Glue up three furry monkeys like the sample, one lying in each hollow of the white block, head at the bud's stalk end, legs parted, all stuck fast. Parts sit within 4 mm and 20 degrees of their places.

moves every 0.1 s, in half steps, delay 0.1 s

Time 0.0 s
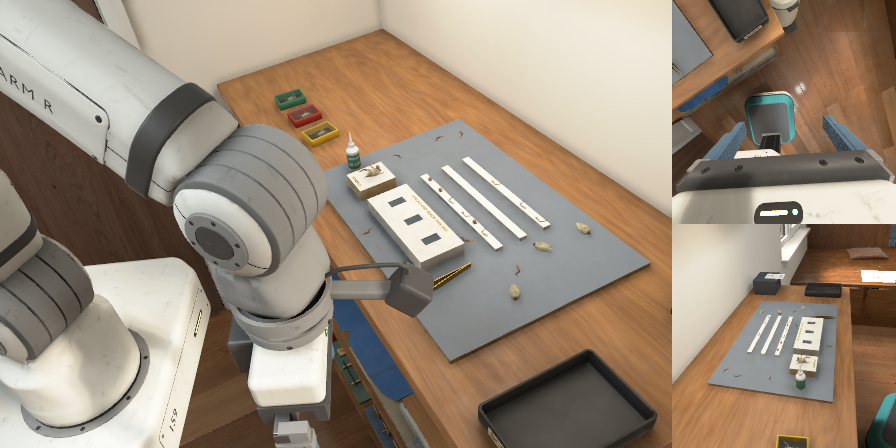C540 R479610316499600500499500400110e407506352

hold
B504500500
B513500500
B524500500
B533500500
B539500500
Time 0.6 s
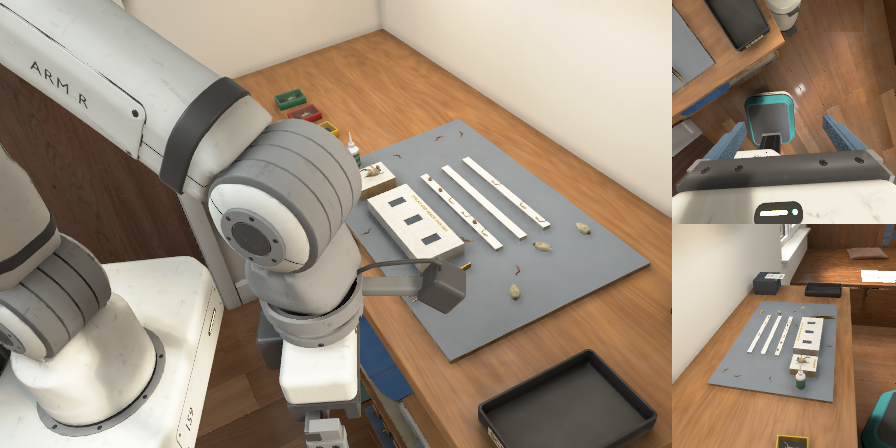C540 R486610316499600500499500400110e412506352

B539500500
B534500500
B525500500
B514500500
hold
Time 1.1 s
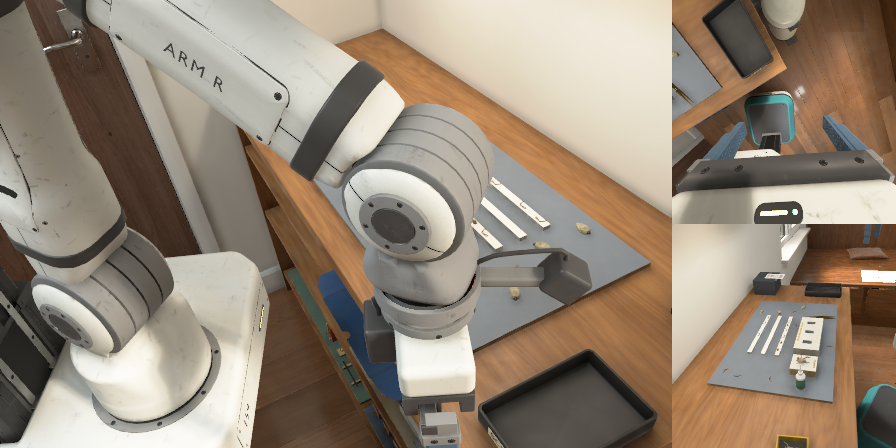C540 R504610316499600500499500400110e430506352

hold
hold
hold
R506506513500508500500
R513516529500520500491
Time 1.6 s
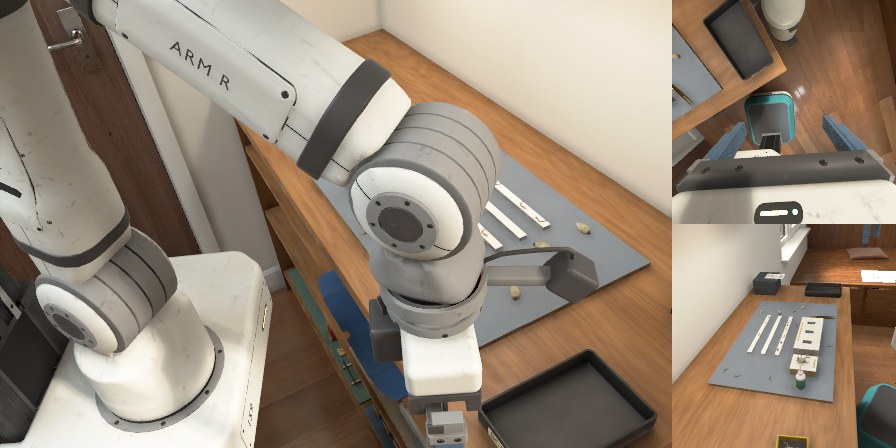C540 R504610316499600500498500400110e432506352

R523530549500532500500
R532542565500542500479
R536550577500550500500
R538554583500556500480
R541556586502556499500
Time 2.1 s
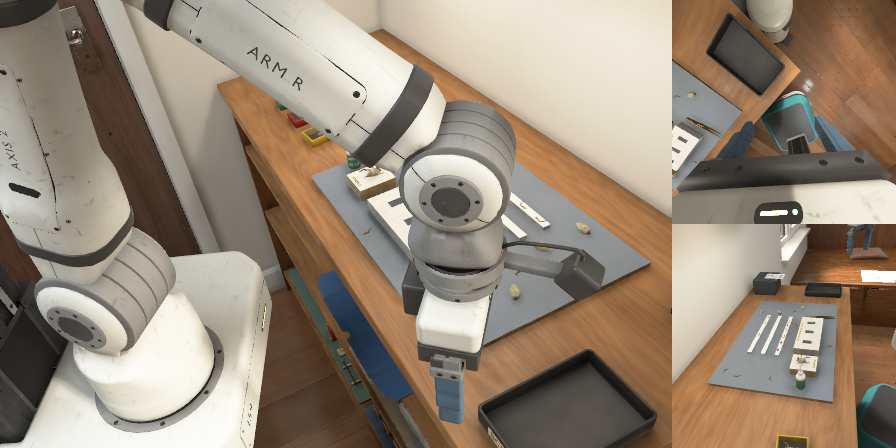C540 R513622334499600499458499409079e441507352

R541556586502556499478
R541556586500556500500
R541556586500558500479
R541556586501558498500
R541558586501556498482
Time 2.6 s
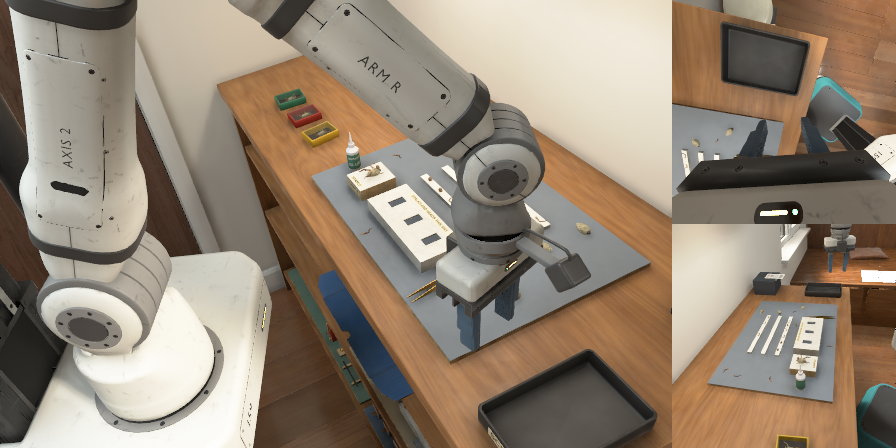C540 R523637357498600499418498443043e458512357

R541556586502556499500
R541556586502556499489
R540558584500556500500
R539556580499554498500
R534550571499548498500
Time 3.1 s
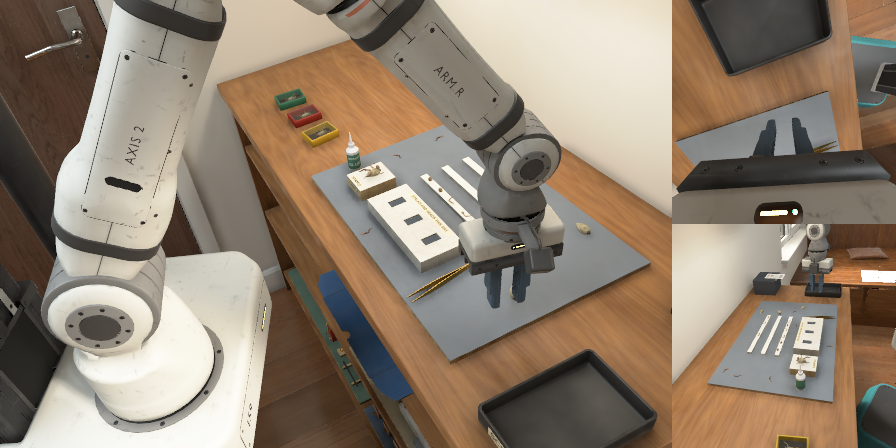C540 R534653380498600499400498492023e476522369

R528540558502538499500
R518530540502528499500
R512520526502518499500
R506508513
R501502504500502500500
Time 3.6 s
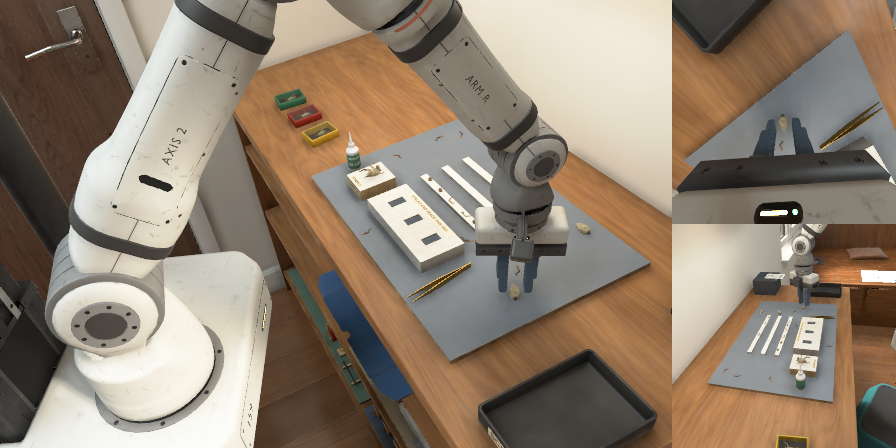C540 R538660390498600500401498514023e483528374

R500500500
hold
R500502500
R500512500
R501522502499498498500
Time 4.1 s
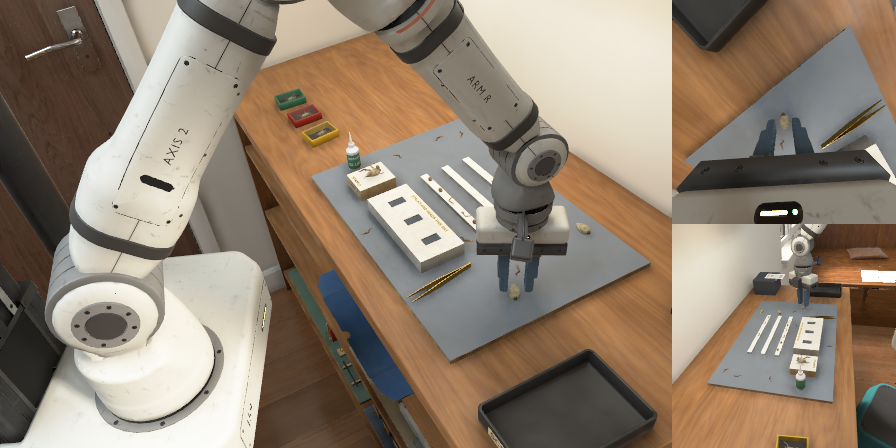C540 R538661390498600499401498515023e483529375

R501518502
R498510501
hold
hold
R502500499500500500491
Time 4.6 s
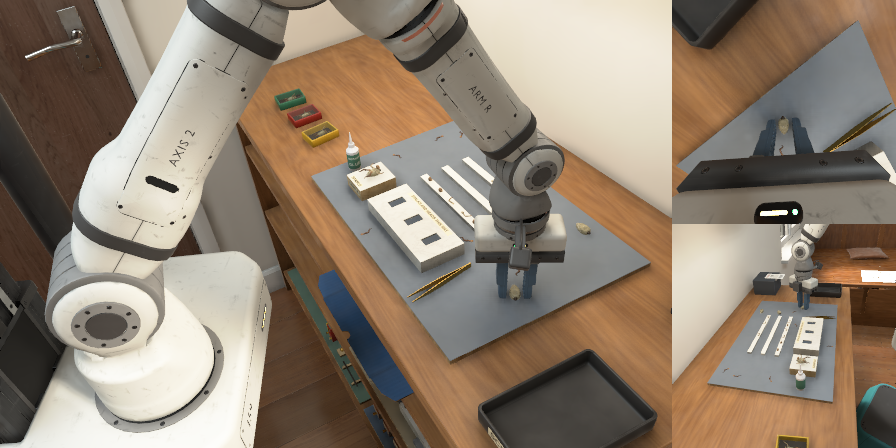C540 R538664390499600499401499514023e485530375

hold
hold
hold
hold
hold
R498494501
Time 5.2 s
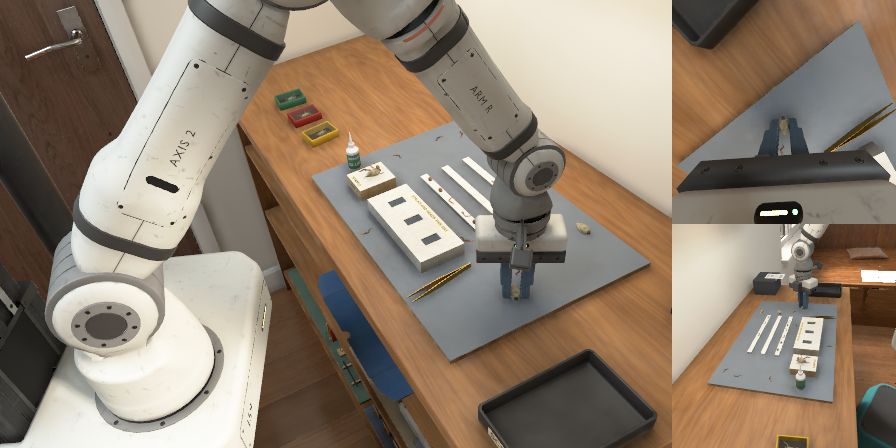C540 R539664390499600499401499514014e485531375

R497486503500496500500
R488482514500470500500
R475482527500440500500
R465482538500420500500
R460482541500410500500
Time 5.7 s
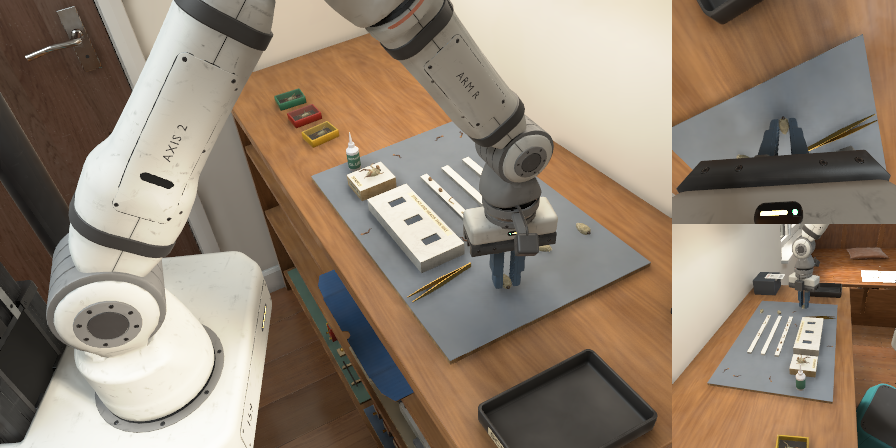C540 R535660394499600499401499484014e482528377

R460484541501408502500
R461484543501406502500
R461486543500406500500
R459486544500406500500
R458488542501406502500
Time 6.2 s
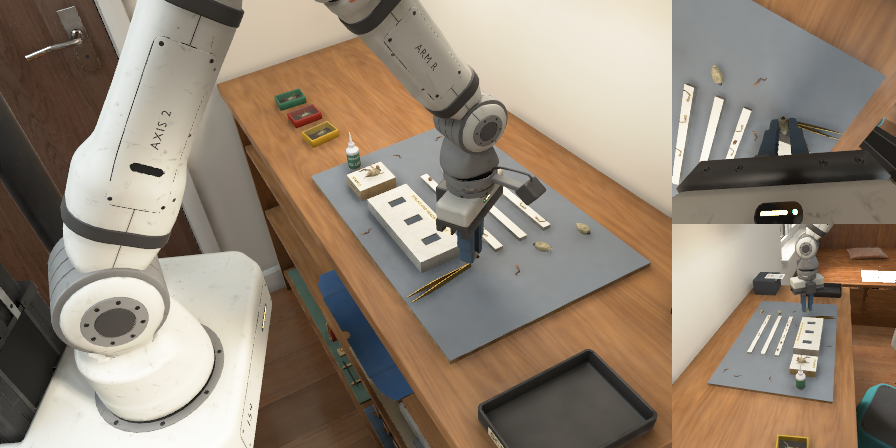C540 R524656406500600499449499414014e474524381

R460490541501406502500
R460494541500408500500
R464496540500414500500
R473502529501436502500
R482508518501460502500
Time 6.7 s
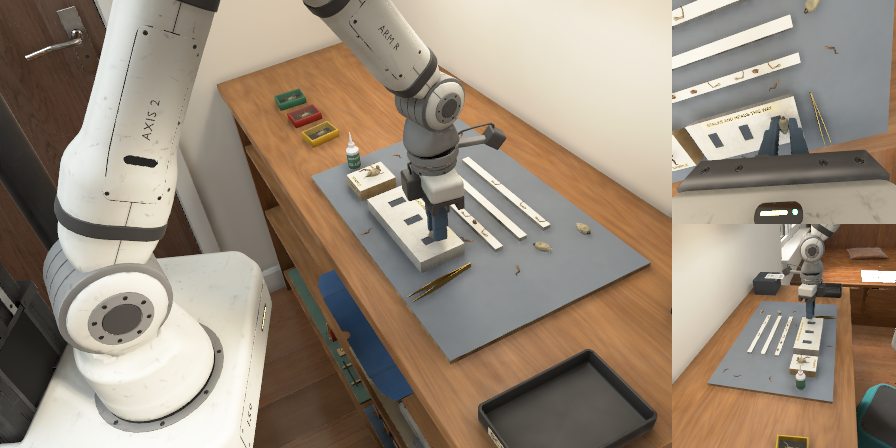C540 R514654417500600499529499404014e467521386

R492508509502480499500
hold
hold
hold
hold
R499508498
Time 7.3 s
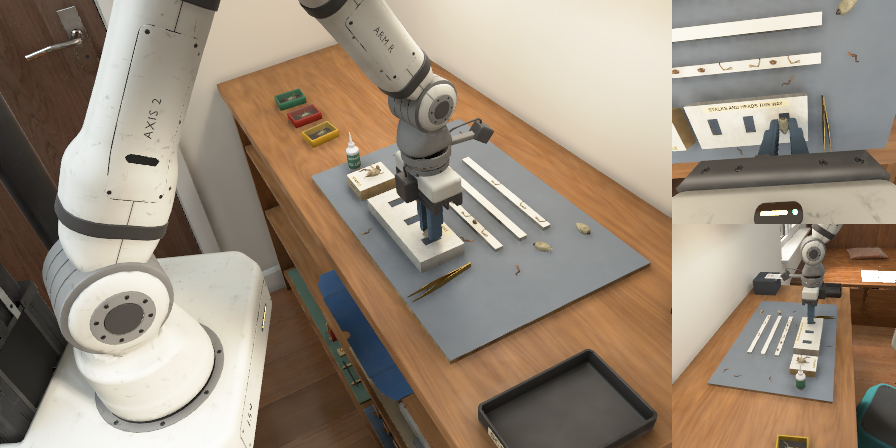C540 R512656418500600500541500409014e467521388

R499516496
R499516498
R500508500
hold
R498502501
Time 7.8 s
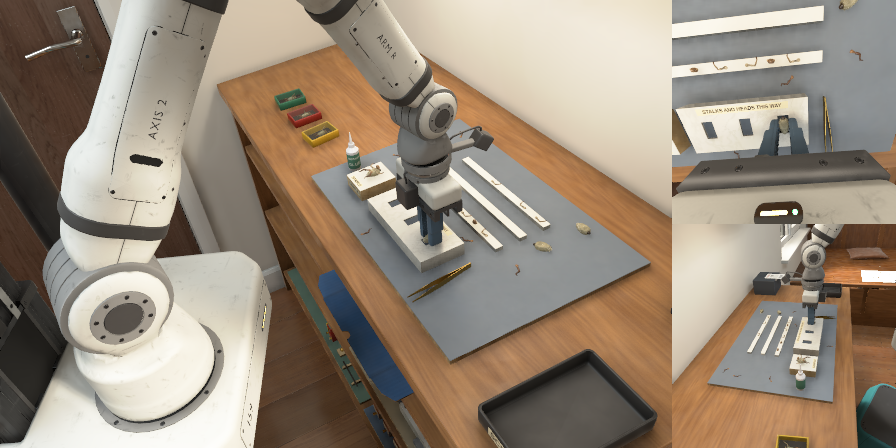C540 R512658418500600500541500409014e468523389

hold
R500500500
hold
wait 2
R500500500498500501507
hold
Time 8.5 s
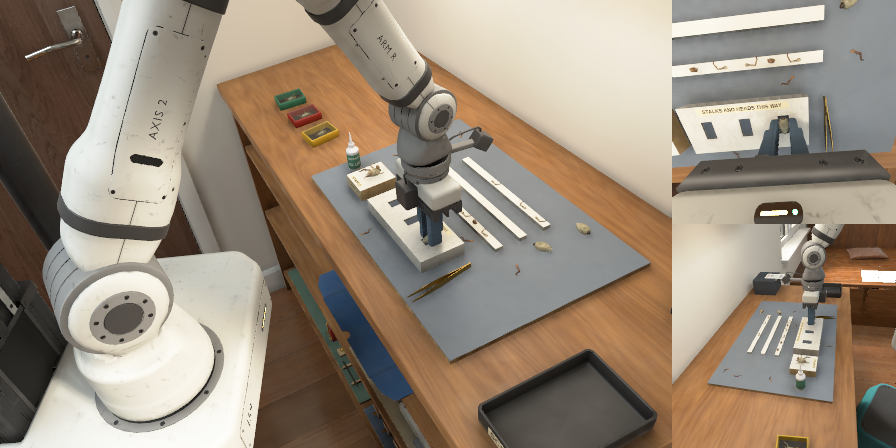C540 R512659418500600499541500409014e468523389

hold
hold
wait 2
R500490500
R502482499500496500500
R516474497502476499500
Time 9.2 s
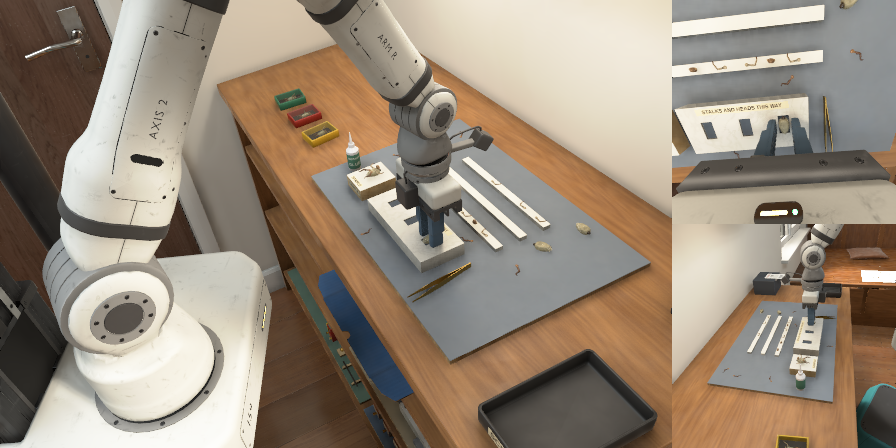C540 R512657418500600499541499409021e467522388

R532474495501452502500
R550482493500428500500
R560494492500412500500
R564502491500404500500
R566506490500402500500
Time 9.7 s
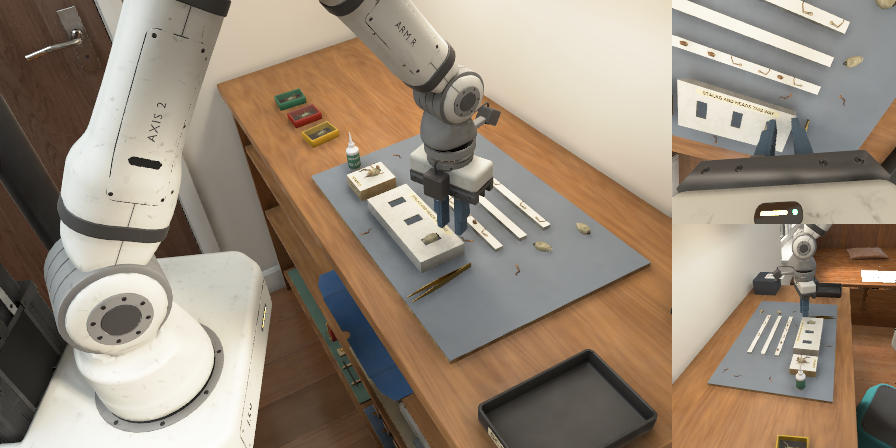C540 R522653417499600499580500440021e470523386

R566508490500402500500
R566510490500402500500
R566514490499402498500
R566514490501402498500
R562514492502406499500
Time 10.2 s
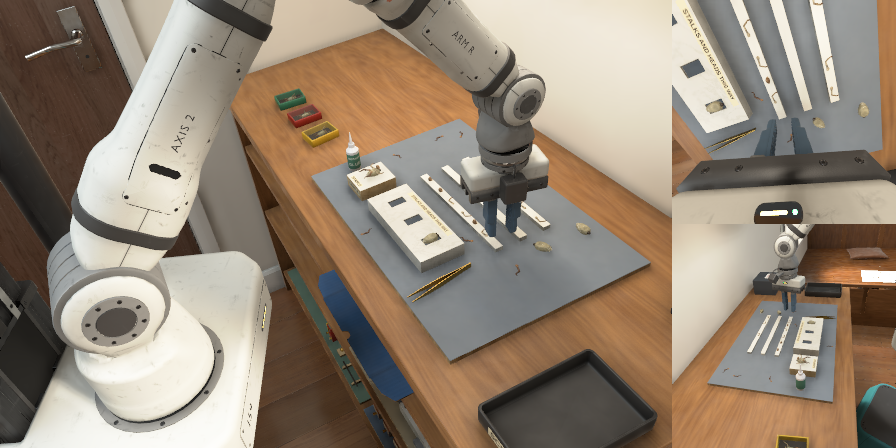C540 R540656414499600499596501526021e481531386

R558516491500414500500
R542514494499434498500
R528510496499458498500
R512504498500478500500
hold
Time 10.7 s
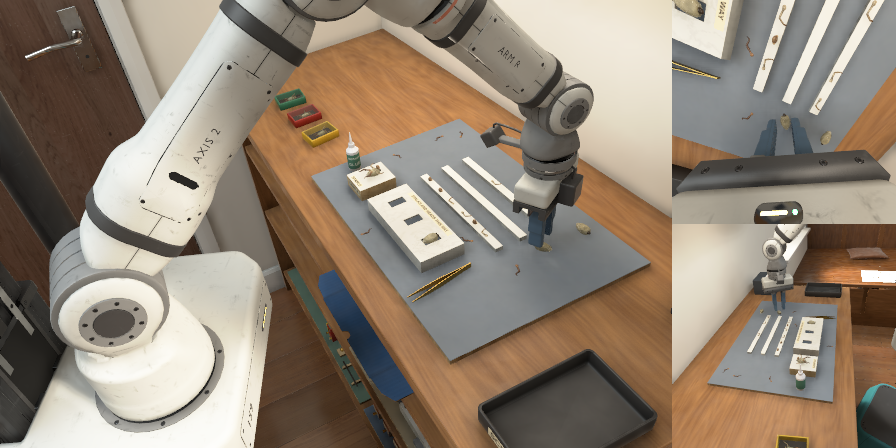C540 R553660412499600499557501582021e490539386

R500500500
hold
R500502500
R500512500
R499524498
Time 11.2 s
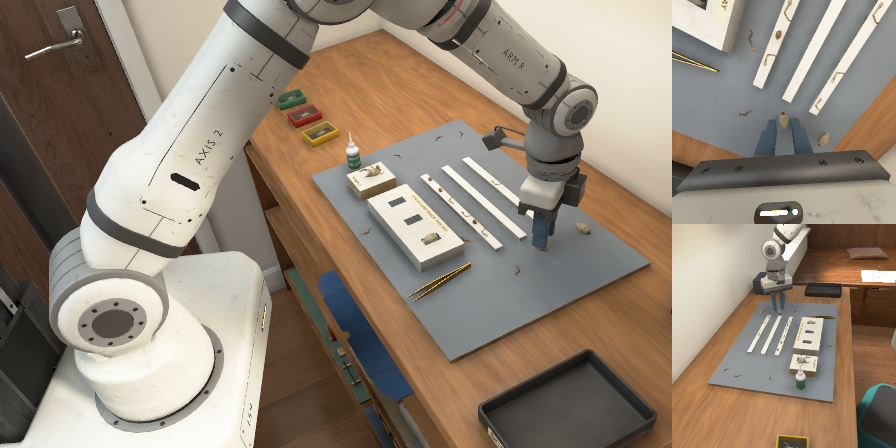C540 R554660412499600499556501583021e490539386

R499522498
R500512500
hold
hold
R500500500500500500493
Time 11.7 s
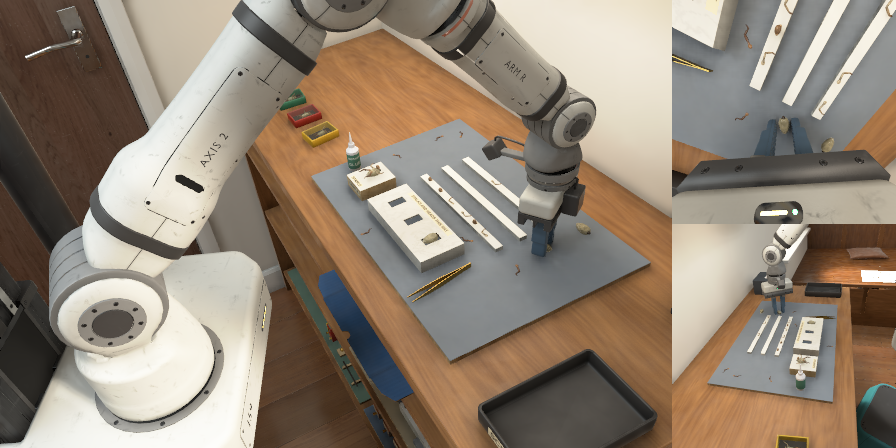C540 R554664412499600499556501583021e492541387

hold
hold
hold
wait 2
R500494500
R496486501500502500500
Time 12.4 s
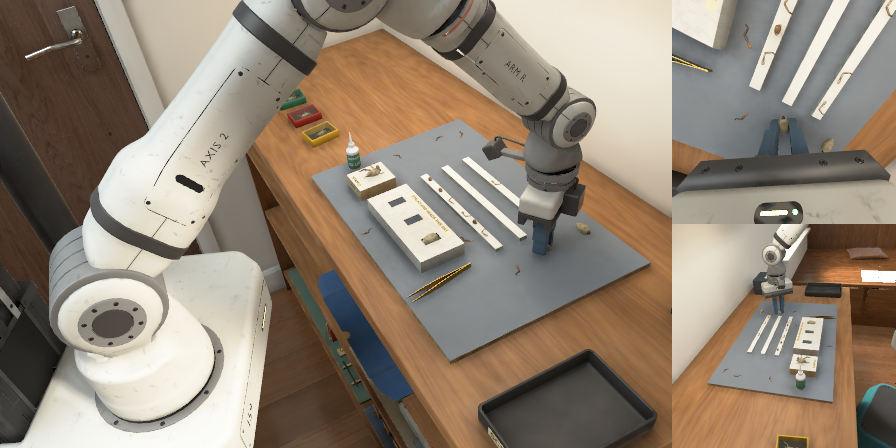C540 R554664412499600499556501583014e492541387

R480478510500520500500
R461474522500544500500
R438470538499572498500
R420472547500592500500
R410474554500602500500
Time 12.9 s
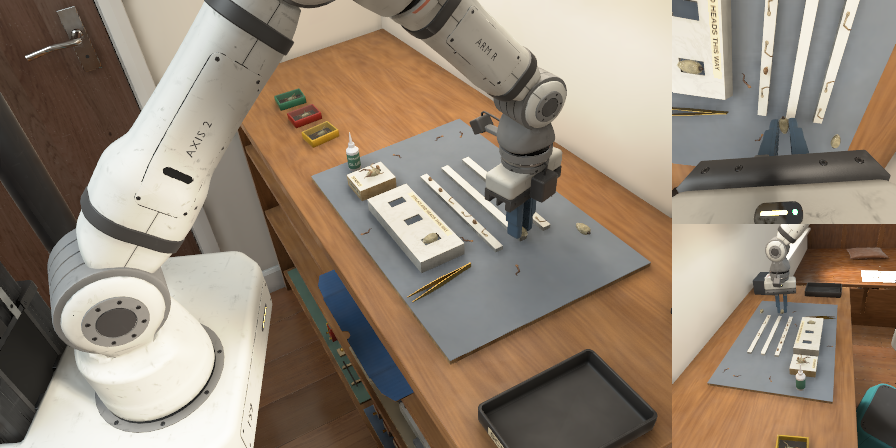C540 R541657419499600499589501547014e482533389

R410480554500606500500
R407482553500608500500
R408484555501608502500
R408488555501606502500
R411494552501604502500
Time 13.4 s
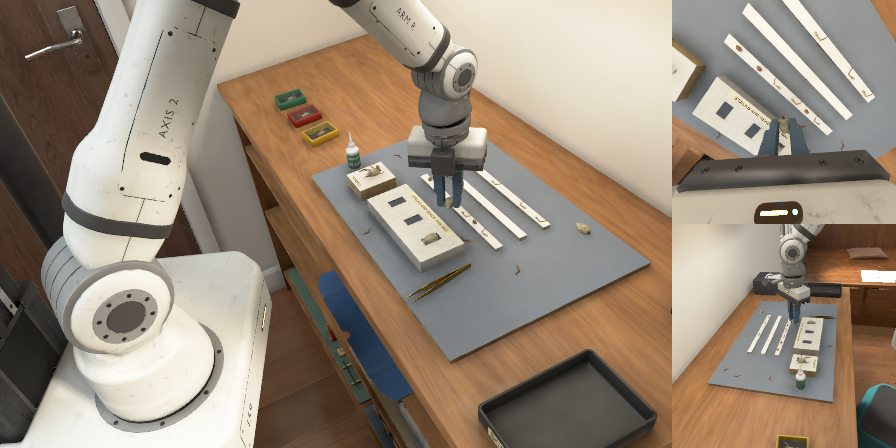C540 R516652434500600499588500452014e467525395

R420502547500594500500
R433508541500580500500
R454514527501556502500
R475516514501532502500
R489512505
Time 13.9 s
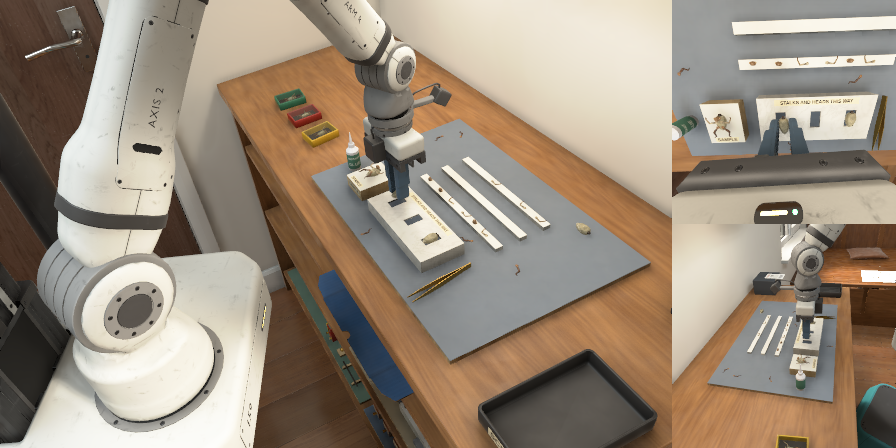C540 R501654443500600499544499410014e461524399

R497504503500504500500
R500500500
hold
hold
hold
R500508500
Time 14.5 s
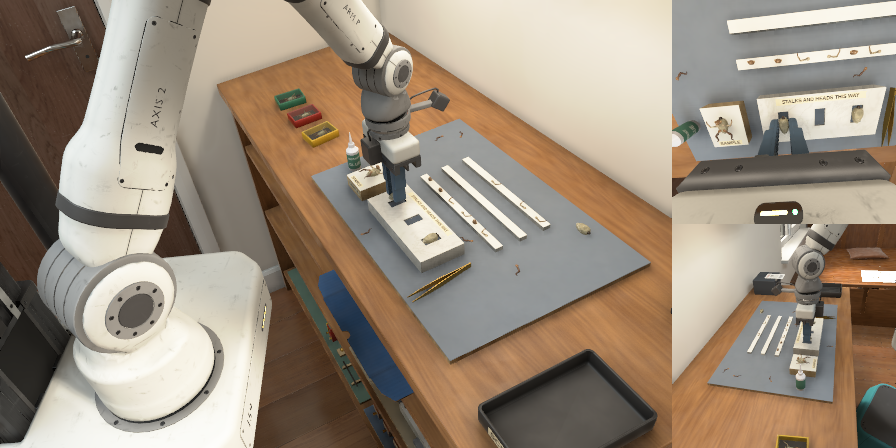C540 R501655443500600499541499409014e461524401

R500518500
R500518500
R500510500
hold
R500500500
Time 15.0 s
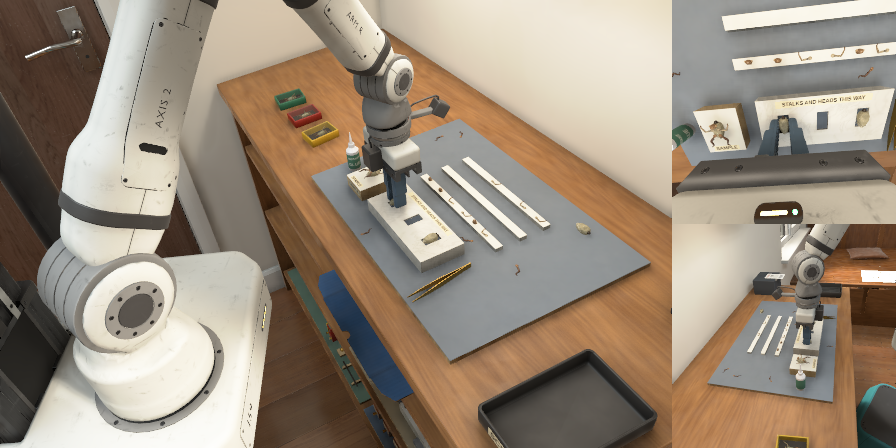C540 R501659443500600499541499409014e462526402

hold
hold
R500500500500500500507
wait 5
R500490500
R504482499
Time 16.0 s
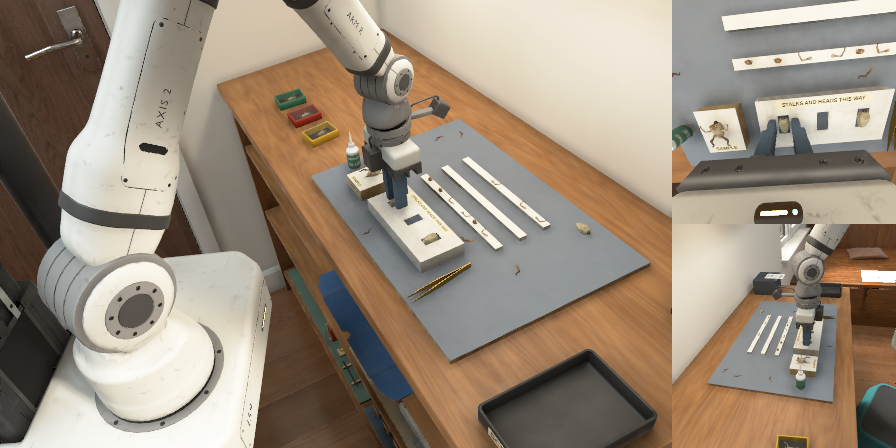C540 R501659443500600499541499409021e462526402

R519476492500512500500
R540476486500526500500
R568482477500542500500
R591490468500554500500
R602500465500562500500
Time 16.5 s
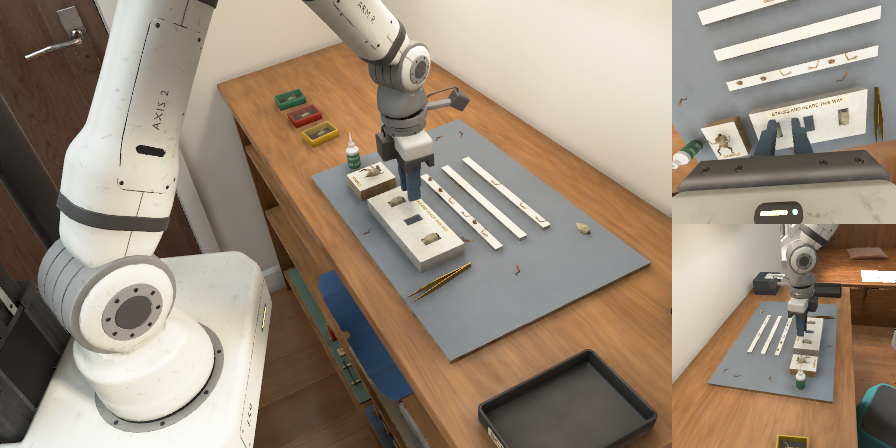C540 R509653440500600499524499403021e464525398

R604504464500564500500
R604508464500564500500
R604508464499564498500
R604510464499564498500
R602512465499564498500
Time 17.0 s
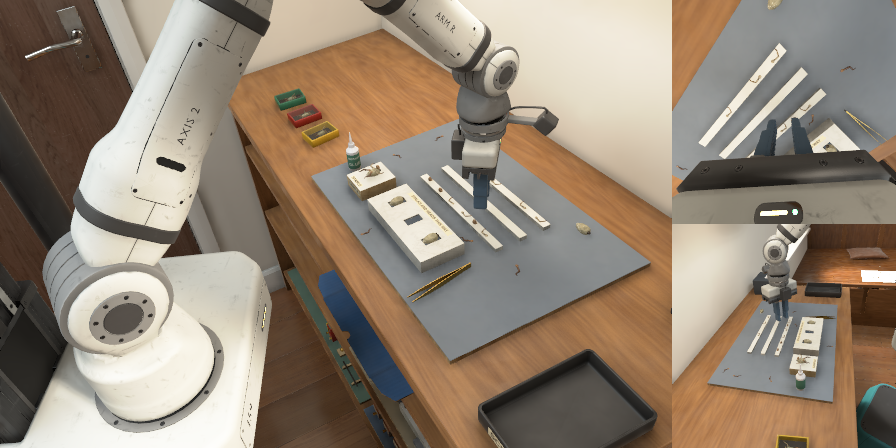C540 R540655430499600499460498408021e483535394

R602514465499564498500
R598514466499562498500
R587514470500554500500
R572512474500544500500
R551510482499532498500
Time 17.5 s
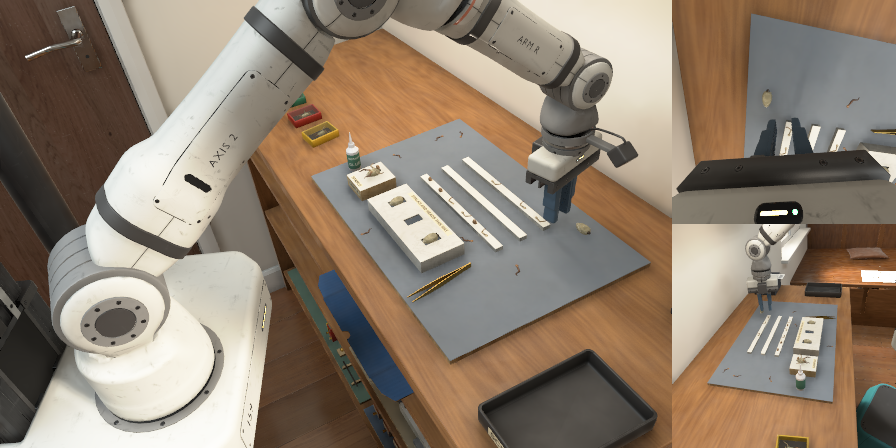C540 R564658422498600499420498440021e495546391

R531506491499520498500
R515504495499510498500
hold
hold
hold
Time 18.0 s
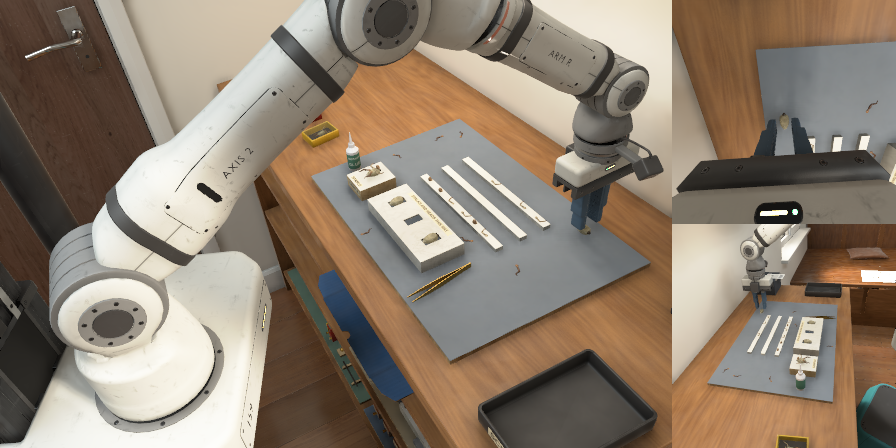C540 R572660419499600499411499455021e499552390

hold
R499512502502504499500
R499524502502508499500
R498522501500508500500
R500512500
hold
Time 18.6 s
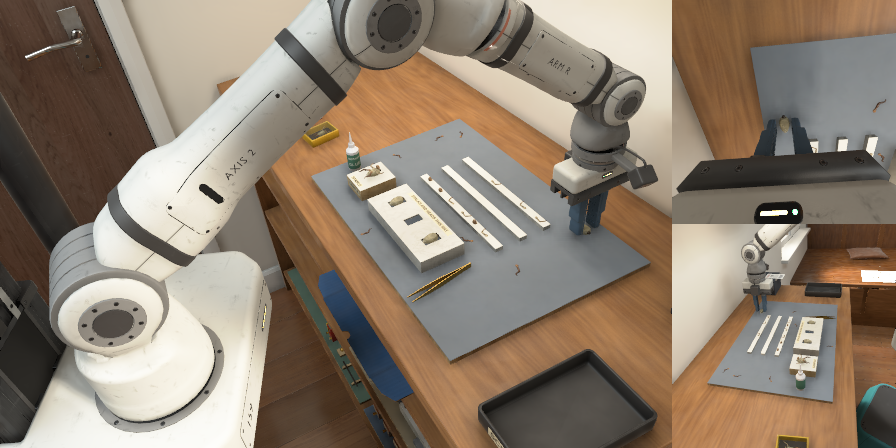C540 R571664420499600499409499459021e500554390

R500500500
R500498500500500500493
hold
hold
hold
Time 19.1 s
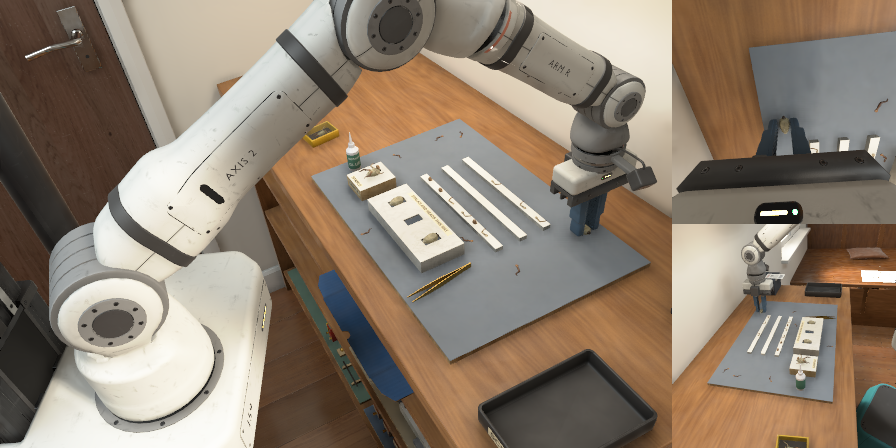C540 R572664420499600499409499459015e500554390

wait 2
R498494501
R494488500500496500500
R476480503500484500500
R454476508500468500500
R425474514500450500500
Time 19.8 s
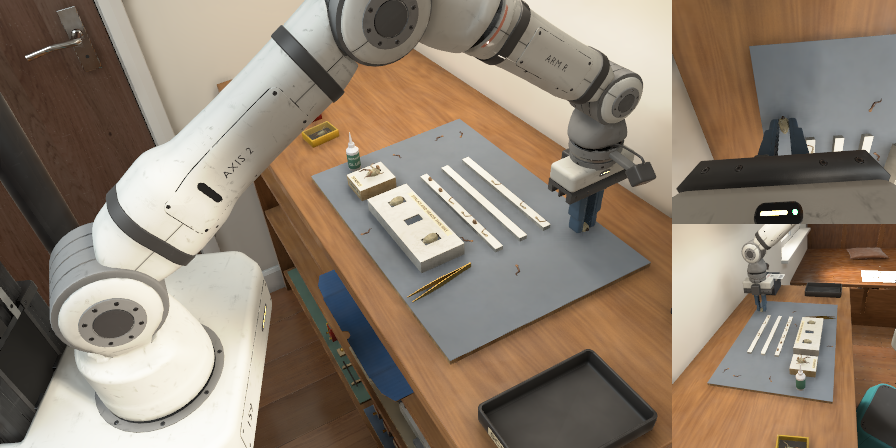C540 R569662420499600499411499455014e498551390

R403476517500436500500
R391478518500426500500
R389482519501424502500
R387486520501424502500
R387488520498424501500
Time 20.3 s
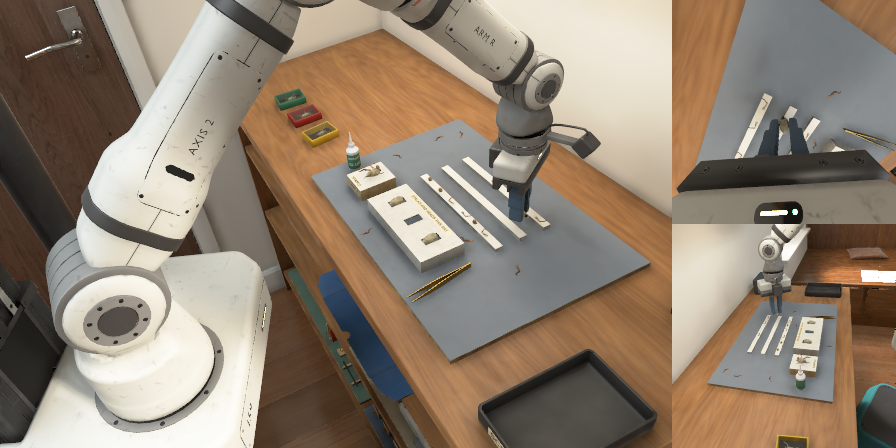C540 R541656425499600499458499409014e480532392

R387490520498424501500
R391492518501426502500
R405498516501434502500
R421502514501444502500
R443506511501460502500
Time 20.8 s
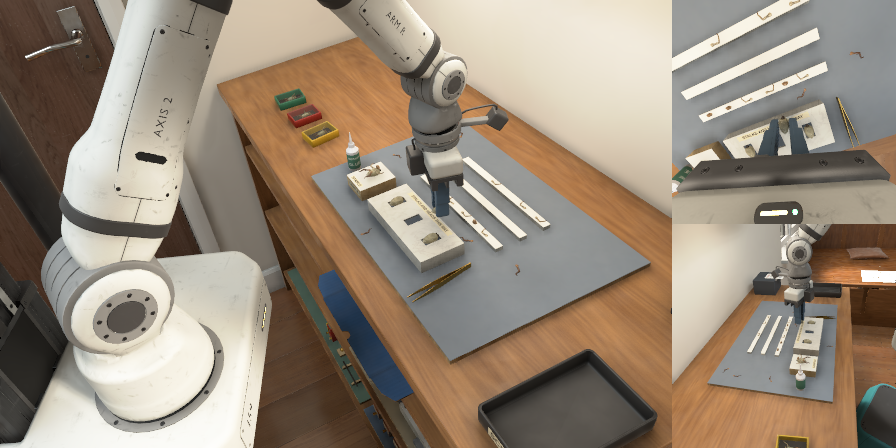C540 R513654429500600499523499403014e465523393

R464510507500476500500
R484506503500490500500
hold
R500500500
hold
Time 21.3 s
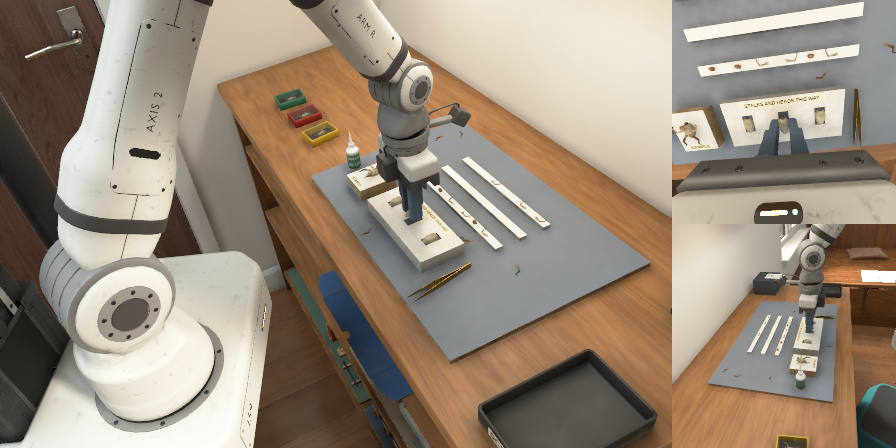C540 R506655430500600499538499408014e464522394

hold
R500508500
R500518500
R500518500
R500510500
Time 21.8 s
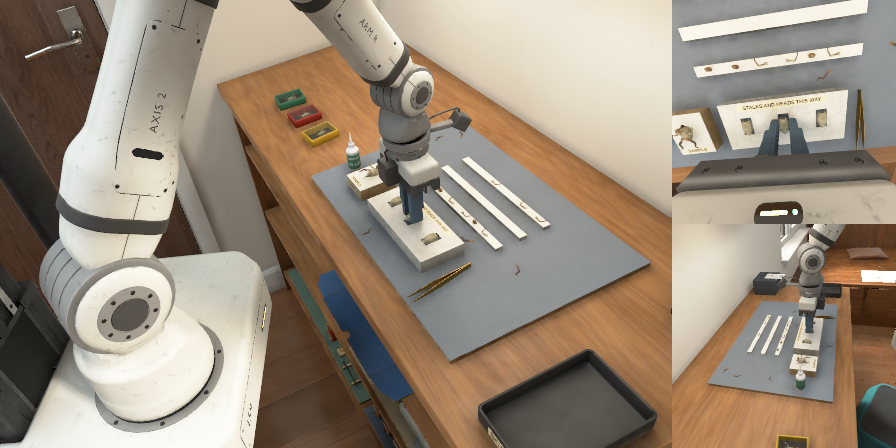C540 R506658431499600499538499407014e465523395

hold
hold
R500500500500500500507
hold
hold
hold
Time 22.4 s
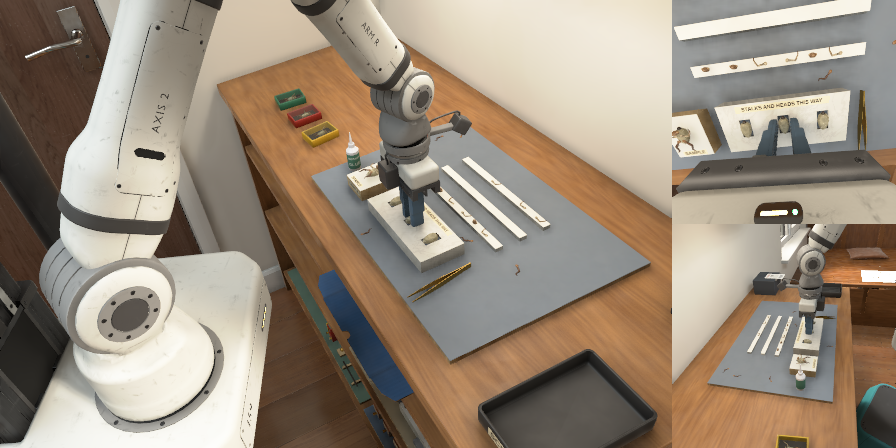C540 R506659431500600499538499407021e465524395

hold
hold
R500490500
R499482502499500502500
R497474518497506509500
R495472537493514519517
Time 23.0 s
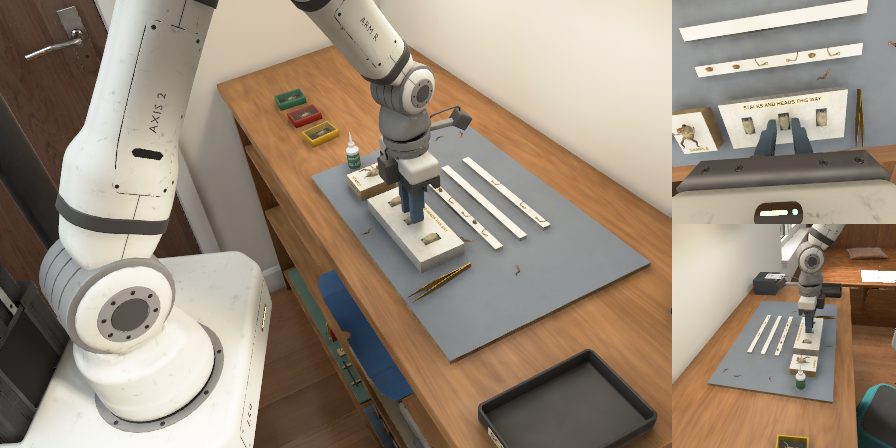C540 R506656431498600498537499407021e464523395

R490470564489520533500
R486468584485524546500
R481472598486524557500
R477476603487522560500
R475480604488518564500
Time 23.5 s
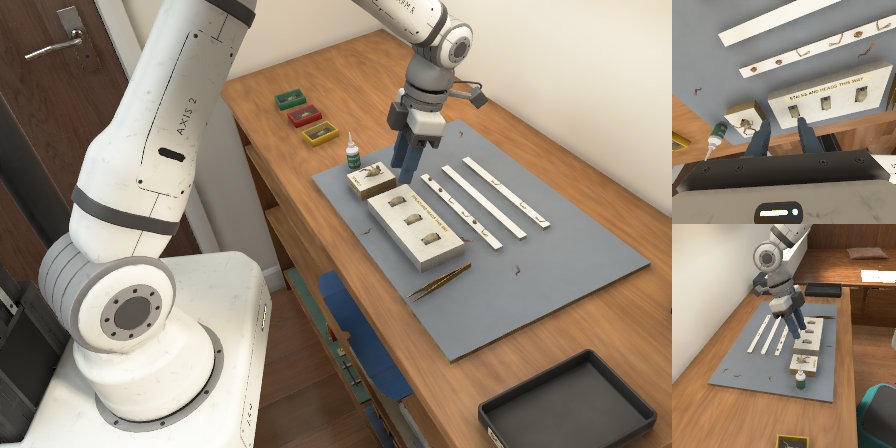C540 R503648451460591491519498402038e472533405

R471486605491512566500
R466498602493504565500
R461508593494498562500
R461524570497496551500
R461536545500496535500
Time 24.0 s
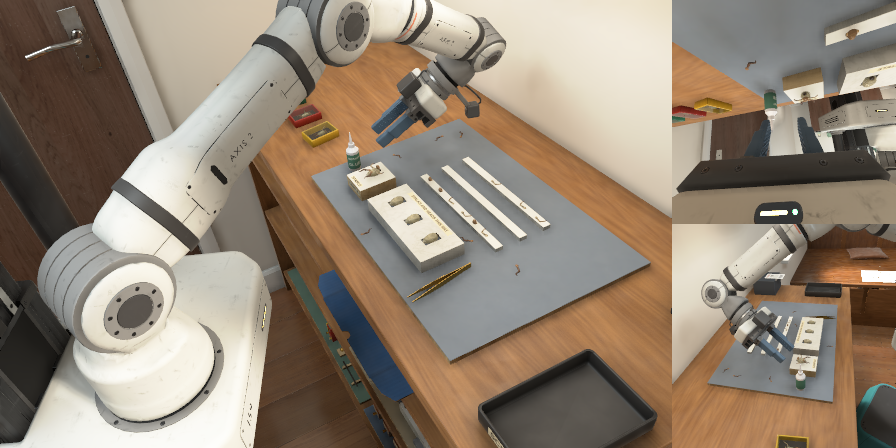C540 R494647478417554486515497401038e485568424

R469536522501498518500
R479528506500500508500
R490516501
hold
hold
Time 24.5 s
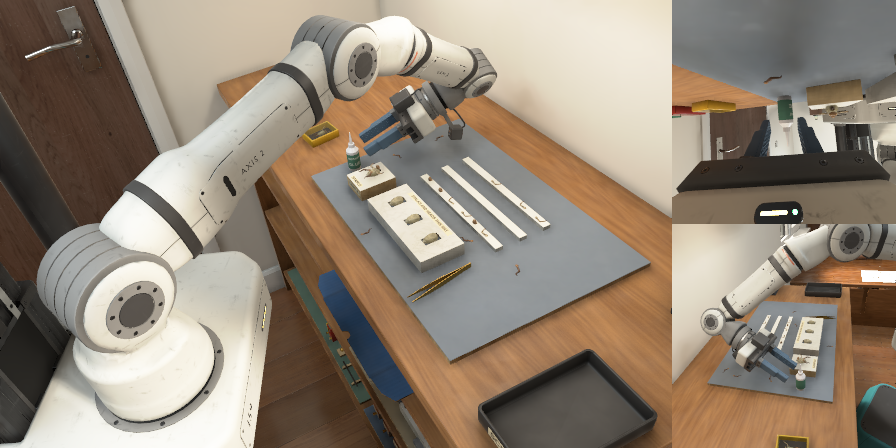C540 R488654482411543485516499401038e486583430

hold
R475512493
R452522487
R457518490
R479508494
R493504498
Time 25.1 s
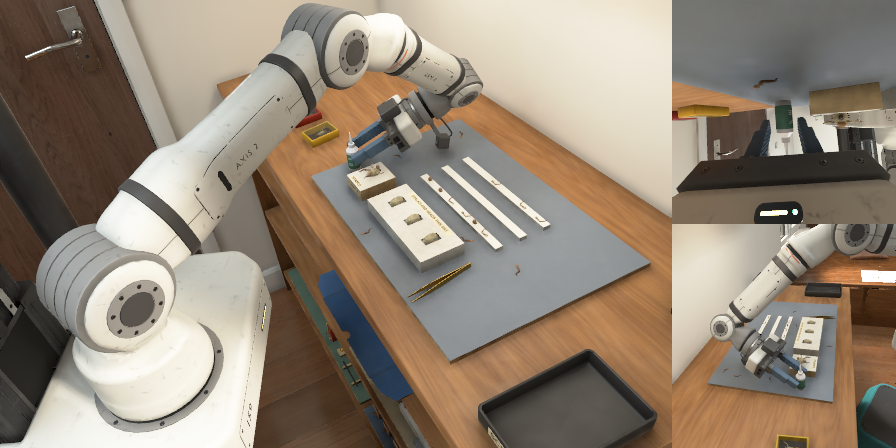C540 R481657480411543485516499401038e484578430

hold
hold
R500500500500500500483
hold
hold
hold
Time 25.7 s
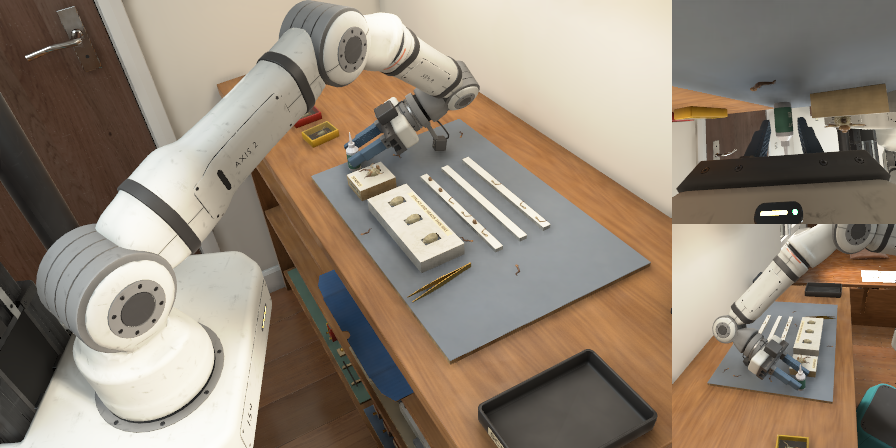C540 R480657480411543485516499401035e483578431

hold
hold
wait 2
R500492500
R499482498498500499500
R502464493493500496500
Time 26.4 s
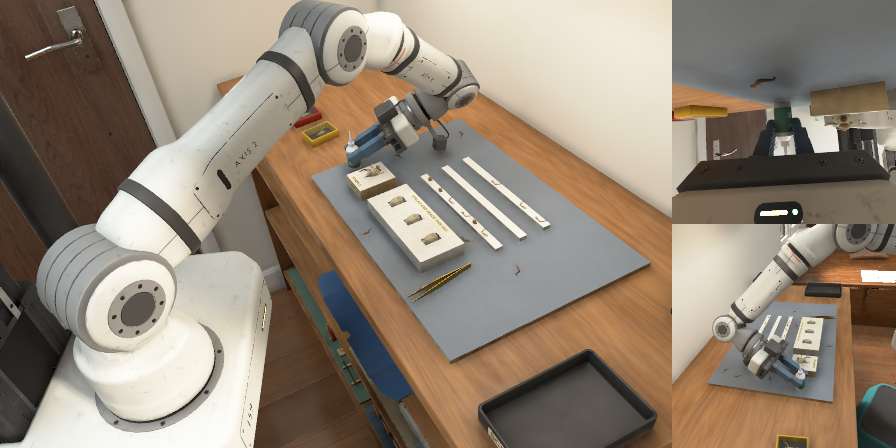C540 R480656480411543485516499401023e483577430

R506450484485502492500
R516446457459506481500
R525448432432510468500
R533462415420514455500
R537478407415516448500
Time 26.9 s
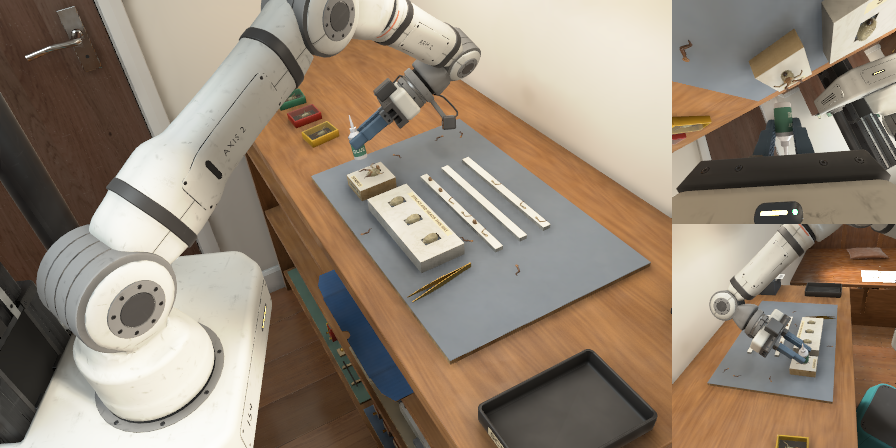C540 R484644469419551472507461408023e481565427

R539490402416518442500
R541500402418520437500
R543504399425518431500
R544508397429518425500
R544510397436518419500
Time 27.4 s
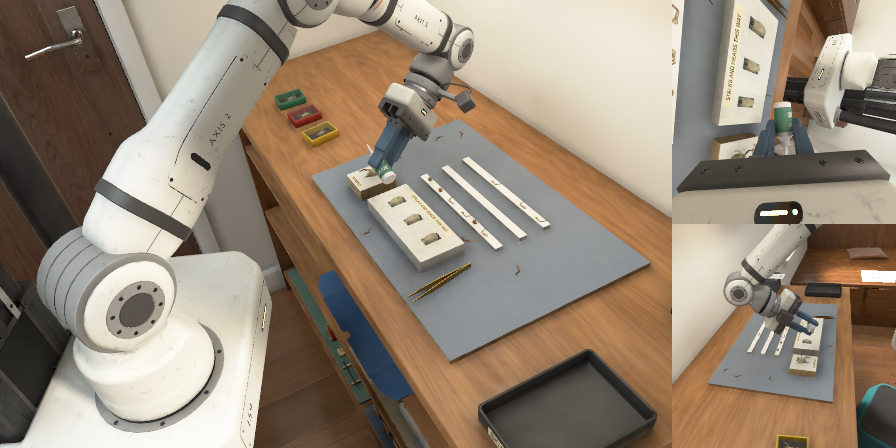C540 R495642443445560442456420459023e478553421

R546514396441516415500
R548518396449512413500
R547520400457510413500
R540518413470508421500
R535516429480504433500
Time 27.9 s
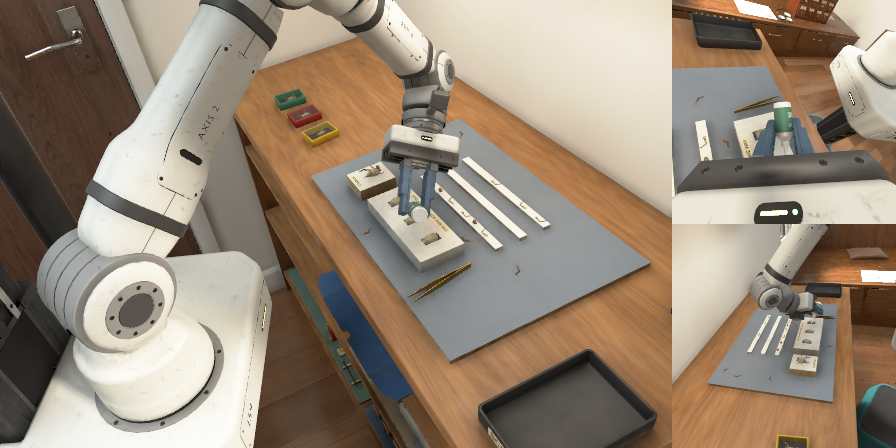C540 R508646416482556419405468498023e475546417

R524514449487502452500
R515510468493500469500
R507506483497500484500
hold
hold
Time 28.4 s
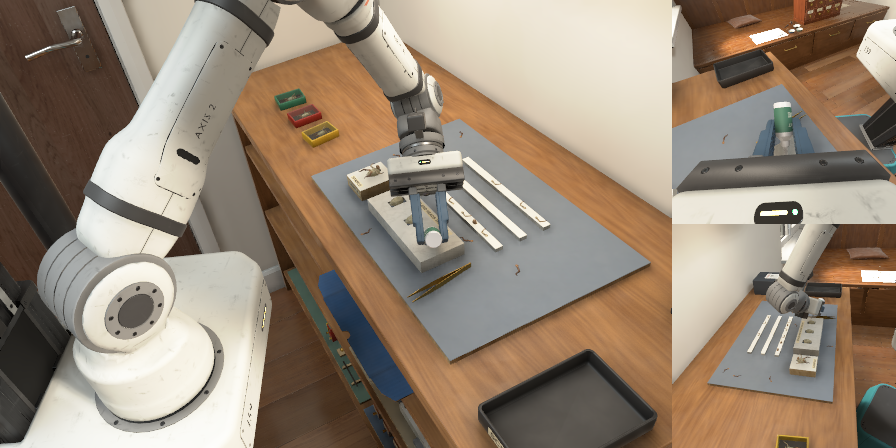C540 R512649406499552415400500501023e475543415

hold
R501506502
R501514502
R500512500
R500506500
R499504498
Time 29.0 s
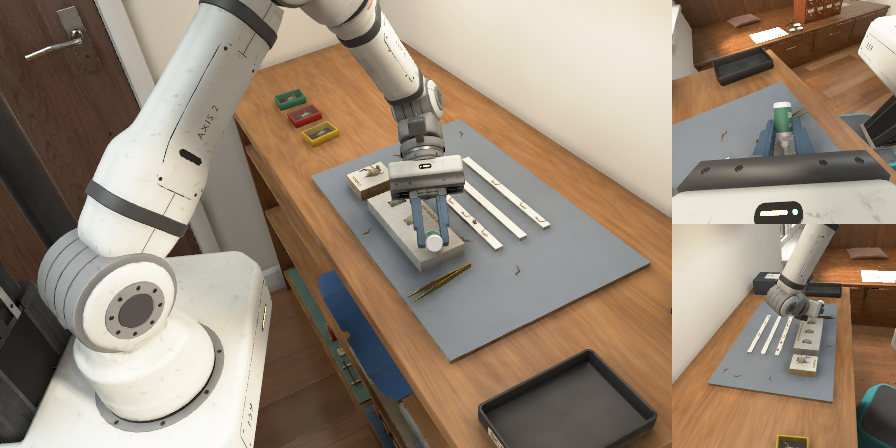C540 R512651406499552415400500501023e475545416

R501504498
R503500491
R506494486
R505496490
R501502498
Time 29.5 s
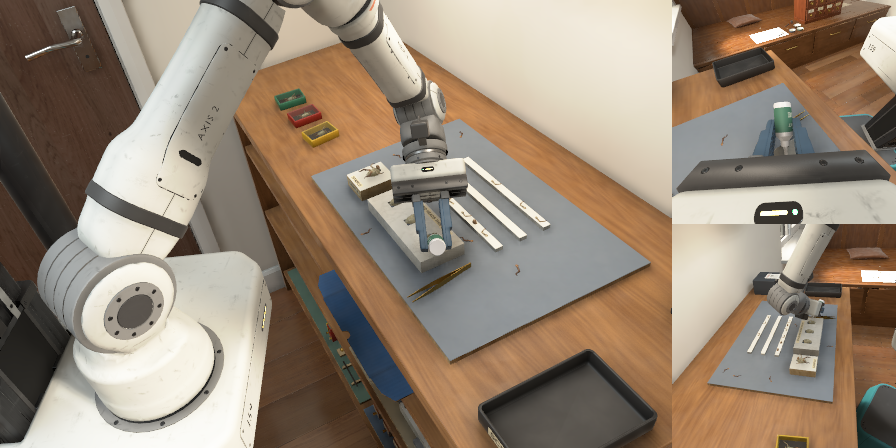C540 R513651404499552415400500501023e476545415

R500504500
R498502501
R496494507
R490488522
R476490553
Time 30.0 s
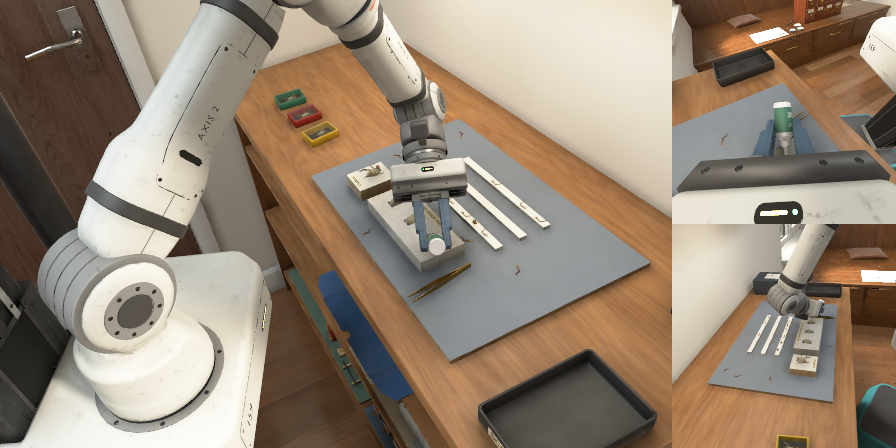C540 R513651405499552415400500501023e476545415

R465496577
R470502566
R483506534
R495506510
R499506502
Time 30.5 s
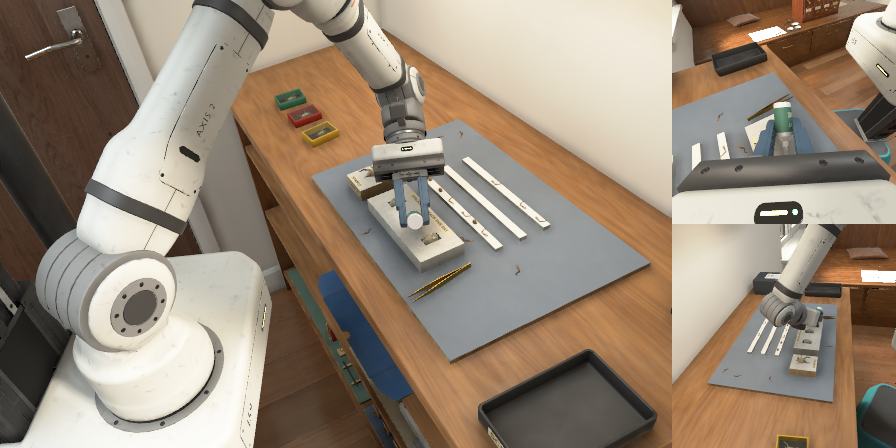C540 R507651419499552415400500501023e471547422

R500504500
R501502498
R503498491
R506496486
R505496488
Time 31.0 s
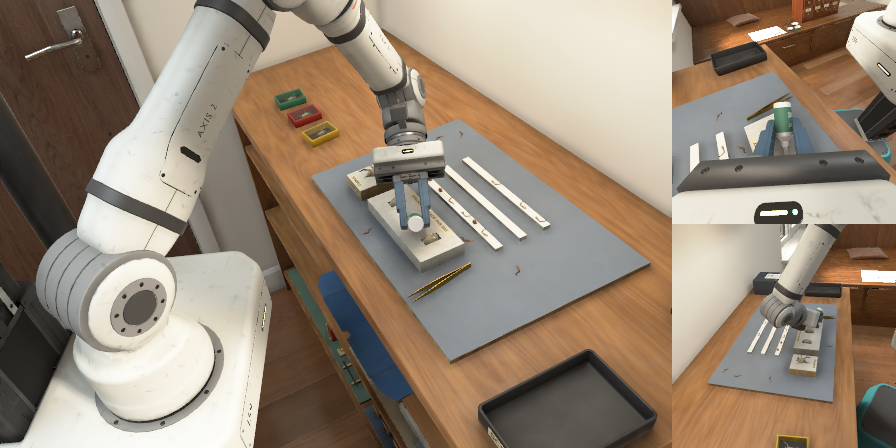C540 R507651418499552415400500501023e472548422

R503500495
R500504500
R499504502
R497496509
R490488522
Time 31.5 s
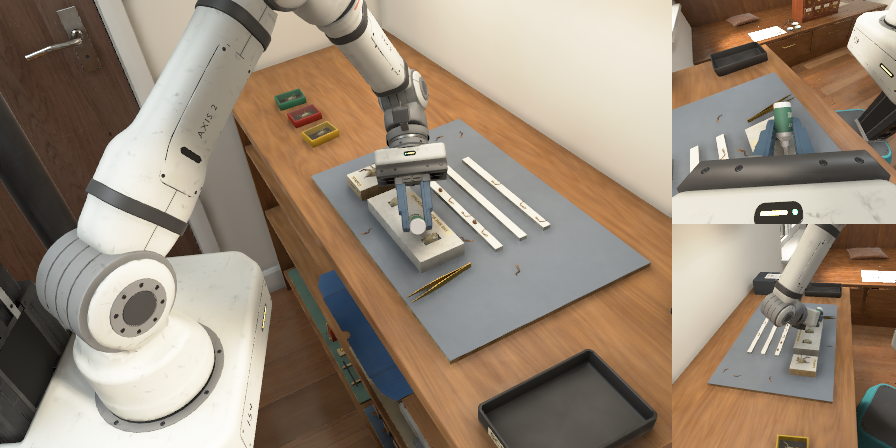C540 R508652417499552415400500501023e472548421

R476488551
R464494576
R471504563
R485508534
R495506512
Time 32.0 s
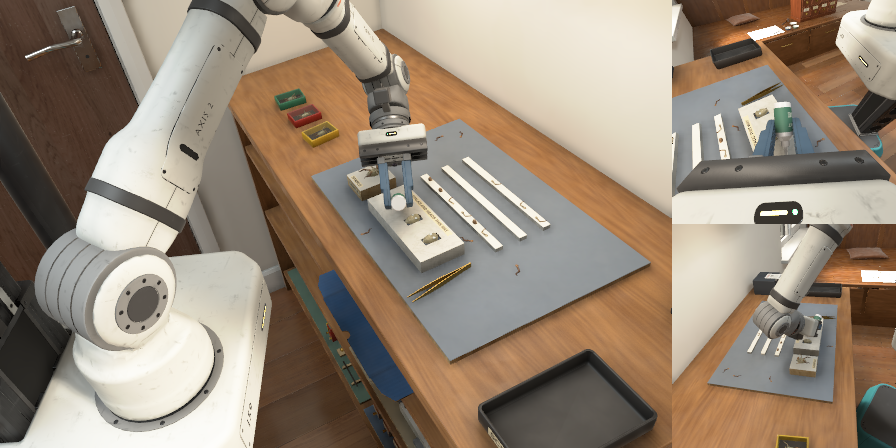C540 R501651431499552415400500501023e467551428

R497504505
R500504500
R501504496
R503498491
R506494486
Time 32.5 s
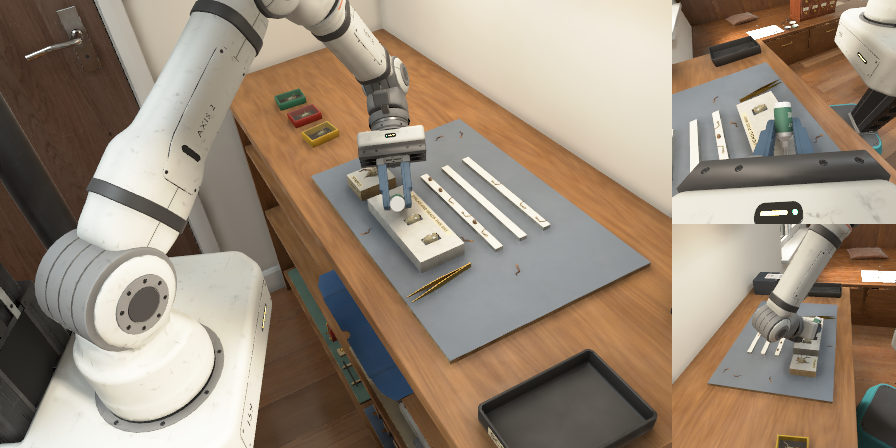C540 R501652431499552415400500501023e467552428

R505496490
R503502497
R500504500
hold
hold
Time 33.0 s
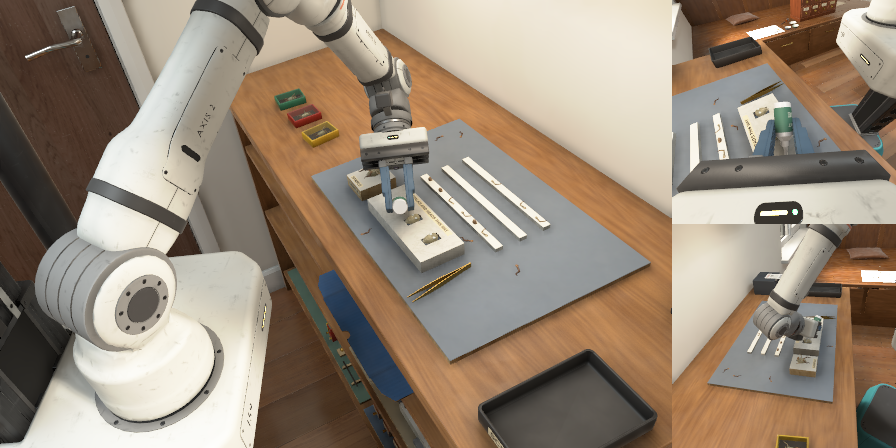C540 R502652429499552415400500501023e468551427

R500492500
R499484502499500504500
R491480519505498530500
R481480539513496557500
R474482554523492577500
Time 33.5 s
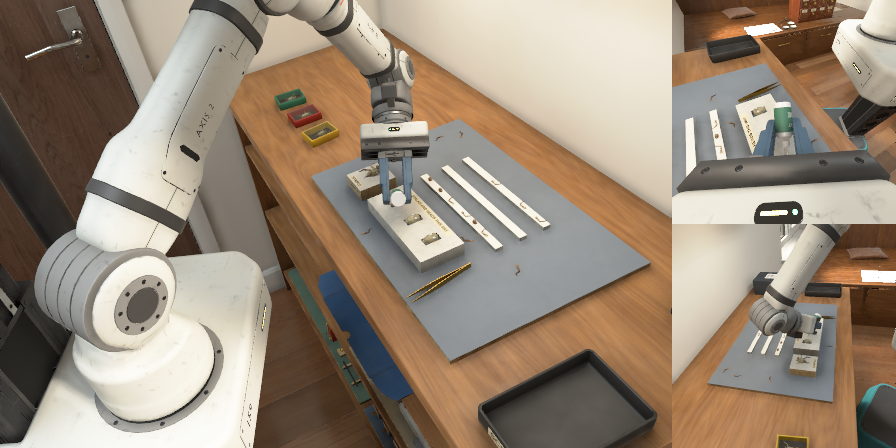C540 R500648432492554416401485500023e468551427

R470482561530490585500
R469482564539488586500
R470484566547486586500
R471486563554486582500
R472490565559486576500
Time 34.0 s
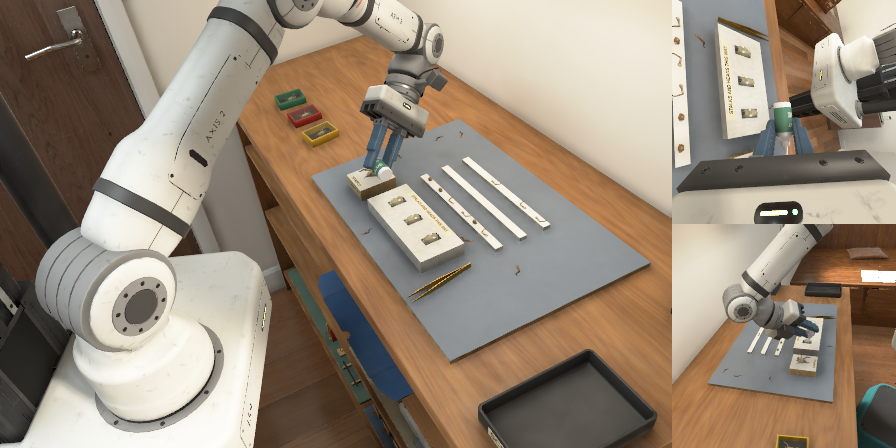C540 R493644449455559433441424473023e473555427

R472494565564484573500
R472496565568484567500
R474502564573486561500
R475508564578486558500
R475518564583486552500
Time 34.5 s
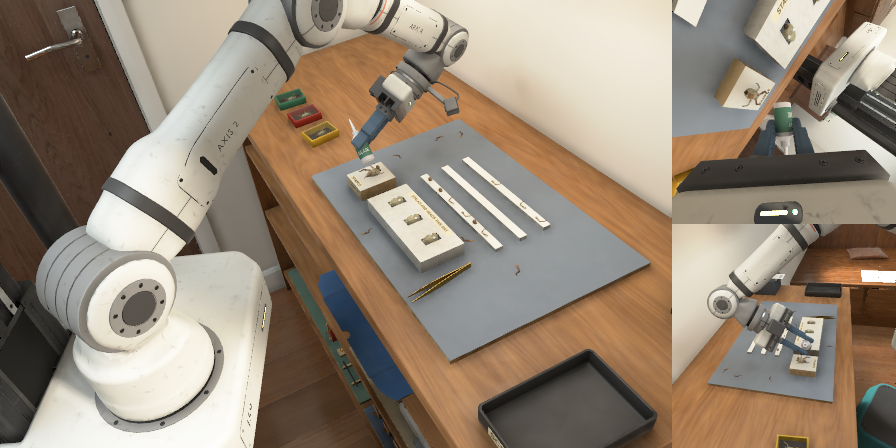C540 R485643468424553463501444417023e479564428

R477528561583490546500
R482542549569494534500
R488554535551496522500
R493548519529498512500
R496536507512500505500
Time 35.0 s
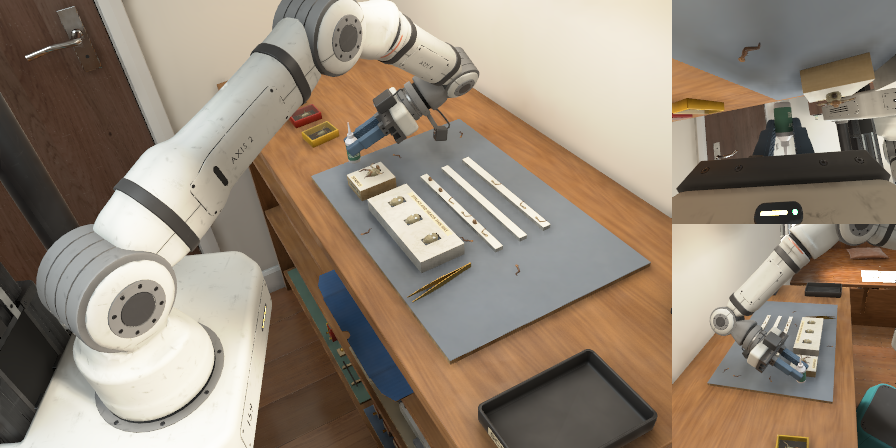C540 R480654479411543484516498401023e483576430

R499520502504500501500
R500512500
R500504500
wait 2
R500500500500500500515
hold
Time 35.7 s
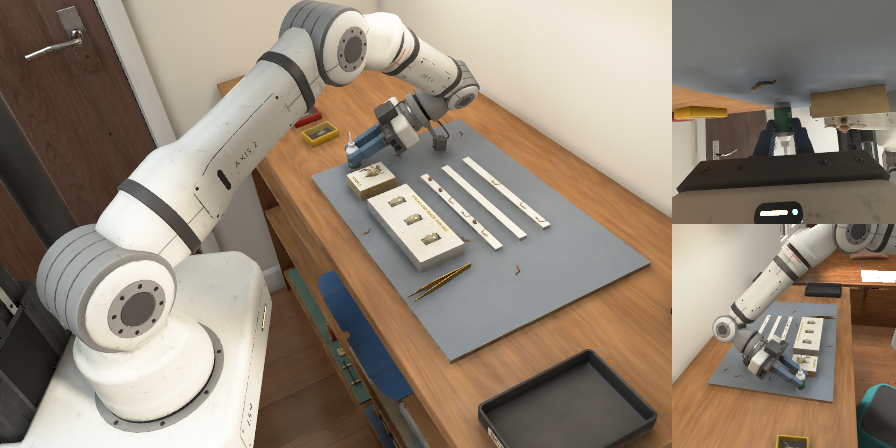C540 R480657480411543485516500401023e483578431

hold
hold
hold
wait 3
R513486502
R526474503496502495500
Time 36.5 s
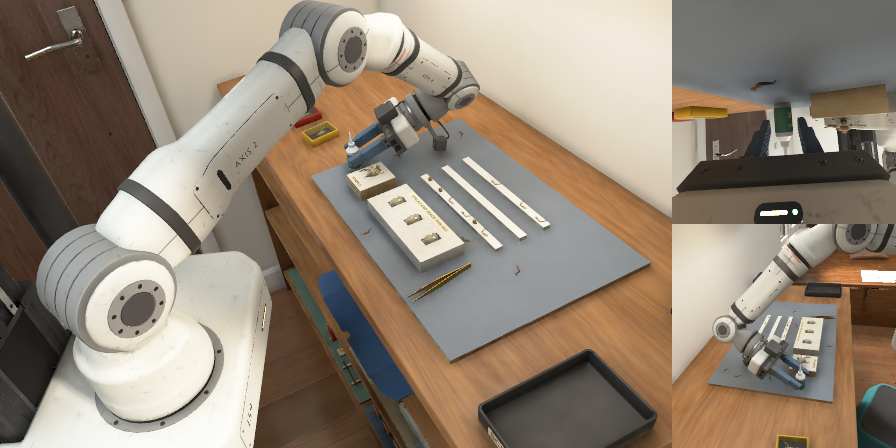C540 R480657480411543485516500401038e483578431

R530476503481516466500
R532484503468532436500
R544484495467542420500
R564486485471544419476
R586488472479542425500
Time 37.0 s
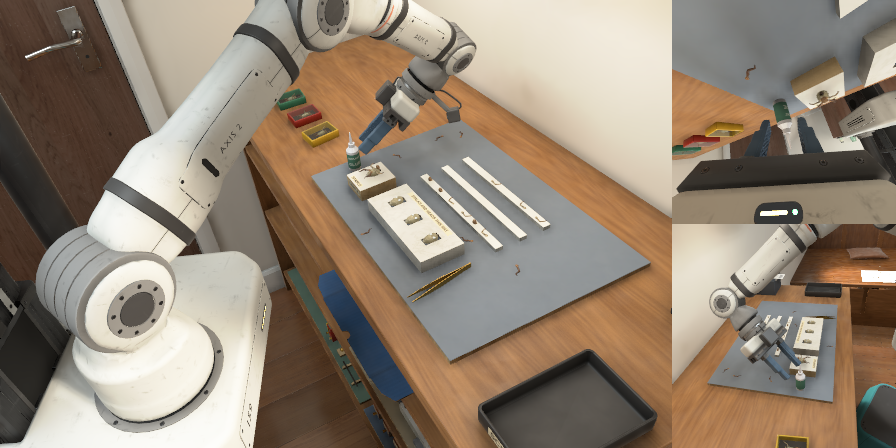C540 R491652480437577491486478403038e476554423

R600492464486538433500
R606500455493530448500
R602508450498522459500
R599514447501518468500
R595516448501514475500
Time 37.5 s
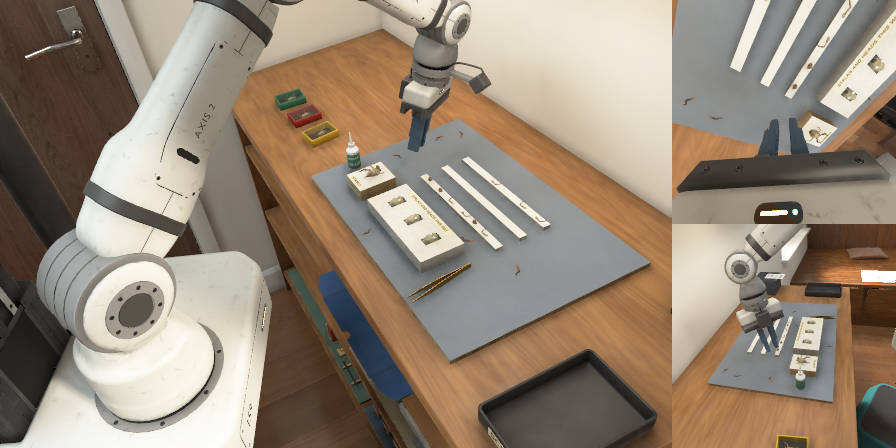C540 R515652470478598496451485414014e474543415

R591522447500512479500
R585526449501510483500
R572522455502506487500
R560520463501504489500
R541516475
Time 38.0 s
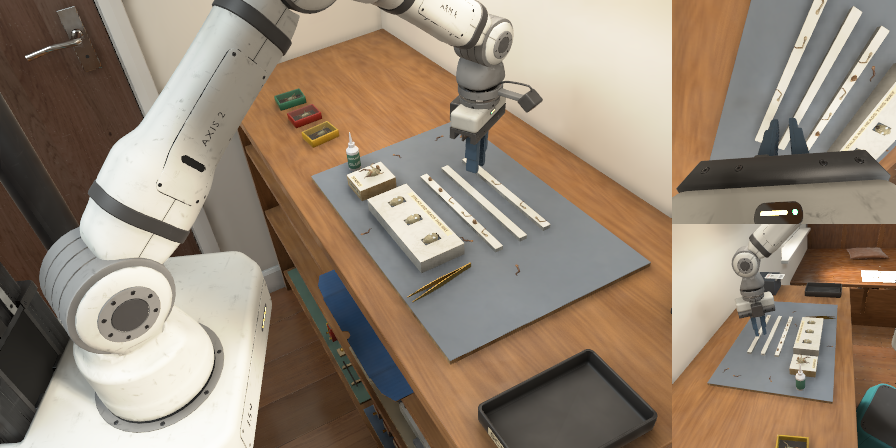C540 R538657457496600499441497419014e482545408

R524512484501502496500
R512506492
hold
hold
hold
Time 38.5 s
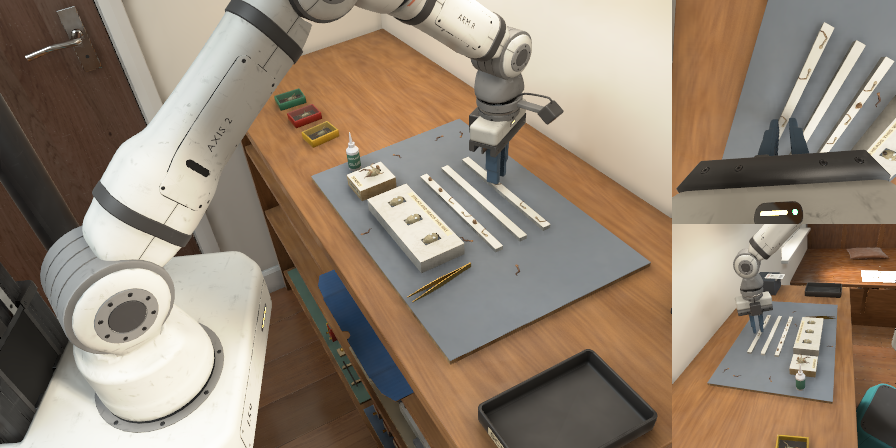C540 R545660453499600499440499420014e485547407

R498508501500502500500
R498518501500504500500
R498518501
R500510500
hold
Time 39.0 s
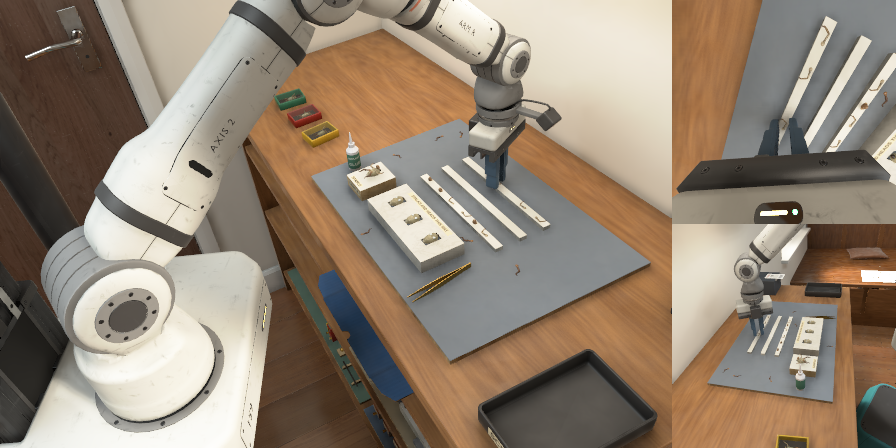C540 R544663453499600499438499421014e486548408

hold
R500500500500500500494
hold
hold
hold
hold
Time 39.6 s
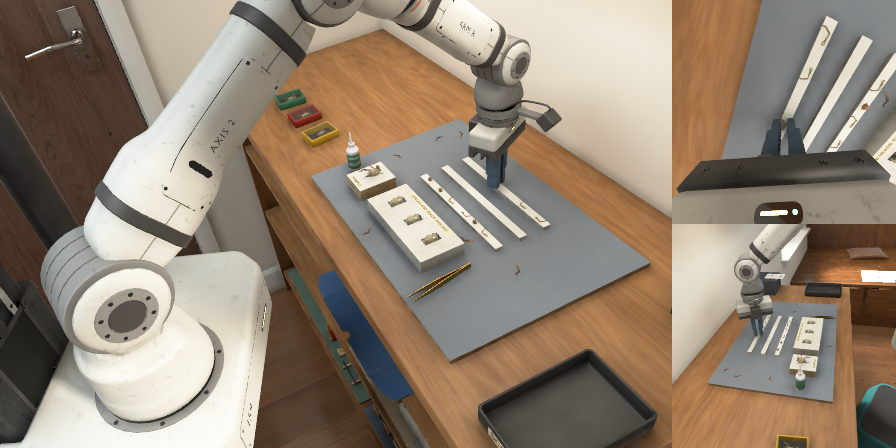C540 R544663453500600499438499421009e486548408

hold
R500494500
R496488499500500500496
R479484494500502500500
R461482487
R438478483500504500509
R422476478500506500500
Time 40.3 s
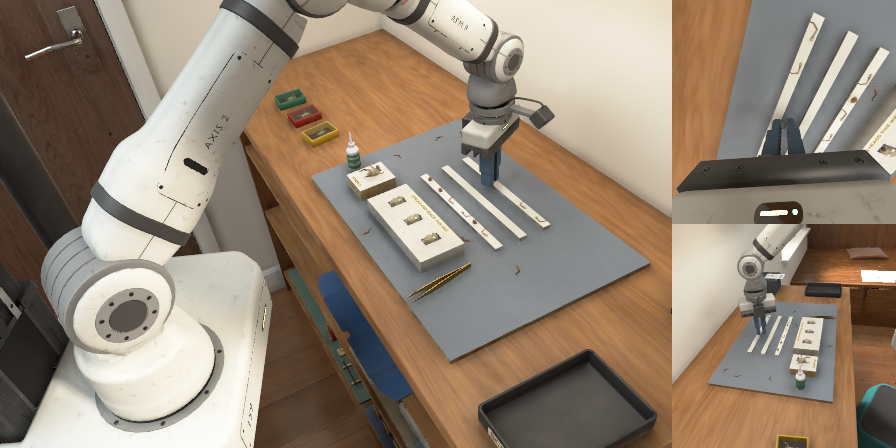C540 R539660451500600499437499422008e481541406

R411476475500506500500
R408478473500506500500
R408482473499506502500
R413486474499504502500
R425490479501504502500
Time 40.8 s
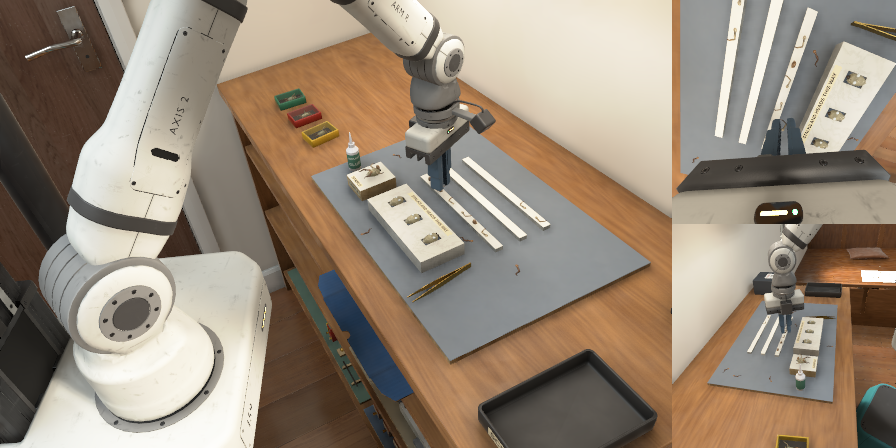C540 R515654444500600499433499426009e466527400

R440494483500504500500
R459502487
R475508493
R491506497
R498502499
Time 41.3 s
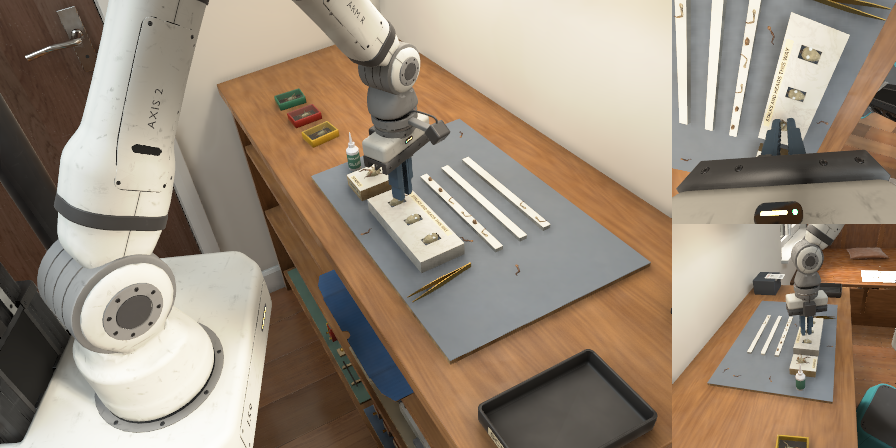C540 R503654441500600499432499427009e461523398

R500500500500502500500
hold
hold
R500510500
R500518500
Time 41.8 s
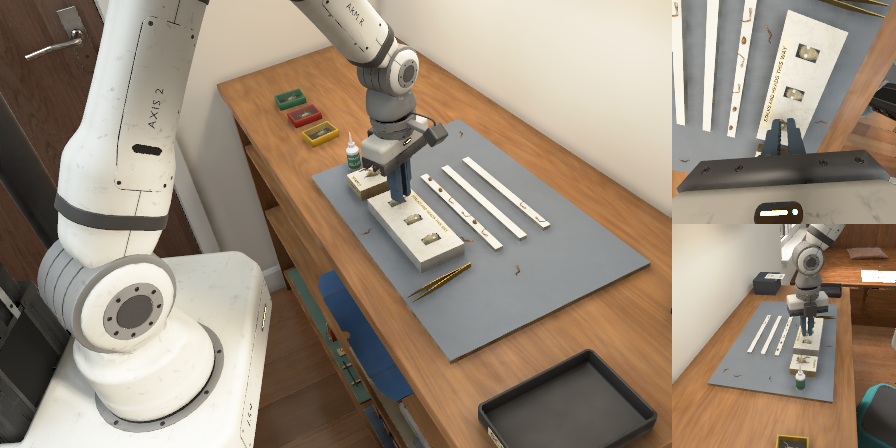C540 R503654440500600499431499428009e461523398

R500516500
R500508500
R500502500
hold
hold
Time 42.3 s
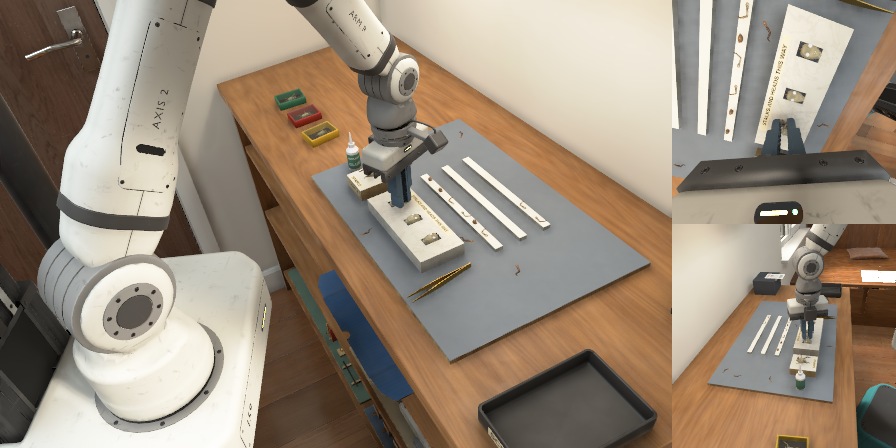C540 R503657441500600499431499428009e463525400

R500500500500500500510
R500500500500500500505
hold
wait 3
R500494500
R504488499
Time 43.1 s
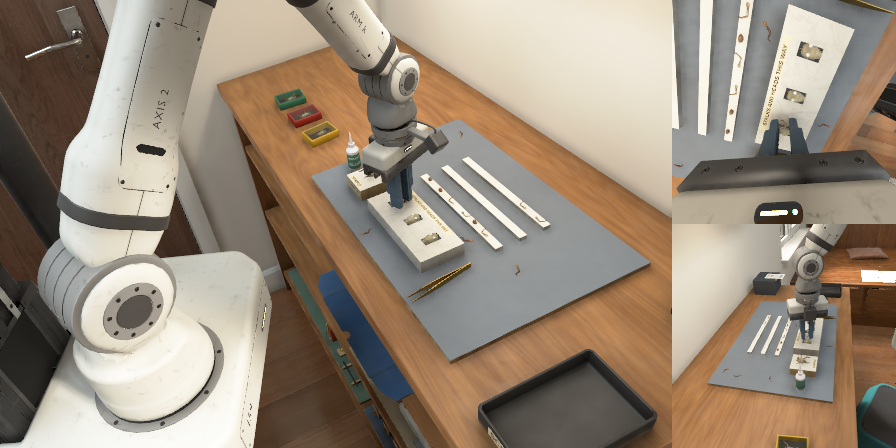C540 R503657440500600499431499428014e462525400

R521482494500498500500
R543482489500496500500
R570492483500494500500
R589504477500492500500
R587516478500492500500
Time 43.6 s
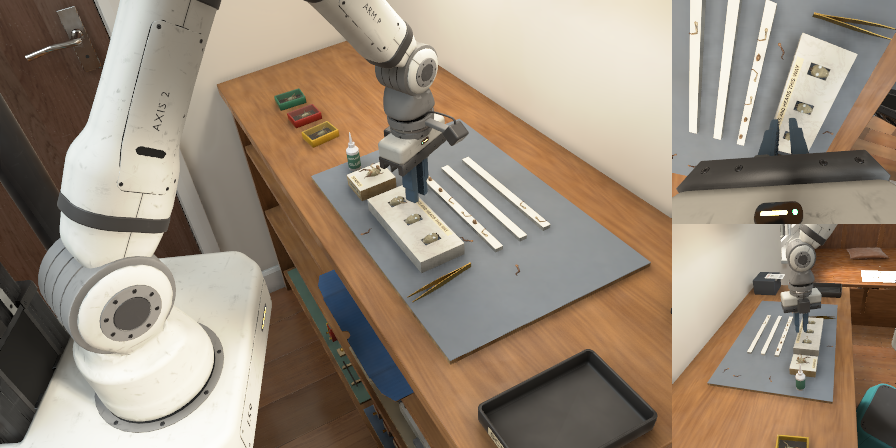C540 R511654438500600499433499426014e466525397

R572522482500494500500
R547524488500496500500
R527522492
R511512497499498498500
hold
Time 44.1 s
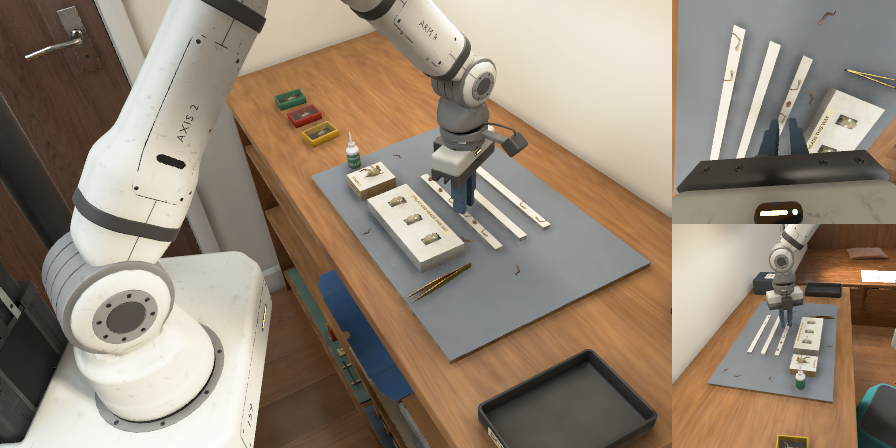C540 R528659434499600499437499423014e477532397

hold
hold
R500510500500502500500
R498518501500506500500
R498518501
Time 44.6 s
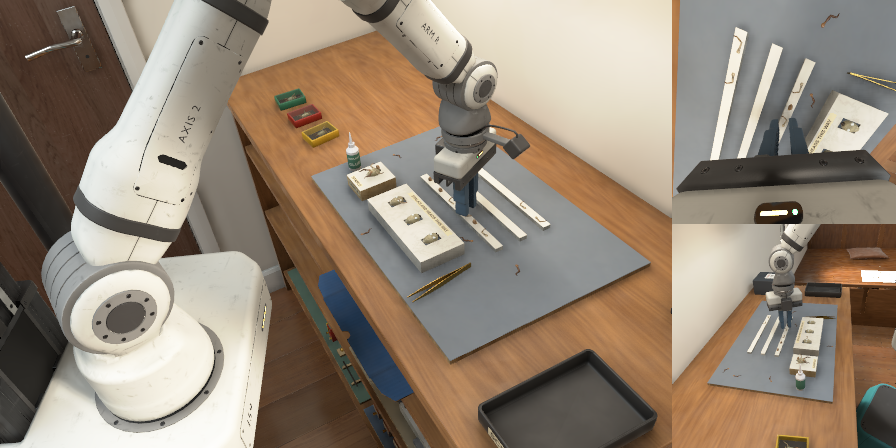C540 R528661434500600499436499423014e478534398

R500510500
hold
hold
R499500498500500500495
hold
hold
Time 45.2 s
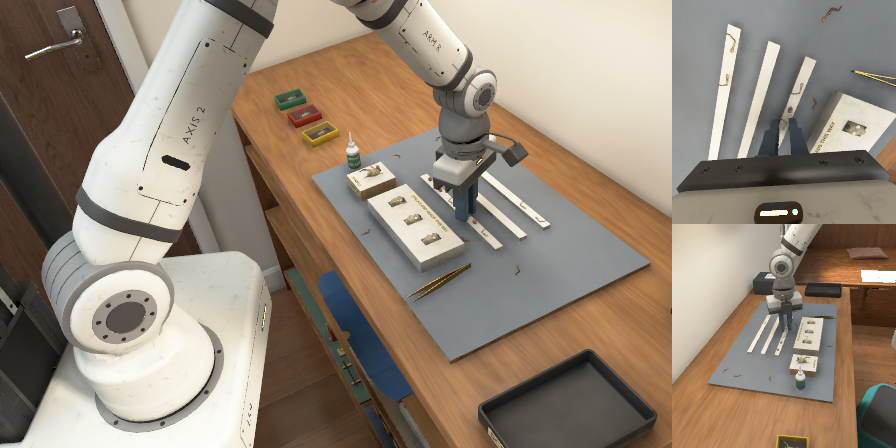C540 R528663434499600499435499424012e478534398

R500500500
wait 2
R500494500
R498486501
R486474496
R470466490500502500500
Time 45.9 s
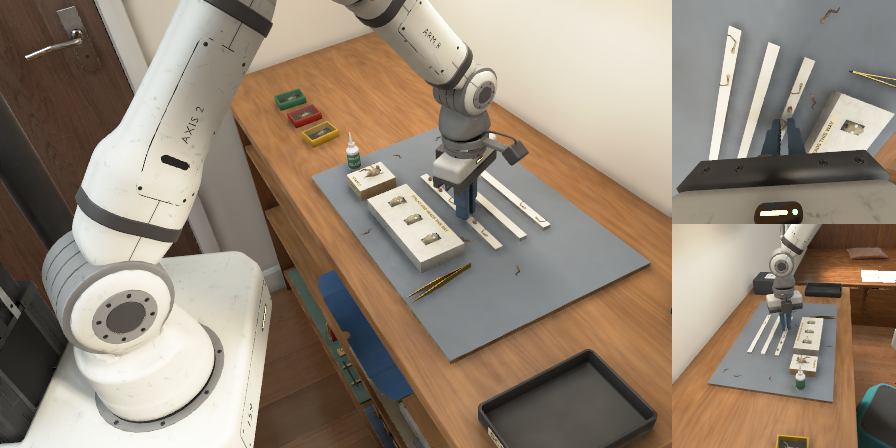C540 R528662434499600499435499424009e478533398

R449464484500506500500
R433466479500506500500
R431476479500506500500
R438486483501506502500
R459500487
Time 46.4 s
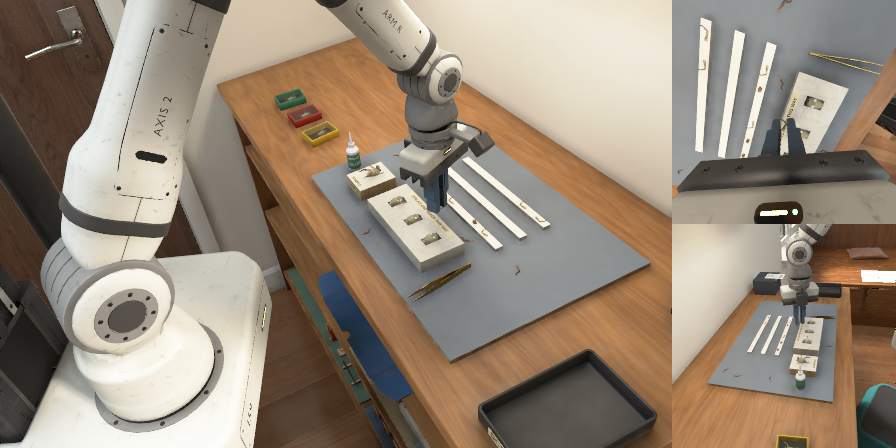C540 R513653429500600499432499427009e465522392

R477510492500502500500
R489510497
hold
hold
hold
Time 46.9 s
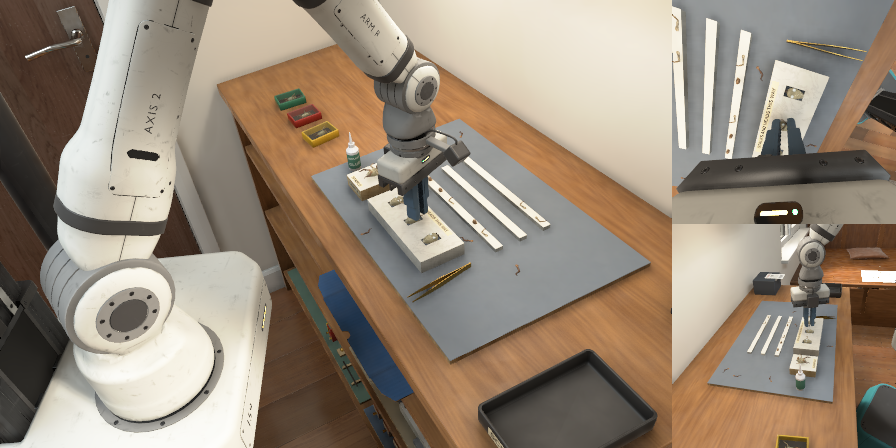C540 R508654428500600500431499428009e464522392

R500508500
R500516500
R502514499
R502508499
hold
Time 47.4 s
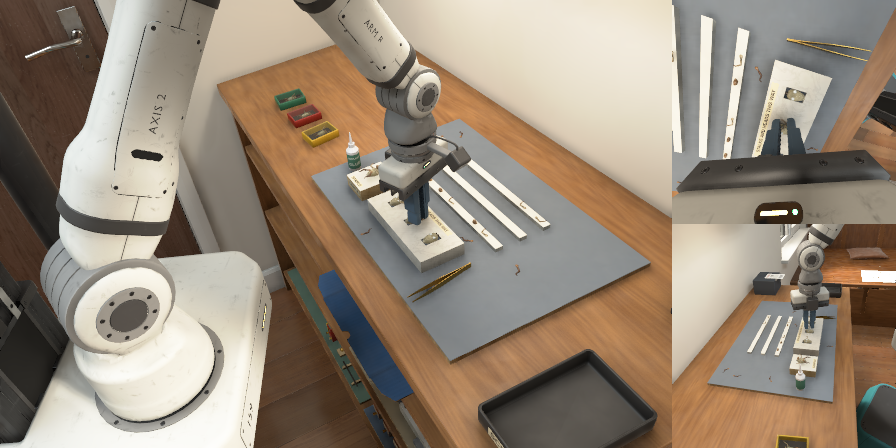C540 R508657428500600499431499428009e465523393

hold
hold
R498500499
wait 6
R500500500500500500505
hold
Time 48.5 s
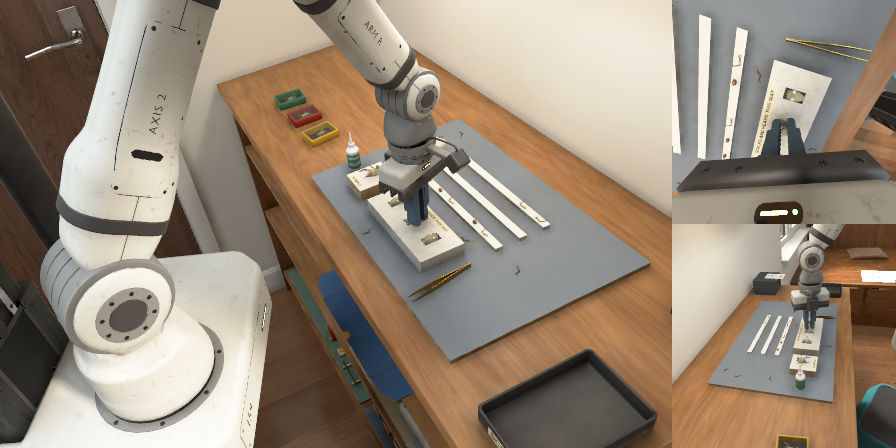C540 R508657428500600500431499428009e465523393

hold
hold
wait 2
R500494500
R504488499
R520484498500498500500
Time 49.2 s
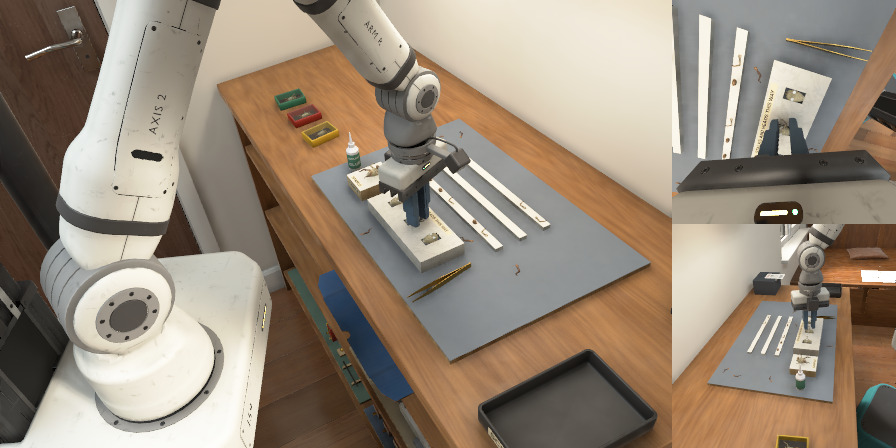C540 R508656428500600499431499428014e465523393

R543482497
R570488498498496501500
R591496496500494500500
R603502496500494500500
R607506495500494500500
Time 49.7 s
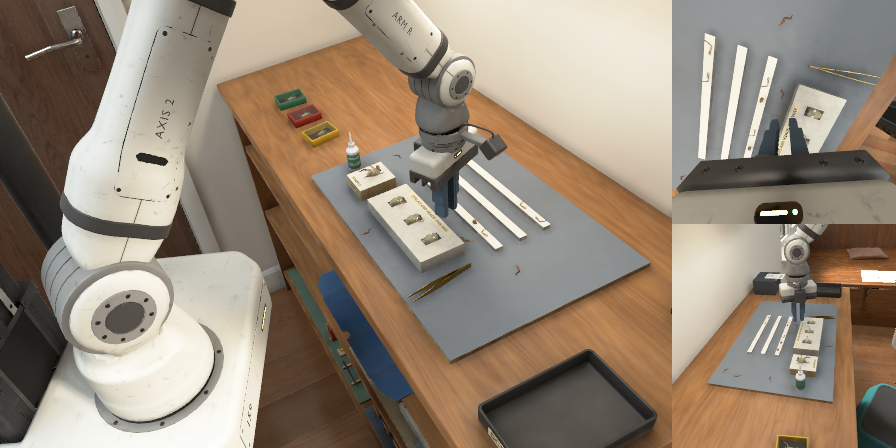C540 R525654427499600499433499426014e474528392

R605510495500494500500
R599514495500496500500
R587516497499496498500
R570518498499496498500
R548516498
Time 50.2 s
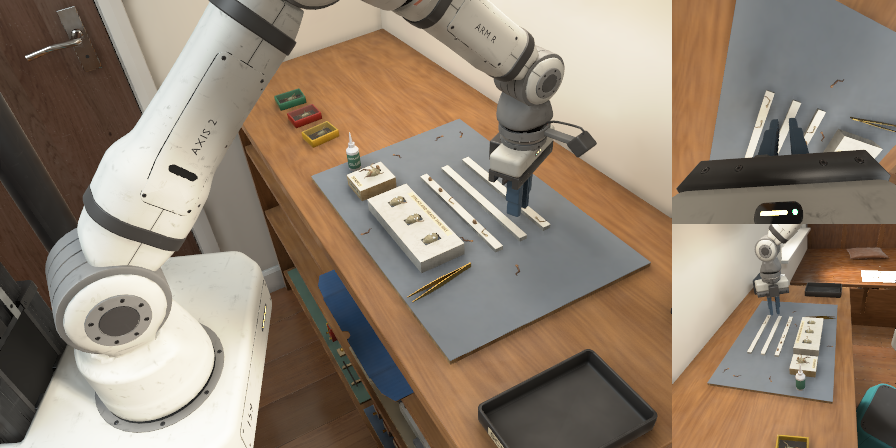C540 R551657426499600499437498423014e489541393

R527516498
R513508500501498498500
hold
R500498500500500500500
hold
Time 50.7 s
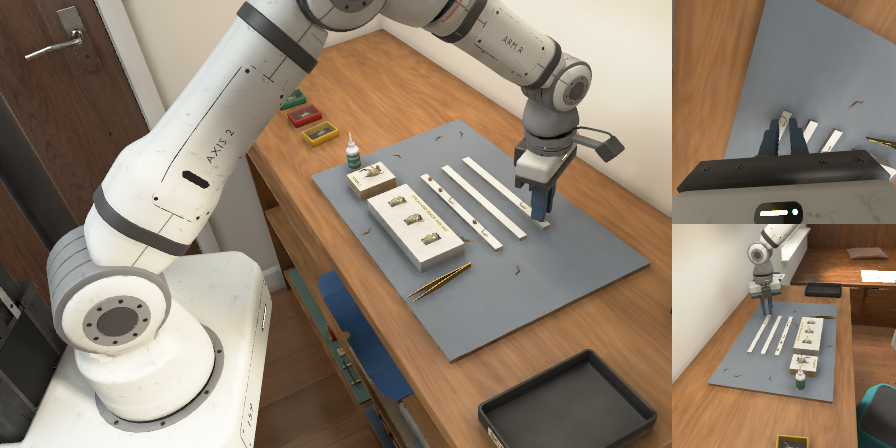C540 R557660426499600499438499422014e491544393

hold
R498510501500504500500
R498518501500508500500
R500518500
R499510498
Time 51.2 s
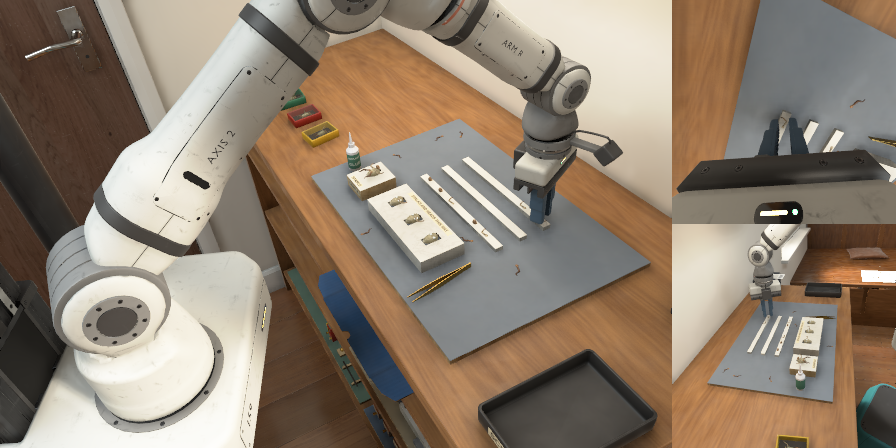C540 R556662426499600499435499424014e492545394

hold
hold
R500502500500500500495
hold
hold
hold
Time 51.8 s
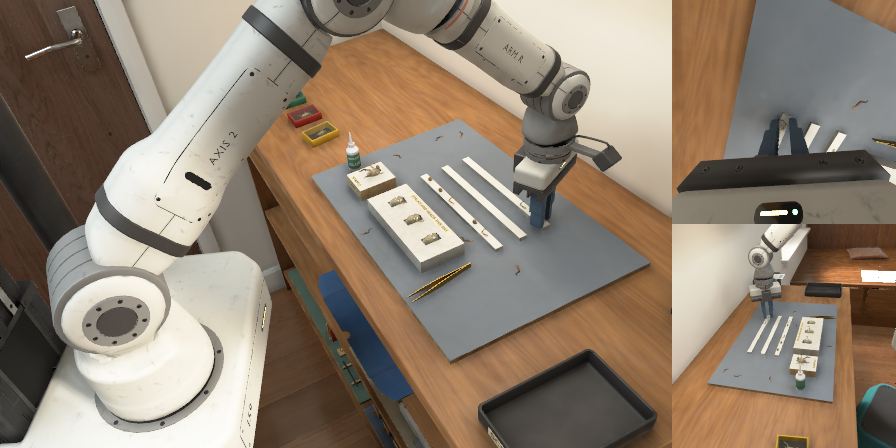C540 R557663426499600499435499424009e492545394

R498500501500500500497
hold
hold
hold
R500496500
R498490499
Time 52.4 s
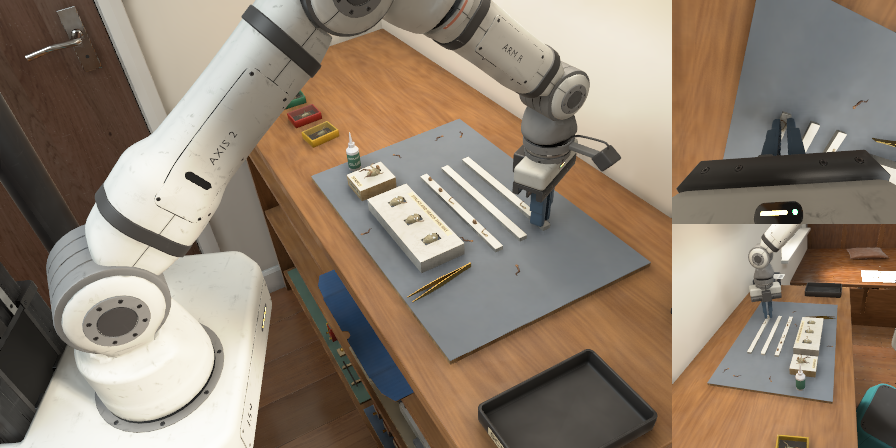C540 R556663426499600499435499424008e492545394

R482484495500502500500
R459480489
R437476486500502500500
R421476480500502500500
R411478477500502500500
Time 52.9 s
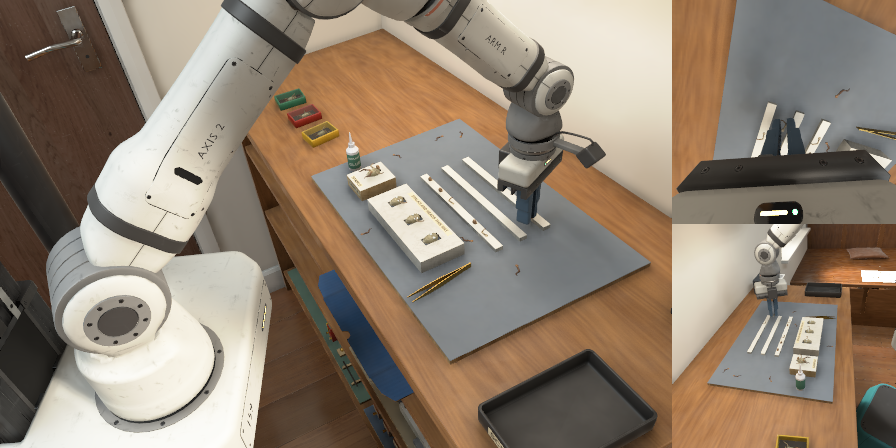C540 R546658424499600499434499425008e484535391

R407478476500504500500
R410480477
R414484478
R423490481501502502500
R437496484
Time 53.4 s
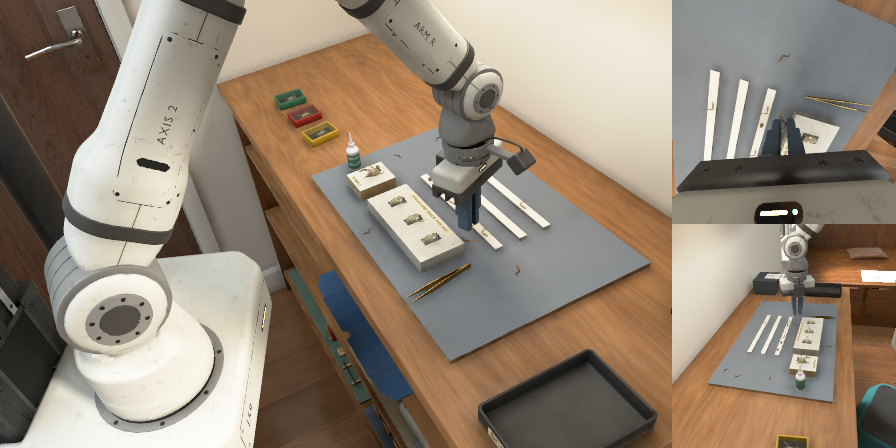C540 R525653418500600499432499426008e472524387

R459504487498502501500
R477508492
R489506499
R496502499
hold
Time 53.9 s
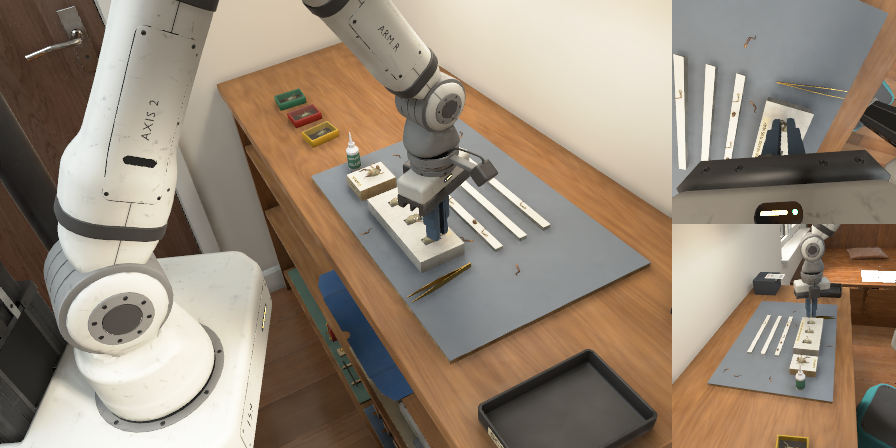C540 R514654415499600499431499427008e467521386

hold
R502508499
R502516499
R500516500
R500510500
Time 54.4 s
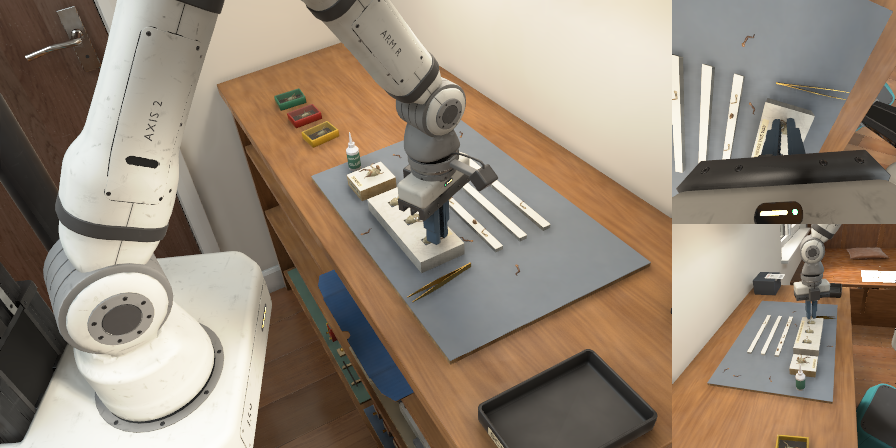C540 R514657415499600499431499427008e468522387

hold
hold
hold
R500500500500500500506
hold
hold
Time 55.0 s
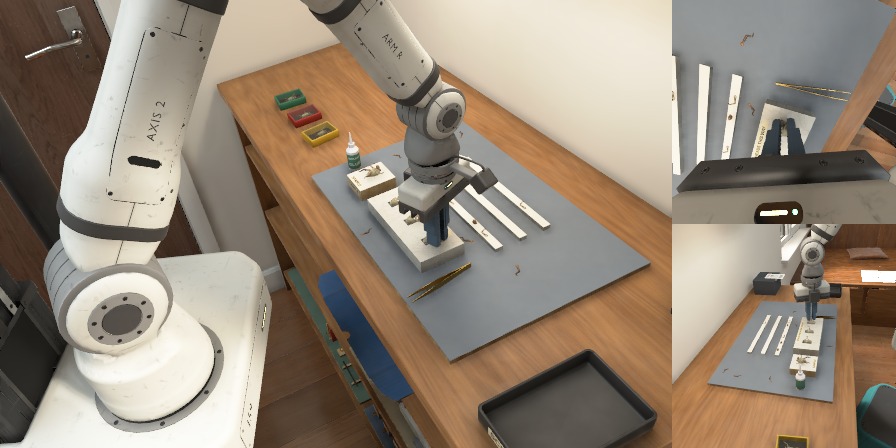C540 R514657415499600499431499427008e469522387

hold
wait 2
R498494501
R502486501500496500500
R517482509502470499500
R535482521502440499500
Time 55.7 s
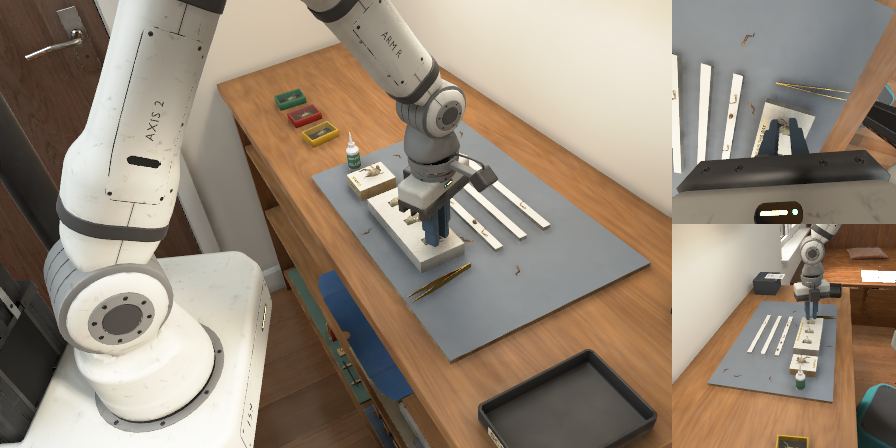C540 R514656415499600499432499426014e468522386

R548490527500416500500
R555496531500404500500
R558500533500400500500
R560502534500398500500
R560504534500396500500
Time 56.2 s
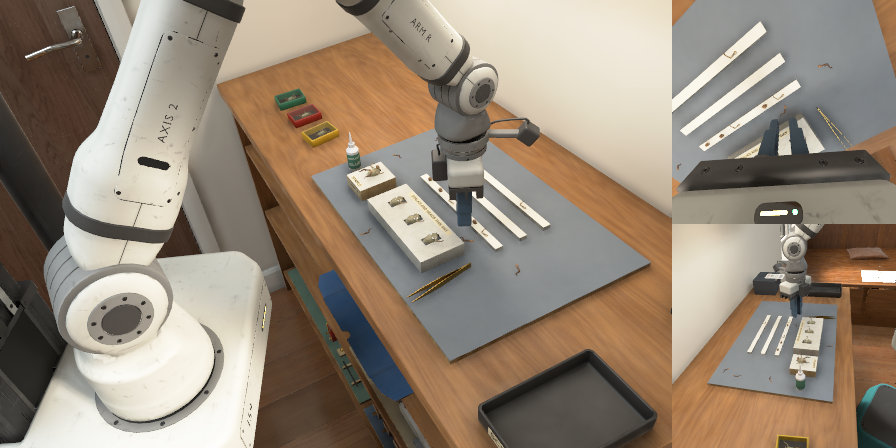C540 R527653422499600499501499400014e473526389

R558506533500396500500
R558508533500398500500
R558510533501398498500
R557514531502400499500
R552518528500408500500
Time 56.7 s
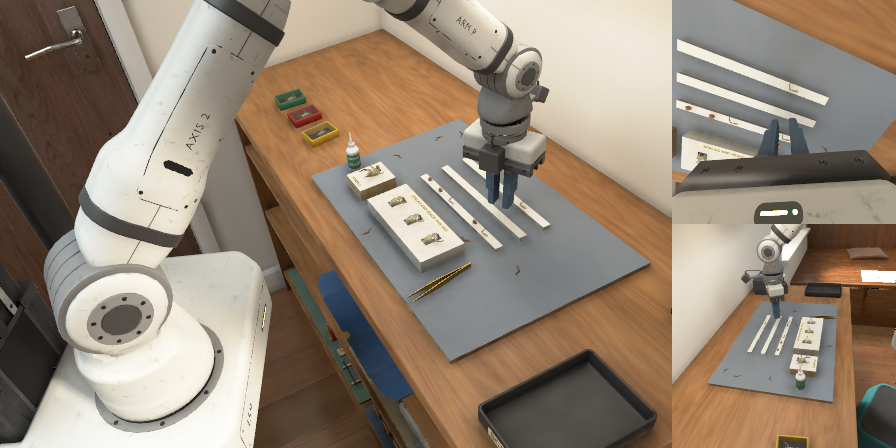C540 R545656432499600499587500452014e485539396

R538518522499432498500
R523516514501458498500
R510508505502480499500
hold
R500500500
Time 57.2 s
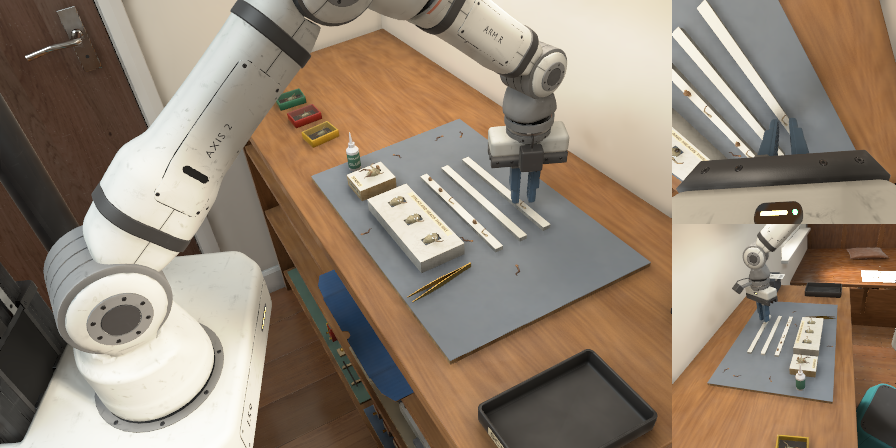C540 R552660436499600499600501495014e489544398

hold
R500502500
R500510500
R498518501500498500500
R498516501
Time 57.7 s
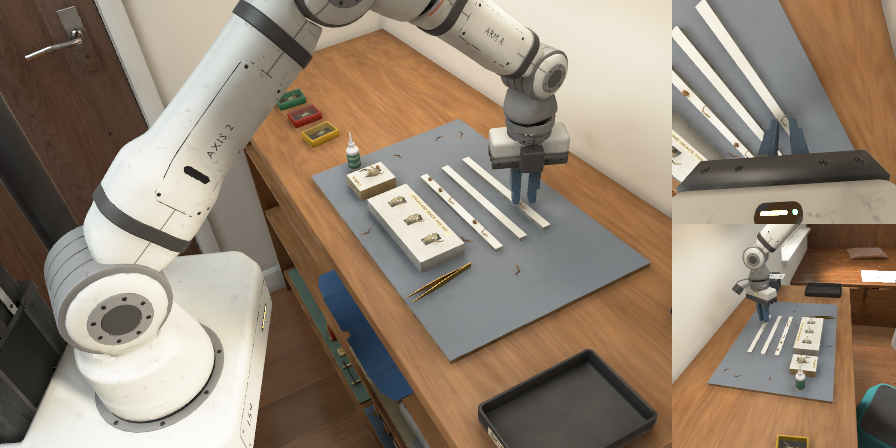C540 R552661436499600500600501495014e489545398

R498510501
hold
hold
R500500500500500500494
hold
hold
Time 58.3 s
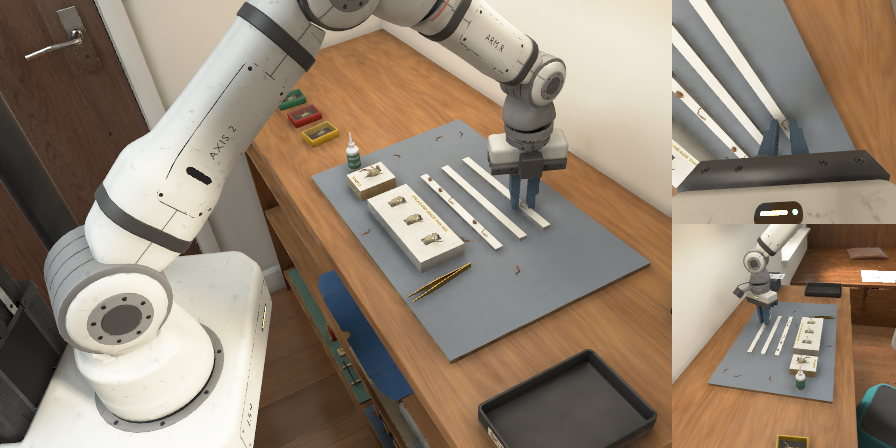C540 R552663436499600499600501496014e490546399

hold
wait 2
R500494500
R498488499
R481484493500498500500
R460484485500496500500
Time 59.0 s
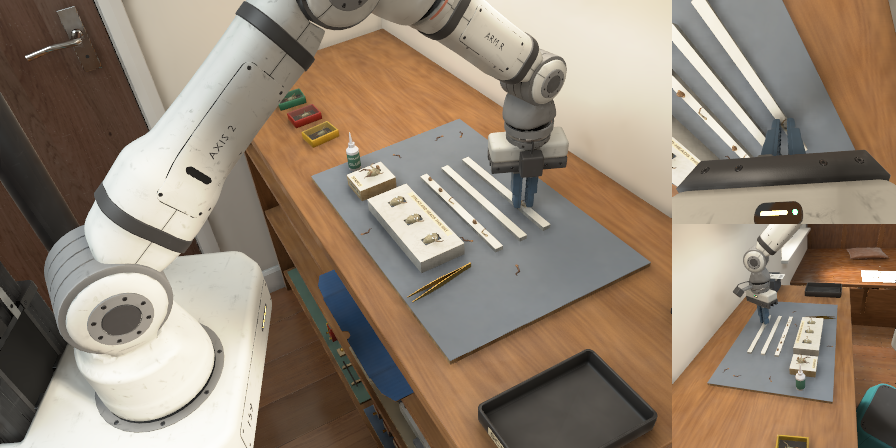C540 R551661436499600500600501496009e489544398

R439480477500496500500
R425476473500494500500
R415476469500494500500
R412478466500494500500
R412480466500492500500
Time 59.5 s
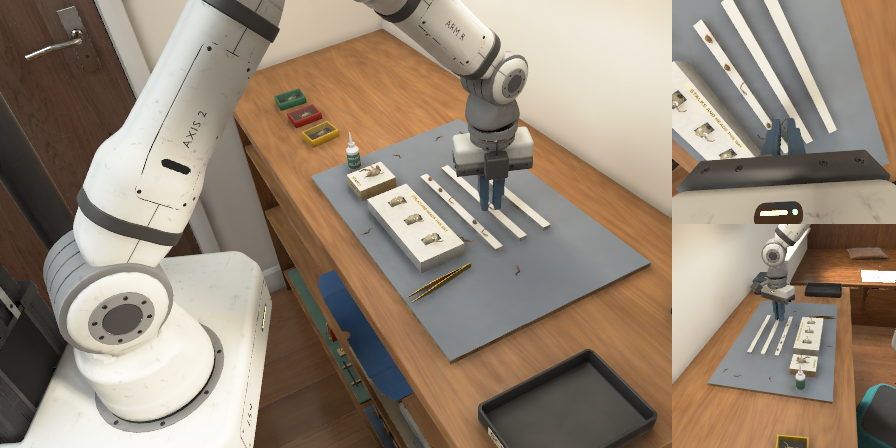C540 R533656429500600500600500501009e476530393

R415484469498492501500
R427490474499494502500
R441496478501496502500
R460504485
R476508490498498501500
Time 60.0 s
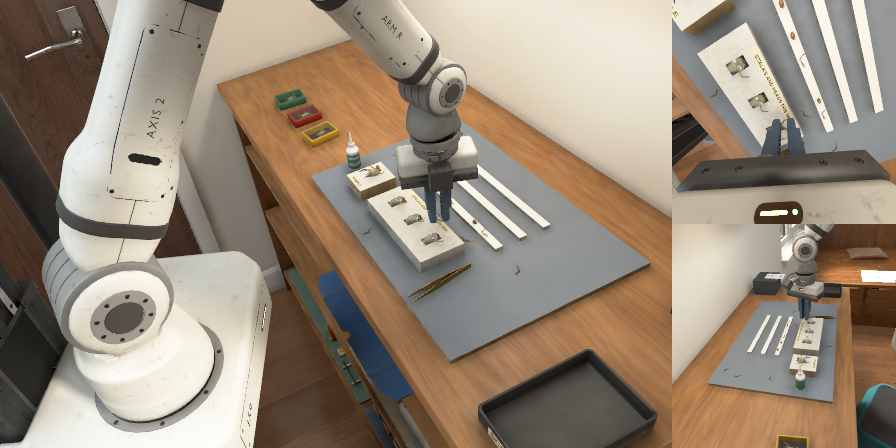C540 R514653422500600500600500506009e466521388

R490506495
R498502499
hold
hold
R500508500
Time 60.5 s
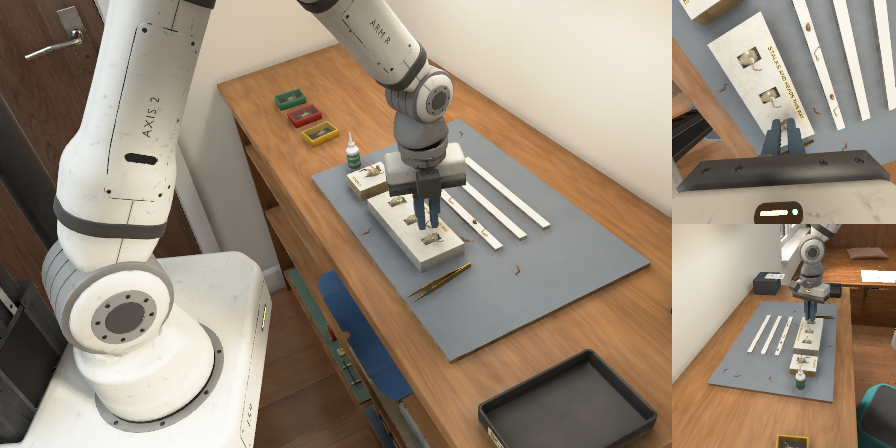C540 R511654421499600499600501507009e465521389

R500516500
R500516500
R500510500
hold
hold
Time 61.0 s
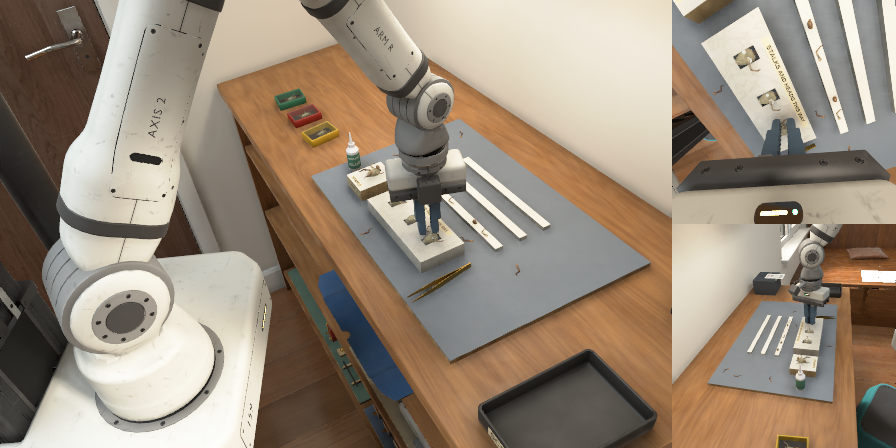C540 R511657421499600499600501507009e467523390

hold
R500500500500500500505
hold
hold
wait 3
R500494500
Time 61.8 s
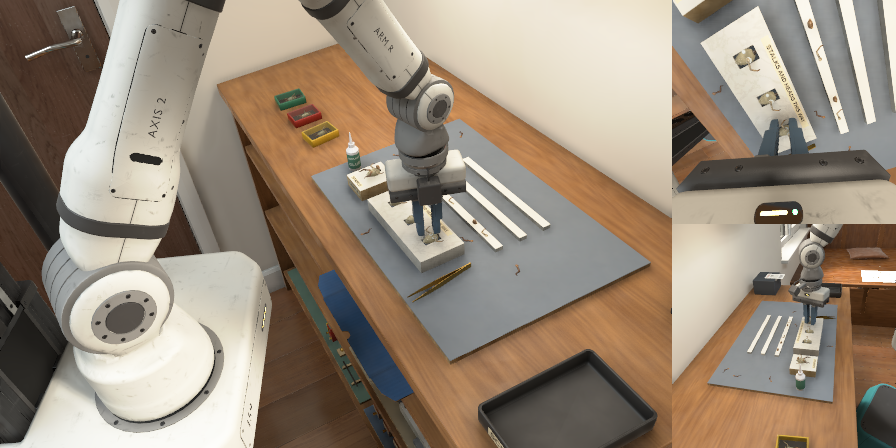C540 R511657421499600499600501507014e467523390

R502486501
R517482501502504499500
R538482501502506499500
R563492502500508500500
R580506503498508501500
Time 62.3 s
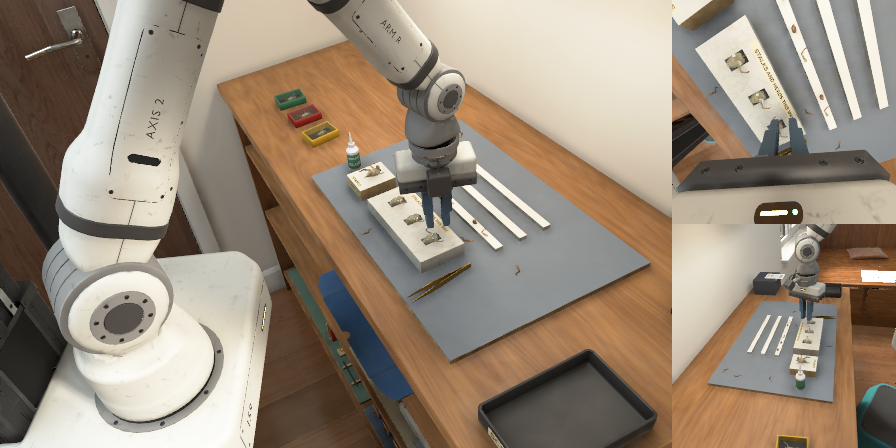C540 R517654421500600500600501504014e467522389

R576518504500508500500
R561524502500508500500
R539522503
R521520502500502500500
R508512500
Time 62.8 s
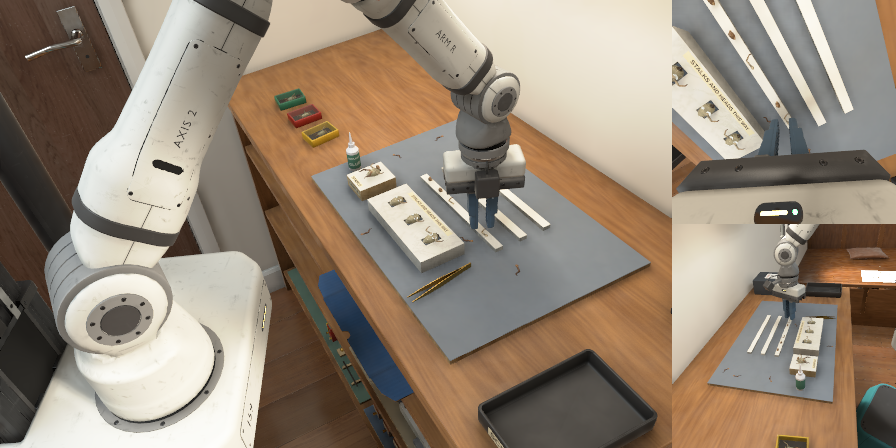C540 R533659422499600499600501498014e480531391

hold
hold
hold
R500508500
R498518501
R498518501500498500500
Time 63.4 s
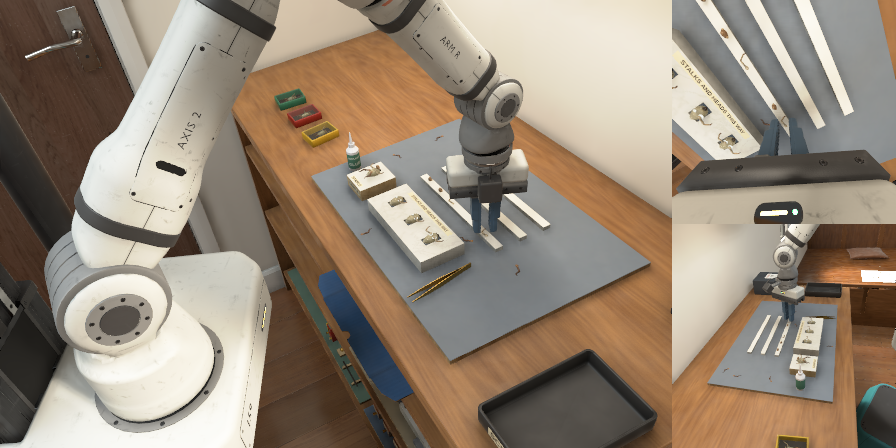C540 R534662422499600499600501497014e481533392

R500510500
hold
hold
R500500500500500500495
hold
hold
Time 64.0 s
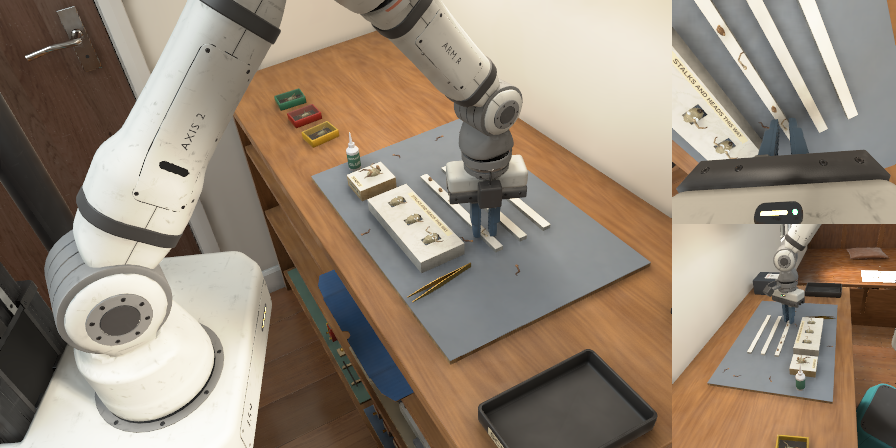C540 R534663422499600499600501498009e481533392

hold
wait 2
R500494500
R498488501
R489474505
R476464509500498500500
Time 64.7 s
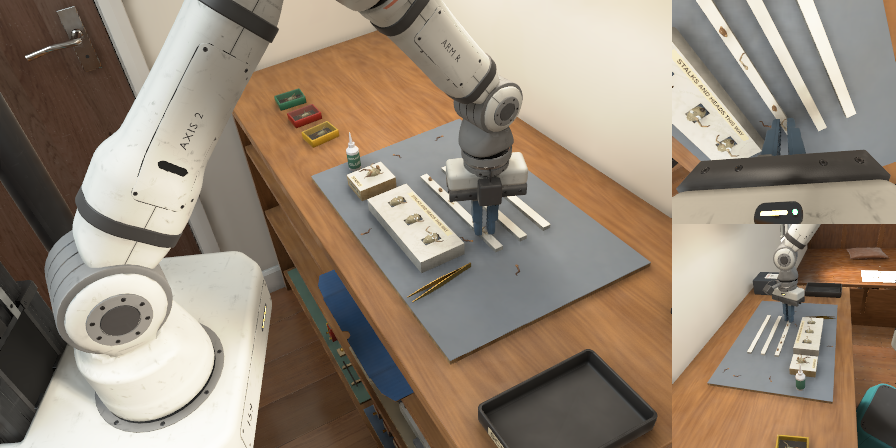C540 R533660423499600499600501498009e480532391

R453460518499496498500
R431466527500494500500
R419474535500492500500
R419484535500492500500
R428494530500494500500
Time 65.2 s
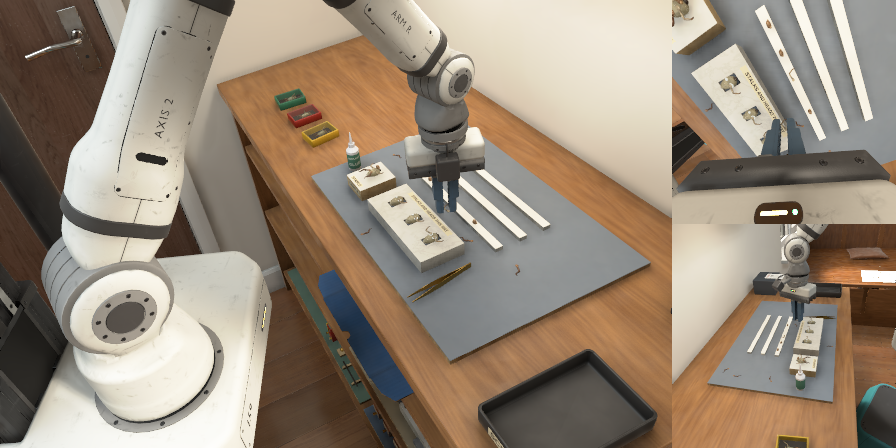C540 R517652429500600499600500504009e469525392

R440502524501496502500
R461510516501496502500
R480512508
R490508503
hold
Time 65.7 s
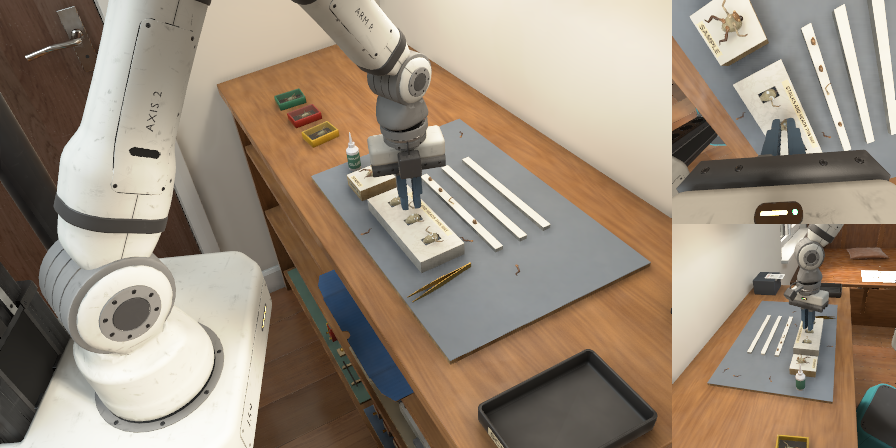C540 R506654433499600499600501507009e463522395

R500500500
hold
R500502500
R500508500
R500516500
R500514500
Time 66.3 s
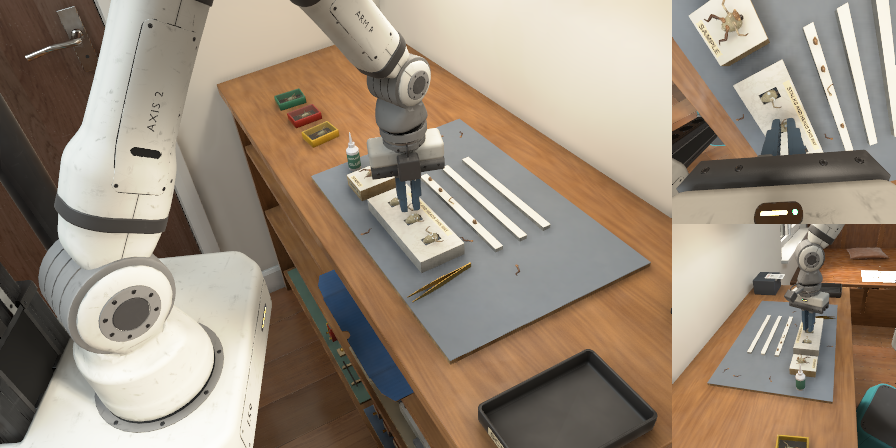C540 R506655434499600499600501507009e463523395

R500508500
R500504500
hold
hold
R500500500500500500505
hold
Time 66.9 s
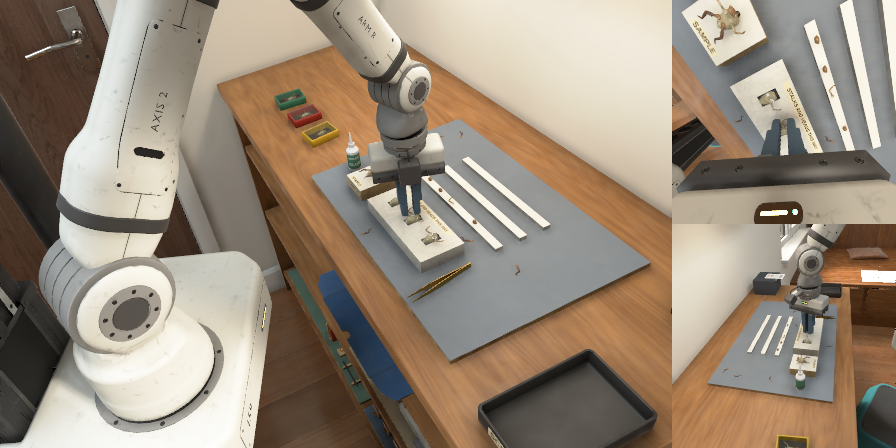C540 R506657434499600499600501507009e464524396

hold
hold
hold
hold
R500494500
R502488501
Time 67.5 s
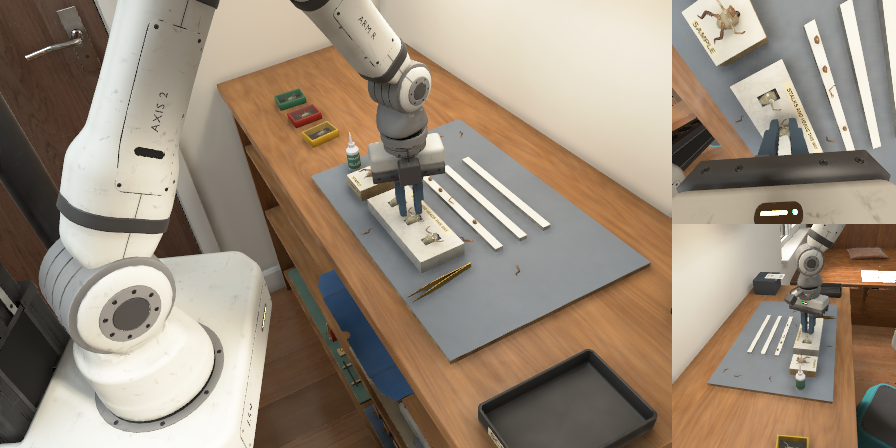C540 R506657434499600499600501507014e464524396

R515482508500502500500
R531482518500506500500
R550494529500508500500
R564506537500510500500
R564518537500510500500
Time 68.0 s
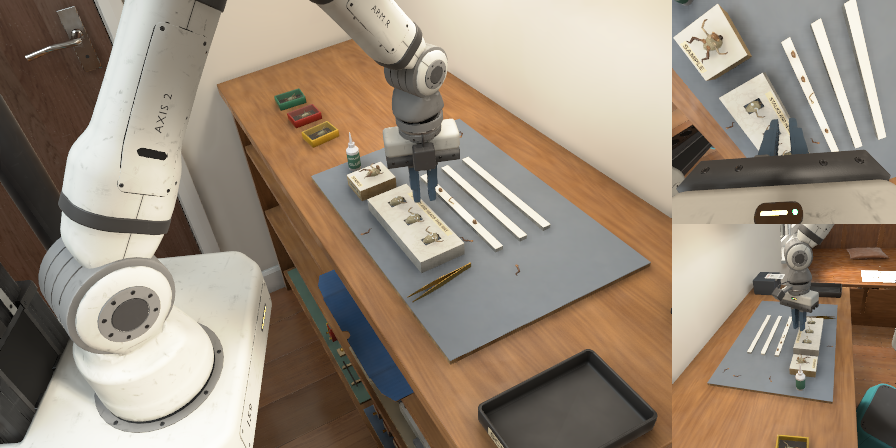C540 R514654438499600499600501502014e466525397

R551522531500508500500
R533522519
R516520510
R505512503
hold
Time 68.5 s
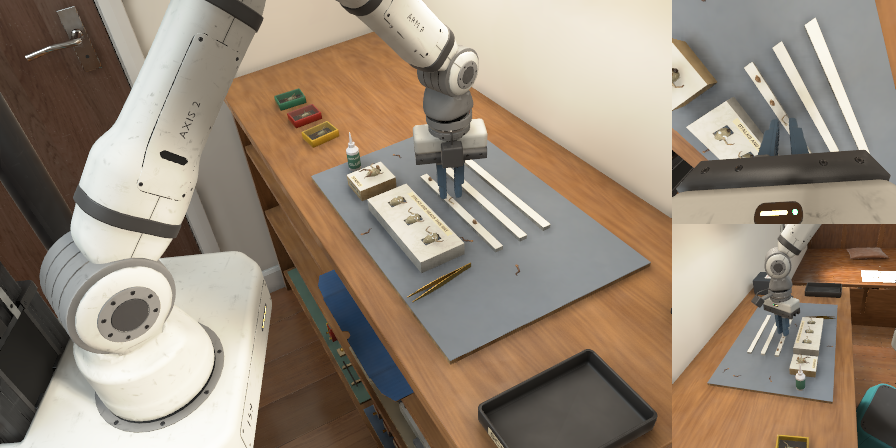C540 R524660444499600499600501498014e475534403

hold
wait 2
R500508500
R500518500
R501518502
R500510500
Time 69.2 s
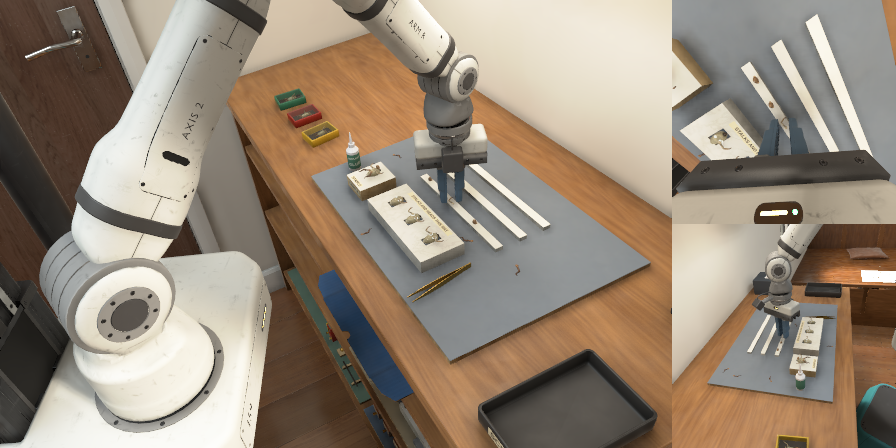C540 R524662444499600499600501498014e475535403

hold
hold
R500500500500500500495
hold
hold
hold
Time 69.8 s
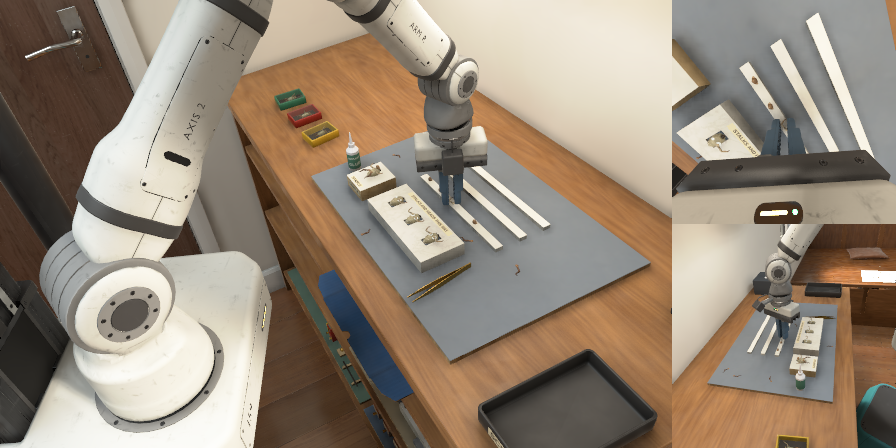C540 R524663444499600499600501498009e476536404

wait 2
R500494500
R496486501
R484474501500498500500
R465466502500496500500
R439462506500494500500
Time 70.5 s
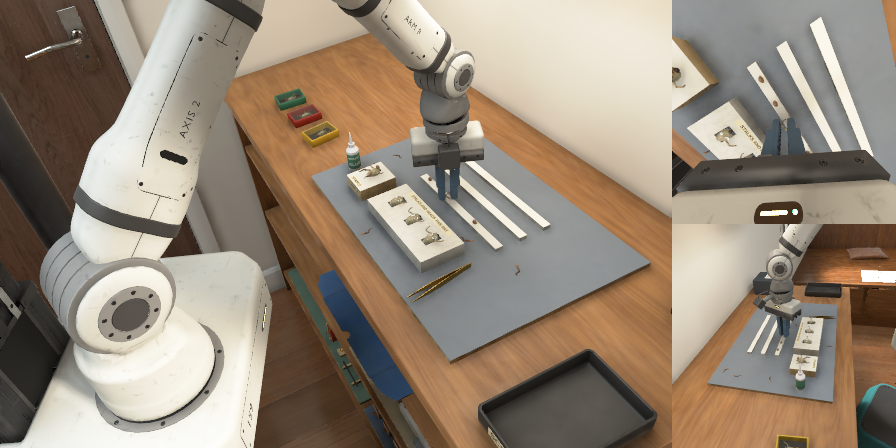C540 R522659444499600499600501499009e474534403

R419466508500492500500
R419476508500492500500
R431488506500494500500
R451500504
R470510503500498500500
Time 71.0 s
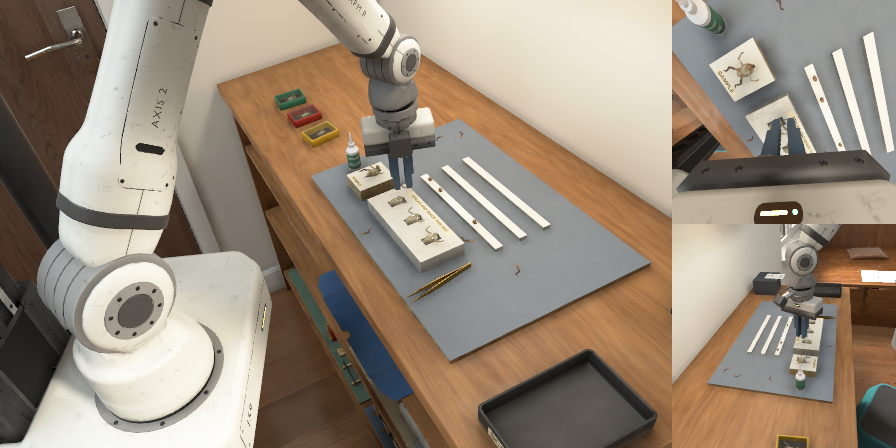C540 R503653446500600499600500505009e461525401

R487508500
hold
hold
hold
hold
hold
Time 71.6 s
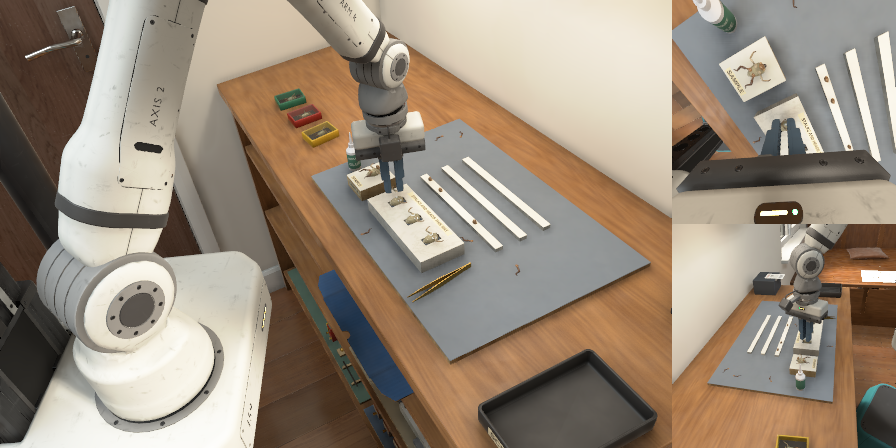C540 R500654446500600499600500506009e460524401

R501508502
R499516502
R501516502
R500510500
hold
hold
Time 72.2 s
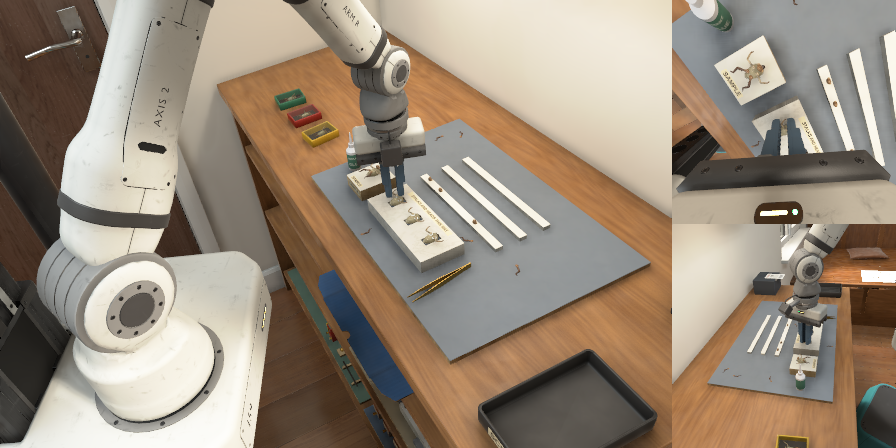C540 R500657447500600499600500506009e461526403

hold
R500500500500500500505
hold
hold
hold
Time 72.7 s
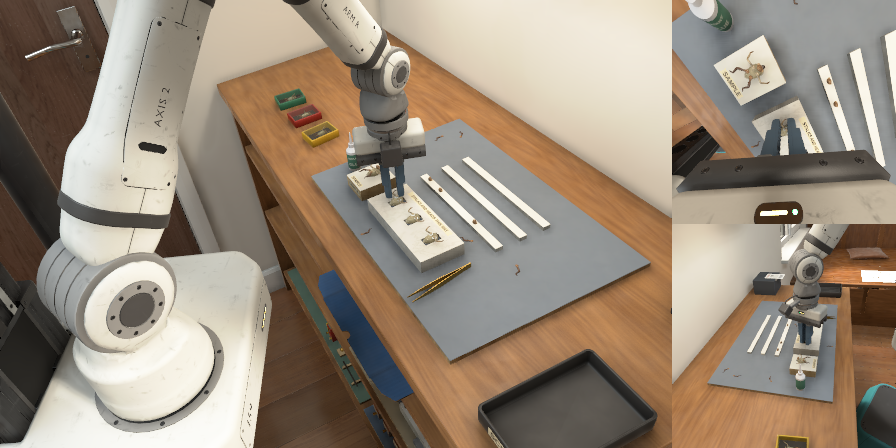C540 R500657447500600499600500506014e461526403

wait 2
R499494498
R496486499498496501500
R485480505482480497500
R470478511464460492524
R459482517450444486500
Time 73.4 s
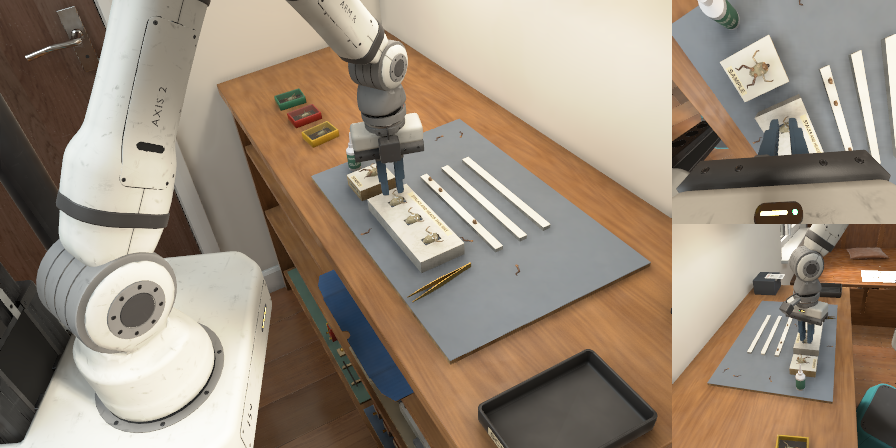C540 R498654447502600491599499516014e457525406

R458484519442434480500
R461486522443428471500
R463488528450426465500
R466490531456424459500
R468490539464420457500
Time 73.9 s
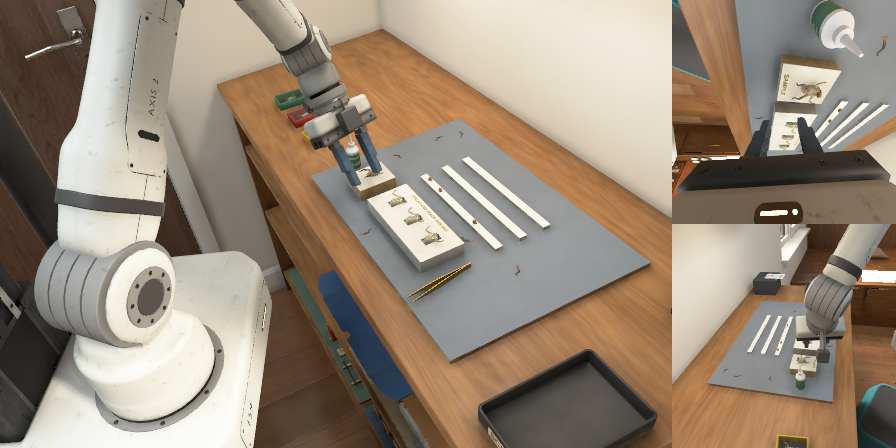C540 R488650452538583459574500567038e445530420

R470492545474418456500
R469494551483416457500
R471500557492412459500
R472504561497410463500
R479514563504414472500
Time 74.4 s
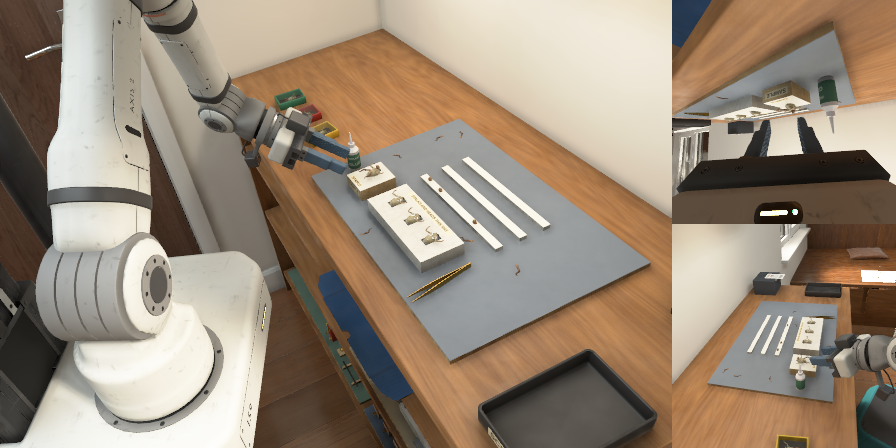C540 R480649465587549495505501600038e426535429

R487522560507424481500
R499524544505450490500
R509520524503476495500
R512512511
hold
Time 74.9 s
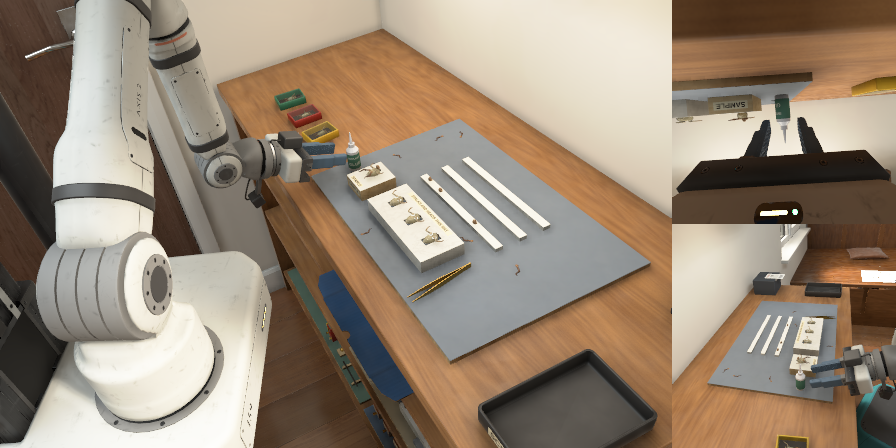C540 R477654478582535545452501587038e427541434

hold
hold
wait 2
R502498499
hold
hold
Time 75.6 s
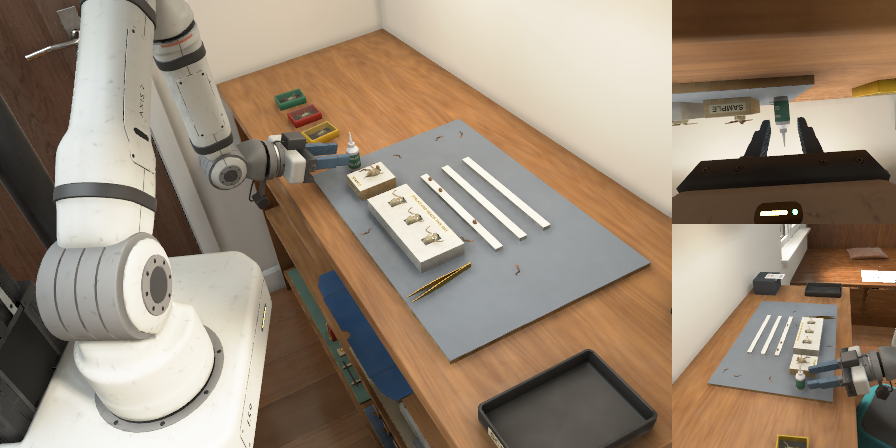C540 R478654478582535546451501587038e428542435

hold
R524508510
R543518518
R538518516
R517508509
R505500503
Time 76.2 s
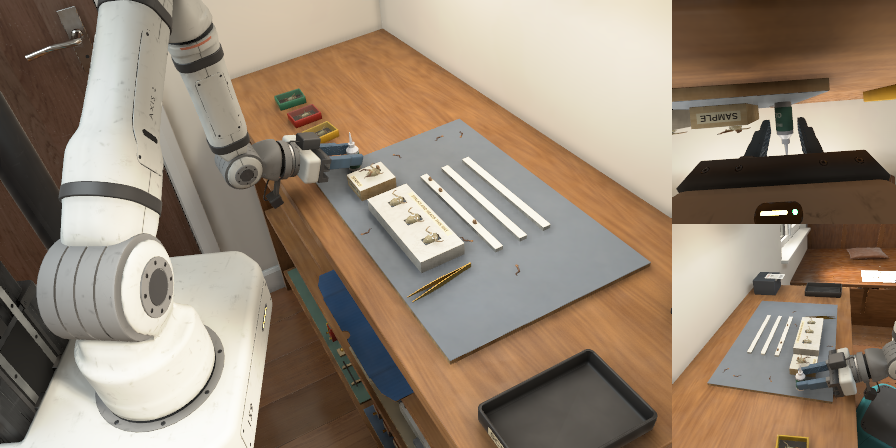C540 R484657481582535546451501587038e433545436

hold
hold
R500500500500500500484
R500500500
hold
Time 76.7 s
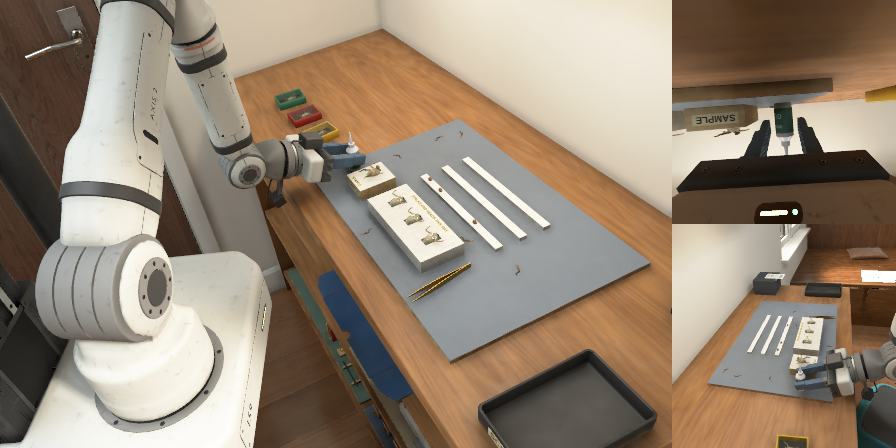C540 R485657482582535546451501587038e434545436

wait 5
R498500501
hold
hold
hold
R500492500
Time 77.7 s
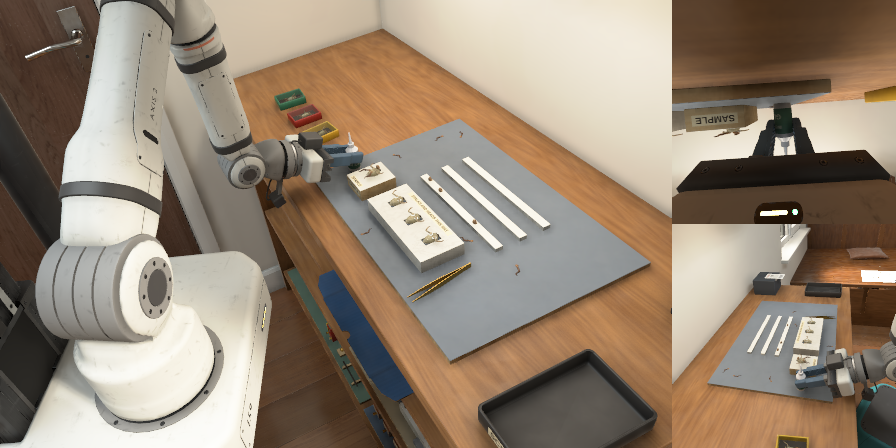C540 R485657482582535546451501587023e434545437

R501482498502502501500
R505466490512510505500
R511454480524522510500
R517452466544542516500
R523460451563560521500
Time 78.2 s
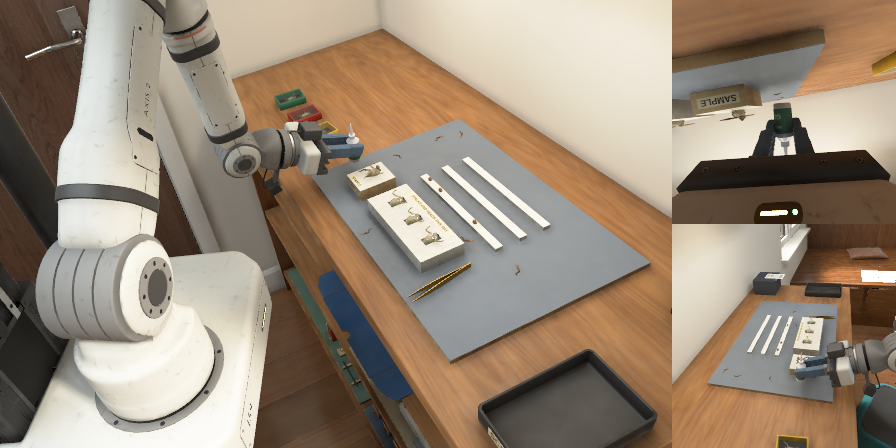C540 R486649479585534540462487592023e433540432

R527472446572568522500
R529480443574568517500
R526486442576568510500
R524490442575568507500
R525494444576568502500
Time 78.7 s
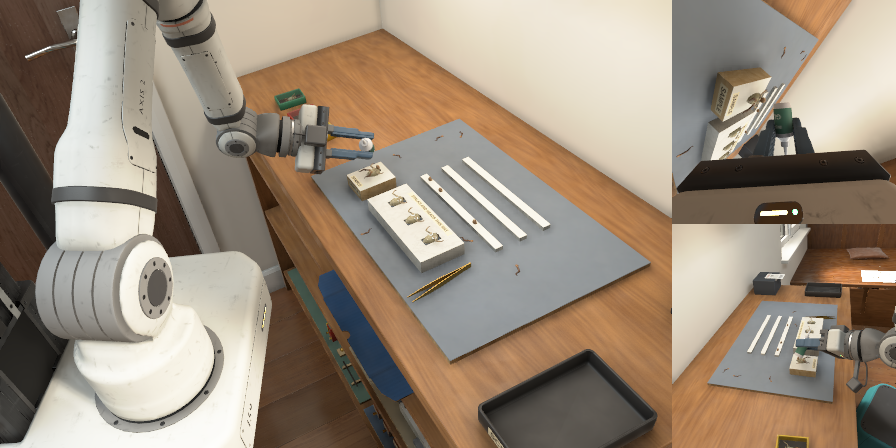C540 R494643464594533505522427565023e433536429

R525496444577568498500
R523498445575568494500
R521498444574568490500
R521502444573570484500
R521504446571572480500
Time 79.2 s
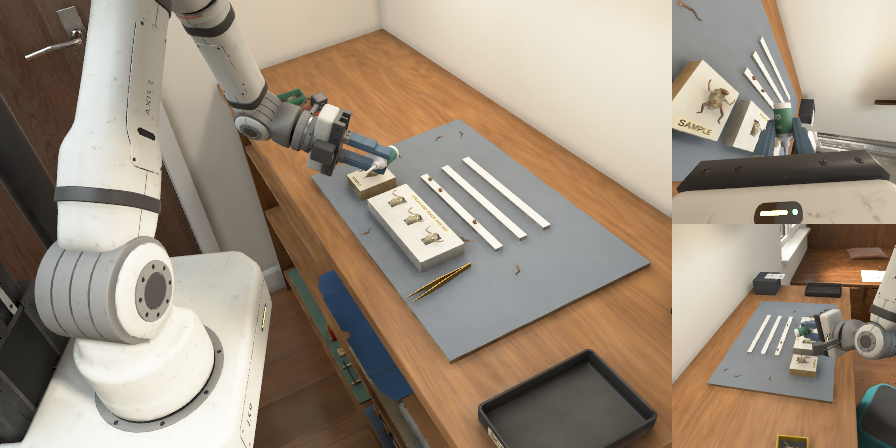C540 R500642448588537470533407482023e438536427

R519506446568572477500
R519504446565572474500
R517506447562574471500
R518508449561576467500
R518510449558576464500
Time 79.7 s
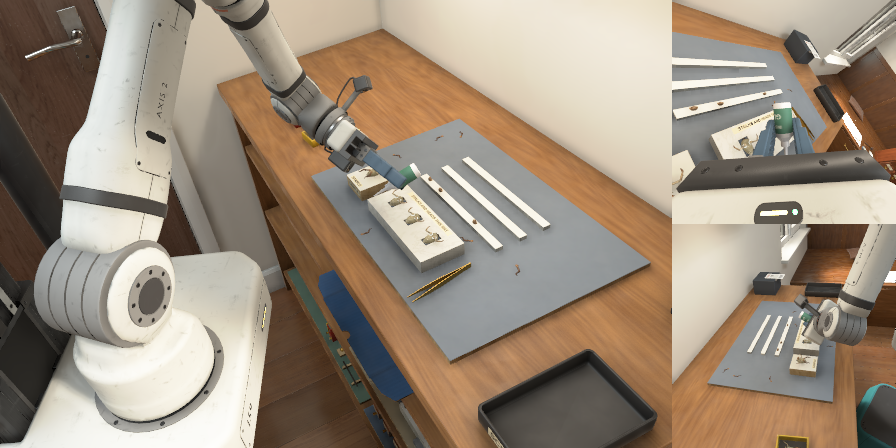C540 R506644433564548440471443423023e449536424

R518512449554576463500
R517514451549578462500
R516516456545578461500
R512518465532562469500
R508518477521540479500
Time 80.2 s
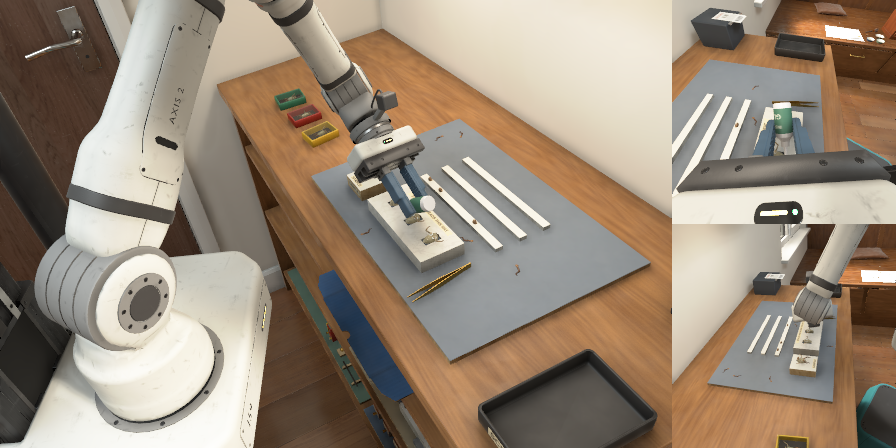C540 R510648421538559429416490447023e458536419

R503510489509520489500
R501502496
hold
R500500500500500500500
hold
R500506500
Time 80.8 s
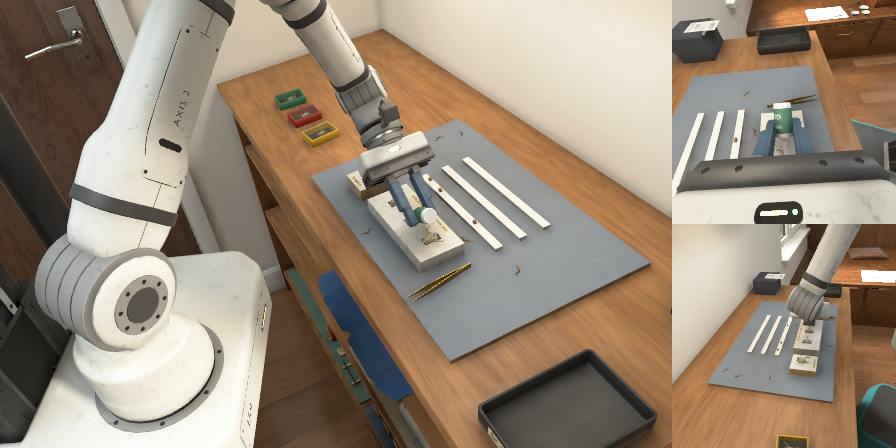C540 R510650419532561428409499459023e462537418

R500512500
R500512500
hold
R498504501
R500502500
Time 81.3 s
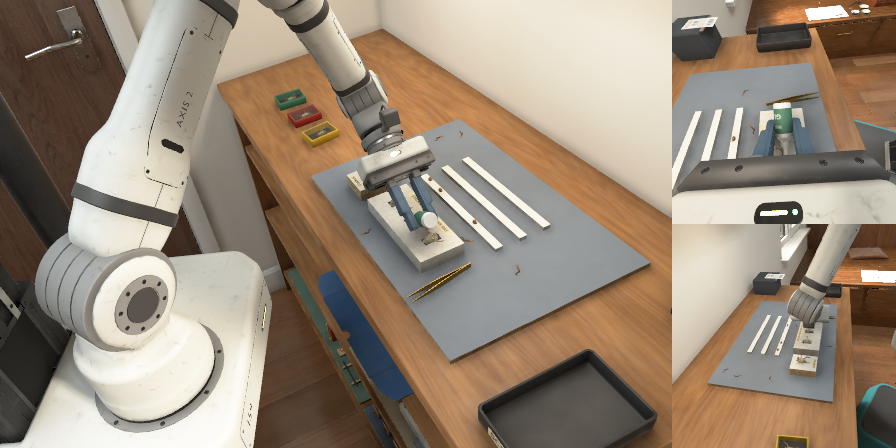C540 R510652419533561428409499459023e463538419

R503498495
R505494488
R503498491
hold
R500504500
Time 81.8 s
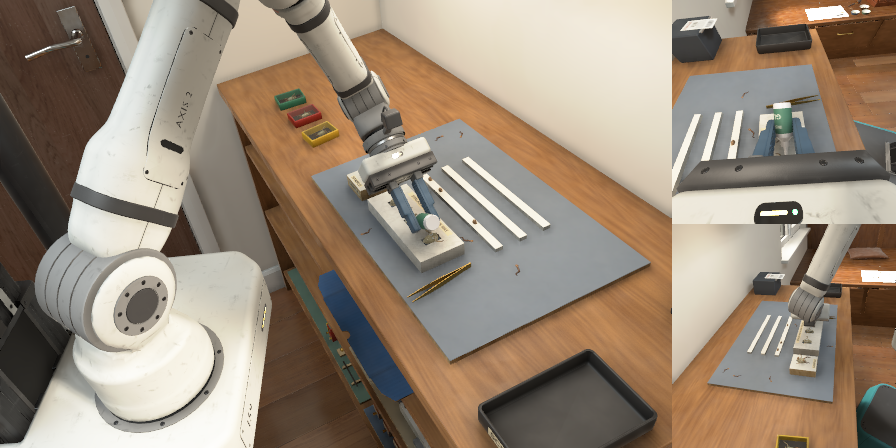C540 R511652417533561428409499459023e463538418

R498502501
R496496507
R490488522
R478490551
R468496572
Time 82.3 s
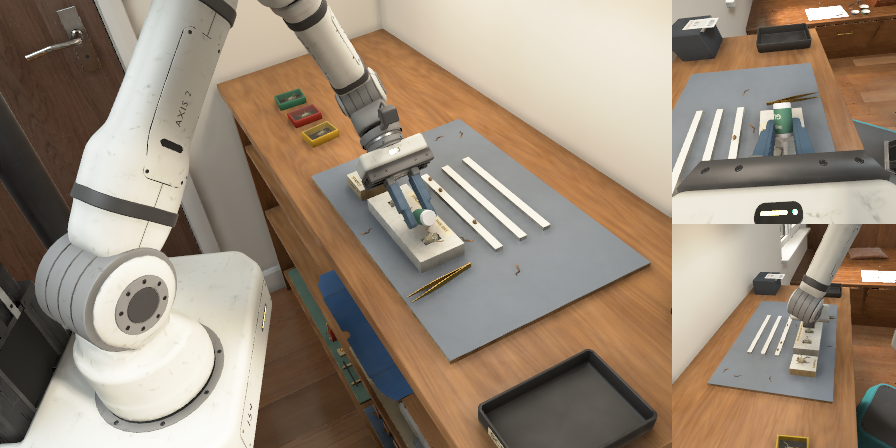C540 R510651421533561428409499458023e462538419

R472504561
R485506534
R495506510
R499504502
R500504500
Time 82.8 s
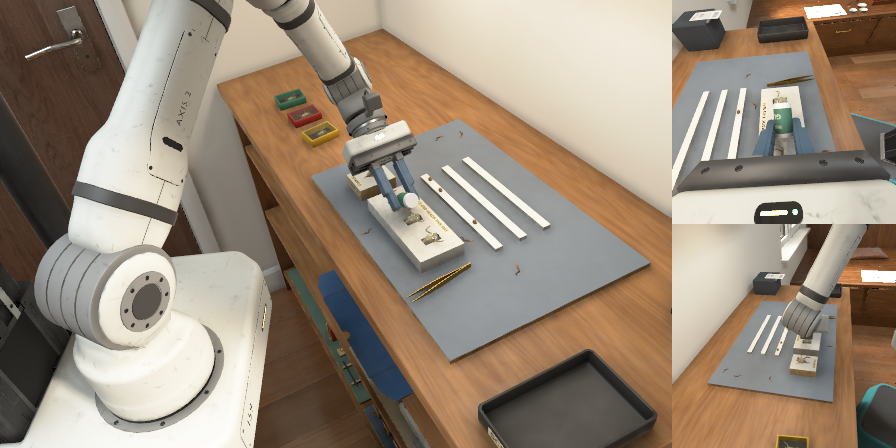C540 R505652431533561428409499459023e458541425

hold
R502498493
R505494488
R503496491
R501502498
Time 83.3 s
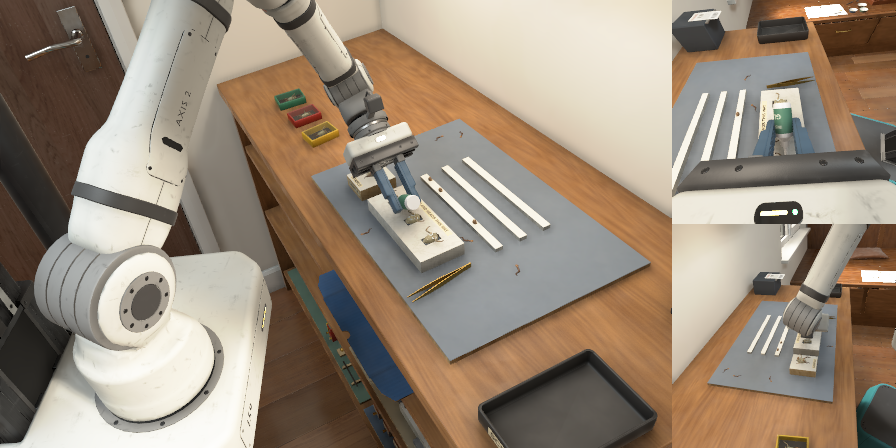C540 R505652430533561428409499459023e459541424

R500504500
R500504500
hold
hold
hold
R500492500
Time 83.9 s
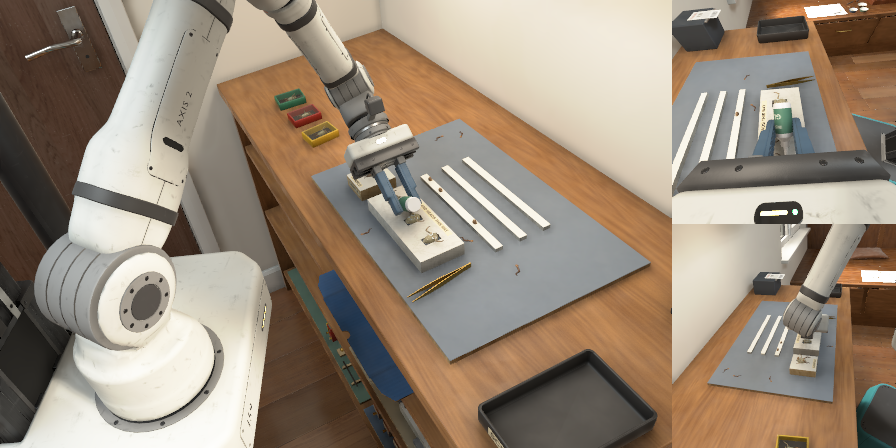C540 R505652430533561428409499459023e459541424

R499482502499496502500
R495476512486472515500
R491474526471444528500
R488478537460428535500
R489482539455422537500
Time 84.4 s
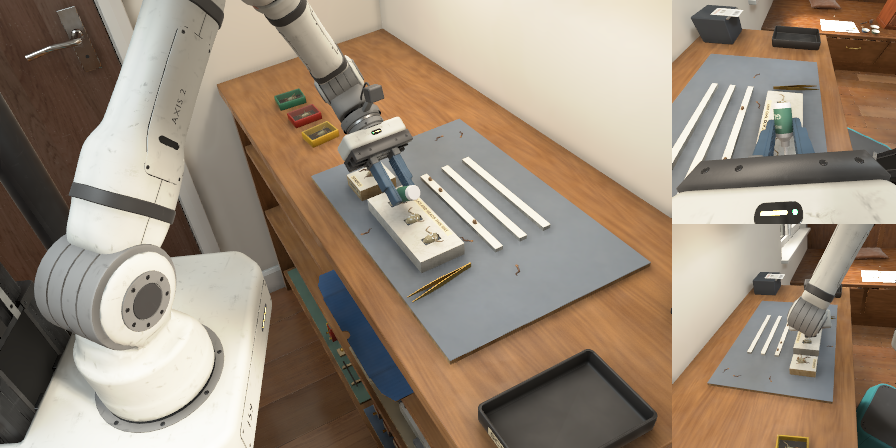C540 R505648433541557429420485441023e455539425

R489486539448420537500
R487488541444422536500
R486490544441424533500
R486492544438426529500
R486494542435428526500
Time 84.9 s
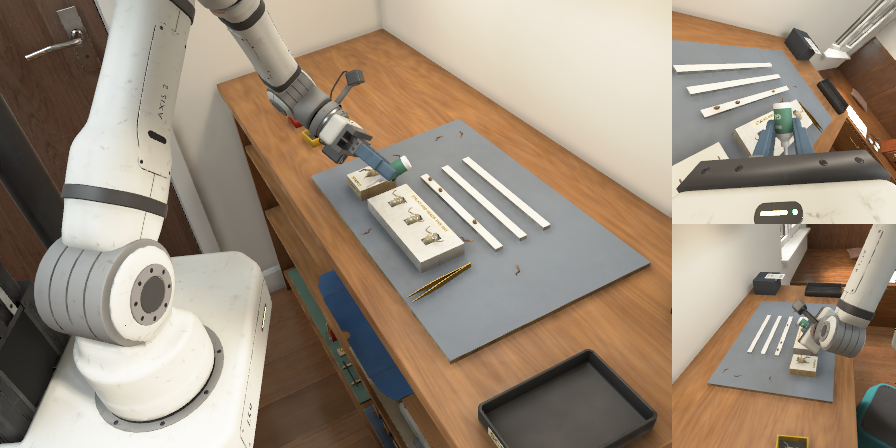C540 R501644444571545446487433427023e444539429

R484494544432430525500
R484496544429430521500
R484498544428430518500
R484500544426432512500
R482500545425434508500
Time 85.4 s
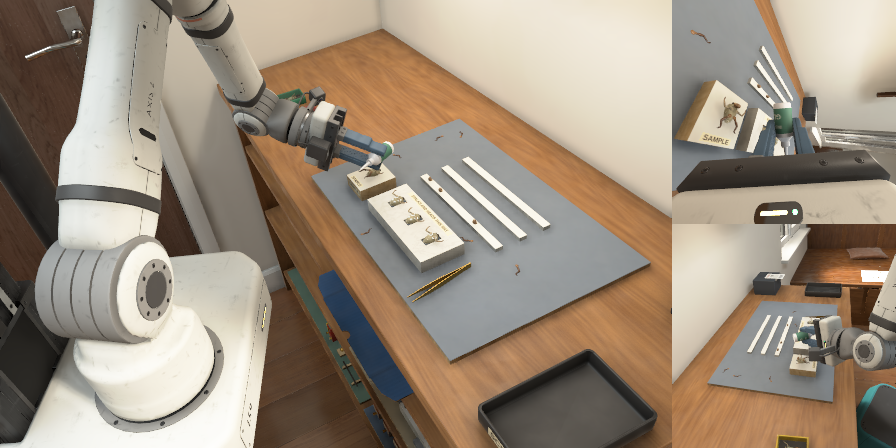C540 R496643457591535478536407500023e435538431

R480502546424434504500
R481504548423434500500
R481508548424434496500
R480512546424434492500
R478516544424434485500
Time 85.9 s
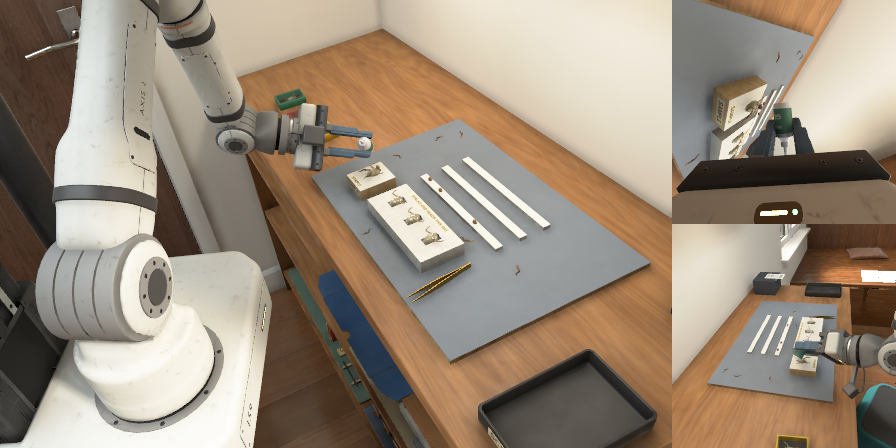C540 R491645470594532513511437577023e431538431

R476522545426434483500
R478534544431438479500
R482540539439444479500
R487540525461462487500
R493532511482482495500
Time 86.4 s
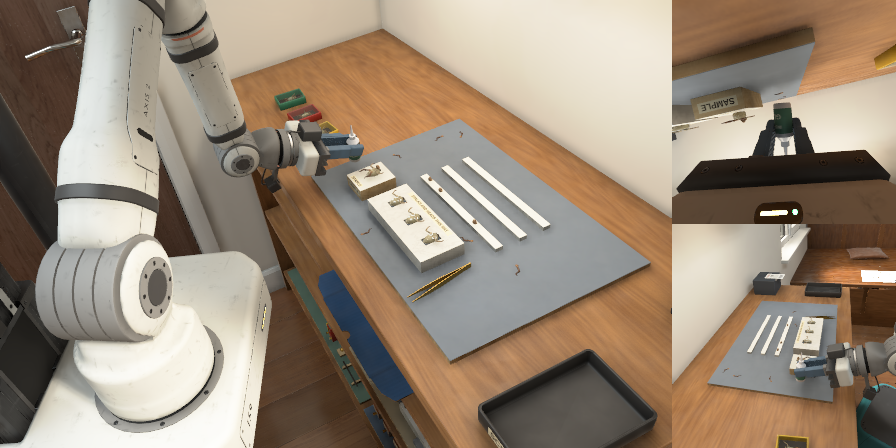C540 R485653481584534543455496589023e433543435

R499522502495494497500
R500510500
hold
R500500500
hold
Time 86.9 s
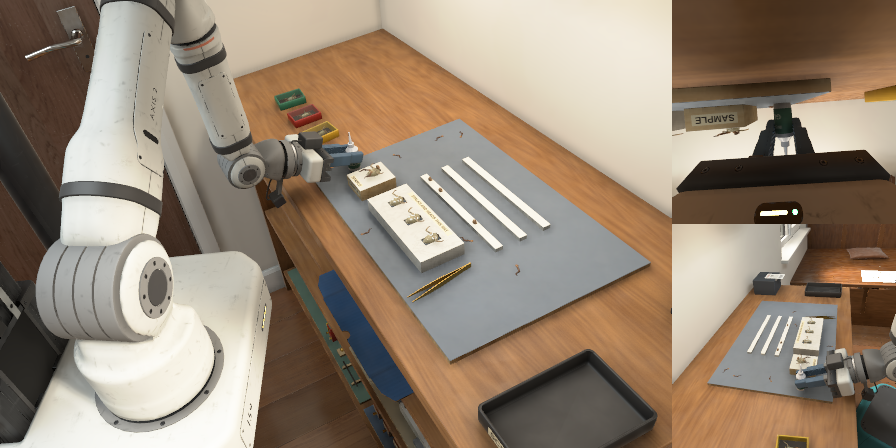C540 R485657482582535546451501587023e434545437

hold
R499500498500500500515
hold
hold
hold
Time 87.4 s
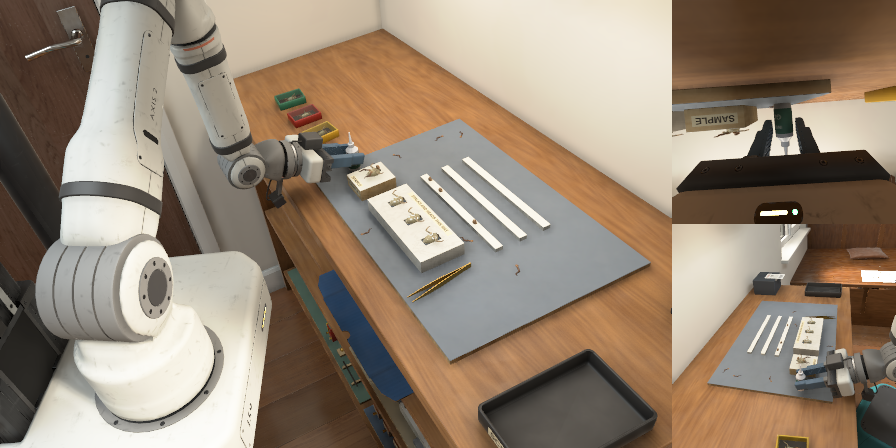C540 R485657482582535546451501587038e434545437

hold
hold
R488486493
R477472486
R479454487501502502500
R488442493503506503500
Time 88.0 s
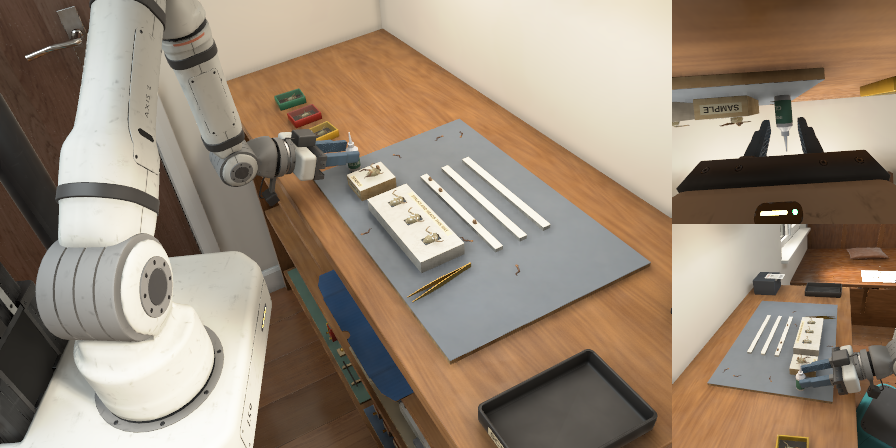C540 R481652480582535545451501587038e431540433

R495422491513518509500
R498408488525532513497
R507416488542552521500
R514434490556570525495
R519460492562578525500
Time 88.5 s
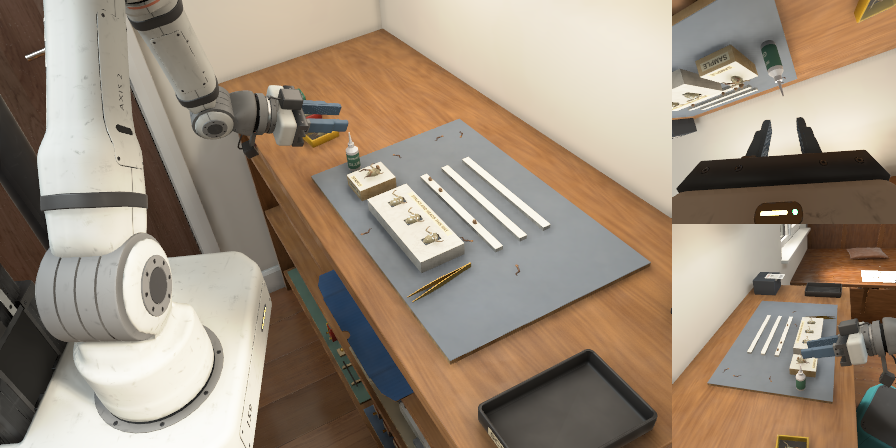C540 R482631477590538523489468594033e426527419

R519480492563578521497
R521494494564578518500
R522504496565578516497
R520510496564578512500
R518516497563580508497
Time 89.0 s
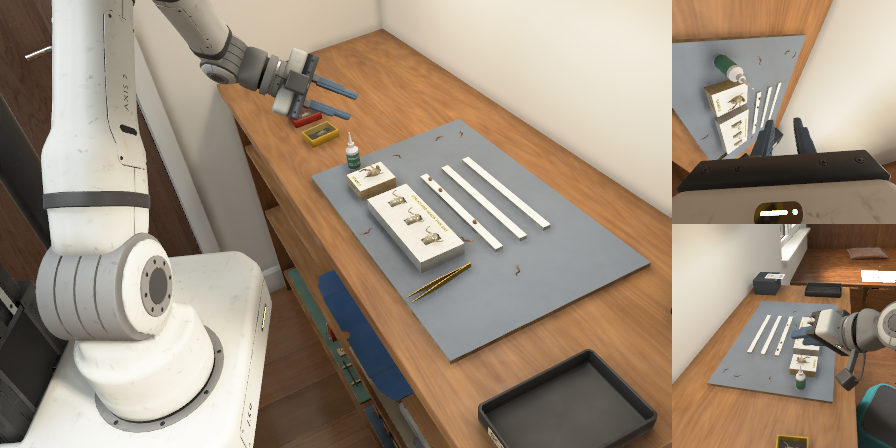C540 R487629476586549487548429550027e428529422

R518522499562580506500
R521524500562580504497
R520526502561582502500
R518530503561584500497
R518532505558584499500
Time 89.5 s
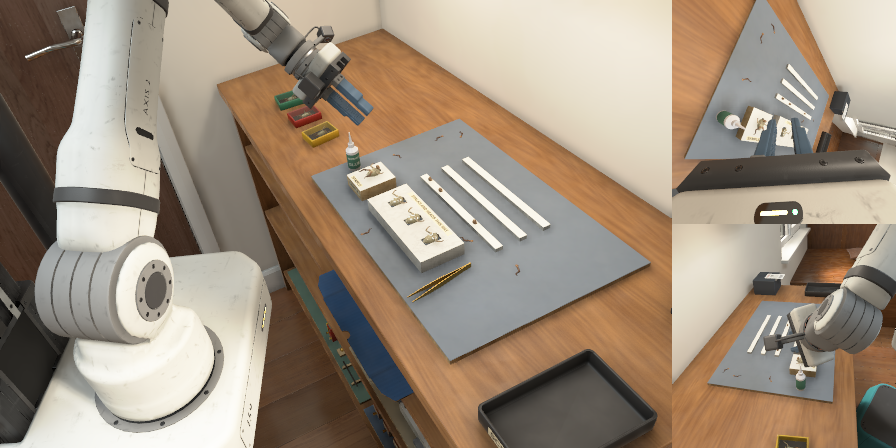C540 R493636476560570462553429453018e439536428

R519534507556584500497
R519536509554586498500
R519538509552588499500
R520538511548590500500
R521540513549590502496
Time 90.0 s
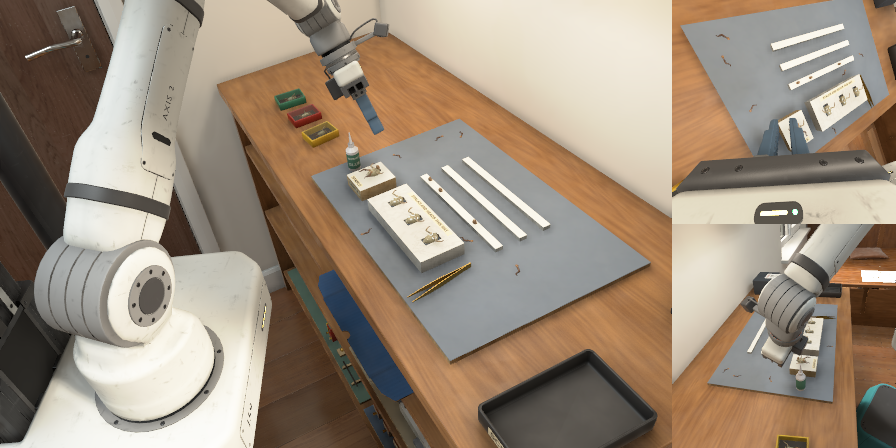C540 R498646478530589465489467406015e451541428

R521542515547592503500
R521542515543592504500
R522544516542592506500
R522544518540590509500
R519536513532572509500
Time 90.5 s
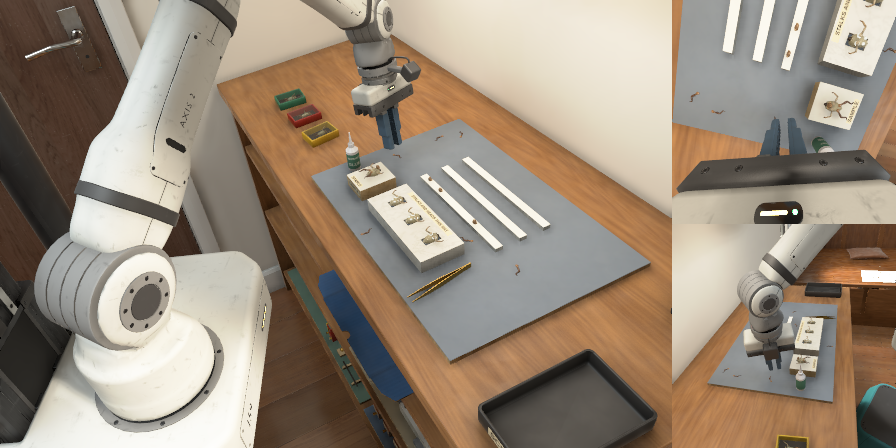C540 R503657482506599486423496436011e460543426

R513526509521550506500
R508512506511526503500
hold
hold
R498500499
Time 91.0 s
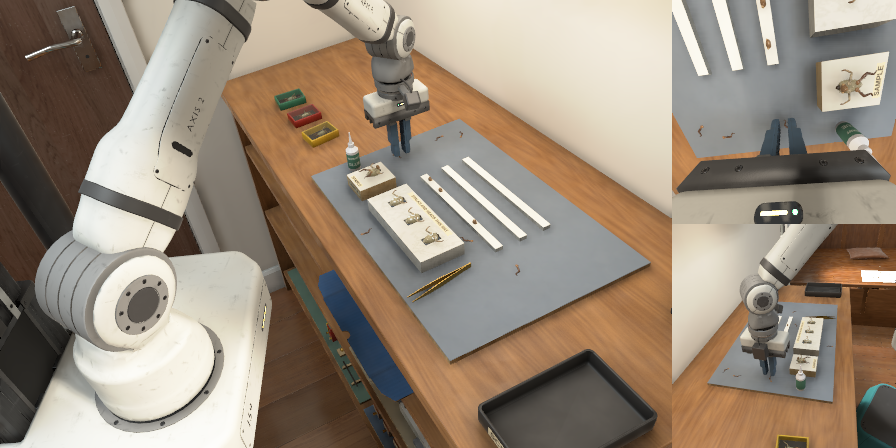C540 R505662484500600499407499463011e465545424

R498502499
R500510500
R500518500
R500518500
R499510498
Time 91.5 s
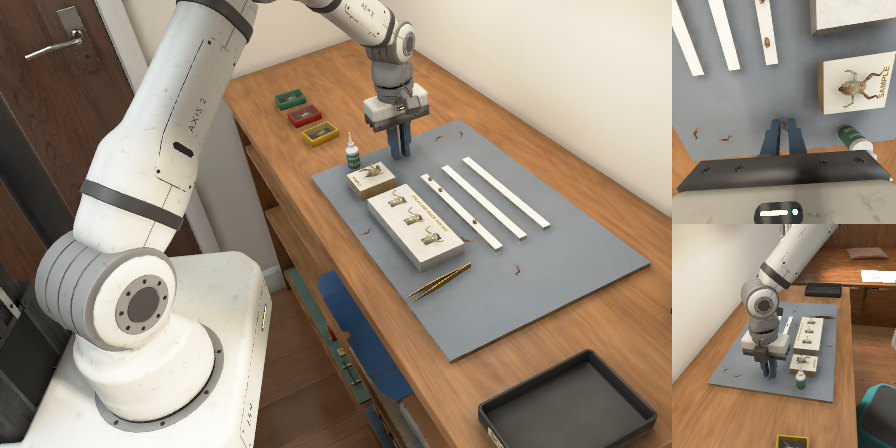C540 R505664484500600499407499463011e465546424

hold
hold
R500500500500500500496
hold
hold
hold
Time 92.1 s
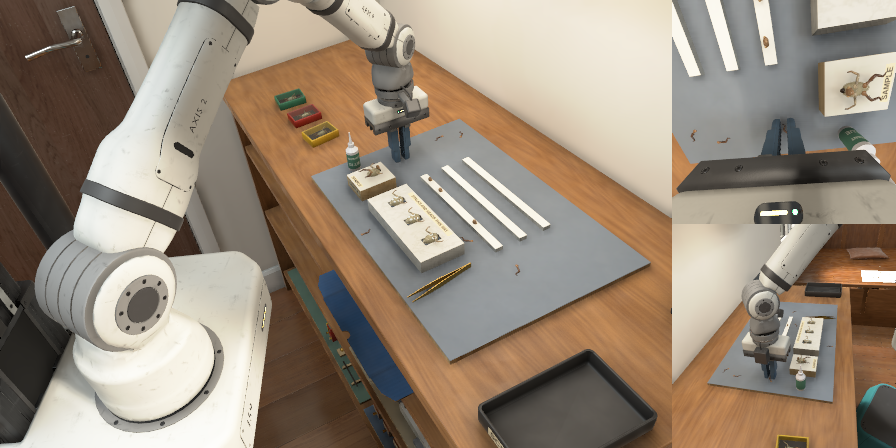C540 R505665484500600499407500463005e466546425

R500500500500500500497
hold
hold
R500500500500500500509
hold
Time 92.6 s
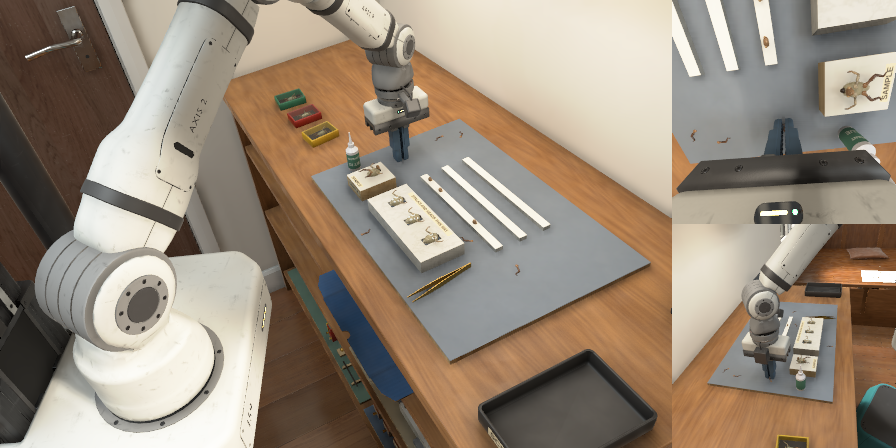C540 R505665484500600499407500463004e466546425

hold
R500496500
R500490500
R498474494500486500500
R497458489500464500500
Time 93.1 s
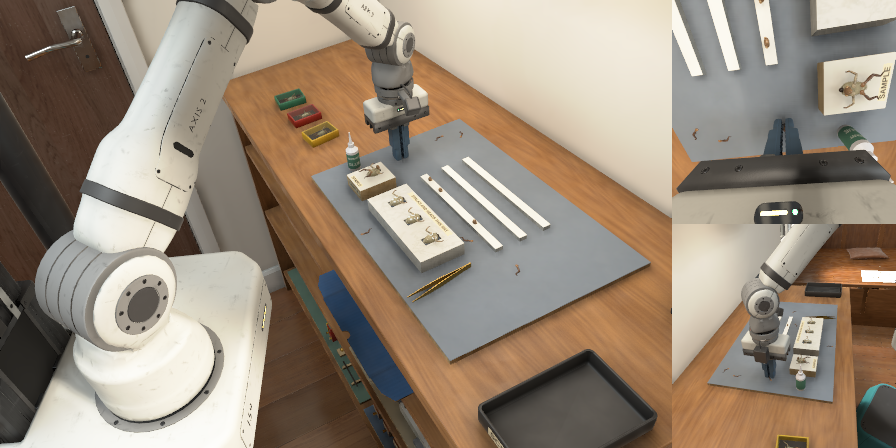C540 R505662483500600499409499459004e465544424

R496454478499438502500
R495460470499412502500
R494472466499398502500
R494480466501396502500
R494486466501394502500
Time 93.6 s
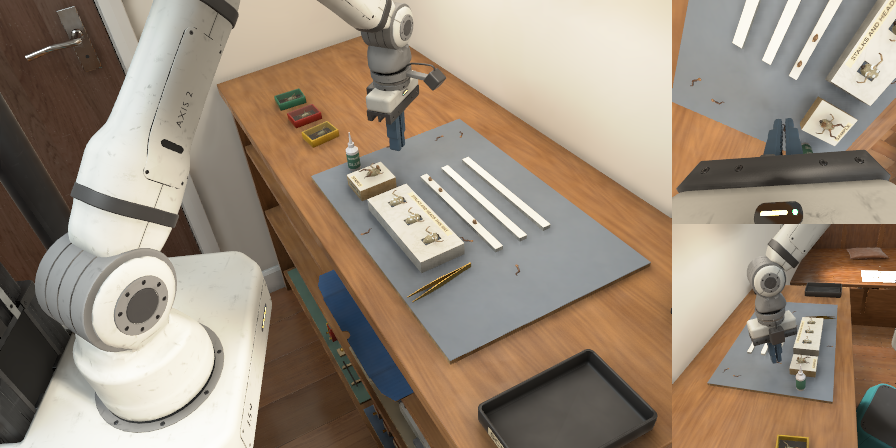C540 R504654477499600498456498410004e463538418

R493488464501394502500
R491492465501394502500
R494494466501394504500
R494496466501394504500
R493496464501394504500
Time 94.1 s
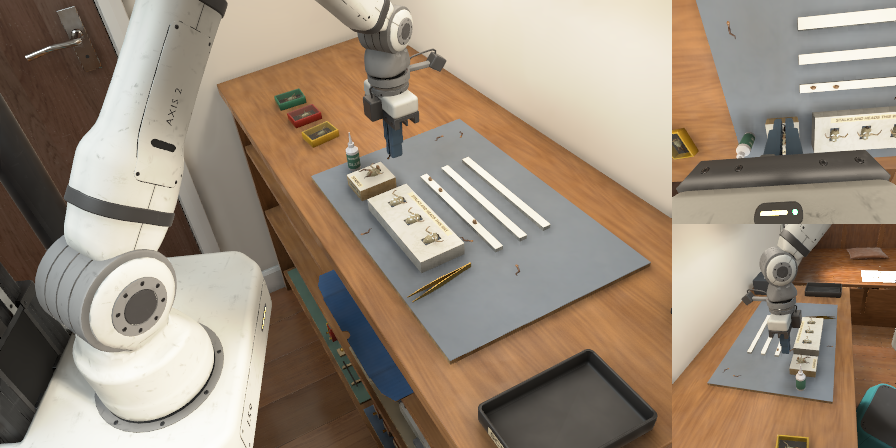C540 R502651466497600498559500419004e461531411

R491498465501394502500
R494498466503394503500
R494500466503394503500
R493500464503394503500
R492500467503394503500
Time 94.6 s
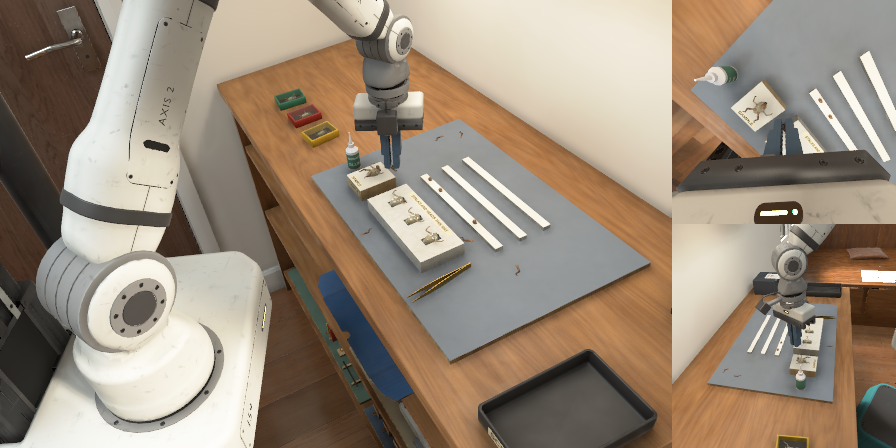C540 R500651457496600497600504505004e460527406

R493502464504394505500
R493504464504394505500
R494502466506394505500
R494502466505394503500
R493506464505394503500
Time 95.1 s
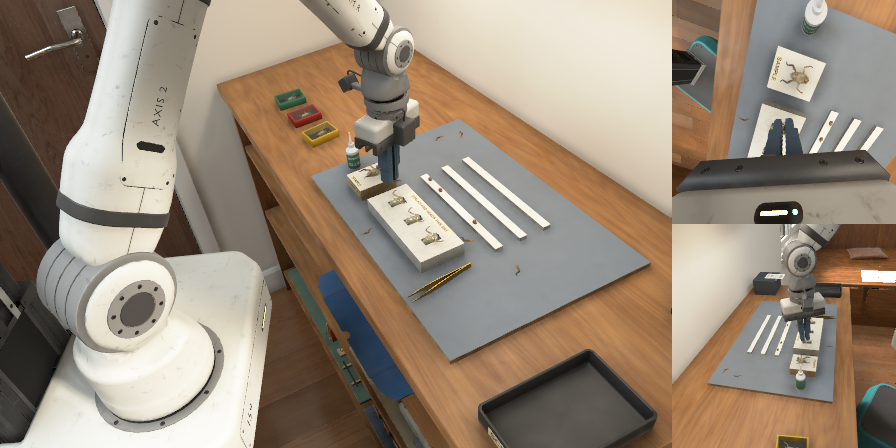C540 R498651448494600496551506586004e460524402

R493506464506396505500
R494506466506396505500
R493506469506402505500
R494508473504416505500
R497506482503446503500
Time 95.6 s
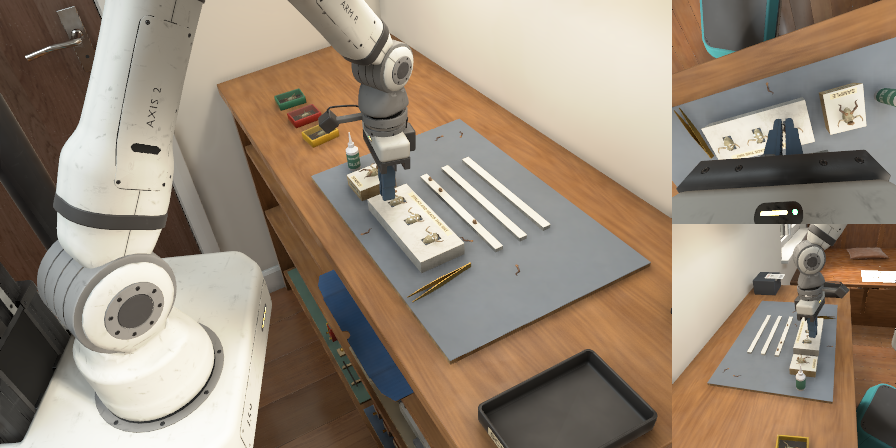C540 R497653439492600496463501593004e460523399

R500502494502476501500
hold
hold
R500508500
R499516498
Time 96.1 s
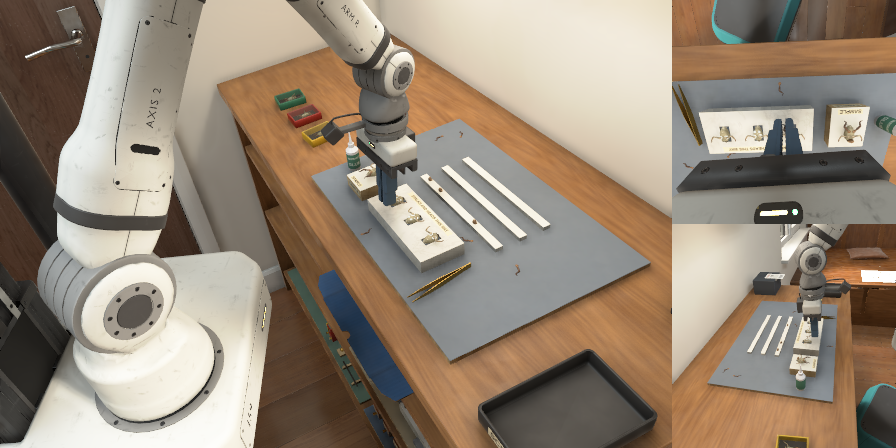C540 R497654438492600496454500589004e461523398

R499516498
R500510500
R500504500
hold
hold
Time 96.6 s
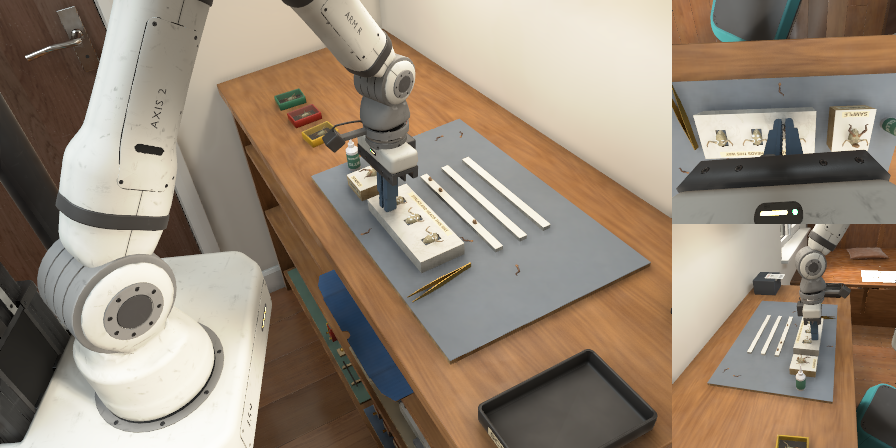C540 R497657438492600496454500589004e462524400

hold
R500500500500498500510
R500500500500498500505
hold
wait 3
R500494500
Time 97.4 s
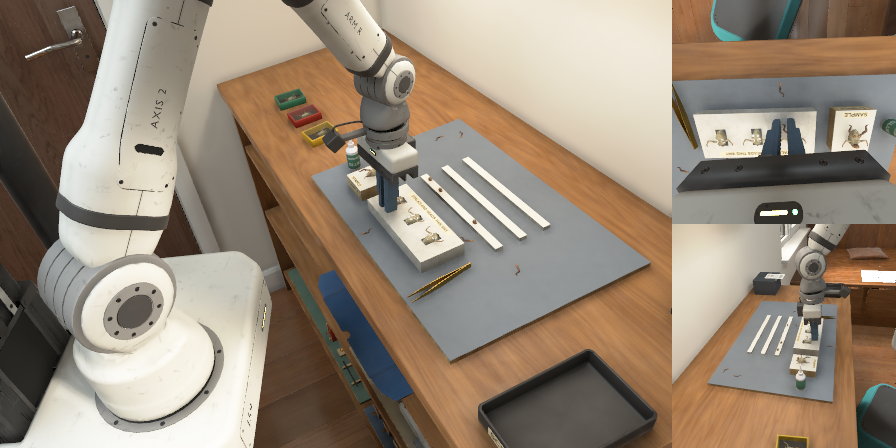C540 R497657438492600496453500588008e462524400

R501486504500504500500
R510480518499514498500
R521480535498528499503
R539486559497546497500
R553496578497562497500
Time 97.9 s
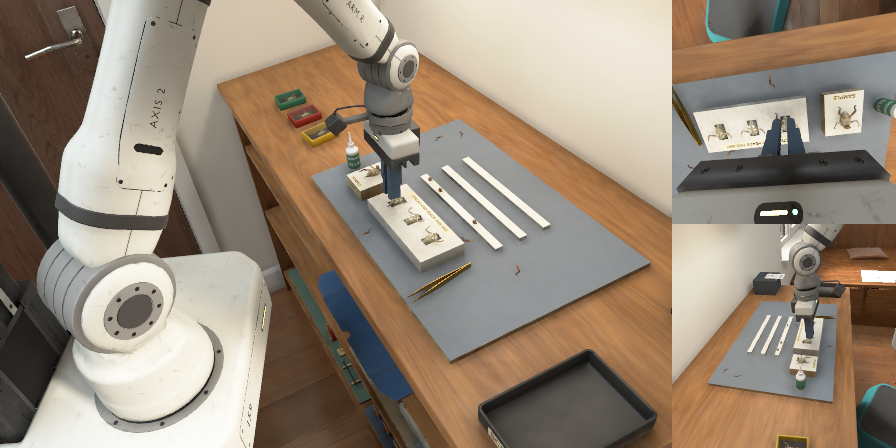C540 R501653445493600496472502596009e462525402

R558504589499572496500
R559508591498574494500
R557510591498574494500
R557514591498574494500
R559516591499574496500
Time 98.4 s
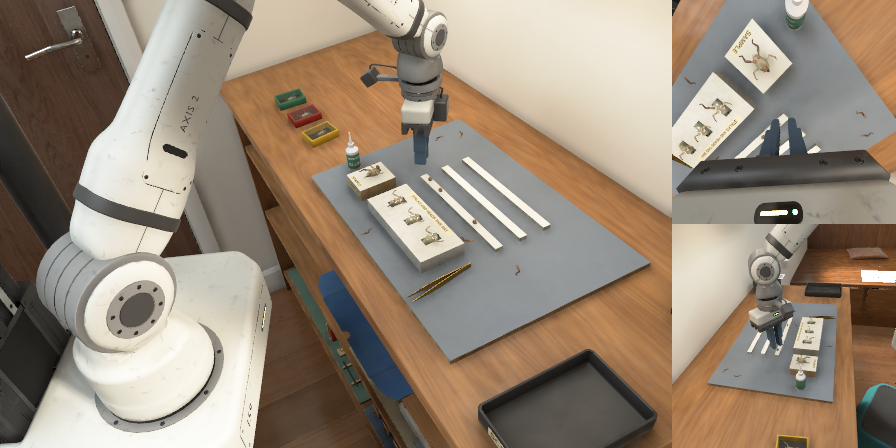C540 R517655470496600497539504592011e471540415

R559516591501574496500
R558518589501572496500
R556518588501570496500
R550518577501562496500
R540516563501552496500
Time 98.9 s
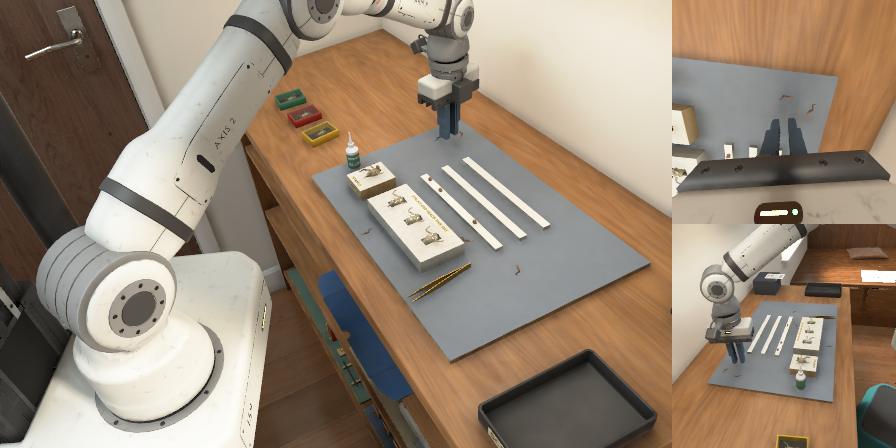C540 R531659492498600498584503554011e478559426

R528512544501536498500
R519508528501524498500
R510502514
R502500506502504499500
hold
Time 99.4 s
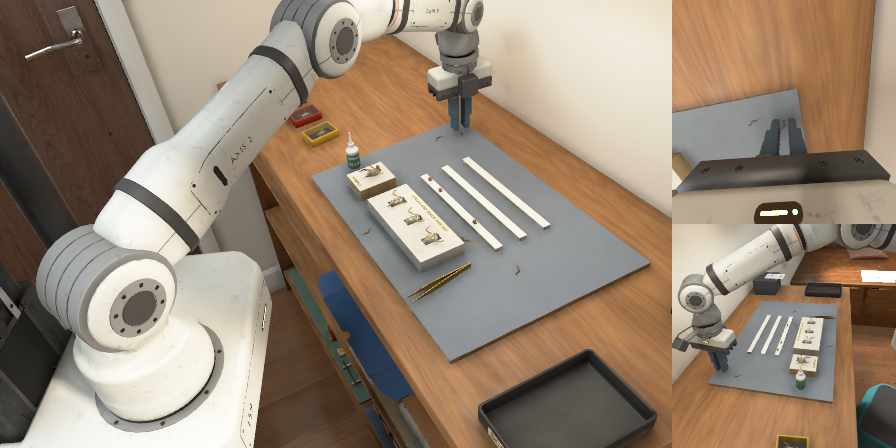C540 R537662500500600499595501531011e481575432

hold
R499510498
R499518498500498500500
R500518500
R500510500
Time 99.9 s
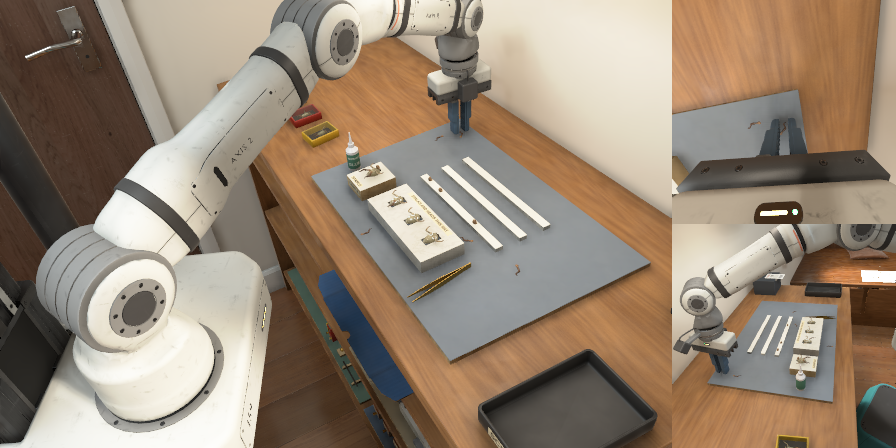C540 R536665500500600499595501531011e481576432

hold
R500500500500500500495
hold
hold
hold
hold
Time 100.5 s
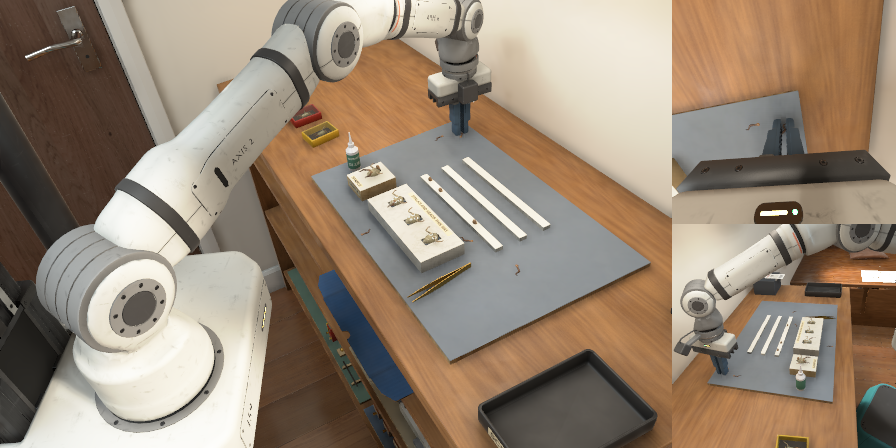C540 R536665500500600499595501531004e481577432

hold
R499496498
R497488497500498500500
R487480485500486500500
R476476468499472502500
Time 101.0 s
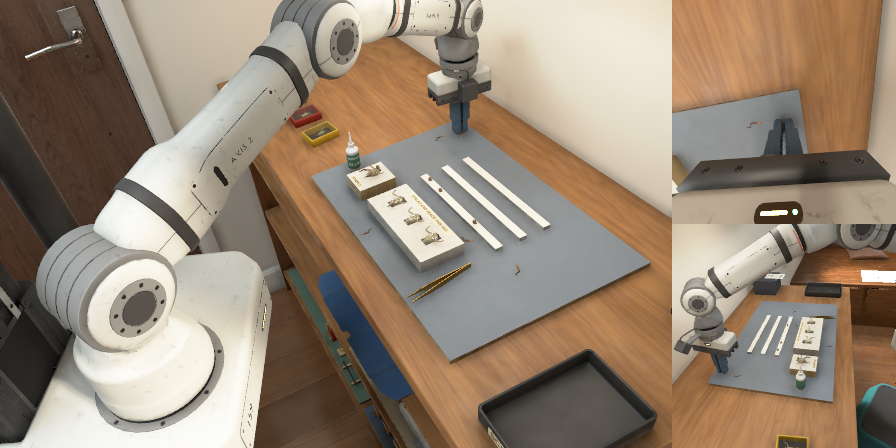C540 R536664500500600499594501533004e481575432

R458472446499456504500
R447474428500442506500
R440476420500434506500
R440480418500432506500
R437482417502432508500
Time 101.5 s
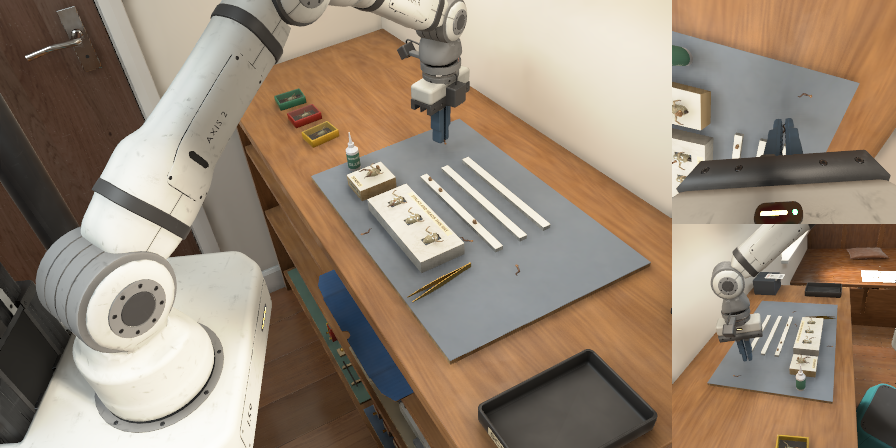C540 R522657480495600498563505578004e474549421

R437484415502430508500
R437486415502430508500
R435488417502430508500
R437488417502432508500
R440492418502434508500
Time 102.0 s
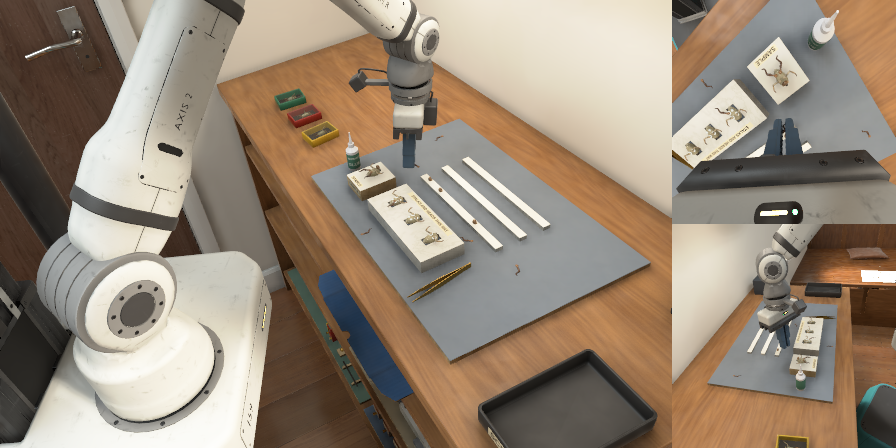C540 R504653457490599496503504600004e465531408

R448496430504442507500
R458500444504454505500
R471504461501468504500
R482508476501480502500
R490506488499490502500
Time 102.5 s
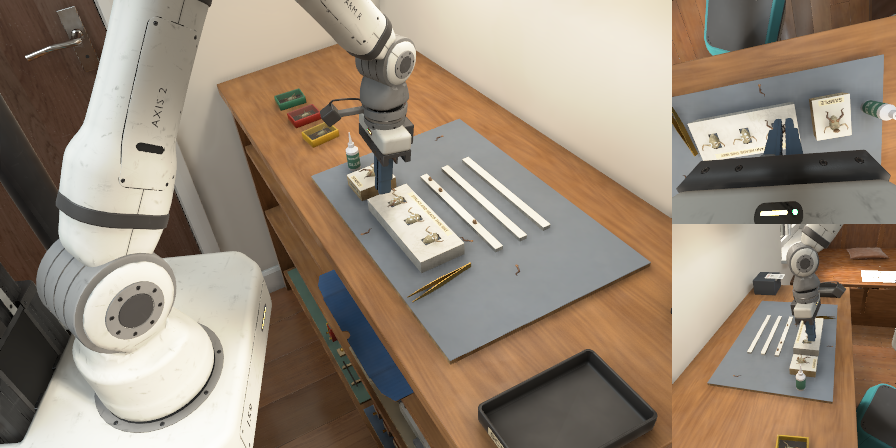C540 R495653444487599495466501594004e461525402

R497502497
hold
hold
R500508500
R500516500500502500500
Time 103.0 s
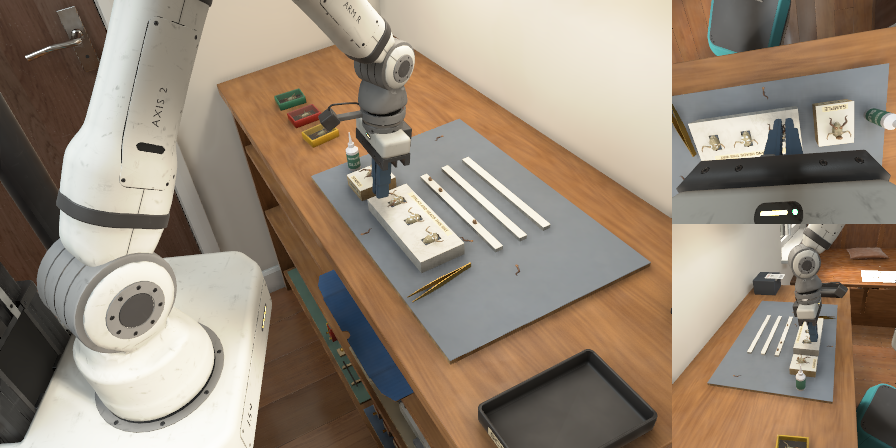C540 R494654443487599494464501593004e461525402

R500516500
R500508500
R500502500
hold
hold
R500500500
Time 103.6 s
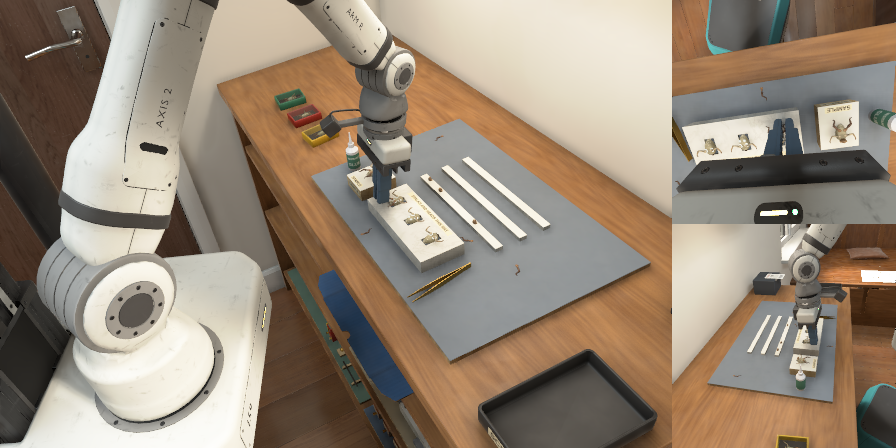C540 R494657443487599494464501593004e462526403

R500500500500500500505
hold
hold
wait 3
R500494500
R500486500500504500500
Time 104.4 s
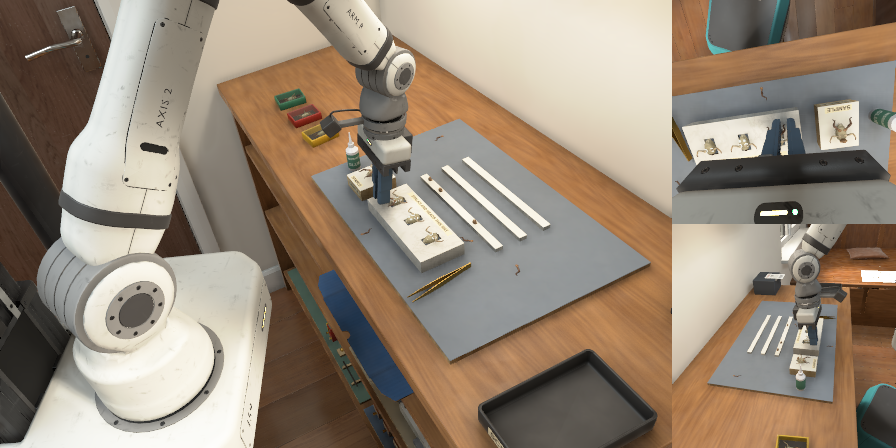C540 R494657443487599494464501593008e462526403

R497468497497528497500
R495450491494556494503
R492438488493582492500
R490434486491596490500
R490436486491602490500
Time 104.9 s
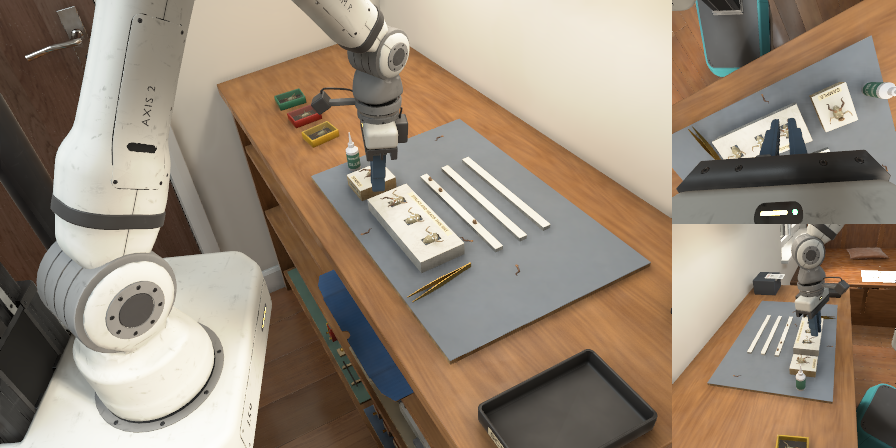C540 R493645442490599496511506599011e454519395

R490444486493604492500
R492452486495604491500
R492462486496604493500
R492476486496604493500
R492490486496606495500
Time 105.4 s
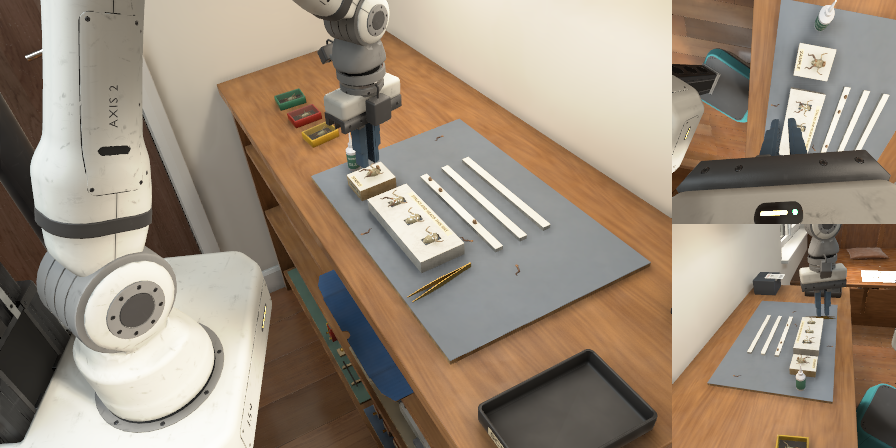C540 R490632438495600497588505547011e446512386

R492516486498606494500
R492544486500600494500
R493576490501582496500
R496596493501560498500
R499596496500536500500
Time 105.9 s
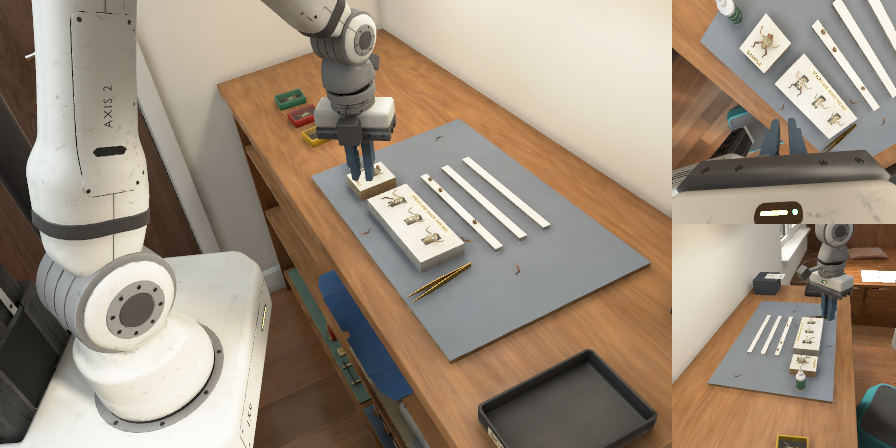C540 R488643434499600499593500463011e450515390

R499584498500518500500
R499564498
R498546499499502498500
R500524500
hold
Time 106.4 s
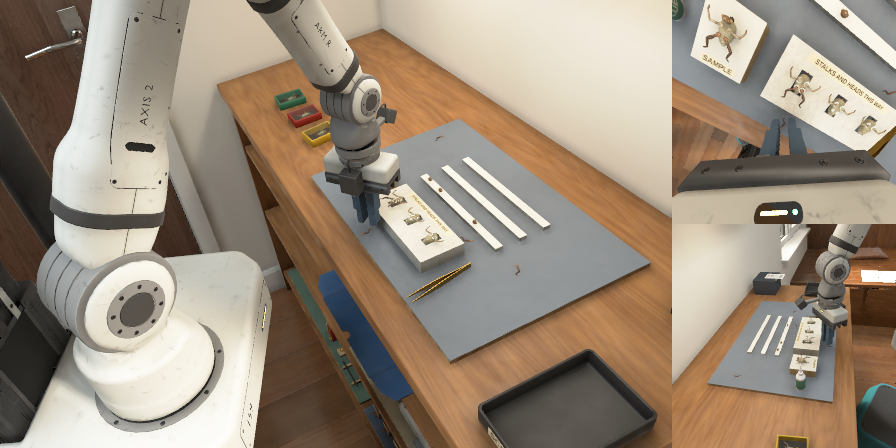C540 R488661434500600499587500452011e457522399

R500498500
hold
hold
hold
R500510500
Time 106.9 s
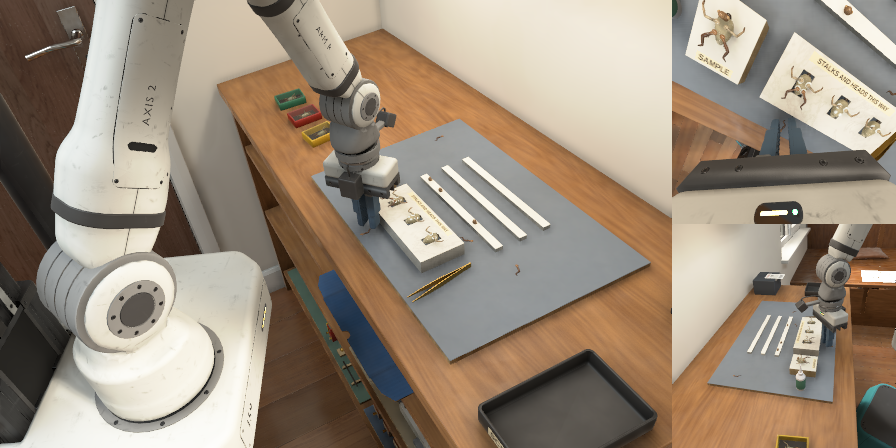C540 R488661434500600499588500452011e457522399

R500518500
R500518500
R500510500
hold
hold
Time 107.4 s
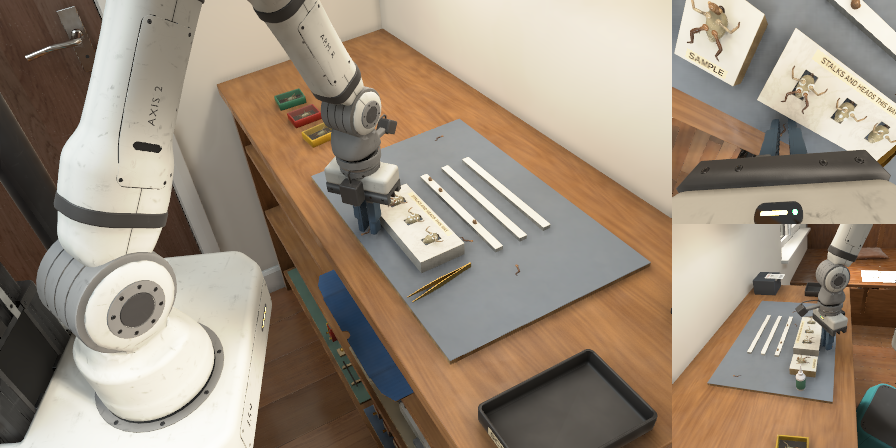C540 R488665434500600499588500452011e459524401

R500500500500500500495
hold
hold
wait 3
R500494500
R500488500500492500500
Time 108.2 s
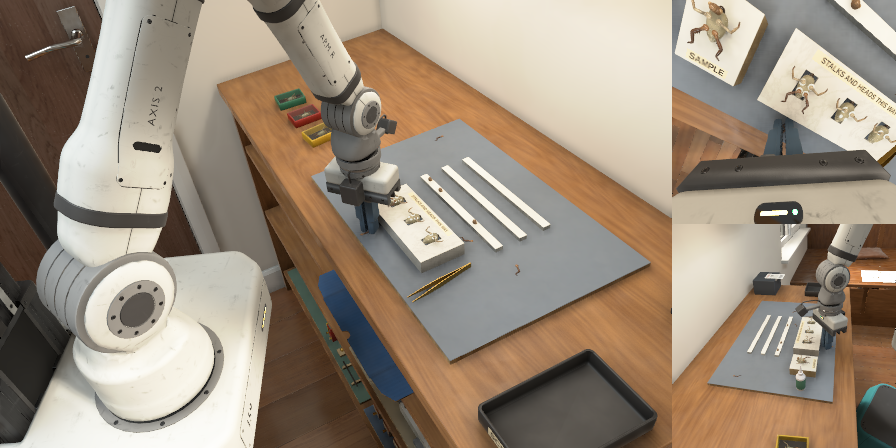C540 R488665434500600499588500452004e459524401

R500484500501456502500
R500484500501416502500
R502480499501398502500
R502474499501396502500
R504472499501396502500
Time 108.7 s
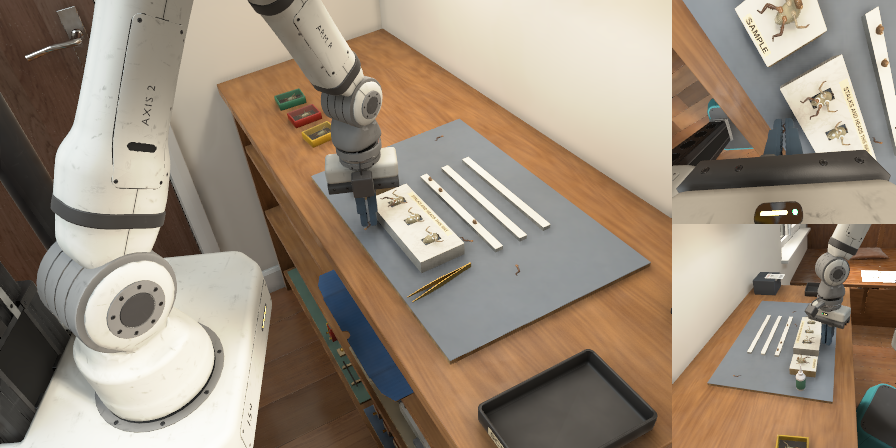C540 R488660434499600499599502511004e457522399

R503472497501394502500
R508472498501394504500
R511474497501394504500
R517478495501394504500
R523482493503396503500
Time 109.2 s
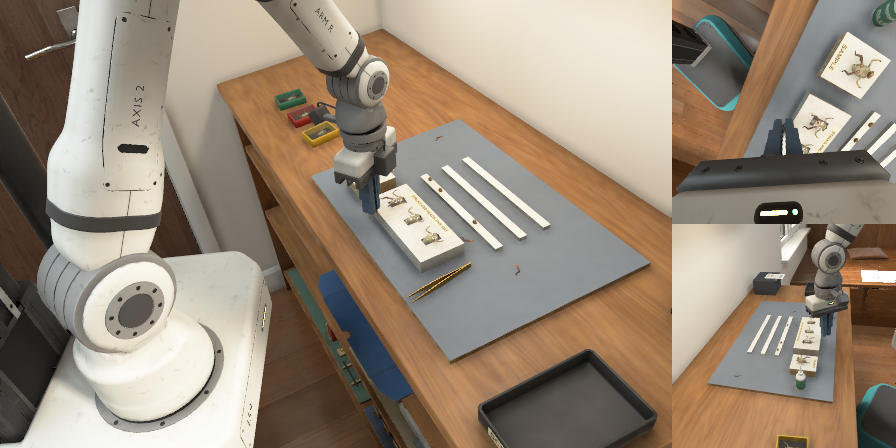C540 R490653433496600498546504589004e455519394

R533492492503398503500
R541504490503404503500
R535514491503430503500
R525516494502460501500
R511512497500482500500
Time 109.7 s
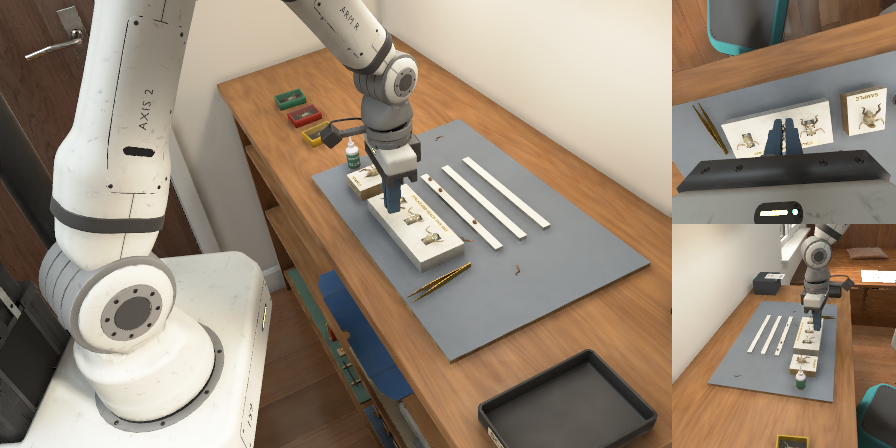C540 R499653431494600497469501595004e459520393

R504504499500494500500
hold
hold
R500508500
R500516500
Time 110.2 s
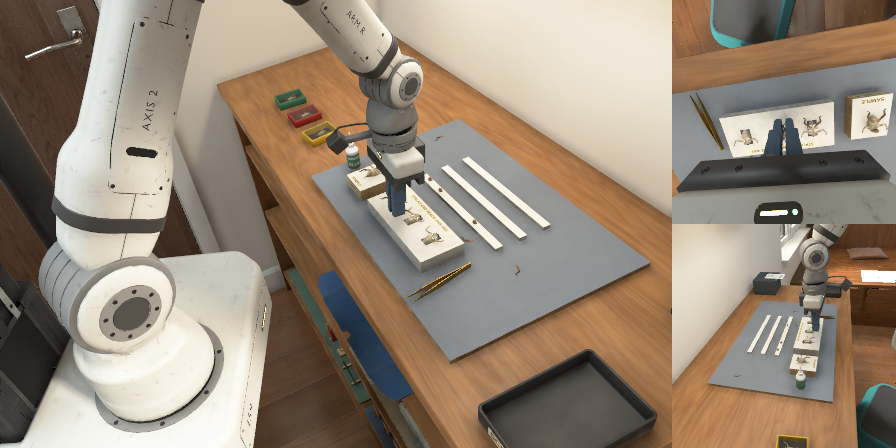C540 R500654431494600497464501593004e461521394

R500514500
R500508500
hold
R500502500
hold
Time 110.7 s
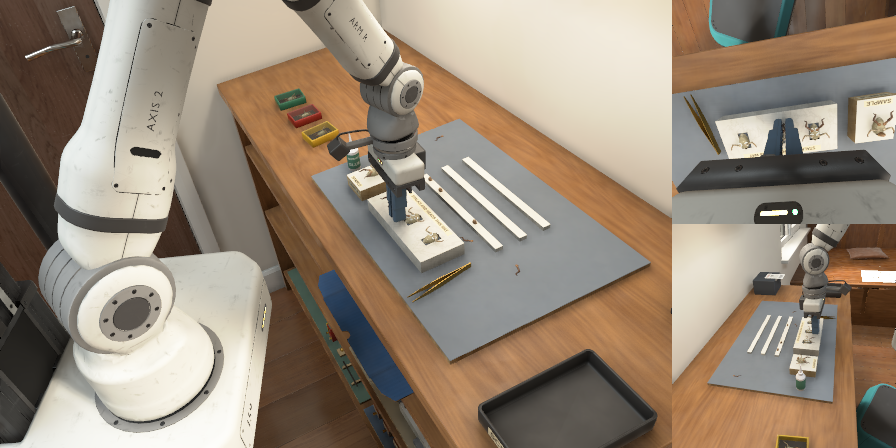C540 R500657431494600497465501593004e463523395

hold
R500500500500500500505
hold
hold
hold
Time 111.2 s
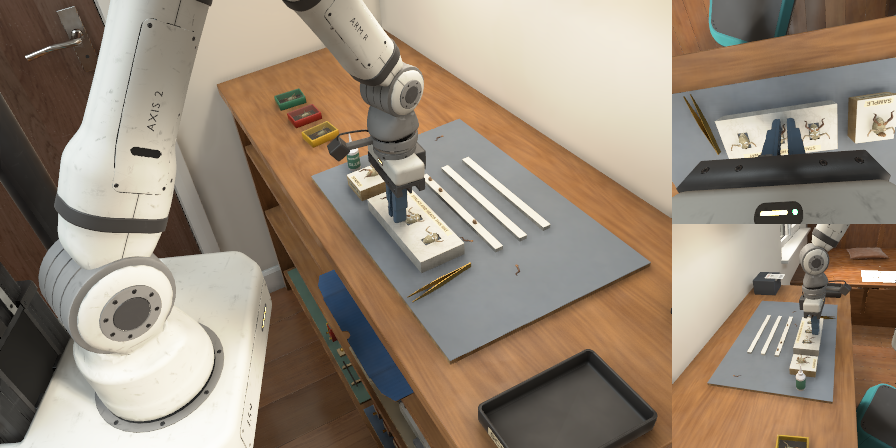C540 R500657431494600497465501593008e463523395

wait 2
R500494500
R502484499500502500500
R510466497499516498500
R520448492499534498500
R534428488499556498500
R547414484499576496500
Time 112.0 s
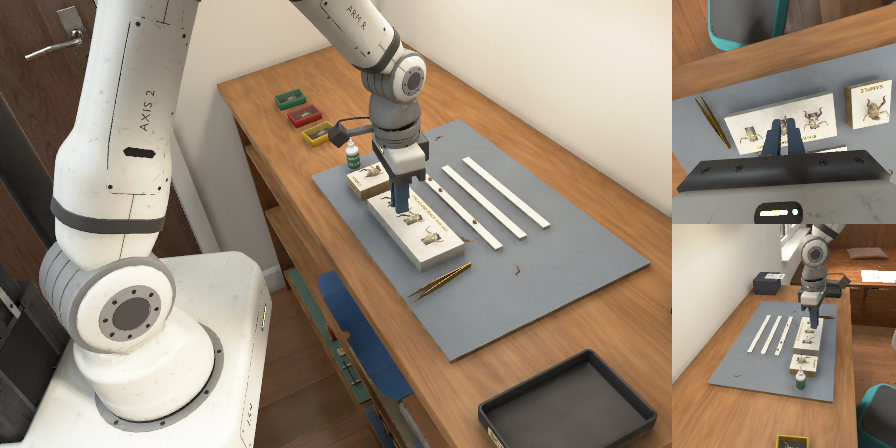C540 R502650430495600498476501597008e460520392

R557416483499592496500
R563432479497600497500
R565476478497602497500
R561524481499596496500
R546570486499572496500
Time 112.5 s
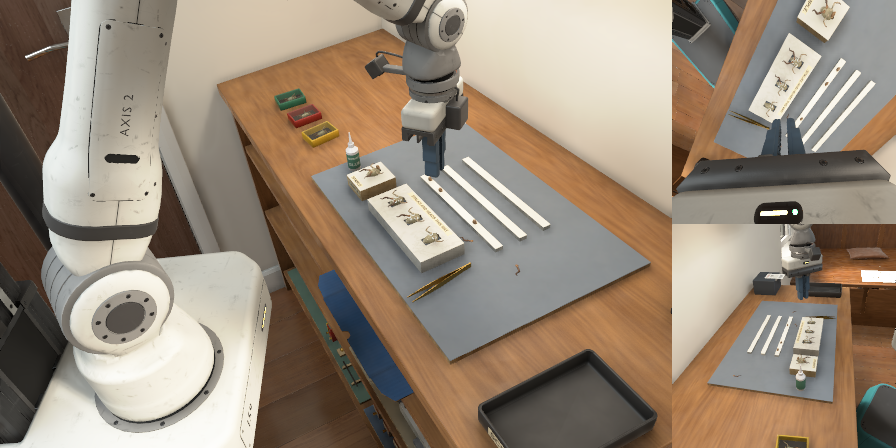C540 R519634425498600499564502577008e461518384

R529596491499546498500
R513600496499524498500
R506588498499512498500
R502568499
R500548500
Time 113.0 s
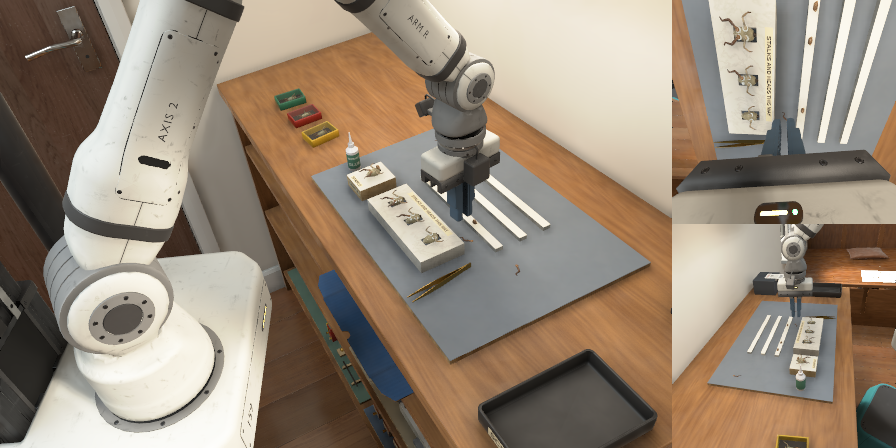C540 R525655423499600499585501553008e473526390

R500524500
R499506498
hold
hold
R500510500
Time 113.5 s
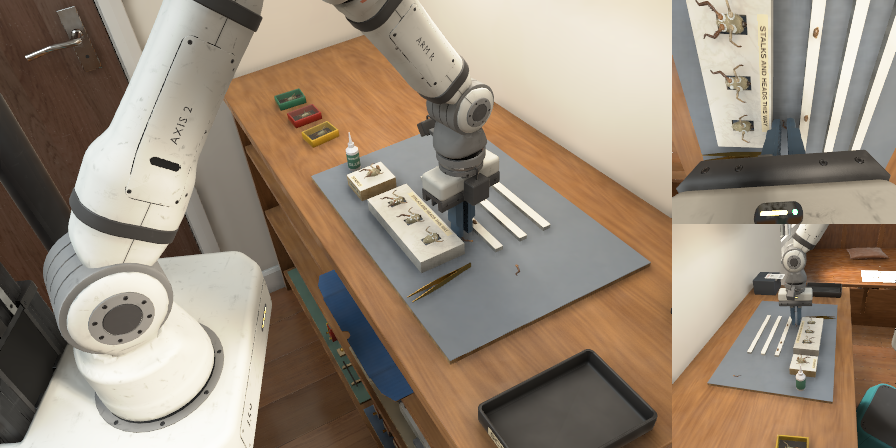C540 R525662423499600499585501553008e476530392

R500518500500502500500
R500518500
R498510501
hold
hold
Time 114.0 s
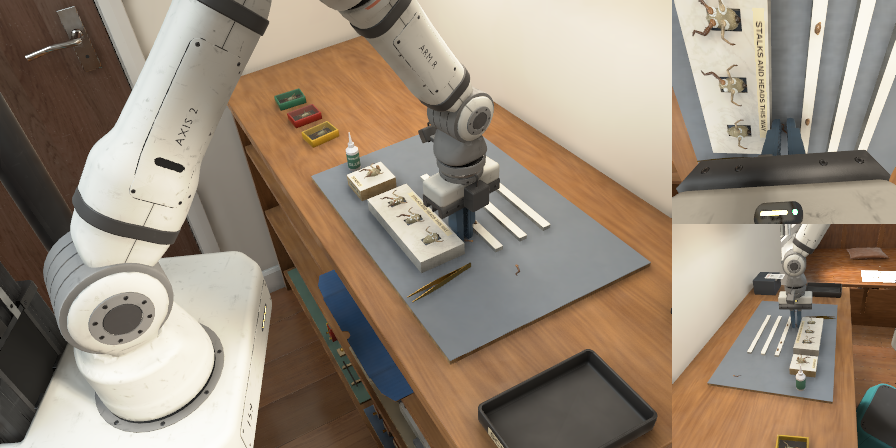C540 R525665423499600499585501552008e478531393

R500500500500500500503
R500500500500500500503
R500500500500500500503
R500500500500500500496
hold
hold
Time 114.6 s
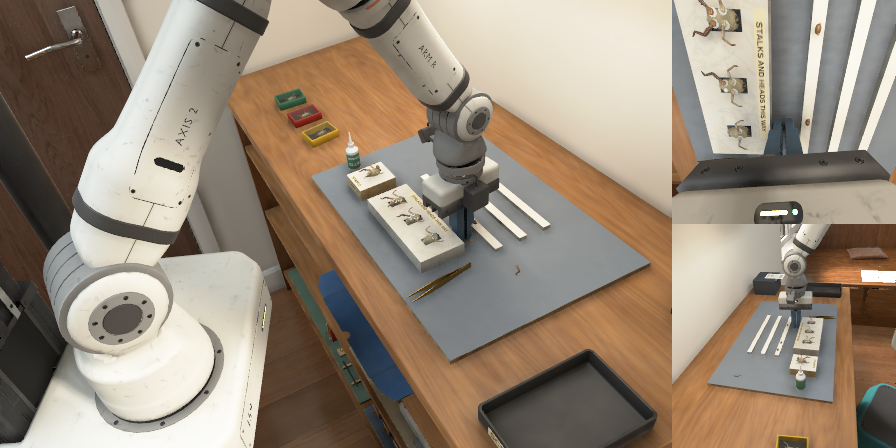C540 R525665423500600499585501552004e478531393

hold
hold
R500500500500500500496
R500484500
R500454500
R492440500501484502509
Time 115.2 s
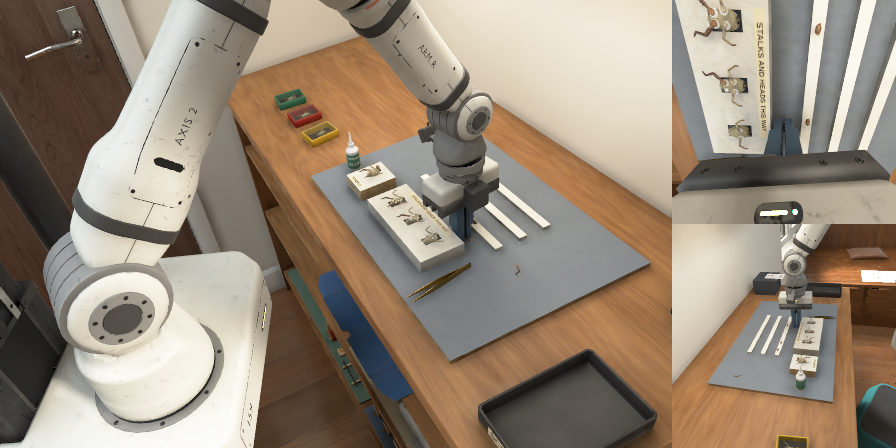C540 R525662423499600499585501552004e476529392

R476450503501456502500
R464468505499430504500
R454480506498412507500
R450486507500404508500
R447490506502402508500
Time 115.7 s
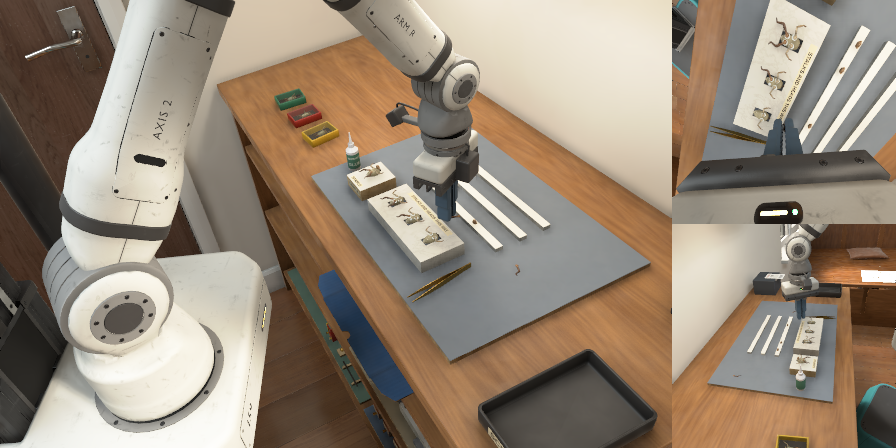C540 R518653424497600498552503585004e469524390

R447496506502400508500
R449502505502400508500
R458508506502414508500
R470512503504440505500
R482512501503466503500
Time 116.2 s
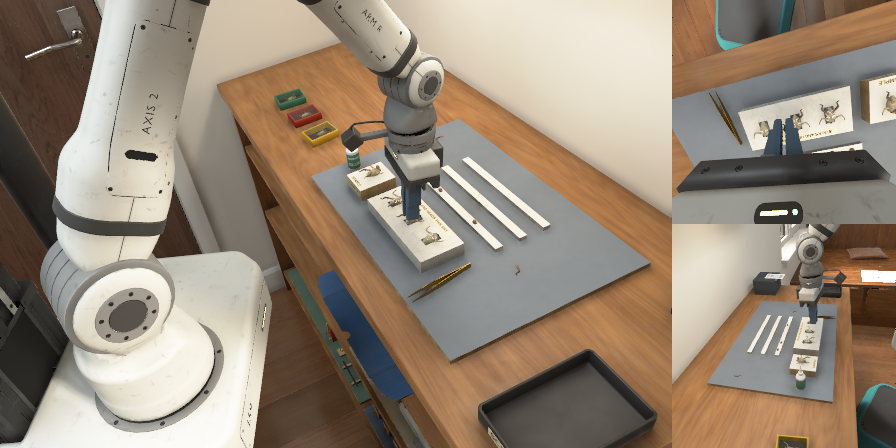C540 R504652425492600495462502592004e463521392

hold
hold
hold
R502510499
R502518499500502500500
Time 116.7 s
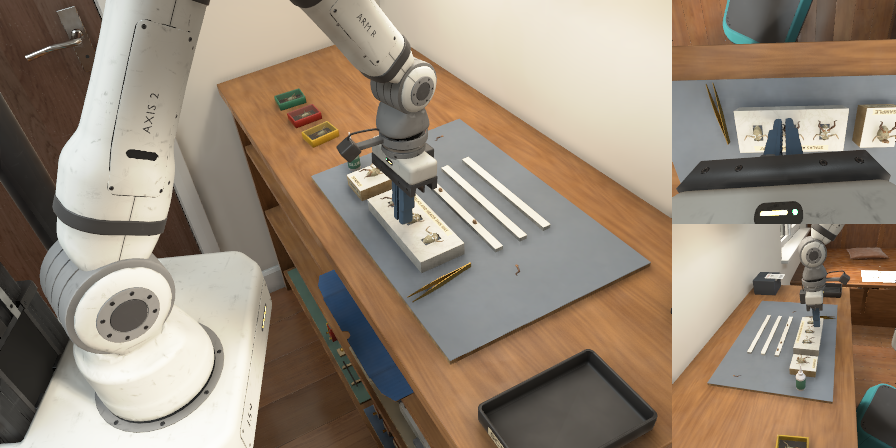C540 R502654425491600495453500588004e464522392

R502516499
R500508500
hold
hold
hold
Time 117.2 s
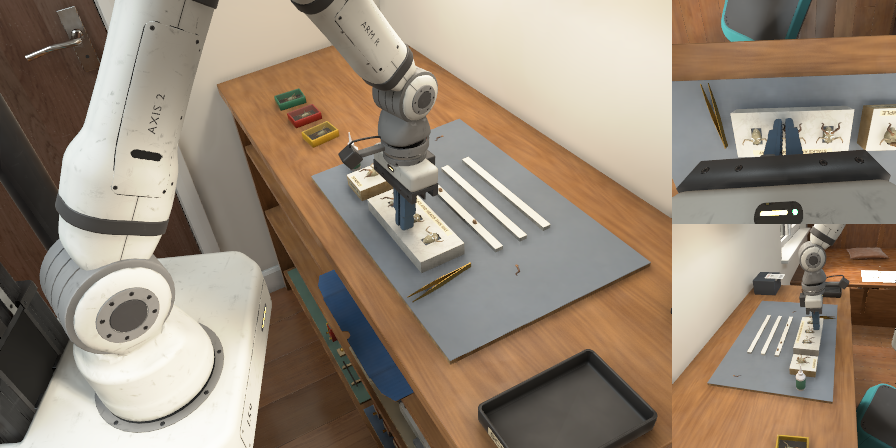C540 R502657425491600495454500589004e465523393

R500500500500500500510
R500500500500500500505
hold
hold
hold
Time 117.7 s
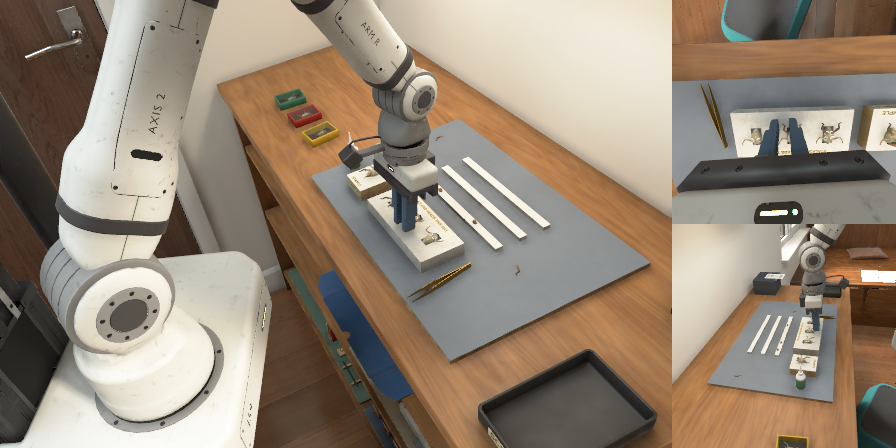C540 R502657425491600495454500589009e465523393

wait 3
R500494500
R501486502499506502500
R499478517494532506500
R498476534489562512504
R497478545484582515500
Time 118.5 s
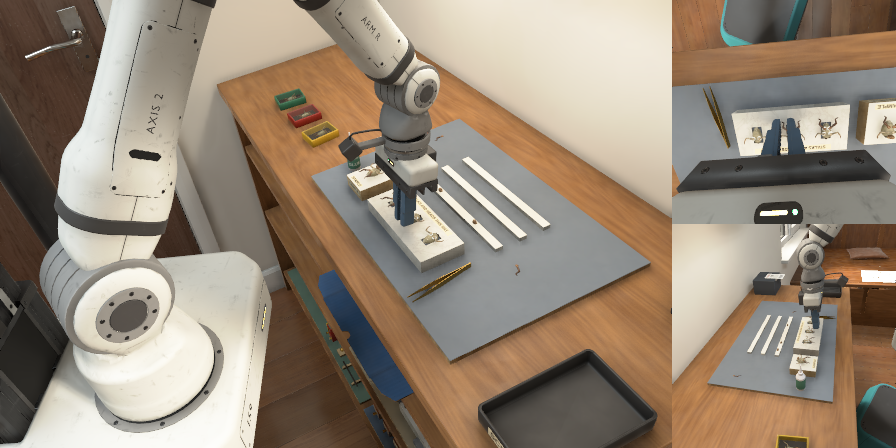C540 R502653428487599494469502595009e465523394

R496480549478592517508
R495484552474594518500
R495486552470594518504
R495486552465594517500
R493488554462592518504
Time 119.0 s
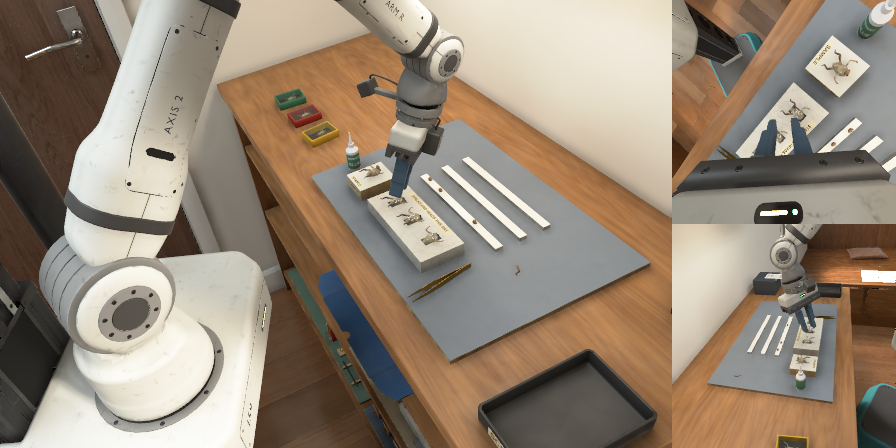C540 R501649441466594490549526583021e471531402

R492490557458590519500
R492490557454588520504
R492490555449586519500
R492492555446582521504
R490494555441578520500
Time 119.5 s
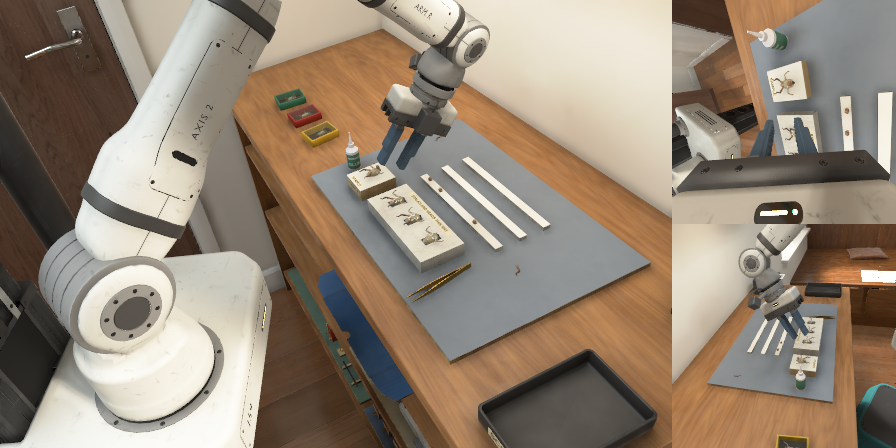C540 R499646456443581489581558506032e479544412

R490496557435576522504
R488496558431572521500
R486500557427566522500
R482506558423560521500
R478514557421554522500
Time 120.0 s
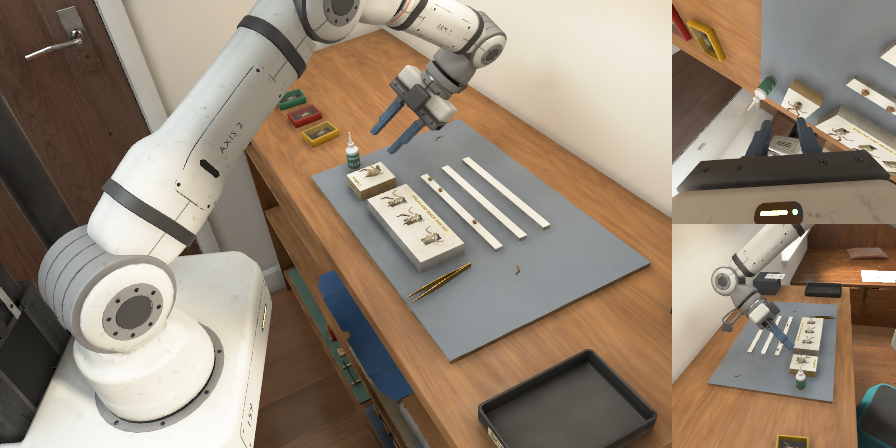C540 R496645470424564488552549430037e484560420

R473526548426544518500
R469536536438532515500
R472534523461520510500
R480528508482510503500
R490514501
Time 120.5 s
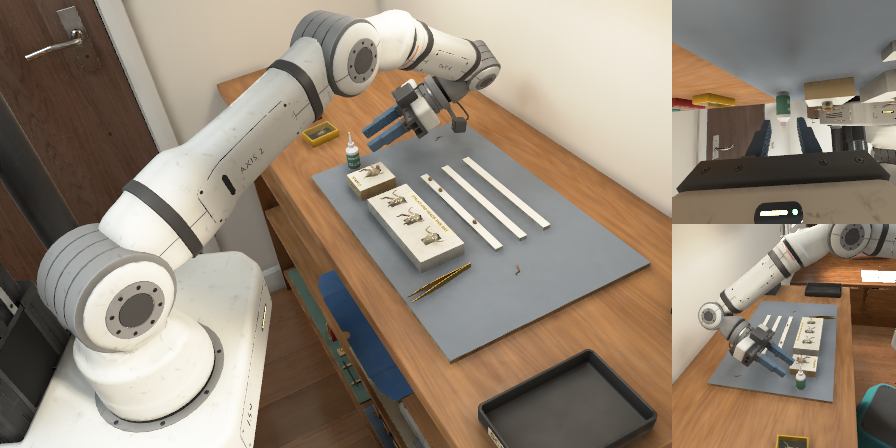C540 R490652482412544485517501402037e486582429

R496506499498500501500
hold
hold
R488504495
R475510493
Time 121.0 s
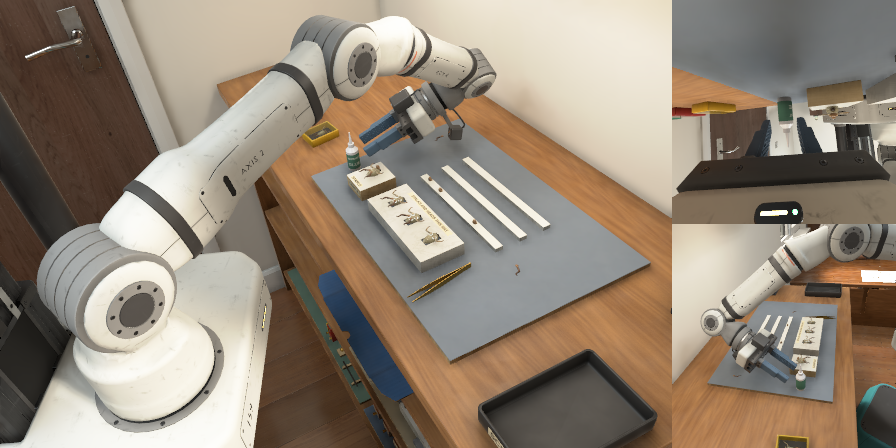C540 R488654482411543485516499401037e486583430

R469514493
R471514494
R477510494
R484506496
hold
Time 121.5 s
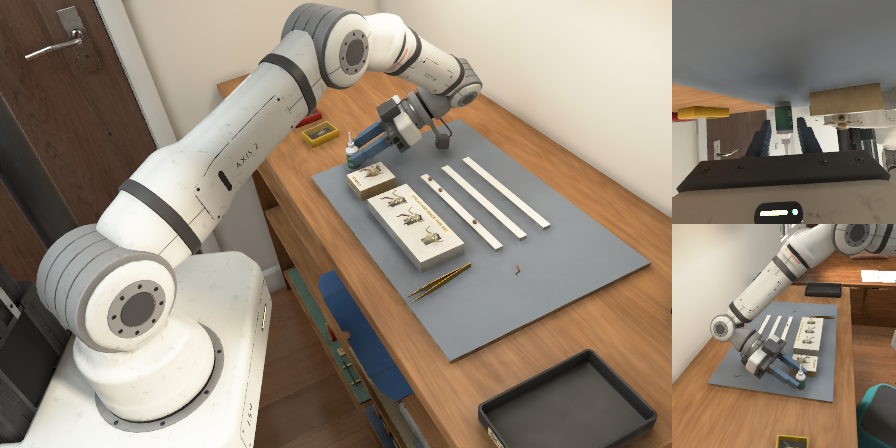C540 R481657480411543485516499401037e484578431

hold
R500500500500500500485
hold
hold
hold
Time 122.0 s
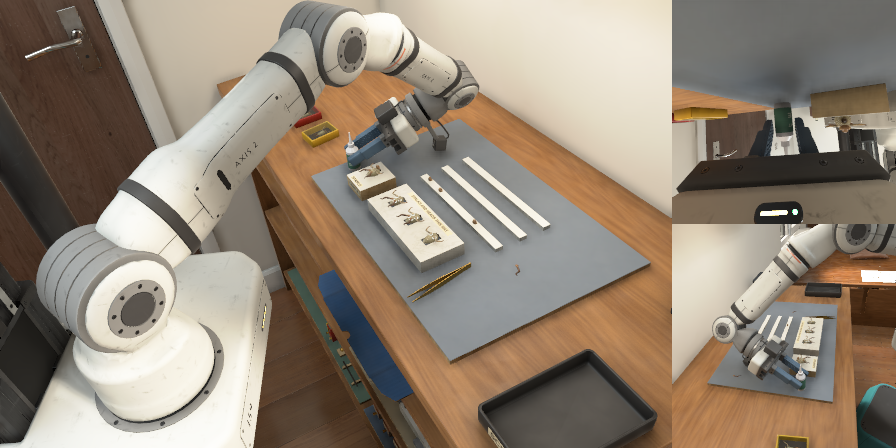C540 R480657480411543485516499401026e483578431

hold
hold
R500492500
R499482498
R502464493495500497500
R506450484483502493500
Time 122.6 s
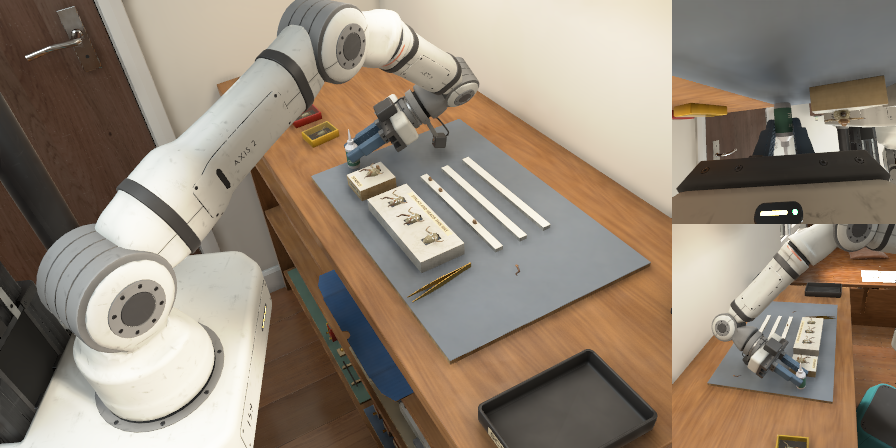C540 R480655480411543485516498401023e483577430

R514444458458506479500
R523448430433512466500
R530462412418516456500
R536478405414518451500
R537492403416518444500
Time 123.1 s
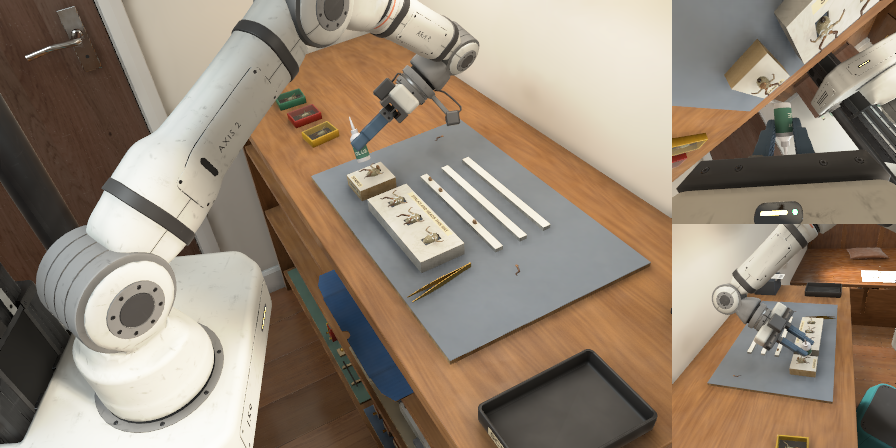C540 R486643464423554467499446416023e480561425

R538498399418518437500
R540502398423518431500
R542508397429518425500
R543512395436516419500
R543512393441514415500
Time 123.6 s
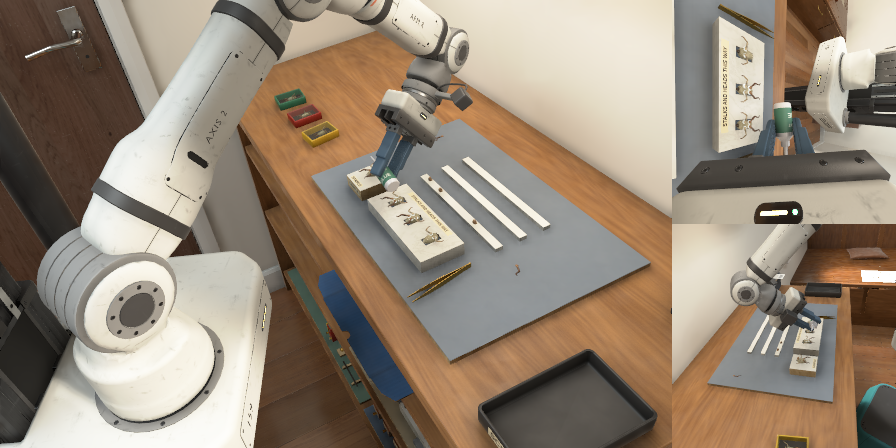C540 R497643437452560436443423471023e477551420

R545516394449514413500
R545520399459512412500
R540518411470506421500
R532516428478504434500
R522514449487502452500
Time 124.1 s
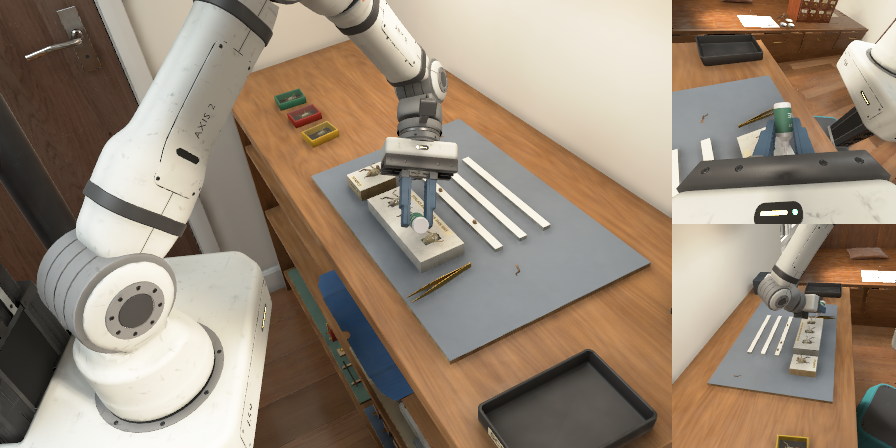C540 R508647411489555417402480500023e474544415

R515512466493500469500
R507506483
R503502495499500496500
R500500500
hold
hold
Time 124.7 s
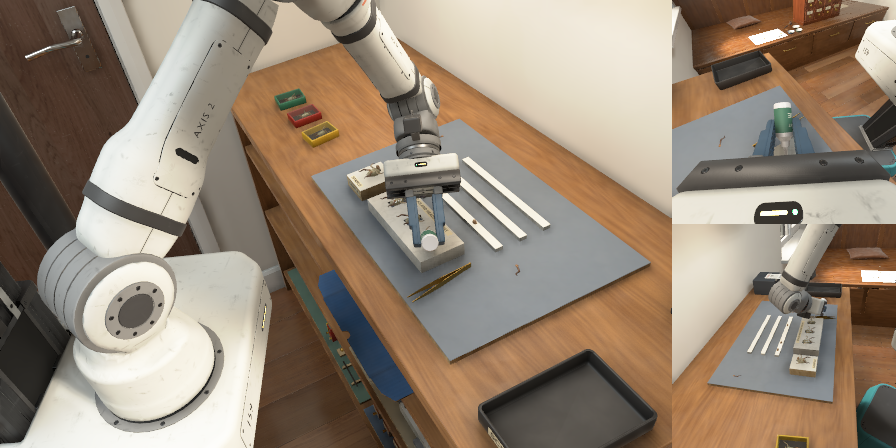C540 R511649405499552415400500501023e474543415

R500506500
R498512501
R500512500
R500506500
R500504500
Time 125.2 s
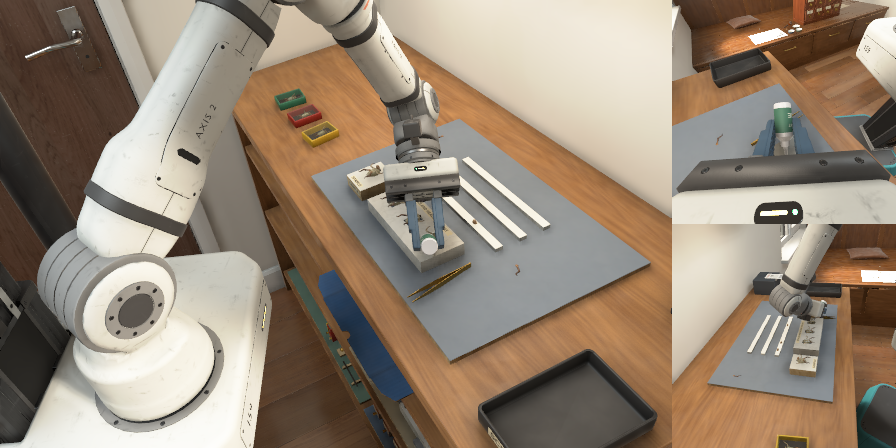C540 R511651405499552415400500501023e475544415

hold
R503498495
R505494488
R503498491
hold
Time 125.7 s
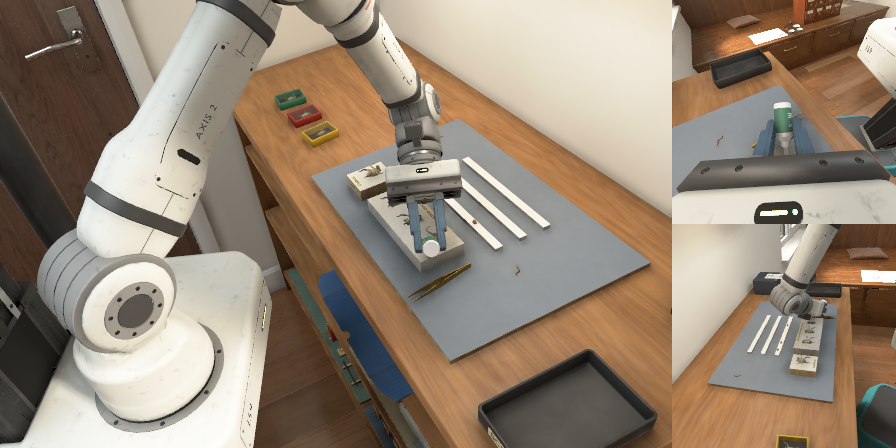C540 R511651403499552415400500501023e475544415

R500504500
hold
R500494500
R502488501
R512490507
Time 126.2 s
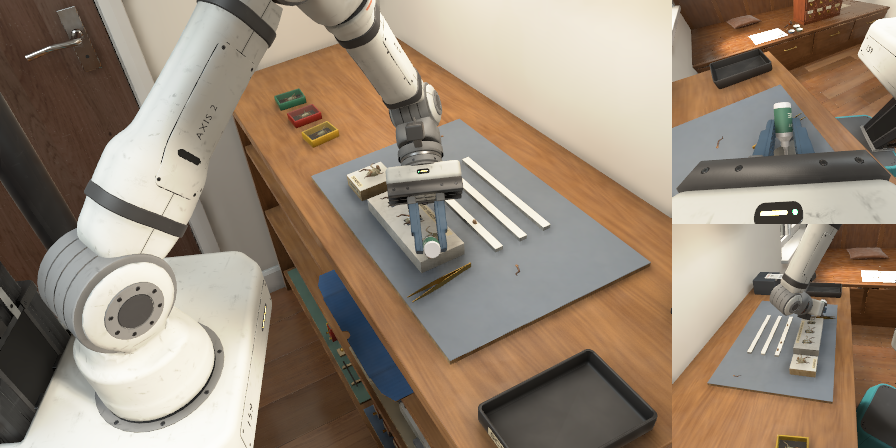C540 R511651403499552415400500501023e475544415

R521498515
R516504512
R506506505
hold
R500504500
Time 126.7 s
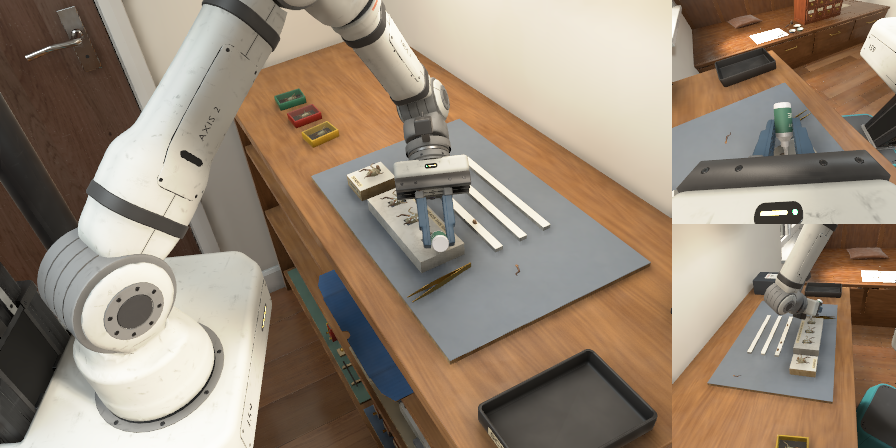C540 R515651405499552415400500501023e477545415

R500504500
R501502502
R496494507
R491488519
R478490546
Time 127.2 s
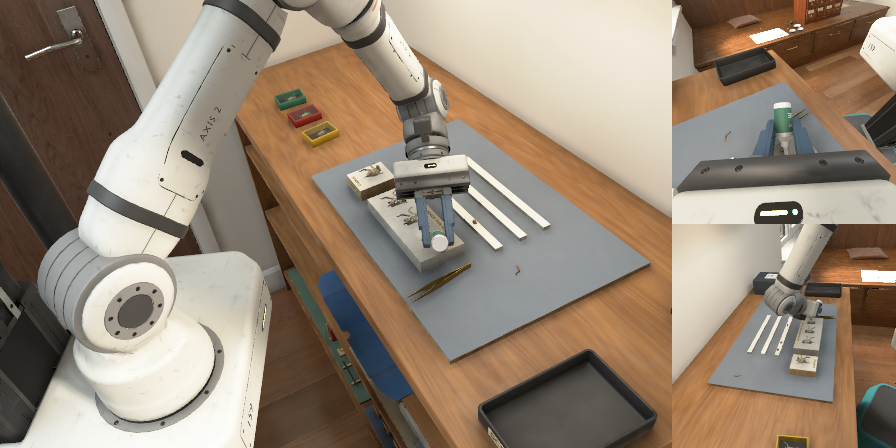C540 R514651406499552415400500501023e476546416

R470496566
R473504554
R486508529
hold
R499504502
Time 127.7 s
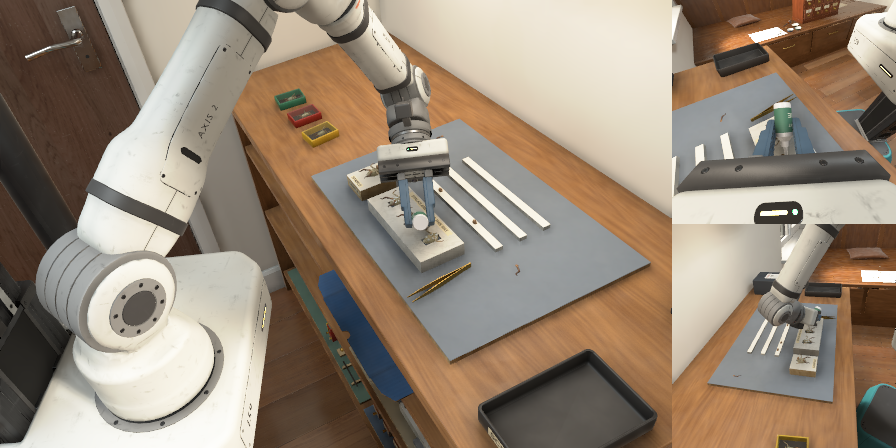C540 R509651418499552415400500501023e472548422

R500504500
R501502502
R498496507
R491488519
R478490544
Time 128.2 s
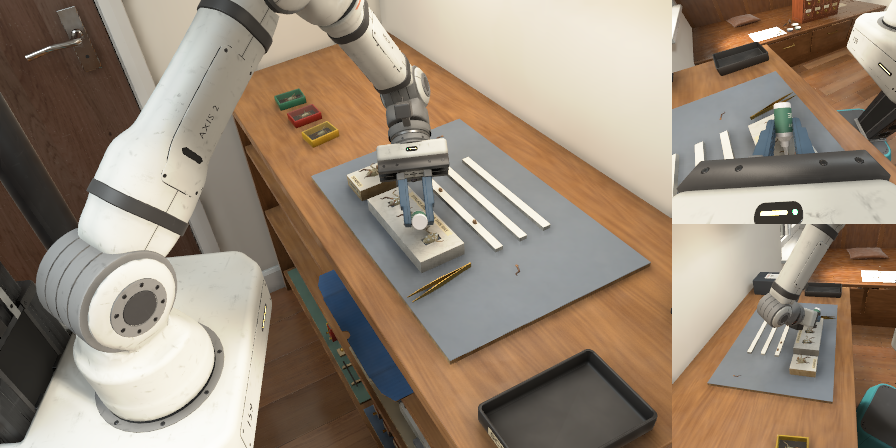C540 R508650420499552415400500501023e472549423

R470496566
R474502554
R486506529
R497508509
hold
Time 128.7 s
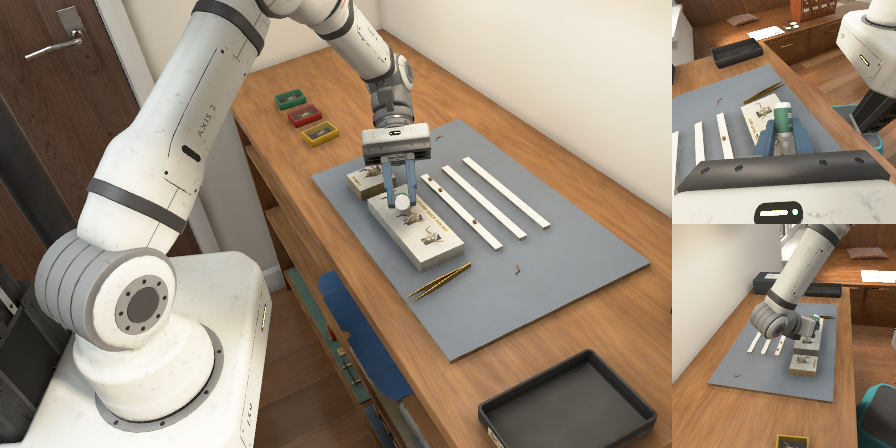C540 R503651431499552415400500501023e468552428

R500504500
hold
R500502500
hold
hold
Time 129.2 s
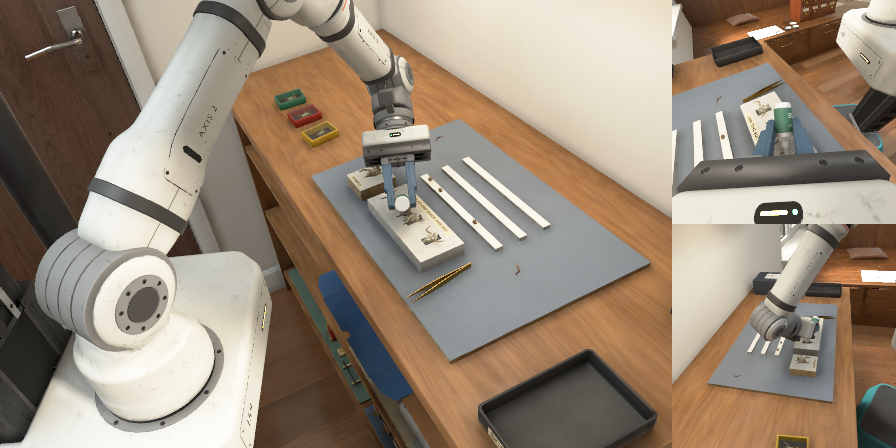C540 R503652431499552415400500501023e468553428

hold
hold
R500492500
R499484502501500504500
R491480519507498529500
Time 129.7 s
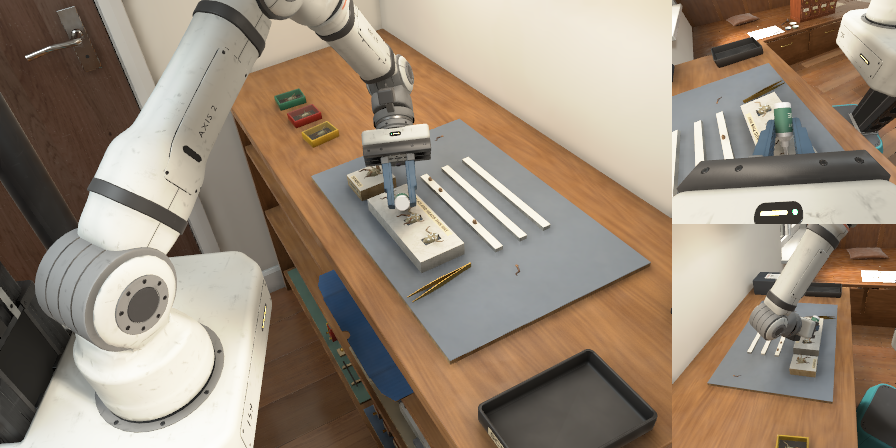C540 R503651431499552415400499501023e468552428

R480480537513494557500
R474480552523492577500
R470480559530490585500
R469482562539486586500
R467486562547486586500
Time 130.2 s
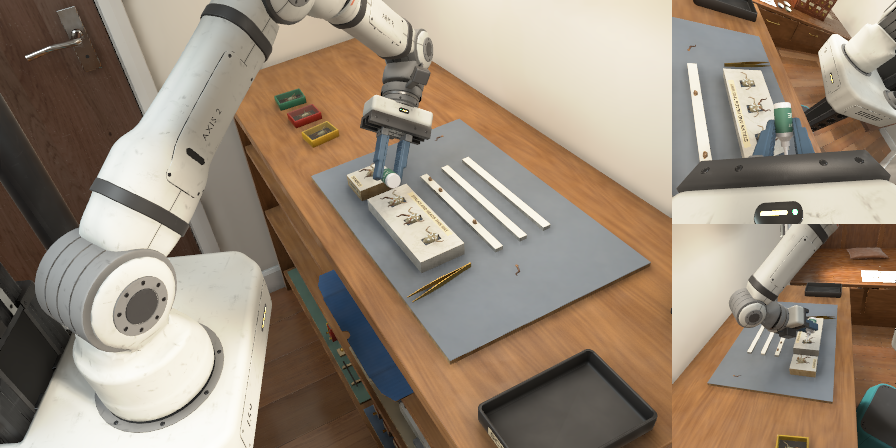C540 R496645445467558426423437485023e472555428

R469488562552486582500
R471492563557484577500
R471494563563484571500
R470496561568486567500
R473500563575486563500
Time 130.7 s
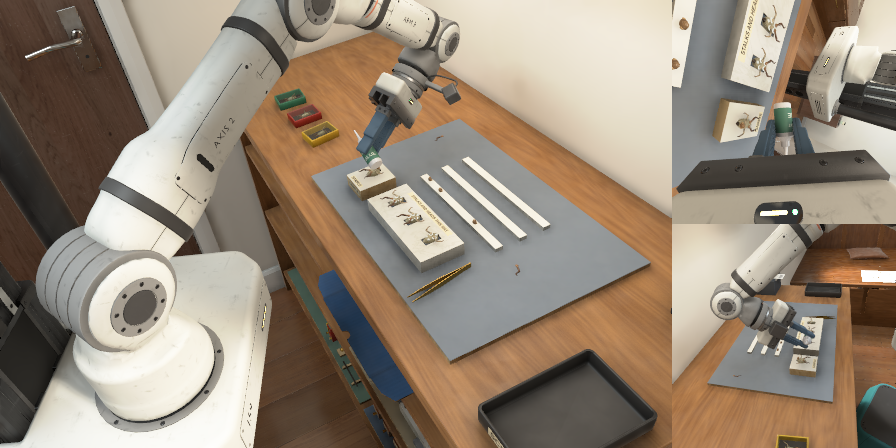C540 R488643462434557451482425437023e477561428

R473508563578486558500
R473518563580486551500
R476530559580490545500
R481544548569494534500
R487552533551496522500
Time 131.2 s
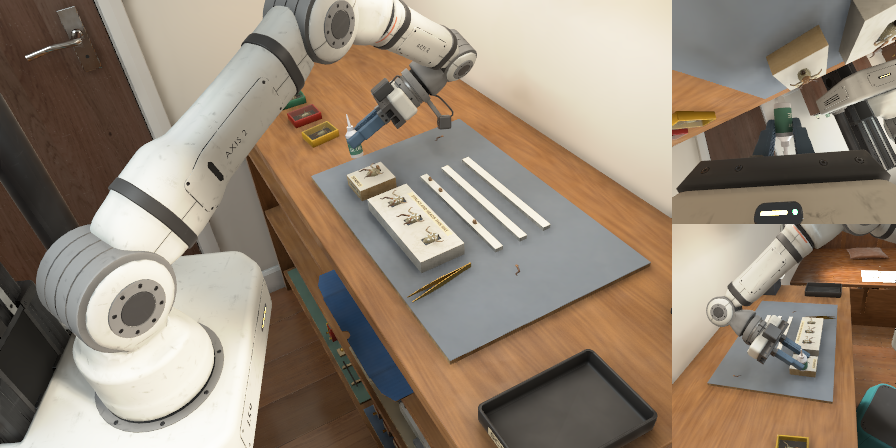C540 R482648476415547478514479403023e481569429

R493548519529498512500
R497536509512498505500
R499520502
R498510501500500500500
R499504498
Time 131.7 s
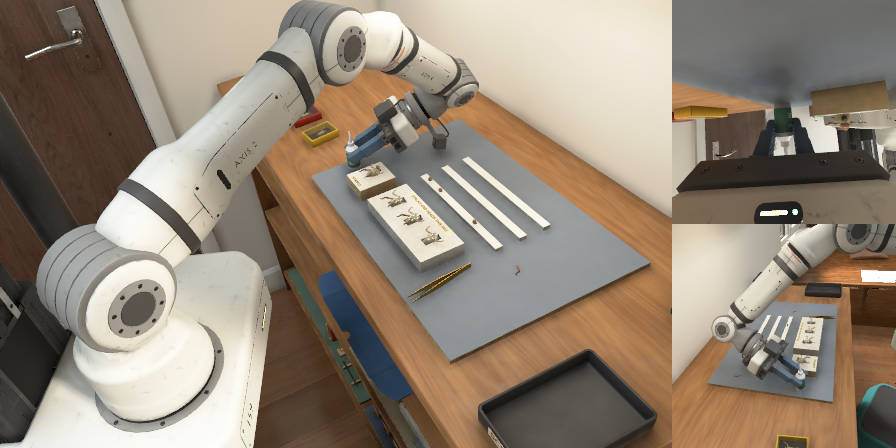C540 R480657480411544484517499401023e483578431

hold
hold
R500500500
R500500500500500500515
hold
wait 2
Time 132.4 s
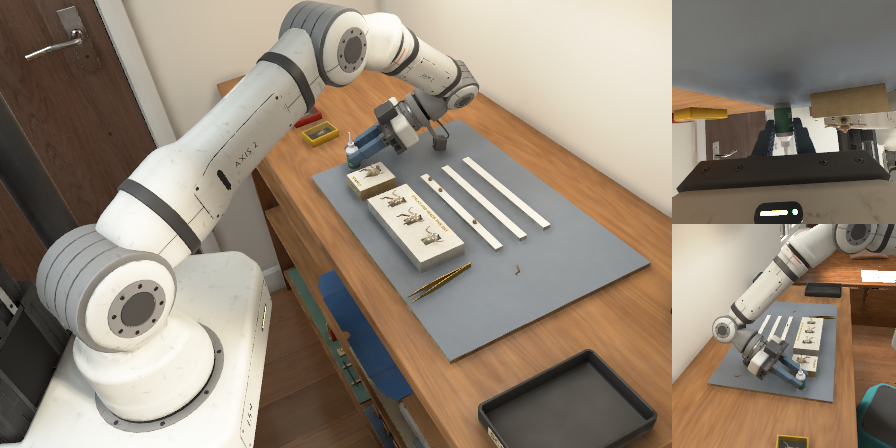C540 R480658480411543485516499401030e483578431

hold
hold
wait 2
R513486502
R526472505
R540476509497502497500
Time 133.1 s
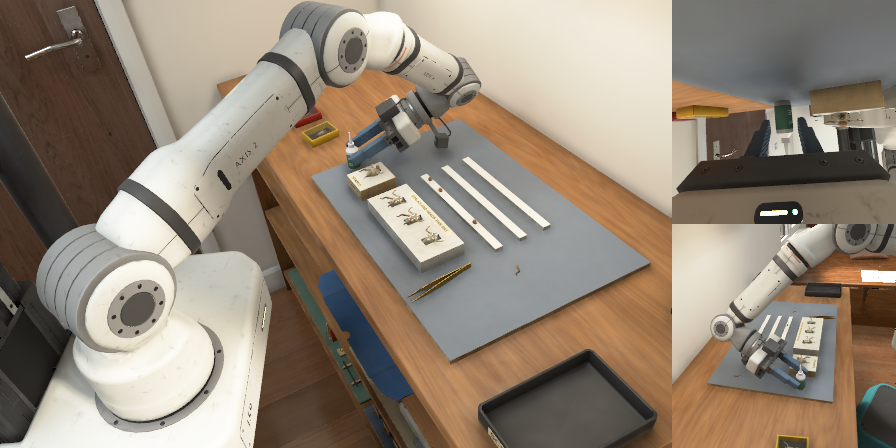C540 R482656480411543485516499401038e484578431

R548488515487506491490
R561500521468518476500
R571508527449530461483
R568512525439542452500
R561516521438550448492
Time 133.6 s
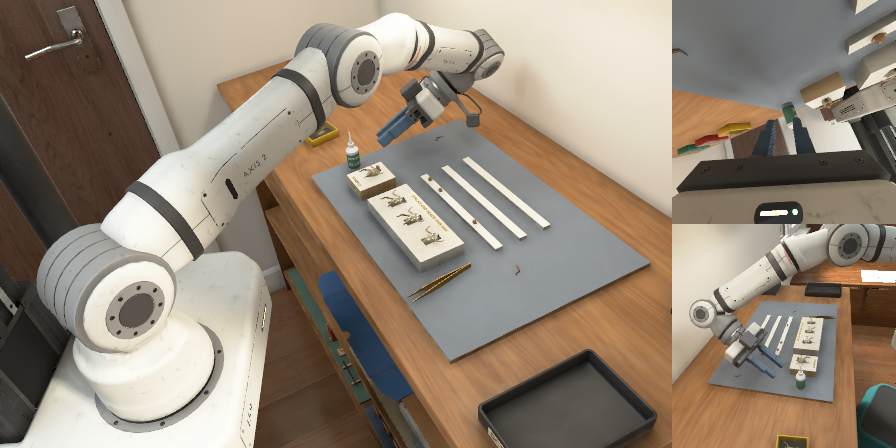C540 R500655486422561484491464407021e487587430

R552514520441556445500
R547514517448560445497
R543512518454566445500
R542510514460570445500
R540510515469574445500
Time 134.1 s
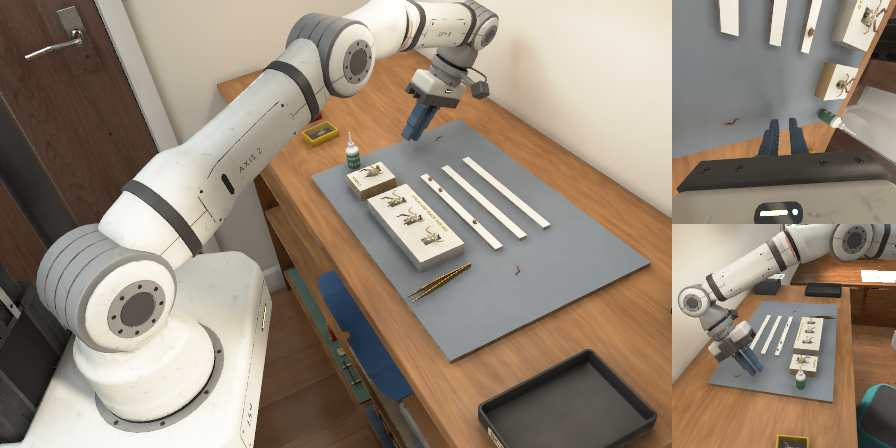C540 R511658490449585485431449449014e484582431

R538510514475578445500
R535508512484582448500
R533508513491582450497
R531508514499578456500
R526506511505568463500
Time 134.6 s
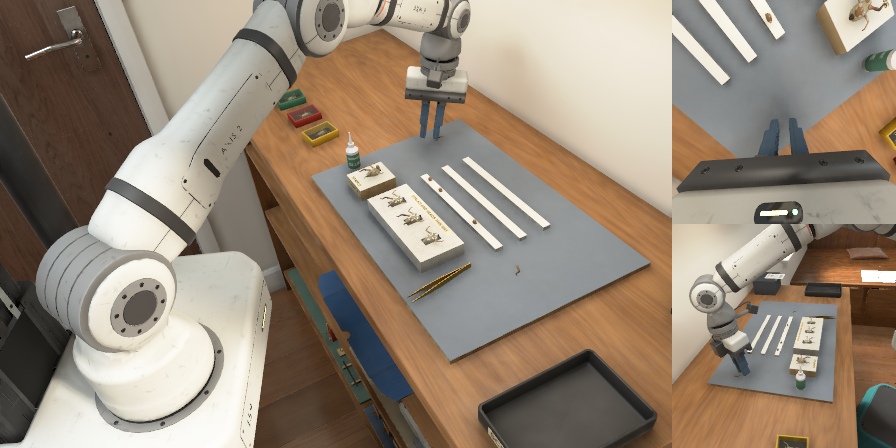C540 R521661494486599494403488521011e478567430

R516502506506542477500
R503500503503516491500
hold
hold
hold
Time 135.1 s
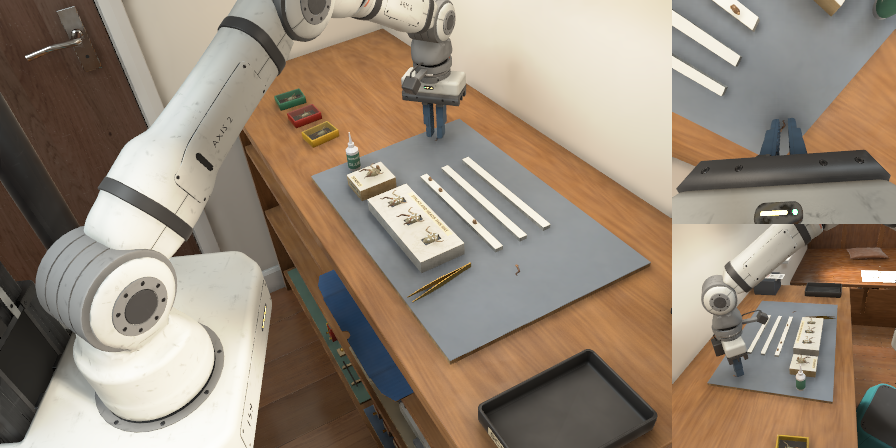C540 R524662495500600499411500545011e474560429

hold
R500510500
R499518498
R499518498
R500510500
R500504500
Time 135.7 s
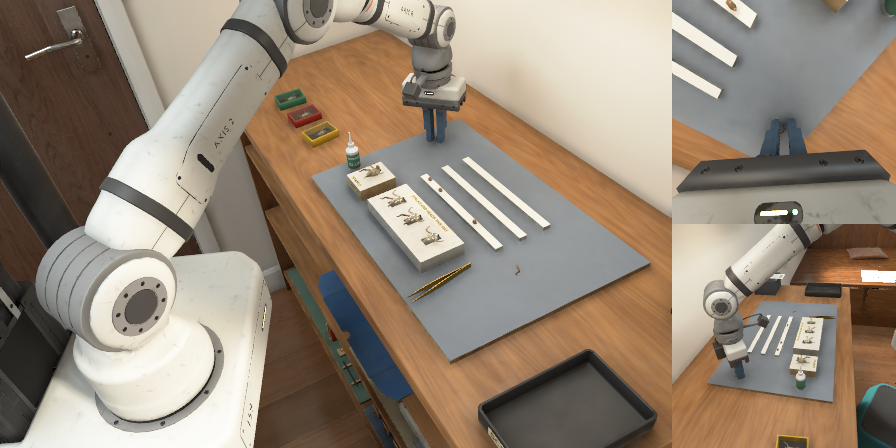C540 R524665495500600499411500545011e475562430

hold
R500500500500500500489
hold
hold
hold
hold
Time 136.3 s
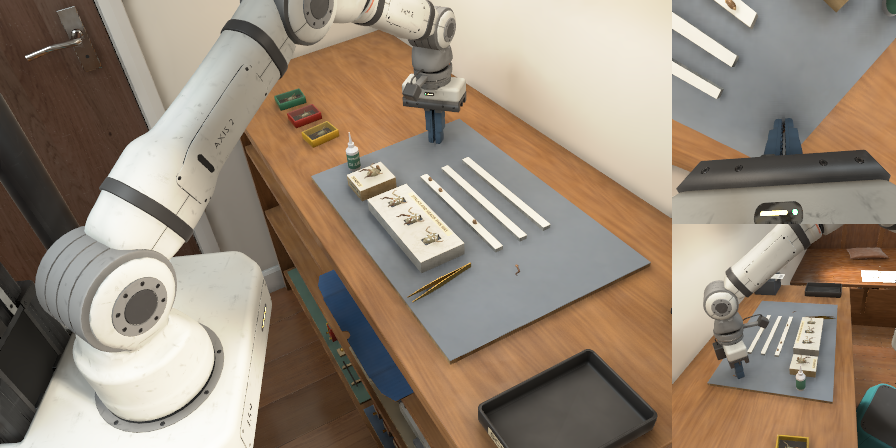C540 R524665495500600499411500545003e475562430

hold
R500494500
R499488496500494500500
R495482483500464500500
R492480467500432500500
R490480455501410502500
R489484451499400502500
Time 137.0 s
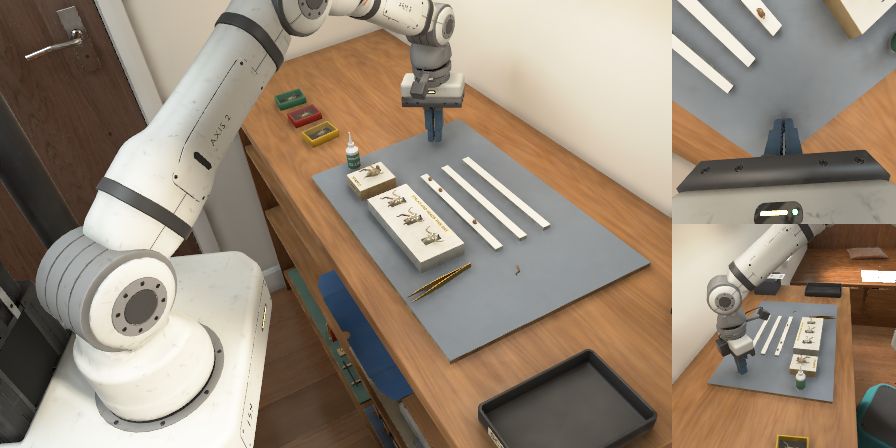C540 R523661490500600499401500512003e474555426

R489488449498398501500
R487488450500396500500
R487488450501396502500
R489490451501396502500
R489492451499396502500
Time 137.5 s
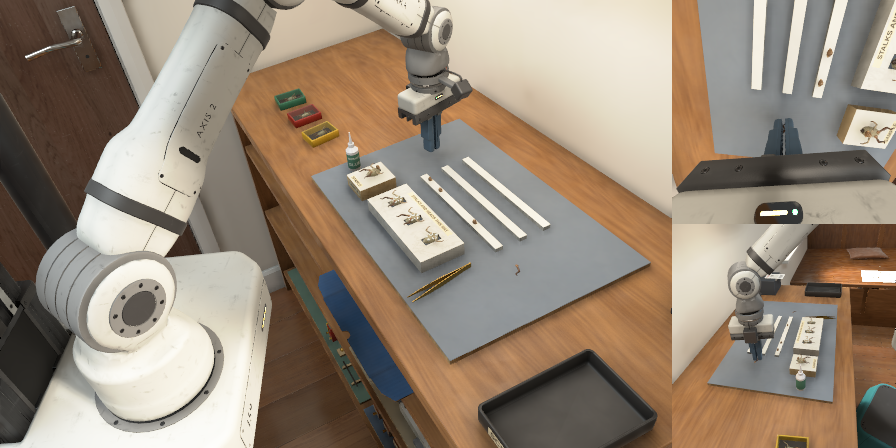C540 R520658478499600499427499432003e472546420

R489492451501396502500
R487492450501396502500
R487492450501396502500
R489492449501396502500
R489492451501396502500
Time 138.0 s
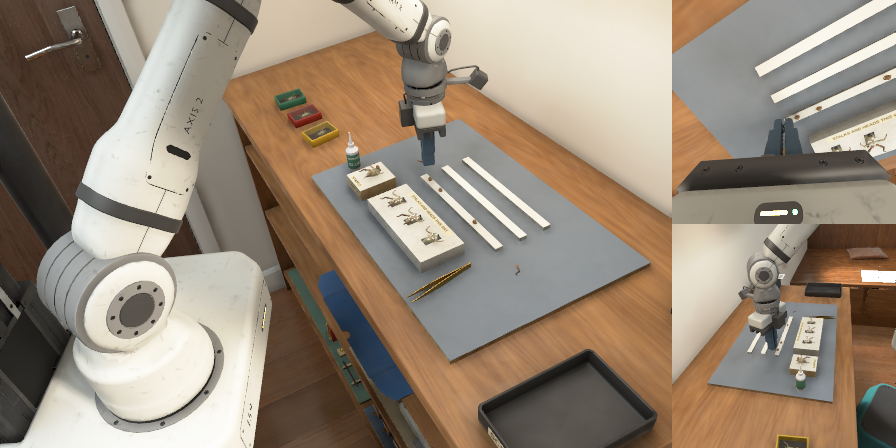C540 R516656463498600498524499403003e470536411

R487492452501396502500
R487494452502396501500
R489494451502396501500
R489494449501396502500
R489494449501396504500
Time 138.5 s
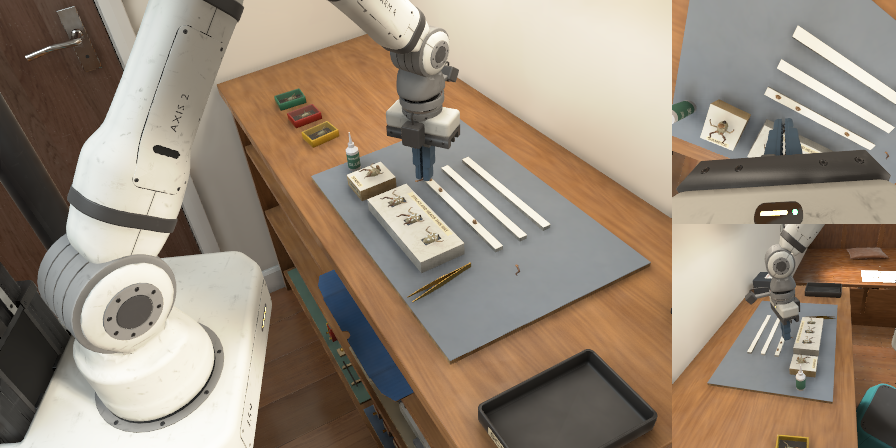C540 R513654450497600498594502465003e468529403

R487494452503396503500
R487496452503396503500
R489496451502396501500
R489496451502396501500
R487496450503396503500
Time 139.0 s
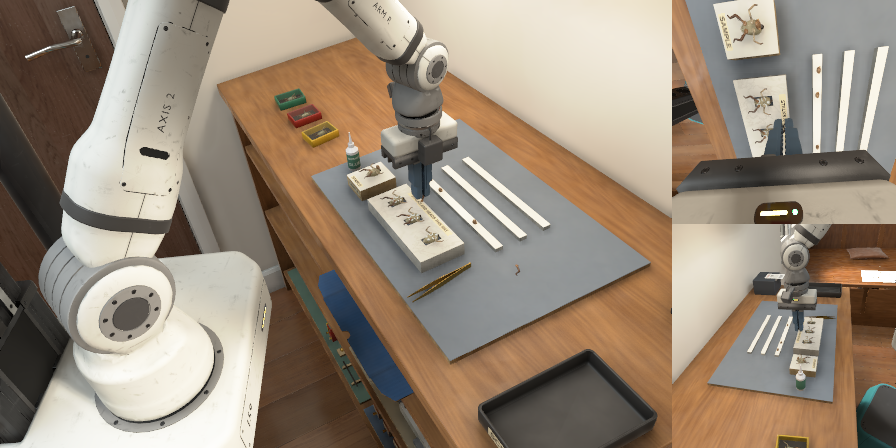C540 R510653438496600498587505549003e466525397

R487496450505396503500
R489498451505396503500
R489500449503398503500
R487502452503400503500
R490506461502418501500
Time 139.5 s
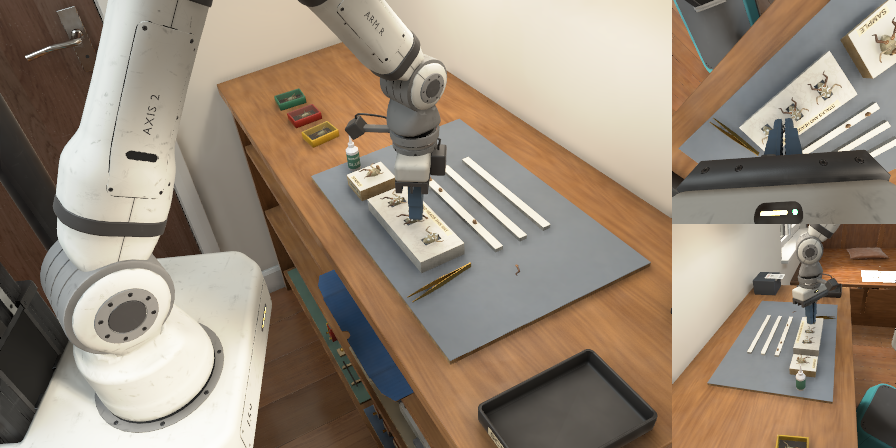C540 R507653423495600497500503600003e464520389

R494508473502440501500
R498506486502468501500
hold
R498500501500498500500
R498500501
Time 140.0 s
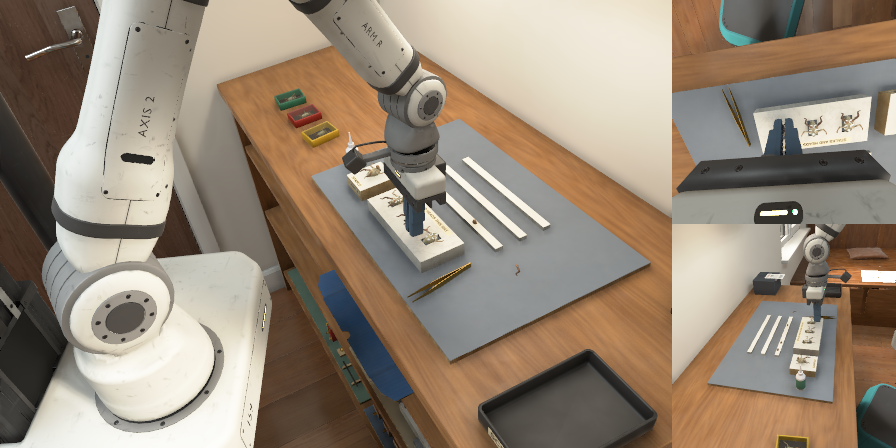C540 R506654418494600498464500593003e464520387

hold
R500508500
R500514500500502500500
R500514500
R500508500
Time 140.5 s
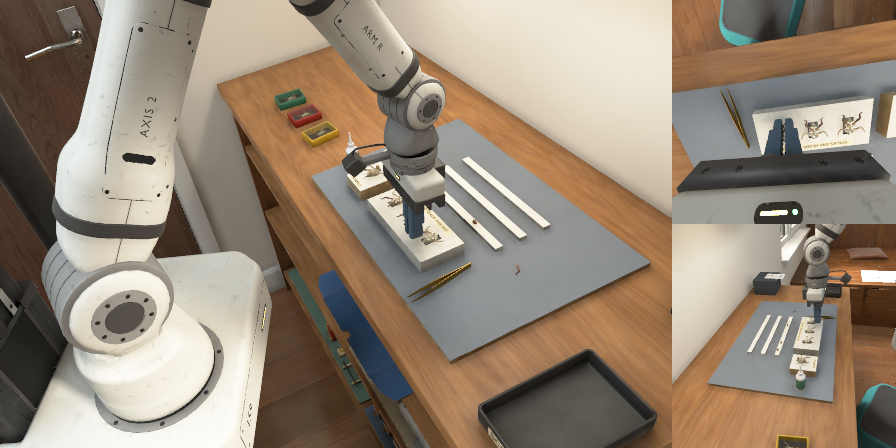C540 R506656418494600497464500593003e465521389

R500504500
hold
hold
hold
R500500500500500500510
R500500500500500500506
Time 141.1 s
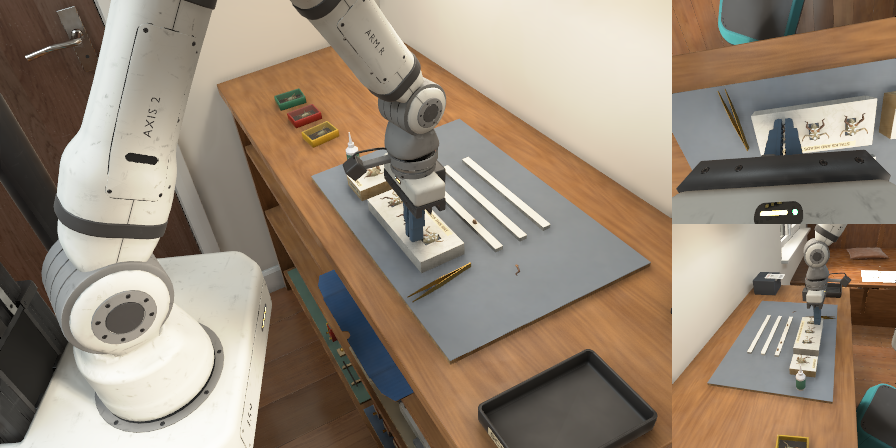C540 R506657418494600498464500593003e466521389

hold
hold
hold
hold
R498494499
R499488502500506500500
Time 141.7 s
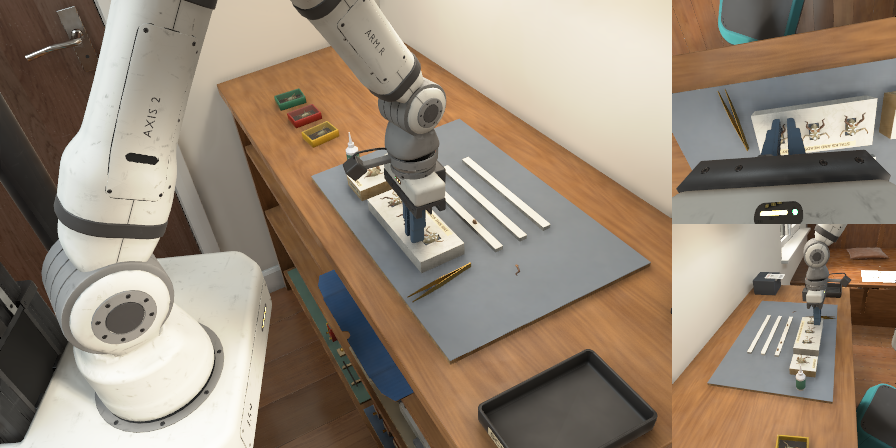C540 R506657418494600498464500593009e466521389

R505482517498536499500
R512482532497568497507
R513488542497590497500
R514494546497600497500
R515498550497604497500
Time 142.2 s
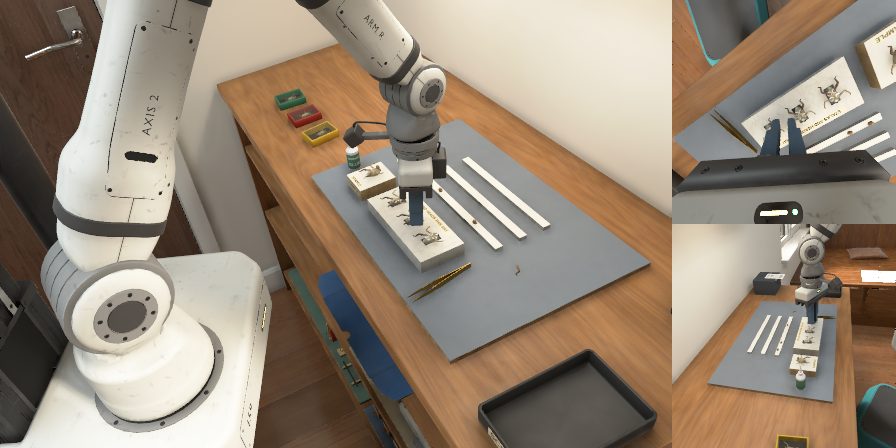C540 R508653425495600498516503599015e464521390

R515500550497606497500
R514500548497606497500
R514502548498606499500
R514504548498606499500
R514504548499606496500
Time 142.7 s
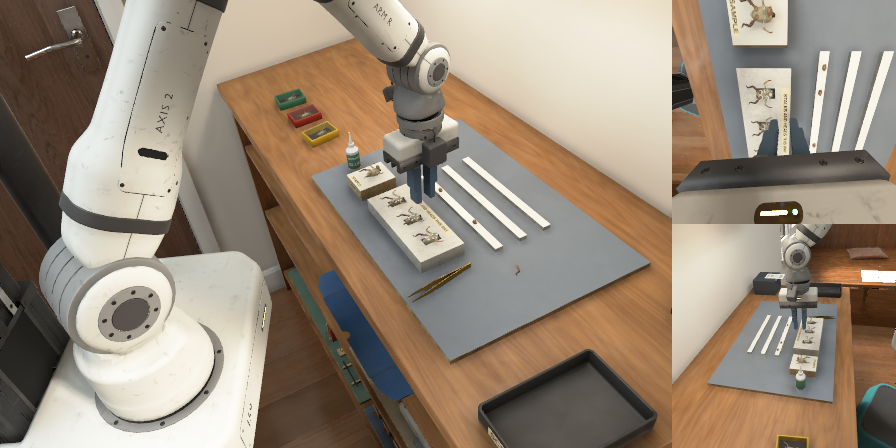C540 R512653440497600498595504532016e467526398

R514504548499604496500
R513506548499604498500
R514508548499606498500
R514508548499606498500
R514510548499606498500
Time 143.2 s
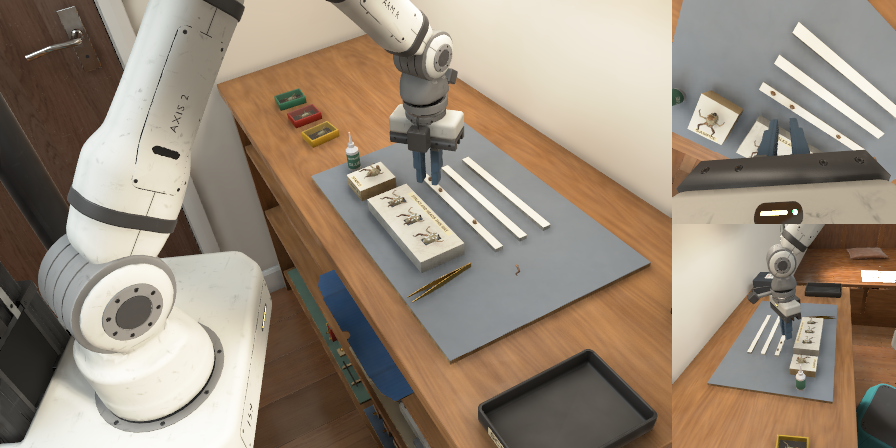C540 R516655453499600498579500439016e469532406

R514514546501600498500
R511516536501580498500
R508516525502556499500
R503510511500528500500
R501502504500510500500
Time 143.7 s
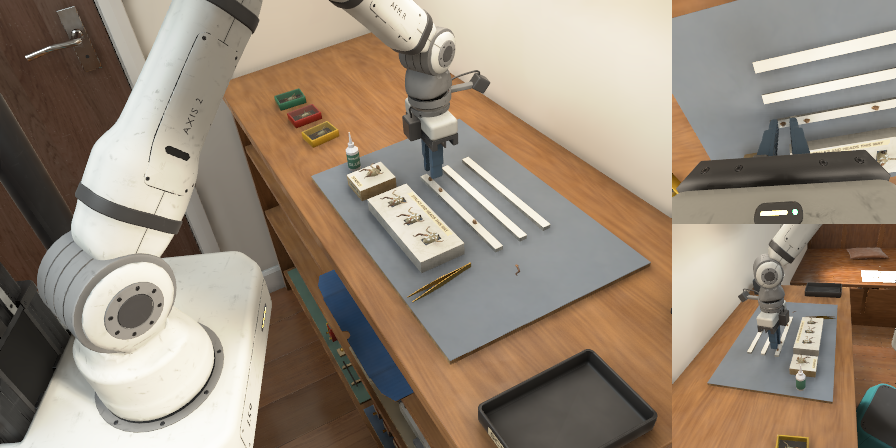C540 R519659461499600499528499404016e471537411

hold
hold
R502512499500504500500
R499524498500508500500
R500522500
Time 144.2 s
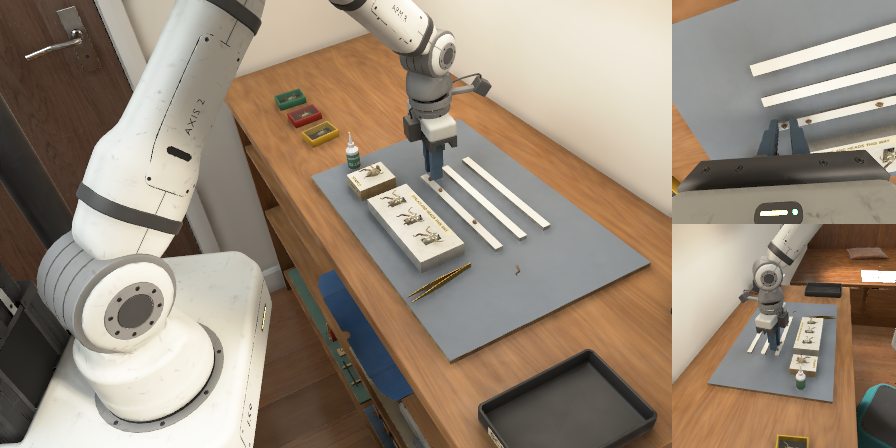C540 R519662461499600499524499403016e472539412

R500510500
hold
hold
R500500500500500500493
hold
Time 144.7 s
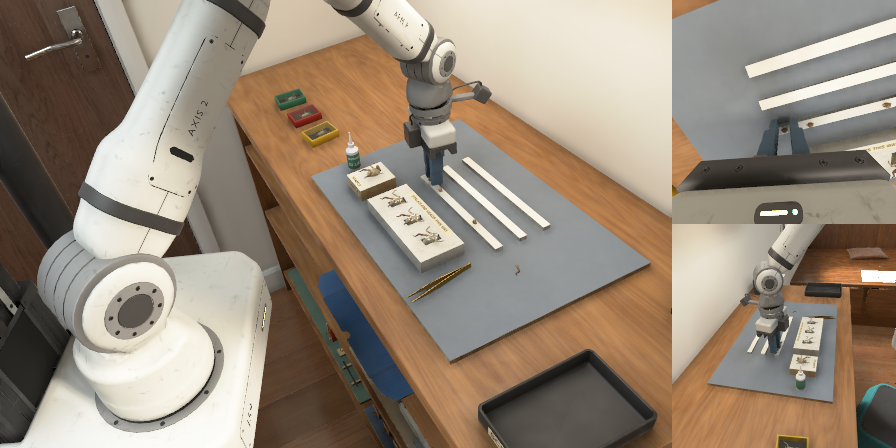C540 R519663461499600499523499403013e473540412

hold
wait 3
R500494500
R497488497
R488480487500496500500
R475472472500492500500
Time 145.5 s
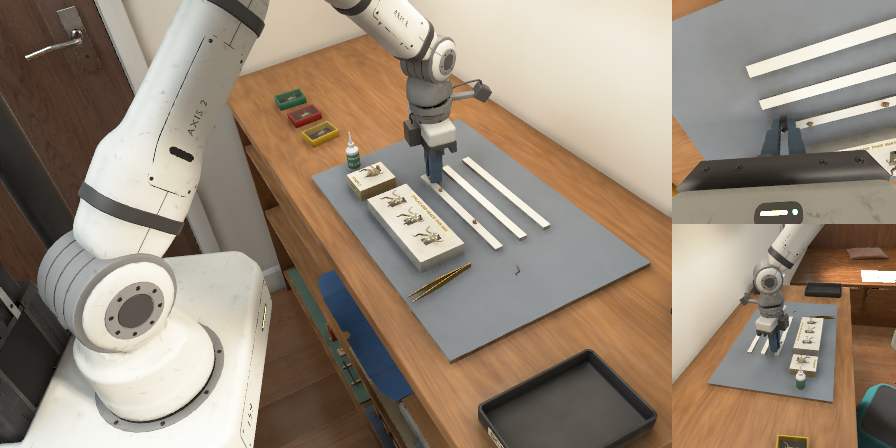C540 R518662461499600499523499403009e472539412

R462466457500488500500
R455466447500484500500
R455474447500484500500
R459482454500486500500
R472496469500490500500
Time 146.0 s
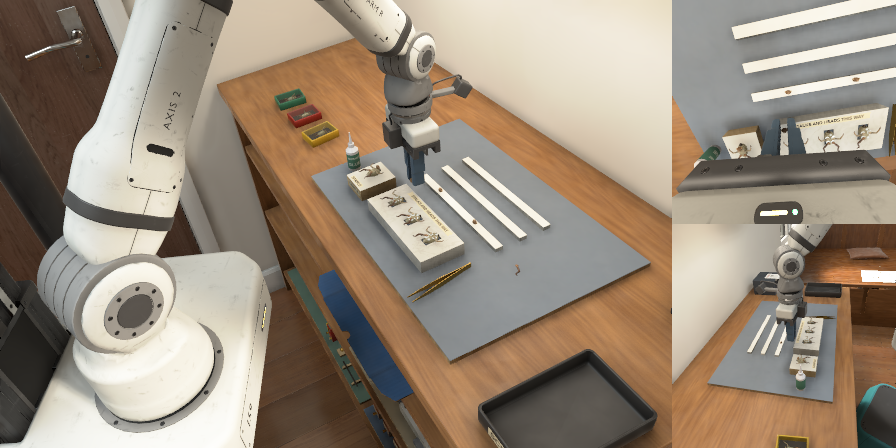C540 R509654450500600499534499406009e465528403

R483506480498494501500
R493508492
hold
hold
hold
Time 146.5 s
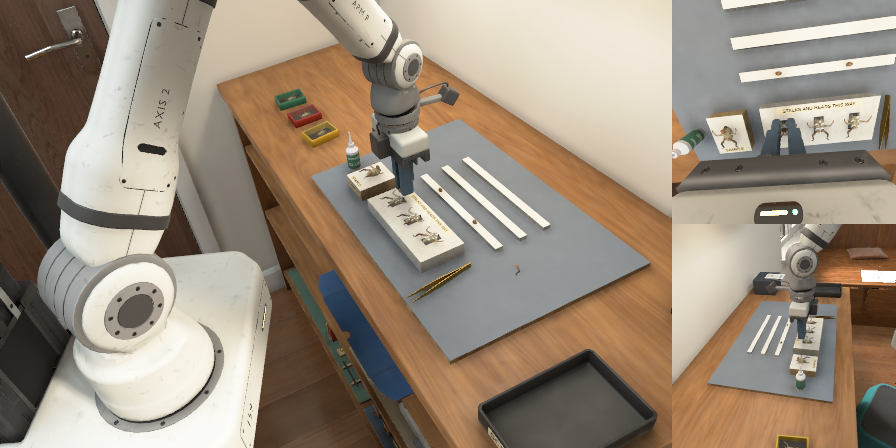C540 R504654445500600499539499408009e462525401

R500508500
R500514500
R500514500
R500508500
R500504500
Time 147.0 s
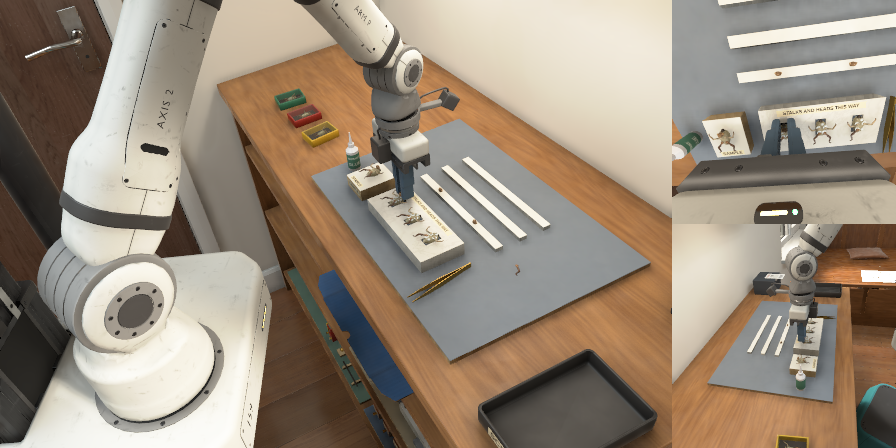C540 R504657445500600499539499408009e463526402

hold
hold
hold
hold
R500500500502500499503
hold
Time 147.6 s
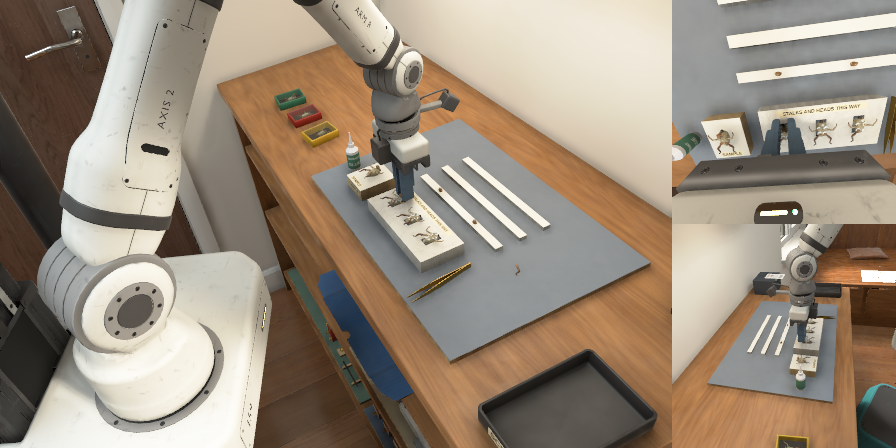C540 R504657445500600499539499408009e464527402

R500500500500500500500
hold
hold
hold
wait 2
R499486498
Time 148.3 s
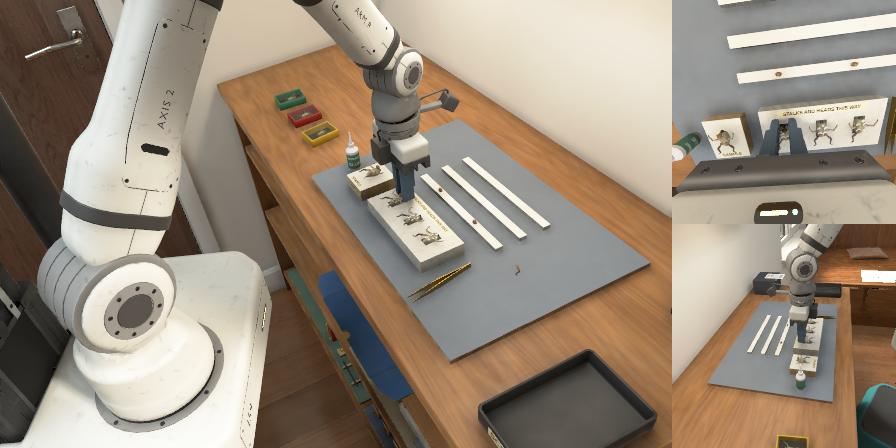C540 R504657445500600499539499408012e464526402

R502476499500500500504
R514478506500504500500
R531488514500510500500
R548504521500514500500
R560514526500518500500
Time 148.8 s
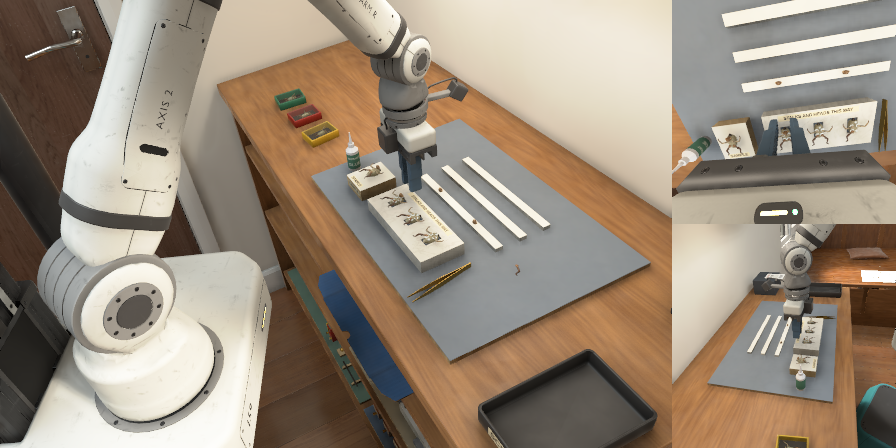C540 R509653447500600499535499406016e464526401

R558522524500516500500
R548522519500514500500
R531518514500510500500
R519514509500506500500
R509508503
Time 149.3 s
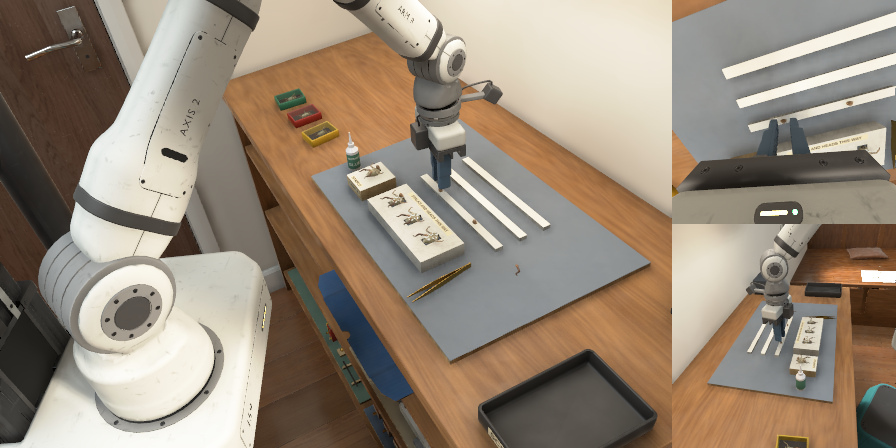C540 R522659452499600499522499403016e473535407

hold
hold
R500510500
R500522500
R500520500500502500500
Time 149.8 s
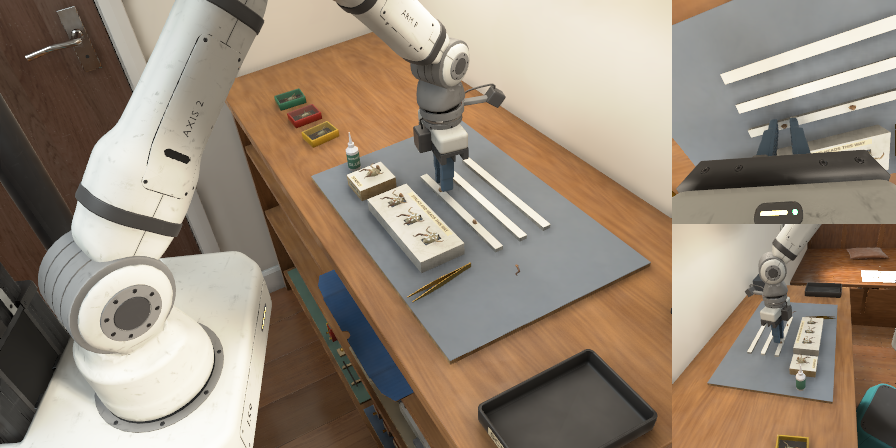C540 R522662452499600499522499402016e474537407

R500510500
hold
hold
R500500500500500500492
hold
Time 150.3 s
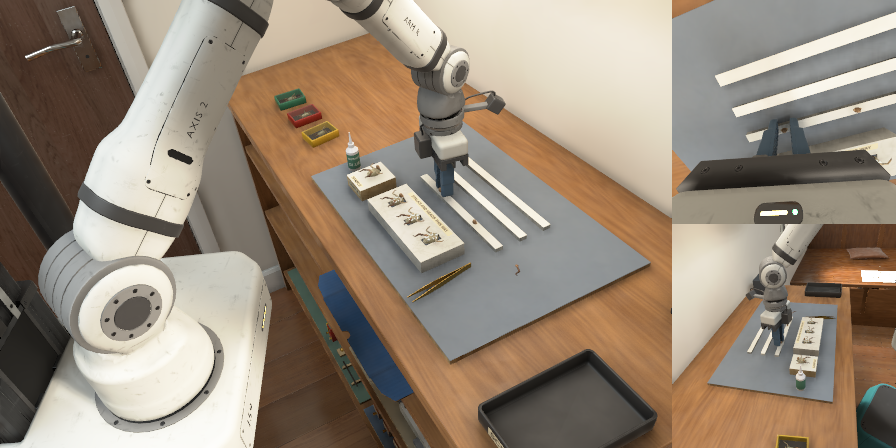C540 R522663452499600499521499402016e475538408

hold
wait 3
R500494500
R499488496
R491480484500496500500
R479472467500490500500
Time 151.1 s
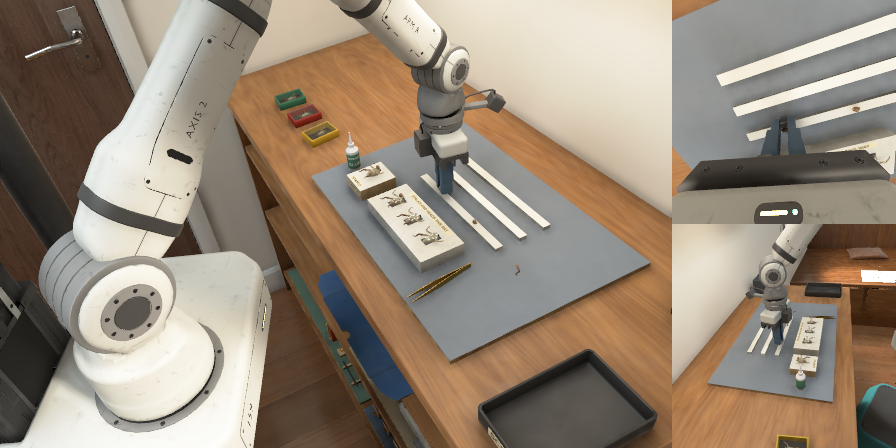C540 R522661452499600499522499402009e474536406

R467466445500486500500
R459466433500482500500
R459472435500482500500
R466482443500486500500
R478496461500490500500
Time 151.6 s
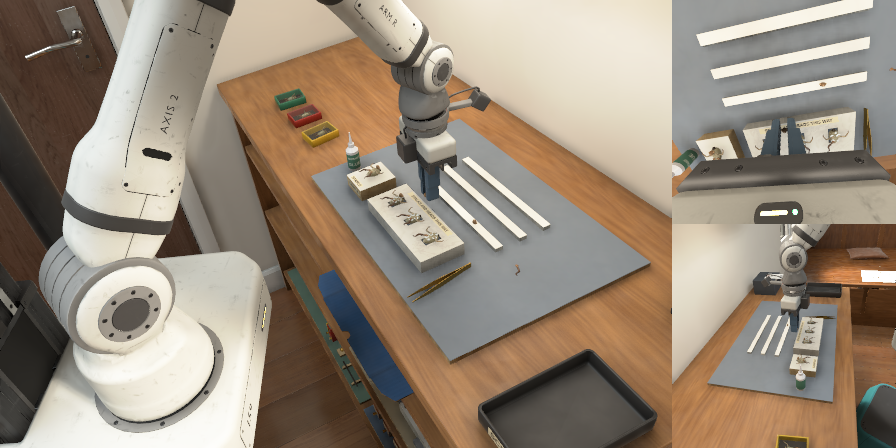C540 R513653437500600499535500406009e466524395

R485506477498494501500
R493508490
hold
R500500500500500500500
hold
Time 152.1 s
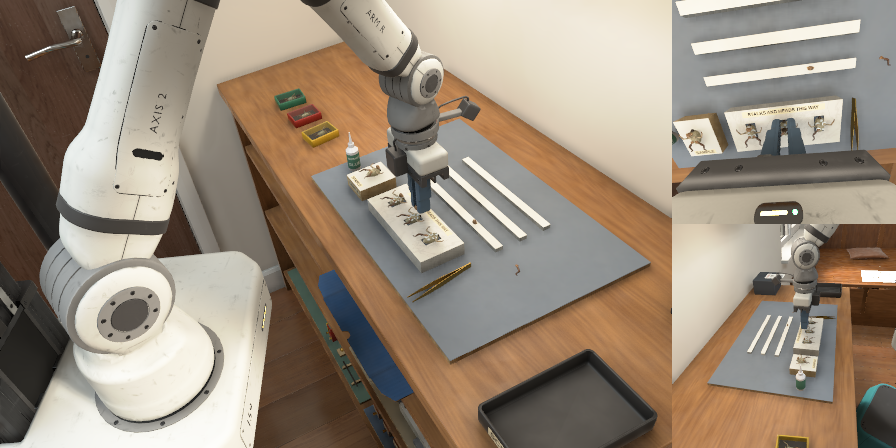C540 R510654432500600499539499408009e465523394

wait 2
R502508499
R502516499
R502514499
R500508500
hold
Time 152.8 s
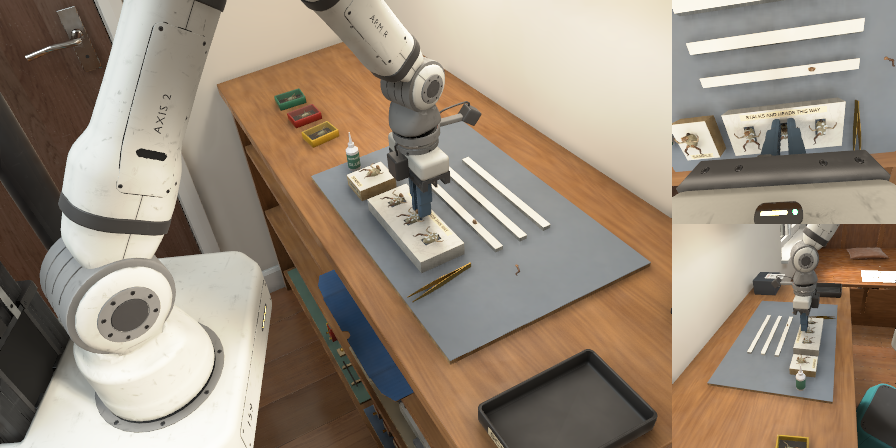C540 R510657432499600499539499408009e466525396

hold
hold
R499500498
R498500499
R498498499
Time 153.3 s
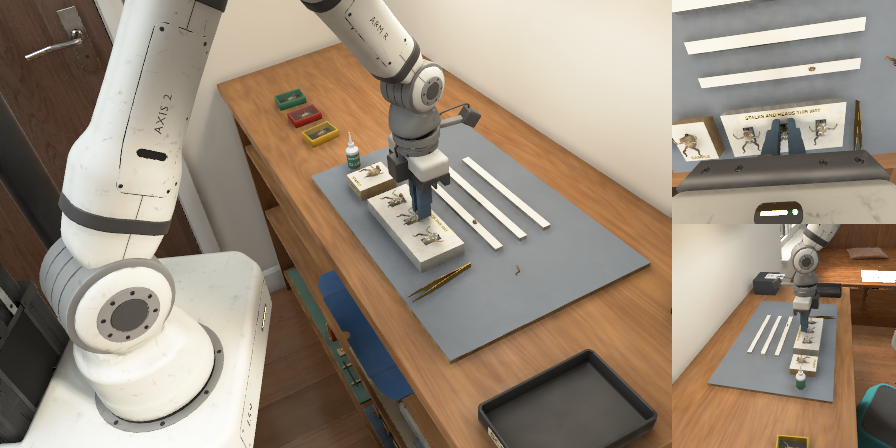C540 R510657432500600499539499408009e466525396

hold
R500500500
hold
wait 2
R500500500500500500503
hold
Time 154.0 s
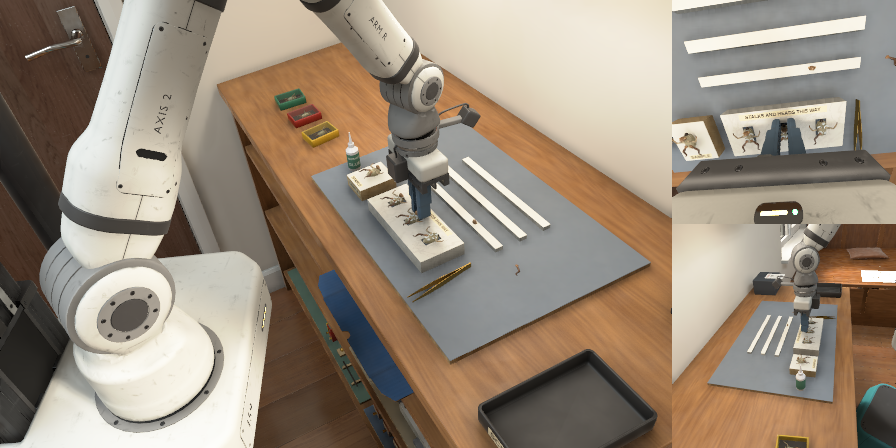C540 R510657432500600499539499408009e466525395

hold
hold
hold
hold
R499488498
R504478499
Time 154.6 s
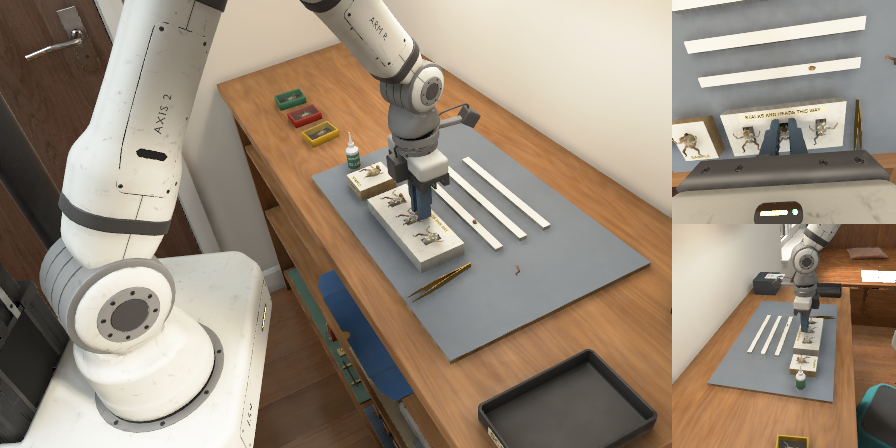C540 R510657432499600499539499408012e466525396

R520478496500504500500
R538486495500510500504
R562502492500516500500
R576514489500518500500
R574522490500518500500
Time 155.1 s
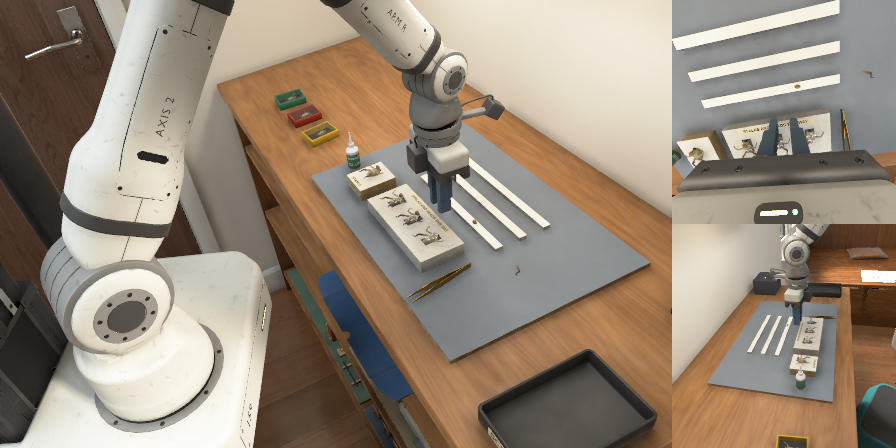C540 R520654431499600499531499405016e469525394

R562522492500516500500
R543518495500510500500
R526514496499506498500
R512508498
hold
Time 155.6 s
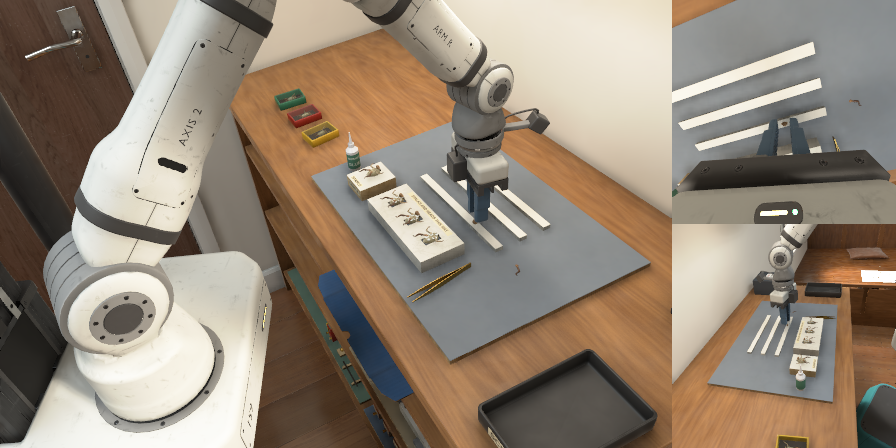C540 R533659429499600499520499402016e479532395

hold
hold
R500512500500502500500
R499522498
R499520498
R498510501
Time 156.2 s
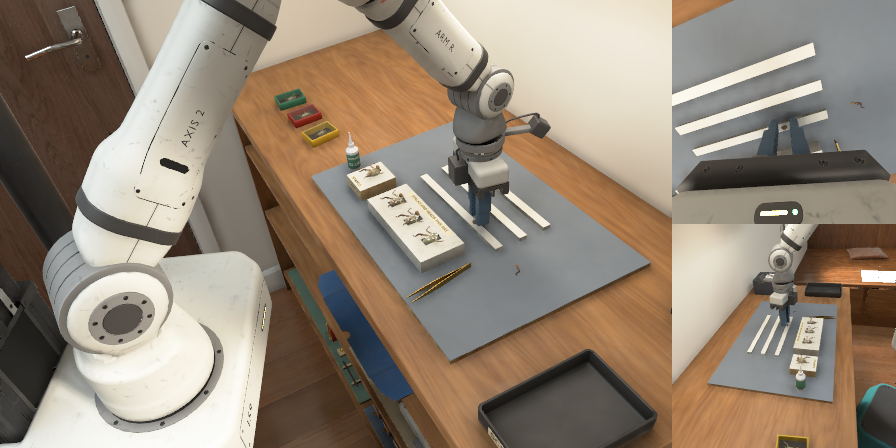C540 R533661429500600499520499402016e480534395

hold
R500500500
R500500500502500499492
hold
R500500500
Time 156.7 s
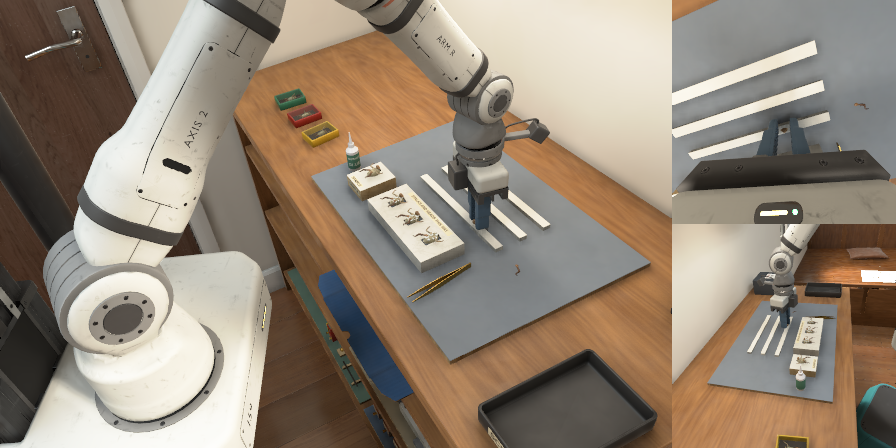C540 R533663429500600499520500402014e481534396

hold
hold
hold
R500494500
R498488499
R485478492500496500500
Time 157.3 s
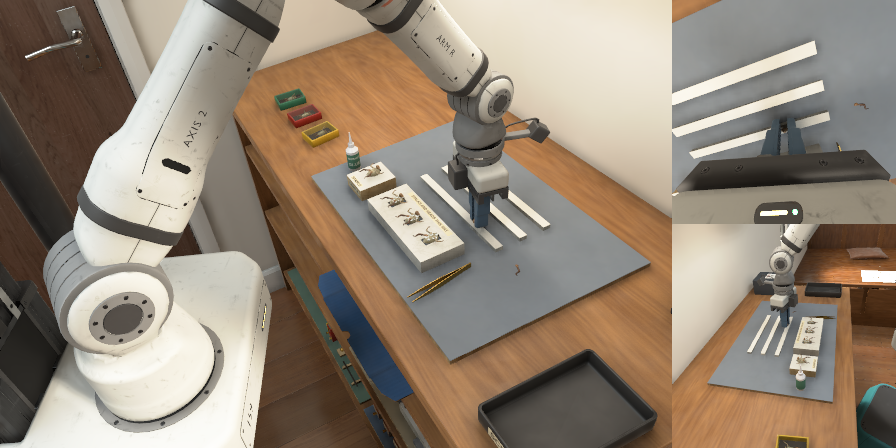C540 R533662429500600499520500402009e480534395

R470472484500490500500
R455468474500484500500
R444468467498480501500
R444474467498480501500
R450482473500482500500
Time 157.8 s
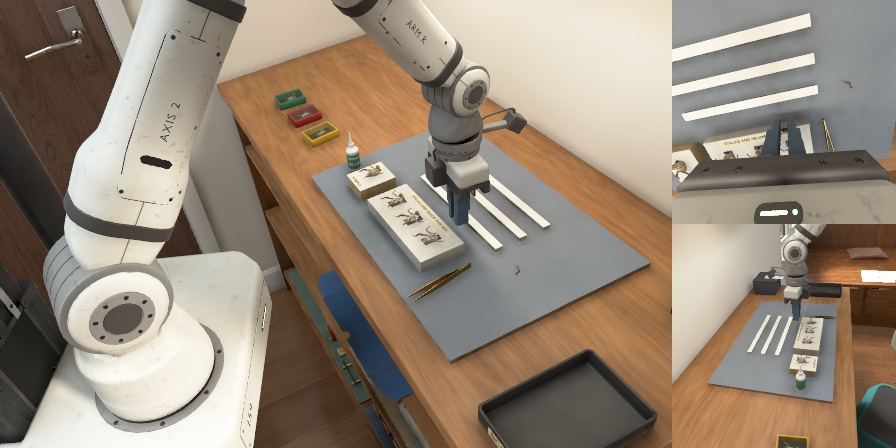C540 R522655423500600499532499405009e472526391

R466496483501488502500
R480506489501494502500
hold
R498502499
hold
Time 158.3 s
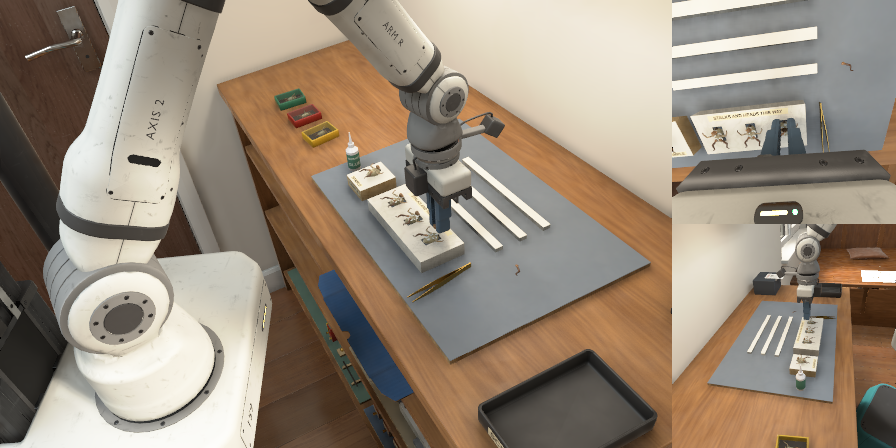C540 R516654419499600500539500408009e468522388

R500500500
hold
R502508499
R502516499
R502516499
R500508500
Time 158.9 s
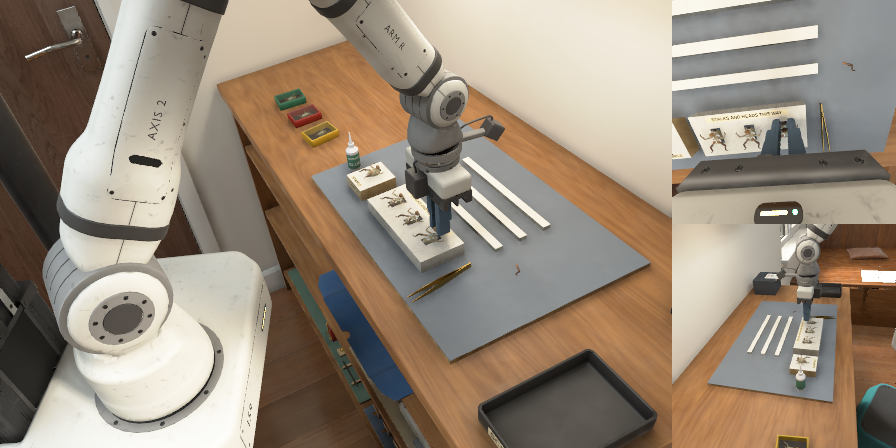C540 R516656419499600500539500408009e469523389

R498504501
hold
R500500500
hold
hold
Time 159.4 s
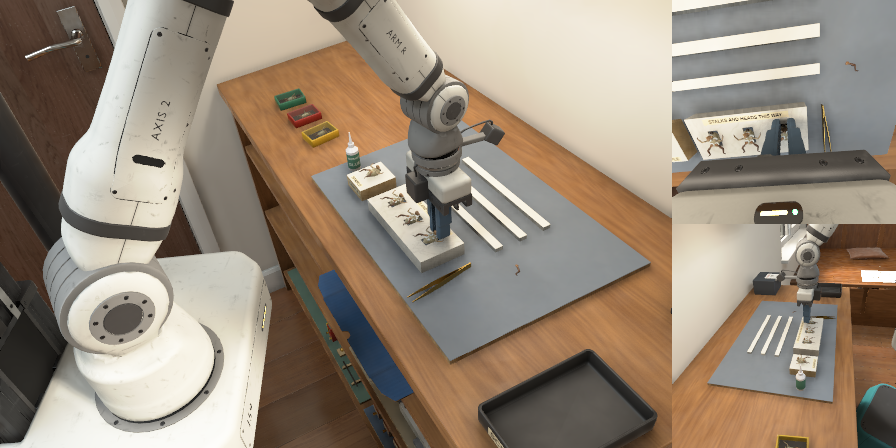C540 R516657419499600500539500408009e469524389

R500500500500500500503
hold
hold
hold
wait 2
R499488498
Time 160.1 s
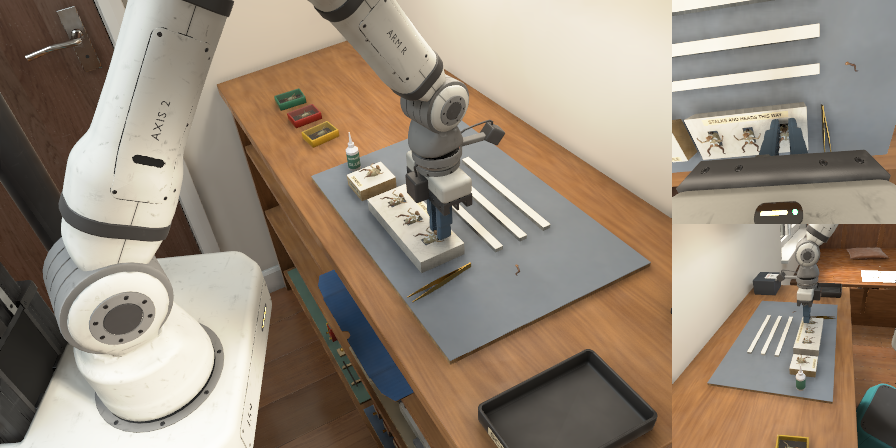C540 R516657419499600500539500408012e470524389

R501476498500504500500
R508472493500528500500
R519476486500556500503
R527486479500578500500
R530498474498590501500
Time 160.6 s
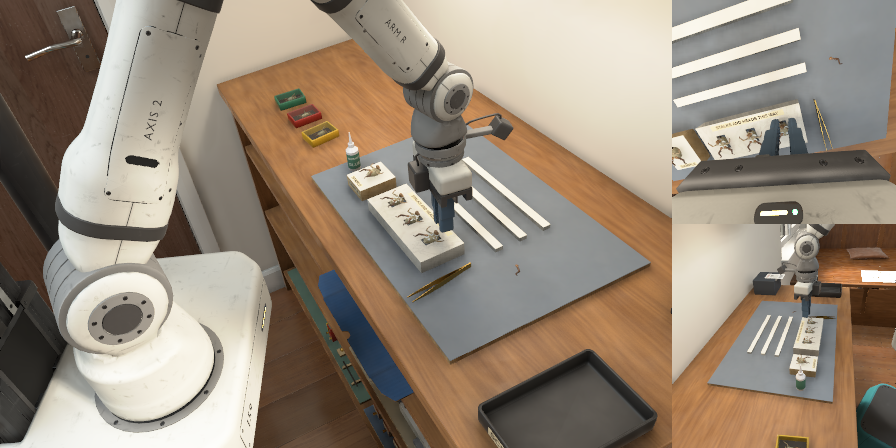C540 R518652418499600500519500402012e468522386

R532506476498596501497
R532508476500598500500
R532510474500598500500
R532512474500598500500
R532514476499598498500
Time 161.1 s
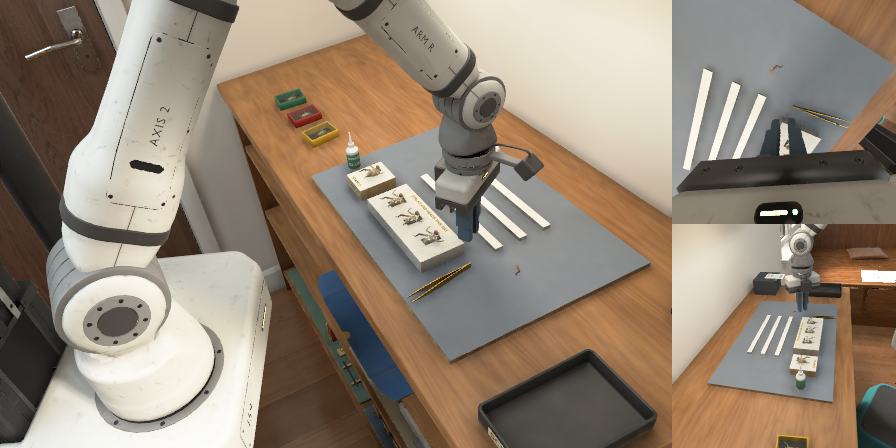C540 R526653411499600499436499423011e473524384

R532516476499596498500
R532516476500596500500
R532518476500598500500
R532518474500598500500
R530518476500594500500
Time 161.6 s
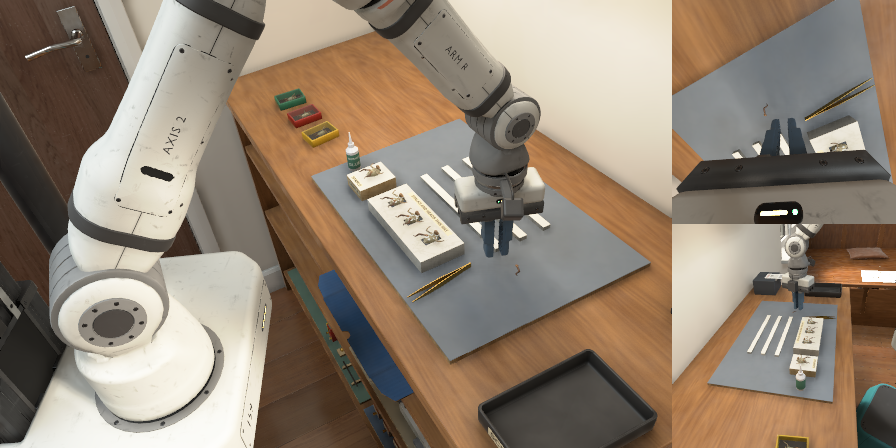C540 R535658404499600499400499503011e480528381

R525518480500578500500
R519514486499556498500
R510508493499530498500
hold
hold
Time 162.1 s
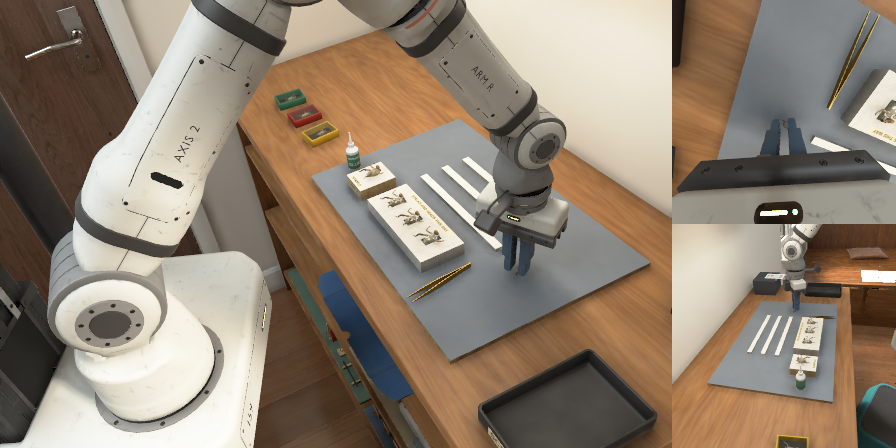C540 R541662400499600500421500561011e485532380

hold
R498508501
R498518501
R498516501
R500510500
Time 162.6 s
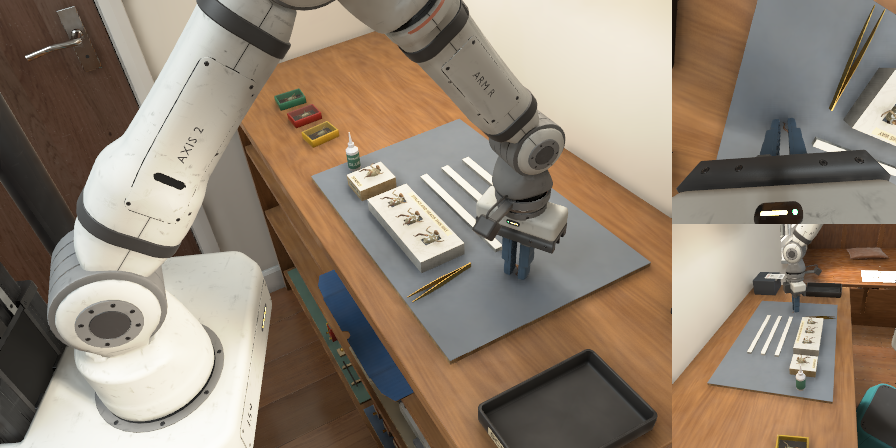C540 R541664400499600500420500561011e486533380

hold
hold
R499500498500500500496
hold
hold
hold
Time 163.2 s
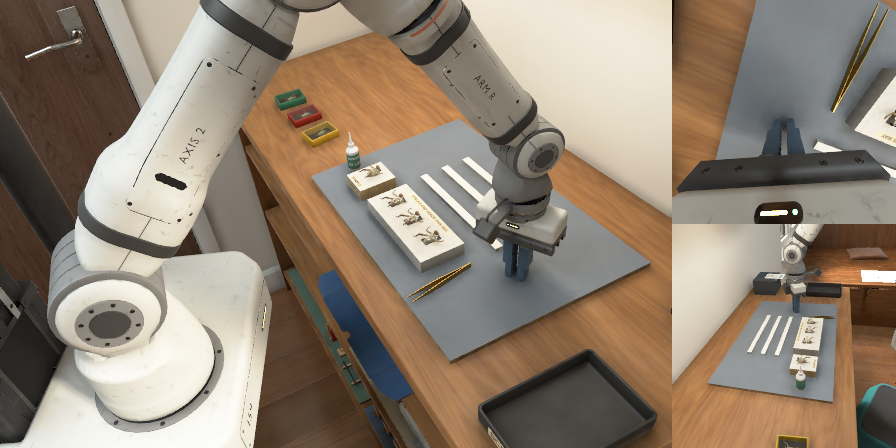C540 R541665400499600500420500561005e486533380

hold
hold
R500494500
R499488502500492500500
R491486505501458502500
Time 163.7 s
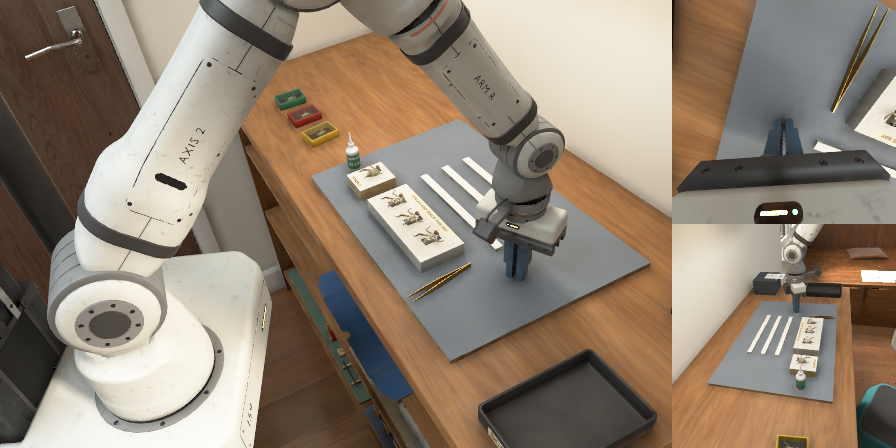C540 R541664400499600500420500560004e486533380

R483486507499420504500
R480488508499400504500
R478490509501396504500
R478490509503396503500
R478490509503396503500
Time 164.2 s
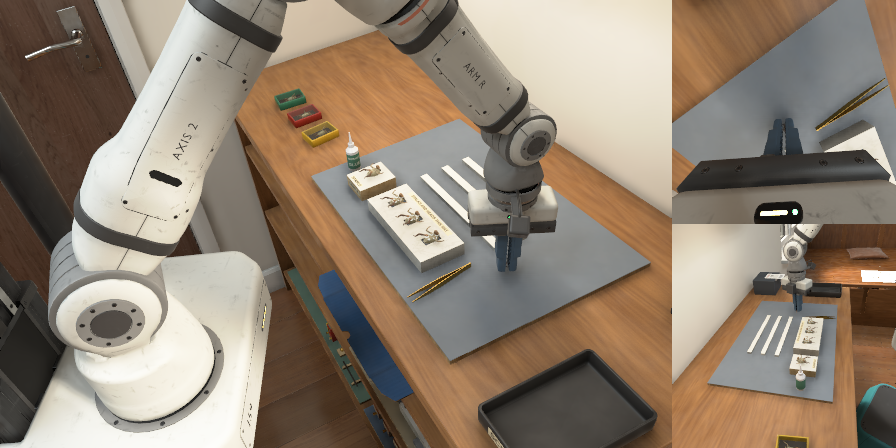C540 R536661402496600499401496486004e483530381

R478490509503396503500
R480492508504396505500
R480492508504398505500
R480492508506398505500
R478490509506396505500
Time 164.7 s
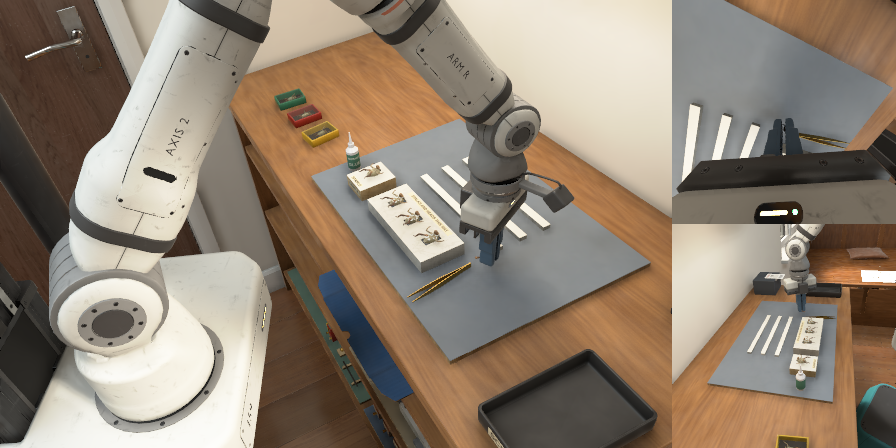C540 R531659404494600498447495415004e480528382

R477490507506396505500
R480492508506396505500
R480492508507396504500
R480492508508396506500
R478492509508396506500
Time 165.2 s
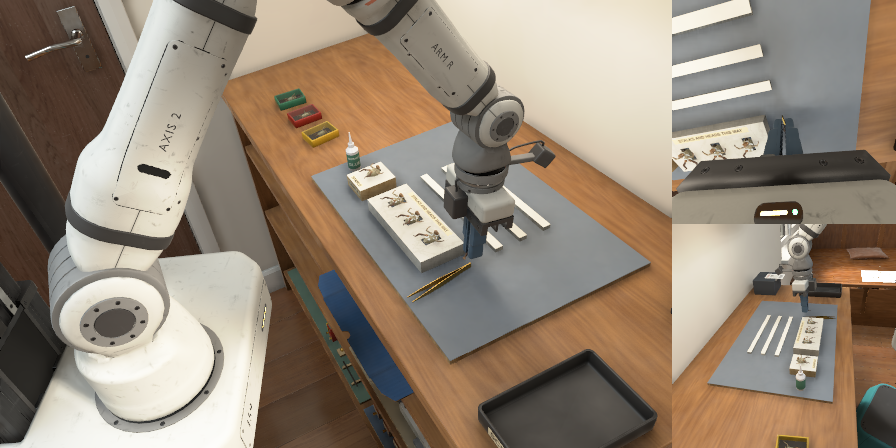C540 R525656406491600497548502413004e476526383

R478494509508398506500
R478494509510398505500
R480492508510396505500
R480492508510396505500
R478494509510396505500
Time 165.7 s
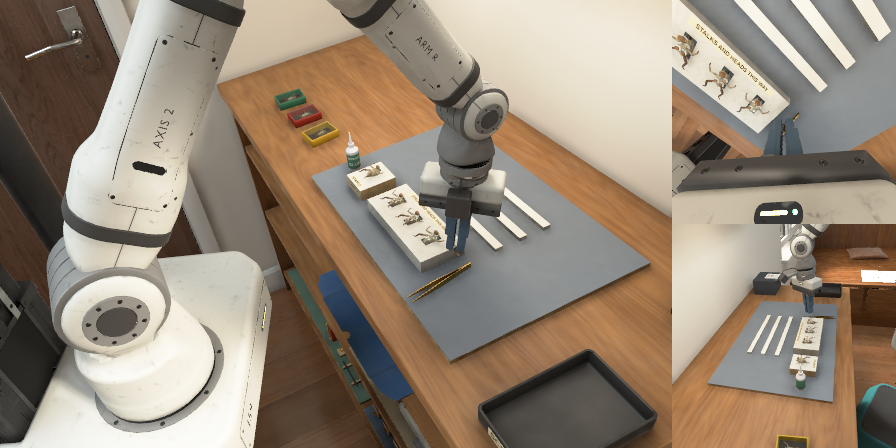C540 R519654409488599496599511490004e473524384

R478494509511398507500
R480494508512398507500
R480494508512396507500
R480494508512396507500
R478496509512398507500
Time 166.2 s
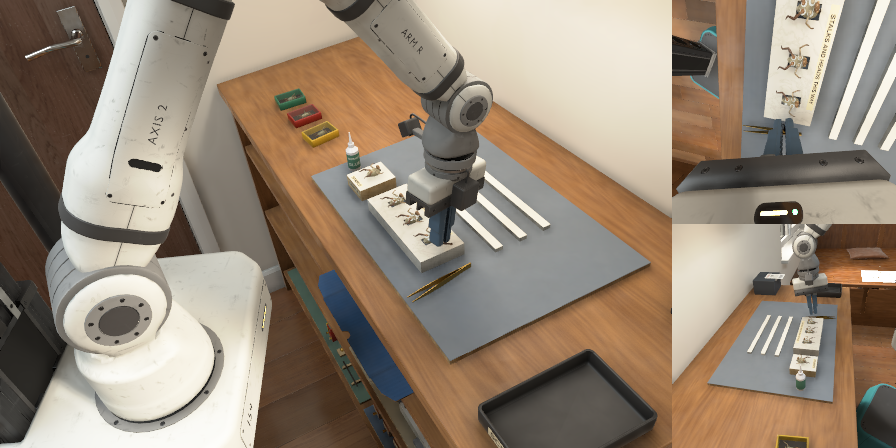C540 R513653411486599495563513577004e470522385

R478498509515398508500
R480498508515400508500
R483502505512410507500
R485506505510426505500
R490506503507456504500
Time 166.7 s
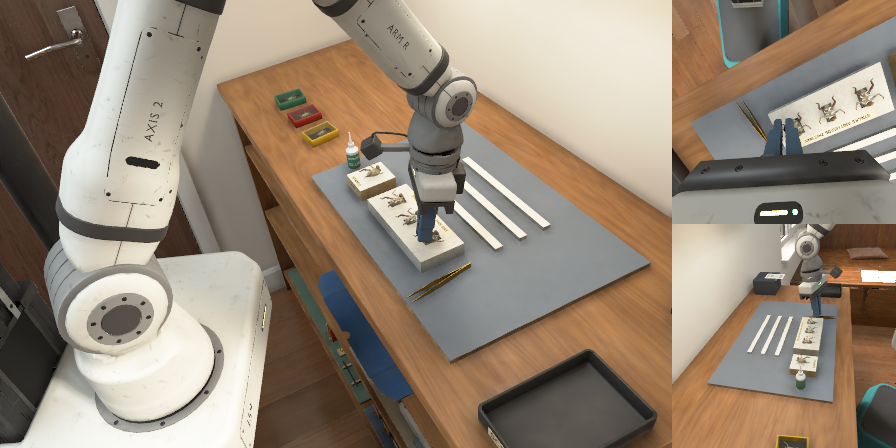C540 R508653413484598494486504599004e468522386

hold
R500500500500498500500
hold
hold
R500508500
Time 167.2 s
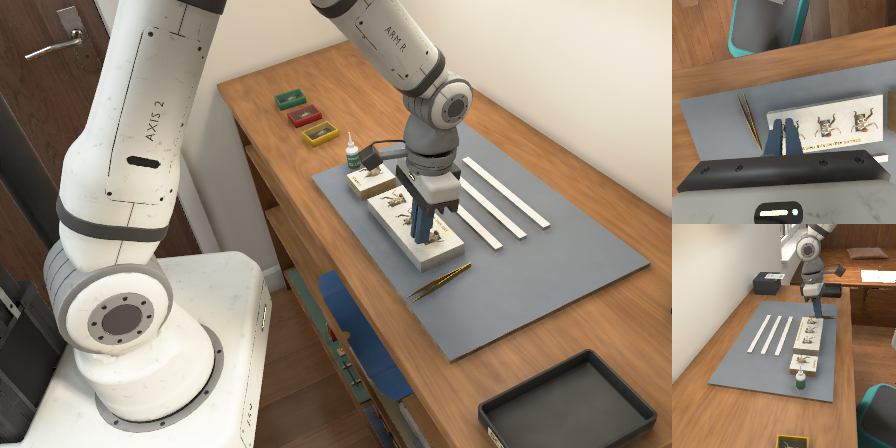C540 R507653413483598494467501594004e468522387

R501516498
R502516499
R500510500
hold
hold
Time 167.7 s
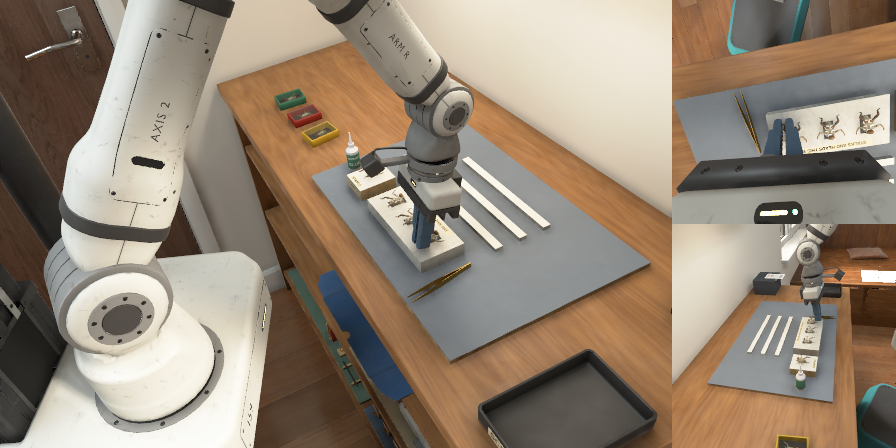C540 R508656413483598494467501594004e470523388

hold
R500500500500500500505
hold
hold
hold
hold
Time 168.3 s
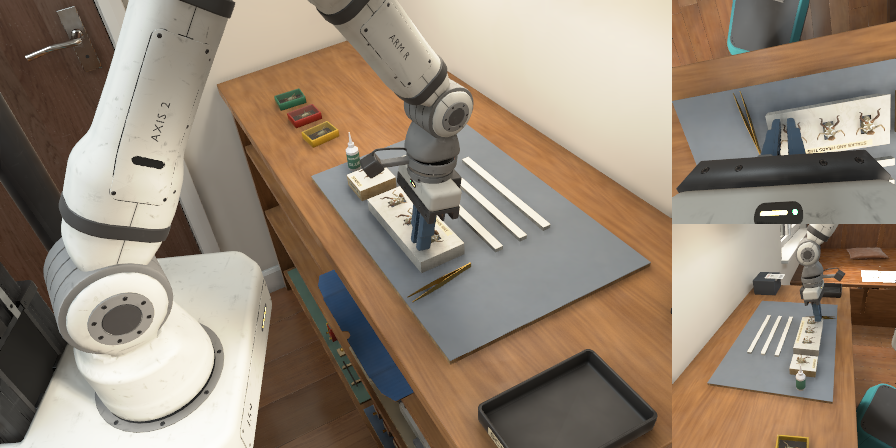C540 R507656413483598494467501594009e470523388

hold
R500494500
R498486501500500500506
R494470506501500498500
R488454516502500493525
R481436527504500486500
R476426532504500484523
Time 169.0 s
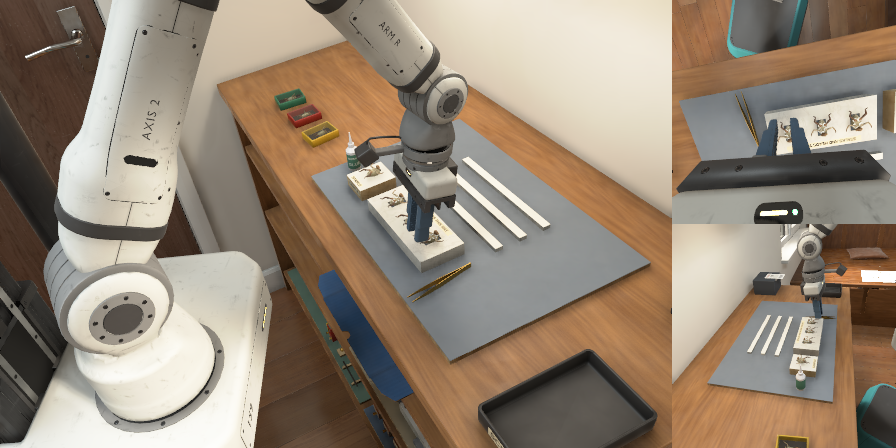C540 R506651415486599494467501594022e465520386

R476428530504500486500
R479440527505500488500
R485458521505500490500
R490474516
R494488508501500498500
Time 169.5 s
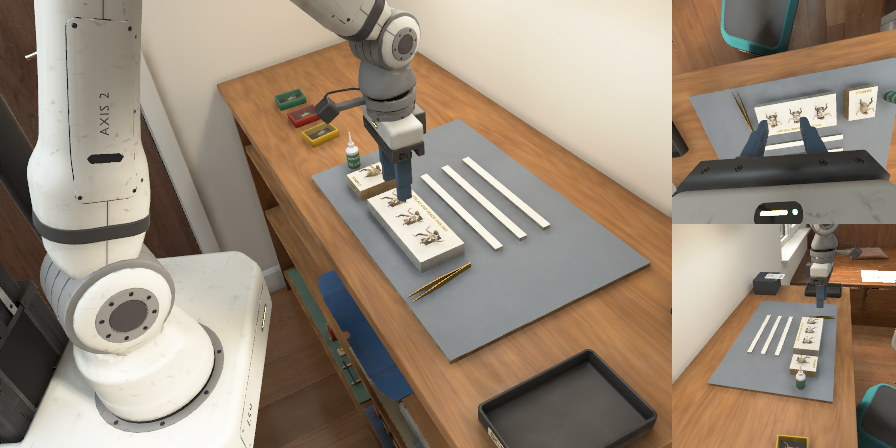C540 R500633422499600499467501594045e448511379

hold
hold
hold
hold
hold
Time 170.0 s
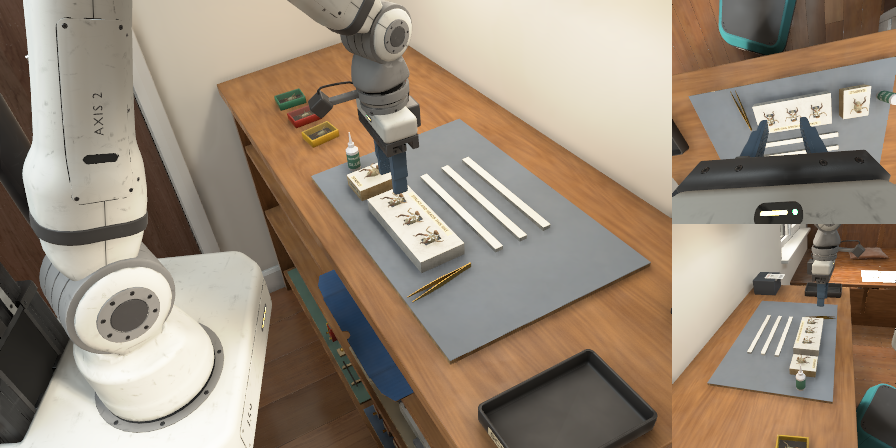C540 R500632423500600499467501594045e447511379

hold
hold
hold
hold
hold
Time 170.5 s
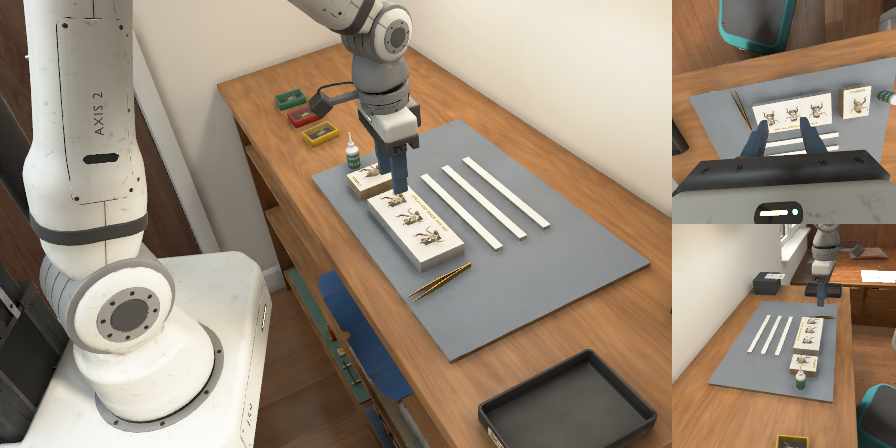C540 R500632423500600499467501594045e447511379

hold
hold
hold
hold
hold
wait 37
done
